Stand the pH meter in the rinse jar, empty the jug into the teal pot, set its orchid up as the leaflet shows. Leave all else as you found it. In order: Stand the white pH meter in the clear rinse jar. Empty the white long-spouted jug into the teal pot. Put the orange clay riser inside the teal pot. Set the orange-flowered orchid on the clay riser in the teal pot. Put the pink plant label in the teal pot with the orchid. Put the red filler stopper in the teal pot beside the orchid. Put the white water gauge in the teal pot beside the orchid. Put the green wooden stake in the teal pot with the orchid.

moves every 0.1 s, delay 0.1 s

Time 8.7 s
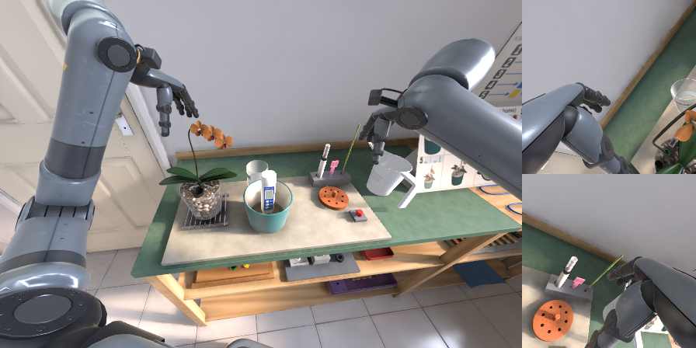C540 R575563353501600500525500597096t517487622i529606624m506607625r482607621e618555263 L445548360499600500476500403096t517513622i529394623m506393625r482393621e400573302 E514540

hold
B496500506
B486500521
L498499498 B475499540
R496496496 B467498554
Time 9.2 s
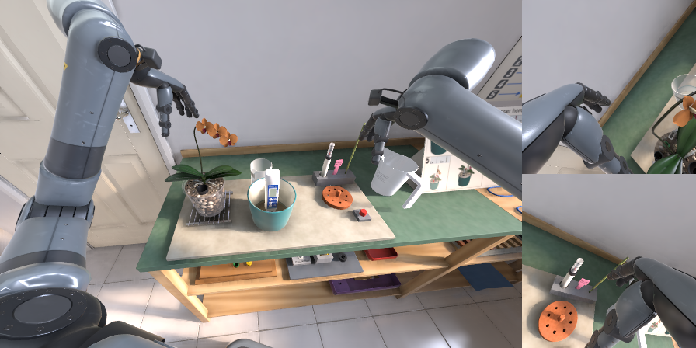C541 R575564353500600499525501597096t517487622i529606623m506607625r482607621e617555262 L445549359499600500475499403096t517513622i529394623m506393625r482393621e399573301 E514540

R495496497 B464498557
B468498549
B476499535
R504503502 B488500515
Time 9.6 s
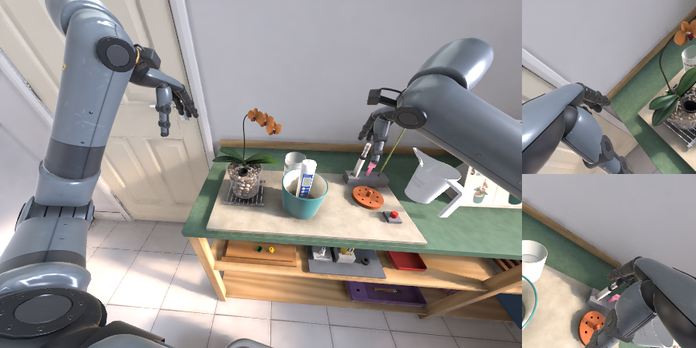C540 R575563353501600500525500597096t517487622i529606623m506607625r482607621e618555264 L445548360500600501476501403096t517513622i529394623m506393625r482393621e401573303 E514540

R504503502 L504501503
hold
hold
hold
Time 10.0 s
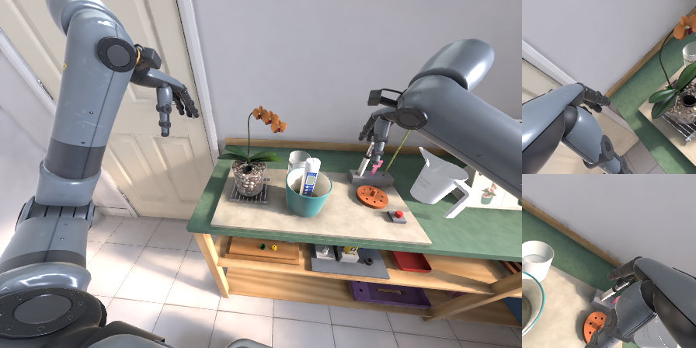C540 R575564353501600499525500597096t517487622i529606624m506607625r482607621e617555262 L445549360499600500475500403096t517513622i529394623m506393625r482393621e399573302 E514540

hold
hold
hold
hold
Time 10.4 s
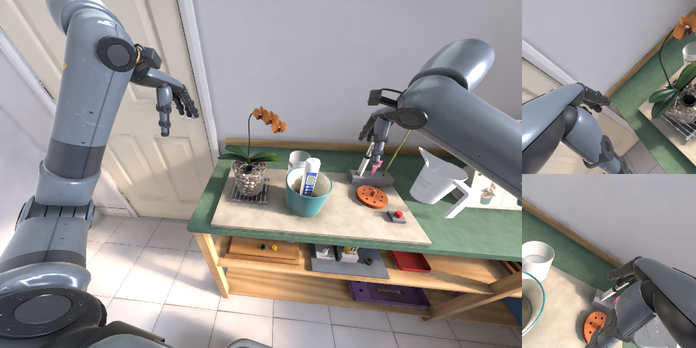C540 R575563353501600500525500597096t517487622i529606624m506607625r482607621e618555263 L445548360499600500476500403096t517513622i529394623m506393625r482393621e400573302 E514540

hold
E499500
E485503
E459510
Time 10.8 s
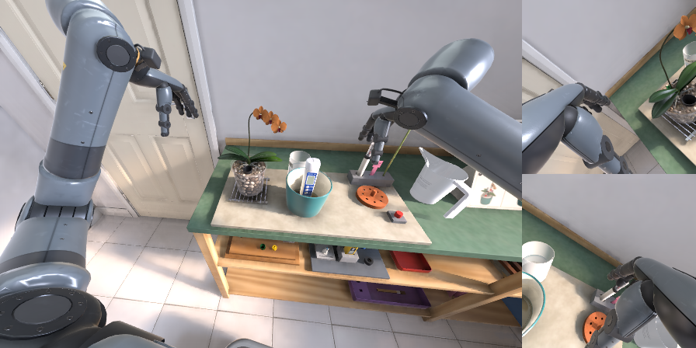C540 R573563354501600500524500597096t517487622i529606624m506607625r482607621e617555265 L443548359499600500477500403096t517513622i529394623m506393625r482393621e399573301 E514540

E430516
E415520
E421518
E448512
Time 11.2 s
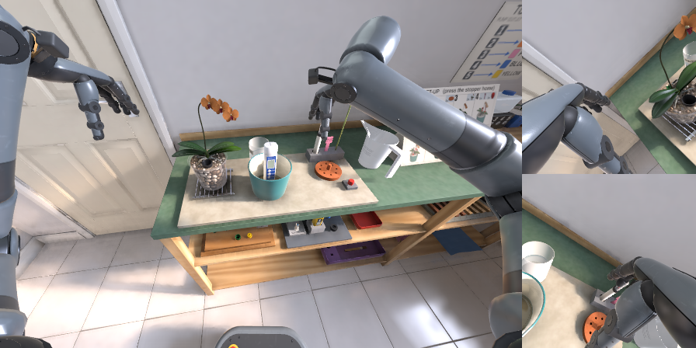C545 R530562371501600500492500600096t517487622i529606623m506607625r482607621e600553300 L406547335499600500509500400096t517513622i529394623m506393625r482393621e382571266 E495545

hold
hold
hold
hold
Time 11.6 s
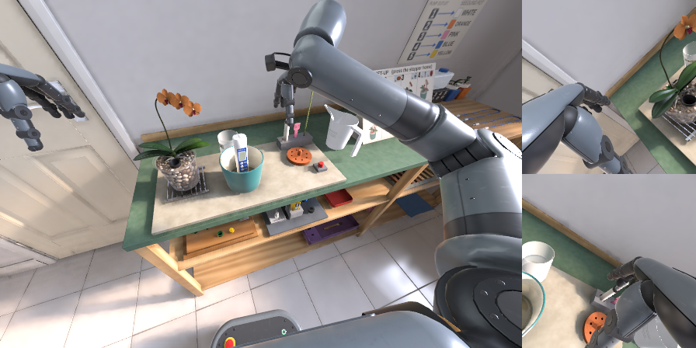C546 R518561374501600500483500599096t517487622i529606623m506607625r482607621e594553309 L397546327499600500518500402096t517513622i529394623m506393625r482393621e379571255 E490546

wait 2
R499500499499500502500t500501500r500499500
R497501497499499505500t500506502i500497501m500498500r500496500
R494501495498498510500t500501501i500498501r500498500
R492502494497498514500t500508502m500499500r500496500
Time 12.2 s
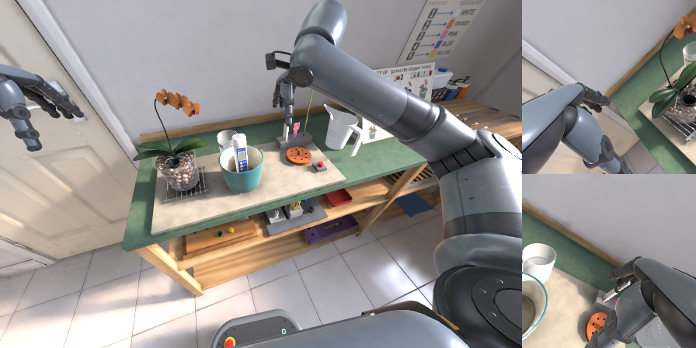C546 R516562373495600499482500598096t517490623i529604624m506606625r482604621e595555308 L397546327499600500518500402096t517513622i529394623m506393625r482393621e379571255 E490546

R492503493496498515500t500517503i500494502m500496501r500496500
R491503493496498516500t500505501i500496501m500495500r500496500
R490503493496498516500i500496500r500495500
R490503493496497516500t500497498i500496499m500495499r500495500
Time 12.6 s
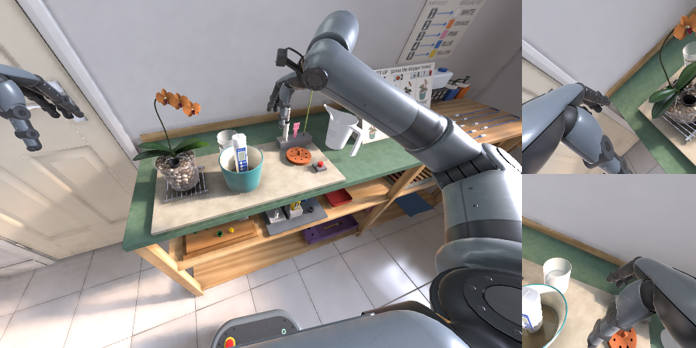C546 R511563370472596493479501598083t517500625i528598626m506601625r483600621e599561305 L397546327499600500518500402096t517513622i529394623m506393625r482393621e379571255 E490546

R491503493495497516500t500503499i500495498m500495500r500495500
R491504493495498517500t500505499i500495498m500493500r500495500
R490504493496498517500t500501499i500499499r500495500
R490504493496498516500t500503500i500496500m500495500r500495500
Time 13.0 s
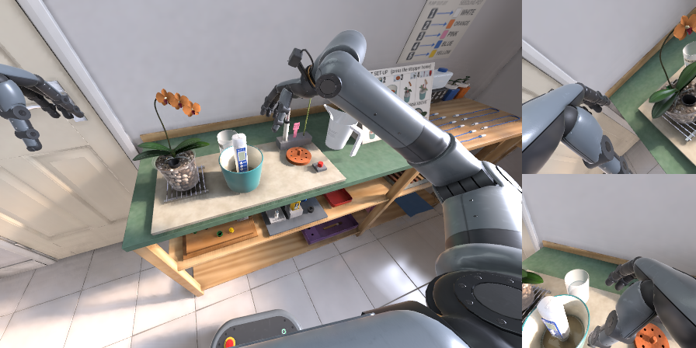C546 R506564366450585485474502597074t517502624i528591625m506594624r483593621e601569301 L397546327499600500518500402096t517513622i529394623m506393625r482393621e379571255 E490546

R490504493496497516500t500504500m500495500r500495500
R490504493496497516500m500495500
R490504493496498516500t500507500i500496500m500498500
R491504493496498515500t500501500i500499500m500498500
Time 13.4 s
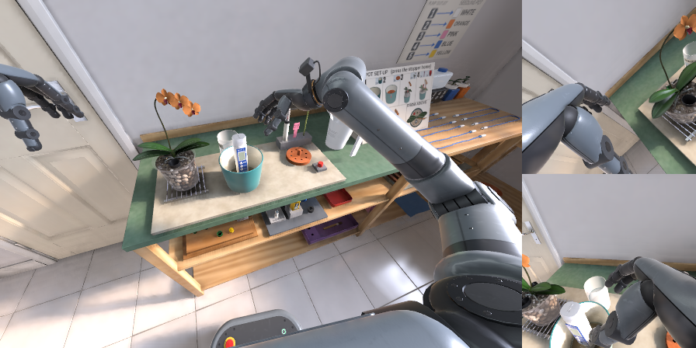C546 R501565363431569478470501595066t517505624i527588625m506589624r484588621e601578297 L397546327499600500518500402096t517513622i529394623m506393625r482393621e379571255 E490546

R493503495497499511500t500505500i500496500m500497500
R496502497498499507500t500498500i500501500m500499500e501506495
Re501501498
hold
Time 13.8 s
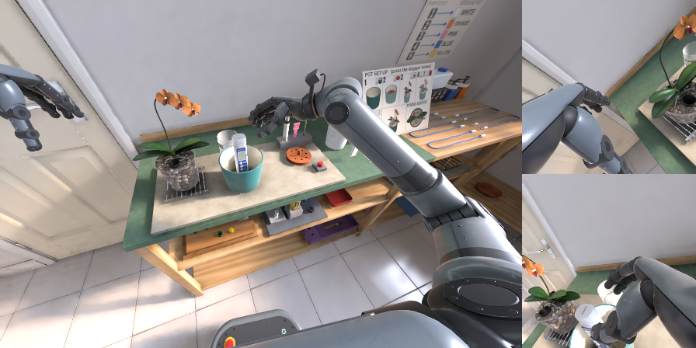C546 R498566361422557474468500595062t517508624i527585625m506587624r484588621e601582294 L397546327499600500518500402096t517513622i529394623m506393625r482393621e379571255 E490546

R500500500
hold
hold
R497502499
R494505497
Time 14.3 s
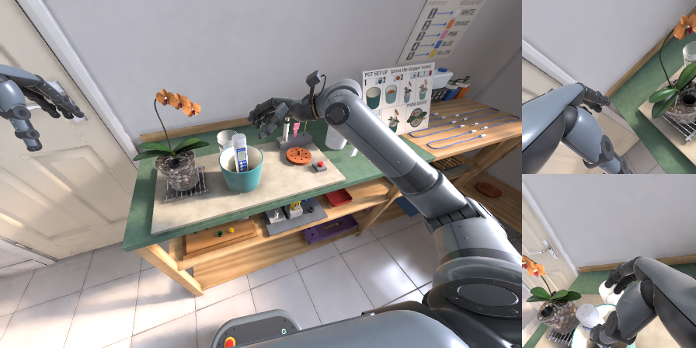C546 R497567361422557474468500595064t517506624i527587625m506587624r484588621e601582294 L397546327499600500518500402096t517513622i529394623m506393625r482393621e379571255 E490546

R489509495
R485512494
R483513494
R482513494
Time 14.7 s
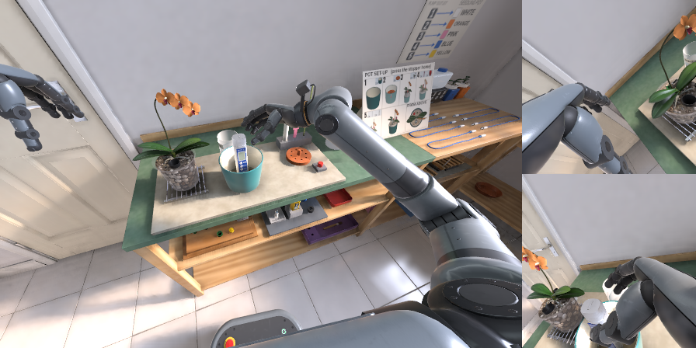C546 R491571358423557474468500595064t517506624i527587625m506587624r484588621e599585295 L397546327499600500518500402096t517513622i529394623m506393625r482393621e379571255 E490546

R485511494
R488509495
R492506497
R496503498
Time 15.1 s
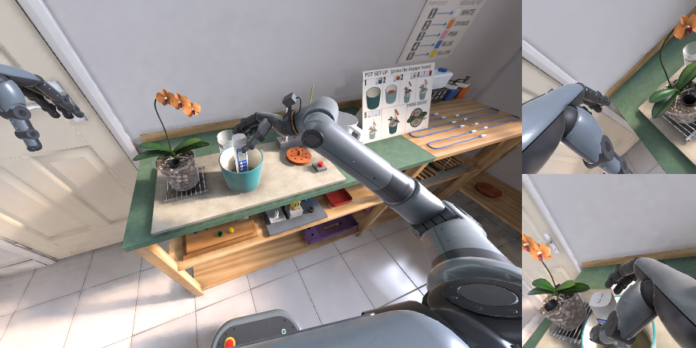C546 R486575356423557474468500595064t517506624i527587625m506587624r484588621e597587295 L397546327499600500518500402096t517513622i529394623m506393625r482393621e379571255 E490546

hold
hold
Rt500502500i500497500m500497500r500497500
Rt500504500i500495500m500495500r500495500
Rm500495500r500495500
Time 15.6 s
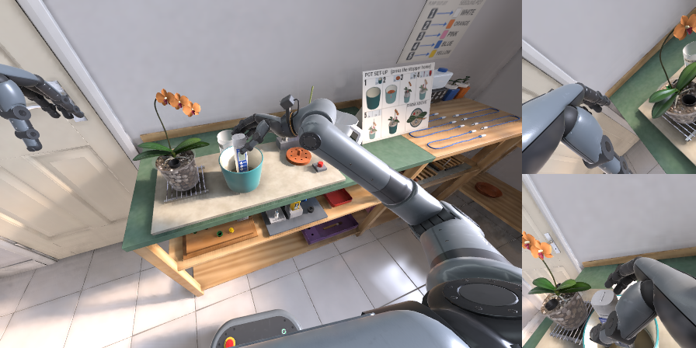C546 R486576356422557474468500595060t517508624i527584625m506585624r484585621e597588295 L397546327499600500518500402096t517513622i529394623m506393625r482393621e379571255 E490546

Rt500503500i500495500m500495500r500495500
Rt500503500i500495500m500495500r500495500
Rt500503500i500495500m500495500r500495500
Rt500504500i500495500m500495500r500495500
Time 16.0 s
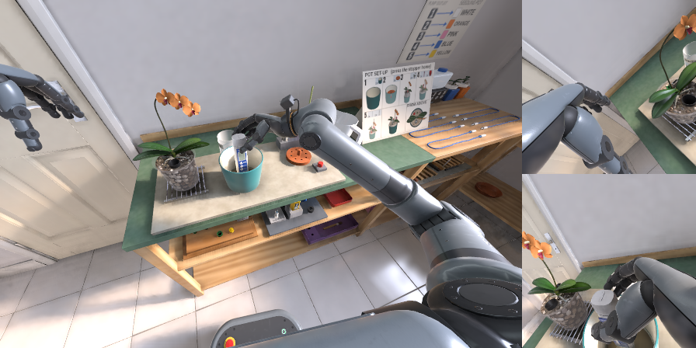C546 R486576356422557474468500595050t517512624i526578625m506578625r485579621e597588295 L397546327499600500518500402096t517513622i529394623m506393625r482393621e379571255 E490546

Rt500504500i500495500m500495500r500495500
Rt500504500i500495500m500495500r500495500
Rt500504500i500495500m500495500r500495500
Rt500505500i500495500m500495500r500495500
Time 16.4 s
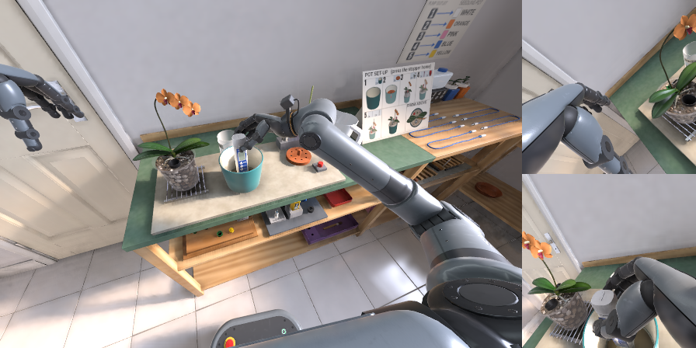C546 R486576356423557474468500595039t517516624i526572625m506572625r485572621e597588295 L397546327499600500518500402096t517513622i529394623m506393625r482393621e379571255 E490546

Rt499505500i500495500m500495500r500495500
Rt499505500i500495500m500495500r500495500
Rt500505500i500495500m500495500r500495500
Rt500506500i499495500m500495500r500495500
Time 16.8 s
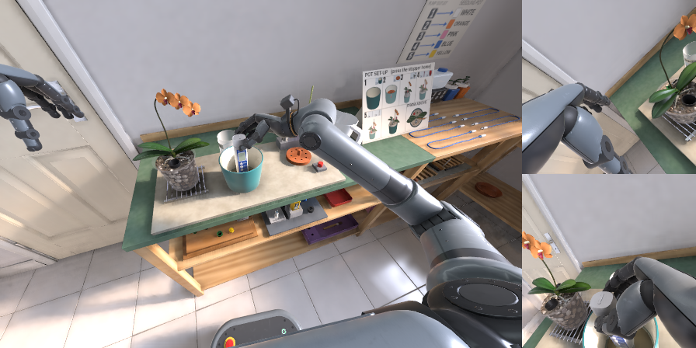C546 R486576356423557474468500595029t517521624i525566625m506566625r486566621e597588295 L397546327499600500518500402096t517513622i529394623m506393625r482393621e379571255 E490546

Rt500505499i500498499m500499499r501494500
Rt501512497i500495498m500498498
Rt502519495i499491497m500496498r500497499
Rt502521494i499489497m500494498r500496499
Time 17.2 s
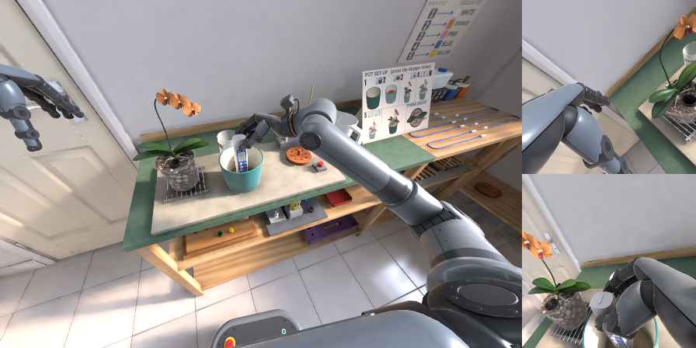C546 R486576356423557474468500595026t517523624i525565624m506566624r486562621e597588295 L397546327499600500518500402096t517513622i529394623m506393625r482393621e379571255 E490546

Rt502521495i499488497m500493498
hold
hold
hold
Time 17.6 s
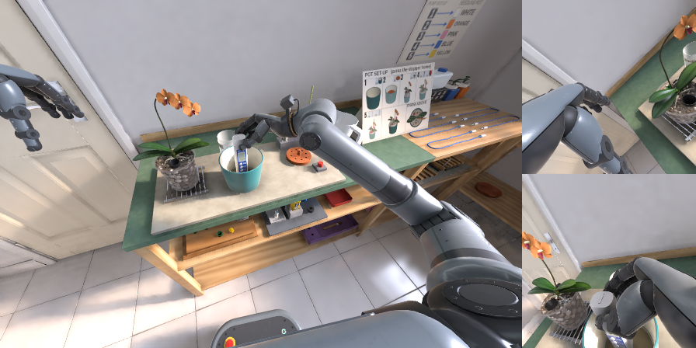C546 R486576356423557474468500595026t517523624i525565625m506565624r486562621e597588295 L397546327499600500518500402096t517513622i529394623m506393625r482393621e379571255 E490546

hold
R500497500 L500497500
R500493500e500493500 L500493500e500493500
R500488500e500487500 L500488500e500488499
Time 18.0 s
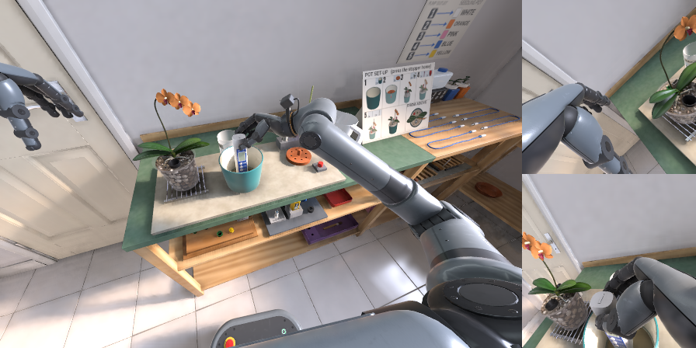C546 R486575356423557474468500595026t517523624i525565625m506565624r486562621e597587295 L397546327499600500518500402096t517513622i529394623m506393625r482393621e379571256 E490546

R500484500e500483500 L500484499e500484499
R500480500e500480500 L500481499e500481500
R500475500e500477501 L500476500e500477501
R501472499e500476502 L500473500e500474503
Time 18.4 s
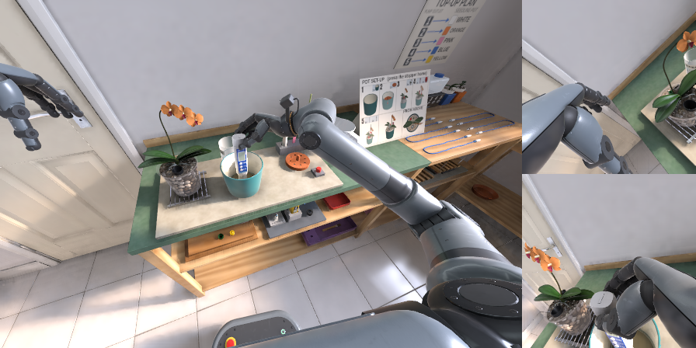C546 R486575356422557474468500595026t517523624i525565625m506565624r486562621e597587296 L397546327499600500518500402096t517513622i529394623m506393625r482393621e379570256 E490546

R501475499e500478501 L501476499e500477501
R500479500e500480500 L501479499e500480500
R500480500e500480500 L500480500e500480500
R500480500e500480500 L499480500e500480500
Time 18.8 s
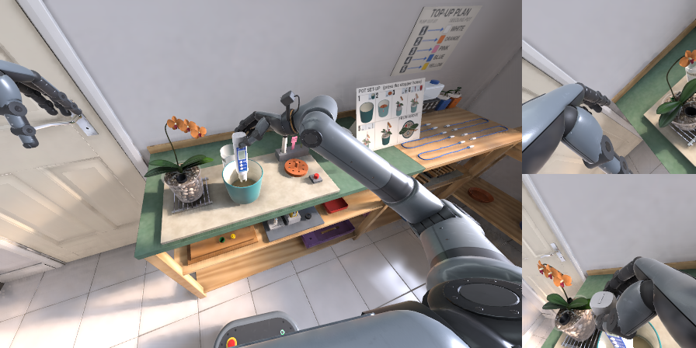C546 R486574356423557474468500595026t517523624i525565625m506565624r486562621e597587296 L397545327499600500518500402096t517513622i529394623m506393625r482393621e379570256 E490546

R500480500e500480500 L500480500e500480499
R500479500e500480500 L500480500e500480500
R500480499e500480500 L500481499e500481500
R500479500e500480500 L500479499e500480500
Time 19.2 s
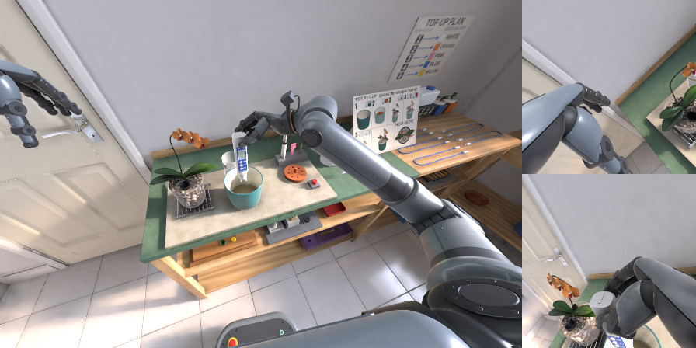C546 R486574356423557474468500595026t517523624i525565625m506565624r486562621e597587296 L397545326499600500518500402096t517513622i529394623m506393625r482393621e379570256 E490546

R500480500e500480500 L500480500e500480500
R500479500e500480500 L500479500e500479500
R500481499e500480499 L500481500e500481500
R500480499e500480499 L500480500e500480500
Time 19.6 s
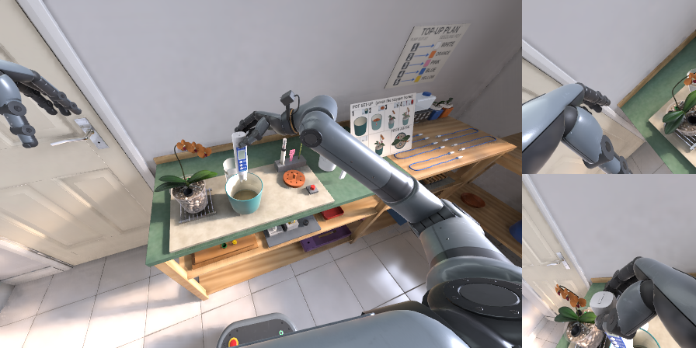C546 R486574356423557474468500595026t517523624i525565625m506565624r486562621e596587296 L397545327499600500518500402096t517513622i529394623m506393625r482393621e379570256 E490546

R500478500t501520494m500494498r500496498e500479500 L501478499e500479500
R500478500e500478500 L500478499e500479500
R500478500e500478500 L500479500e500479499
R501478500e500478500 L500478500e500478500
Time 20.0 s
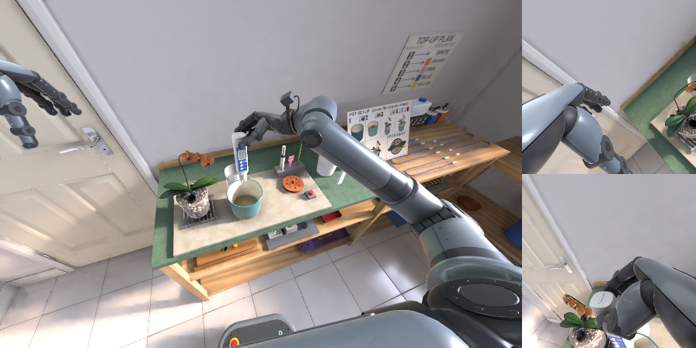C546 R485574356423557474468500595026t517523623i525565625m506565624r486562621e596587296 L397545327499600500518500402096t517513622i529394623m506393625r482393621e379570256 E490546

R501478500e500478500 L500478500e500478500
R500478500e500478500 L500479500e500479500
R500479500e500478500 L500480500e500479499
R500482499e501480499 L500482499e500481498
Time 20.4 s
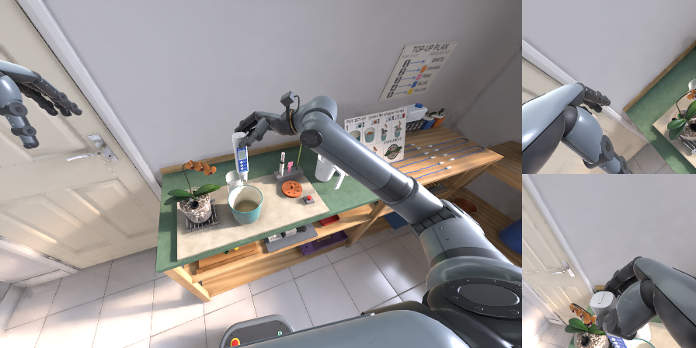C546 R486574356423557474468500595026t517523623i525565625m506565624r486562621e596587296 L397545327499600500518500402096t517513622i529394623m506393625r482393621e379570256 E490546

R500486499e501483498 L500486499e500485498
R500491500e500490499 L501491500e500490499
R500496500e500496500 L501496500
hold
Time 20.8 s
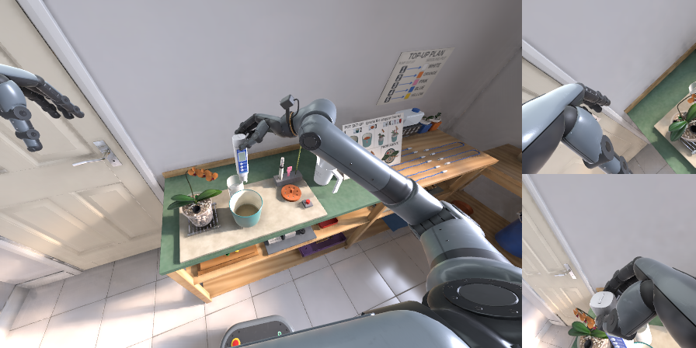C546 R486576356422557474468500595026t517523623i525565625m506565624r486562621e597588295 L397547327499600500518500402096t517513622i529394623m506393625r482393621e379571255 E490546

hold
R498504504
R496509510
R492517518
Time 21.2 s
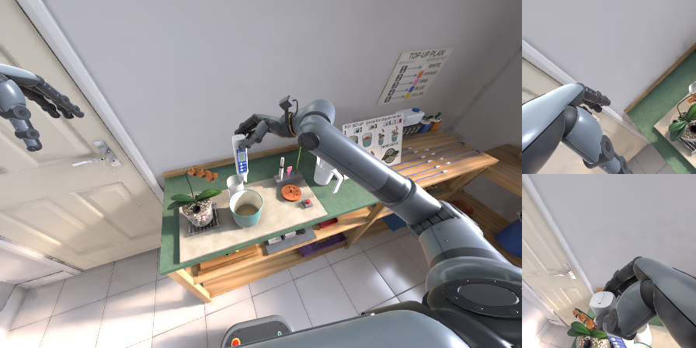C546 R485578358423557473468500595026t517523623i525565625m506565624r486562621e595588296 L397546326499600500518500402096t517513622i529394623m506393625r482393621e379571256 E490546

R489524525
R486529528
R486530529
R486530530
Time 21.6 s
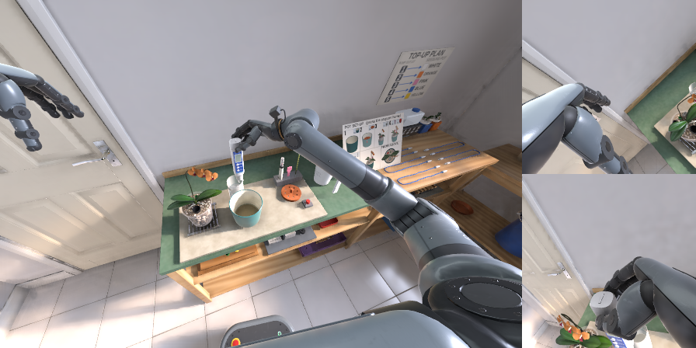C546 R479590370423557473467501595026t517523623i525565625m506565624r486562621e587591300 L397546326499600500518500402096t517513622i529394623m506393625r482393621e379571255 E490546

R486529529
R487528528
R488526526
R491520520
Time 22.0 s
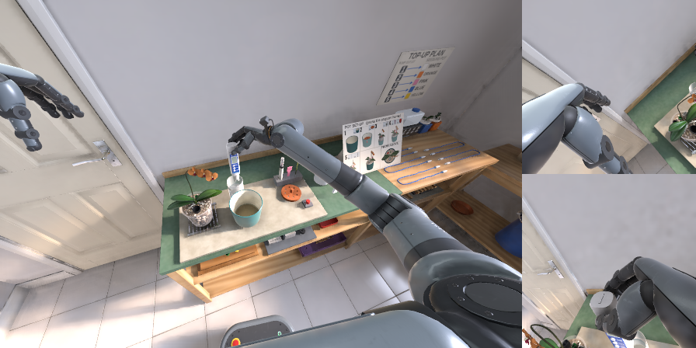C546 R473603383423557473467500594026t517523623i525565625m506565624r486562621e577592305 L397546326499600500518500402096t517513622i529394623m506393625r482393621e379571255 E490546

R495513513
R498505506 L500499499
hold
hold
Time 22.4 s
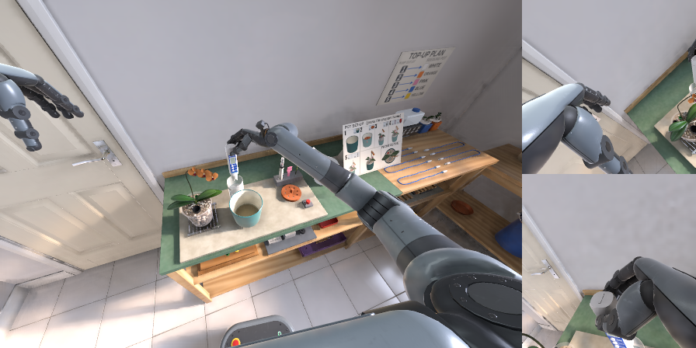C546 R472606386423557473468500595026t517523623i525565625m506565624r486562621e573592306 L397546326499600500518500402096t517513622i529394623m506393625r482393621e379571255 E490546

hold
hold
hold
R500502500501500500500
R499505500
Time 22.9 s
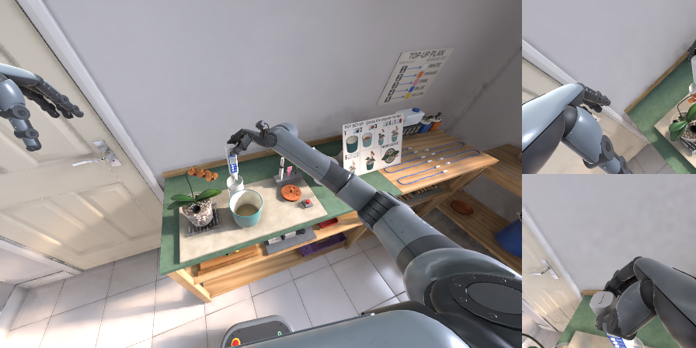C546 R472606386423558474468500595026t517523623i525565625m506565624r486562621e574592306 L397546326499600500518500402096t517513622i529394623m506393625r482393621e379571255 E490546

R499513500501500501500
R499520500
R500526500501500500500
R500528500
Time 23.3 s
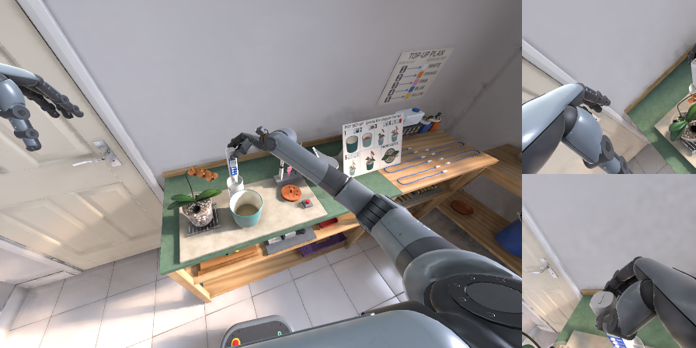C546 R471613386422557474468498595026t517523623i525565625m506565624r486562621e572595304 L397546326499600500518500402096t517513622i529394623m506393625r482393621e379571255 E490546

R500530499
R500530499
R500529500
R500527500
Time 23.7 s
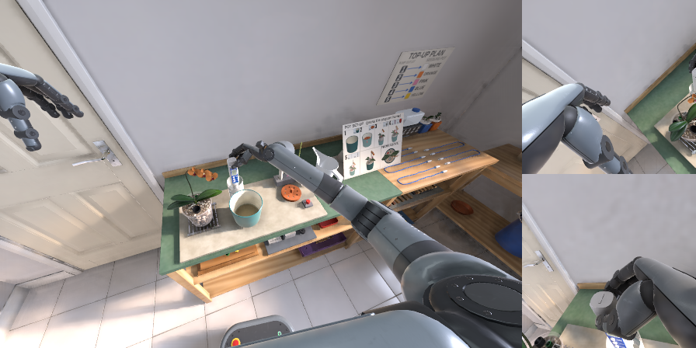C546 R471627386422558474467498595026t517523623i525565625m506565624r486561621e569599302 L397546326499600500518500402096t517513622i529394623m506393625r482393621e379571255 E490546

R500522500
R500516500
R501509500
R501504500
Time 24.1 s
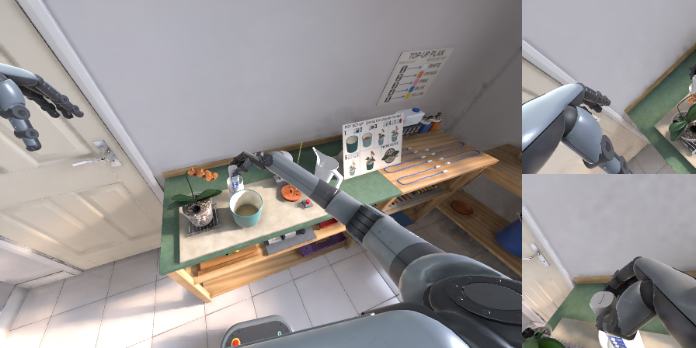C546 R471636386422557474467498595026t517523623i525565625m506565624r486561621e567601301 L397546326499600500518500402096t517513622i529394623m506393625r482393621e379571255 E490546

hold
R500500500
hold
hold
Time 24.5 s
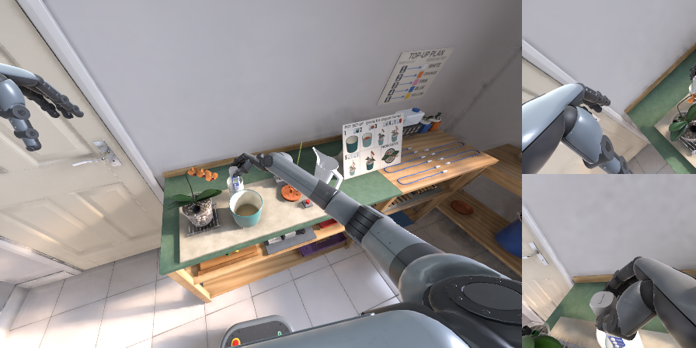C546 R471636386422558475468498595026t517523623i525565625m506565624r486561621e567601301 L397546326499600500518500402096t517513622i529394623m506393625r482393621e379571255 E490546

Rt500510498i500494498m500497499r500499500
Rt500499500i500499500m500499500r500499500
Ri500501500m500501500r500501500
Rt500499500i500502500m500502500r500502500
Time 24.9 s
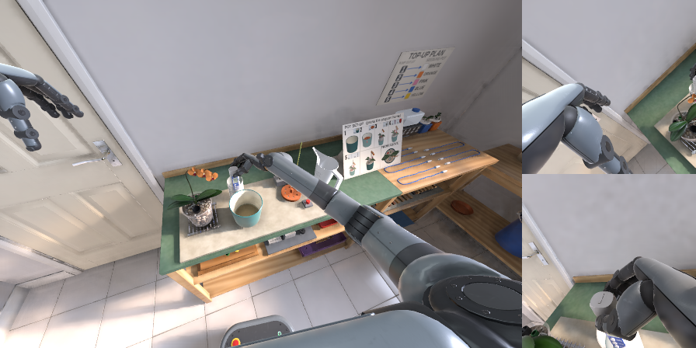C546 R471636386422558475468498595028t516521623i525565625m506566625r486562621e567601301 L397546326499600500518500402096t517513622i529394623m506393625r482393621e379571255 E490546

Rt500499500i500503500m500503500r500503500
Rt500498500i500503500m500503500r500503500
Rt500493500i501510500m500509500r499512500
Rt500492500i501512500m500512500r499512500
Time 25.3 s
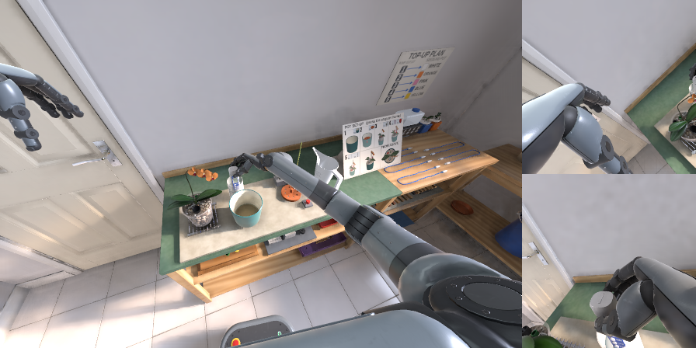C546 R471636386422558475468498595033t516519623i526569625m506569625r486565621e567601301 L397546326499600500518500402096t517513622i529394623m506393625r482393621e379571255 E490546

Rt500495500m500509500r499511500
Rr499507500
hold
hold
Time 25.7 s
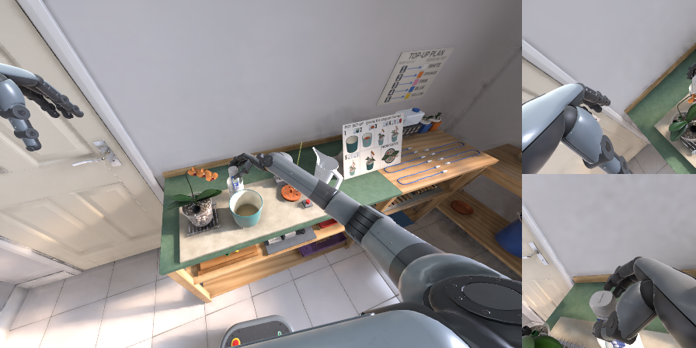C546 R471636386422558475468498595050t516513623i527580625m506580625r485579621e567601301 L397546326499600500518500402096t517513622i529394623m506393625r482393621e379571255 E490546

hold
hold
hold
hold
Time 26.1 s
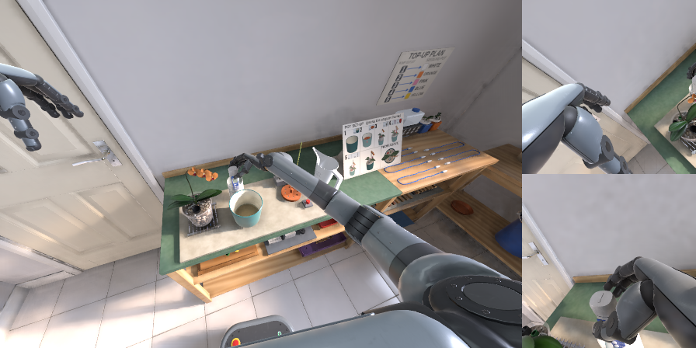C546 R471636386422558475468498595050t516513623i527580625m506580625r484580621e567601301 L397546326499600500518500402096t517513622i529394623m506393625r482393621e379571255 E490546

R502497500
R506494501
R514487504
R522481506500501500500t500498500i500502500m500502500r500502500e518492501
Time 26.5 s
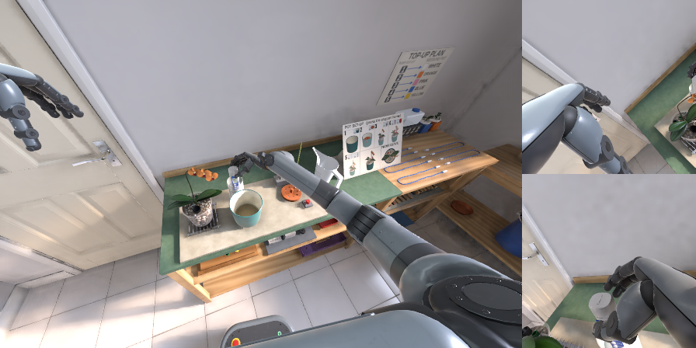C546 R474633387422558475468498595050t516513623i527580625m506580625r484580621e569600301 L397546326499600500518500402096t517513622i529394623m506393625r482393621e379571255 E490546

R530481506499505500500e525493496
R536485504499509499500m500502500r500502500
R539491502498513498500t501497500i500503500m500504500r500504500
R541495501498517498500i500502500m500503500r500502500
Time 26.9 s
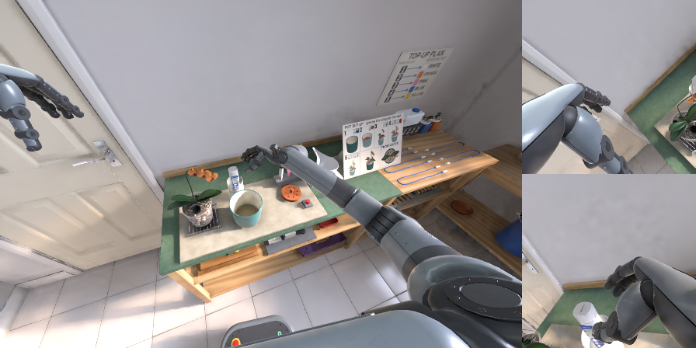C546 R489627390421559484481500598055t516511623i527582625m506583625r484583621e581599297 L397546326499600500518500402096t517513622i529394623m506393625r482393621e379571255 E490546

R541497500498518498500t500495500i500505500m500505500r500505500
R540498500498518498500t500498500i500502500m500502500r500502500
R540499502498518498500t500495500i501506500m500505500r499506500
R540501502498518498500t500498500i500502500m500502500r500502500
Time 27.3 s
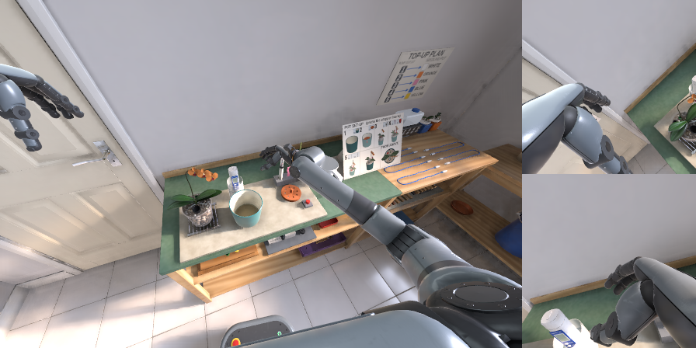C546 R508626391421562505509503600064t517507623i527587625m506587625r484587621e589604286 L397546326499600500518500402096t517513622i529394623m506393625r482393621e379571255 E490546

R540501502498518497500t500494500i501506500m500506500r499506500
R539501503498518497500t500497500i500502500m500502500r500502500
R538502504498518498500t500493500i501506500m500506500r499506500
R538503504498518498500t500497500i500502500m500503500r500502500
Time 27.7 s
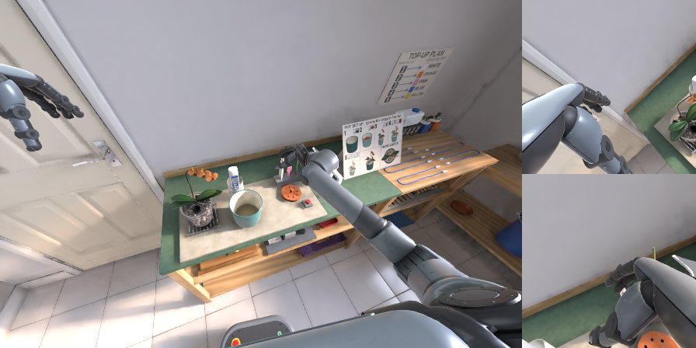C546 R525626393428565524536505593074t517501624i528592625m506592625r483592621e590609277 L397546326499600500518500402096t517513622i529394623m506393625r482393621e379571255 E490546

R538503505498518497500t500494500i501506500m500507500r499506500
R537504505498518497500t500497500i500503500m500503500r500503500e497506492
R537505505497518497500t500494500i501506500m500506500r499506500
R537505506497518497500t500497500i500503500m500503500r500503500
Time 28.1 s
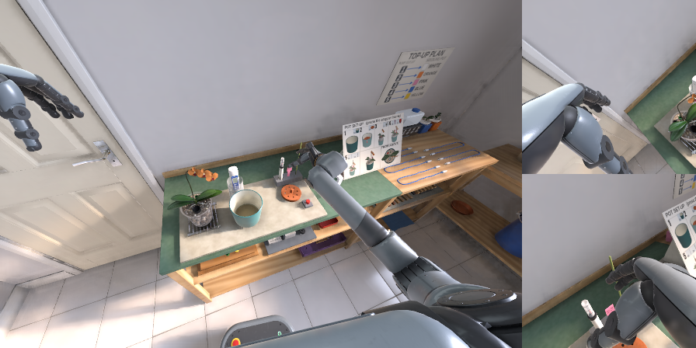C546 R543627395440569541560506580087t516495624i528598625m506598625r483598621e589612273 L397546326499600500518500402096t517513622i529394623m506393625r482393621e379571255 E490546

R537506507498518497500t500495499i501505499m500506500r499506500
R536506508498518497500m500503500r500503500
R534508508498518498500t500495499i500505499m500505500r500505500e492502504
R533510508498518498500t500499500i500501500m500501500r500501500e493501506
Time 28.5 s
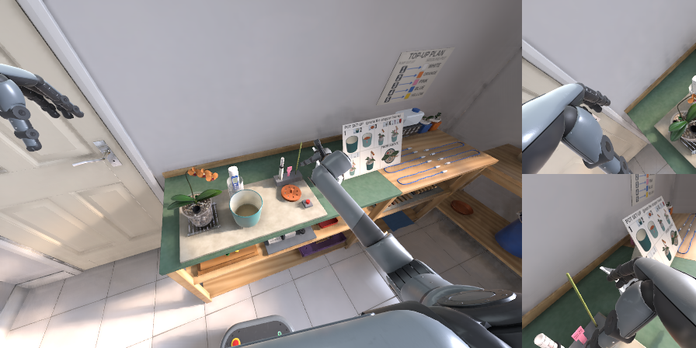C546 R559630399455572553580505560096t516490623i529604624m506604625r482604621e586613273 L397546326499600500518500402096t517513622i529394623m506393625r482393621e379571255 E490546

R532512508497518497500t501497499i500502499m500504499r500503500e491501508
R532512508497519497500e489501511
R531514509498519497500m500502500e489499512
R529516509498518497500
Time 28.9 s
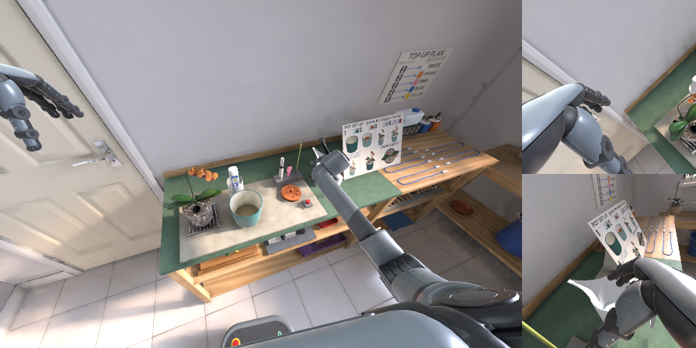C546 R574635403475575561594503535096t517487622i529605623m506607624r482607621e582613278 L397546326499600500518500402096t517513622i529394623m506393625r482393621e379571255 E490546

R528517508498517497500
R526516508498516497500
R519512506499513498500
R512508504499508499500
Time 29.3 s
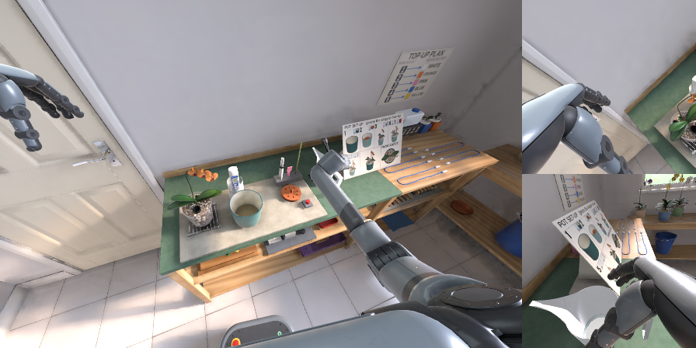C546 R586642406492577563599500512096t517487622i529606623m506607625r482607621e577612284 L397546326499600500518500402096t517513622i529394623m506393625r482393621e379571255 E490546

R506504502500504499500
hold
R499500499500500500500
hold
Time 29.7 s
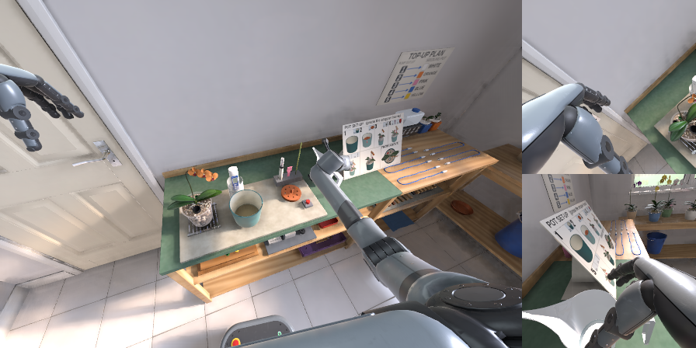C546 R588643407495577563600500508096t517487622i529606623m506607625r482607621e576611286 L397546326499600500518500402096t517513622i529394623m506393625r482393621e379571255 E490546

R500500500
hold
R501500500
R501500500
R501500500
hold
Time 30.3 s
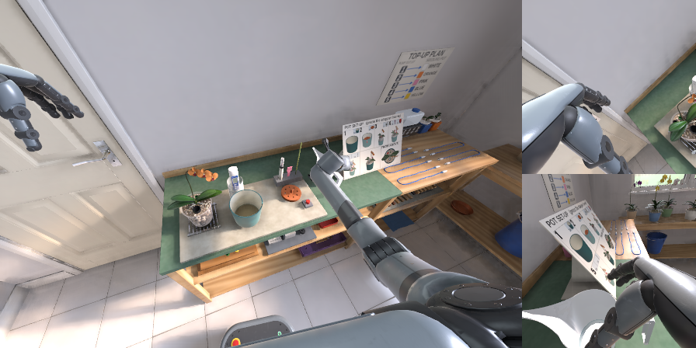C546 R588643407495578563600500508096t517487622i529606623m506607625r482607621e576611285 L397546326499600500518500402096t517513622i529394623m506393625r482393621e379571255 E490546

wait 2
Rt500499499i500503499m500501499
Rt500491496i501511495m500507496r500504498
Rt500483491i502516491m500514492r499508495
Rt500480487i502519486m500520486r498517489
Rt500485489i501512490m500514490r498517488
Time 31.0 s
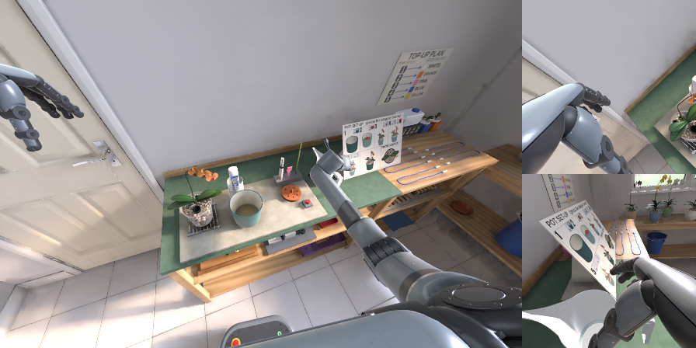C546 R588643407495578563600500508096t517471613i531622614m506621616r481616616e576611286 L397546326499600500518500402096t517513622i529394623m506393625r482393621e379571255 E490546

Rt500492493i501508492m500509492
Rm500505495r499507494
Rm500503497r499505495
Rt500501501i500499502m500498502r500499501
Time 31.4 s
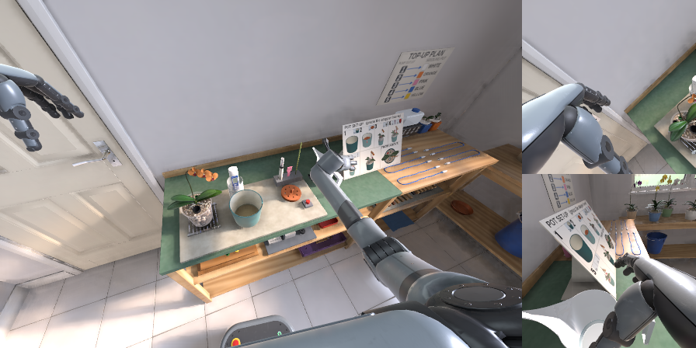C546 R588643407495578563600500508096t517463607i532629606m506631608r480629606e576611286 L397546326499600500518500402096t517513622i529394623m506393625r482393621e379571255 E490546

R499502502i500500501m500500501
R498505504t500506504i500497502m500498501r501495504
R497509508500499500500t500503502i499495504m500496503
R497513512t500504502i499494505m500495504r501494504
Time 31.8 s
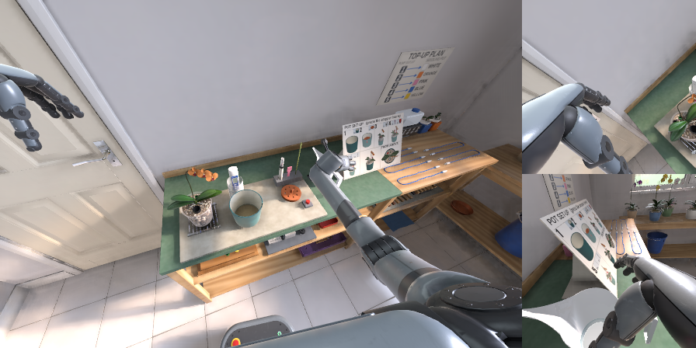C546 R587646409494578563600500509096t517467609i531627609m506628610r480625609e575611287 L397546326499600500518500402096t517513622i529394623m506393625r482393621e379571255 E490546

R498516514500499500500t500504505i499495504m500496504
R498516514i499495504m500495504r500497503
R498515512t500504504i500499501m500499500
R498512510t499506503i500495502m500498500
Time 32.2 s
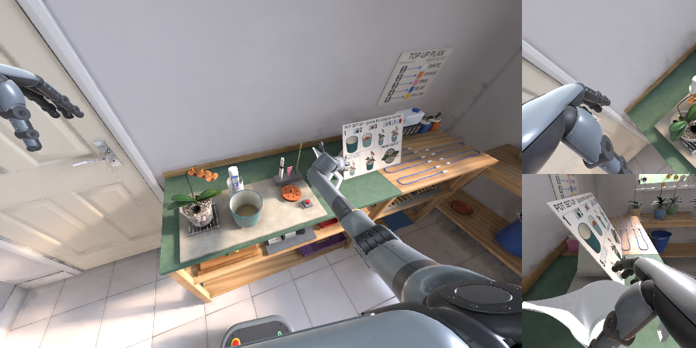C546 R586653415494578563600500510096t517472614i531621614m506622615r481621612e570607293 L397546326499600500518500402096t517513622i529394623m506393625r482393621e379571255 E490546

R499508506t500502501i500499501m500498502r500499500
R500504502t500503501i500497502m500499501r501495503
R501502501
Rt500502501i500497501m500499500r500496503
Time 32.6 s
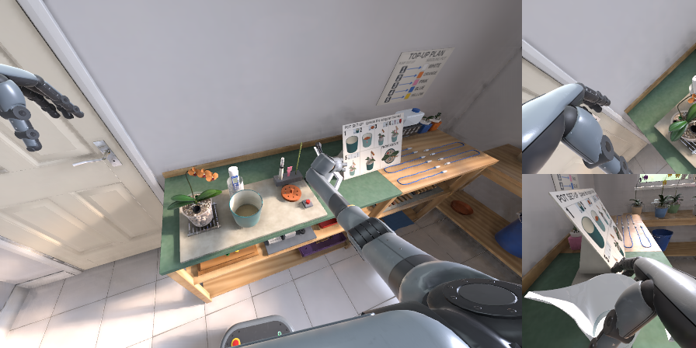C546 R586655417494578563600500510096t517475616i530618616m506621615r481617615e569606296 L397546326499600500518500402096t517513622i529394623m506393625r482393621e379571255 E490546

Rt499502501i500498501
Rt500499499i500500501m500500501
Rt500503501i500498502m500497503r501495503
Ri500496503m500496503
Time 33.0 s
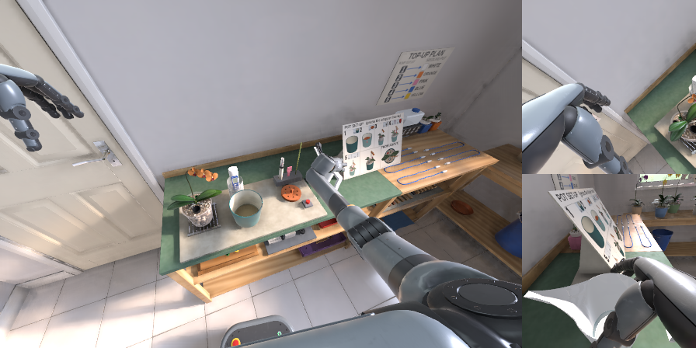C546 R586655417494578563600500510096t517477617i530616617m506620616r481614617e568606296 L397546326499600500518500402096t517513622i529394623m506393625r482393621e379571255 E490546

Rt500504502i499494504m500495504r501495503
Rt500503501i499494503m500495503r500495503
Ri500499500m500495503r500495502
R499500500t500496498m500495503r501495501
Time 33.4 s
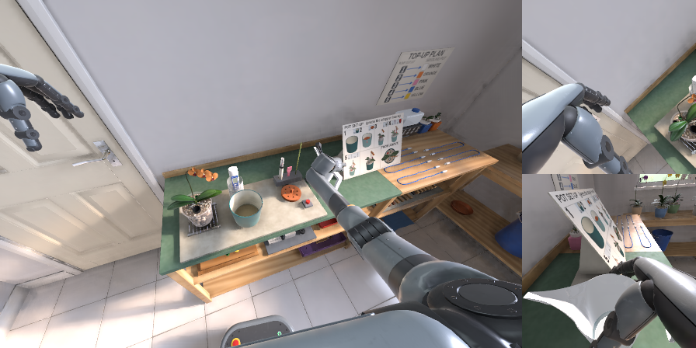C546 R586655417494578563600500510096t517480618i530611620m506614621r482607621e568606296 L397546326499600500518500402096t517513622i529394623m506393625r482393621e379571255 E490546

Rm500495503r500495500
Rm500495503r500495500
Rm500495502r500495500
Rm500495501r500495500
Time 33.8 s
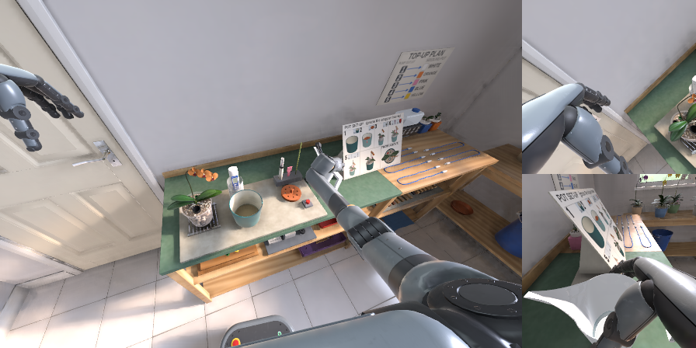C546 R586655417494578563600500510096t517476616i530613619m506608624r483601621e568606296 L397546326499600500518500402096t517513622i529394623m506393625r482393621e379571255 E490546

Rm500495500r500495500
Rm500495500r500495500
Rm500495500r501495500
Rt500502501m500499500r499506500 L500500500
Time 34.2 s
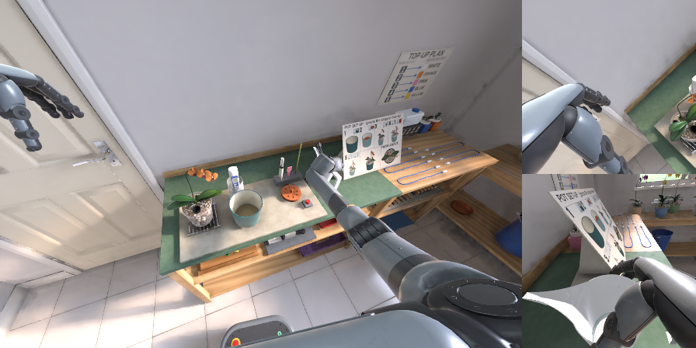C546 R586655417494578563600500510096t517476616i530613620m506602624r483596621e568606296 L397546326499600500518500402096t517513622i529394623m506393625r482393621e379571255 E490546

Rt500512504i500494502m500497500
Rt499522507i499489504m500494501
Rt499524506i499487504m500490501r500501500
Ri500489503m500487501r500498501
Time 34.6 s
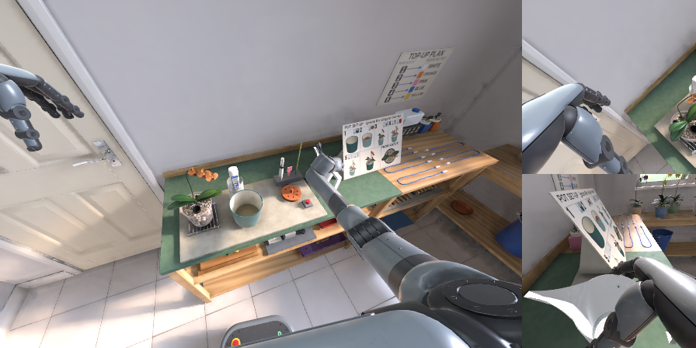C546 R586655417494578563600500510096t517487620i529607621m506604624r482602621e568606296 L397546327499600500518500402096t517513622i529394623m506393625r482393621e379571255 E490546

Rt500518503i499486504m500483500r500495501
Ri499487504
R501500500i499487504
R502499500i500487503r500498500
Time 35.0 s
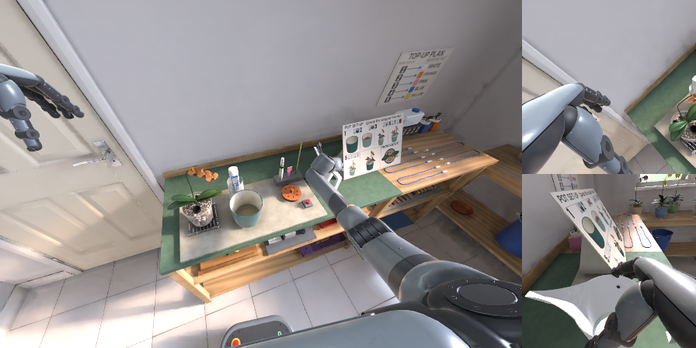C546 R586655417494578563600500510096t517491621i529606622m506602624r483598622e568606296 L397546327499600500518500402096t517513622i529394623m506393625r482393621e379571255 E490546

R501496499
R500492497500499500500
R499488495500496499500
R499486491499494498500t498512501i500486504m500482501r500497500
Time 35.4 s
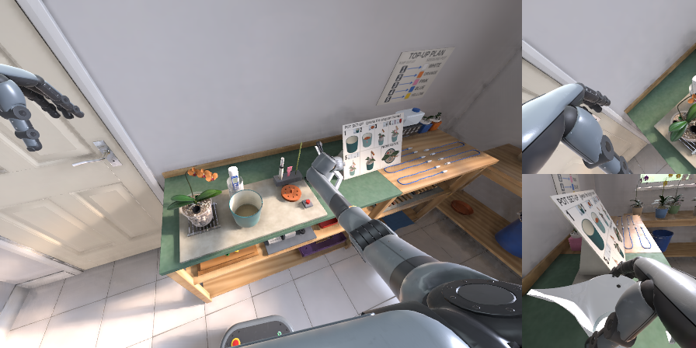C546 R586652416493578562599499513095t518494623i529607622m506604624r483599621e571607293 L397546326499600500518500402096t517513622i529394623m506393625r482393621e379571255 E490546

R499485485499491498500
R499485481499488498500e525509475
R498486477498486497500t497510500i500485504m500481500
R496488475498484496500
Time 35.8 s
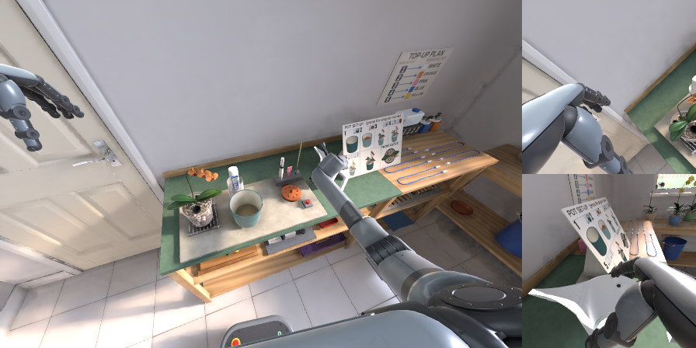C546 R585646408485580559596496529094t518496623i529608622m506605625r483600621e580611283 L397546327499600500518500402096t517513622i529394623m506393625r482393621e379571255 E490546

R495489474498483496500
R493489474498482496500
R491489476498482496500
R489490478498483496500t497508501i500486504m500480501r500496501
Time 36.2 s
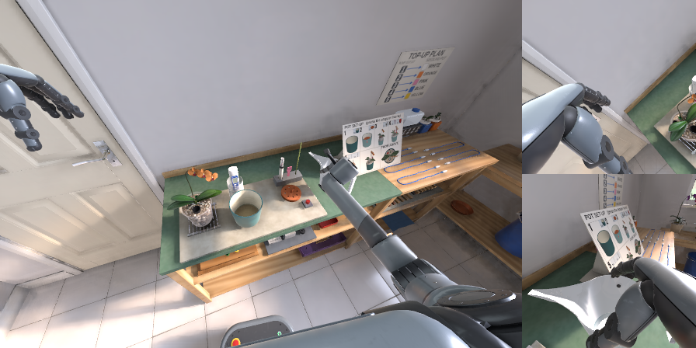C546 R582642396476583551584491554093t517496623i529607622m506604625r483599621e591612270 L397546327499600500518500402096t517513622i529394623m506393625r482393621e379571255 E490546

R486490479497483496500i500486504e524489482
R483490481497482496500t497508500i500486503e524487486
R481491482498482496500i500486504m500481500r500495501e521487489
R479491484498482497500i500487504
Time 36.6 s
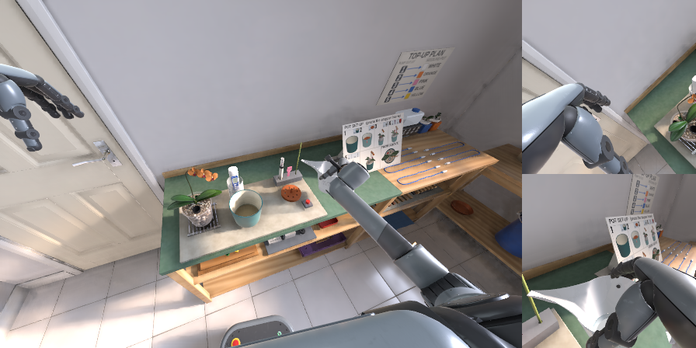C546 R574638387469586540566489574093t517495623i529606622m506603625r483599622e601607263 L397546327499600500518500402096t517513622i529394623m506393625r482393621e379571255 E490546

R477490486497482497500i500487504
R474490487497482496500i500486503
R471490488498483496500t498509501i500486503
R470490490498483496500i500486503
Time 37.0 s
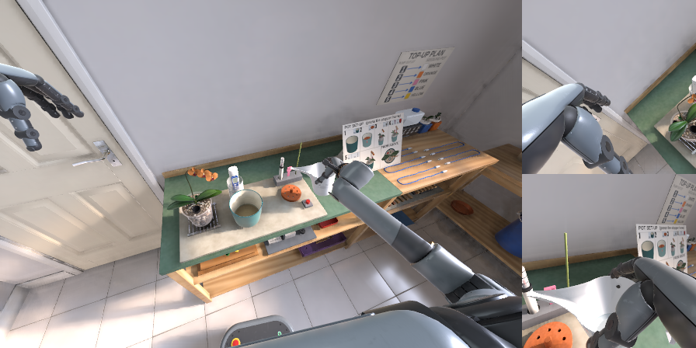C546 R562634381465589528543489590094t516494622i529605623m506603625r483598622e607601263 L397546327499600500518500402096t517513622i529394623m506393625r482393621e379571255 E490546

R468490490498482496500t498509501i500487503
R467490491498483496500i500488503
R466490492497483496500i500488503
R465489492497482496500i500487503e504484519
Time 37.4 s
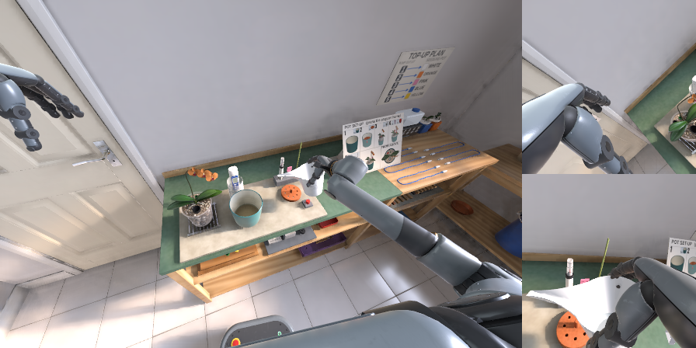C546 R548630376465592515517490598095t516493623i529605623m506603625r483598622e609596268 L397546327499600500518500402096t517513622i529394623m506393625r482393621e379571255 E490546

R465490492498482496500i500487503e502485519
R467491493498484497500t499510501i500487503
R471492494498486497500i500487503
R477493495499489497500i500487503
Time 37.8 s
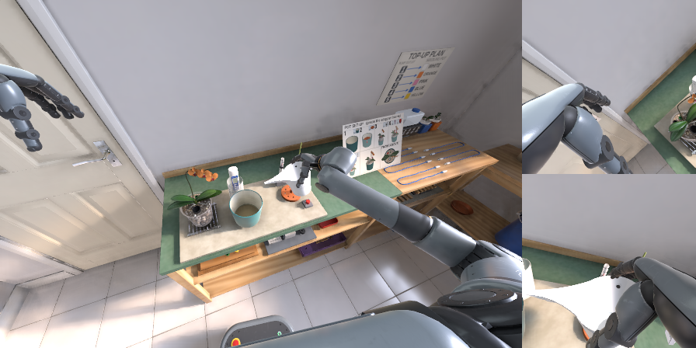C546 R533627373468595504492493599095t517493623i529605623m506603625r483598622e609591277 L397547327499600500518500402096t517513622i529394623m506393625r482393621e379571255 E490546

R482495496499491498500i500487503
R488496498499494499500i500487503
R494497499500497500500i500488503
R498498499i500488503
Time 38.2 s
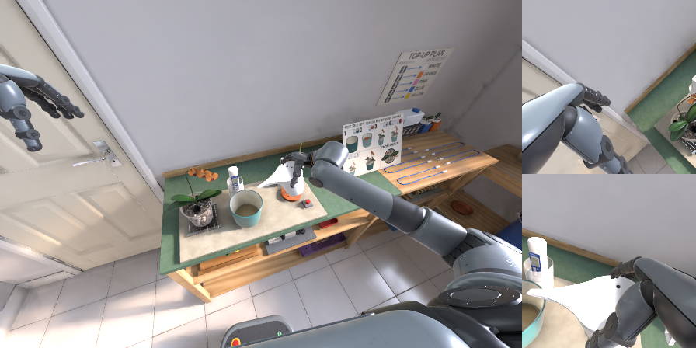C546 R528626372469595499482495598095t517493623i529605623m506603625r483598622e607590280 L397547327499600500518500402096t517513622i529394623m506393625r482393621e379571255 E490546

R499499499i500488503r500496501
Ri500488503r500496501
R500499500500500499500i500488503r500496501
Ri501488503r500497501
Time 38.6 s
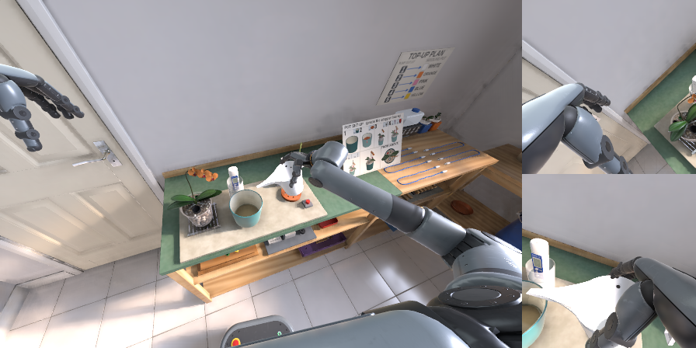C546 R527626372469595499482495598095t517493623i529605623m506603625r483598622e607590280 L397546327499600500518500402096t517513622i529394623m506393625r482393621e379571255 E490546

Ri501488503
Ri501488503r500498500
R498498499502499498500i501488503
R495496499504498495500i501488503
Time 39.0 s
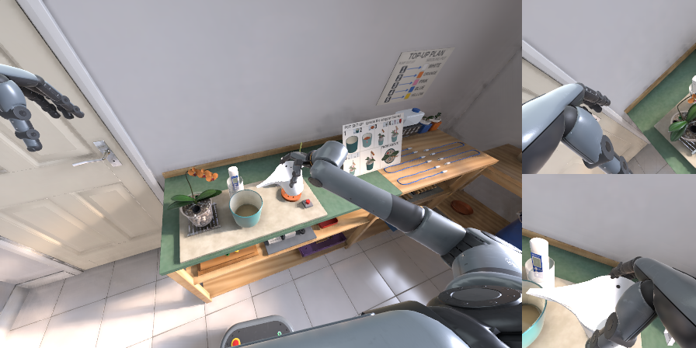C546 R527625372471596500481494598095t517493623i529605622m506603625r483598622e607590280 L397547327499600500518500402096t517513622i529394623m506393625r482393621e379571255 E490546

R492495498506496492500i501488503
R489494498508495489500t498510501i501488503r500497501
R486493498509495487500i501488503r500497501
R484493497509495487500i501488503r500497501
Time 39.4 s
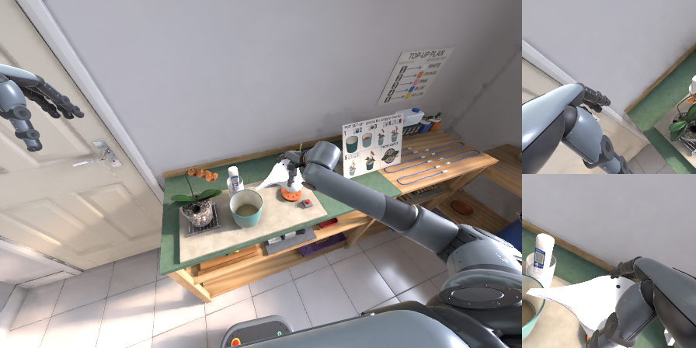C546 R523623371486598510473487595095t517493623i529605622m506603625r483598623e604590284 L397547327499600500518500402096t517513622i529394623m506393625r482393621e379571255 E490546

R483494496508495487500i501488503r499498500
R483495496507496487500i501488503r499499500
R482495496507496488500i501488503r499499500
R483496496506496489500i501488503r499498500
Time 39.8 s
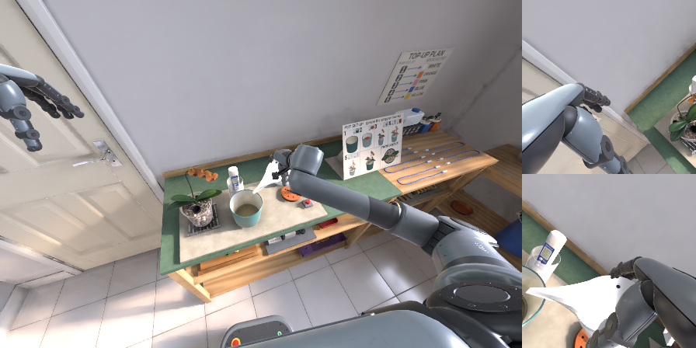C546 R516621370504598521464482592095t517493623i529605622m506603625r483598622e599591289 L397547327499600500518500402096t517513622i529394623m506393625r482393621e379571255 E490546

R485496496505496490500t498511501i501488503r499498500
R488496496505497491500i501488503r499498500
R490497496504498493500i501488503
R493497497503498494500i501488503r499497500
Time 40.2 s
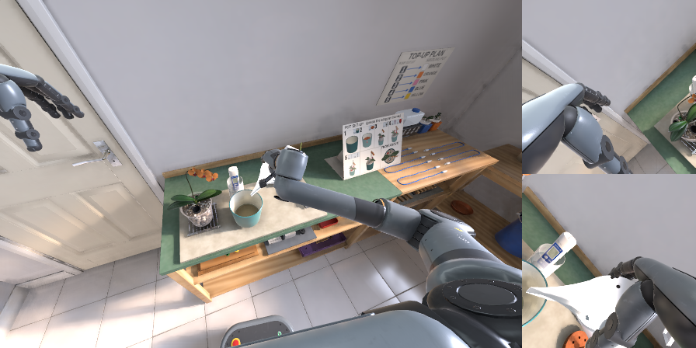C546 R511620369516595528457481588095t517493623i529606622m506603625r483598622e594592294 L397547327499600500518500402096t517513622i529394623m506393625r482393621e379571255 E490546

R494497497503498495500i501488503r499497500
R494497497503499496500i501488503r499497500
R494496497503499496500i501488503r500497501
R494497497503499495500i501488503r500497501
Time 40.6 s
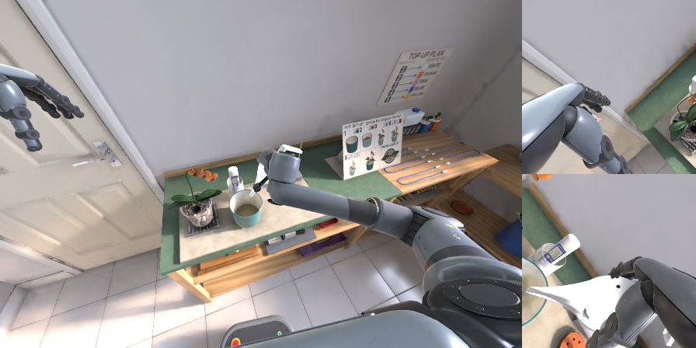C546 R508618368521592533454480587095t517493623i529606622m506603625r483598622e592592296 L397547327499600500518500402096t517513622i529394623m506393625r482393621e379571255 E490546

R494498497503498495500i501488503r500497501
R494497498503498495500i501488503r499498500e496497506
R494497498503499496500i501488503r499498500e496497506
R495497497503499496500i501488503r499498500
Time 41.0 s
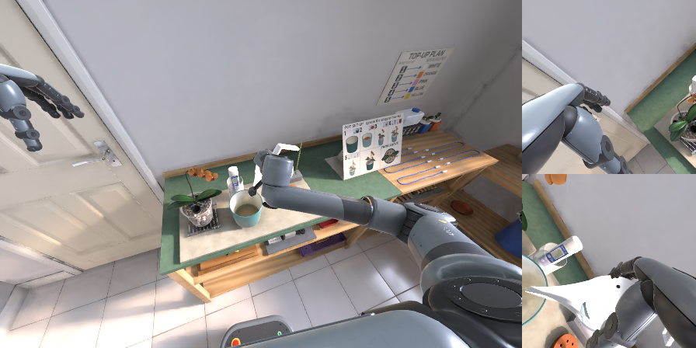C546 R506617367527589537451479585095t517493623i529606622m506603625r483598622e590591298 L397546327499600500518500402096t517513622i529394623m506393625r482393621e379571255 E490546

R495497497503498495500i501488503r499498500
R494496497503498495500i501488503r499498500
R494497497502499495500i501488503r499497500
R494497497503499496500i501488503r499497501
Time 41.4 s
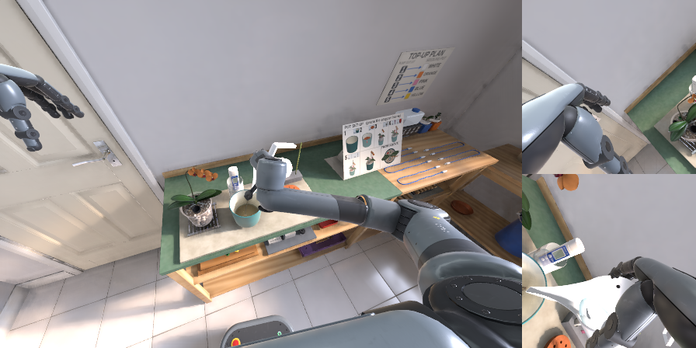C546 R504616366532585541448480583095t517493623i529606622m506603625r483598622e587591300 L397546327499600500518500402096t517513622i529394623m506393625r482393621e379571255 E490546

R494497497503499496500i501488503r499497501
R494497497503499495500i501488503r499497501
R494497497503498495500i501488503r499498500
R494497497503498496500i501488503r499499500
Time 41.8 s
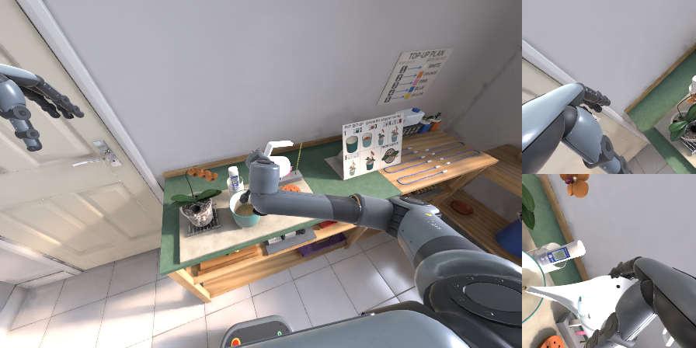C546 R501615365536581546444480581095t517493623i529606622m506603625r483598622e584591302 L397546327499600500518500402096t517513622i529394623m506393625r482393621e379571255 E490546

R494497497503499496500i501488503r499498500
R494498496503499495500i501488503r499498500
R494499496504498495500i501488503r499498500
R494499496504498495500i501487503r499498500
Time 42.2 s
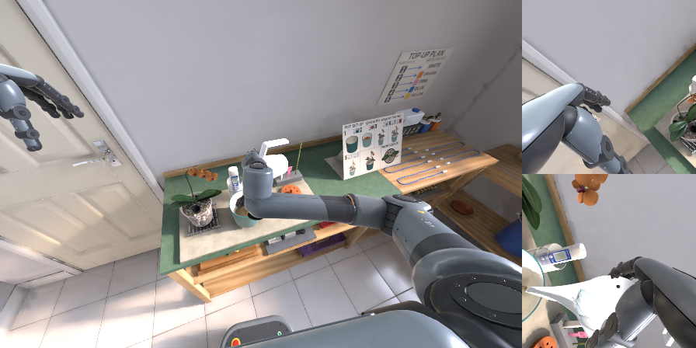C546 R499614364541576551441479578094t517493623i529606622m506603625r483598622e581591304 L397546327499600500518500402096t517513622i529394623m506393625r482393621e379571255 E490546

R493499495503498495500i501487503r499497501
R493498495503498495500i501488503r499497501
R493498495504498495500i502488503r499497501
R493498495504499495500i502488503r499498500
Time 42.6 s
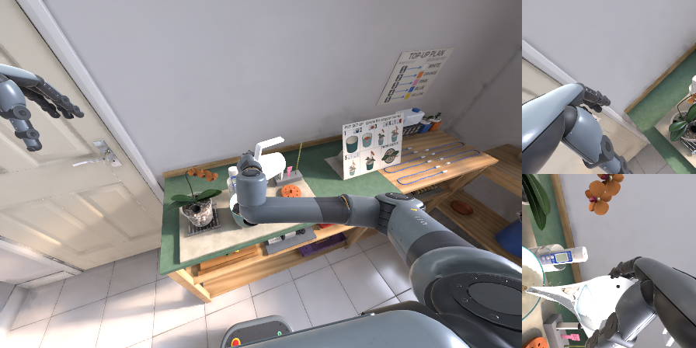C546 R496613362545570556437480575094t517493623i529605622m506603625r483598622e578591305 L397546327499600500518500402096t517513622i529394623m506393625r482393621e379571255 E490546

R494499495504499495500i502488503r499499500
R494499496504498495500i502488503r499499500
R493499495504498495500i502488503r499498500
R493499495504498495500i502488503r499498500
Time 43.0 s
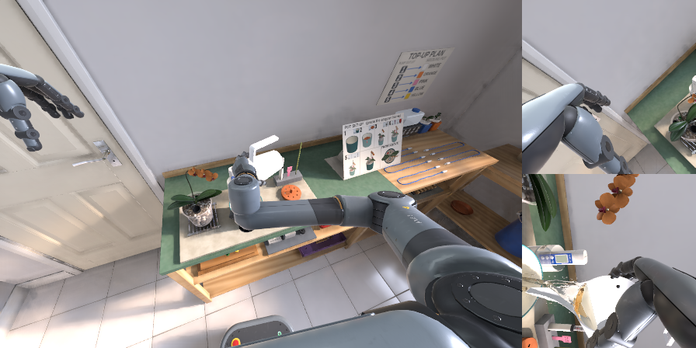C546 R493613360548563561434480573094t517493623i529605622m506603625r483598622e575591306 L397546327499600500518500402096t517513622i529394623m506393625r482393621e379571255 E490546

R493500494504498495500i502488503r499497500
R492500493505498495500i502487503r499497501e492497505
R492501493505498494500i502487503r499497501
R492501493505498494500i502487503r499497501
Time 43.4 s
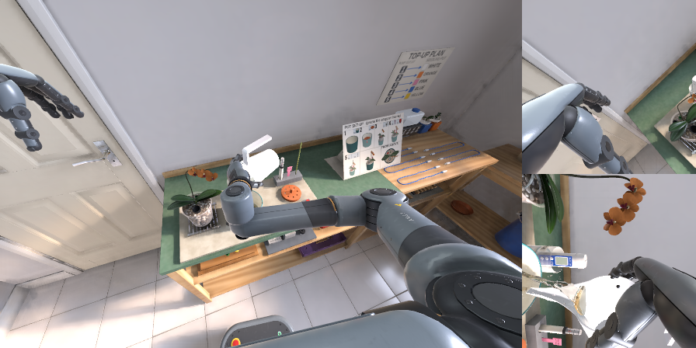C546 R490612358551554567430481569094t517493623i529605622m506603625r483598622e571590308 L397546327499600500518500402096t517513622i529394623m506393625r482393621e379571255 E490546

R492501493505498494500i502488503r499498500
R494501494504498495500i502488503r499498500
R496501496502499497500i502488503r499498500
R498500498501499498500i502487503m499482500r499498500
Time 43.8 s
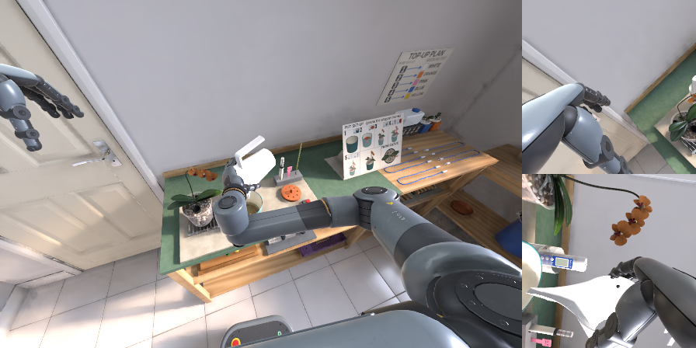C546 R487613356553547571427482566094t517493623i529605622m506603625r483598622e568590309 L397546327499600500518500402096t517513622i529394623m506393625r482393621e379571255 E490546

Ri502487503m499482500r499497500
Ri502487503m499482500r499497501
Ri502488503m499482500r499497501
Ri502488503m499482500r499497501
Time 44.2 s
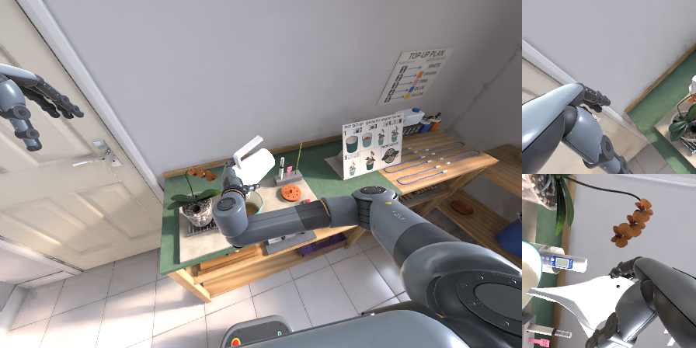C546 R487613356553546571427482566094t517493623i529605622m506603625r483598622e568590309 L397546327499600500518500402096t517513622i529394623m506393625r482393621e379571255 E490546

Ri502487503m499482500r499498500
Ri502487503m499482500r499498500
Ri502487503m499482500r499498500
Ri502487503m499482500r499498500
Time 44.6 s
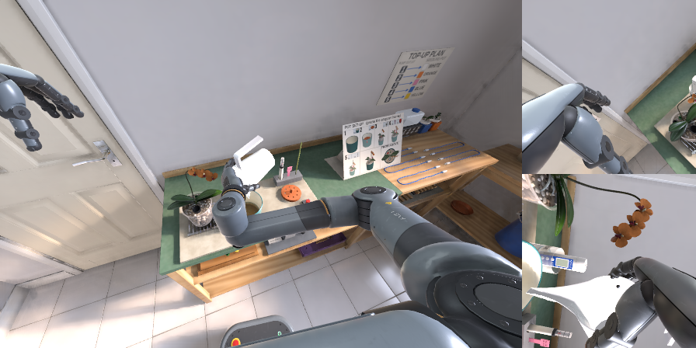C546 R487613356553546571427482566094t517493623i529605622m506603625r483598622e568590309 L397546327499600500518500402096t517513622i529394623m506393625r482393621e379571255 E490546

Ri502487503m499482500r499497501
Ri502487503m499482500r499497501
Ri502487503m499482500r499497501
Ri502487503m499482500r499498500
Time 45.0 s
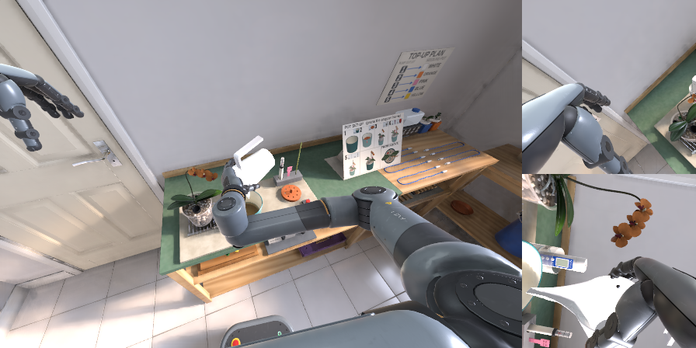C546 R487613356553546571427482566094t517493623i529605622m506603625r483598622e568590309 L397546327499600500518500402096t517513622i529394623m506393625r482393621e379571255 E490546

Ri502487503m499482500r499499500
R501500500500501501500t498508500i502489503m499487500r499499500
R503499502499501502500t498507500i502490503m499487500r499499500
R505498504497501504500t498505500i502490503m499485500r499499500
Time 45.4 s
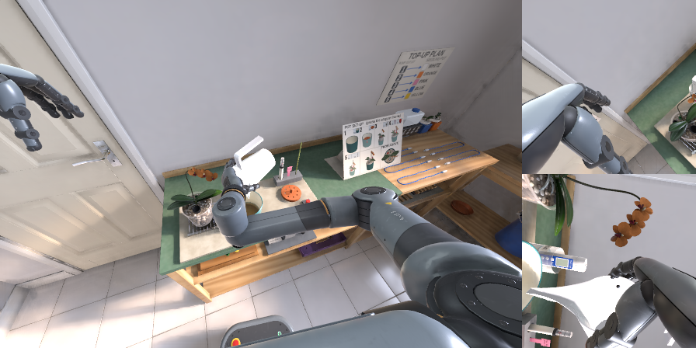C546 R487613356553547571428482567093t517495623i529606622m506603625r483598622e569590309 L397546327499600500518500402096t517513622i529394623m506393625r482393621e379571255 E490546

R510498507494502507500t498503500i502490503m499484500r499499500
R514497509492504510500i502491502m499485500r499499500
R517496511491505512500t498503500i502492502r499499500
R519496513490505513500t499503500i502492502
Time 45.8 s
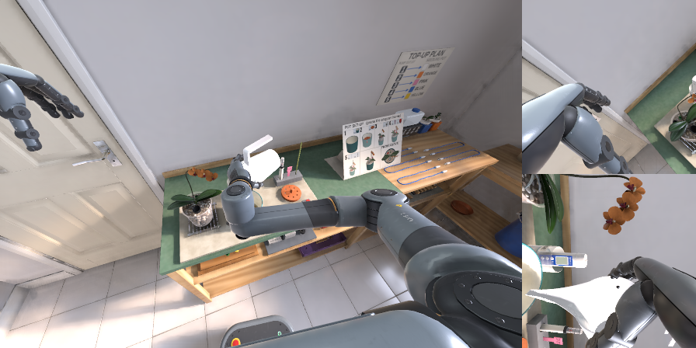C546 R493612360549562561434480572095t517492622i529604623m506602625r483598622e575591307 L397546327499600500518500402096t517513622i529394623m506393625r482393621e379571255 E490546

R520496514489504513500i502493502e522496493
R522497513490504513500t499503500i502493502e523495492
R523497513491505514500i502494502e523497490
R525498513491506514500i503494502m499488500
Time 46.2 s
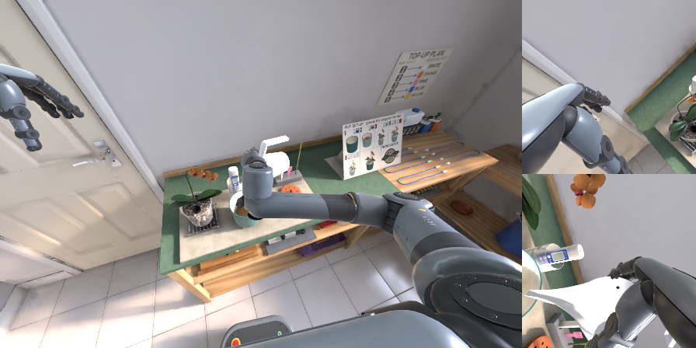C546 R502611365537580547444479580095t517490621i529603623m506601626r483598622e585589303 L397546327499600500518500402096t517513622i529394623m506393625r482393621e379571255 E490546

R527500512492506513500i503494502
R529502510495507513500i503494502
R532504509498510512500i503494502
R534507509501512511500i503494501
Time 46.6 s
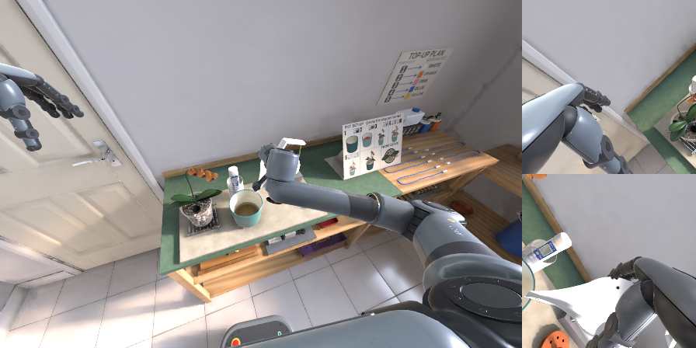C546 R514613369525590536458476588096t517490621i529604624m506600626r483598622e595590295 L397546327499600500518500402096t517513622i529394623m506393625r482393621e379571255 E490546

R535509508503513510500i503494501m499489500e520501479
R536510507503513509500i503494501m499489500
R536510507504513509500i503495502
R537511507504514510500i503495502m499488500
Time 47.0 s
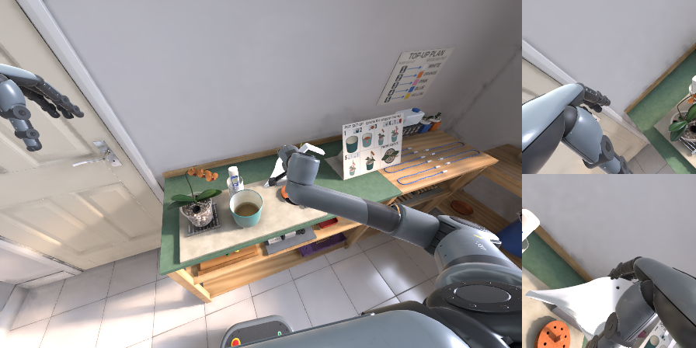C546 R530617373518592536480467592095t517490621i529603623m506601626r483598622e603591286 L397546327499600500518500402096t517513622i529394623m506393625r482393621e379571255 E490546

R537511507504514510500i503495502
R536510507504514509500i503494501m499489500
R534510507503514509500i503494501m499489500e508502483
R534511508503514510500i503494501m499489500e506502485
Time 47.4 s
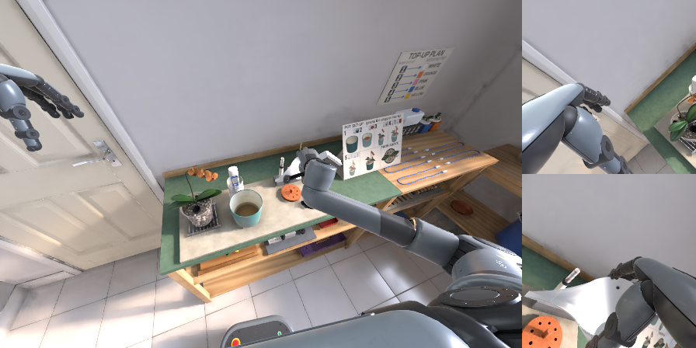C546 R545622376511592538506461592095t517490621i529603623m506600626r483598622e607593276 L397546327499600500518500402096t517513622i529394623m506393625r482393621e379571255 E490546

R533511508504514510500i503495502m499488500e504505486
R532511509504514509500i503495502m499488500
R531511510504514509500i503495502m499489500
R530511510504514510500i503494501m499489500
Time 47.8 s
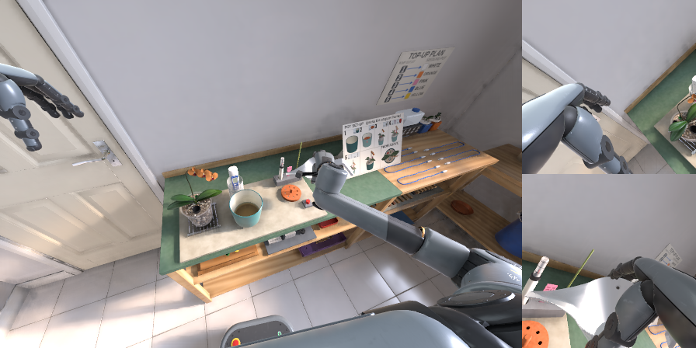C546 R560627381506591541531459586096t517490621i529604624m506600626r483598622e608596271 L397546327499600500518500402096t517513622i529394623m506393625r482393621e379571255 E490546

R528511510503514510500t499504501i503494501m499489500
R525511512503514509500i503494501m499489500
R523511513504514509500i503495502m499489500e492508501
R521510514504514510500i503495501m499489500
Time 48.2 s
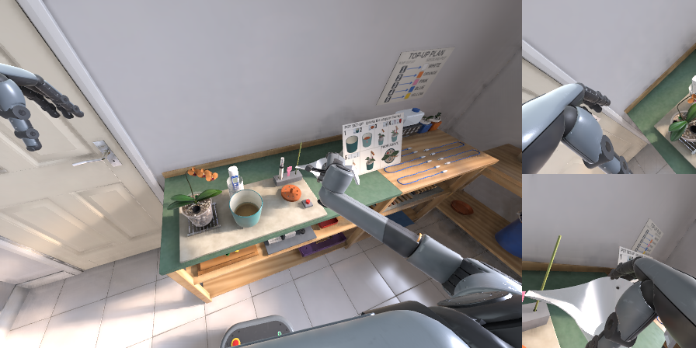C546 R571632386501589545555462574096t517489621i529603623m506600626r483598622e605600269 L397546327499600500518500402096t517513622i529394623m506393625r482393621e379571255 E490546

R519510515504514510500i503495502m499489500
R517511516504514509500i503494501m499489500
R515511518503514509500i503494501m499488500
R513511519503513509500i503494501m499488500
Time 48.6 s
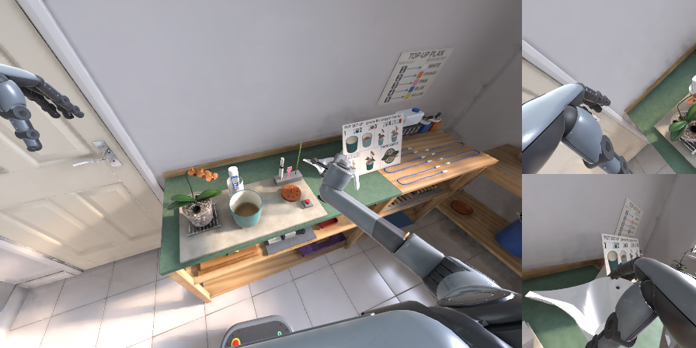C546 R579637394498586550575468558096t517489621i529603623m506601626r483598622e599605272 L397546327499600500518500402096t517513622i529394623m506393625r482393621e379571255 E490546

R511511519504513510500i503495501m499488500
R508511520504514510500i503495502m499488500
R506511521503514509500i503495502m499488500
R504511522504514509500i503495502m499488500
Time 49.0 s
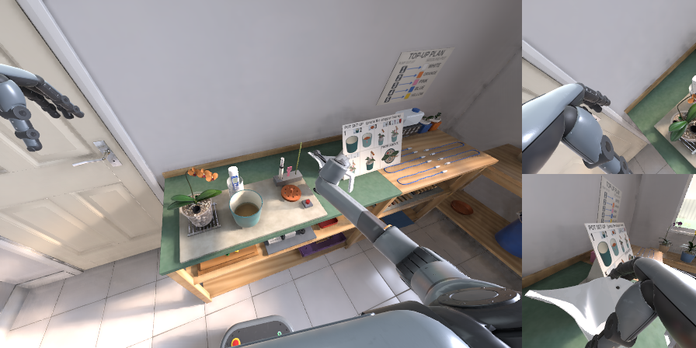C546 R583642403496583556589478540096t517490621i529603623m506601626r483598622e589608280 L397546327499600500518500402096t517513622i529394623m506393625r482393621e379571255 E490546

R503511523504514510500i503494501m499489500e477498525
R502511523503513510500i503494501m499489500
R501509520503512508500i503494501m499488500
R500508515503510506500i503495501m499488500
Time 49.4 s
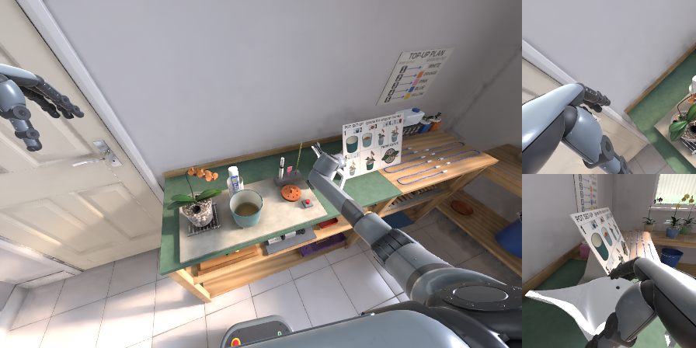C546 R584647413496579561598490520096t517490621i529603623m506601626r483598622e578607291 L397546326499600500518500402096t517513622i529394623m506393625r482393621e379571255 E490546

R500505510502506504500i503495502m499488500
R500502506501503503500i503495502m499488500
R500500502500502501500i503495502m499488500
Ri503494501m499488500
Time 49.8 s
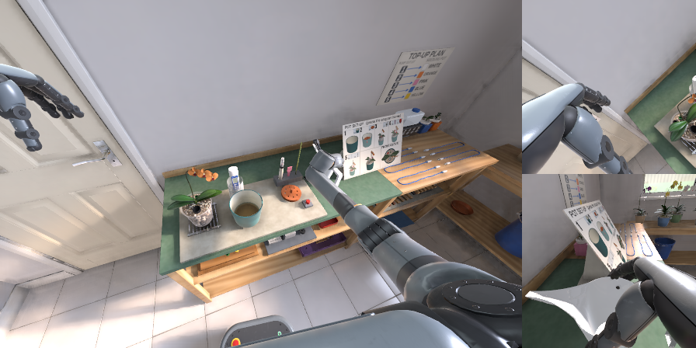C546 R584648416496578563599494513096t517490621i529604623m506601626r483598622e574605295 L397546327499600500518500402096t517513622i529394623m506393625r482393621e379571255 E490546

Ri503494501m499488500
Ri503494501m499488500
Ri503495501m499488500
Ri503495502m499488500
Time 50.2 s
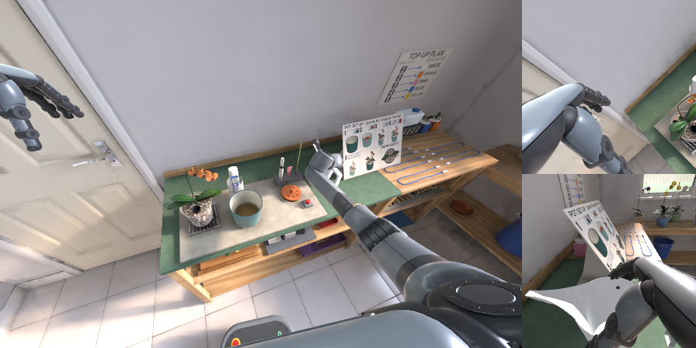C546 R584648416497578563599494513096t517490621i529603623m506601625r483598622e574605295 L397546327499600500518500402096t517513622i529394623m506393625r482393621e379571255 E490546

Ri503495502m499488500
Ri503495502m499488500
Ri503494501m499488500
Ri503494501m499488500
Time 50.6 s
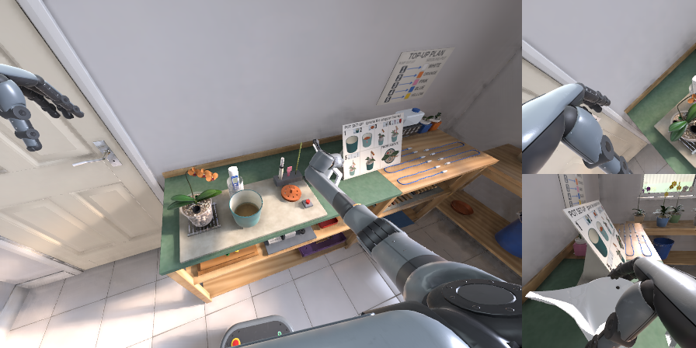C546 R584648416497578563599494513096t517490621i529603623m506601626r483598622e574605295 L397546327499600500518500402096t517513622i529394623m506393625r482393621e379571255 E490546

Ri503494501m499488500
Ri503495501m499488500
R501501500500500501500i503495502m499488500
R501503500501499501500i503495502m499488500
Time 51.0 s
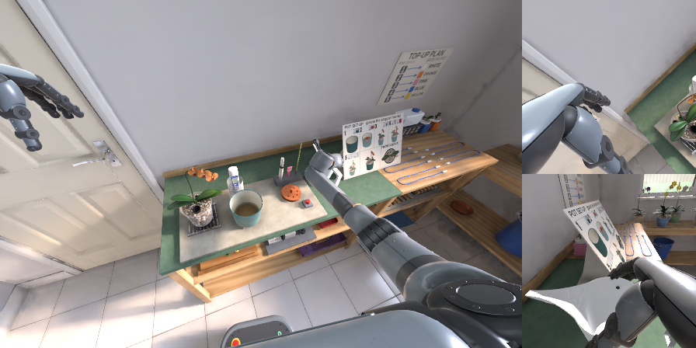C546 R584649416496578563599495513096t517490621i529603623m506601625r483598622e574605295 L397546327499600500518500402096t517513622i529394623m506393625r482393621e379571255 E490546

R501506500i503495502m499488500
R502509500501499501500i503494501m499488500
R501509501i503494501m499488500
R501508500501499500500i503494501m499488500
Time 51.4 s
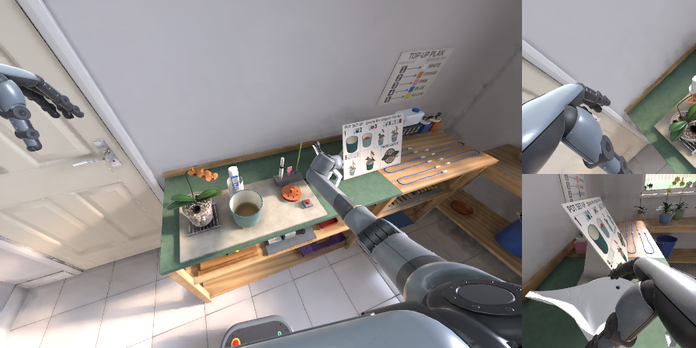C546 R585652417494577564599496514096t517490621i529603623m506601626r483598622e574605294 L397546327499600500518500402096t517513622i529394623m506393625r482393621e379571255 E490546

R500505500i503495501m499488500
R500503499i503495502m499488500
R500501500i503495502m499488500
Ri503495502m499488500
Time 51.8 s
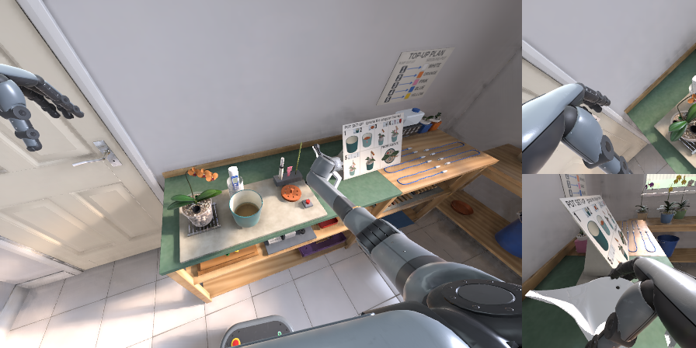C546 R585654417494576564599495515096t517490621i529604623m506601626r483598622e573606294 L397546327499600500518500402096t517513622i529394623m506393625r482393621e379571255 E490546

Ri503494501m499488500
Ri503494501m499488500
Rt500504500i502495501m499490500
Rt500501500i501499501m500496500
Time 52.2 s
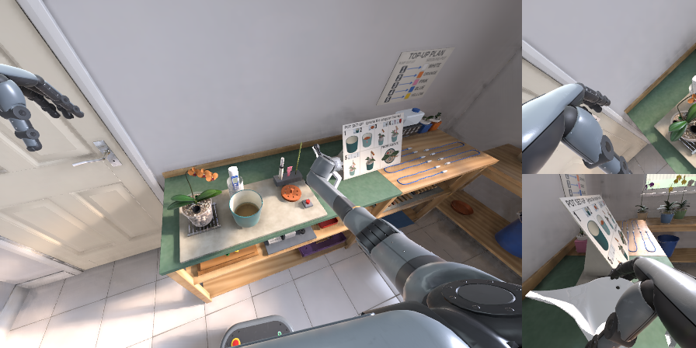C546 R585654417494576564599495515095t517490621i529603623m506601625r483598622e573606294 L397546327499600500518500402096t517513622i529394623m506393625r482393621e379571255 E490546

Rt500499500i500501500m500501500
Rt500499500i500501500r500501500
Rt500498499i500501500m500501500r500503500
Rt500498498i500499501m500501500r500503500
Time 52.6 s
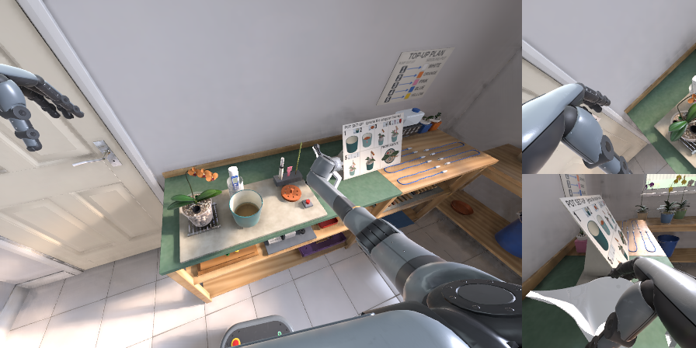C546 R585654417494576564599495515096t517487621i529606623m506603625r483599622e573606294 L397546327499600500518500402096t517513622i529394623m506393625r482393621e379571255 E490546

Rt500495498i500500501m500505499r499506500
Rt500486495i501511494m500514493r499512496
Rt500486494i502518489m500511494r499515493
Rt500490496i501513492m500511493
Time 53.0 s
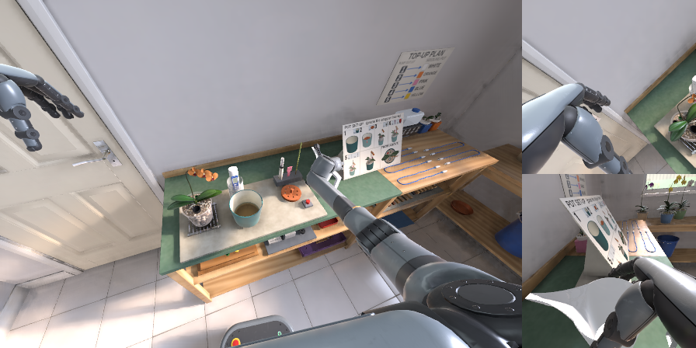C546 R585654417494576564599495515096t517474616i530616618m506614620r482611618e573606294 L397546327499600500518500402096t517513622i529394623m506393625r482393621e379571255 E490546

Rt500498499i501505496r499509495
Rt500499500i500499501r499505497
hold
hold
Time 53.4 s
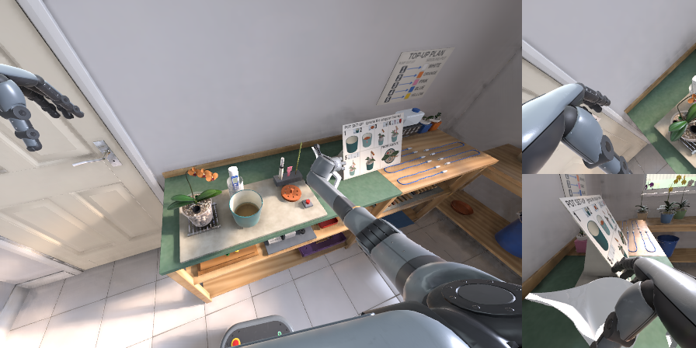C546 R585654417494577564599495515096t517476617i531620615m506620616r481620613e573606294 L397546327499600500518500402096t517513622i529394623m506393625r482393621e379571255 E490546

Ri500499500
hold
hold
hold
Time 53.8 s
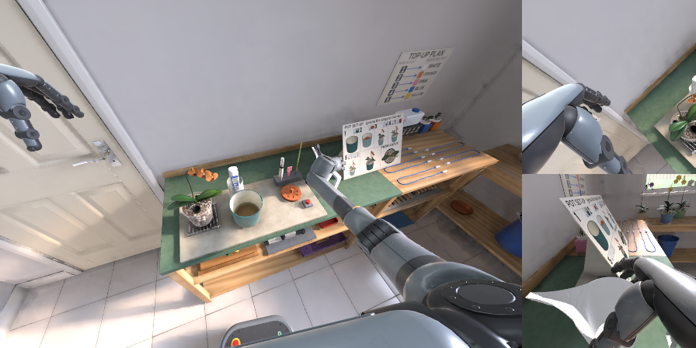C546 R585654417494577564599495515096t517476617i531619615m506620616r481620613e573606294 L397546327499600500518500402096t517513622i529394623m506393625r482393621e379571255 E490546

hold
hold
hold
hold
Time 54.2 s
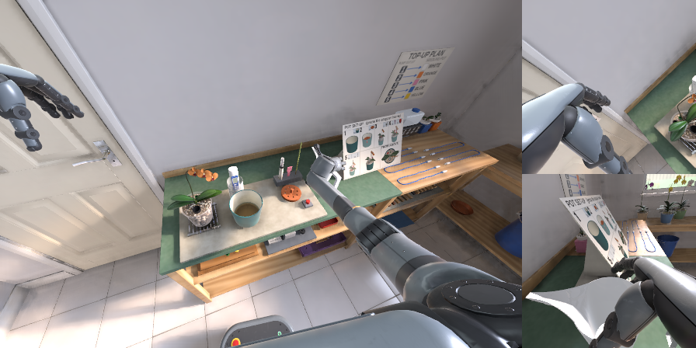C546 R585654417494577564599495515096t517475617i531619615m506620616r481620613e573606294 L397546327499600500518500402096t517513622i529394623m506393625r482393621e379571255 E490546

hold
hold
hold
hold
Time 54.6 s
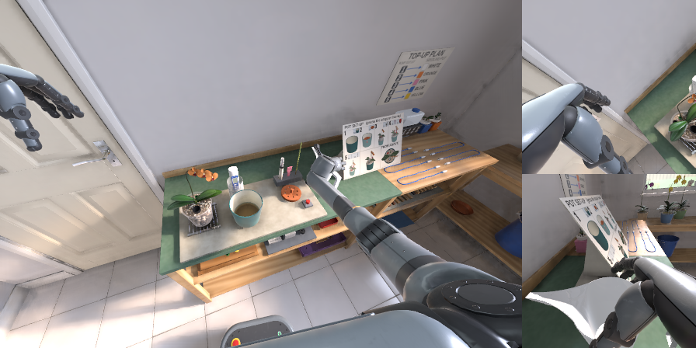C546 R585654417494576564599495515096t517475617i531619615m506620616r481620613e573606294 L397546327499600500518500402096t517513622i529394623m506393625r482393621e379571255 E490546

hold
R500497497
R501493494
R501485488
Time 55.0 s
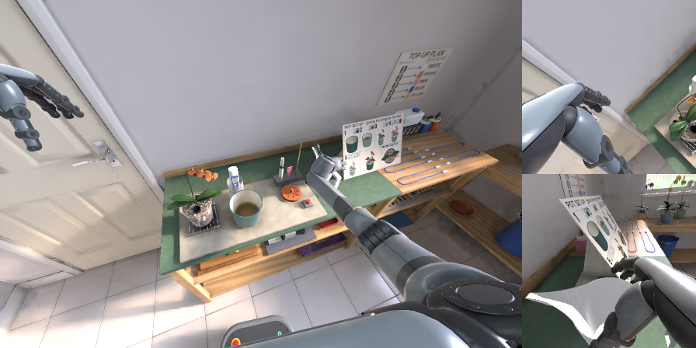C546 R585652415494577564599495515096t517475616i531619615m506620616r481620613e575606293 L397546327499600500518500402096t517513622i529394623m506393625r482393621e379571255 E490546

R501478482499499500500t500499499i500499501m500499501r500499500
R499478479498496498500i500498501m500499500
R495482479497493496500t500504502i500496502m500498501r500498501e520503480
R490488481496489495500t500502500i500498501e519501483
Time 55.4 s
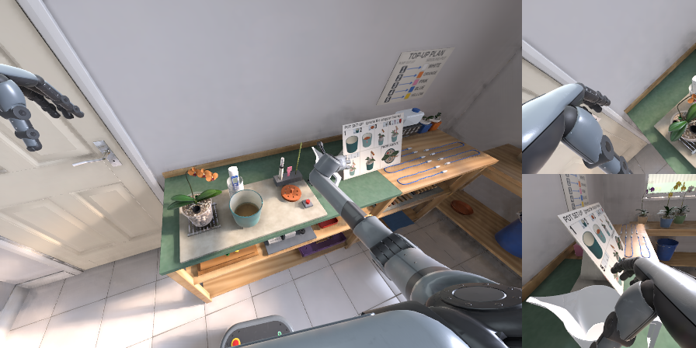C546 R584644407493578562598493521096t517475616i530617616m506619617r481619613e583609284 L397546327499600500518500402096t517513622i529394623m506393625r482393621e379571255 E490546

R486494484494486494500t500502501i500498501r500498502e517500485
R485497485494485493500t500499499m500499501r500499501
R485497486494485492500t500501500i500501500m500501500r500497502
R484498486494485492500t500506502i500498501m500499500
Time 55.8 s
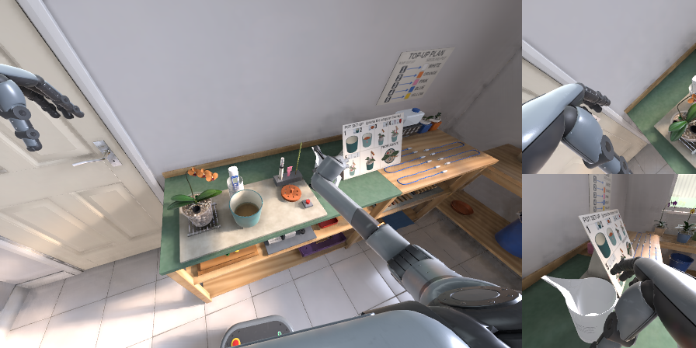C546 R577642400489584552589485542096t517476617i530616617m506618618r481617615e589609278 L397546327499600500518500402096t517513622i529394623m506393625r482393621e379571255 E490546

R484499486494486493500t500504501i500497502m500496503r500497502
R484500488494486493500t500502501i500498501m500499501
R483502489493485493500t500505502i500497501m500498501r500497502
R483503490493485493500t500502501i500497502m500496502
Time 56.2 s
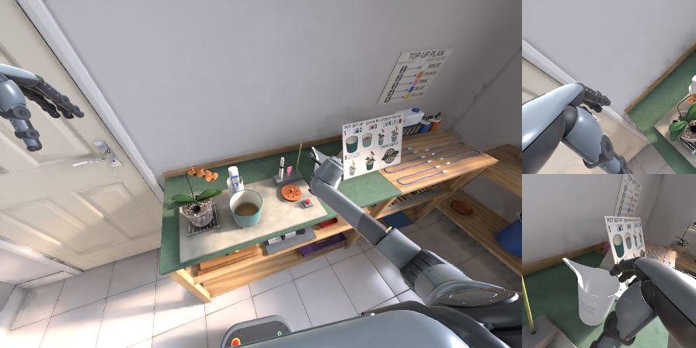C546 R570642394489590541576481563096t517481618i530613619m506616619r481613617e594607276 L397546327499600500518500402096t517513622i529394623m506393625r482393621e379571255 E490546

R482504491494485493500t500502501i500500501m500498501r500497502
R482505493494485493500t500499500i500502500m500499501e508492503
R481506494494485493500t500502502i500496503m500496503r500497501
R480506495494485493500t500502501i500497502m500499501r500498501
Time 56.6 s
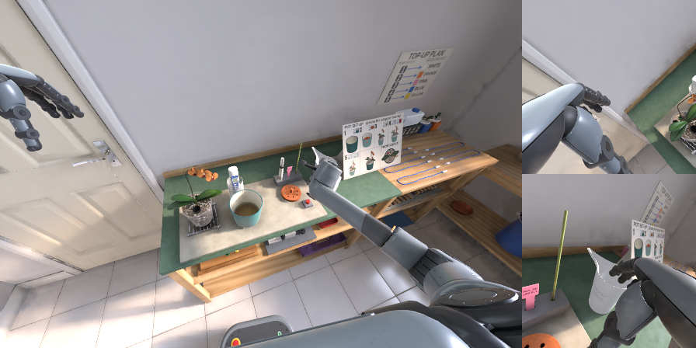C546 R562645390491595530557480580096t517483620i530613620m506613621r482610619e597604277 L397546327499600500518500402096t517513622i529394623m506393625r482393621e379571255 E490546

R480507496494486493500t500502501i499495502m500499501r500498501
R480508497493486493500t500502501i500495502m500499500
R479509498493485493500t500506502i500496501m500498501r500498501
R479510499494485493500t500502501i500501500m500498501
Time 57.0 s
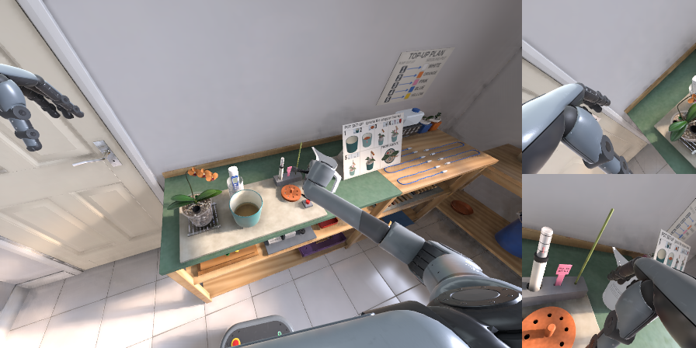C546 R553649388497598518535484592096t517486621i529604624m506611623r482608620e596602280 L397546327499600500518500402096t517513622i529394623m506393625r482393621e379571255 E490546

R479510500494486493500t500502501i500501500
R478511500494486493500t500499500i500504499m500497502
R478511501494485493500
R478511502494485493500m500498501e491494516
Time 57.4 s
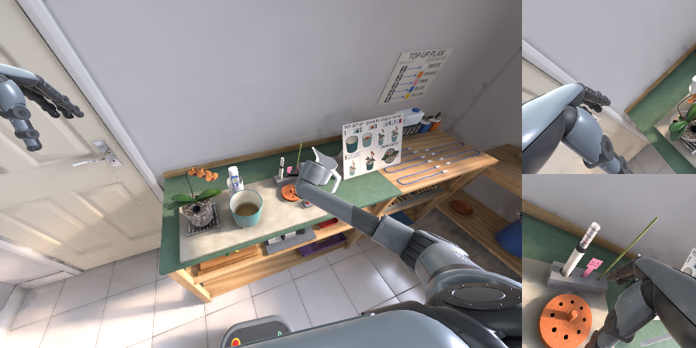C546 R544654388505599509512490599096t517487622i529605624m506608625r482607621e593601286 L397546327499600500518500402096t517513622i529394623m506393625r482393621e379571255 E490546

R479510502495487494500e491494515
R485508501496491496500
R491505500497494497500
R496502500
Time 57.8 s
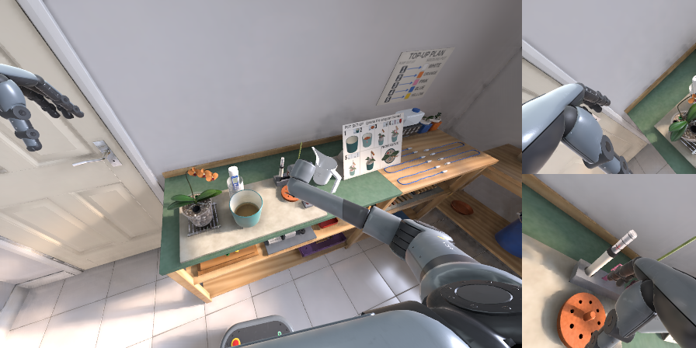C546 R537657388511599504496497600096t517487622i529605624m506607625r482607621e589599292 L397546327499600500518500402096t517513622i529394623m506393625r482393621e379571255 E490546

R499500500500499500500
hold
hold
hold
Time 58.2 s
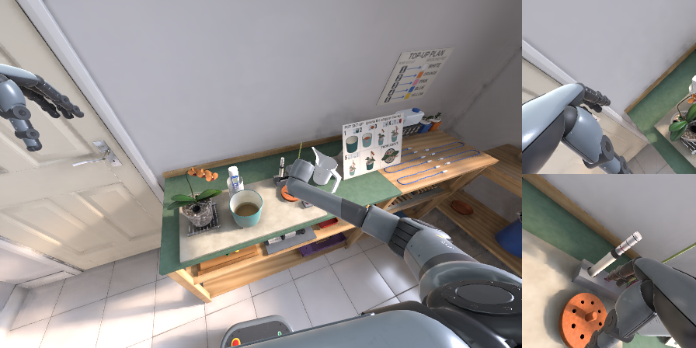C546 R537657388512599504495497600096t517487622i529605624m506607625r482607621e589599292 L397546327499600500518500402096t517513622i529394623m506393625r482393621e379571255 E490546

Rr500499500
Rr502481501
Rr504449488
Rr505438459
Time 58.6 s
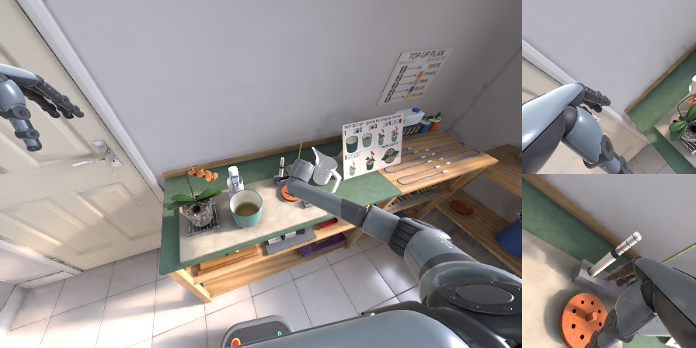C546 R537657388511599504495497600096t517487622i529605624m506607625r484582621e589599292 L397546327499600500518500402096t517513622i529394623m506393625r482393621e379571255 E490546

Rr503457450
hold
hold
Rr500500494
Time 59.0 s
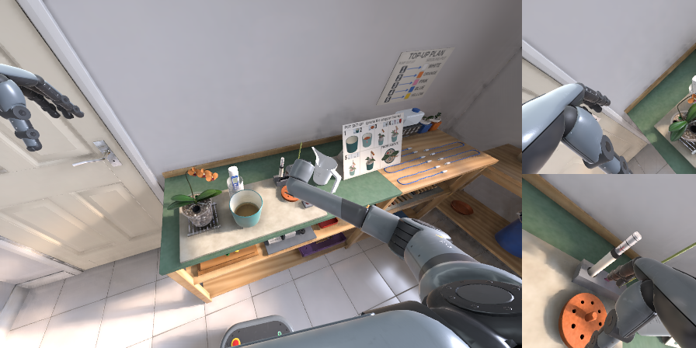C546 R537657388511599504495497600096t517487622i529605624m506607625r487539571e589599292 L397546327499600500518500402096t517513622i529394623m506393625r482393621e379571255 E490546

Rt500503501i500497501m500497500r500501495
R500503500t500508502i499492501m500492500
R501507500t500512502i499489501m500488500
R502513501t500510501i499491499m500488500
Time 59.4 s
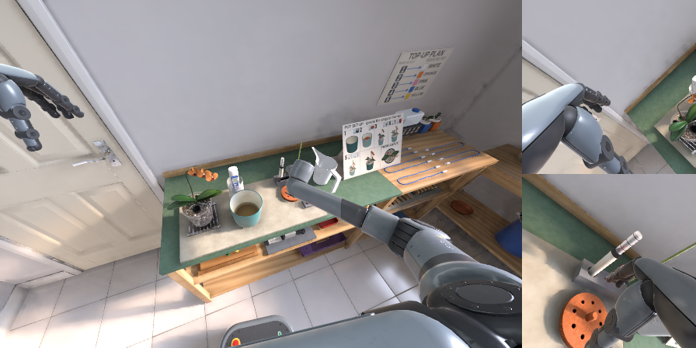C546 R537659388512599504495497600086t517495624i528596627m506599625r487540567e588600292 L397546327499600500518500402096t517513622i529394623m506393625r482393621e379571255 E490546

R503517501t500511500m500488500
R503520501t499509500i500494499m500488500
R503520501t499510500i499490500m500488500
R502517501t500510500i499488500m500488500
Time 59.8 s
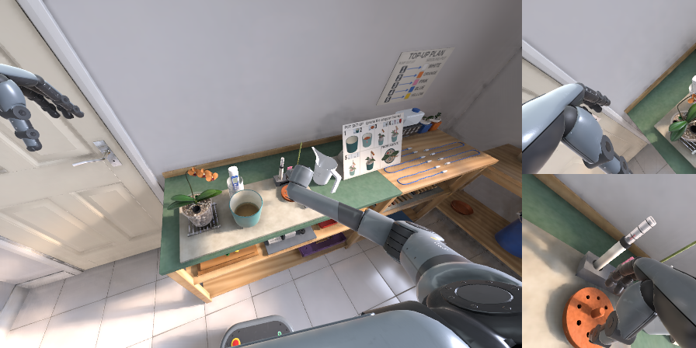C546 R538667389512599504495497600061t517507624i527586625m506584625r487540566e586602291 L397546327499600500518500402096t517513622i529394623m506393625r482393621e379571255 E490546

R502513500t500509500i499489500m500488500
R501508500t500509500i499490500m500495500
R500504500t500509500i500495500m500496500
Rt500500499m500497500
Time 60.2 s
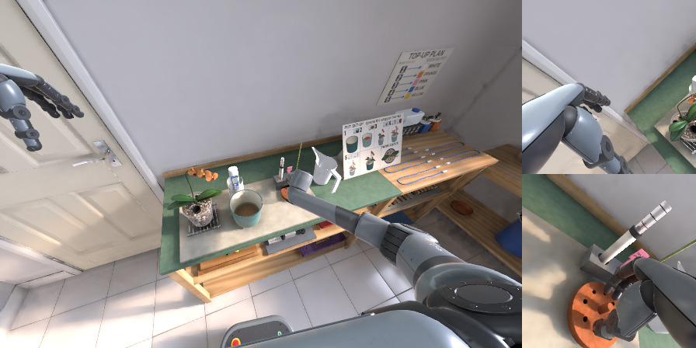C546 R539671389511599504495497600039t517518624i526573625m506574625r487540566e585603291 L397546327499600500518500402096t517513622i529394623m506393625r482393621e379571255 E490546

Rt501507498i500494499m500493498r500500499
Rt500503500i500496500m500496500r500500501
Rt500504500i500495500m500496500r500500501
Rt500503501i500496501m500497501
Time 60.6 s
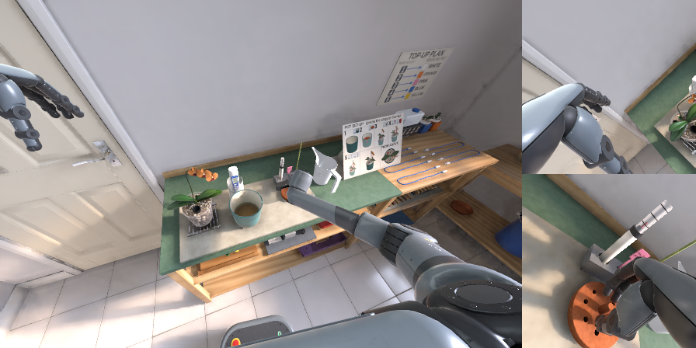C546 R539671389511599504495497600029t517523623i525569625m506568624r487540567e585603291 L397546327499600500518500402096t517513622i529394623m506393625r482393621e379571255 E490546

Rt500504500i500495500m500495500
Rt500504500i499494500m500495500
Rt500505500i499493500m500495500
Rt500504500i499494500m500495500
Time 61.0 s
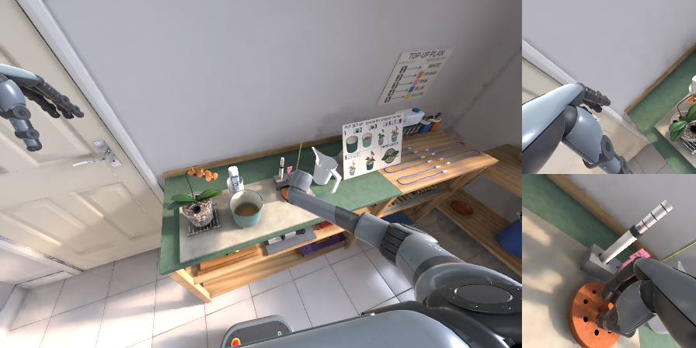C546 R539671389511599504495497600018t517527624i525562625m506562625r487540567e585603291 L397546327499600500518500402096t517513622i529394623m506393625r482393621e379571255 E490546

Rt500505500i499494500m500495500
Rt499500500i499493500m500495500
Rt500499500i499493500m500495500
Ri500497499m500495500
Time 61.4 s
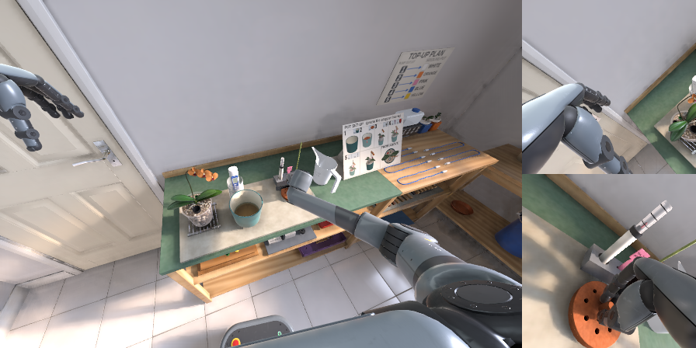C546 R539671389511599504495497600010t517529624i524555626m506556625r487540567e585603291 L397546327499600500518500402096t517513622i529394623m506393625r482393621e379571255 E490546

Rt500504499i500495498m500499499
Rt501513497i499494498m500497498r500500498
Rt502521494i499491497m500494497r500500497
Rt502522493i499488496m500492496r500500497
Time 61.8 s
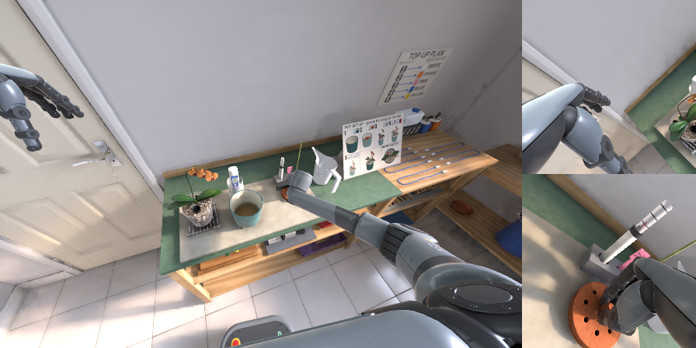C546 R539671389511599504495497600006t517531623i524553625m506555624r487540565e585603291 L397546327499600500518500402096t517513622i529394623m506393625r482393621e379571255 E490546

Rt502522493i499487495m500491495r500500497
Rt502518494i499488495m500492496r500500497
Rt502517495i499489496r500500497
Rr500500497
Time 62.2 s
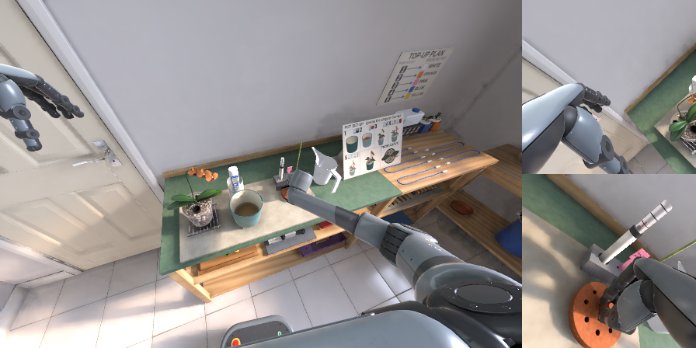C546 R539671389511599504495497600006t516531624i524553625m506554624r487540562e585603291 L397546327499600500518500402096t517513622i529394623m506393625r482393621e379571255 E490546

Rr500500497
R500497500
R500493500r500501498
R498485498500499500500
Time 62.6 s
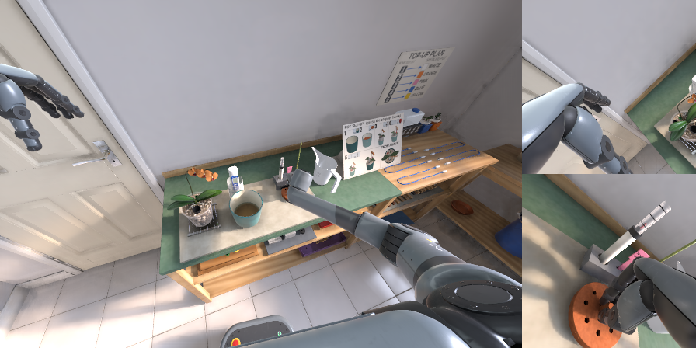C546 R539670389511599504495497600006t516531624i524552625m506554624r487540559e585603291 L397546327499600500518500402096t517513622i529394623m506393625r482393621e379571255 E490546

R493477495500498500500
R485471491500496500500t503519494r500501499e510491502
R478467486500493500500t503521493i499488495m500491496
R473466483500492500500t504524491i499487494m500490495r500501499
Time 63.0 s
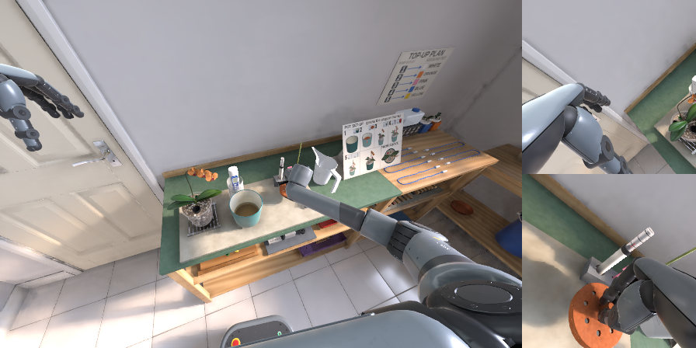C546 R532658385511599505489496599005t516531624i524552625m506554624r487542557e589600291 L397546327499600500518500402096t517513622i529394623m506393625r482393621e379571255 E490546

R471467481499491500500t504525491i499486494r500501499
R470469481499491500500
R469471481500491500500t504524491
R467475480500491500500
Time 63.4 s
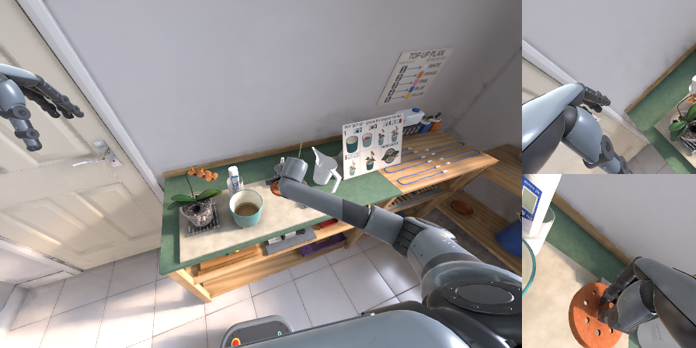C546 R519644377510599506475496597005t516532623i524552625m506554624r486543556e590598292 L397546327499600500518500402096t517513622i529394623m506393625r482393621e379571255 E490546

R467479480500491500500
R465484479499490500500e492498508
R464488478499490500500e490499509
R463494477500490500500e487502507
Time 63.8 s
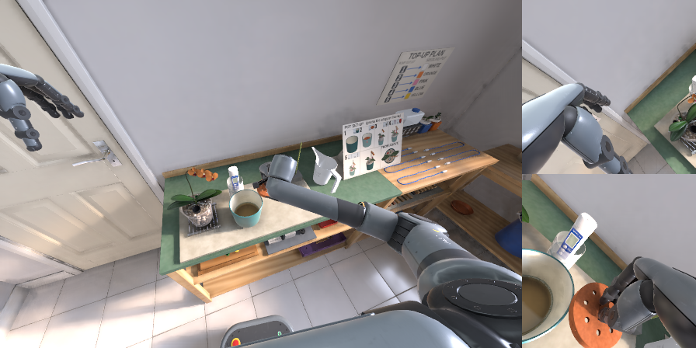C546 R504637368509599507462497592005t517532623i524553625m506554624r486543556e586597295 L397546327499600500518500402096t517513622i529394623m506393625r482393621e379571255 E490546

R462499477500490500500
R464502478500491500500
R468505480500492500500
R477505486500494500500
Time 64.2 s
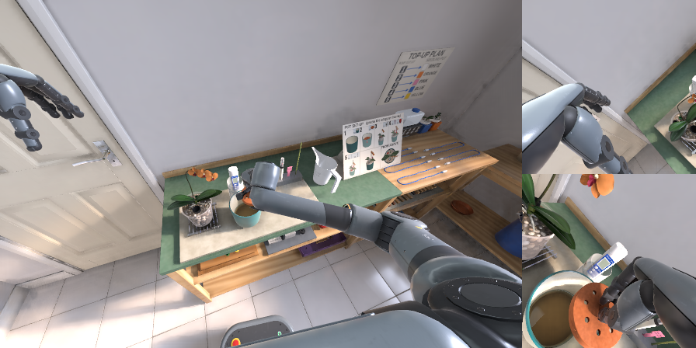C546 R488638358509599509449497586005t517532623i524553625m506554624r486543556e579600297 L397546327499600500518500402096t517513622i529394623m506393625r482393621e379571255 E490546

R486503491500496501500
R494501496
R498500499
hold
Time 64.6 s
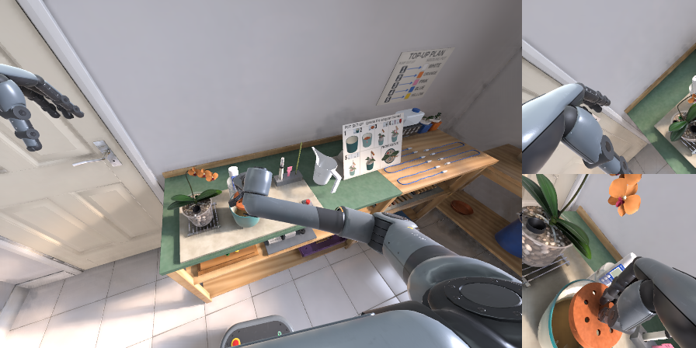C546 R484639356508599509446496584005t517532623i524553625m506554624r486543556e577601297 L397546327499600500518500402096t517513622i529394623m506393625r482393621e379571255 E490546

hold
R500503499
R500507499500500501500
R500514499500500502500
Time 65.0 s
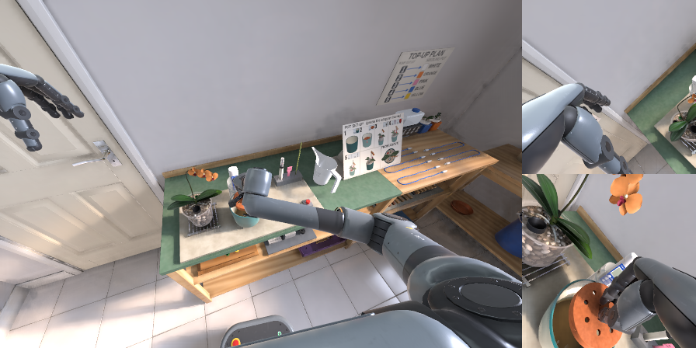C546 R484641356507599509446496584005t517532623i524553625m506554624r486543556e577602297 L397546327499600500518500402096t517513622i529394623m506393625r482393621e379571255 E490546

R500521500500500502500
R500527500
R500530500
R500532499e498506494
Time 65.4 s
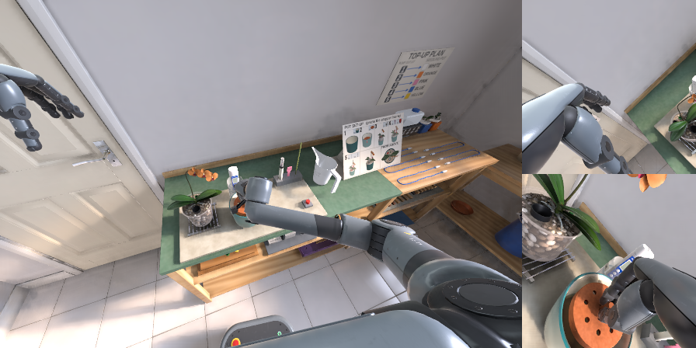C546 R484652356505599509446495584005t517532623i524553625m506554624r486543556e576605293 L397546327499600500518500402096t517513622i529394623m506393625r482393621e379571255 E490546

R500531499
R500529500
R500526500
R500521499
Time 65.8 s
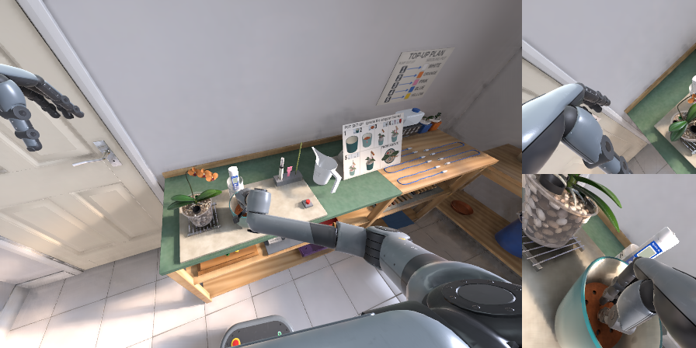C546 R484667356505599509446496584005t517532623i524553625m506554624r486543556e574608291 L397546327499600500518500402096t517513622i529394623m506393625r482393621e379571255 E490546

R501514499
R500508500t503524491i499484494m500488494
R500504500
hold
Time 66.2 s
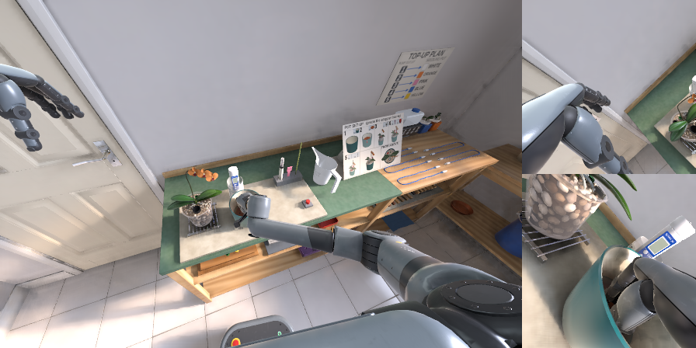C546 R484670356505599509446495584005t516532623i524552625m506554624r486543556e573609290 L397546327499600500518500402096t517513622i529394623m506393625r482393621e379571255 E490546

hold
Rt503526491i499485494m500488494
hold
Rt503525491
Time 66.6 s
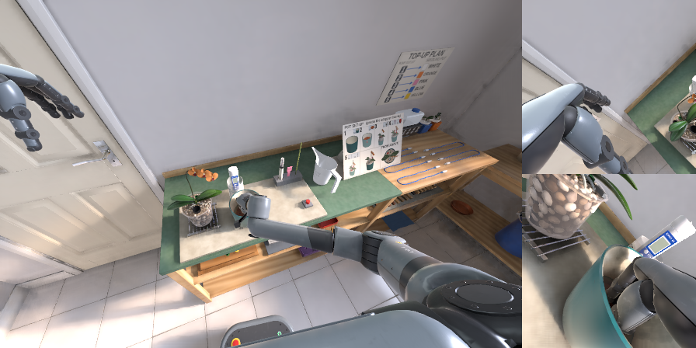C546 R484670356505599509446495584005t516531624i524551625m506554624r486543556e573609290 L397546327499600500518500402096t517513622i529394623m506393625r482393621e379571255 E490546

Rt503518494i499494497m500494496r500499502
R500500500t502504498i501507500m500506499r500499505
Rt501495500i501515501m500511500r500497507
Rt501493500i501516500m500513500r500498507
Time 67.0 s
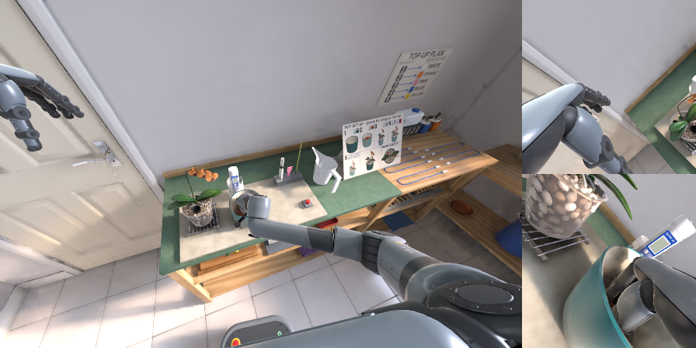C546 R484670356505599509446495584010t516532623i524557626m506560624r487541561e573609290 L397546327499600500518500402096t517513622i529394623m506393625r482393621e379571255 E490546

R500500500t501492500i502516499m500511500r500499505
Rt500496500i501506499m500505500r500500503
Rt500499500
hold
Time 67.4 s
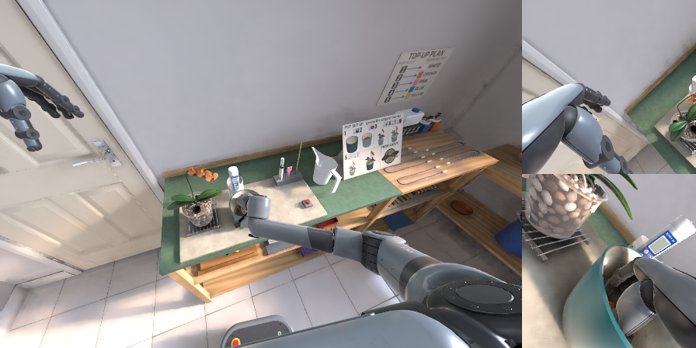C546 R484670356505599509446495584029t517524623i526570625m506569624r487540566e573609290 L397546327499600500518500402096t517513622i529394623m506393625r482393621e379571255 E490546

Ri500499500
hold
hold
Lm500501500
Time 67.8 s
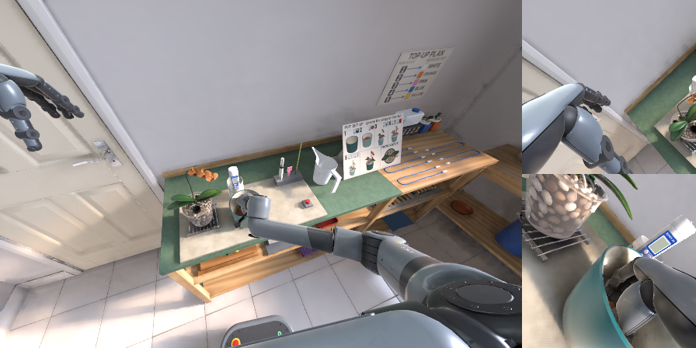C546 R484670356505599509446495584028t517525623i526569625m506569624r487540566e573609290 L397546327499600500518500402096t517513622i529394623m506393625r482393621e379571255 E490546

Lm500515500r501508501
Lm500547486r503537497
Li500501500m500555466r505562472
Lm500541455r504554453
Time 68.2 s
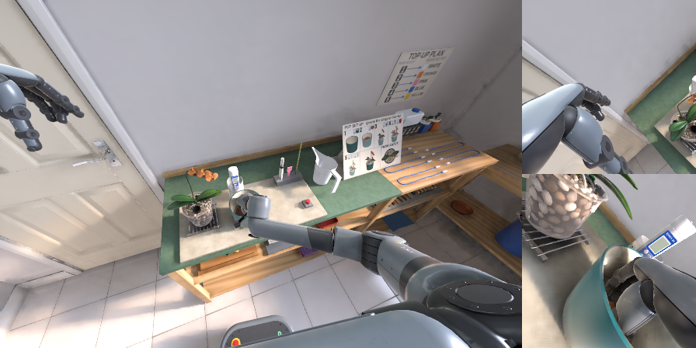C546 R484670356505599509446495584028t517525623i526569625m506569624r487540566e573609290 L397546327499600500518500402080t517513622i529395624m506439610r486434615e379571255 E490546

Lm500517466r501526453
Lr500505473
Lm500501494
Lr500500497
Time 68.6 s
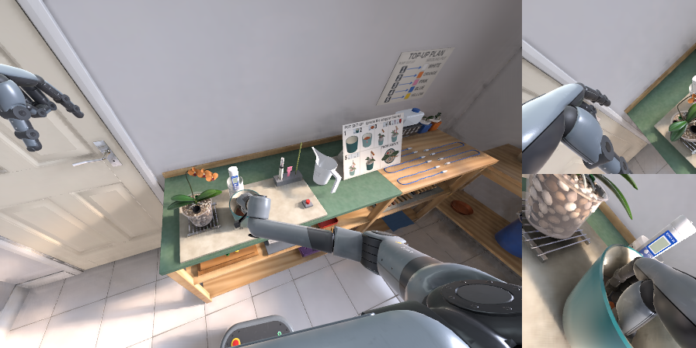C546 R484670356505599509446495584028t517525623i526569625m506569624r487540566e573609290 L397546327499600500518500402071t517513622i529395624m506456576r487460568e379571255 E490546

R500498500 L502504500t500498501i500502501
R500494500 L505511501501498500500r500500499e496501488
R501486500 L510522502502496501500t500496501i499506501e491499475
R501475499 L515534503502495501500e489497466
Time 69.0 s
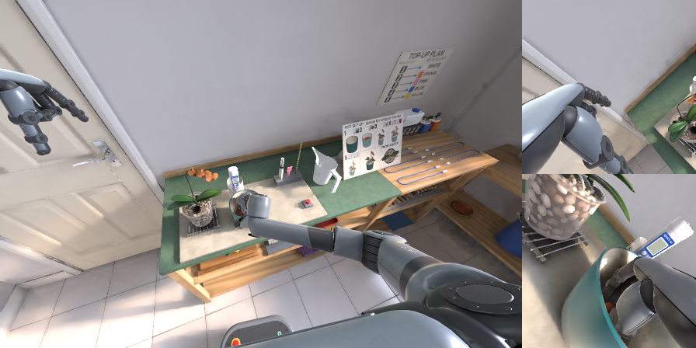C546 R484667356505599509446495584028t517525623i526569625m506569624r487540566e574609290 L399552327498600501520502402067t517510623i529398625m506456575r487460567e377571250 E490546

R500465499 L519543504503494501500t500493501i500506500e492501468
R500459500 L521546504503493501500t500492501i500505500e498510479
R506461503t500496500i500504500m500504500 L521547505503493500500t500488500i500506500e502516487
R515467507500501500500 L522548506503493501500t500496500i500506500
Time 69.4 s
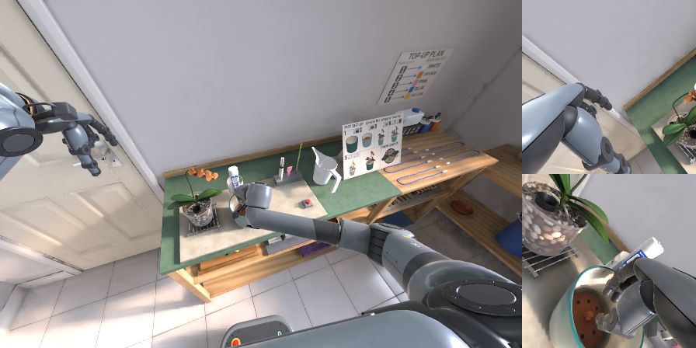C546 R485650356505599509446495584029t517524623i526570625m506570624r487540566e578604294 L408571330497600505530506405053t517500624i528406625m506456575r487460567e375574240 E490546

R526476511501503500500t500494500i501505500m500505500e520487502 L522548506503493501500t500493500i499510500
R538485515501505500500t500491500i501509500m500509500 L522547505503493501500i500506500
R547491518502505500500t500495500i500504500m500504500 L523547504503493501500t500490500i499508500
R549494519502505500500t500492500i501507500m500507500 L523547505503493501500t500490500
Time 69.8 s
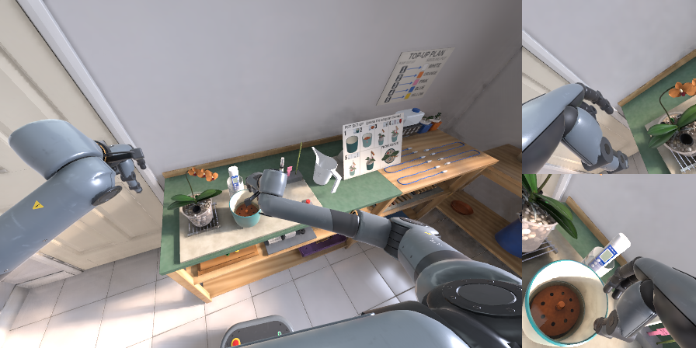C546 R500643363505599511451493587046t517516623i526578625m506579624r487540566e589599292 L417593332494599509540510409041t517493624i527415625m506456575r487460567e378581239 E490546

R549496520502506500500t500497500i500503500m500502500 L522547505503493502500t500490500i499510500
R549496520502506500500t500493500i501508500m500508500e526485489 L521547505503494502500t500491500i500505500
R549496520503506499500t500497500i500503500m500503500e525483489 L522548505503494501500t500493500i500505500
R549496519503505499500t500493500i501507500m500507500 L522548505504493501500t500499500i500505500
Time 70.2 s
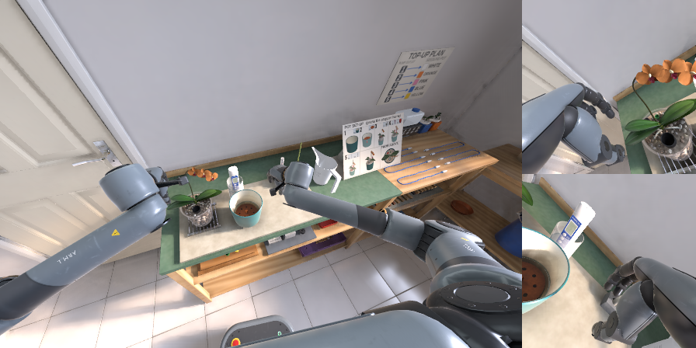C546 R522641371507599514459490591059t517509623i527585625m506585624r487540566e601593287 L427614334491599512549515414025t517481624i526423625m506456575r487460567e383590242 E490546

R549497518502505500500t500497500i500503500m500503500 L522546505504493501500t500498500
R547496519502506500500t500492500i501507500m500508500 L521545504503494501500
R539497516502505500500t500488500i501511500m500511500 L517537504502495501500t500488498i499511498m500501498r500500498e516517508
R527498511502503500500t501486499i501515499m500515500 L512527503502496501500t500498500i500502500m500501500r500500499e511511507
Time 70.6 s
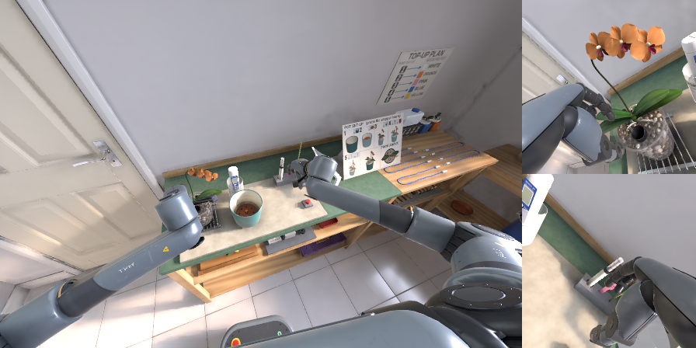C546 R542639380508598517466487593076t516501624i528593625m506593625r487540566e607587282 L435633337488598516557520420018t517478624i526430625m506456574r487460566e391600246 E490546

R515499506t500486498i501513498m500514500 L506515502i500499500m500500501r500500501
R506499502500501499500i501507499 L502506500r500500501
Rt500496499i500503499 L500501499
hold
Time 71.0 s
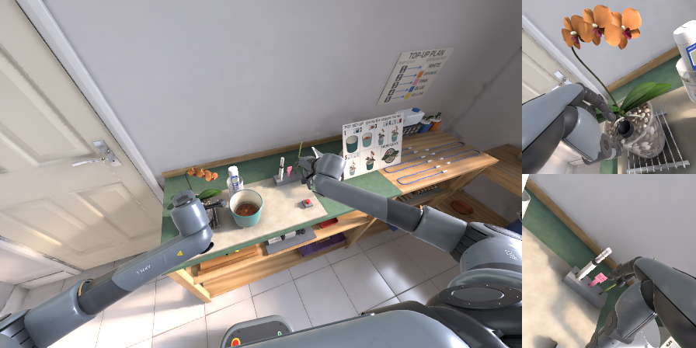C546 R547639381509598517468486594096t516487622i529606623m506607625r487540566e609586282 L437637337487598517559521422019t517478624i526429625m506456575r487460567e393602247 E490546

hold
hold
hold
Rm500496500
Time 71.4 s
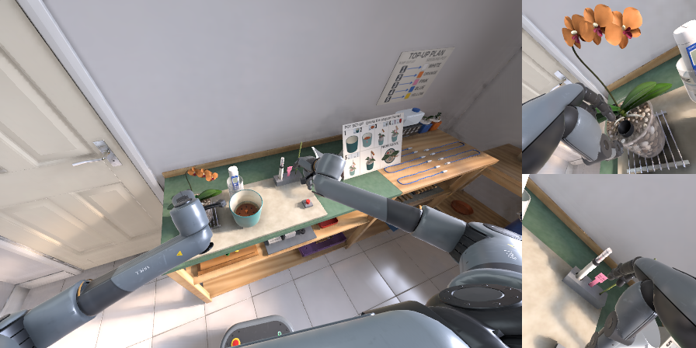C546 R546639381509598517468486594096t517487622i529606623m506607625r487540566e609586282 L437637337488598517559521422019t517478624i526429625m506456575r487460567e393602247 E490546

Rm500476498
Ri500500501m500450481
Rm500445458
Rm500466458
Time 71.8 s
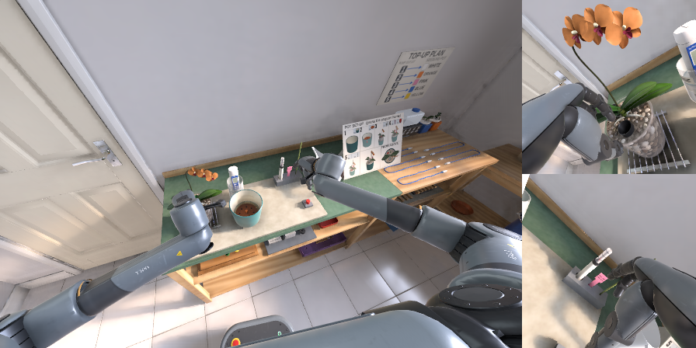C546 R546639381509598517468486594077t517487622i529606623m506556604r487540566e609586282 L437637337488598517559521422019t517478624i526429625m506456575r487460567e393602247 E490546

Rm500488474
hold
Rm500499495
hold
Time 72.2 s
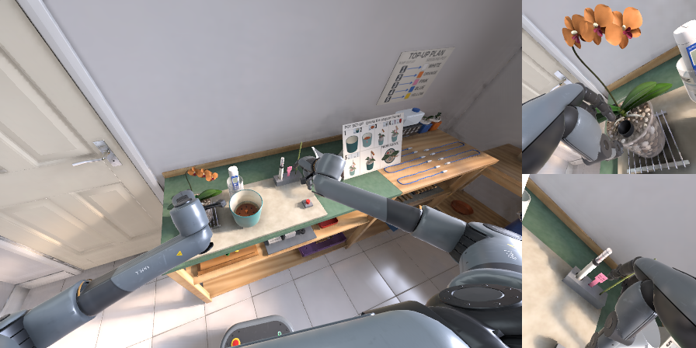C546 R546639381509598517468486594071t517487622i529606623m506544578r487540566e609586282 L437637337488598517559521422019t517478624i526429625m506456575r487460567e393602247 E490546

hold
hold
hold
hold
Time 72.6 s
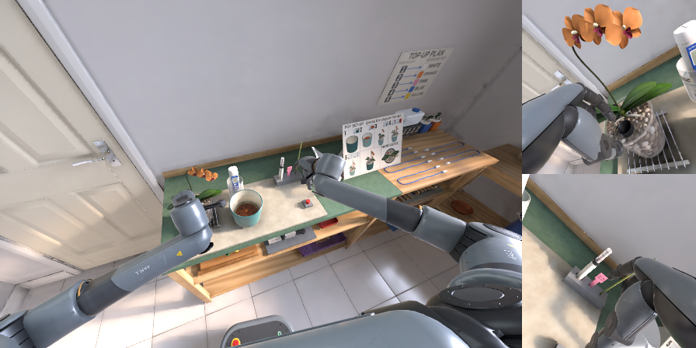C546 R546639381509598517468486594071t517488622i529606623m506544575r487540566e609586282 L437637337488598517559521422019t517478624i526429625m506456575r487460567e393602247 E490546

hold
hold
hold
hold
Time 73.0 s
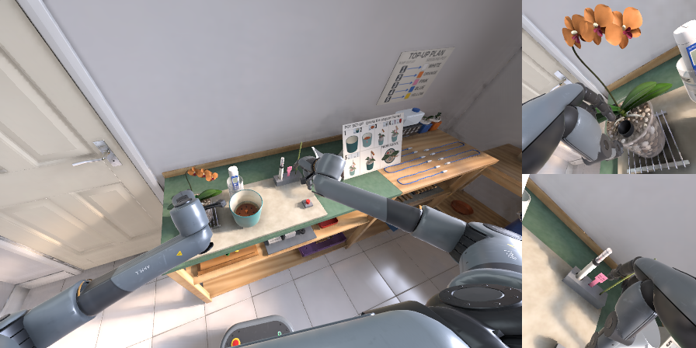C546 R546639381509598517468486594071t517488622i529606623m506544575r487540566e609586282 L437637337488598517559521422019t517478624i526429625m506456575r487460567e393602247 E490546

hold
hold
hold
hold
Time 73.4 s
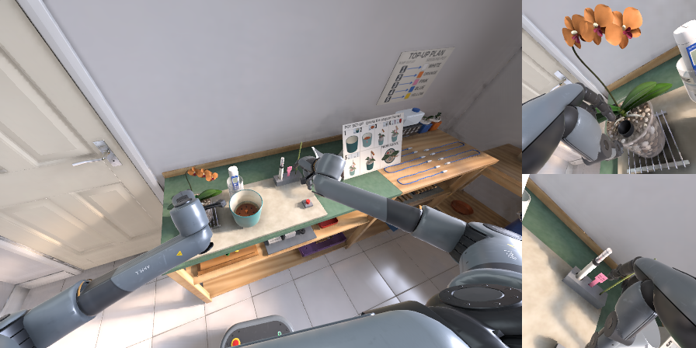C546 R546639381509598517468486594071t517488622i529606623m506544575r487540566e609586282 L437637337488598517559521422019t517478624i526429625m506456575r487460567e393602247 E490546

hold
hold
hold
hold
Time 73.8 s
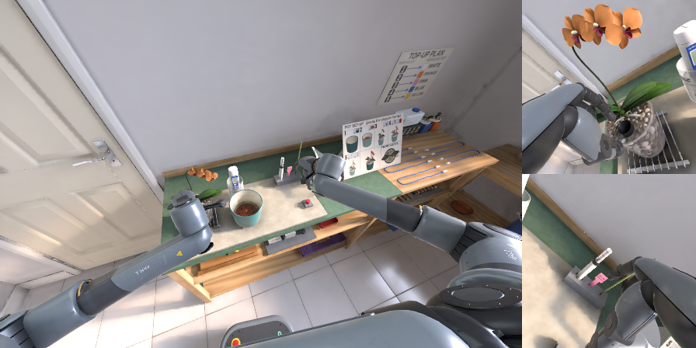C546 R546639381509598517468486594071t517488622i529606623m506544575r487540566e609586282 L437637337488598517559521422019t517478624i526429625m506456575r487460567e393602247 E490546

hold
hold
hold
hold
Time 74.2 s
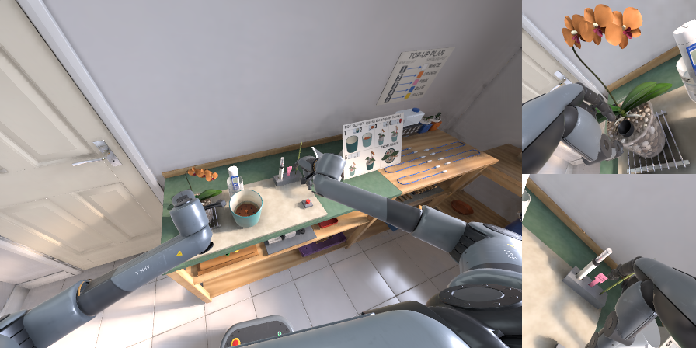C546 R546639381509598517468486594071t517488622i529606623m506544575r487540566e609586282 L437637337488598517559521422019t517478624i526429625m506456575r487460567e393602247 E490546

hold
hold
hold
hold
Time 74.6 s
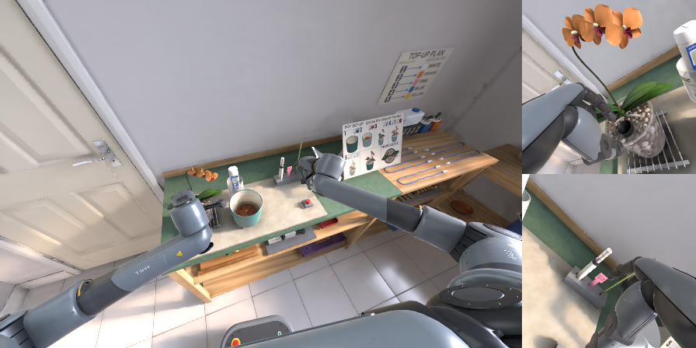C546 R546639381509598517468486594071t517488622i529606623m506544575r487540566e609586282 L437637337488598517559521422019t517478624i526429625m506456575r487460567e393602247 E490546

hold
hold
L501503501500499500500
L501508501
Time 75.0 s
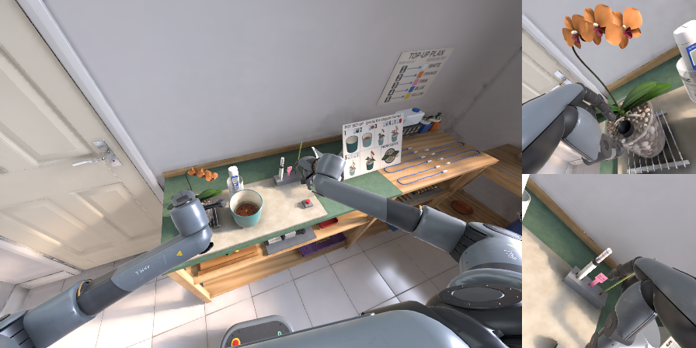C546 R546639381509598517468486594071t517488622i529606623m506544575r487540566e609586282 L437637337487598517559521422019t517478624i526429625m506456575r487460567e394602247 E490546

L501514501
L501519501500499500500
L501519501
L501516500
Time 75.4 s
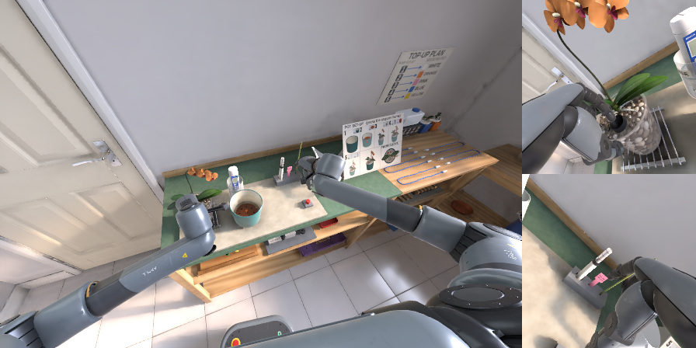C546 R546639381509598517468486594071t517488622i529606623m506544575r487540566e609586282 L438645338487598516560521423019t517478624i526429625m506456575r487460567e395604247 E490546

L500510500
L499505500
L500502499
hold
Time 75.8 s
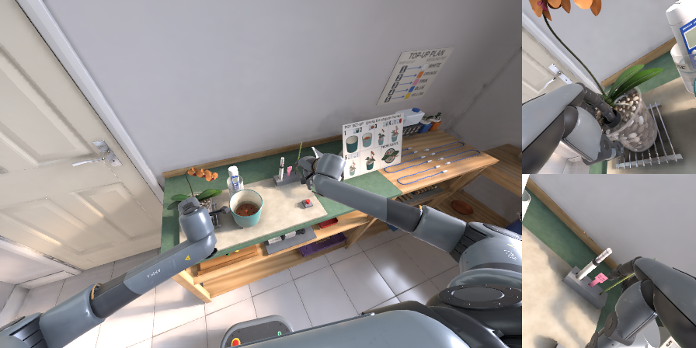C546 R546639381509598517468486594071t517488622i529606623m506544575r487540566e609586282 L438648338487598516560521423019t517478624i526429625m506456575r487460567e396605246 E490546

L500500500
Lt500495500i500501501
Lt500493500i500504501
Lt500493500
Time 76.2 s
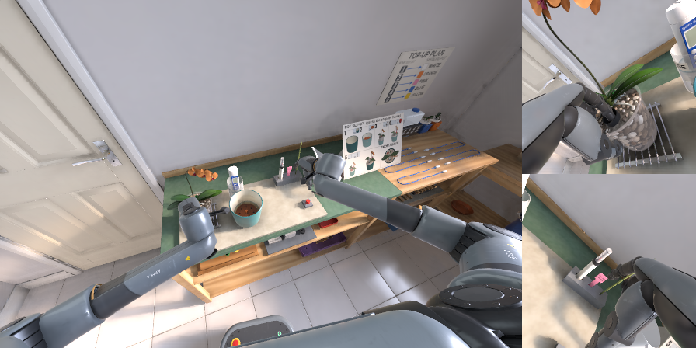C546 R546639381509598517468486594071t517488622i529606623m506544575r487540566e609586282 L438648338487598516560521423015t517474624i526430625m506456575r487460567e396605246 E490546

Lt499495500i499507500
Lt499495500i499507500
Lt500495499i499508499
Lt500495500i500502499
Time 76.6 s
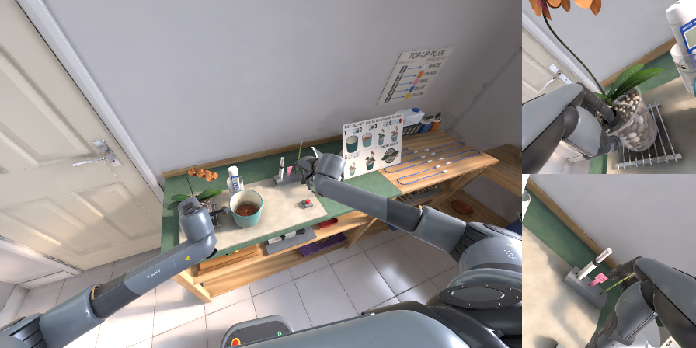C546 R546639381509598517468486594071t517488622i529606623m506544575r487540566e609586282 L438648338487598516560521423005t516468624i525437626m506456575r487460567e396605246 E490546

Lt501499500i500505499
Lt502488496i499515495m500500498r500500499
Lt503478492i498526490m500500497r500500497
Lt503471487i497531485m500500497
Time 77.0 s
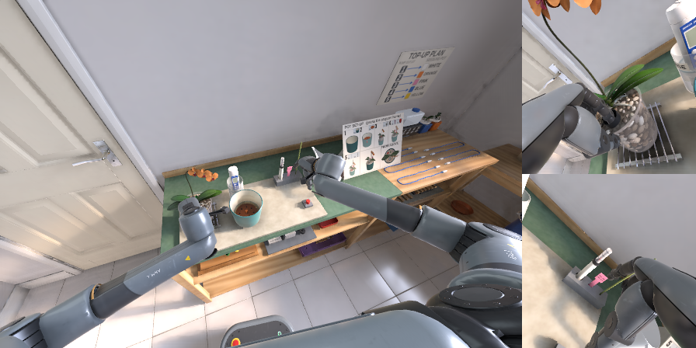C546 R546639381509598517468486594071t517488622i529606623m506544575r487540566e609586282 L438648338487598516560521423003t517467624i525439625m506456573r487460565e396605246 E490546

Li498529485m500500497r500500497
Lt505471487m500500497r500500497
Lm500500497r500500497
Lt509473488i498528486m500500497r500500497
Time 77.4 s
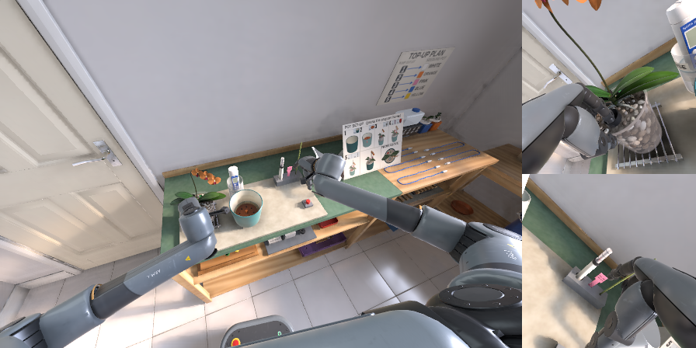C546 R546639381509598517468486594071t517488622i529606623m506544575r487540566e609586282 L438648338487598517560521423000t512465622i525441625m506456570r487460562e396605246 E490546

hold
Lm500500497r500499497
hold
Lt510472488m500500497r500499498
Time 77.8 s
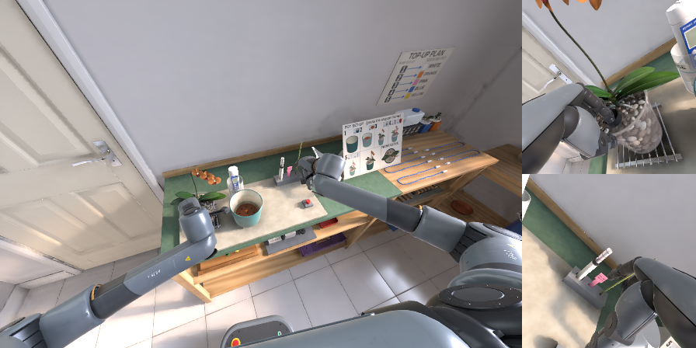C546 R546639381509598517468486594071t517488622i529606623m506544575r487540566e609586282 L438648338487598517560521423000t513465622i525441625m506456566r487459558e396605246 E490546

hold
hold
Lm500499499r500499499
hold
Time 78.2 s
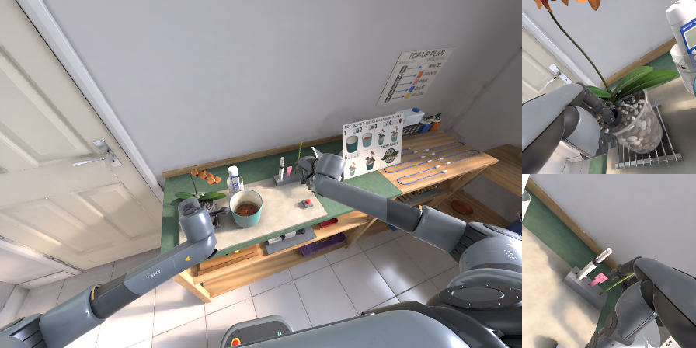C546 R546639381509598517468486594071t517488622i529606623m506544575r487540566e609586282 L438648338487598517560521423001t513465623i525441625m506456564r487458557e396605246 E490546

hold
hold
hold
hold
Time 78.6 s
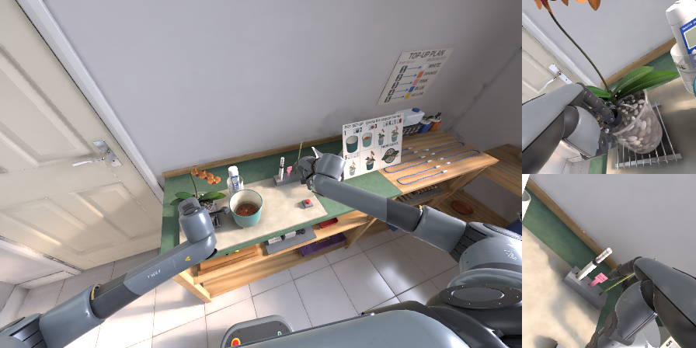C546 R546639381509598517468486594071t517488622i529606623m506544575r487540566e609586282 L438648338487598517560521423001t513465623i525441625m506455564r486458556e396605246 E490546

hold
hold
Lt511472488r500499500
hold
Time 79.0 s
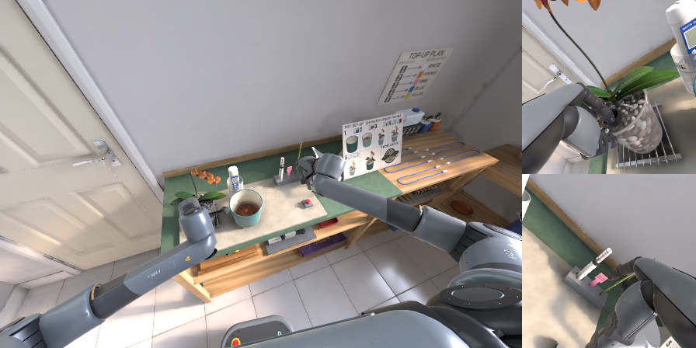C546 R546639381509598517468486594071t517488622i529606623m506544575r487540566e609586282 L438648338487598517560521423001t514465623i525441625m506455564r486457556e396605246 E490546

hold
hold
L500500499502499500500
L501499499506498500500
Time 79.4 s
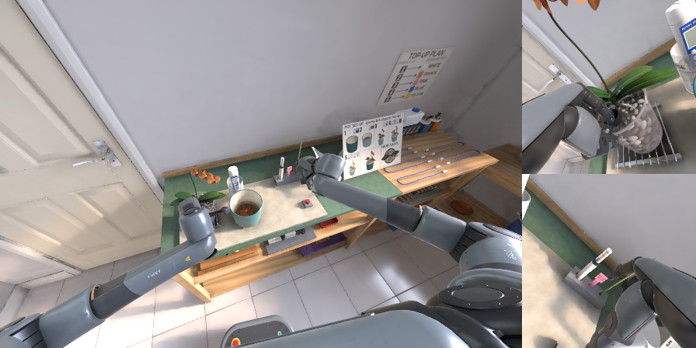C546 R546639381509598517468486594071t517488622i529606623m506544575r487540566e609586282 L438648338487598518560522423001t515466623i525441625m506455564r486457556e396605246 E490546

L501498498510496500500e500501495
L501496497514494500500
L501494497515494500500
L503491497514496500500
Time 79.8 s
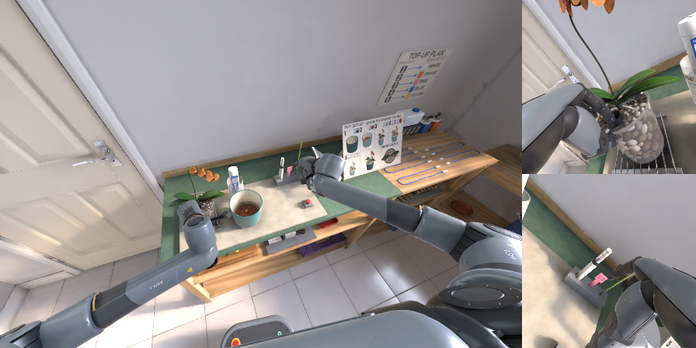C546 R546639381509598517468486594071t517488622i529606623m506544575r487540566e609586281 L438647337485593534566535434000t515464622i525439625m506455564r486457556e397607242 E490546

L503482499510499500500i498531484
L503476500505502500500
L504473502503508500500
L505474504502514500500e482482499
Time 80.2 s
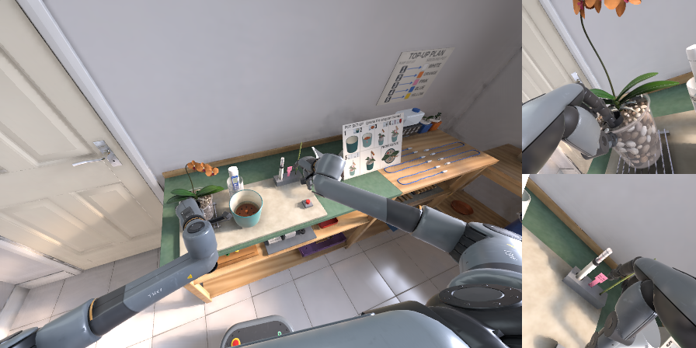C546 R546639381509598517468486594071t517488622i529606623m506544575r487540566e609586281 L440638338487589543563541434000t515464622i525439625m506455564r486457556e395605241 E490546

L506477505501517500500e479478499
L506479505501518500500e480477497
L507479505501518500500
L508479505501519500500
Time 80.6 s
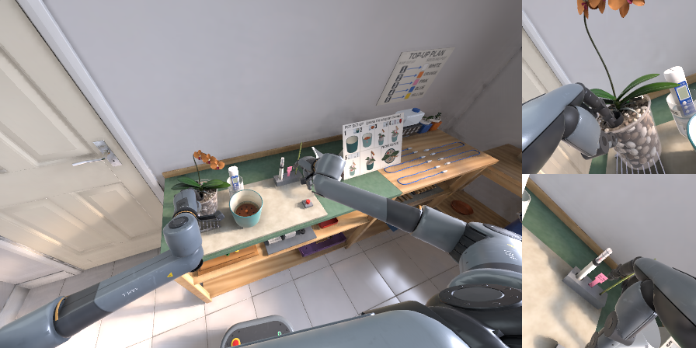C546 R546639381509598517468486594071t517488622i529606623m506544575r487540566e609586281 L443629341499589546543541420000t515464622i525439625m506455564r486457556e386596240 E490546

L508481505500519500500t510474489
L507482506501518499500
L507483506501518499500
L507484506501519499500e487474499
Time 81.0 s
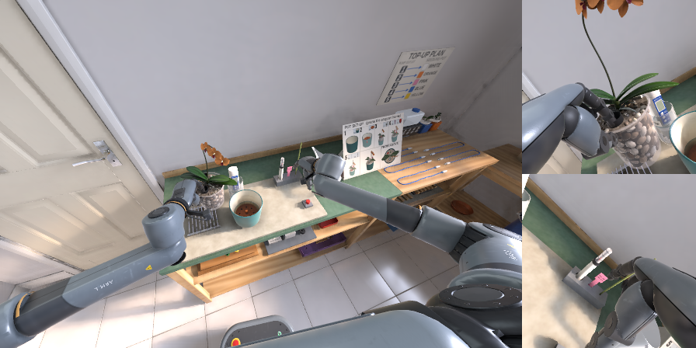C546 R546639381509598517468486594071t517488622i529606623m506544575r487540566e609586281 L447622343512589544519541411000t516464622i525439625m506455564r486457556e380586239 E490546

L508486506501519499500e489475501
L508487506501519499500e492477503
L508489506501518499500e494479505
L508490507501518500500
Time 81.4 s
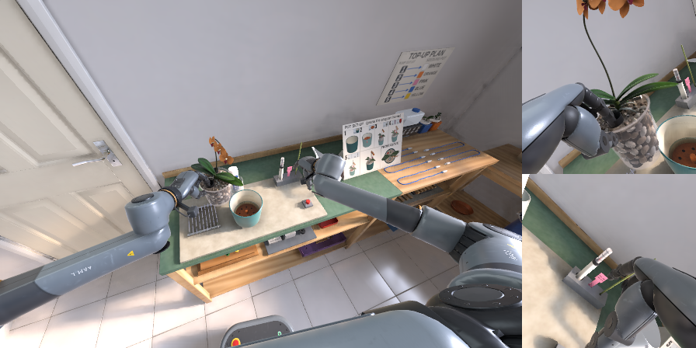C546 R546639381509598517468486594071t517488622i529606623m506544575r487540566e609586281 L452617346524589538493541409000t516464622i525439625m506455564r486457556e376575241 E490546

L508492507501519500500
L508493507500519499500
L509494507500519499500
L508495507501518499500
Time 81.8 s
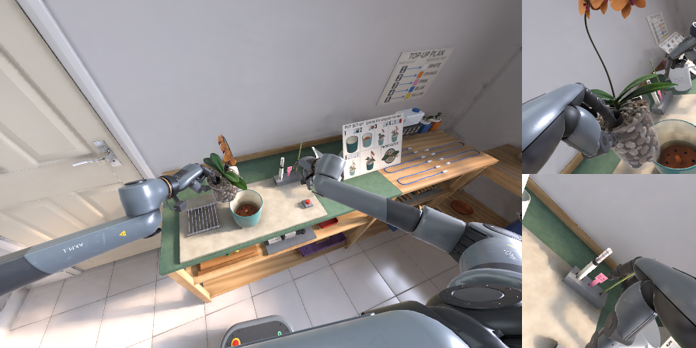C546 R546639381509598517468486594071t517488622i529606623m506544575r487540566e609586281 L456614349534589529466541415001t516464622i525439625m506455564r486457556e375565247 E490546

L508497507501518499500
L508498507500519499500
L508499508500519499500
L507500509500518500500
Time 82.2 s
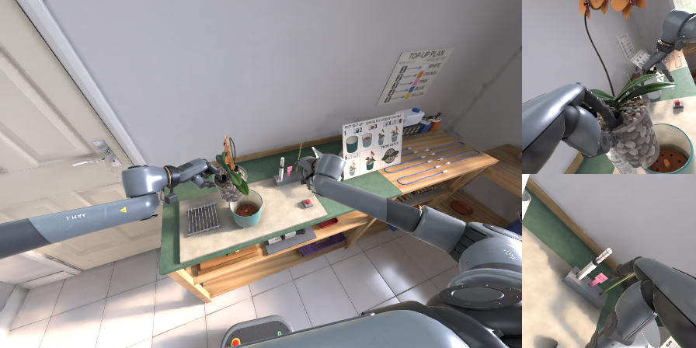C546 R546639381509598517468486594071t517488622i529606623m506544575r487540566e609586282 L461615352542589519444542428001t516464622i525439625m506455564r486457556e378550260 E490546

L507501508500518500500e519476533
L507501507500518500500e518487528
L508503506500519500500e521494530
L509504507500519499500e523498530
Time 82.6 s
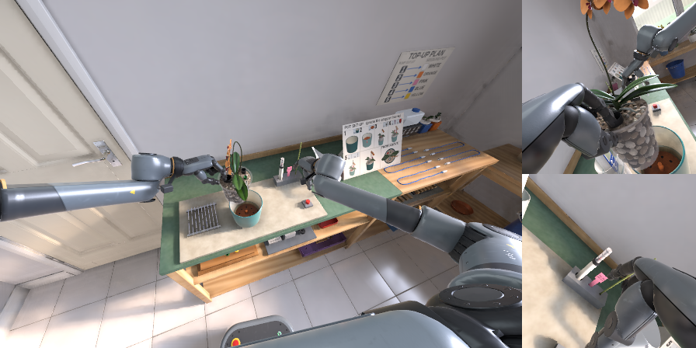C546 R546639381509598517468486594071t517488622i529606623m506544575r487540566e609586281 L464616355545589506426541447001t516464622i525439625m506455564r486457556e387542274 E490546

L509504507500518499500e524502529
L509503507500516499500e523504525
L507501505500512499500
L504500502500508500500
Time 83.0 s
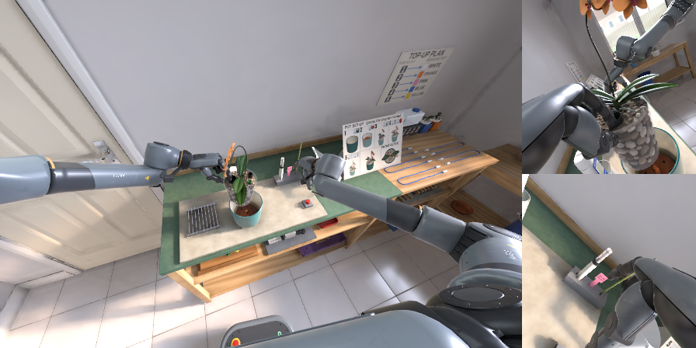C546 R546639381509598517468487594071t517488622i529606623m506544575r487540566e609586281 L468618357545589495415541466001t516464622i525439625m506455564r486457556e396543284 E490546

L501499500500504499500t509475489i498532483
hold
L500499499
hold
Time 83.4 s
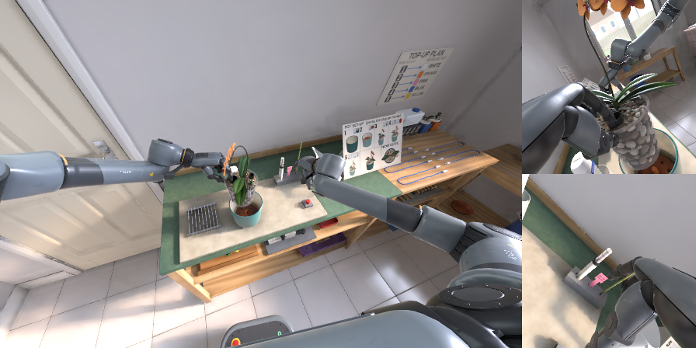C546 R546639381509598517468486594071t517488622i529606623m506544575r487540566e609586282 L469619358545589494414542469001t517465622i525439625m506455564r486457556e398543286 E490546

hold
hold
hold
L500497499
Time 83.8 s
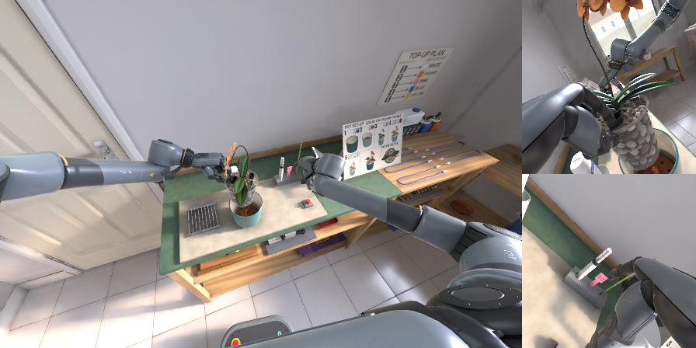C546 R546639381509598517468486594071t517488622i529606623m506544575r487540566e609586281 L469619358545589494414542469001t517465622i525439625m506455564r486457556e398543286 E490546

hold
hold
hold
hold
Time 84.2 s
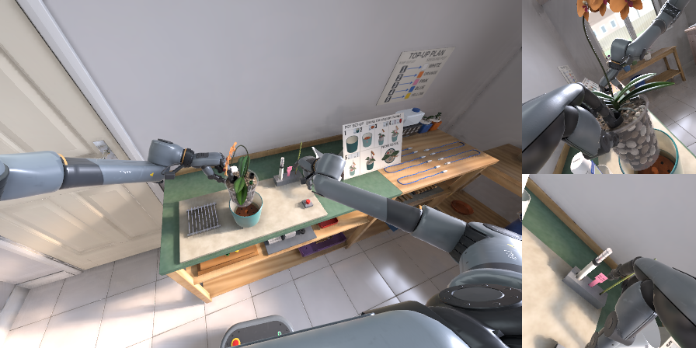C546 R546639381509598517468486594071t517488622i529606623m506544575r487540566e609586281 L469619358545589494414542469001t517465622i525439625m506455564r486457556e398543286 E490546

hold
Lt507475490
hold
hold
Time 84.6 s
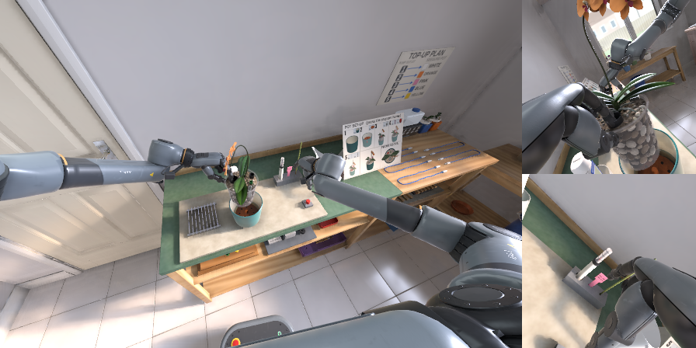C546 R546639381509598517468486594071t517488622i529606623m506544575r487540566e609586281 L469619358545589494414542469001t517465623i525439625m506455564r486457556e398543286 E490546

hold
hold
L501500499
L503502499
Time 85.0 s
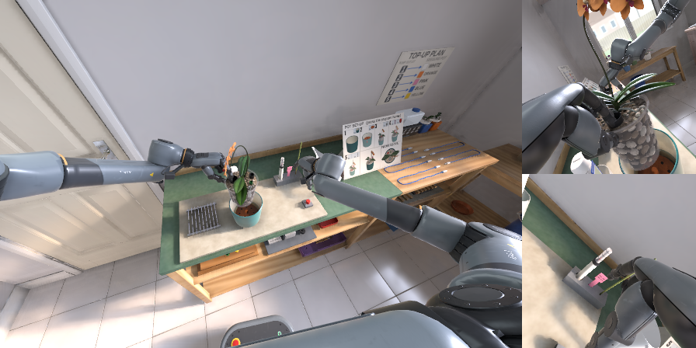C546 R546639381509598517468486594071t517488622i529606623m506544575r487540566e609586281 L469619358545589494414542469001t517465623i525439625m506455564r486457556e398544286 E490546

L505506498
L506510498
L506515498
L504519499
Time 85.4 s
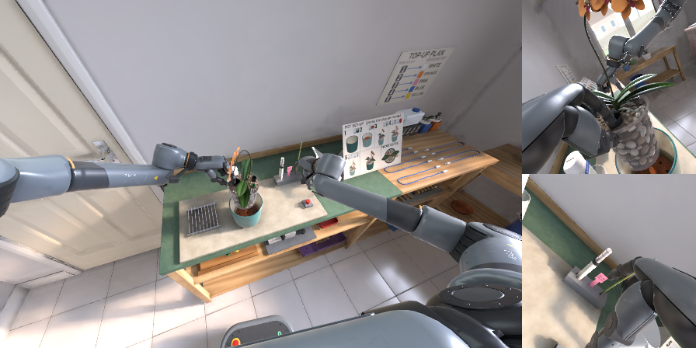C546 R546639381509598517468486594071t517488622i529606623m506544575r487540566e609586282 L471624357545589494414542469001t517465623i525439625m506455564r486457556e399547287 E490546

L501522499
L500524499
L499523499
L500520499
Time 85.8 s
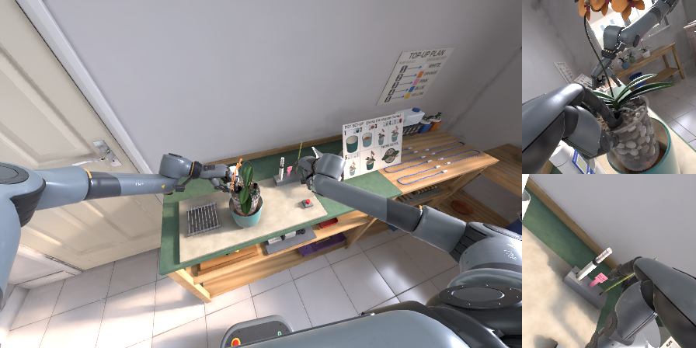C546 R546639381509598517468486594071t517488622i529606623m506544575r487540566e609586281 L472635357546589493414542469001t517465623i525439625m506455564r486457556e401555288 E490546

L500514500
L500508499
L500502499
hold
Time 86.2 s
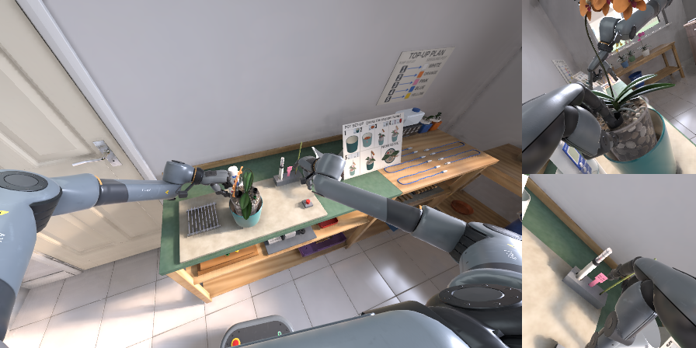C546 R546639381509598517468486594071t517488622i529606623m506544575r487540566e609586281 L472640357545589494414542469001t517465623i525439625m506455564r486457556e402558289 E490546

hold
hold
L500499500
L500501500
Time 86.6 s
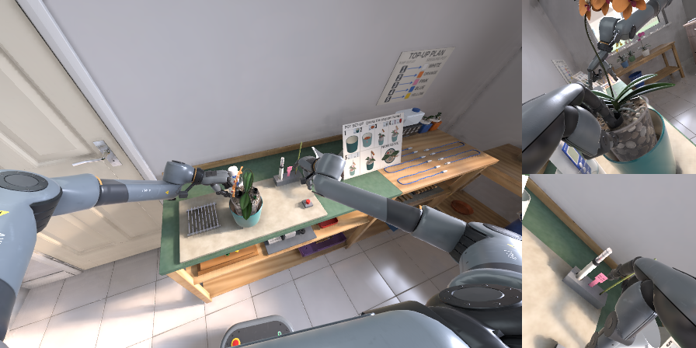C546 R546639381509598517468486594071t517488622i529606623m506544575r487540566e609586281 L472640357545589494414542469001t517465623i525439625m506455564r486457556e402558289 E490546

L500502499
L500502499t506474490
L499503500
L499503500
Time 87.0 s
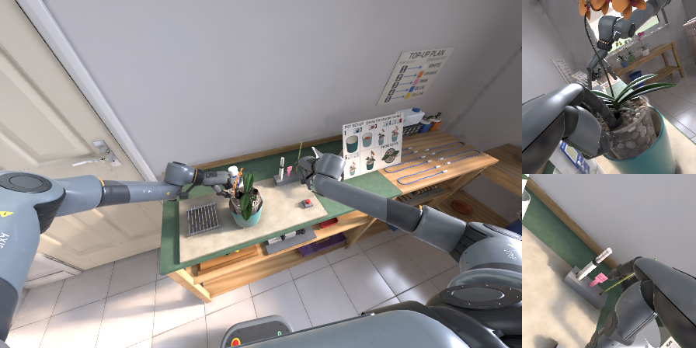C546 R546639381509598517468486594071t517488622i529606623m506544575r487540566e609586281 L472642357545589494414542469001t516465623i525440625m506455564r486457556e403560289 E490546

L499503500500501499500
L500502500500502498500
L499503501500502498500
L499503501500502498500
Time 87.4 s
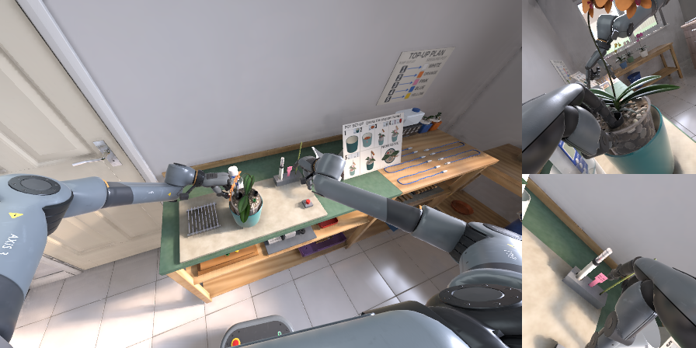C546 R546639381509598517468486594071t517488622i529606623m506544575r487540566e609586281 L472644357546588493414543471001t515465623i525440625m506455564r486457556e404562290 E490546

L499503501500502498500
L499503500499503498500
L499503501
L499503501500502499500
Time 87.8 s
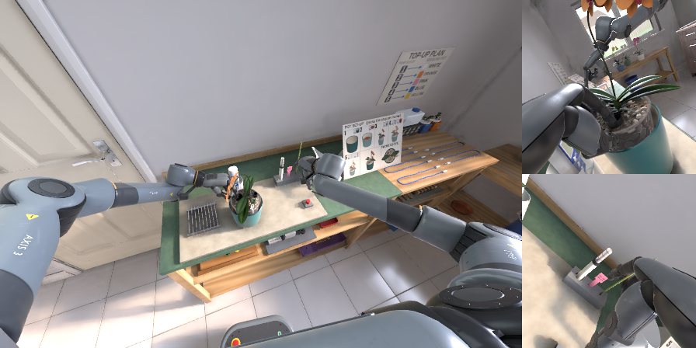C546 R546639381509598517468486594071t517488622i529606623m506544575r487540566e609586282 L471646358548587491414544474001t515465623i525440625m506455564r486457556e407565291 E490546

L499503501500503499500
L499503501500502498500
L500502500500501498500
L499501500
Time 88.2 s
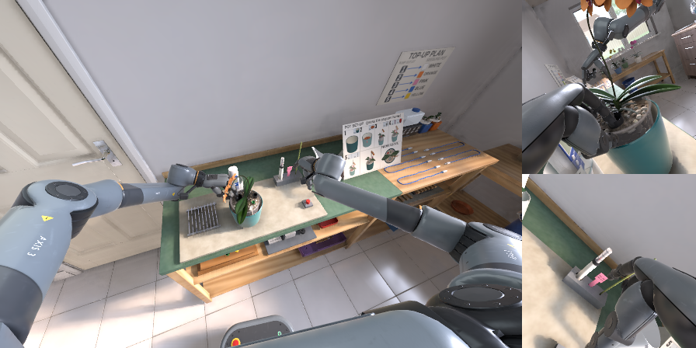C546 R546639381509598517468486594071t517488622i529606623m506544575r487540566e609586281 L471648358549587489414546476001t515465623i525440625m506455564r486457556e409568292 E490546

Lt509474489
hold
L500499499
hold
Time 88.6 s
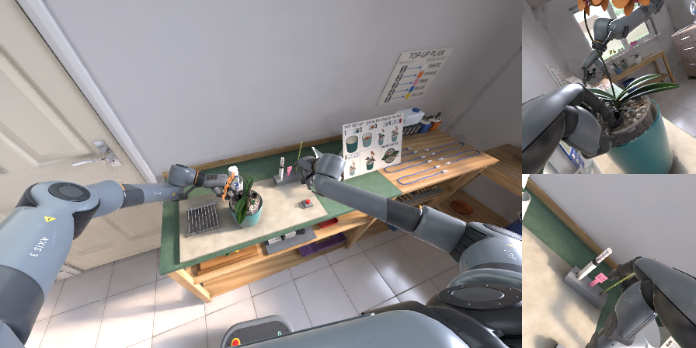C546 R546639381509598517468486594071t517488622i529606623m506544575r487540566e609586282 L471648359549587489414546476001t515465623i525440625m506455564r486457556e409568292 E490546

hold
hold
hold
hold
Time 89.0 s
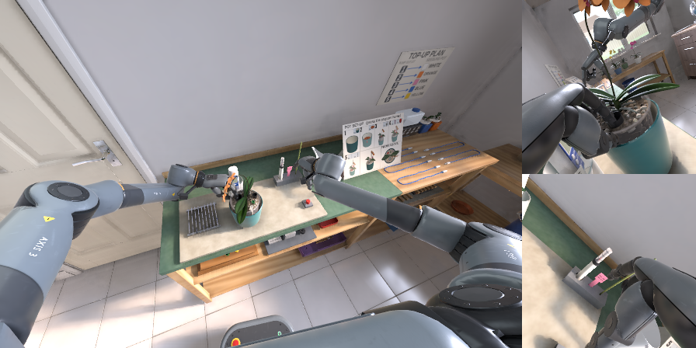C546 R546639381509598517468486594071t517488622i529606623m506544575r487540566e609586282 L471648358549587489414546476001t515465623i525440625m506455564r486457556e409568292 E490546

L500499500
hold
hold
hold
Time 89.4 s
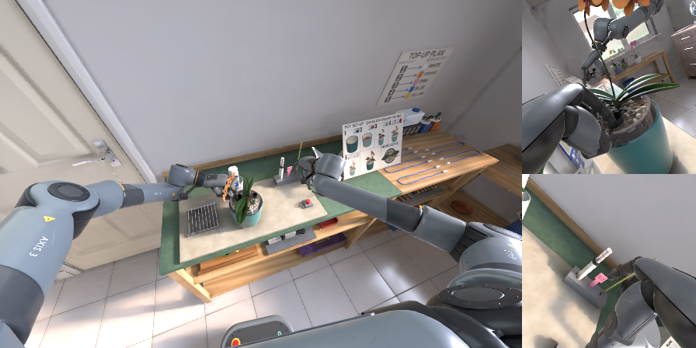C546 R546639381509598517468486594071t517488622i529606623m506544575r487540566e609586282 L471648359549587489414546476001t515465623i525440625m506455564r486457556e409568292 E490546

L501500499500500501500t507482493i498523489
Lt502495499i499507498
Lt500501500i500499500
Lt500501500i500499500
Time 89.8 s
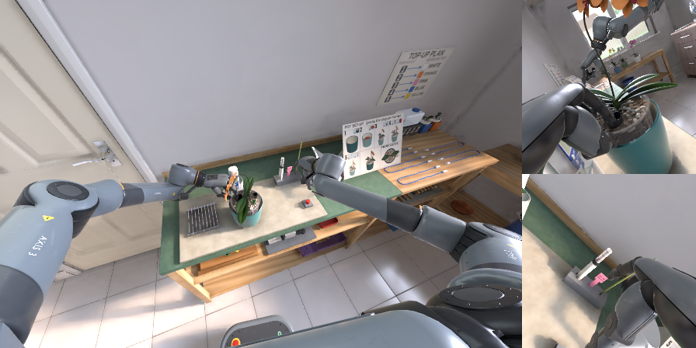C546 R546639381509598517468486594071t517488622i529606623m506544575r487540566e609586282 L471648359548587489414545477003t515466623i525438626m506455564r486457556e409567292 E490546

Lt500502500i500499500
Lt500503500i500499499
hold
Lt500504500
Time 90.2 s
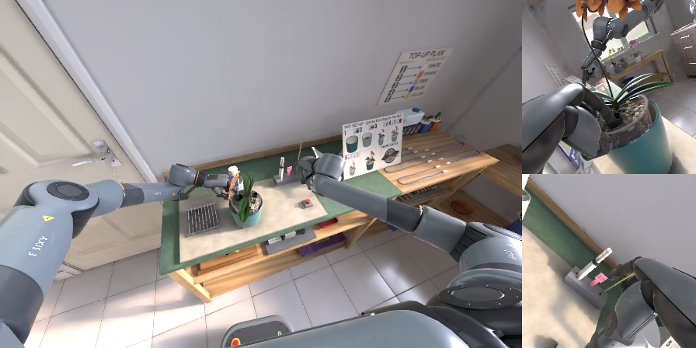C546 R546639381509598517468486594071t517488622i529606623m506544575r487540566e609586282 L471648358548587489414545476005t515467622i525436625m506455564r486457556e409568292 E490546

Lt500506501i500498500
L499498500
L499497500t500509501i500497500m500501503r500501502
L499497500t501509501i500499500m500501506r500501505
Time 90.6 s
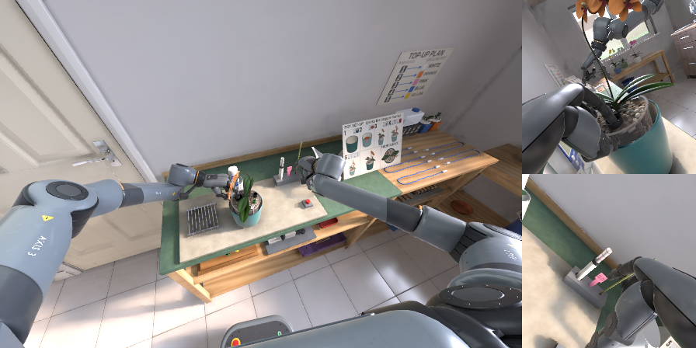C546 R546639381509598517468486594071t517488622i529606623m506544575r487540566e609586282 L471647358548587489414545477010t516470623i525433625m506455564r486457557e409567292 E490546

L500497500t501509501m500501507r500501505
Lt501506501m500500506r500501505
L500499500m500500505r500501505
Lr500501504
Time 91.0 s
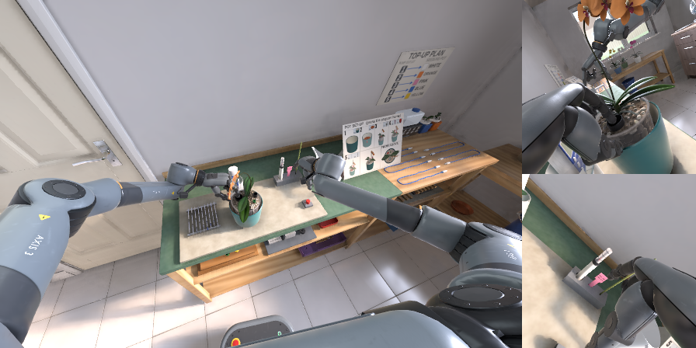C546 R546639381509598517468486594071t517488622i529606623m506544575r487540566e609586282 L471646359548587489414545476017t517478624i525433625m506456573r487459564e409566292 E490546

Lt500497500m500500502r500501503
Lt500496500
Rt500510502i499491502 L500498499t500496500
Rt500516502i499486502 L500493499
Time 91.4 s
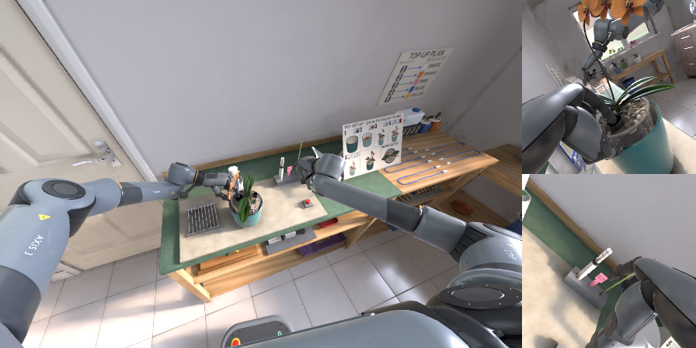C546 R546639381509598517468486594068t517490622i529603624m506544575r487540566e609586282 L471646358548587489414545476014t517475624i525433625m506456575r487460567e408566292 E490546

Rt500516501i499485501 L499487499
Rt500512500i499489500 L495480498
Rt500511500i499490500 L487477496
R499500502t500513500i499489500 L476481492
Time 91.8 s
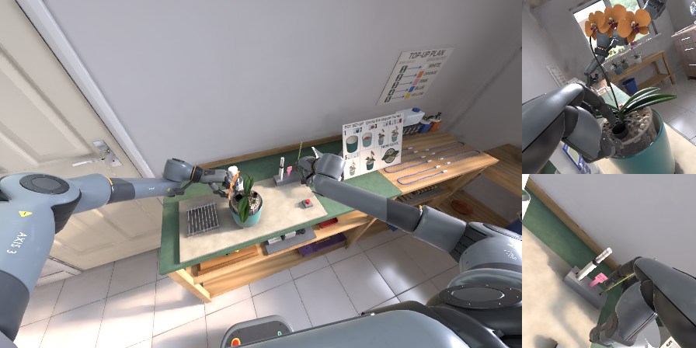C546 R546639381509598517468486594040t517508624i527586625m506544575r487540566e609586282 L468638357548587489414545477013t517474624i525433625m506456575r487460567e404560290 E490546

R498500505t500514500i499489500 L466486489
R495501510i499489500 L461490487
R494502515t500507500i499487500 L459492486
R493502519t500507500i499487500 L459493486e484490486
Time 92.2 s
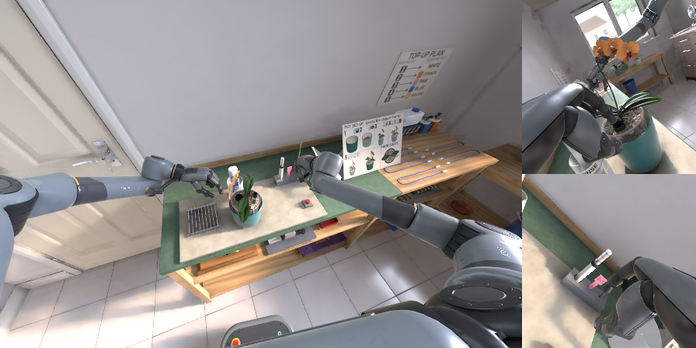C546 R545639385509598517468487594020t517522624i526571625m506544575r487540566e606587285 L452633352548587490414545477013t517474624i525433625m506456575r487460567e395555283 E490546

R493502521t500509500i499493500 L459493486e486490487
R493502522t500502499i500495498 L461492487
R493502521t500499500i500498500 L465493488
R493502520t500500499i500499500 L474495491
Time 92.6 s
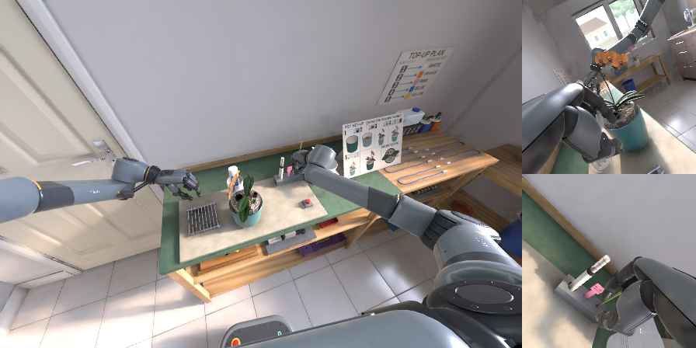C546 R542640395509598517468487594010t517527623i525562624m506544575r487540566e599589292 L435629346548587490414545477013t517474624i525433625m506456575r487460567e389551277 E490546

R494502518t500509498i499492498m500500498r500500499 L484498494499500500500
R496502513t500500501i500500499m500500499r500501500
R498501507t500499501i500501500r500500501
R499500503t501504499i500496499m500500499r500500499 L501499500
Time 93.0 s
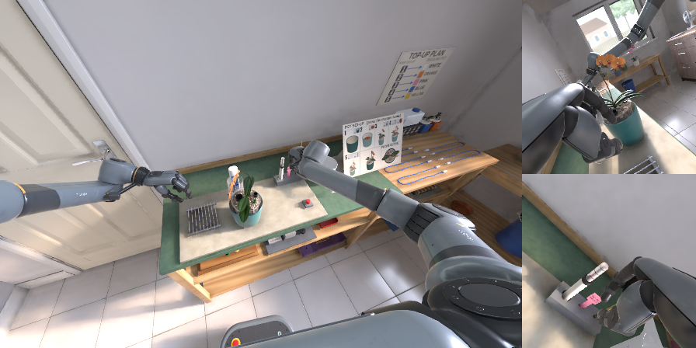C546 R540641401509598517468487594007t517529624i525561624m506544574r487540566e594589296 L431629345548587489414545476013t517474624i525433625m506456575r487460567e388550276 E490546

Rt500501500i500503501r500500499
Ri500503501m500500501r500500501
Rt499498501r500500501
hold
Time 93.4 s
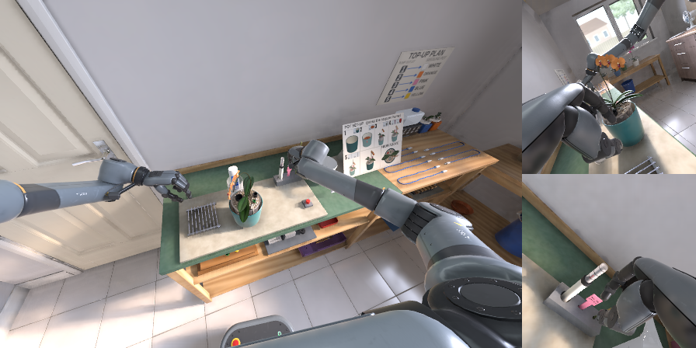C546 R539641401509598517468486594007t517530624i525562625m506544575r487540567e594590296 L431629345548587489414545476013t517474624i525433625m506456575r487460567e388550276 E490546

R501500500
R500502502
R499505505
R496508511
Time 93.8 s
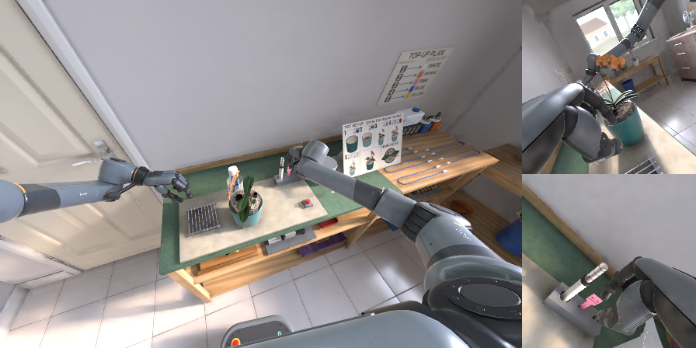C546 R539642402509598517468486594007t516530624i525562625m506544575r487540567e593590297 L431629345548587489414545476013t517474624i525433625m506456575r487460567e387550276 E490546

R493510518
R493512520
R494514518
R496516511
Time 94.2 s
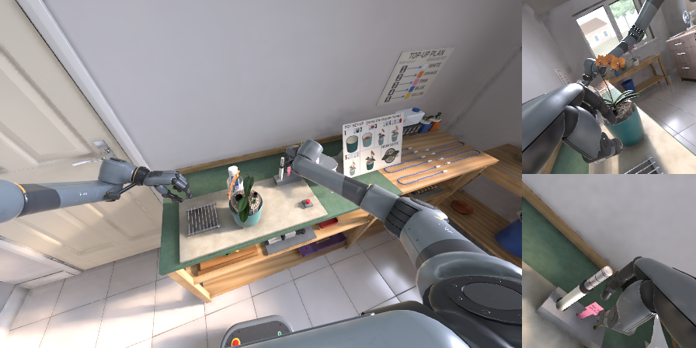C546 R537647410509598517468487594007t516530624i525562625m506544575r487540567e585591302 L431629345548587489414545476013t517474624i525433625m506456575r487460567e388550276 E490546

R499517504
R500512501
R500507500
R500503500
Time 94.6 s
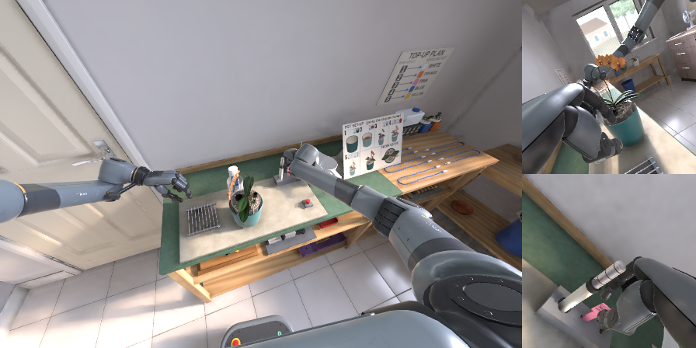C546 R536653412509598517468487594007t516530624i525562625m506544575r487540567e581593302 L431629345548587489414545476013t517474624i525433625m506456575r487460567e387550276 E490546

hold
hold
R500500500t500505500i499496500
Rt500506500i499495500
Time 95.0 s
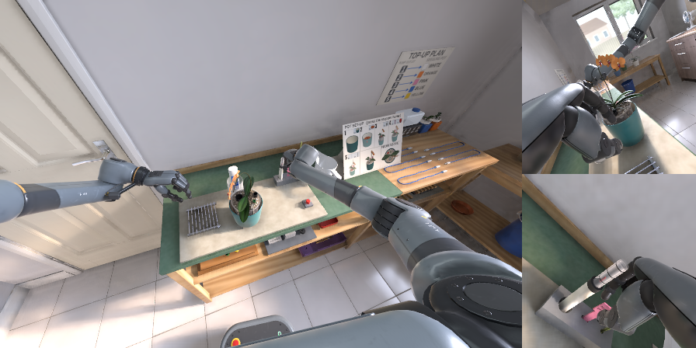C546 R536653412509598517468486594006t516531624i525562625m506544575r487540567e581593302 L431629345548587489414545476013t517474624i525433625m506456575r487460567e388550276 E490546

Rt500506500i499495500
Rt500505500i499495500
Rt500505500i499495500
Rt500505500i499494500
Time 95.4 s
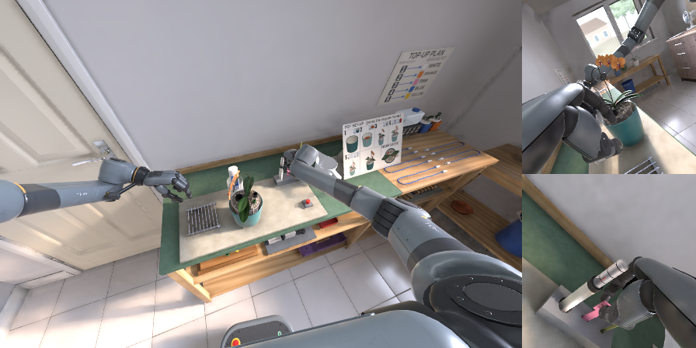C546 R536653412509598517468486594000t517538624i524555625m506544575r487540567e581593302 L431629345548587489414545476013t517474624i525433625m506456575r487460567e388550276 E490546

Rt501502499i500497499
Rt501505498i500494497m500500498r500500498
Rm500500497r500500497
Rt501509498i500493498m500500497r500500497
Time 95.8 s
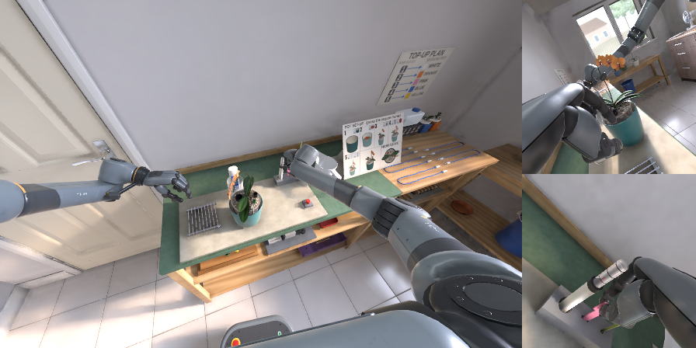C546 R536653412509598517468486594000t517539624i524553625m506544573r487540565e581593302 L431629345548587489414545476013t517474624i525433625m506456575r487460567e388550276 E490546

Rm500500497r500500497
Rm500500497r500500497
hold
Rm500500497r500501498
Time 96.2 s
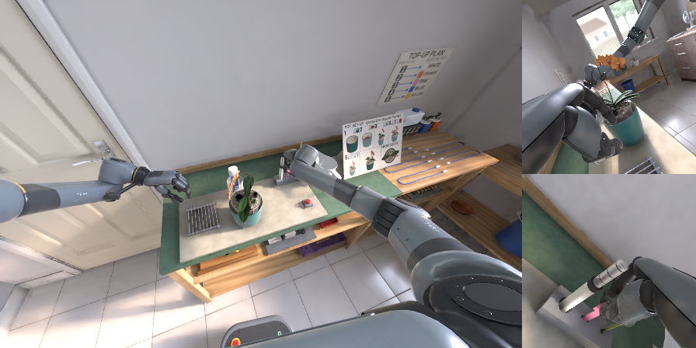C546 R536653412509598517468486594000t516539624i524552625m506544570r487540561e581593302 L431629345548587489414545476013t517474624i525433625m506456575r487460567e388550276 E490546

hold
hold
R500498500
R500494500
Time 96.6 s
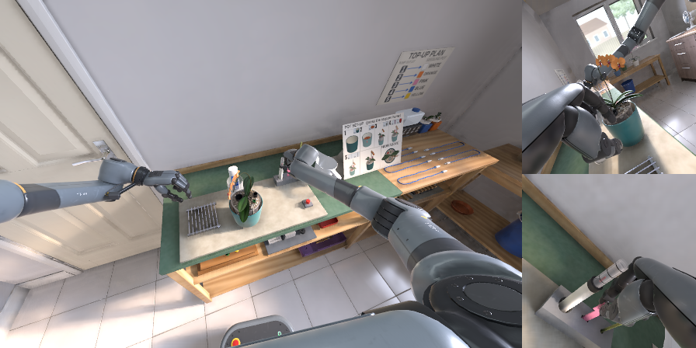C546 R536653411509598517468487594000t516539624i524552625m506544567r487541560e581593302 L431629345548587489414545476013t517474624i525433625m506456575r487460567e388550276 E490546

R499488500
R499482500
R500477500e508489503
R500475499e510488502
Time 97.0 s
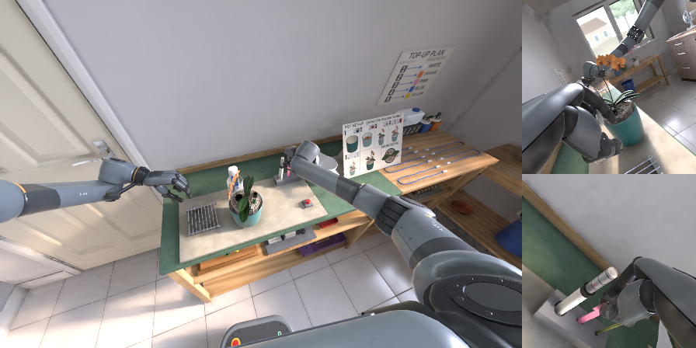C546 R536646412509598517468486594000t516539624i524552625m506544567r487541560e583591303 L431629345548587489414545476013t517474624i525433625m506456575r487460567e388550276 E490546

R502475494
R505477487
R508480477
R508483469
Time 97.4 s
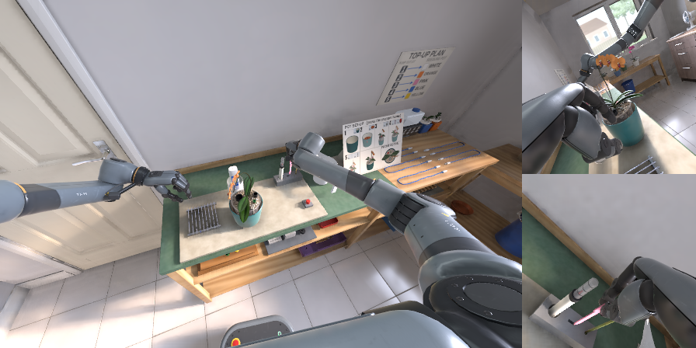C546 R538636406509598518468486594000t515540624i524551625m506544567r487541560e592587299 L431629345548587489414545476013t517474624i525433625m506456575r487460567e388550276 E490546

R503485466501498500500
R496485466502497500500
R486486466503495500500
R479486468505494499500e513498487
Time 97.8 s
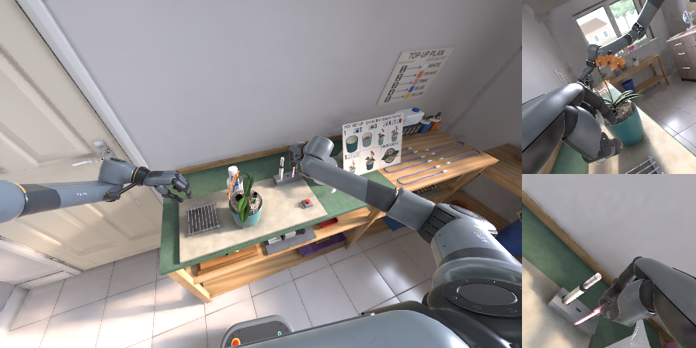C546 R536629391508597522464483592000t515540624i524551625m506544567r487541560e601587291 L431629345548587489414545476013t517474624i525433625m506456575r487460567e387551276 E490546

R476487468505493499500
R476487468505493500500
R476488467505493500500
R476488467505493499500
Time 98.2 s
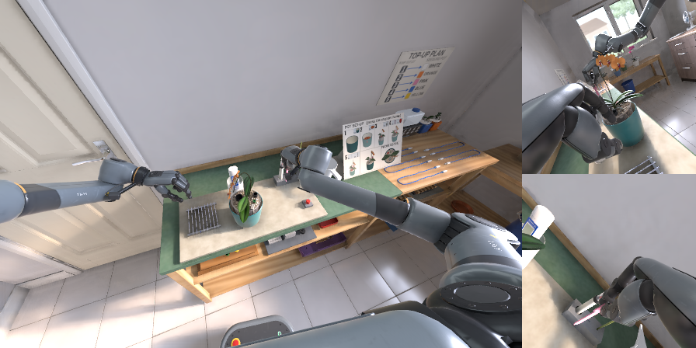C546 R525623377506595531454475585000t515540624i524551625m506544567r487541560e605587286 L431629345548587489414545476013t517474624i525433625m506456575r487460567e388551276 E490546

R476489468505493499500
R476490468505494500500
R476491468505494500500
R476492468505493500500
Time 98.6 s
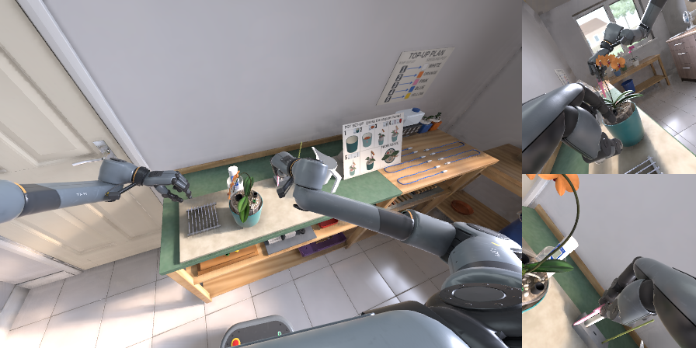C546 R515618363503592539446469578000t515540624i524551625m506544567r487541560e606590283 L431629345548587489414545476013t517474624i525433625m506456575r487460567e388550276 E490546

R476494468505493500500e498506496
R476496468505493499500
R476500468506493499500
R476504468506493500500
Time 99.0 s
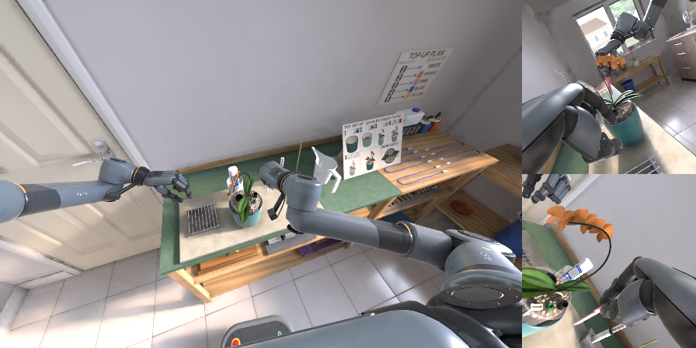C546 R504617349500588547438463569000t515540624i524551625m506544567r487541560e604594281 L431629345548587489414545476013t517474624i525433625m506456575r487460567e388551276 E490546

R477507469505494500500t504508498
R479508472504494500500
R485508479503495500500
R490506486502497500500
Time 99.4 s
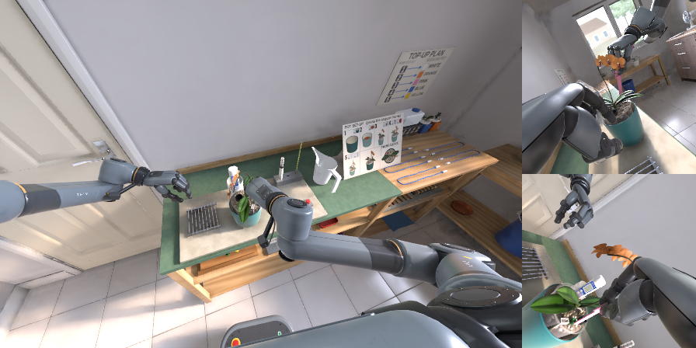C546 R495620337495585553432459560000t516540624i524551625m506544567r487541560e600601277 L431629345548587489414545476013t517474624i525433625m506456575r487460567e388551276 E490546

R495503494
hold
R500500500
hold
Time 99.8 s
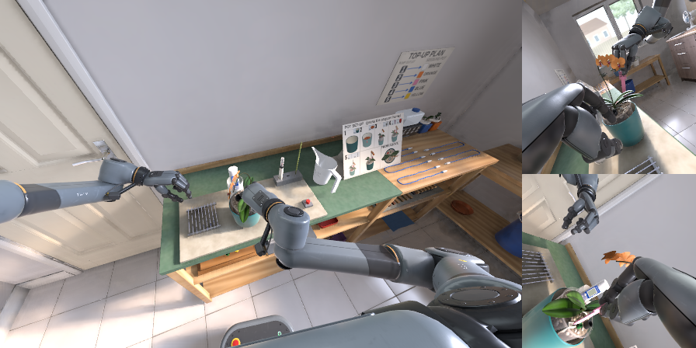C546 R493620336495584553431458559000t516540624i524551625m506544567r487541560e600602276 L431629345548587489414545476013t517474624i525433625m506456575r487460567e388551276 E490546

hold
R500502502500499500500
R499505503
R499506504e500498503
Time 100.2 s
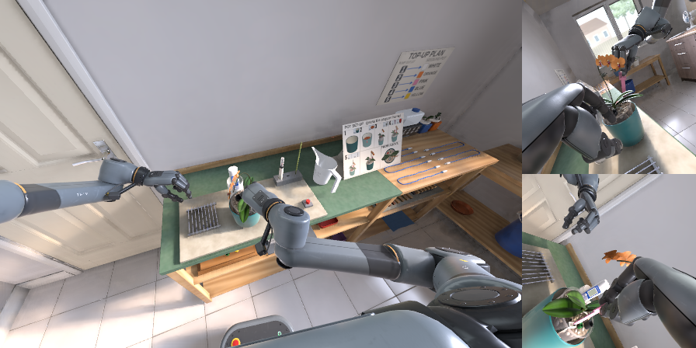C546 R493621336494584553431458559000t516540624i524551625m506544567r487541560e600602277 L431629345548587489414545476013t517474624i525433625m506456575r487460567e388551276 E490546

R499506503500499500500
R499506503
R500506503
R500504505
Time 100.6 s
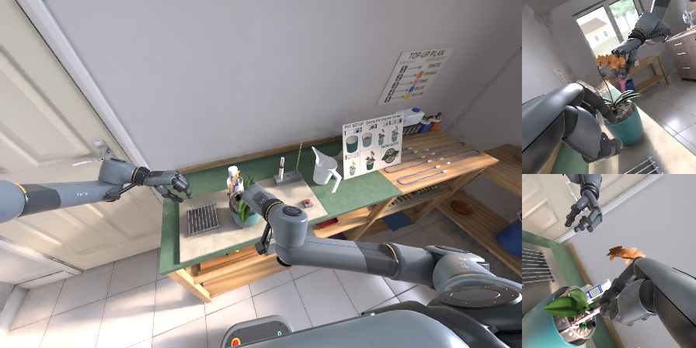C546 R493624338494584553430458558000t516540624i524551625m506544567r487541560e600601277 L431629345548587489414545476013t517474624i525433625m506456575r487460567e388551276 E490546

R500503508
R499503509
R499504510
R499505509
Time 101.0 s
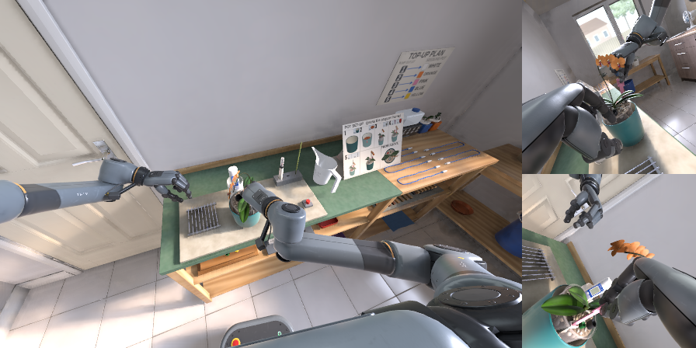C546 R492626342494584553430458558000t516540624i524551625m506544567r487541560e599602278 L431629345548587489414545476013t517474624i525433625m506456575r487460567e388551276 E490546

R500507508
R500510507
R500511505
R499510503
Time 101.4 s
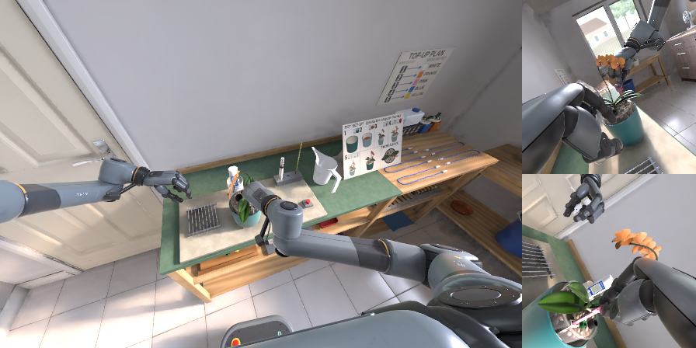C546 R492630345494584553430458558000t516540624i524551625m506544567r487541560e598602278 L431629345548587489414545476013t517474624i525433625m506456575r487460567e388551276 E490546

R500508502
R500504501
hold
hold
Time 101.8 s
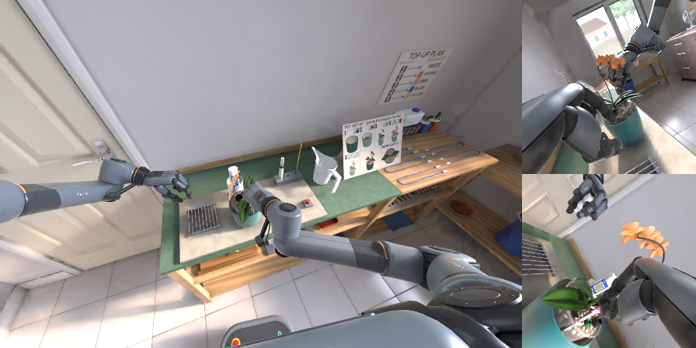C546 R492632345494584553430458558000t516540624i524551625m506544567r487541560e597603278 L431629345548587489414545476013t517474624i525433625m506456575r487460567e388551276 E490546

Rt502504499i500498499
Rt499500500i500501500
Rt500499500
Rt501499500i500502501
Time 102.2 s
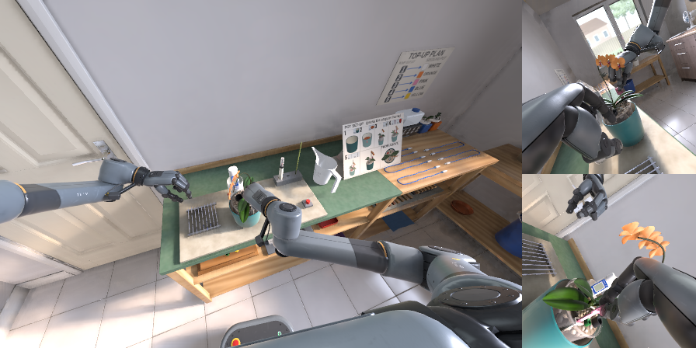C546 R492632345494584553430458558000t514538624i524550625m506544567r487541560e597603278 L431629345548587489414545476013t517474624i525433625m506456575r487460567e388551276 E490546

Rt501498500i500504501
Rt501498500i500505501
Rt501492499i501512500m500500503r500499503
Rt502492499i501514499m500500505r500499504
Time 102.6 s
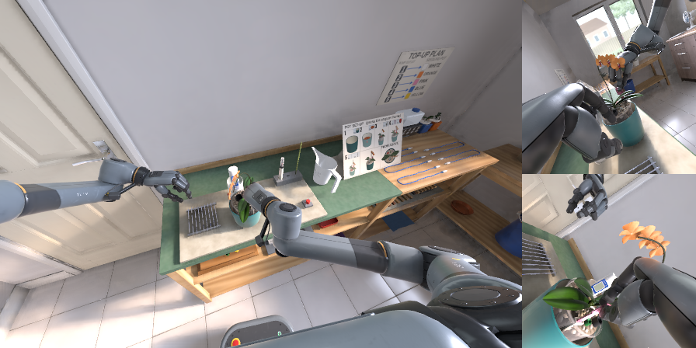C546 R492632345494584553430458558000t515534624i524554626m506544568r487541561e597603278 L431629345548587489414545476013t517474624i525433625m506456575r487460567e388551276 E490546

Rt501496499i501510499m500500505r500499505
Rt500501500i500502500m500500504
Rt500502500r500500502
Rt500502500i500497500m500500502r500500501
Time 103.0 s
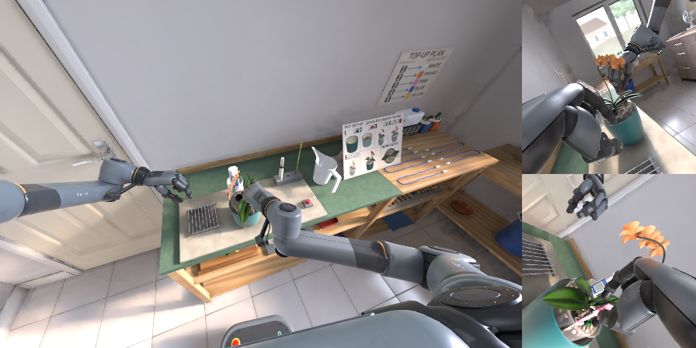C546 R492632345494584553430458558005t516531624i525562625m506544574r487540566e597603278 L431629345548587489414545476013t517474624i525433625m506456575r487460567e388551276 E490546

Rr500500501
hold
hold
R500496498
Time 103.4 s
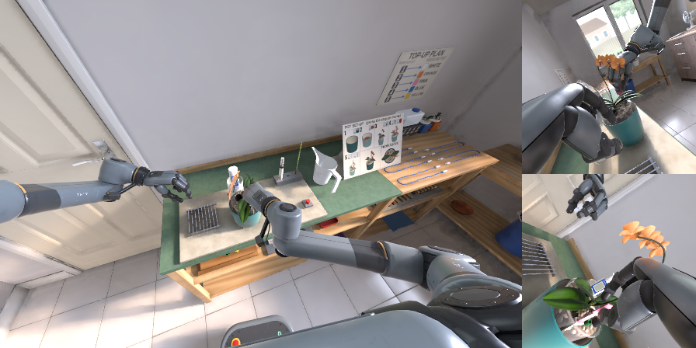C546 R492632345494584553430458558004t517532623i525561625m506544575r487540566e597603278 L431629345548587489414545476013t517474624i525433625m506456575r487460567e388551276 E490546

R501492495
R504487493500501501500
R509484492498503503500t500499500i500501500
R519487496495506505500e515490492
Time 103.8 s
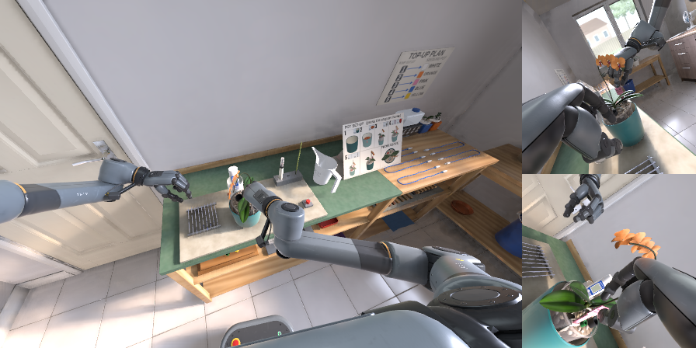C546 R494627343493585552432457560004t517532623i525561625m506544575r487540566e600602276 L431629345548587489414545476013t517474624i525433625m506456575r487460567e388551276 E490546

R528493503493508508500t500498500i500502500e519487488
R532499508492510510500t500498500
R534503511491510510500t500497500i500503500
R534506512491511510500i500502500
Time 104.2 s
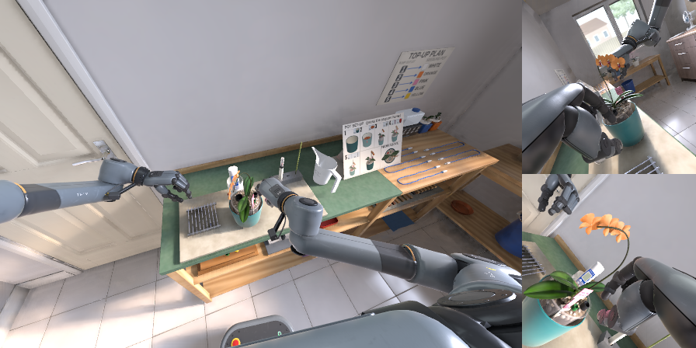C546 R507626345488589543448457574007t516530623i525563625m506544575r487540566e608597269 L431629345548587489414545476013t517474624i525433625m506456575r487460567e387550276 E490546

R533508512491511511500t500498500i500502500
R531511512491511511500
R530513513491511510500t500498500i500502500e508495485
R530516513492511510500e506496487
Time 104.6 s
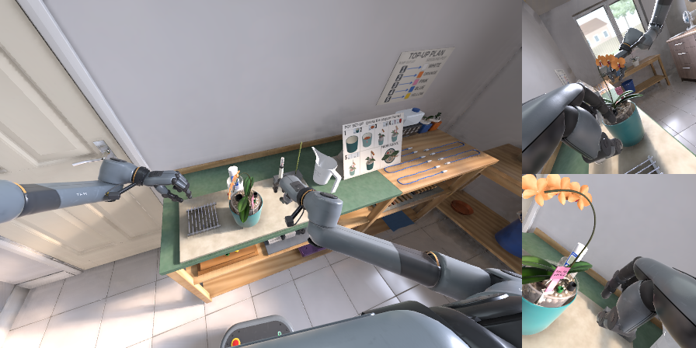C546 R521631350479592533468462587010t516528623i525565625m506544575r487540566e613594262 L431629345548587489414545476013t517474624i525433625m506456575r487460567e388551276 E490546

R529518513492511511500t500497500i500502500
R529519513491511511500i500502500
R528519513491511510500t500498500i500502500
R528519513491511510500t500498500i500502500
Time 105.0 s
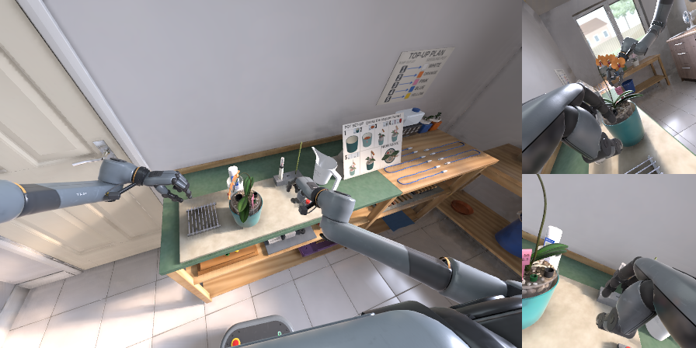C546 R534639356468592524489471595014t516525623i525568625m506544575r487540566e614593257 L431629345548587489414545476013t517474624i525433625m506456575r487460567e387550276 E490546

R528520513491511511500t500498500i500502500
R528520513491511511500i500502500
R528520513491511510500t500498500i500502500
R528521513491511510500e500499502
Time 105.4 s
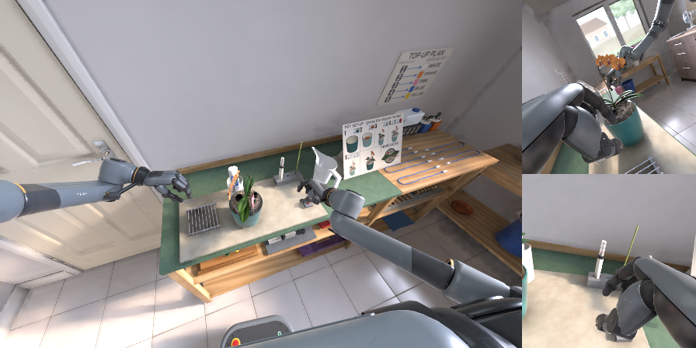C546 R546648361456588518509485598017t516523623i526570625m506544575r487540566e614594255 L431629345548587489414545476013t517474624i525433625m506456575r487460567e388550276 E490546

R527521513492511510500t501499500e500498505
R527522513491511510500e500499506
R527522513491511511500e499499508
R526522512492510510500
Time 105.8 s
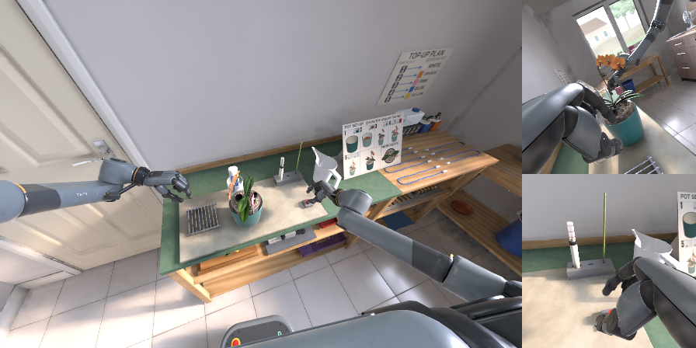C546 R557657367445582514527501596018t517522623i526571625m506544575r487540566e614593258 L431629345548587489414545476013t517474624i525433625m506456575r487460567e388550276 E490546

R524521511492510509500
R518517508493508507500
R511510506496505504500
R506504503498502502500
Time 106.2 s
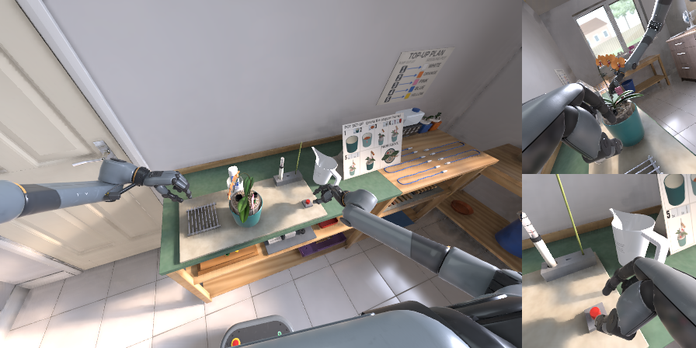C546 R565665371437577513537514592018t517522623i526571625m506544575r487540566e613592262 L431629345548587489414545476013t517474624i525433625m506456575r487460567e387551276 E490546

hold
R500500499
hold
R499501500
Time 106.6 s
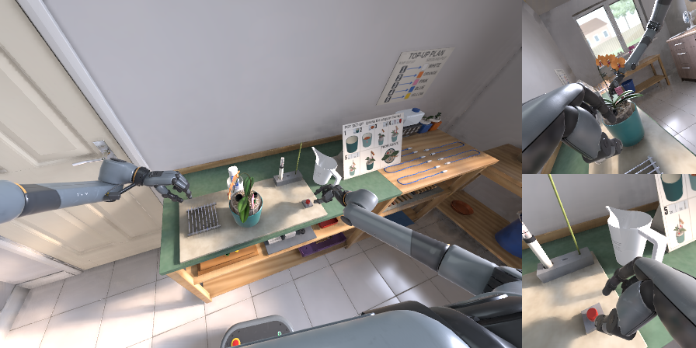C546 R566665371437576513537515592018t517522623i526571625m506544575r487540566e614592263 L431629345548587489414545476013t517474624i525433625m506456575r487460567e388551276 E490546

R497503500
R495506500
R491511501
R487514502
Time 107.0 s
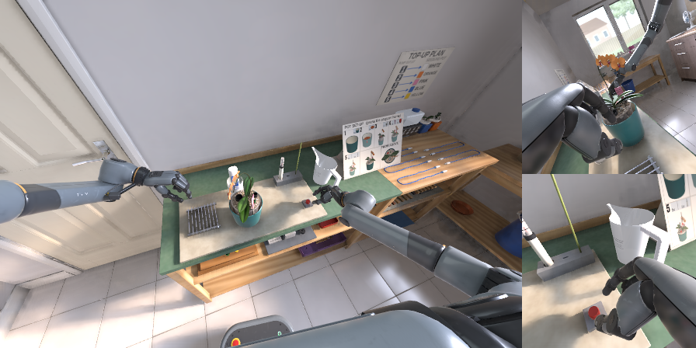C546 R563668371437577513537515592018t517522623i526571625m506544575r487540566e612595263 L431629345548587489414545476013t517474624i525433625m506456575r487460567e388551276 E490546

R487514502
R490512502
R494508502
R497504501
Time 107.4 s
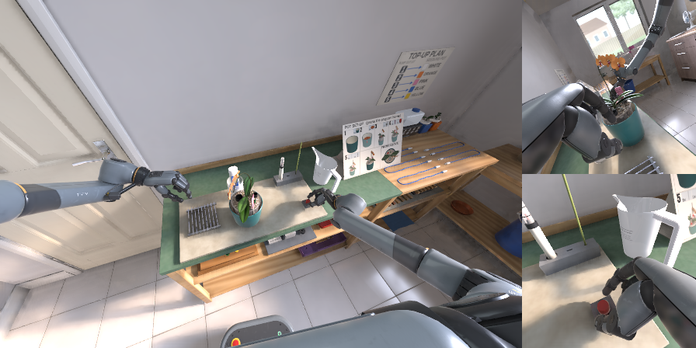C546 R559673372437577513537515592018t517522623i526571625m506544575r487540566e607600264 L431629345548587489414545476013t517474624i525433625m506456575r487460567e388551276 E490546

hold
hold
hold
Rt500504500i500495500
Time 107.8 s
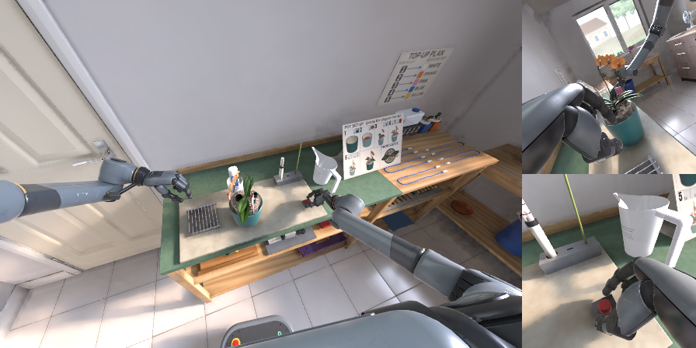C546 R558673372437577513537515592018t517522623i526571625m506544575r487540566e607601264 L431629345548587489414545476013t517474624i525433625m506456575r487460567e388551276 E490546

hold
Rt500504500i500495500
Rt500504500i500495500
Ri500495500
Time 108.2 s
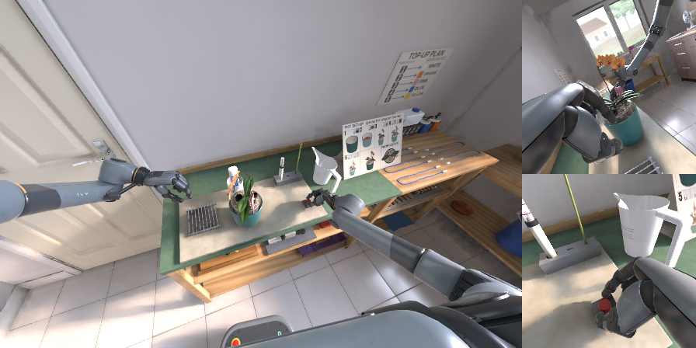C546 R558673372437577513537515592011t517527623i525565625m506544575r487540566e607601264 L431629345548587489414545476013t517474624i525433625m506456575r487460567e388551276 E490546

Rt500503500i500494500
Rt500503500i500494500
Rt499500500i500498499
Rt500509498i499491497m500500499r500500499
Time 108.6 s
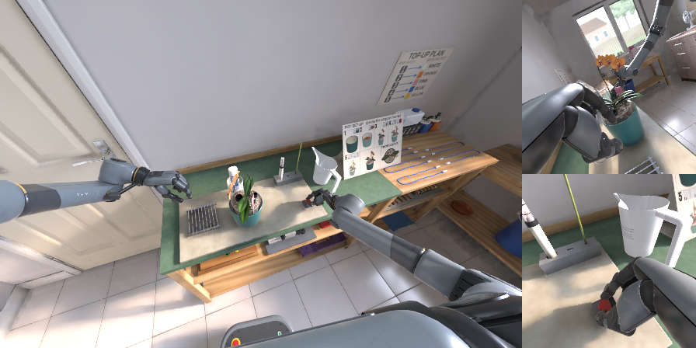C546 R559673372437577513537515592007t517528624i525560626m506544575r487540566e607601264 L431629345548587489414545476013t517474624i525433625m506456575r487460567e388551276 E490546

Rt502518495i499483493m500500497r500500497
Rt503523492i498479490
Rm500500497r500500497
Rt504523492i498478490m500500497r500500497
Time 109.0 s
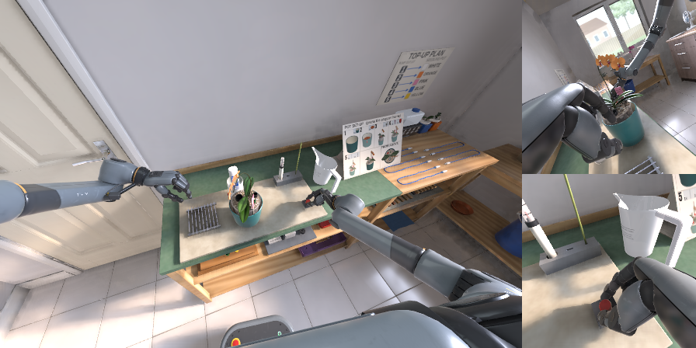C546 R558673372437577513537515592004t515531623i525559624m506544572r487540563e607601264 L431629345548587489414545476013t517474624i525433625m506456575r487460567e388551276 E490546

R500500500t505523492m500500497r500500497
Rm500500497r500500497
hold
Rt506523492m500500497r500501497
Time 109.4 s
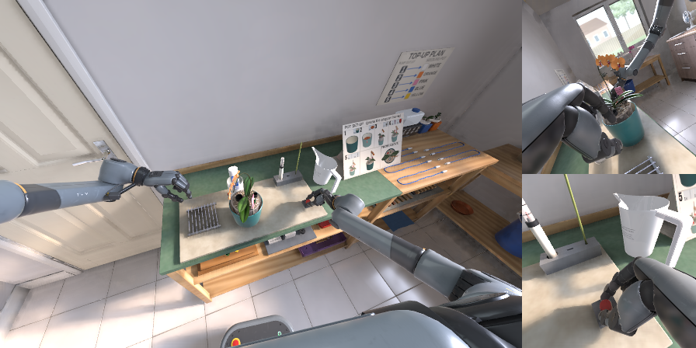C546 R558673372437577513537515592004t515531623i525559624m506544568r487540560e607601264 L431629345548587489414545476013t517474624i525433625m506456575r487460567e388551276 E490546

R500499500
R500497500m500500497
R498490500m500500497r500501499
R495482499
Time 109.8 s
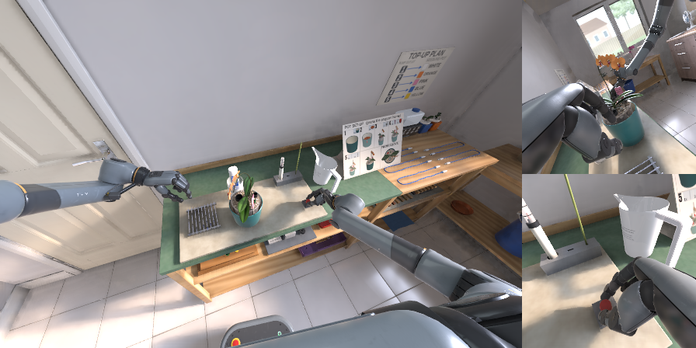C546 R558671372437577513537515592004t515531623i525559625m506544565r487541557e607600263 L431629345548587489414545476013t517474624i525433625m506456575r487460567e388551276 E490546

R488476498
R478473496500499500500
R470471495
R466473494500498500500
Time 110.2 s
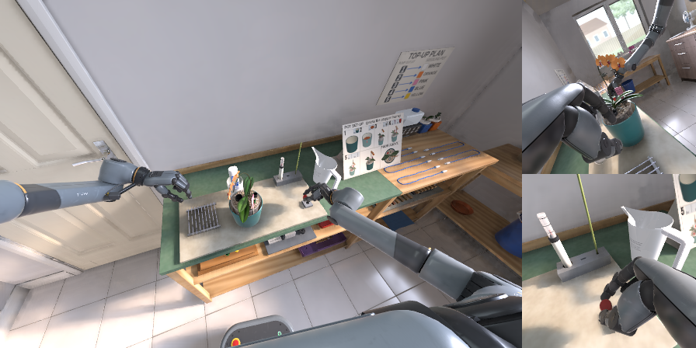C546 R549660371437577513537515592004t515531623i525559625m506544563r487542557e608599262 L431629345548587489414545476013t517474624i525433625m506456575r487460567e388551276 E490546

R464474495t507523492m500501500r500501499e497502505
R463474495
R463475494500498500500
R463476494
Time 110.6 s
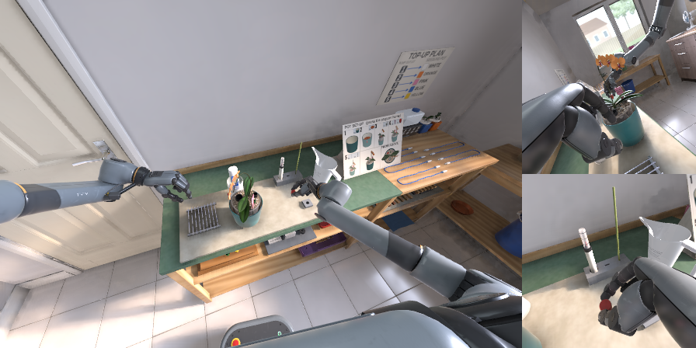C546 R533648368437577512535515593005t515531623i525559625m506545563r486543556e606601265 L431629345548587489414545476013t517474624i525433625m506456575r487460567e388551276 E490546

R462476494500498501500
R463478494
R462481494500498500500e486506516
R460485494e484507517
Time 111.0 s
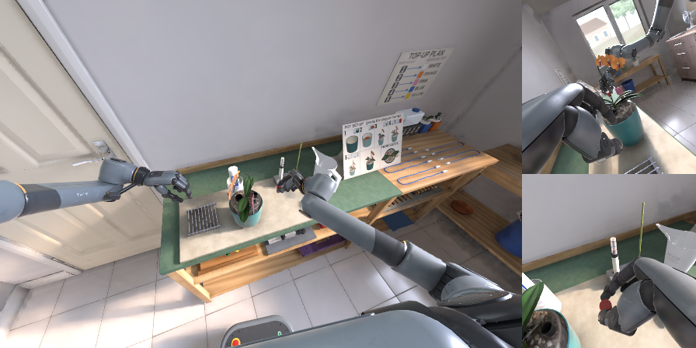C546 R516639365436576510532515593005t515531623i525559625m506545563r486543556e600605270 L431629345548587489414545476013t517474624i525433625m506456575r487460567e388551276 E490546

R459490494500498500500
R459495493
R465499494500499500500
R476501496500499500500
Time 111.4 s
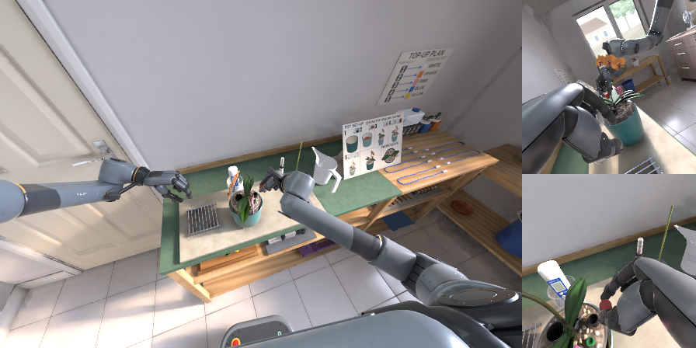C546 R499636363436577509531515594005t515531623i525559625m506545563r486543556e590610276 L431629345548587489414545476013t517474624i525433625m506456575r487460567e388550276 E490546

R487501498
R496500499t507523492
hold
R500500500
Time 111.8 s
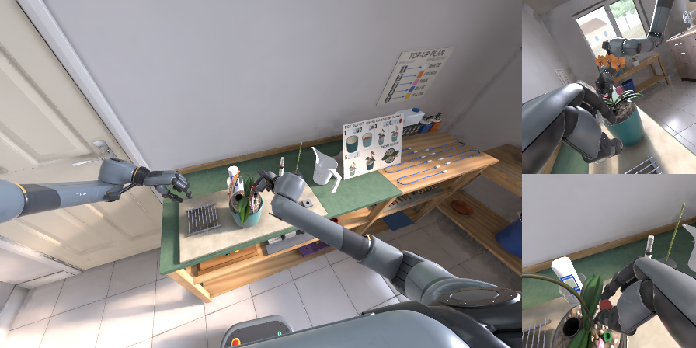C546 R496636362436577509530515594005t516531623i525559625m506545563r486543556e587611277 L431629345548587489414545476013t517474624i525433625m506456575r487460567e387550276 E490546

hold
R500501500
R500502500500500499500
R500504500501500498500
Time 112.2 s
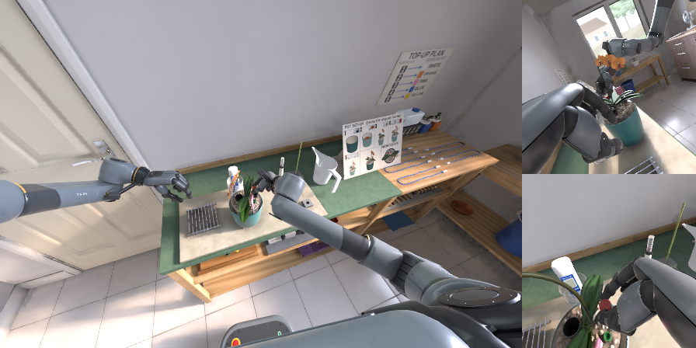C546 R496637362437577508530515594005t516531623i525559625m506545563r486543556e587611277 L431629345548587489414545476013t517474624i525433625m506456575r487460567e388550276 E490546

R500505500
R500505500501500499500
R500505500
R500505500500500499500
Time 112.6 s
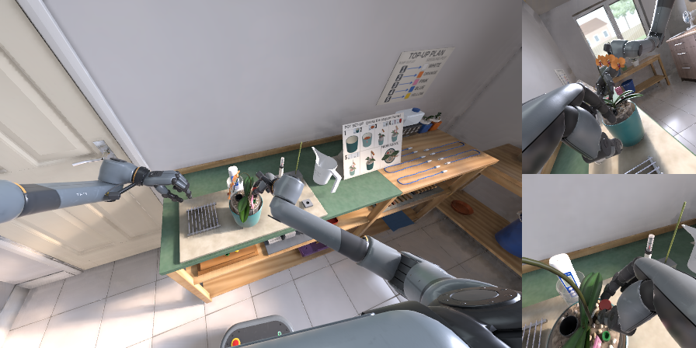C546 R495639362438578510530513594005t516531623i525559625m506545563r486543556e587611276 L431629345548587489414545476013t517474624i525433625m506456575r487460567e388550276 E490546

R500506500
R500506500e501498501
R500507500
R500509500
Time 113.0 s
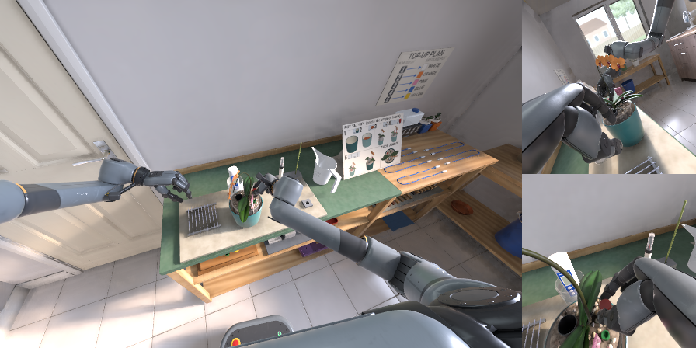C546 R495640363438578510530512595005t517530623i525559625m506545563r486543556e587611277 L431629345548587489414545476013t517474624i525433625m506456575r487460567e387551276 E490546

R500510500
R500500501
R499500501499500499500
hold
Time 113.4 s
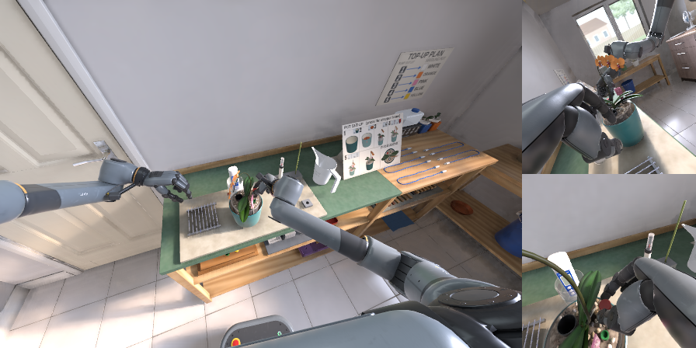C546 R495640363438578510530512594005t517530623i525559625m506545563r486543556e587611277 L431629345548587489414545476013t517474624i525433625m506456575r487460567e388551276 E490546

hold
hold
hold
R500502499
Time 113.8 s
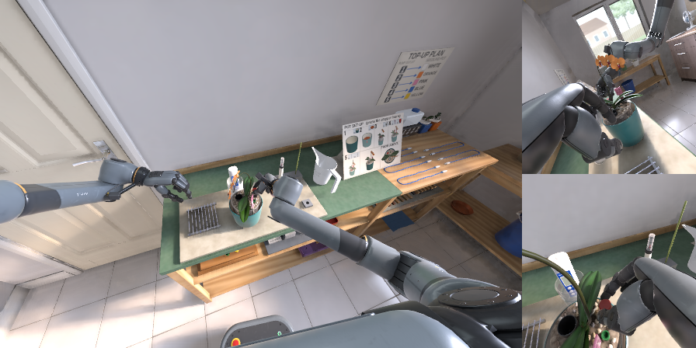C546 R495640363439578510530512594005t517530623i525559625m506545563r486543556e587611277 L431629345548587489414545476013t517474624i525433625m506456575r487460567e388551276 E490546

R500503499
R500504499
hold
hold
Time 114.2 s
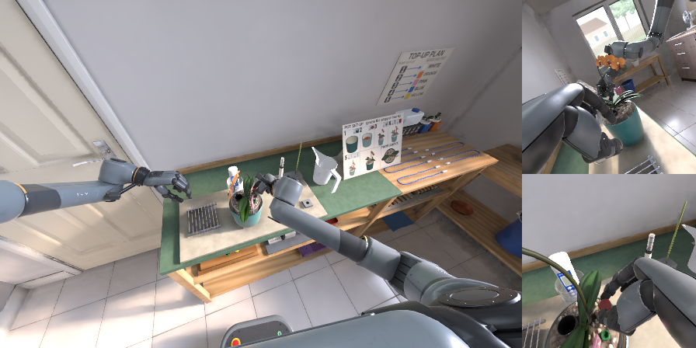C546 R495640363438578510530512595005t517531623i525559625m506545563r486543556e587611277 L431629345548587489414545476013t517474624i525433625m506456575r487460567e387551276 E490546

R500503500
R500502500
R500502499
R499501499
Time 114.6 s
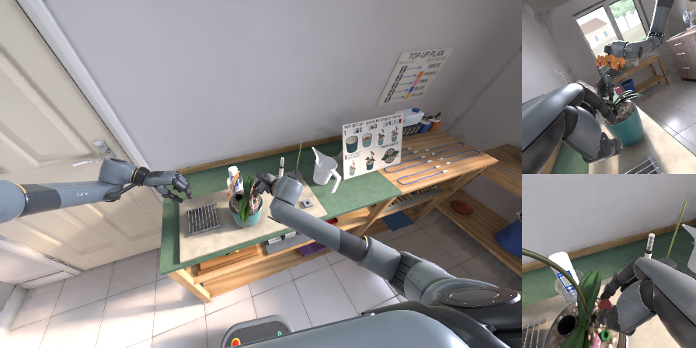C546 R496640363438578510530512595005t517531623i525559625m506545563r486543556e587611277 L431629345548587489414545476013t517474624i525433625m506456575r487460567e388551276 E490546

hold
R499501499
R499500500
R499500502
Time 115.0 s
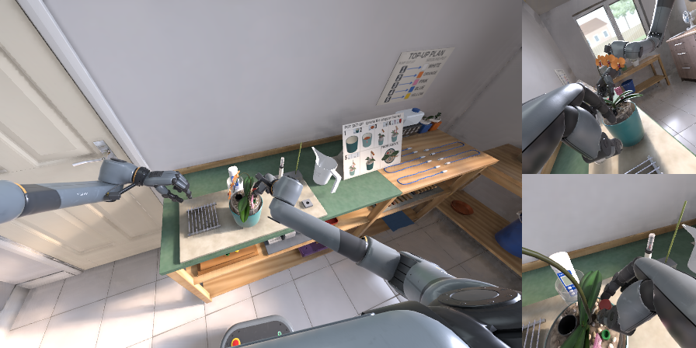C546 R495640362439578510530512594005t517530623i525559625m506545563r486543556e587611277 L431629345548587489414545476013t517474624i525433625m506456575r487460567e388551276 E490546

R500502501t505522492i498479491
R500503500t505515496i499486495
hold
R500503500t504518494i499483493
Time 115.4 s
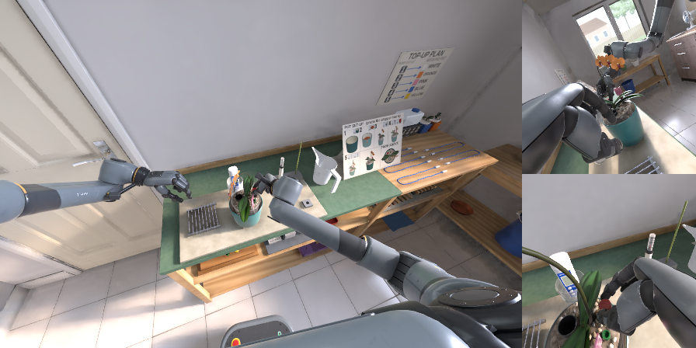C546 R495640363438578510530512595006t519530623i525559625m506545563r486543556e586611277 L431629345548587489414545476013t517474624i525433625m506456575r487460567e388551276 E490546

Rt503521493i498480492
R500499501t502515495i499485494
R500499501t502511497i499489496
R500501500t503511497
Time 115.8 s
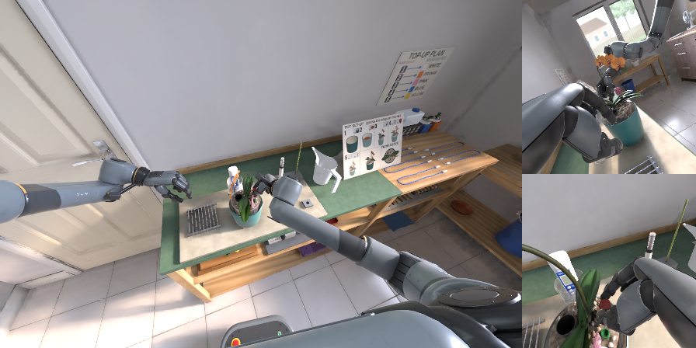C546 R495641363439578510530512594006t518530623i525559625m506545563r486543556e587611277 L431629345548587489414545476013t517474624i525433625m506456575r487460567e388551276 E490546

R500504500
R500506500
R500506500
R500506500
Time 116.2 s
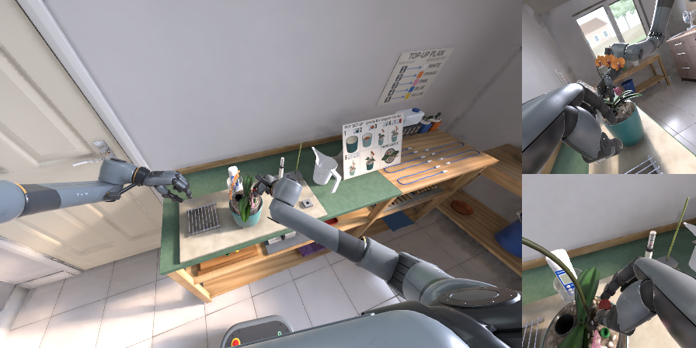C546 R495642363439578510530512595006t519530623i525559625m506545563r486543556e586612276 L431629345548587489414545476013t517474624i525433625m506456575r487460567e388551276 E490546

R500507500499500499500t502514496i499488496
R500507500t502516495i499486495
R500507500t502519494i499483493
R500508500499500500500t502521493i499481492
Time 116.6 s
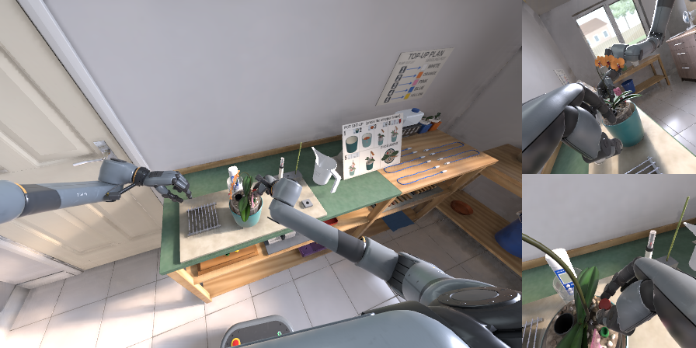C546 R495643363439578510530512595005t519530623i525559625m506545563r486543556e586612277 L431629345548587489414545476013t517474624i525433625m506456575r487460567e388551276 E490546

Rt502523492i498479491
R501507500499500500500t502524492i498478491
hold
R500501501500500500500
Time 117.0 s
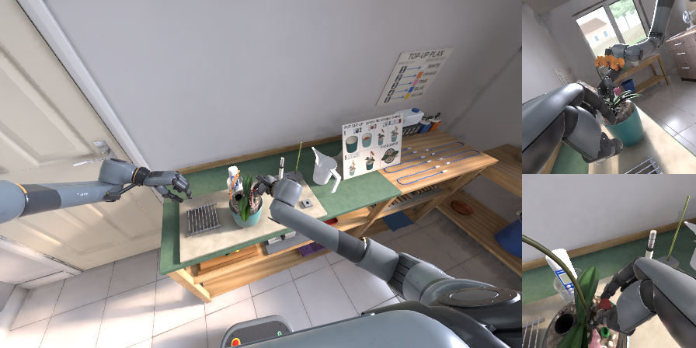C546 R495643364438578510530512595005t518530623i525558625m506545563r486543556e586612277 L431629345548587489414545476013t517474624i525433625m506456575r487460567e388551276 E490546

hold
hold
hold
hold
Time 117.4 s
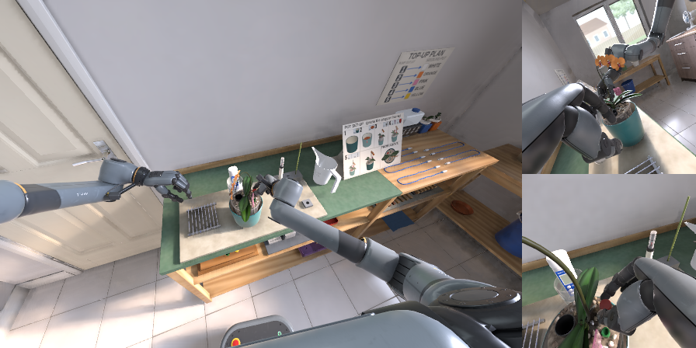C546 R495642363438578510530512595005t517531623i525559625m506545563r486543556e586612276 L431629345548587489414545476013t517474624i525433625m506456575r487460567e388551276 E490546

hold
R500501501
R500500501
R500499500
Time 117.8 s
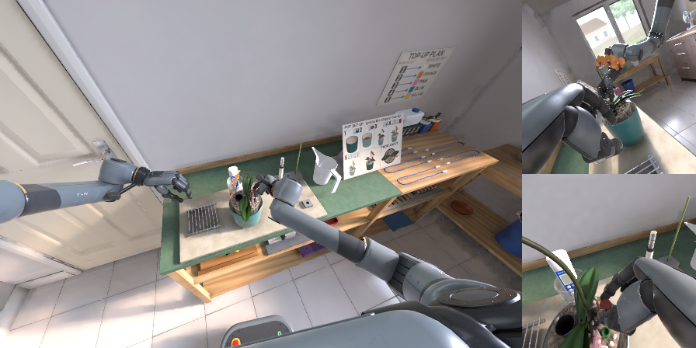C546 R495642363438578510530512595005t517531623i525559625m506545563r486543556e586612276 L431629345548587489414545476013t517474624i525433625m506456575r487460567e388551276 E490546

R500498500
Rt504521493i498480491
Rt504523492i498478490
Rt504516495i499484493
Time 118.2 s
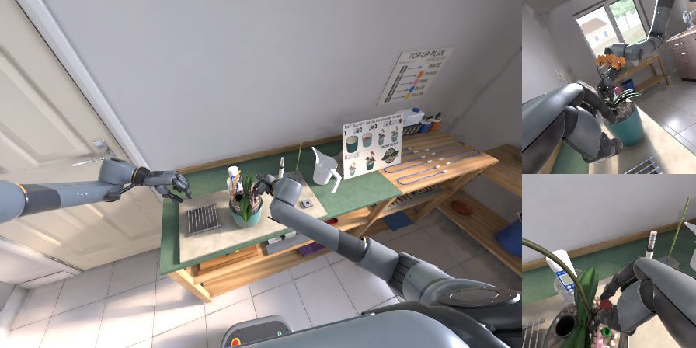C546 R495642363438578509530512595004t516531623i525559625m506545563r486543556e586612276 L431629345548587489414545476013t517474624i525433625m506456575r487460567e388551276 E490546

Rt504510497i499490496
hold
hold
hold
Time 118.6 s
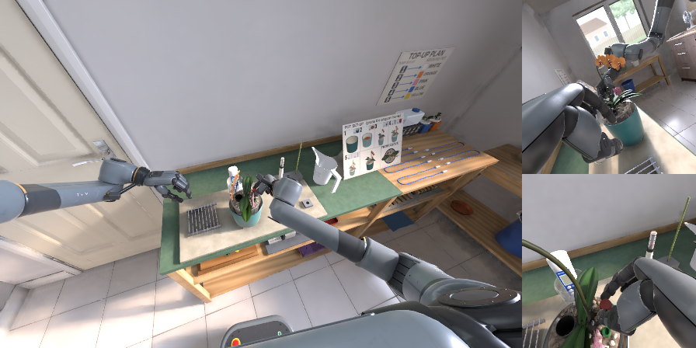C546 R495642363438578509530512595005t517531623i525560625m506545563r486543556e586612276 L431629345548587489414545476013t517474624i525433625m506456575r487460567e388551276 E490546

Rt502510497
Rt501504499i500496499
Rt500499500i500501500
hold
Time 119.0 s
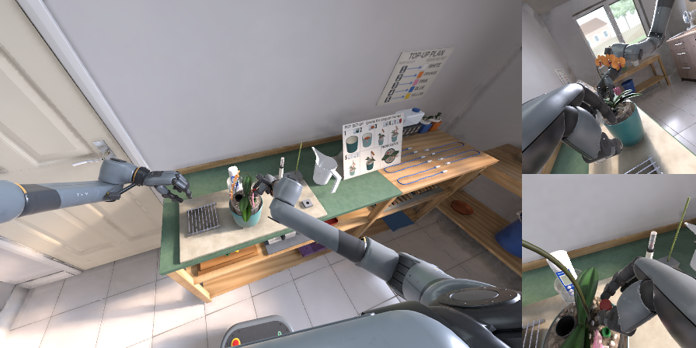C546 R495642363438578510530512595007t517529623i525561625m506545563r486543556e586612276 L431629345548587489414545476013t517474624i525433625m506456575r487460567e388551276 E490546

Rt500499500i500502500
Rt500498500i500502500
Rt500495500i500505500m500500501r500500501
Rt501494500i501507499m500499505r500499505
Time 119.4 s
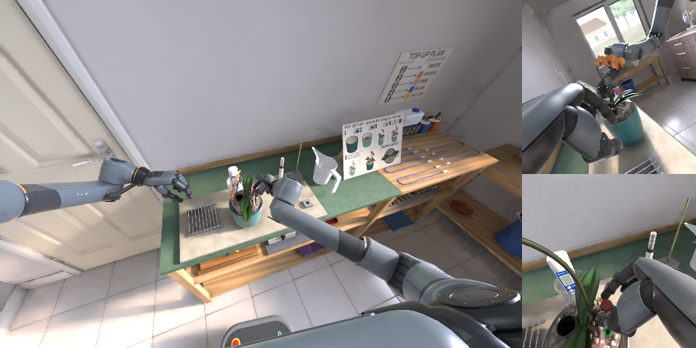C546 R495642363438578510530512595011t516527623i525564625m506545564r486543556e586612276 L431629345548587489414545476013t517474624i525433625m506456575r487460567e388551276 E490546

Rt500497500m500498507r500497506
Ri500503500m500499507r500498507
Rm500500506r500499505
Rr500500504
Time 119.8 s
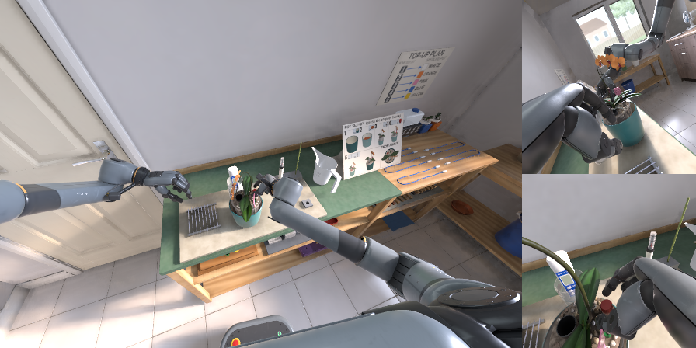C546 R495642363438578510530512595016t517524623i526569625m506543572r487540564e586612276 L431629345548587489414545476013t517474624i525433625m506456575r487460567e388551276 E490546

Rm500501503
hold
Rm500500501
hold
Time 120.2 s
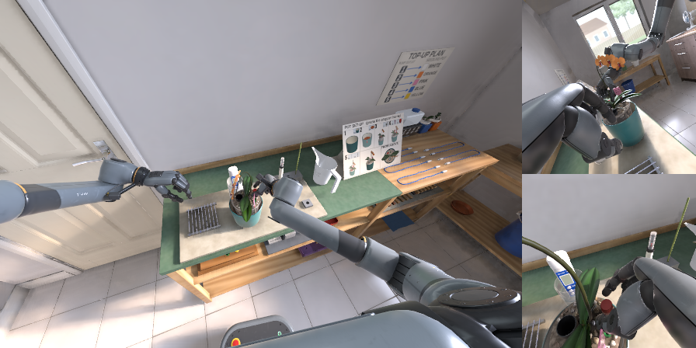C546 R495642363438578510530512595016t517524623i526569625m506544575r487540566e586612276 L431629345548587489414545476013t517474624i525433625m506456575r487460567e388551276 E490546

hold
R502497499
R504494499
R510489500
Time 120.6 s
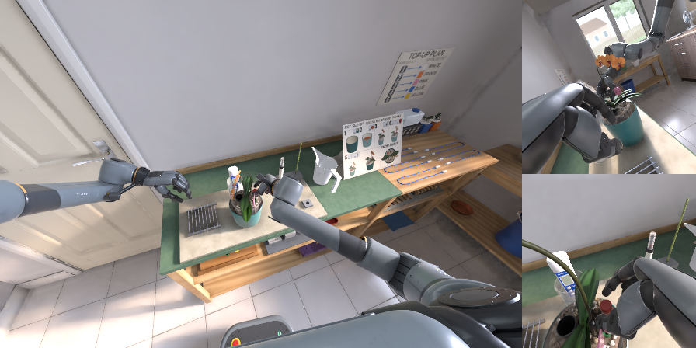C546 R496641363438578510530512595016t517524623i526569625m506544575r487540566e587611276 L431629345548587489414545476013t517474624i525433625m506456575r487460567e388551276 E490546

R516484502500501500500
R521485509499503499500
R524487518499505499500
R524491525499506499500e506490510
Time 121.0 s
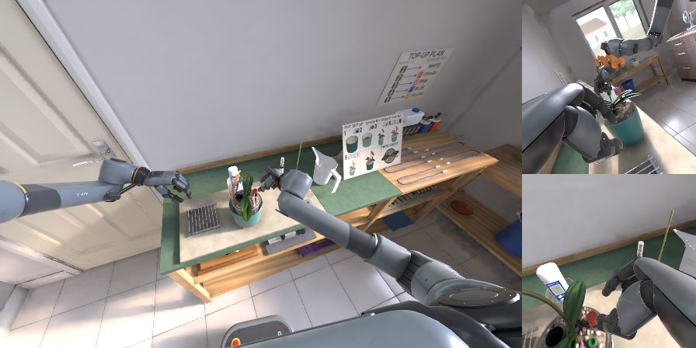C546 R505634368439578512534513593016t517524623i526569625m506544575r487540566e591608277 L431629345548587489414545476013t517474624i525433625m506456575r487460567e388551276 E490546

R524495530499507499500
R524495532499507499500
R524496531499507498500
R525495531499508498500
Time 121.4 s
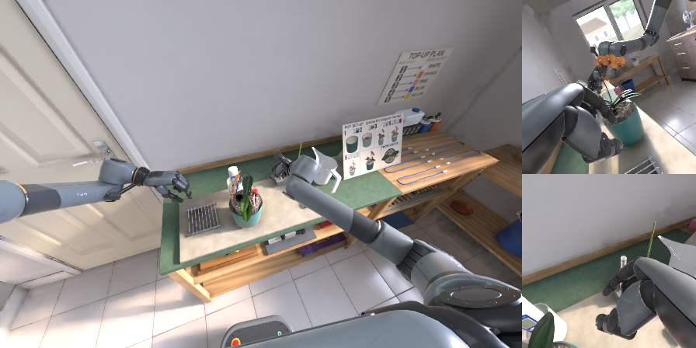C546 R516632381442580517544514589016t517524623i526569625m506544575r487540566e591605282 L431629345548587489414545476013t517474624i525433625m506456575r487460567e388551276 E490546

R524496531499508499500
R524497531499508499500
R523498531499508498500e495491516
R522498531499507498500
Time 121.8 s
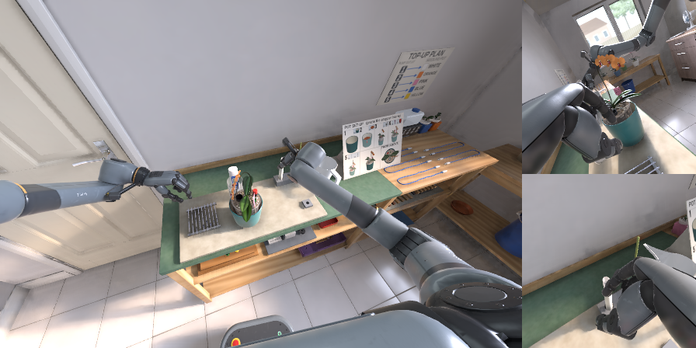C546 R526631395446581522555514583016t517524623i526569625m506544575r487540566e589602289 L431629345548587489414545476013t517474624i525433625m506456575r487460567e388551276 E490546

R520499529499507499500
R515500521499505499500
R509500513500503499500
R504499506
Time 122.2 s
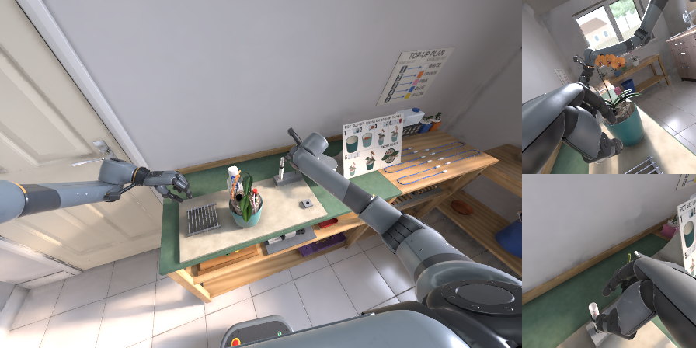C546 R533631405448582524561515578016t517524623i526569625m506544575r487540566e586599294 L431629345548587489414545476013t517474624i525433625m506456575r487460567e388551276 E490546

hold
hold
hold
R499504500
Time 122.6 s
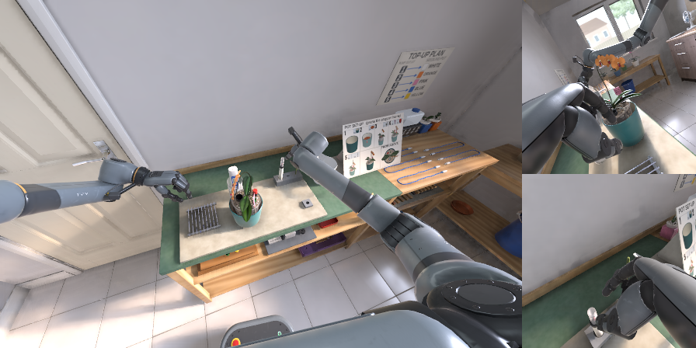C546 R533630406449582525561515578016t517524623i526569625m506544575r487540566e586599294 L431629345548587489414545476013t517474624i525433625m506456575r487460567e388551276 E490546

R496508501
R493512503
R490515504
R490516504
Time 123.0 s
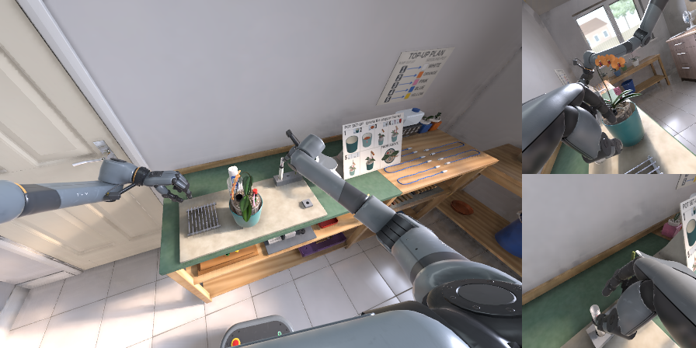C546 R531636407449582525561515578016t517524623i526569625m506544575r487540566e583600295 L431629345548587489414545476013t517474624i525433625m506456575r487460567e388551276 E490546

R492513504
R495508502500501500500
R497504501
hold
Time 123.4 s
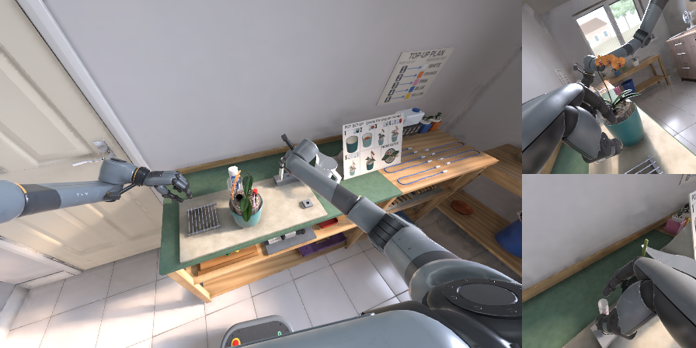C546 R528640408449582525561515577016t517524623i526569625m506544575r487540566e579601296 L431629345548587489414545476013t517474624i525433625m506456575r487460567e388551276 E490546

hold
Rt500502500i500497500
Rt500504500i499495500
Ri499495500
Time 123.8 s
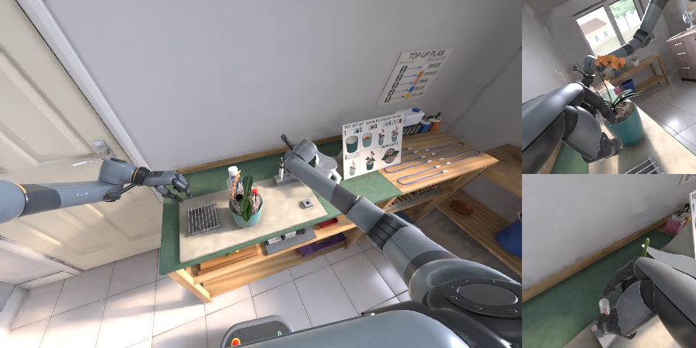C546 R528640408449582525562515577013t517526623i525567625m506544575r487540566e579601296 L431629345548587489414545476013t517474624i525433625m506456575r487460567e388551276 E490546

Rt500503501i499494500
Rt500503501i499494500
Rt500504500i499494500
Rt500506500i499494500
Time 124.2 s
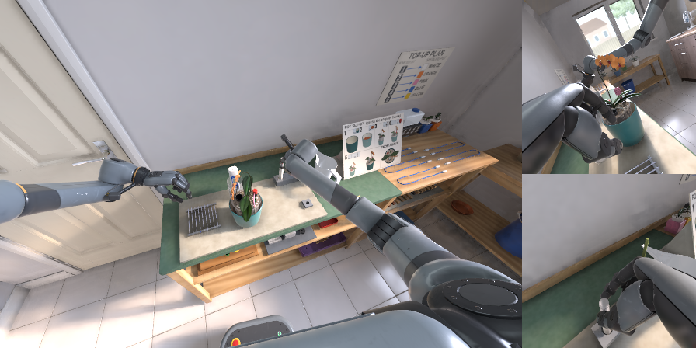C546 R528640408449582525562515577006t517529624i525559625m506544575r487540566e579601296 L431629345548587489414545476013t517474624i525433625m506456575r487460567e388551276 E490546

Rt500506500i499494500
Rt501504499i500495498
Rt501511496i499489495m500500498r500500498
Rt502518493i498482491m500500497r500500497
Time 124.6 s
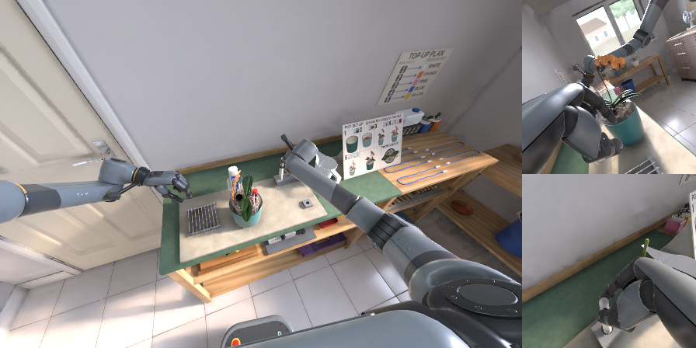C546 R528640408449582525562515577002t516532624i524557625m506544575r487540566e579601296 L431629345548587489414545476013t517474624i525433625m506456575r487460567e388551276 E490546

Rt503520493i499481491m500500497
Ri499481491m500500497r500500497
Rm500500497r500500497
R500497500m500500497
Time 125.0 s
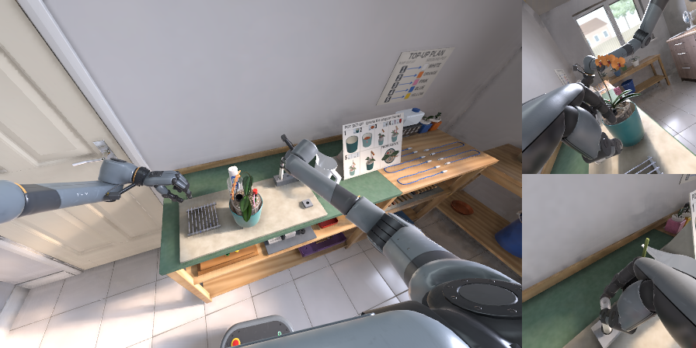C546 R528640408449582525562515577001t515533623i524556625m506544570r487540562e579601296 L431629345548587489414545476013t517474624i525433625m506456575r487460567e388551276 E490546

R500494500m500500497r500500497
R500488500
R500482500t505519494m500500497r500501497e506493503
R500477500
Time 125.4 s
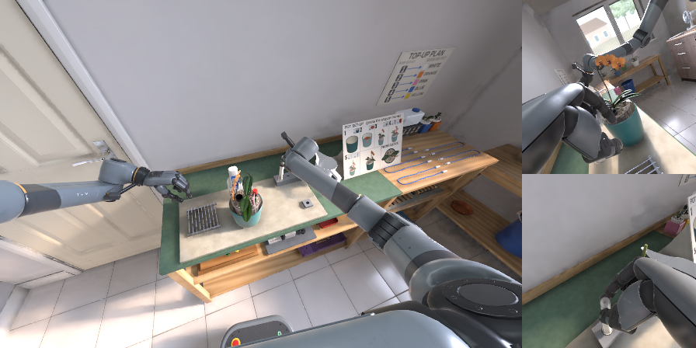C546 R528635408449582525562515577001t515533623i524556625m506544567r487541559e581600297 L431629345548587489414545476013t517474624i525433625m506456575r487460567e388551276 E490546

R500473499m500500497
R497469499500498500500i498481491m500501498r500501499
R493467498500496500500
R485468494500492500500
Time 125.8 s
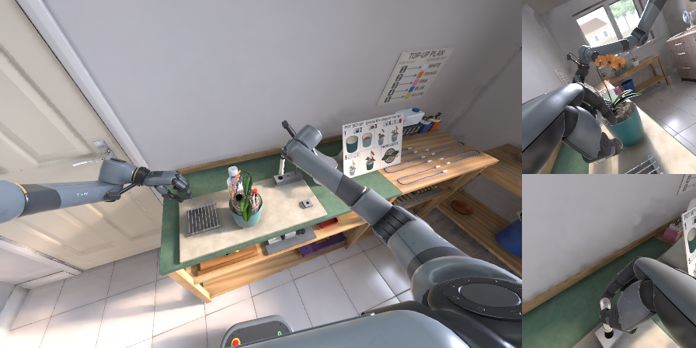C546 R526622408448582524559515579001t514533623i524556625m506545564r487542557e582596299 L431629345548587489414545476013t517474624i525433625m506456575r487460567e388551276 E490546

R476470492500487500500
R470472490500484500500
R468472488500483499500t507519494m500500499r500501500e499487510
R469474487499483500500
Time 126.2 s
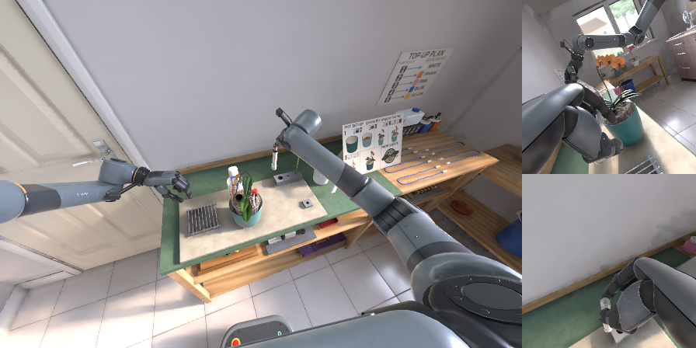C546 R514609403445582512540514590001t515533623i524556625m506545564r486542557e582592303 L431629345548587489414545476013t517474624i525433625m506456575r487460567e388551276 E490546

R471475488499482500500
R471477487500482500500
R472479487500482500500
R473481486500482500500
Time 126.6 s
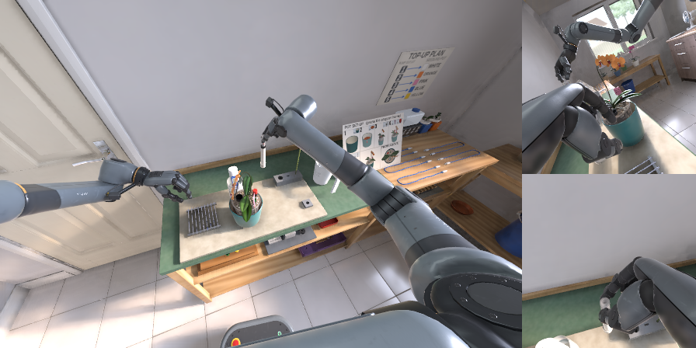C546 R501599397444583496514515598001t515533623i524556625m506545563r486543557e579587307 L431629345548587489414545476013t517474624i525433625m506456575r487460567e388551276 E490546

R474482485500482500500
R474485485500483500500
R474489484500483500500
R475492483499482500500
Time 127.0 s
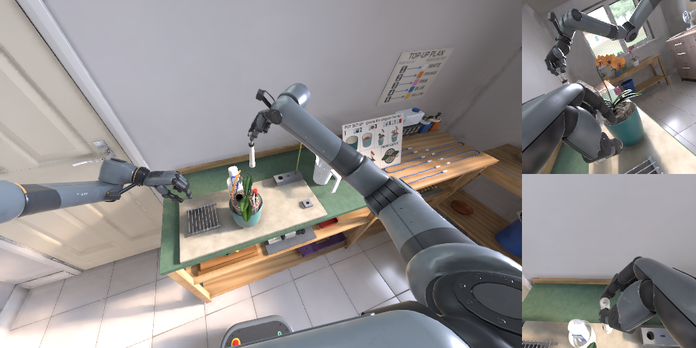C546 R489593389447583481488515598001t515533623i524556625m506545563r486543557e575583311 L431629345548587489414545476013t517474624i525433625m506456575r487460567e388551276 E490546

R476493483499482500500
R477497482500482500500
R479500482500483500500
R482502481500483501500
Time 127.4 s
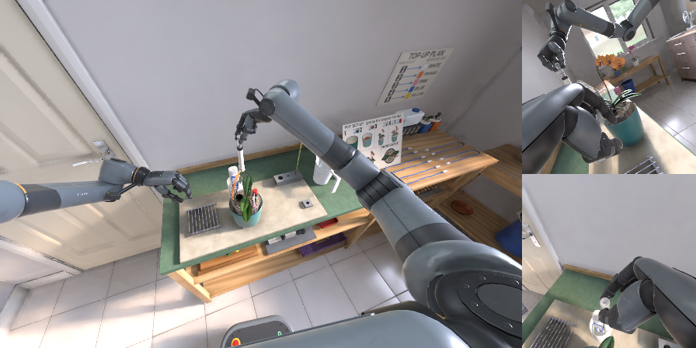C546 R479592381455583467462516591001t515533623i524556625m506545563r486543557e570581313 L431629345548587489414545476013t517474624i525433625m506456575r487460567e388551276 E490546

R485505481500483501500
R489509480500482500500
R494511480500482500500
R498513480500483500500
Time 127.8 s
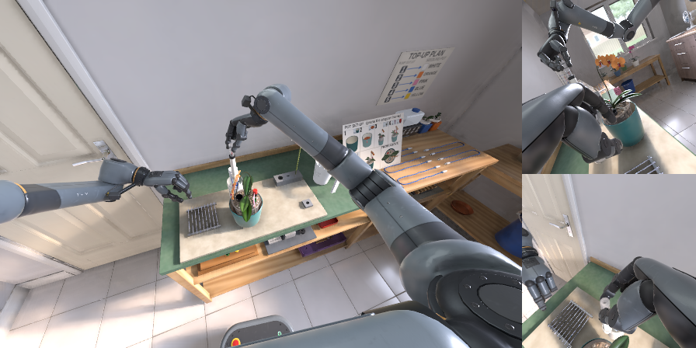C546 R475595372465583456438515577001t515533623i524556625m506545563r486543557e567582314 L431629345548587489414545476013t517474624i525433625m506456575r487460567e388551276 E490546

R501514480499483500500
R505515480499483499500t507520493
R507515482500484500500
R506512486500488500500
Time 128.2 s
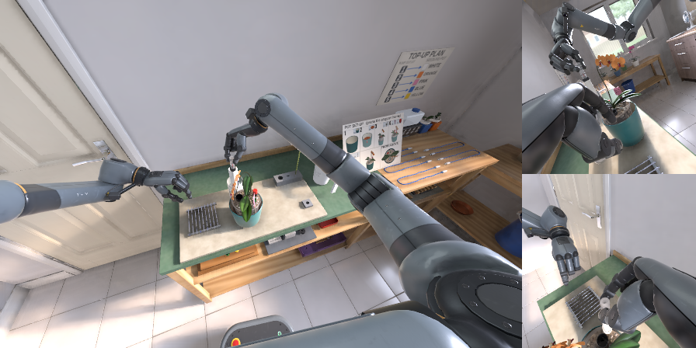C546 R477602363478582448421516559001t516533623i524556625m506545563r486543557e567585312 L431629345548587489414545476013t517474624i525433625m506456575r487460567e388551276 E490546

R505507491500492500500
R503503496
hold
hold
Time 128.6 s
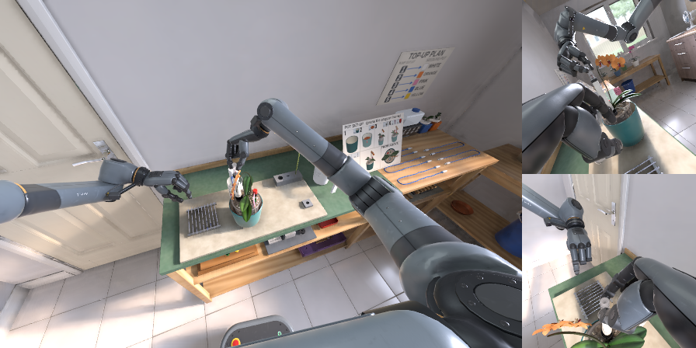C546 R478604360482583447417516553001t516533623i524556625m506545563r486543557e568585312 L431629345548587489414545476013t517474624i525433625m506456575r487460567e388551276 E490546

R499501500499500499500
R499503499
R499505499
R500507499500500499500e502499500
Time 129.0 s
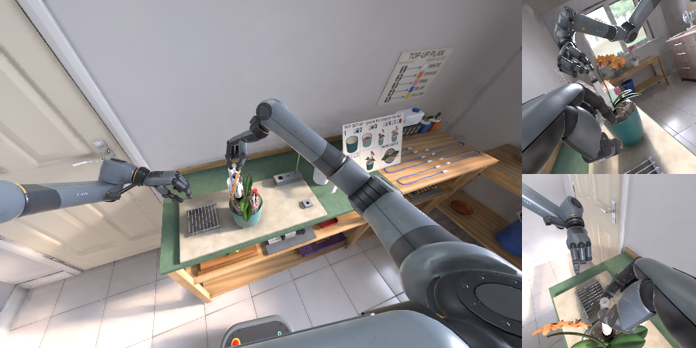C546 R478605360482582446417517553001t516533623i524556625m506545563r486543557e567586312 L431629345548587489414545476013t517474624i525433625m506456575r487460567e388551276 E490546

R500509499
R500512500
R500519500
R500524500
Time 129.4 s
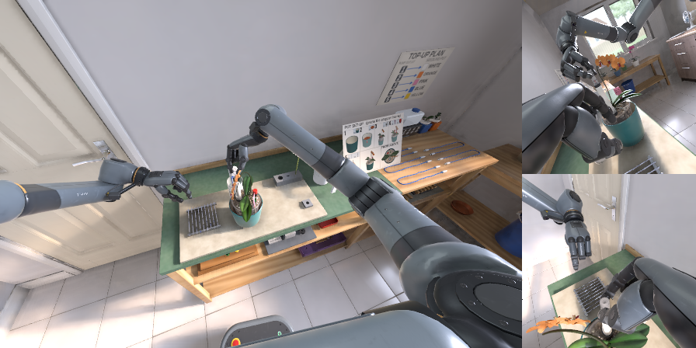C546 R478611360483582446417518553001t516533623i524556625m506545563r486543557e568587311 L431629345548587489414545476013t517474624i525433625m506456575r487460567e388551276 E490546

R500529500
R501531500
R500531499
R500530499
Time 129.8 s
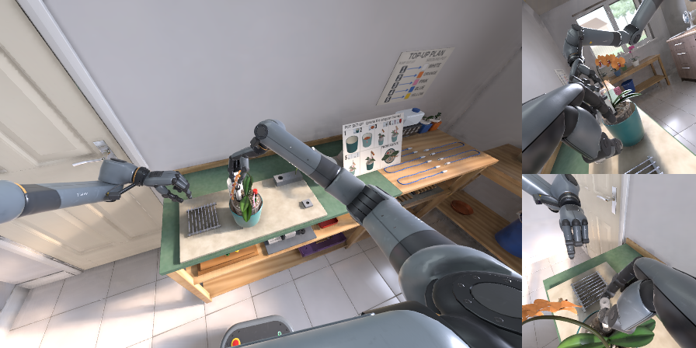C546 R478625360483582446417518552001t516532623i524556625m506545563r486543557e567591309 L431629345548587489414545476013t517474624i525433625m506456575r487460567e388551276 E490546

R500525500
R500519500
R500511500
R500505500
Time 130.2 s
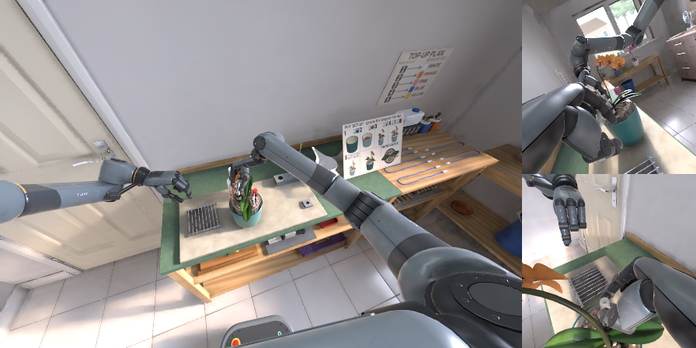C546 R478633360483582446417518553001t516532623i524556625m506545563r486543557e566594307 L431629345548587489414545476013t517474624i525433625m506456575r487460567e388551276 E490546

R500502500
hold
hold
Rt503510497i499490496
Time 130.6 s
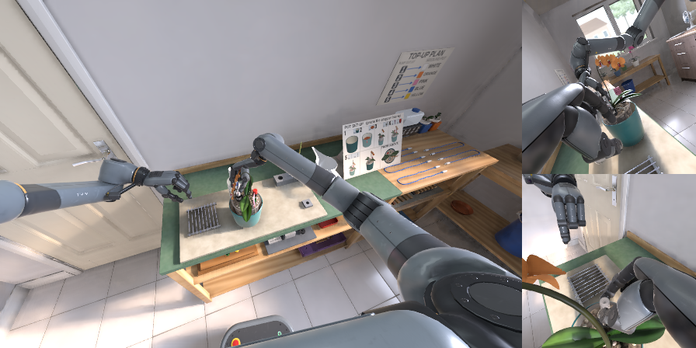C546 R478634360483582446417518553002t516532623i524556625m506545563r486543557e565594307 L431629345548587489414545476013t517474624i525433625m506456575r487460567e388551276 E490546

Rt499500500i500499500
Rt500499500i500501500
Rt500499500i500502500
Rt501499500i500502500
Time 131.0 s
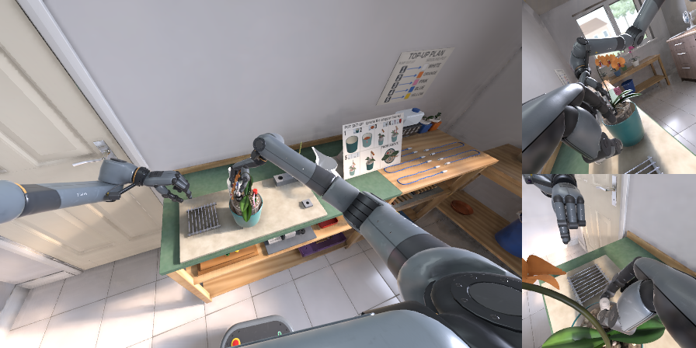C546 R478634360483582446417518553005t516530624i524558625m506545563r486543557e565594307 L431629345548587489414545476013t517474624i525433625m506456575r487460567e388551276 E490546

Rt501498500i500502500
Rt501493500i501509500m500499504r500499504
Rt501494500i501508500m500500506r500499505
Rt500498500m500501507r500499505
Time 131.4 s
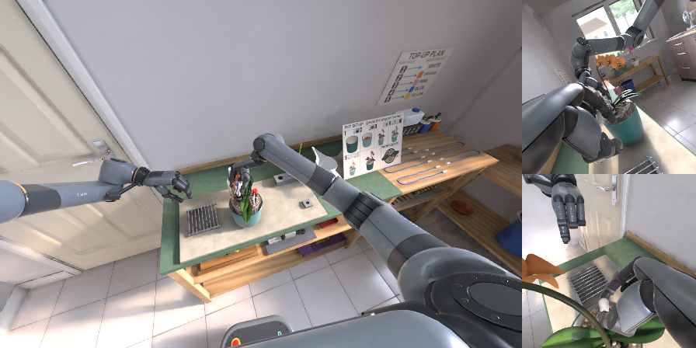C546 R478634360483582446417518553013t517525624i525565625m506544567r487542560e565594307 L431629345548587489414545476013t517474624i525433625m506456575r487460567e388551276 E490546

Rm500500506r500499505
Rm500499505r500499504
Rm500499504r500499504
hold
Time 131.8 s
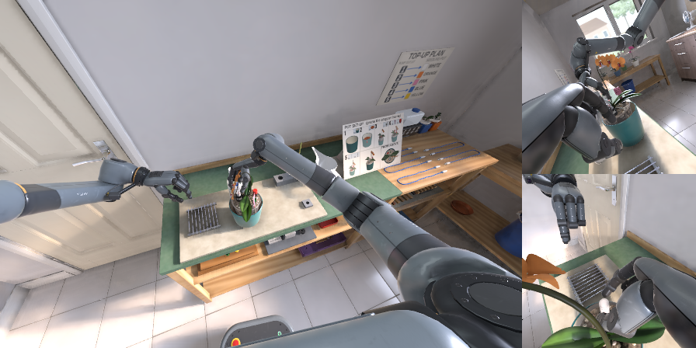C546 R478634360483582446417518553014t517525624i525567625m506544574r487541566e565594307 L431629345548587489414545476013t517474624i525433625m506456575r487460567e388551276 E490546

hold
R501496502
R502492505t500499500i500501500
R507485510500502501500
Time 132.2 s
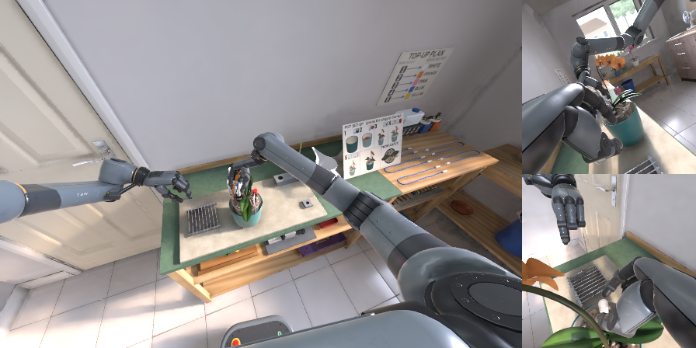C546 R478632361483582446417518553014t517525624i525567625m506544575r487540567e565593308 L431629345548587489414545476013t517474624i525433625m506456575r487460567e388551276 E490546

R512478515499504502500t500498500i500502500
R520475517498508505500t500496500i500504500
R528476518497512507500t500498500i500502500
R533478518497514508500t500495500i500505500
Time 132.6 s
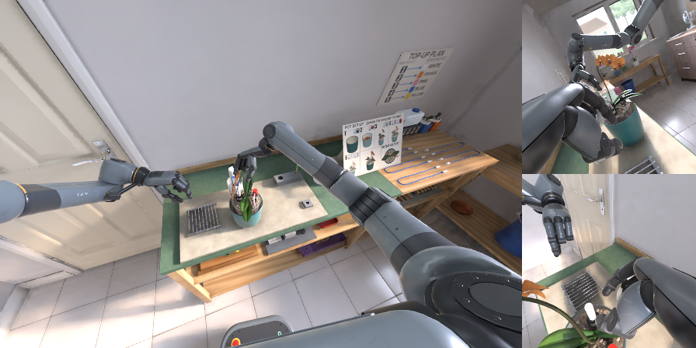C546 R486622368471579446423514562019t517522624i526571625m506544575r487540567e571592307 L431629345548587489414545476013t517474624i525433625m506456575r487460567e388551276 E490546

R534479517497515509500t500498500i500502500
R533480516496515509500t500493500i500507500
R532481516496515509500t500498500i500501500e523500489
R531483515496516509500t500494500i500506500
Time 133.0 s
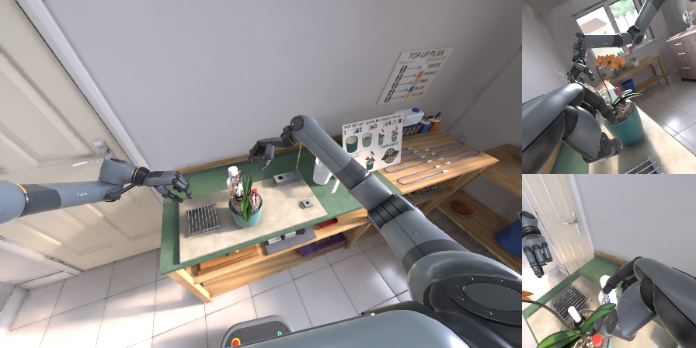C546 R500612376449571452438508578026t516517624i526576625m506544575r487540567e582592302 L431629345548587489414545476013t517474624i525433625m506456575r487460567e388551276 E490546

R531485514496516509500t500498500i500501500
R531487514497515509500t500493500i500506500
R530488513497515509500t500498500i500501500
R530490513496515509500t501494500i501506500
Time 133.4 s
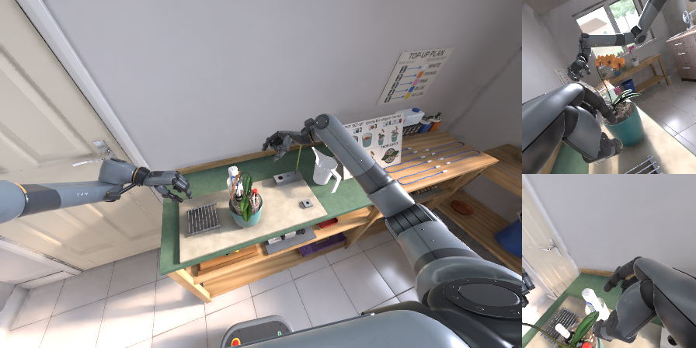C546 R513606383429561464457505590033t516512624i527580625m506544575r487540567e589594296 L431629345548587489414545476013t517474624i525433625m506456575r487460567e388551276 E490546

R528492512496515509500t500498500i500502500
R527494511496516508500t500493500i500507500
R527496510497516508500t500498500i500502500
R526498510497516509500t500493500i501507500
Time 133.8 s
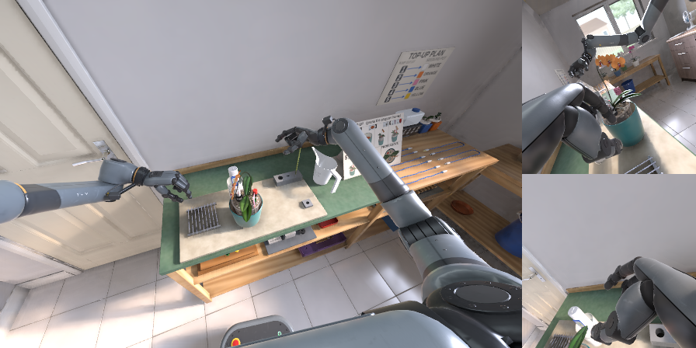C546 R525603388415549479480506598041t517507624i527585625m506544575r487540567e595597289 L431629345548587489414545476013t517474624i525433625m506456575r487460567e388551276 E490546

R525501510496515509500t500497500i500503500
R524503509496515509500t500492500i501508500
R523506509497516509500t500496500i500504500
R521508509497516509500t500492500i501508500
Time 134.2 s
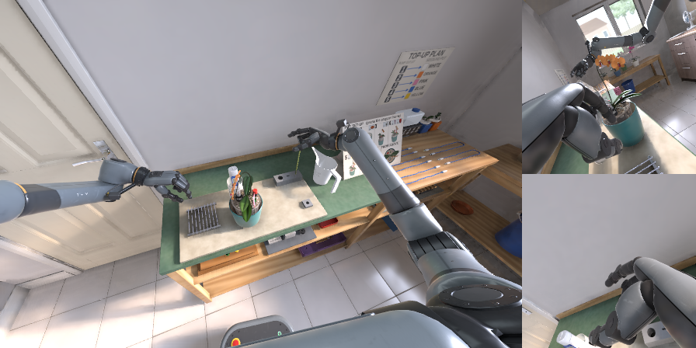C546 R535603394407536499502510599052t516500624i528592625m506544575r487540567e597601282 L431629345548587489414545476013t517474624i525433625m506456575r487460567e388551276 E490546

R520511509497515509500t500496500i500504500
R519514509497515509500t501492499i501508500
R517517509496516509500t500496500i500504500
R516520509496516509500t501492498i501507498
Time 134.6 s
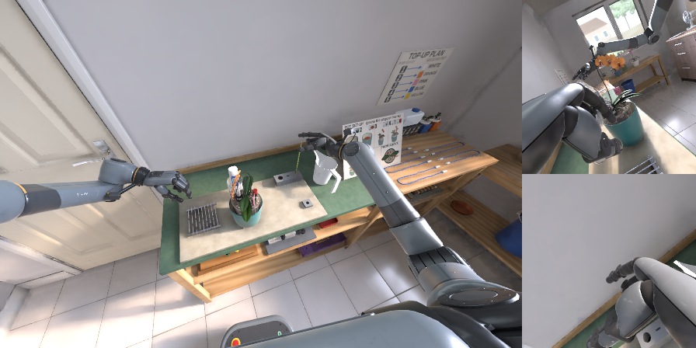C546 R544609399405524520524517596064t517492623i529601625m506544575r487540567e595606276 L431629345548587489414545476013t517474624i525433625m506456575r487460567e388551276 E490546

R515523509497516509500t500495499
R514526509497516509500
R512528510496516509500
R511530511496516508500
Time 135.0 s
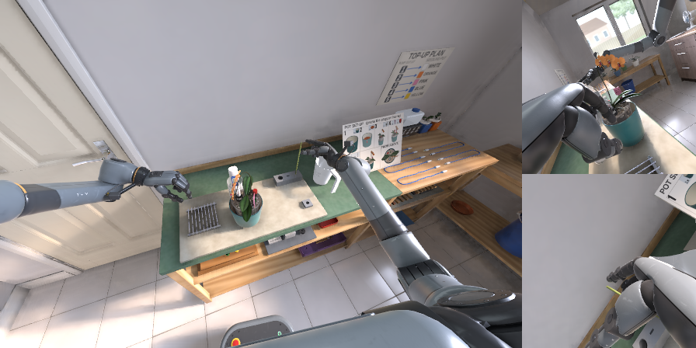C546 R550620404410512541543527586069t517487622i529601625m506544575r487540567e588613272 L431629345548587489414545476013t517474624i525433625m506456575r487460567e388551276 E490546

R510532511497516508500
R509534510497516509500
R507533510497515508500
R505525507497511506500
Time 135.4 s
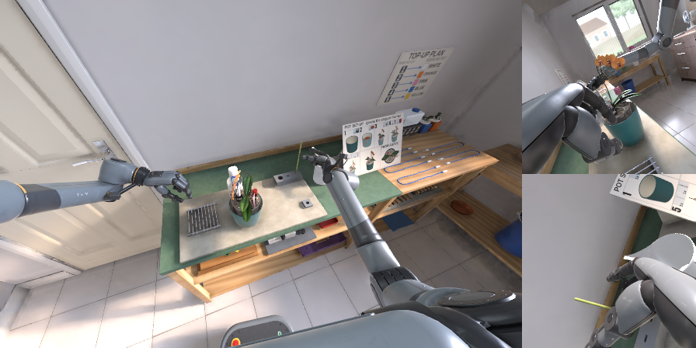C546 R555634409420504560557537573069t517487622i529601625m506544575r487540567e573619272 L431629345548587489414545476013t517474624i525433625m506456575r487460567e388551276 E490546

R503516505498507504500
R501508503
hold
R500501499500501500500
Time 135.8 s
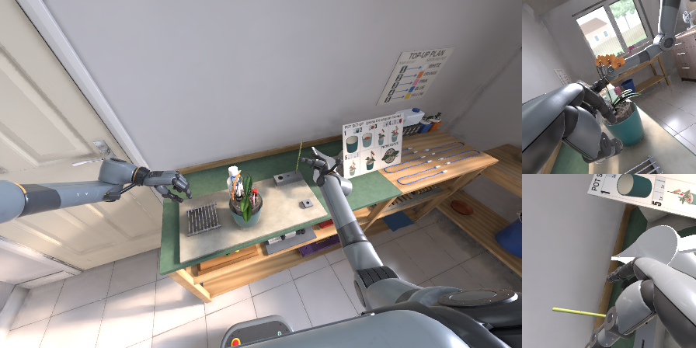C546 R556638410424502565560540569069t517487622i529601625m506544575r487540567e569620272 L431629345548587489414545476013t517474624i525433625m506456575r487460567e388551276 E490546

hold
R500500500
hold
hold
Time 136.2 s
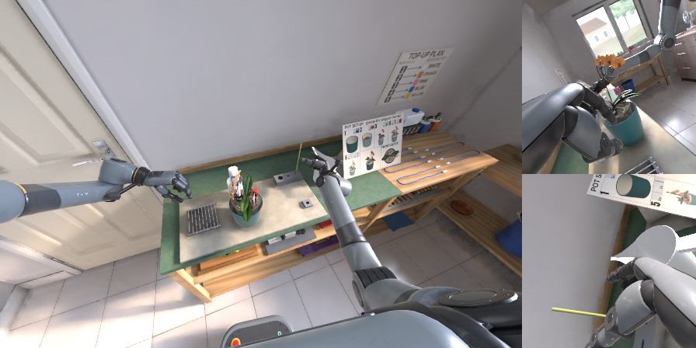C546 R556638410425502566561540568069t517487622i529601625m506544575r487540567e568620272 L431629345548587489414545476013t517474624i525433625m506456575r487460567e388551276 E490546

hold
hold
hold
hold
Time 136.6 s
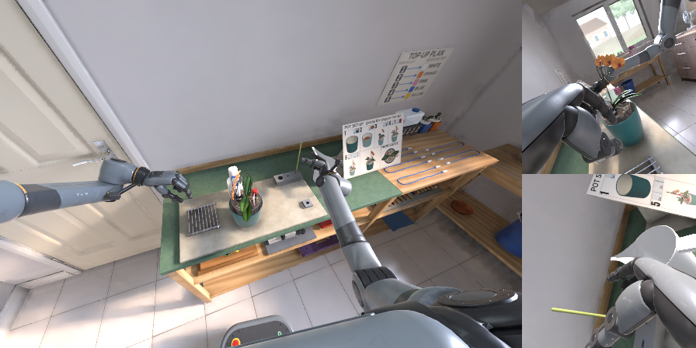C546 R556638410425502566561540568069t517487622i529601625m506544575r487540567e568620272 L431629345548587489414545476013t517474624i525433625m506456575r487460567e388551276 E490546

hold
hold
hold
hold
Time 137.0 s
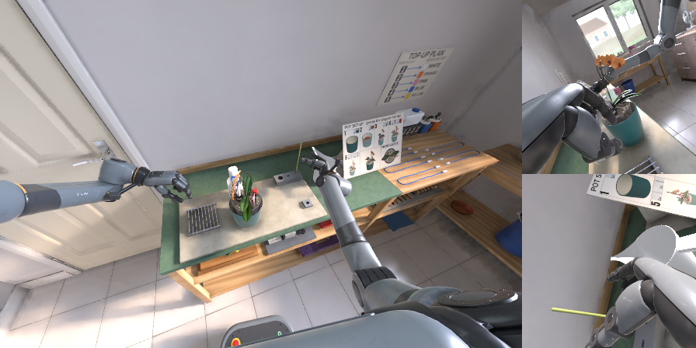C546 R556638410425502566561540568069t517487622i529601625m506544575r487540567e568620272 L431629345548587489414545476013t517474624i525433625m506456575r487460567e388551276 E490546

hold
hold
hold
hold
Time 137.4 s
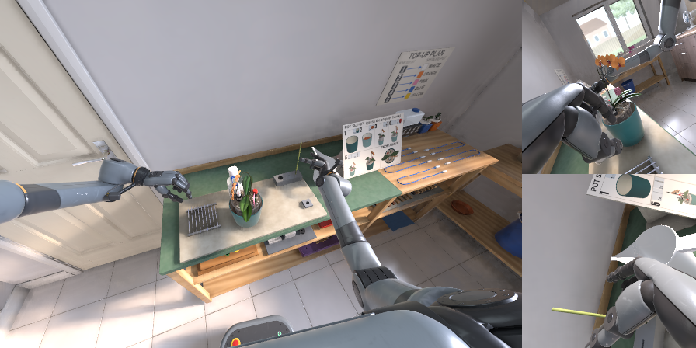C546 R556638410425502566561540568069t517487622i529601625m506544575r487540567e568620272 L431629345548587489414545476013t517474624i525433625m506456575r487460567e388551276 E490546

hold
hold
hold
hold
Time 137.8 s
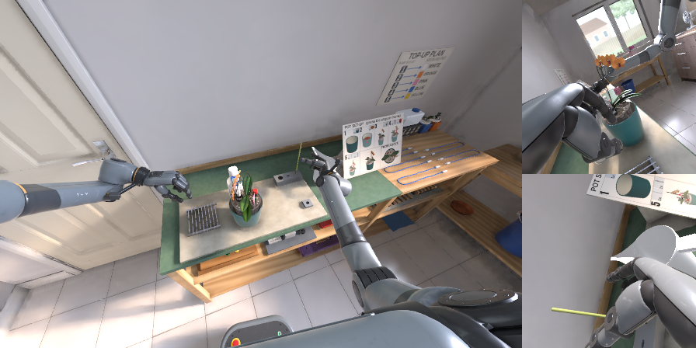C546 R556638410425502566561540568069t517487622i529601625m506544575r487540567e568620272 L431629345548587489414545476013t517474624i525433625m506456575r487460567e388551276 E490546

hold
hold
hold
hold
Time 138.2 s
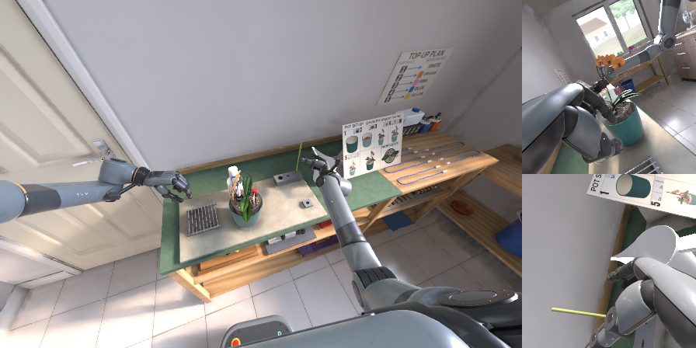C546 R556638410425502566561540568069t517487622i529601625m506544575r487540567e568620272 L431629345548587489414545476013t517474624i525433625m506456575r487460567e388551276 E490546

hold
hold
hold
hold
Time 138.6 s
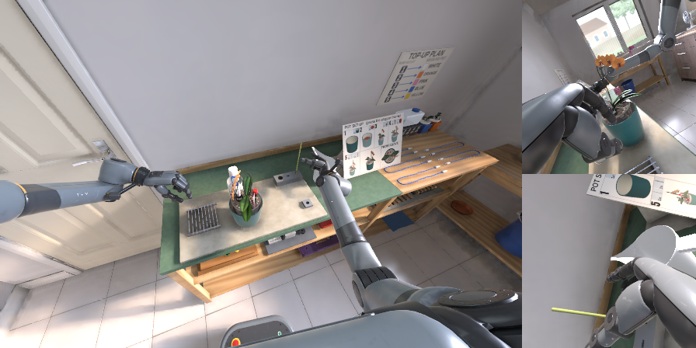C546 R556638410425502566561540568069t517487622i529601625m506544575r487540567e568620272 L431629345548587489414545476013t517474624i525433625m506456575r487460567e388551276 E490546

hold
hold
hold
hold
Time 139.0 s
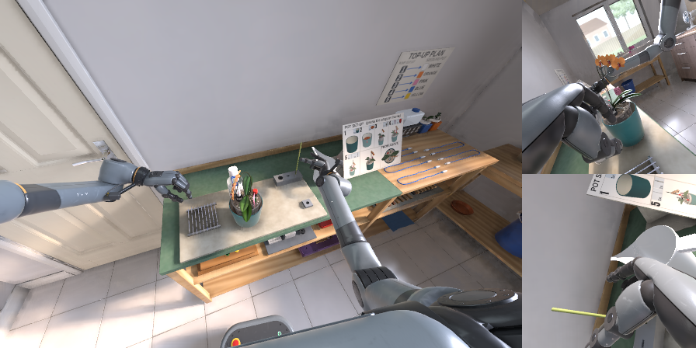C546 R556638410425502566561540568069t517487622i529601625m506544575r487540567e568620272 L431629345548587489414545476013t517474624i525433625m506456575r487460567e388551276 E490546

hold
hold
hold
hold
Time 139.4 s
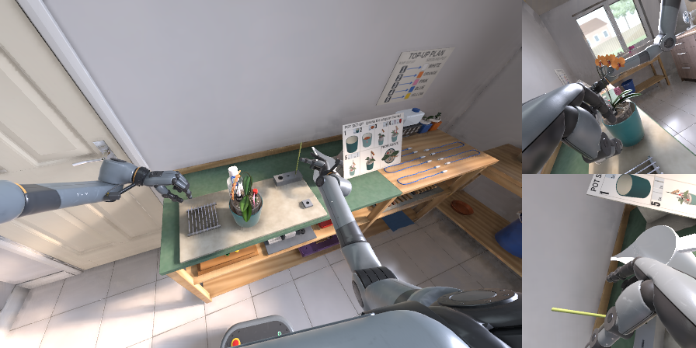C546 R556638410425502566561540568069t517487622i529601625m506544575r487540567e568620272 L431629345548587489414545476013t517474624i525433625m506456575r487460567e388551276 E490546

hold
hold
hold
hold
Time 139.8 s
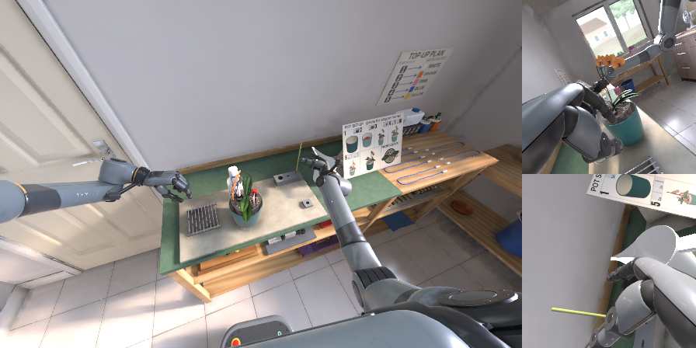C546 R556638410425502566561540568069t517487622i529601625m506544575r487540567e568620272 L431629345548587489414545476013t517474624i525433625m506456575r487460567e388551276 E490546

hold
hold
hold
hold
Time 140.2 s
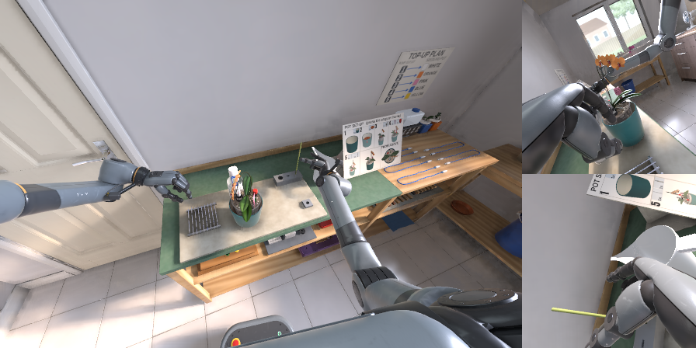C546 R556638410425502566561540568069t517487622i529601625m506544575r487540567e568620272 L431629345548587489414545476013t517474624i525433625m506456575r487460567e388551276 E490546

hold
hold
hold
hold
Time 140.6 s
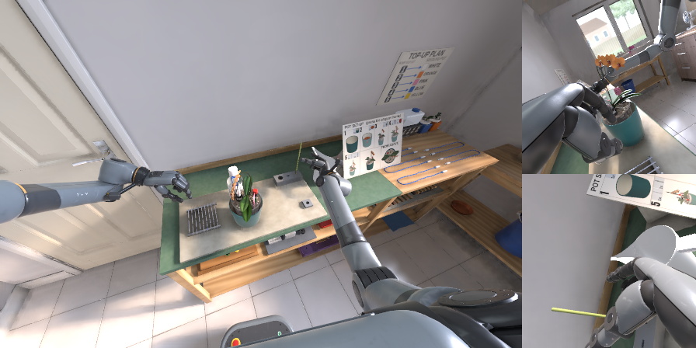C546 R556638410425502566561540568069t517487622i529601625m506544575r487540567e568620272 L431629345548587489414545476013t517474624i525433625m506456575r487460567e388551276 E490546

hold
hold
hold
hold
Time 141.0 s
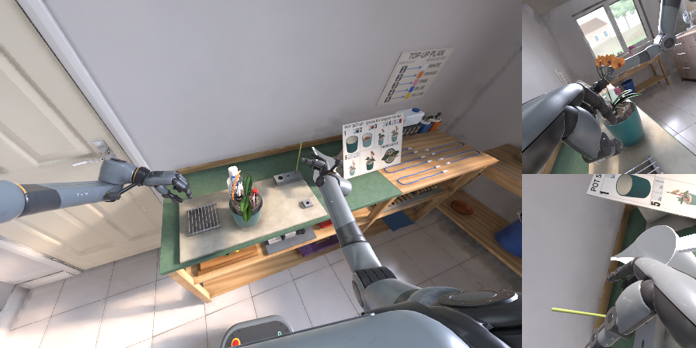C546 R556638410425502566561540568069t517487622i529601625m506544575r487540567e568620272 L431629345548587489414545476013t517474624i525433625m506456575r487460567e388551276 E490546

hold
hold
hold
hold
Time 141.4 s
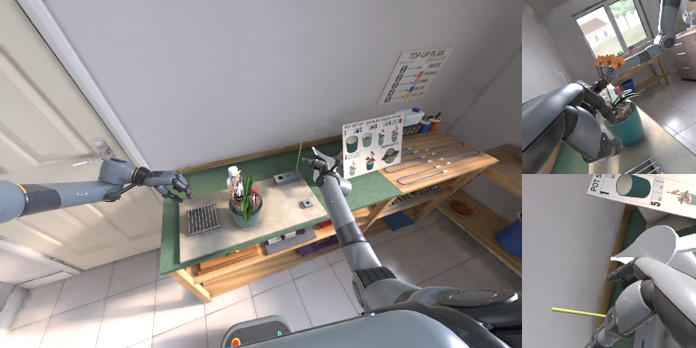C546 R556638410425502566561540568069t517487622i529601625m506544575r487540567e568620272 L431629345548587489414545476013t517474624i525433625m506456575r487460567e388551276 E490546

hold
hold
hold
hold
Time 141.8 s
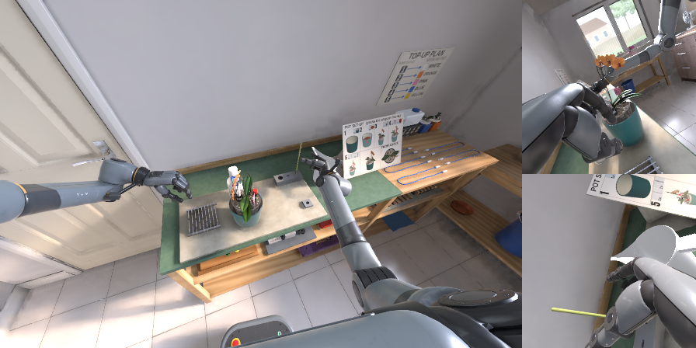C546 R556638410425502566561540568069t517487622i529601625m506544575r487540567e568620272 L431629345548587489414545476013t517474624i525433625m506456575r487460567e388551276 E490546

hold
hold
hold
hold
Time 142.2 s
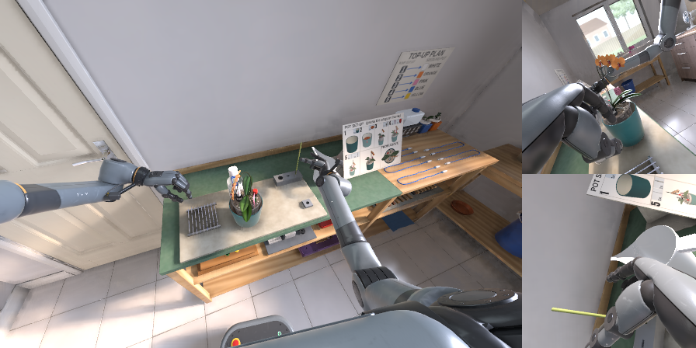C546 R556638410425502566561540568069t517487622i529601625m506544575r487540567e568620272 L431629345548587489414545476013t517474624i525433625m506456575r487460567e388551276 E490546

hold
hold
hold
hold
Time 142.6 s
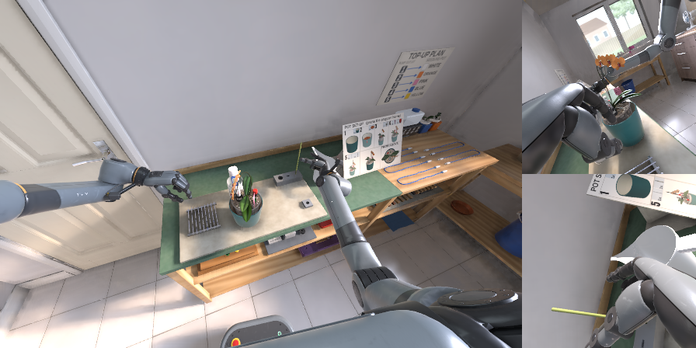C546 R556638410425502566561540568069t517487622i529601625m506544575r487540567e568620272 L431629345548587489414545476013t517474624i525433625m506456575r487460567e388551276 E490546

hold
R496499502500500499500t500508502i500497500
R492498505t500514502i499492500
R487498509499500498500t500514501i499491499
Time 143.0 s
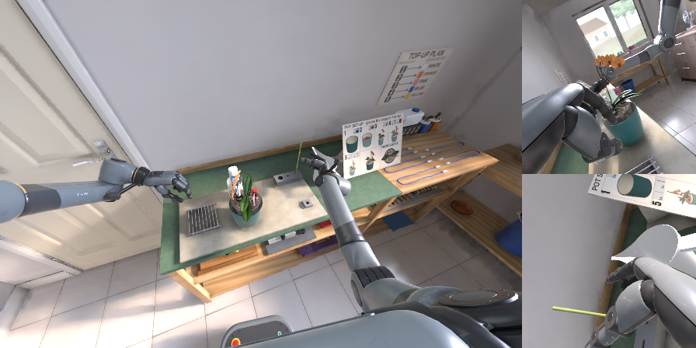C546 R554638411425503566561540568060t517494623i528596626m506544575r487540567e566620273 L431629345548587489414545476013t517474624i525433625m506456575r487460567e387551276 E490546

R482498513i499494498
R482499513i500493493
R485500512t500502496i500489486
R491500508t500507491i499489486
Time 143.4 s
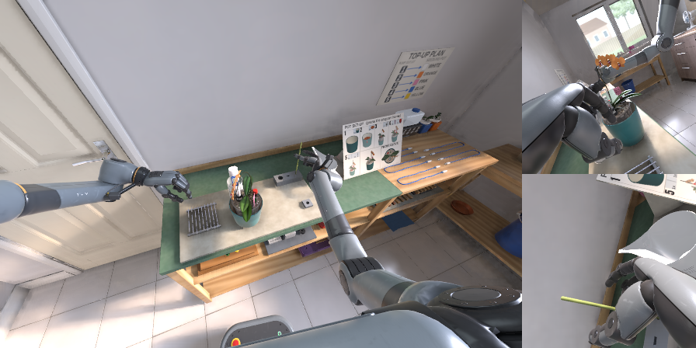C546 R547638417425504566562539568043t517504623i527583618m506544575r487540567e560619279 L431629345548587489414545476013t517474624i525433625m506456575r487460567e388551276 E490546

R496500504t500511485i499490491
Rt500510487i499490497
R500500500t500509492i499491499
R500500500500500499500t500510497
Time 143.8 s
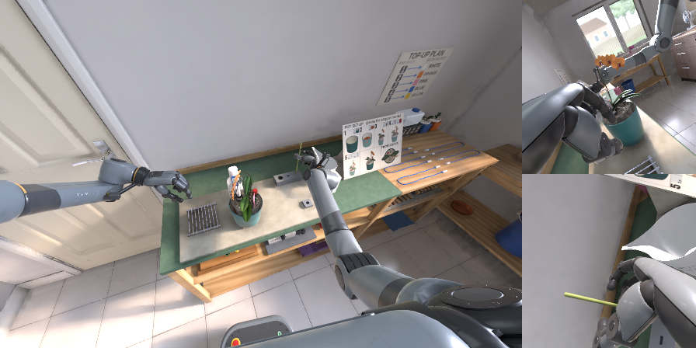C546 R546638418425504566562539568023t517517608i526570609m506544575r487540567e559618280 L431629345548587489414545476013t517474624i525433625m506456575r487460567e388551276 E490546

Rt500504499i500495499
Rt500502500i500495500
Rt500501500i500495500
Rt500503500i500495500
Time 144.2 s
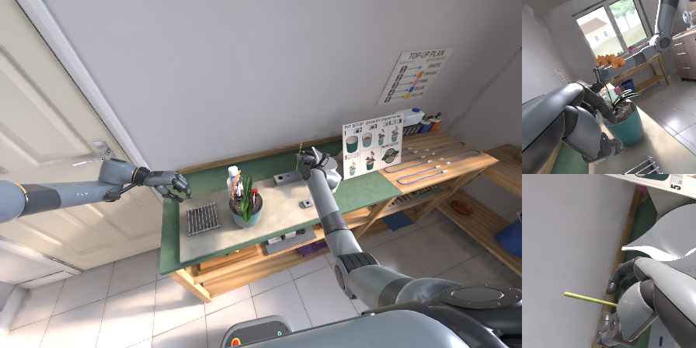C546 R546638418425505566562539568015t517522608i525564609m506544575r487540567e559618280 L431629345548587489414545476013t517474624i525433625m506456575r487460567e388551276 E490546

Rt500504500i500495500
Rt500505500i500495500
Rt500505500i500495500
Rt500504500i500495500
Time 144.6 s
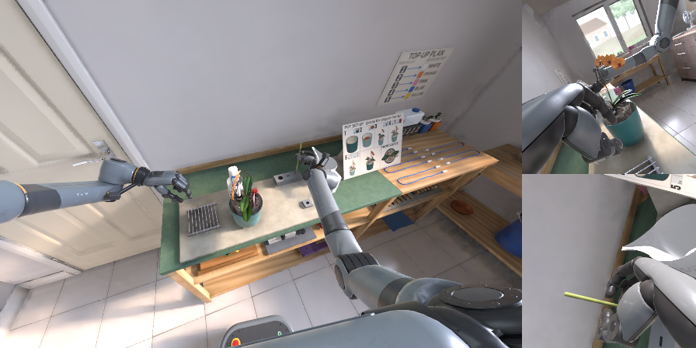C546 R546638418425505566562539568006t517528608i525557609m506544575r487540567e559618280 L431629345548587489414545476013t517474624i525433625m506456575r487460567e388551276 E490546

Rt500504500i500495500
Rt500504500i500495500
Rt500504500i500496500
Rt500505500
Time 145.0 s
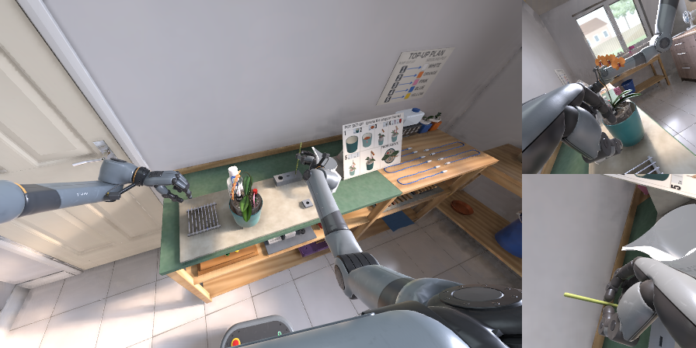C546 R546638418425505566562539568000t517532608i524551609m506544575r487540567e559618280 L431629345548587489414545476013t517474624i525433625m506456575r487460567e388551276 E490546

Rt500505500
Rt500505500
Rt500501499i500498499
Rt501502498i500495497m500500498r500500498
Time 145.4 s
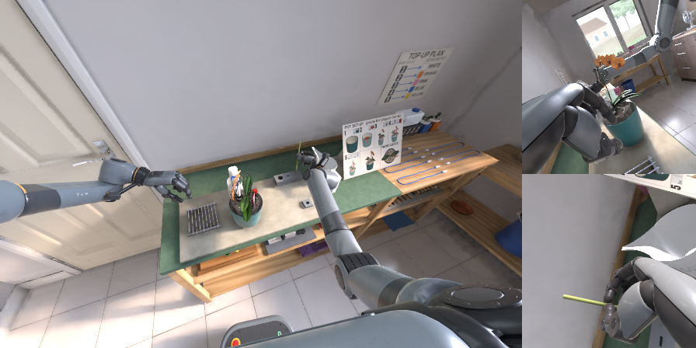C546 R546638418425505566562539568000t517536608i524551610m506544575r487540567e559618280 L431629345548587489414545476013t517474624i525433625m506456575r487460567e388551276 E490546

Rt501504497i500493496m500500497r500500497
Rm500500497
Rt501506497m500500497r500500497
R500499500t501509496i499492495m500500497r500500497
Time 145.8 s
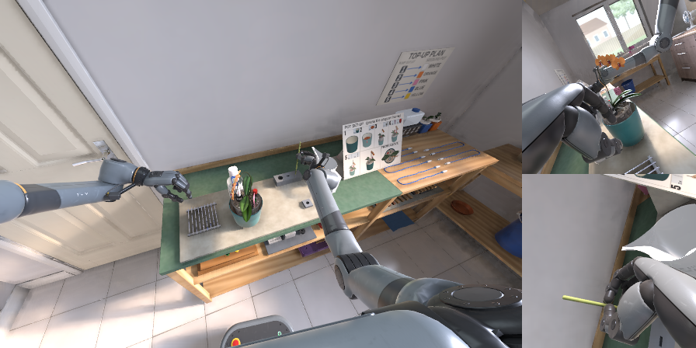C546 R546638418425505566562539568000t517535608i524550609m506544571r487540564e559618280 L431629345548587489414545476013t517474624i525433625m506456575r487460567e388551276 E490546

R500496500t501510495i499491494m500500497r500500497
R500492500t502510495m500500497r500500497
R500486499i499490493m500500497
R500480499m500500497r500501497e499501498
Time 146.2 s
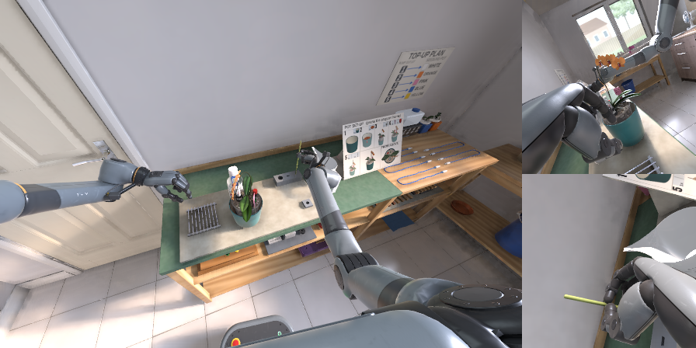C546 R546634418425505566562539568000t516536607i524550609m506544567r487541560e558619280 L431629345548587489414545476013t517474624i525433625m506456575r487460567e388551276 E490546

R500476500e504500499
R500472499t503509496m500501497r500501498e510500499
R499470497e513500498
R496471492500498501500
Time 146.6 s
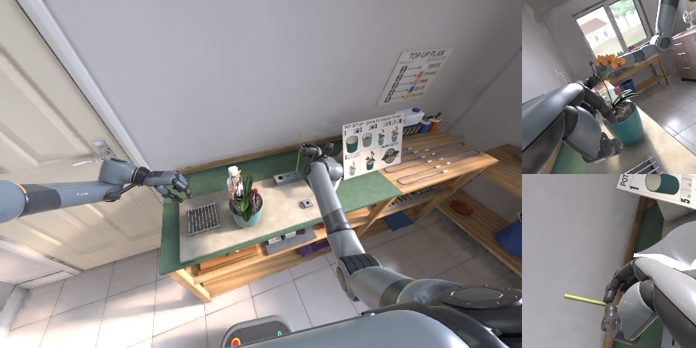C546 R546622417425505566562539568000t516536607i524550609m506545564r487542557e561619279 L431629345548587489414545476013t517474624i525433625m506456575r487460567e388551276 E490546

R492475484500496501500r500501499
R489480476501494500500
R485484470501492500500
R484487468501492501500
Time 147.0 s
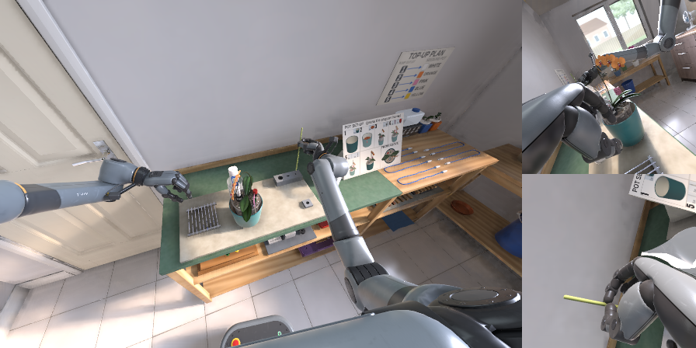C546 R541613407420505560556539573000t516536607i524550609m506545563r486543556e565621272 L431629345548587489414545476013t517474624i525433625m506456575r487460567e388551276 E490546

R483488468501491501500
R482488469500491500500
R482488469500491500500
R482489469501491501500
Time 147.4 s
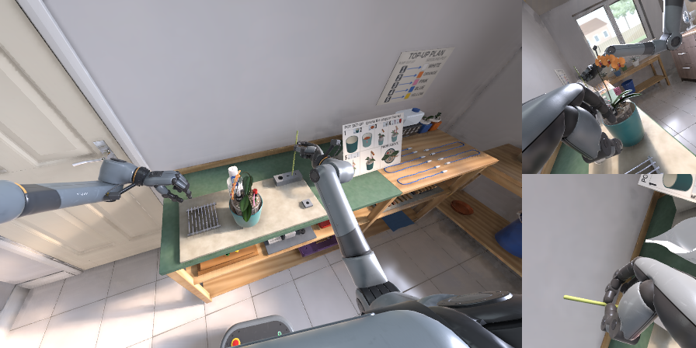C546 R533608393413504550547539579000t516536607i524550609m506545563r486543556e570623263 L431629345548587489414545476013t517474624i525433625m506456575r487460567e388551276 E490546

R481490470501491501500
R481489470501491501500e513499484
R481489470500491501500e513499485
R480491471500492500500e510499486
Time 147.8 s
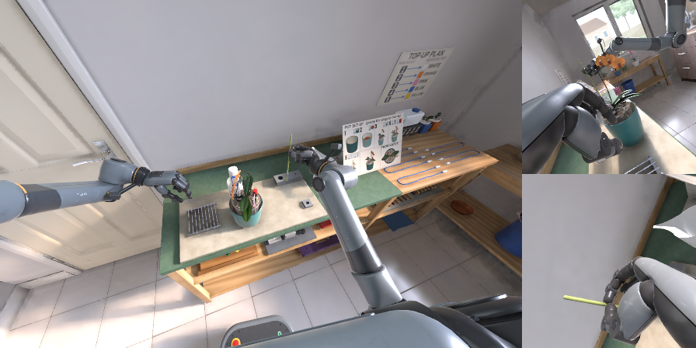C546 R524603379408502538536539585000t516536607i524550609m506545563r486543556e574623255 L431629345548587489414545476013t517474624i525433625m506456575r487460567e388551276 E490546

R478491472501492500500
R475493472501491501500
R473495473500490501500
R471497477500490501500
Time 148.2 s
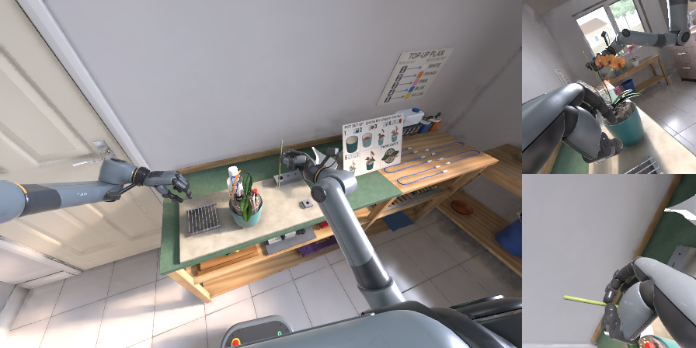C546 R513600366403501526525539589000t516536607i524550609m506545563r486543556e576623250 L431629345548587489414545476013t517474624i525433625m506456575r487460567e388551276 E490546

R469500481501491500500
R467503484501492500500
R467505487500492501500
R472504490500493501500
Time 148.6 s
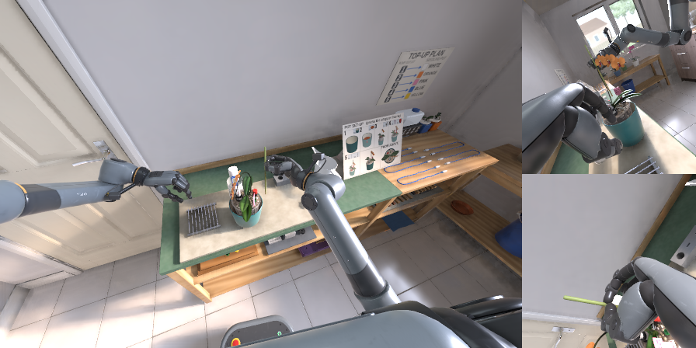C546 R499601358401501514513539591000t516536607i524550609m506545563r486543556e574624250 L431629345548587489414545476013t517474624i525433625m506456575r487460567e388551276 E490546

R480503493500495500500t503509497i499490492
R489502496
R496501499500499500500
hold
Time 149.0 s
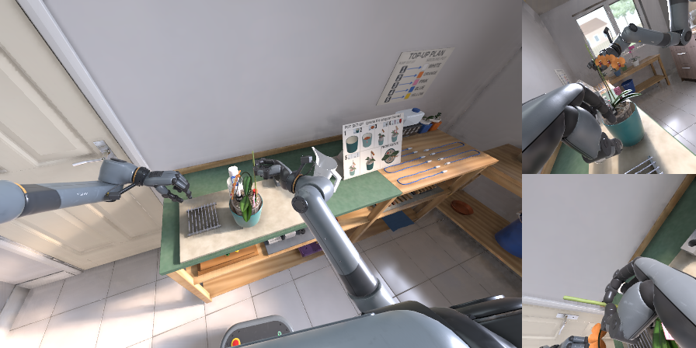C546 R493602356400500509508539592000t516536607i524550610m506545563r486543556e573624251 L431629345548587489414545476013t517474624i525433625m506456575r487460567e388551276 E490546

hold
R500501500
R500502500500500501500
R500503501499500502500
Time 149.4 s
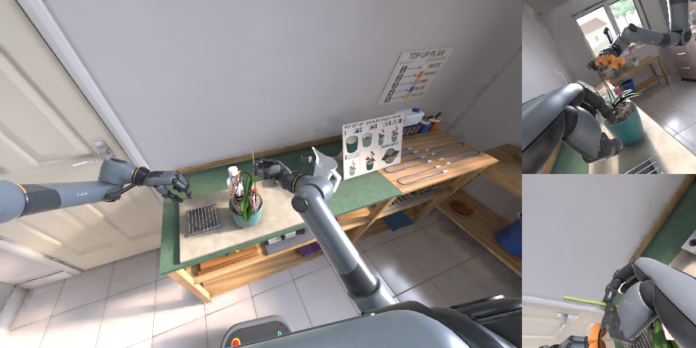C546 R493602356400500509508539592000t516536607i524550610m506545563r486543556e573624251 L431629345548587489414545476013t517474624i525433625m506456575r487460567e388551276 E490546

R500503501499500502500
R500502501
R500502500500500501500
R500501500
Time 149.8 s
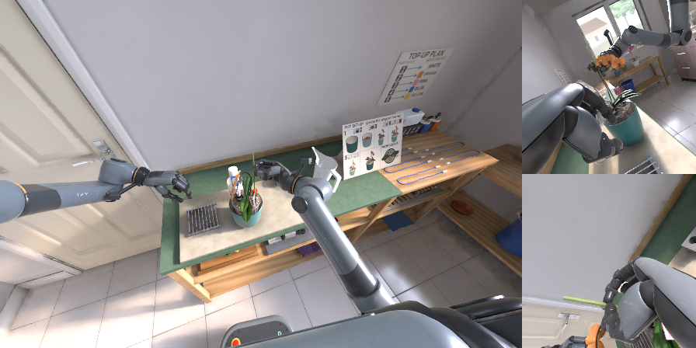C546 R493604357400498509507540592000t516536607i524550610m506545563r486543556e573624250 L431629345548587489414545476013t517474624i525433625m506456575r487460567e388551276 E490546

hold
hold
R500500500499500500500
R500501500
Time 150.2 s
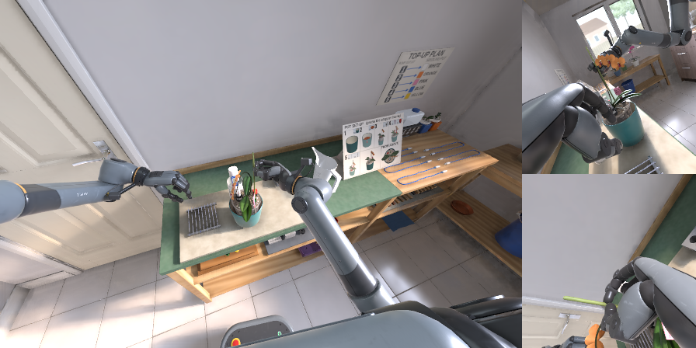C546 R493604357400498509507540591000t516536607i524550610m506545563r486543556e573624250 L431629345548587489414545476013t517474624i525433625m506456575r487460567e388551276 E490546

R500503500
R500506500
R500508500
R500510500t504508497i499489491
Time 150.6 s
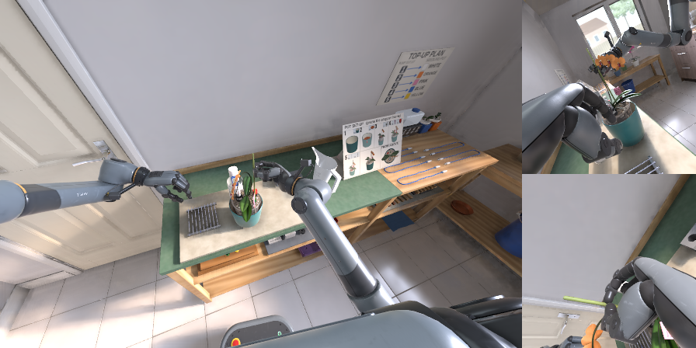C546 R493606357400497509507541591000t516536607i524550610m506545563r486543556e573624250 L431629345548587489414545476013t517474624i525433625m506456575r487460567e388551276 E490546

R500516500
R500523500
R501527500
R501527499
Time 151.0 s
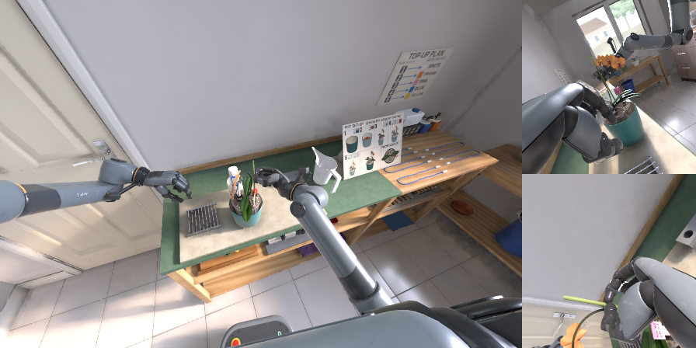C546 R493615357400497509507540591000t517536607i524550610m506545563r486543556e574624248 L431629345548587489414545476013t517474624i525433625m506456575r487460567e388551276 E490546

R500523499
R500518500
R500511500
R500506500
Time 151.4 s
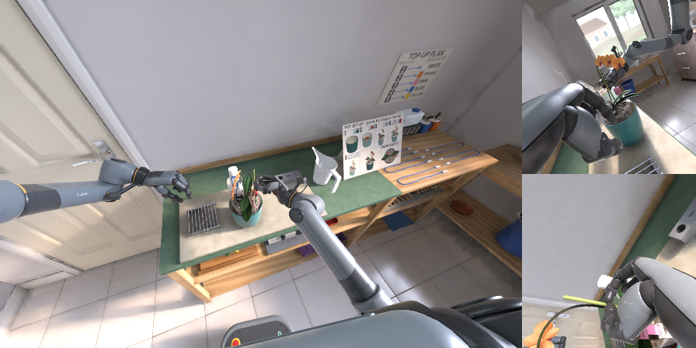C546 R493624357400497509507540591000t517536607i524550610m506545563r486543556e576624247 L431629345548587489414545476013t517474624i525433625m506456575r487460567e388551276 E490546

hold
hold
R500500500
hold
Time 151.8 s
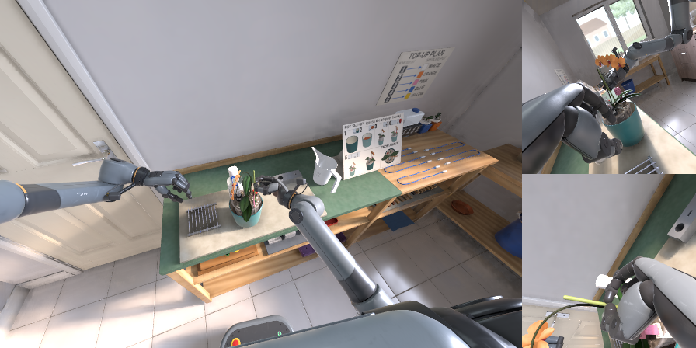C546 R493624357400497509507540591000t517536607i524550610m506545563r486543556e576624247 L431629345548587489414545476013t517474624i525433625m506456575r487460567e388551276 E490546

Rt503506498i499491493
Rt501502500i500497498
Rt500499500i500501500
Rt500498500
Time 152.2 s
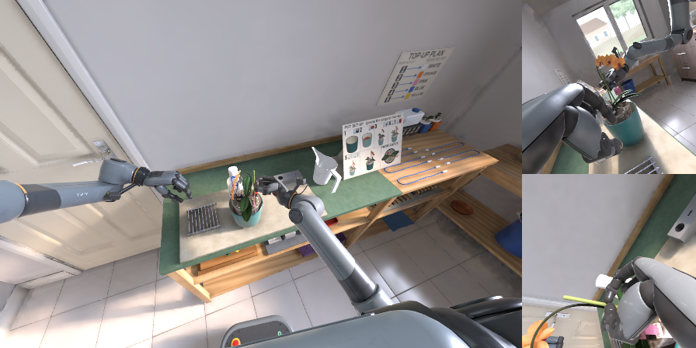C546 R493624357400497509507540591000t516536608i524550610m506545563r486543556e576624247 L431629345548587489414545476013t517474624i525433625m506456575r487460567e388551276 E490546

Rt500498500i500502500
Rt500497500i500503501
Rt500493500i501510500m500499504r500499504
Rt501492500i501512499m500500506r500499505
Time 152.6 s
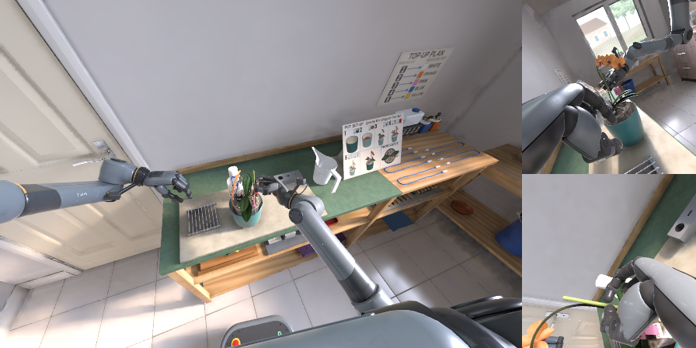C546 R493624357400498509507540591001t516532608i525555610m506544564r487542557e576624247 L431629345548587489414545476013t517474624i525433625m506456575r487460567e388551276 E490546

Rt501495500m500500506r500499505
Rt501500500m500500506r500499505
Rt500502500m500500505r500499505
Rm500500504r500499504
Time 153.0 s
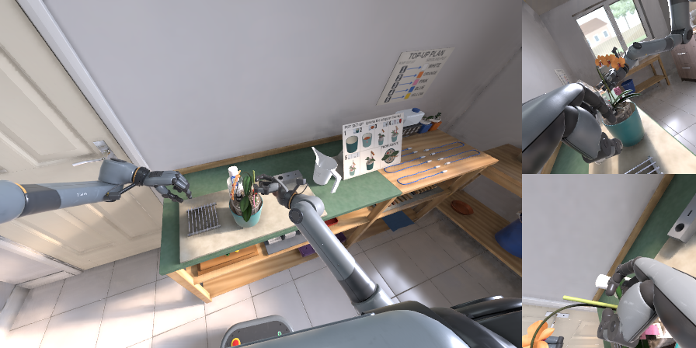C546 R493624357400498509507540591009t517529608i525564609m506544572r487541564e576624247 L431629345548587489414545476013t517474624i525433625m506456575r487460567e388551276 E490546

hold
hold
R504500499
R509500499t500498500i500502500
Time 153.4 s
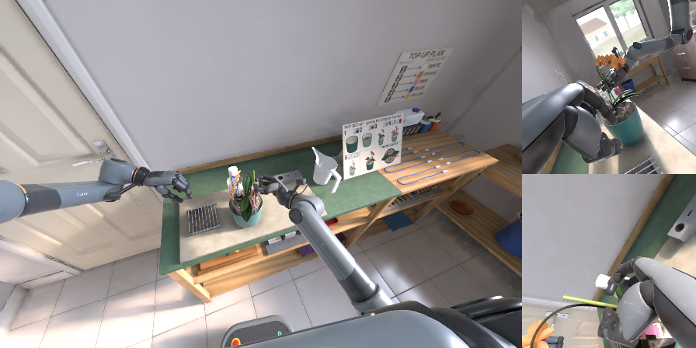C546 R493624357400498509507540591008t517529607i525564609m506544574r487540566e576623247 L431629345548587489414545476013t517474624i525433625m506456575r487460567e388551276 E490546

R520499501
R531499504t500497500i500503500
R539497510t500492501i501507500
R544495518t500497500i500502500
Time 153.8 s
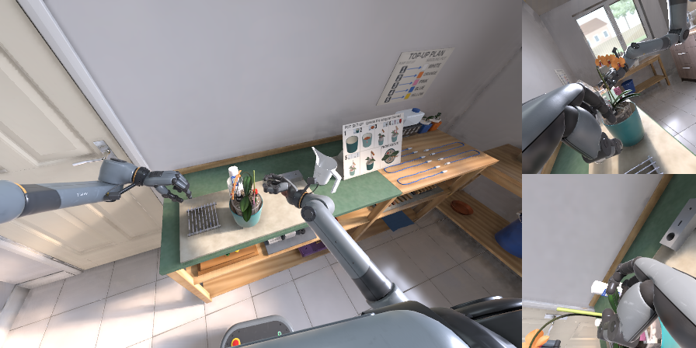C546 R506624359400498509507541591015t517525608i526568609m506544574r487540566e587619248 L431629345548587489414545476013t517474624i525433625m506456575r487460567e388551276 E490546

R544494522t500493501i501506500
R541494522t500492501i501507500
R532495517
R521496511t500496499
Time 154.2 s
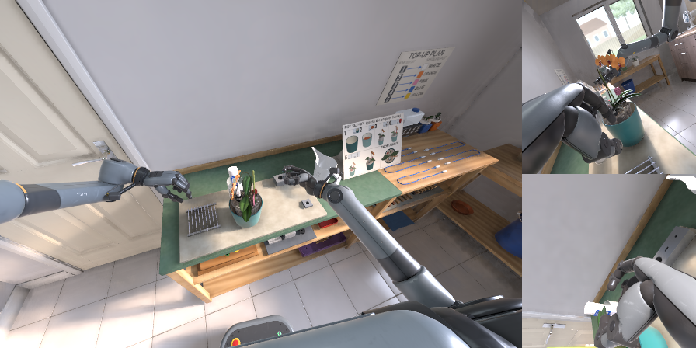C546 R523621368400497509507540591027t517516609i527576609m506544574r487540566e597612254 L431629345548587489414545476013t517474624i525433625m506456575r487460567e387551276 E490546

R509498505
R502499501
hold
hold
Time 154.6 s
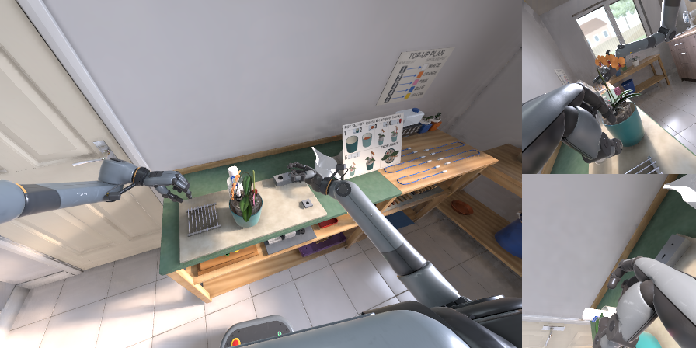C546 R526620369400497509507540591029t517515608i527577609m506544574r487540566e598612255 L431629345548587489414545476013t517474624i525433625m506456575r487460567e388551276 E490546

hold
hold
hold
R500500500
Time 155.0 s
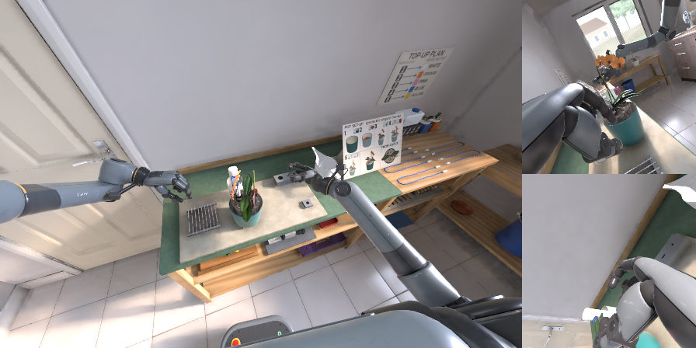C546 R526621369400497509507540591029t517515608i527577609m506544574r487540566e597612255 L431629345548587489414545476013t517474624i525433625m506456575r487460567e388551276 E490546

hold
hold
hold
hold
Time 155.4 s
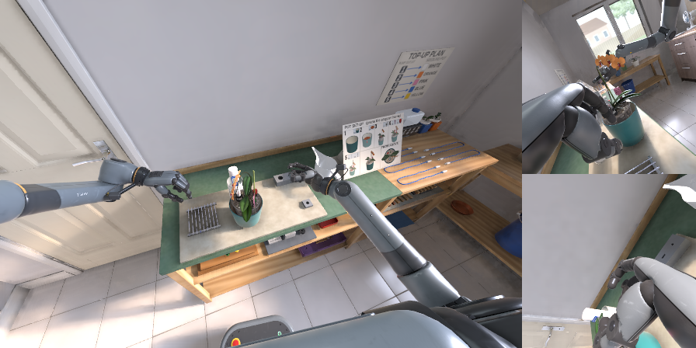C546 R526621369400497509507540591029t517515608i527577609m506544574r487540566e597612255 L431629345548587489414545476013t517474624i525433625m506456575r487460567e388551276 E490546

hold
hold
hold
hold
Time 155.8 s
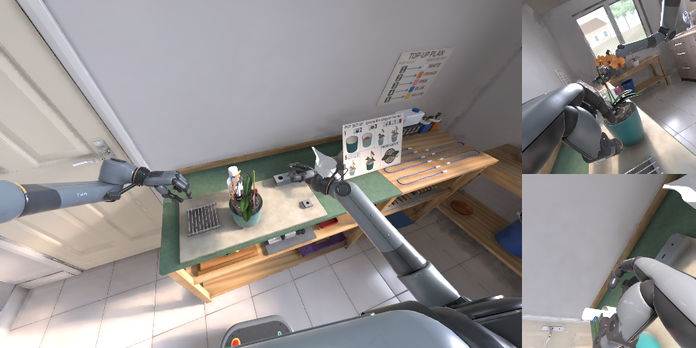C546 R526621369400497509507540591029t517515608i527577609m506544574r487540566e597612255 L431629345548587489414545476013t517474624i525433625m506456575r487460567e388551276 E490546

done
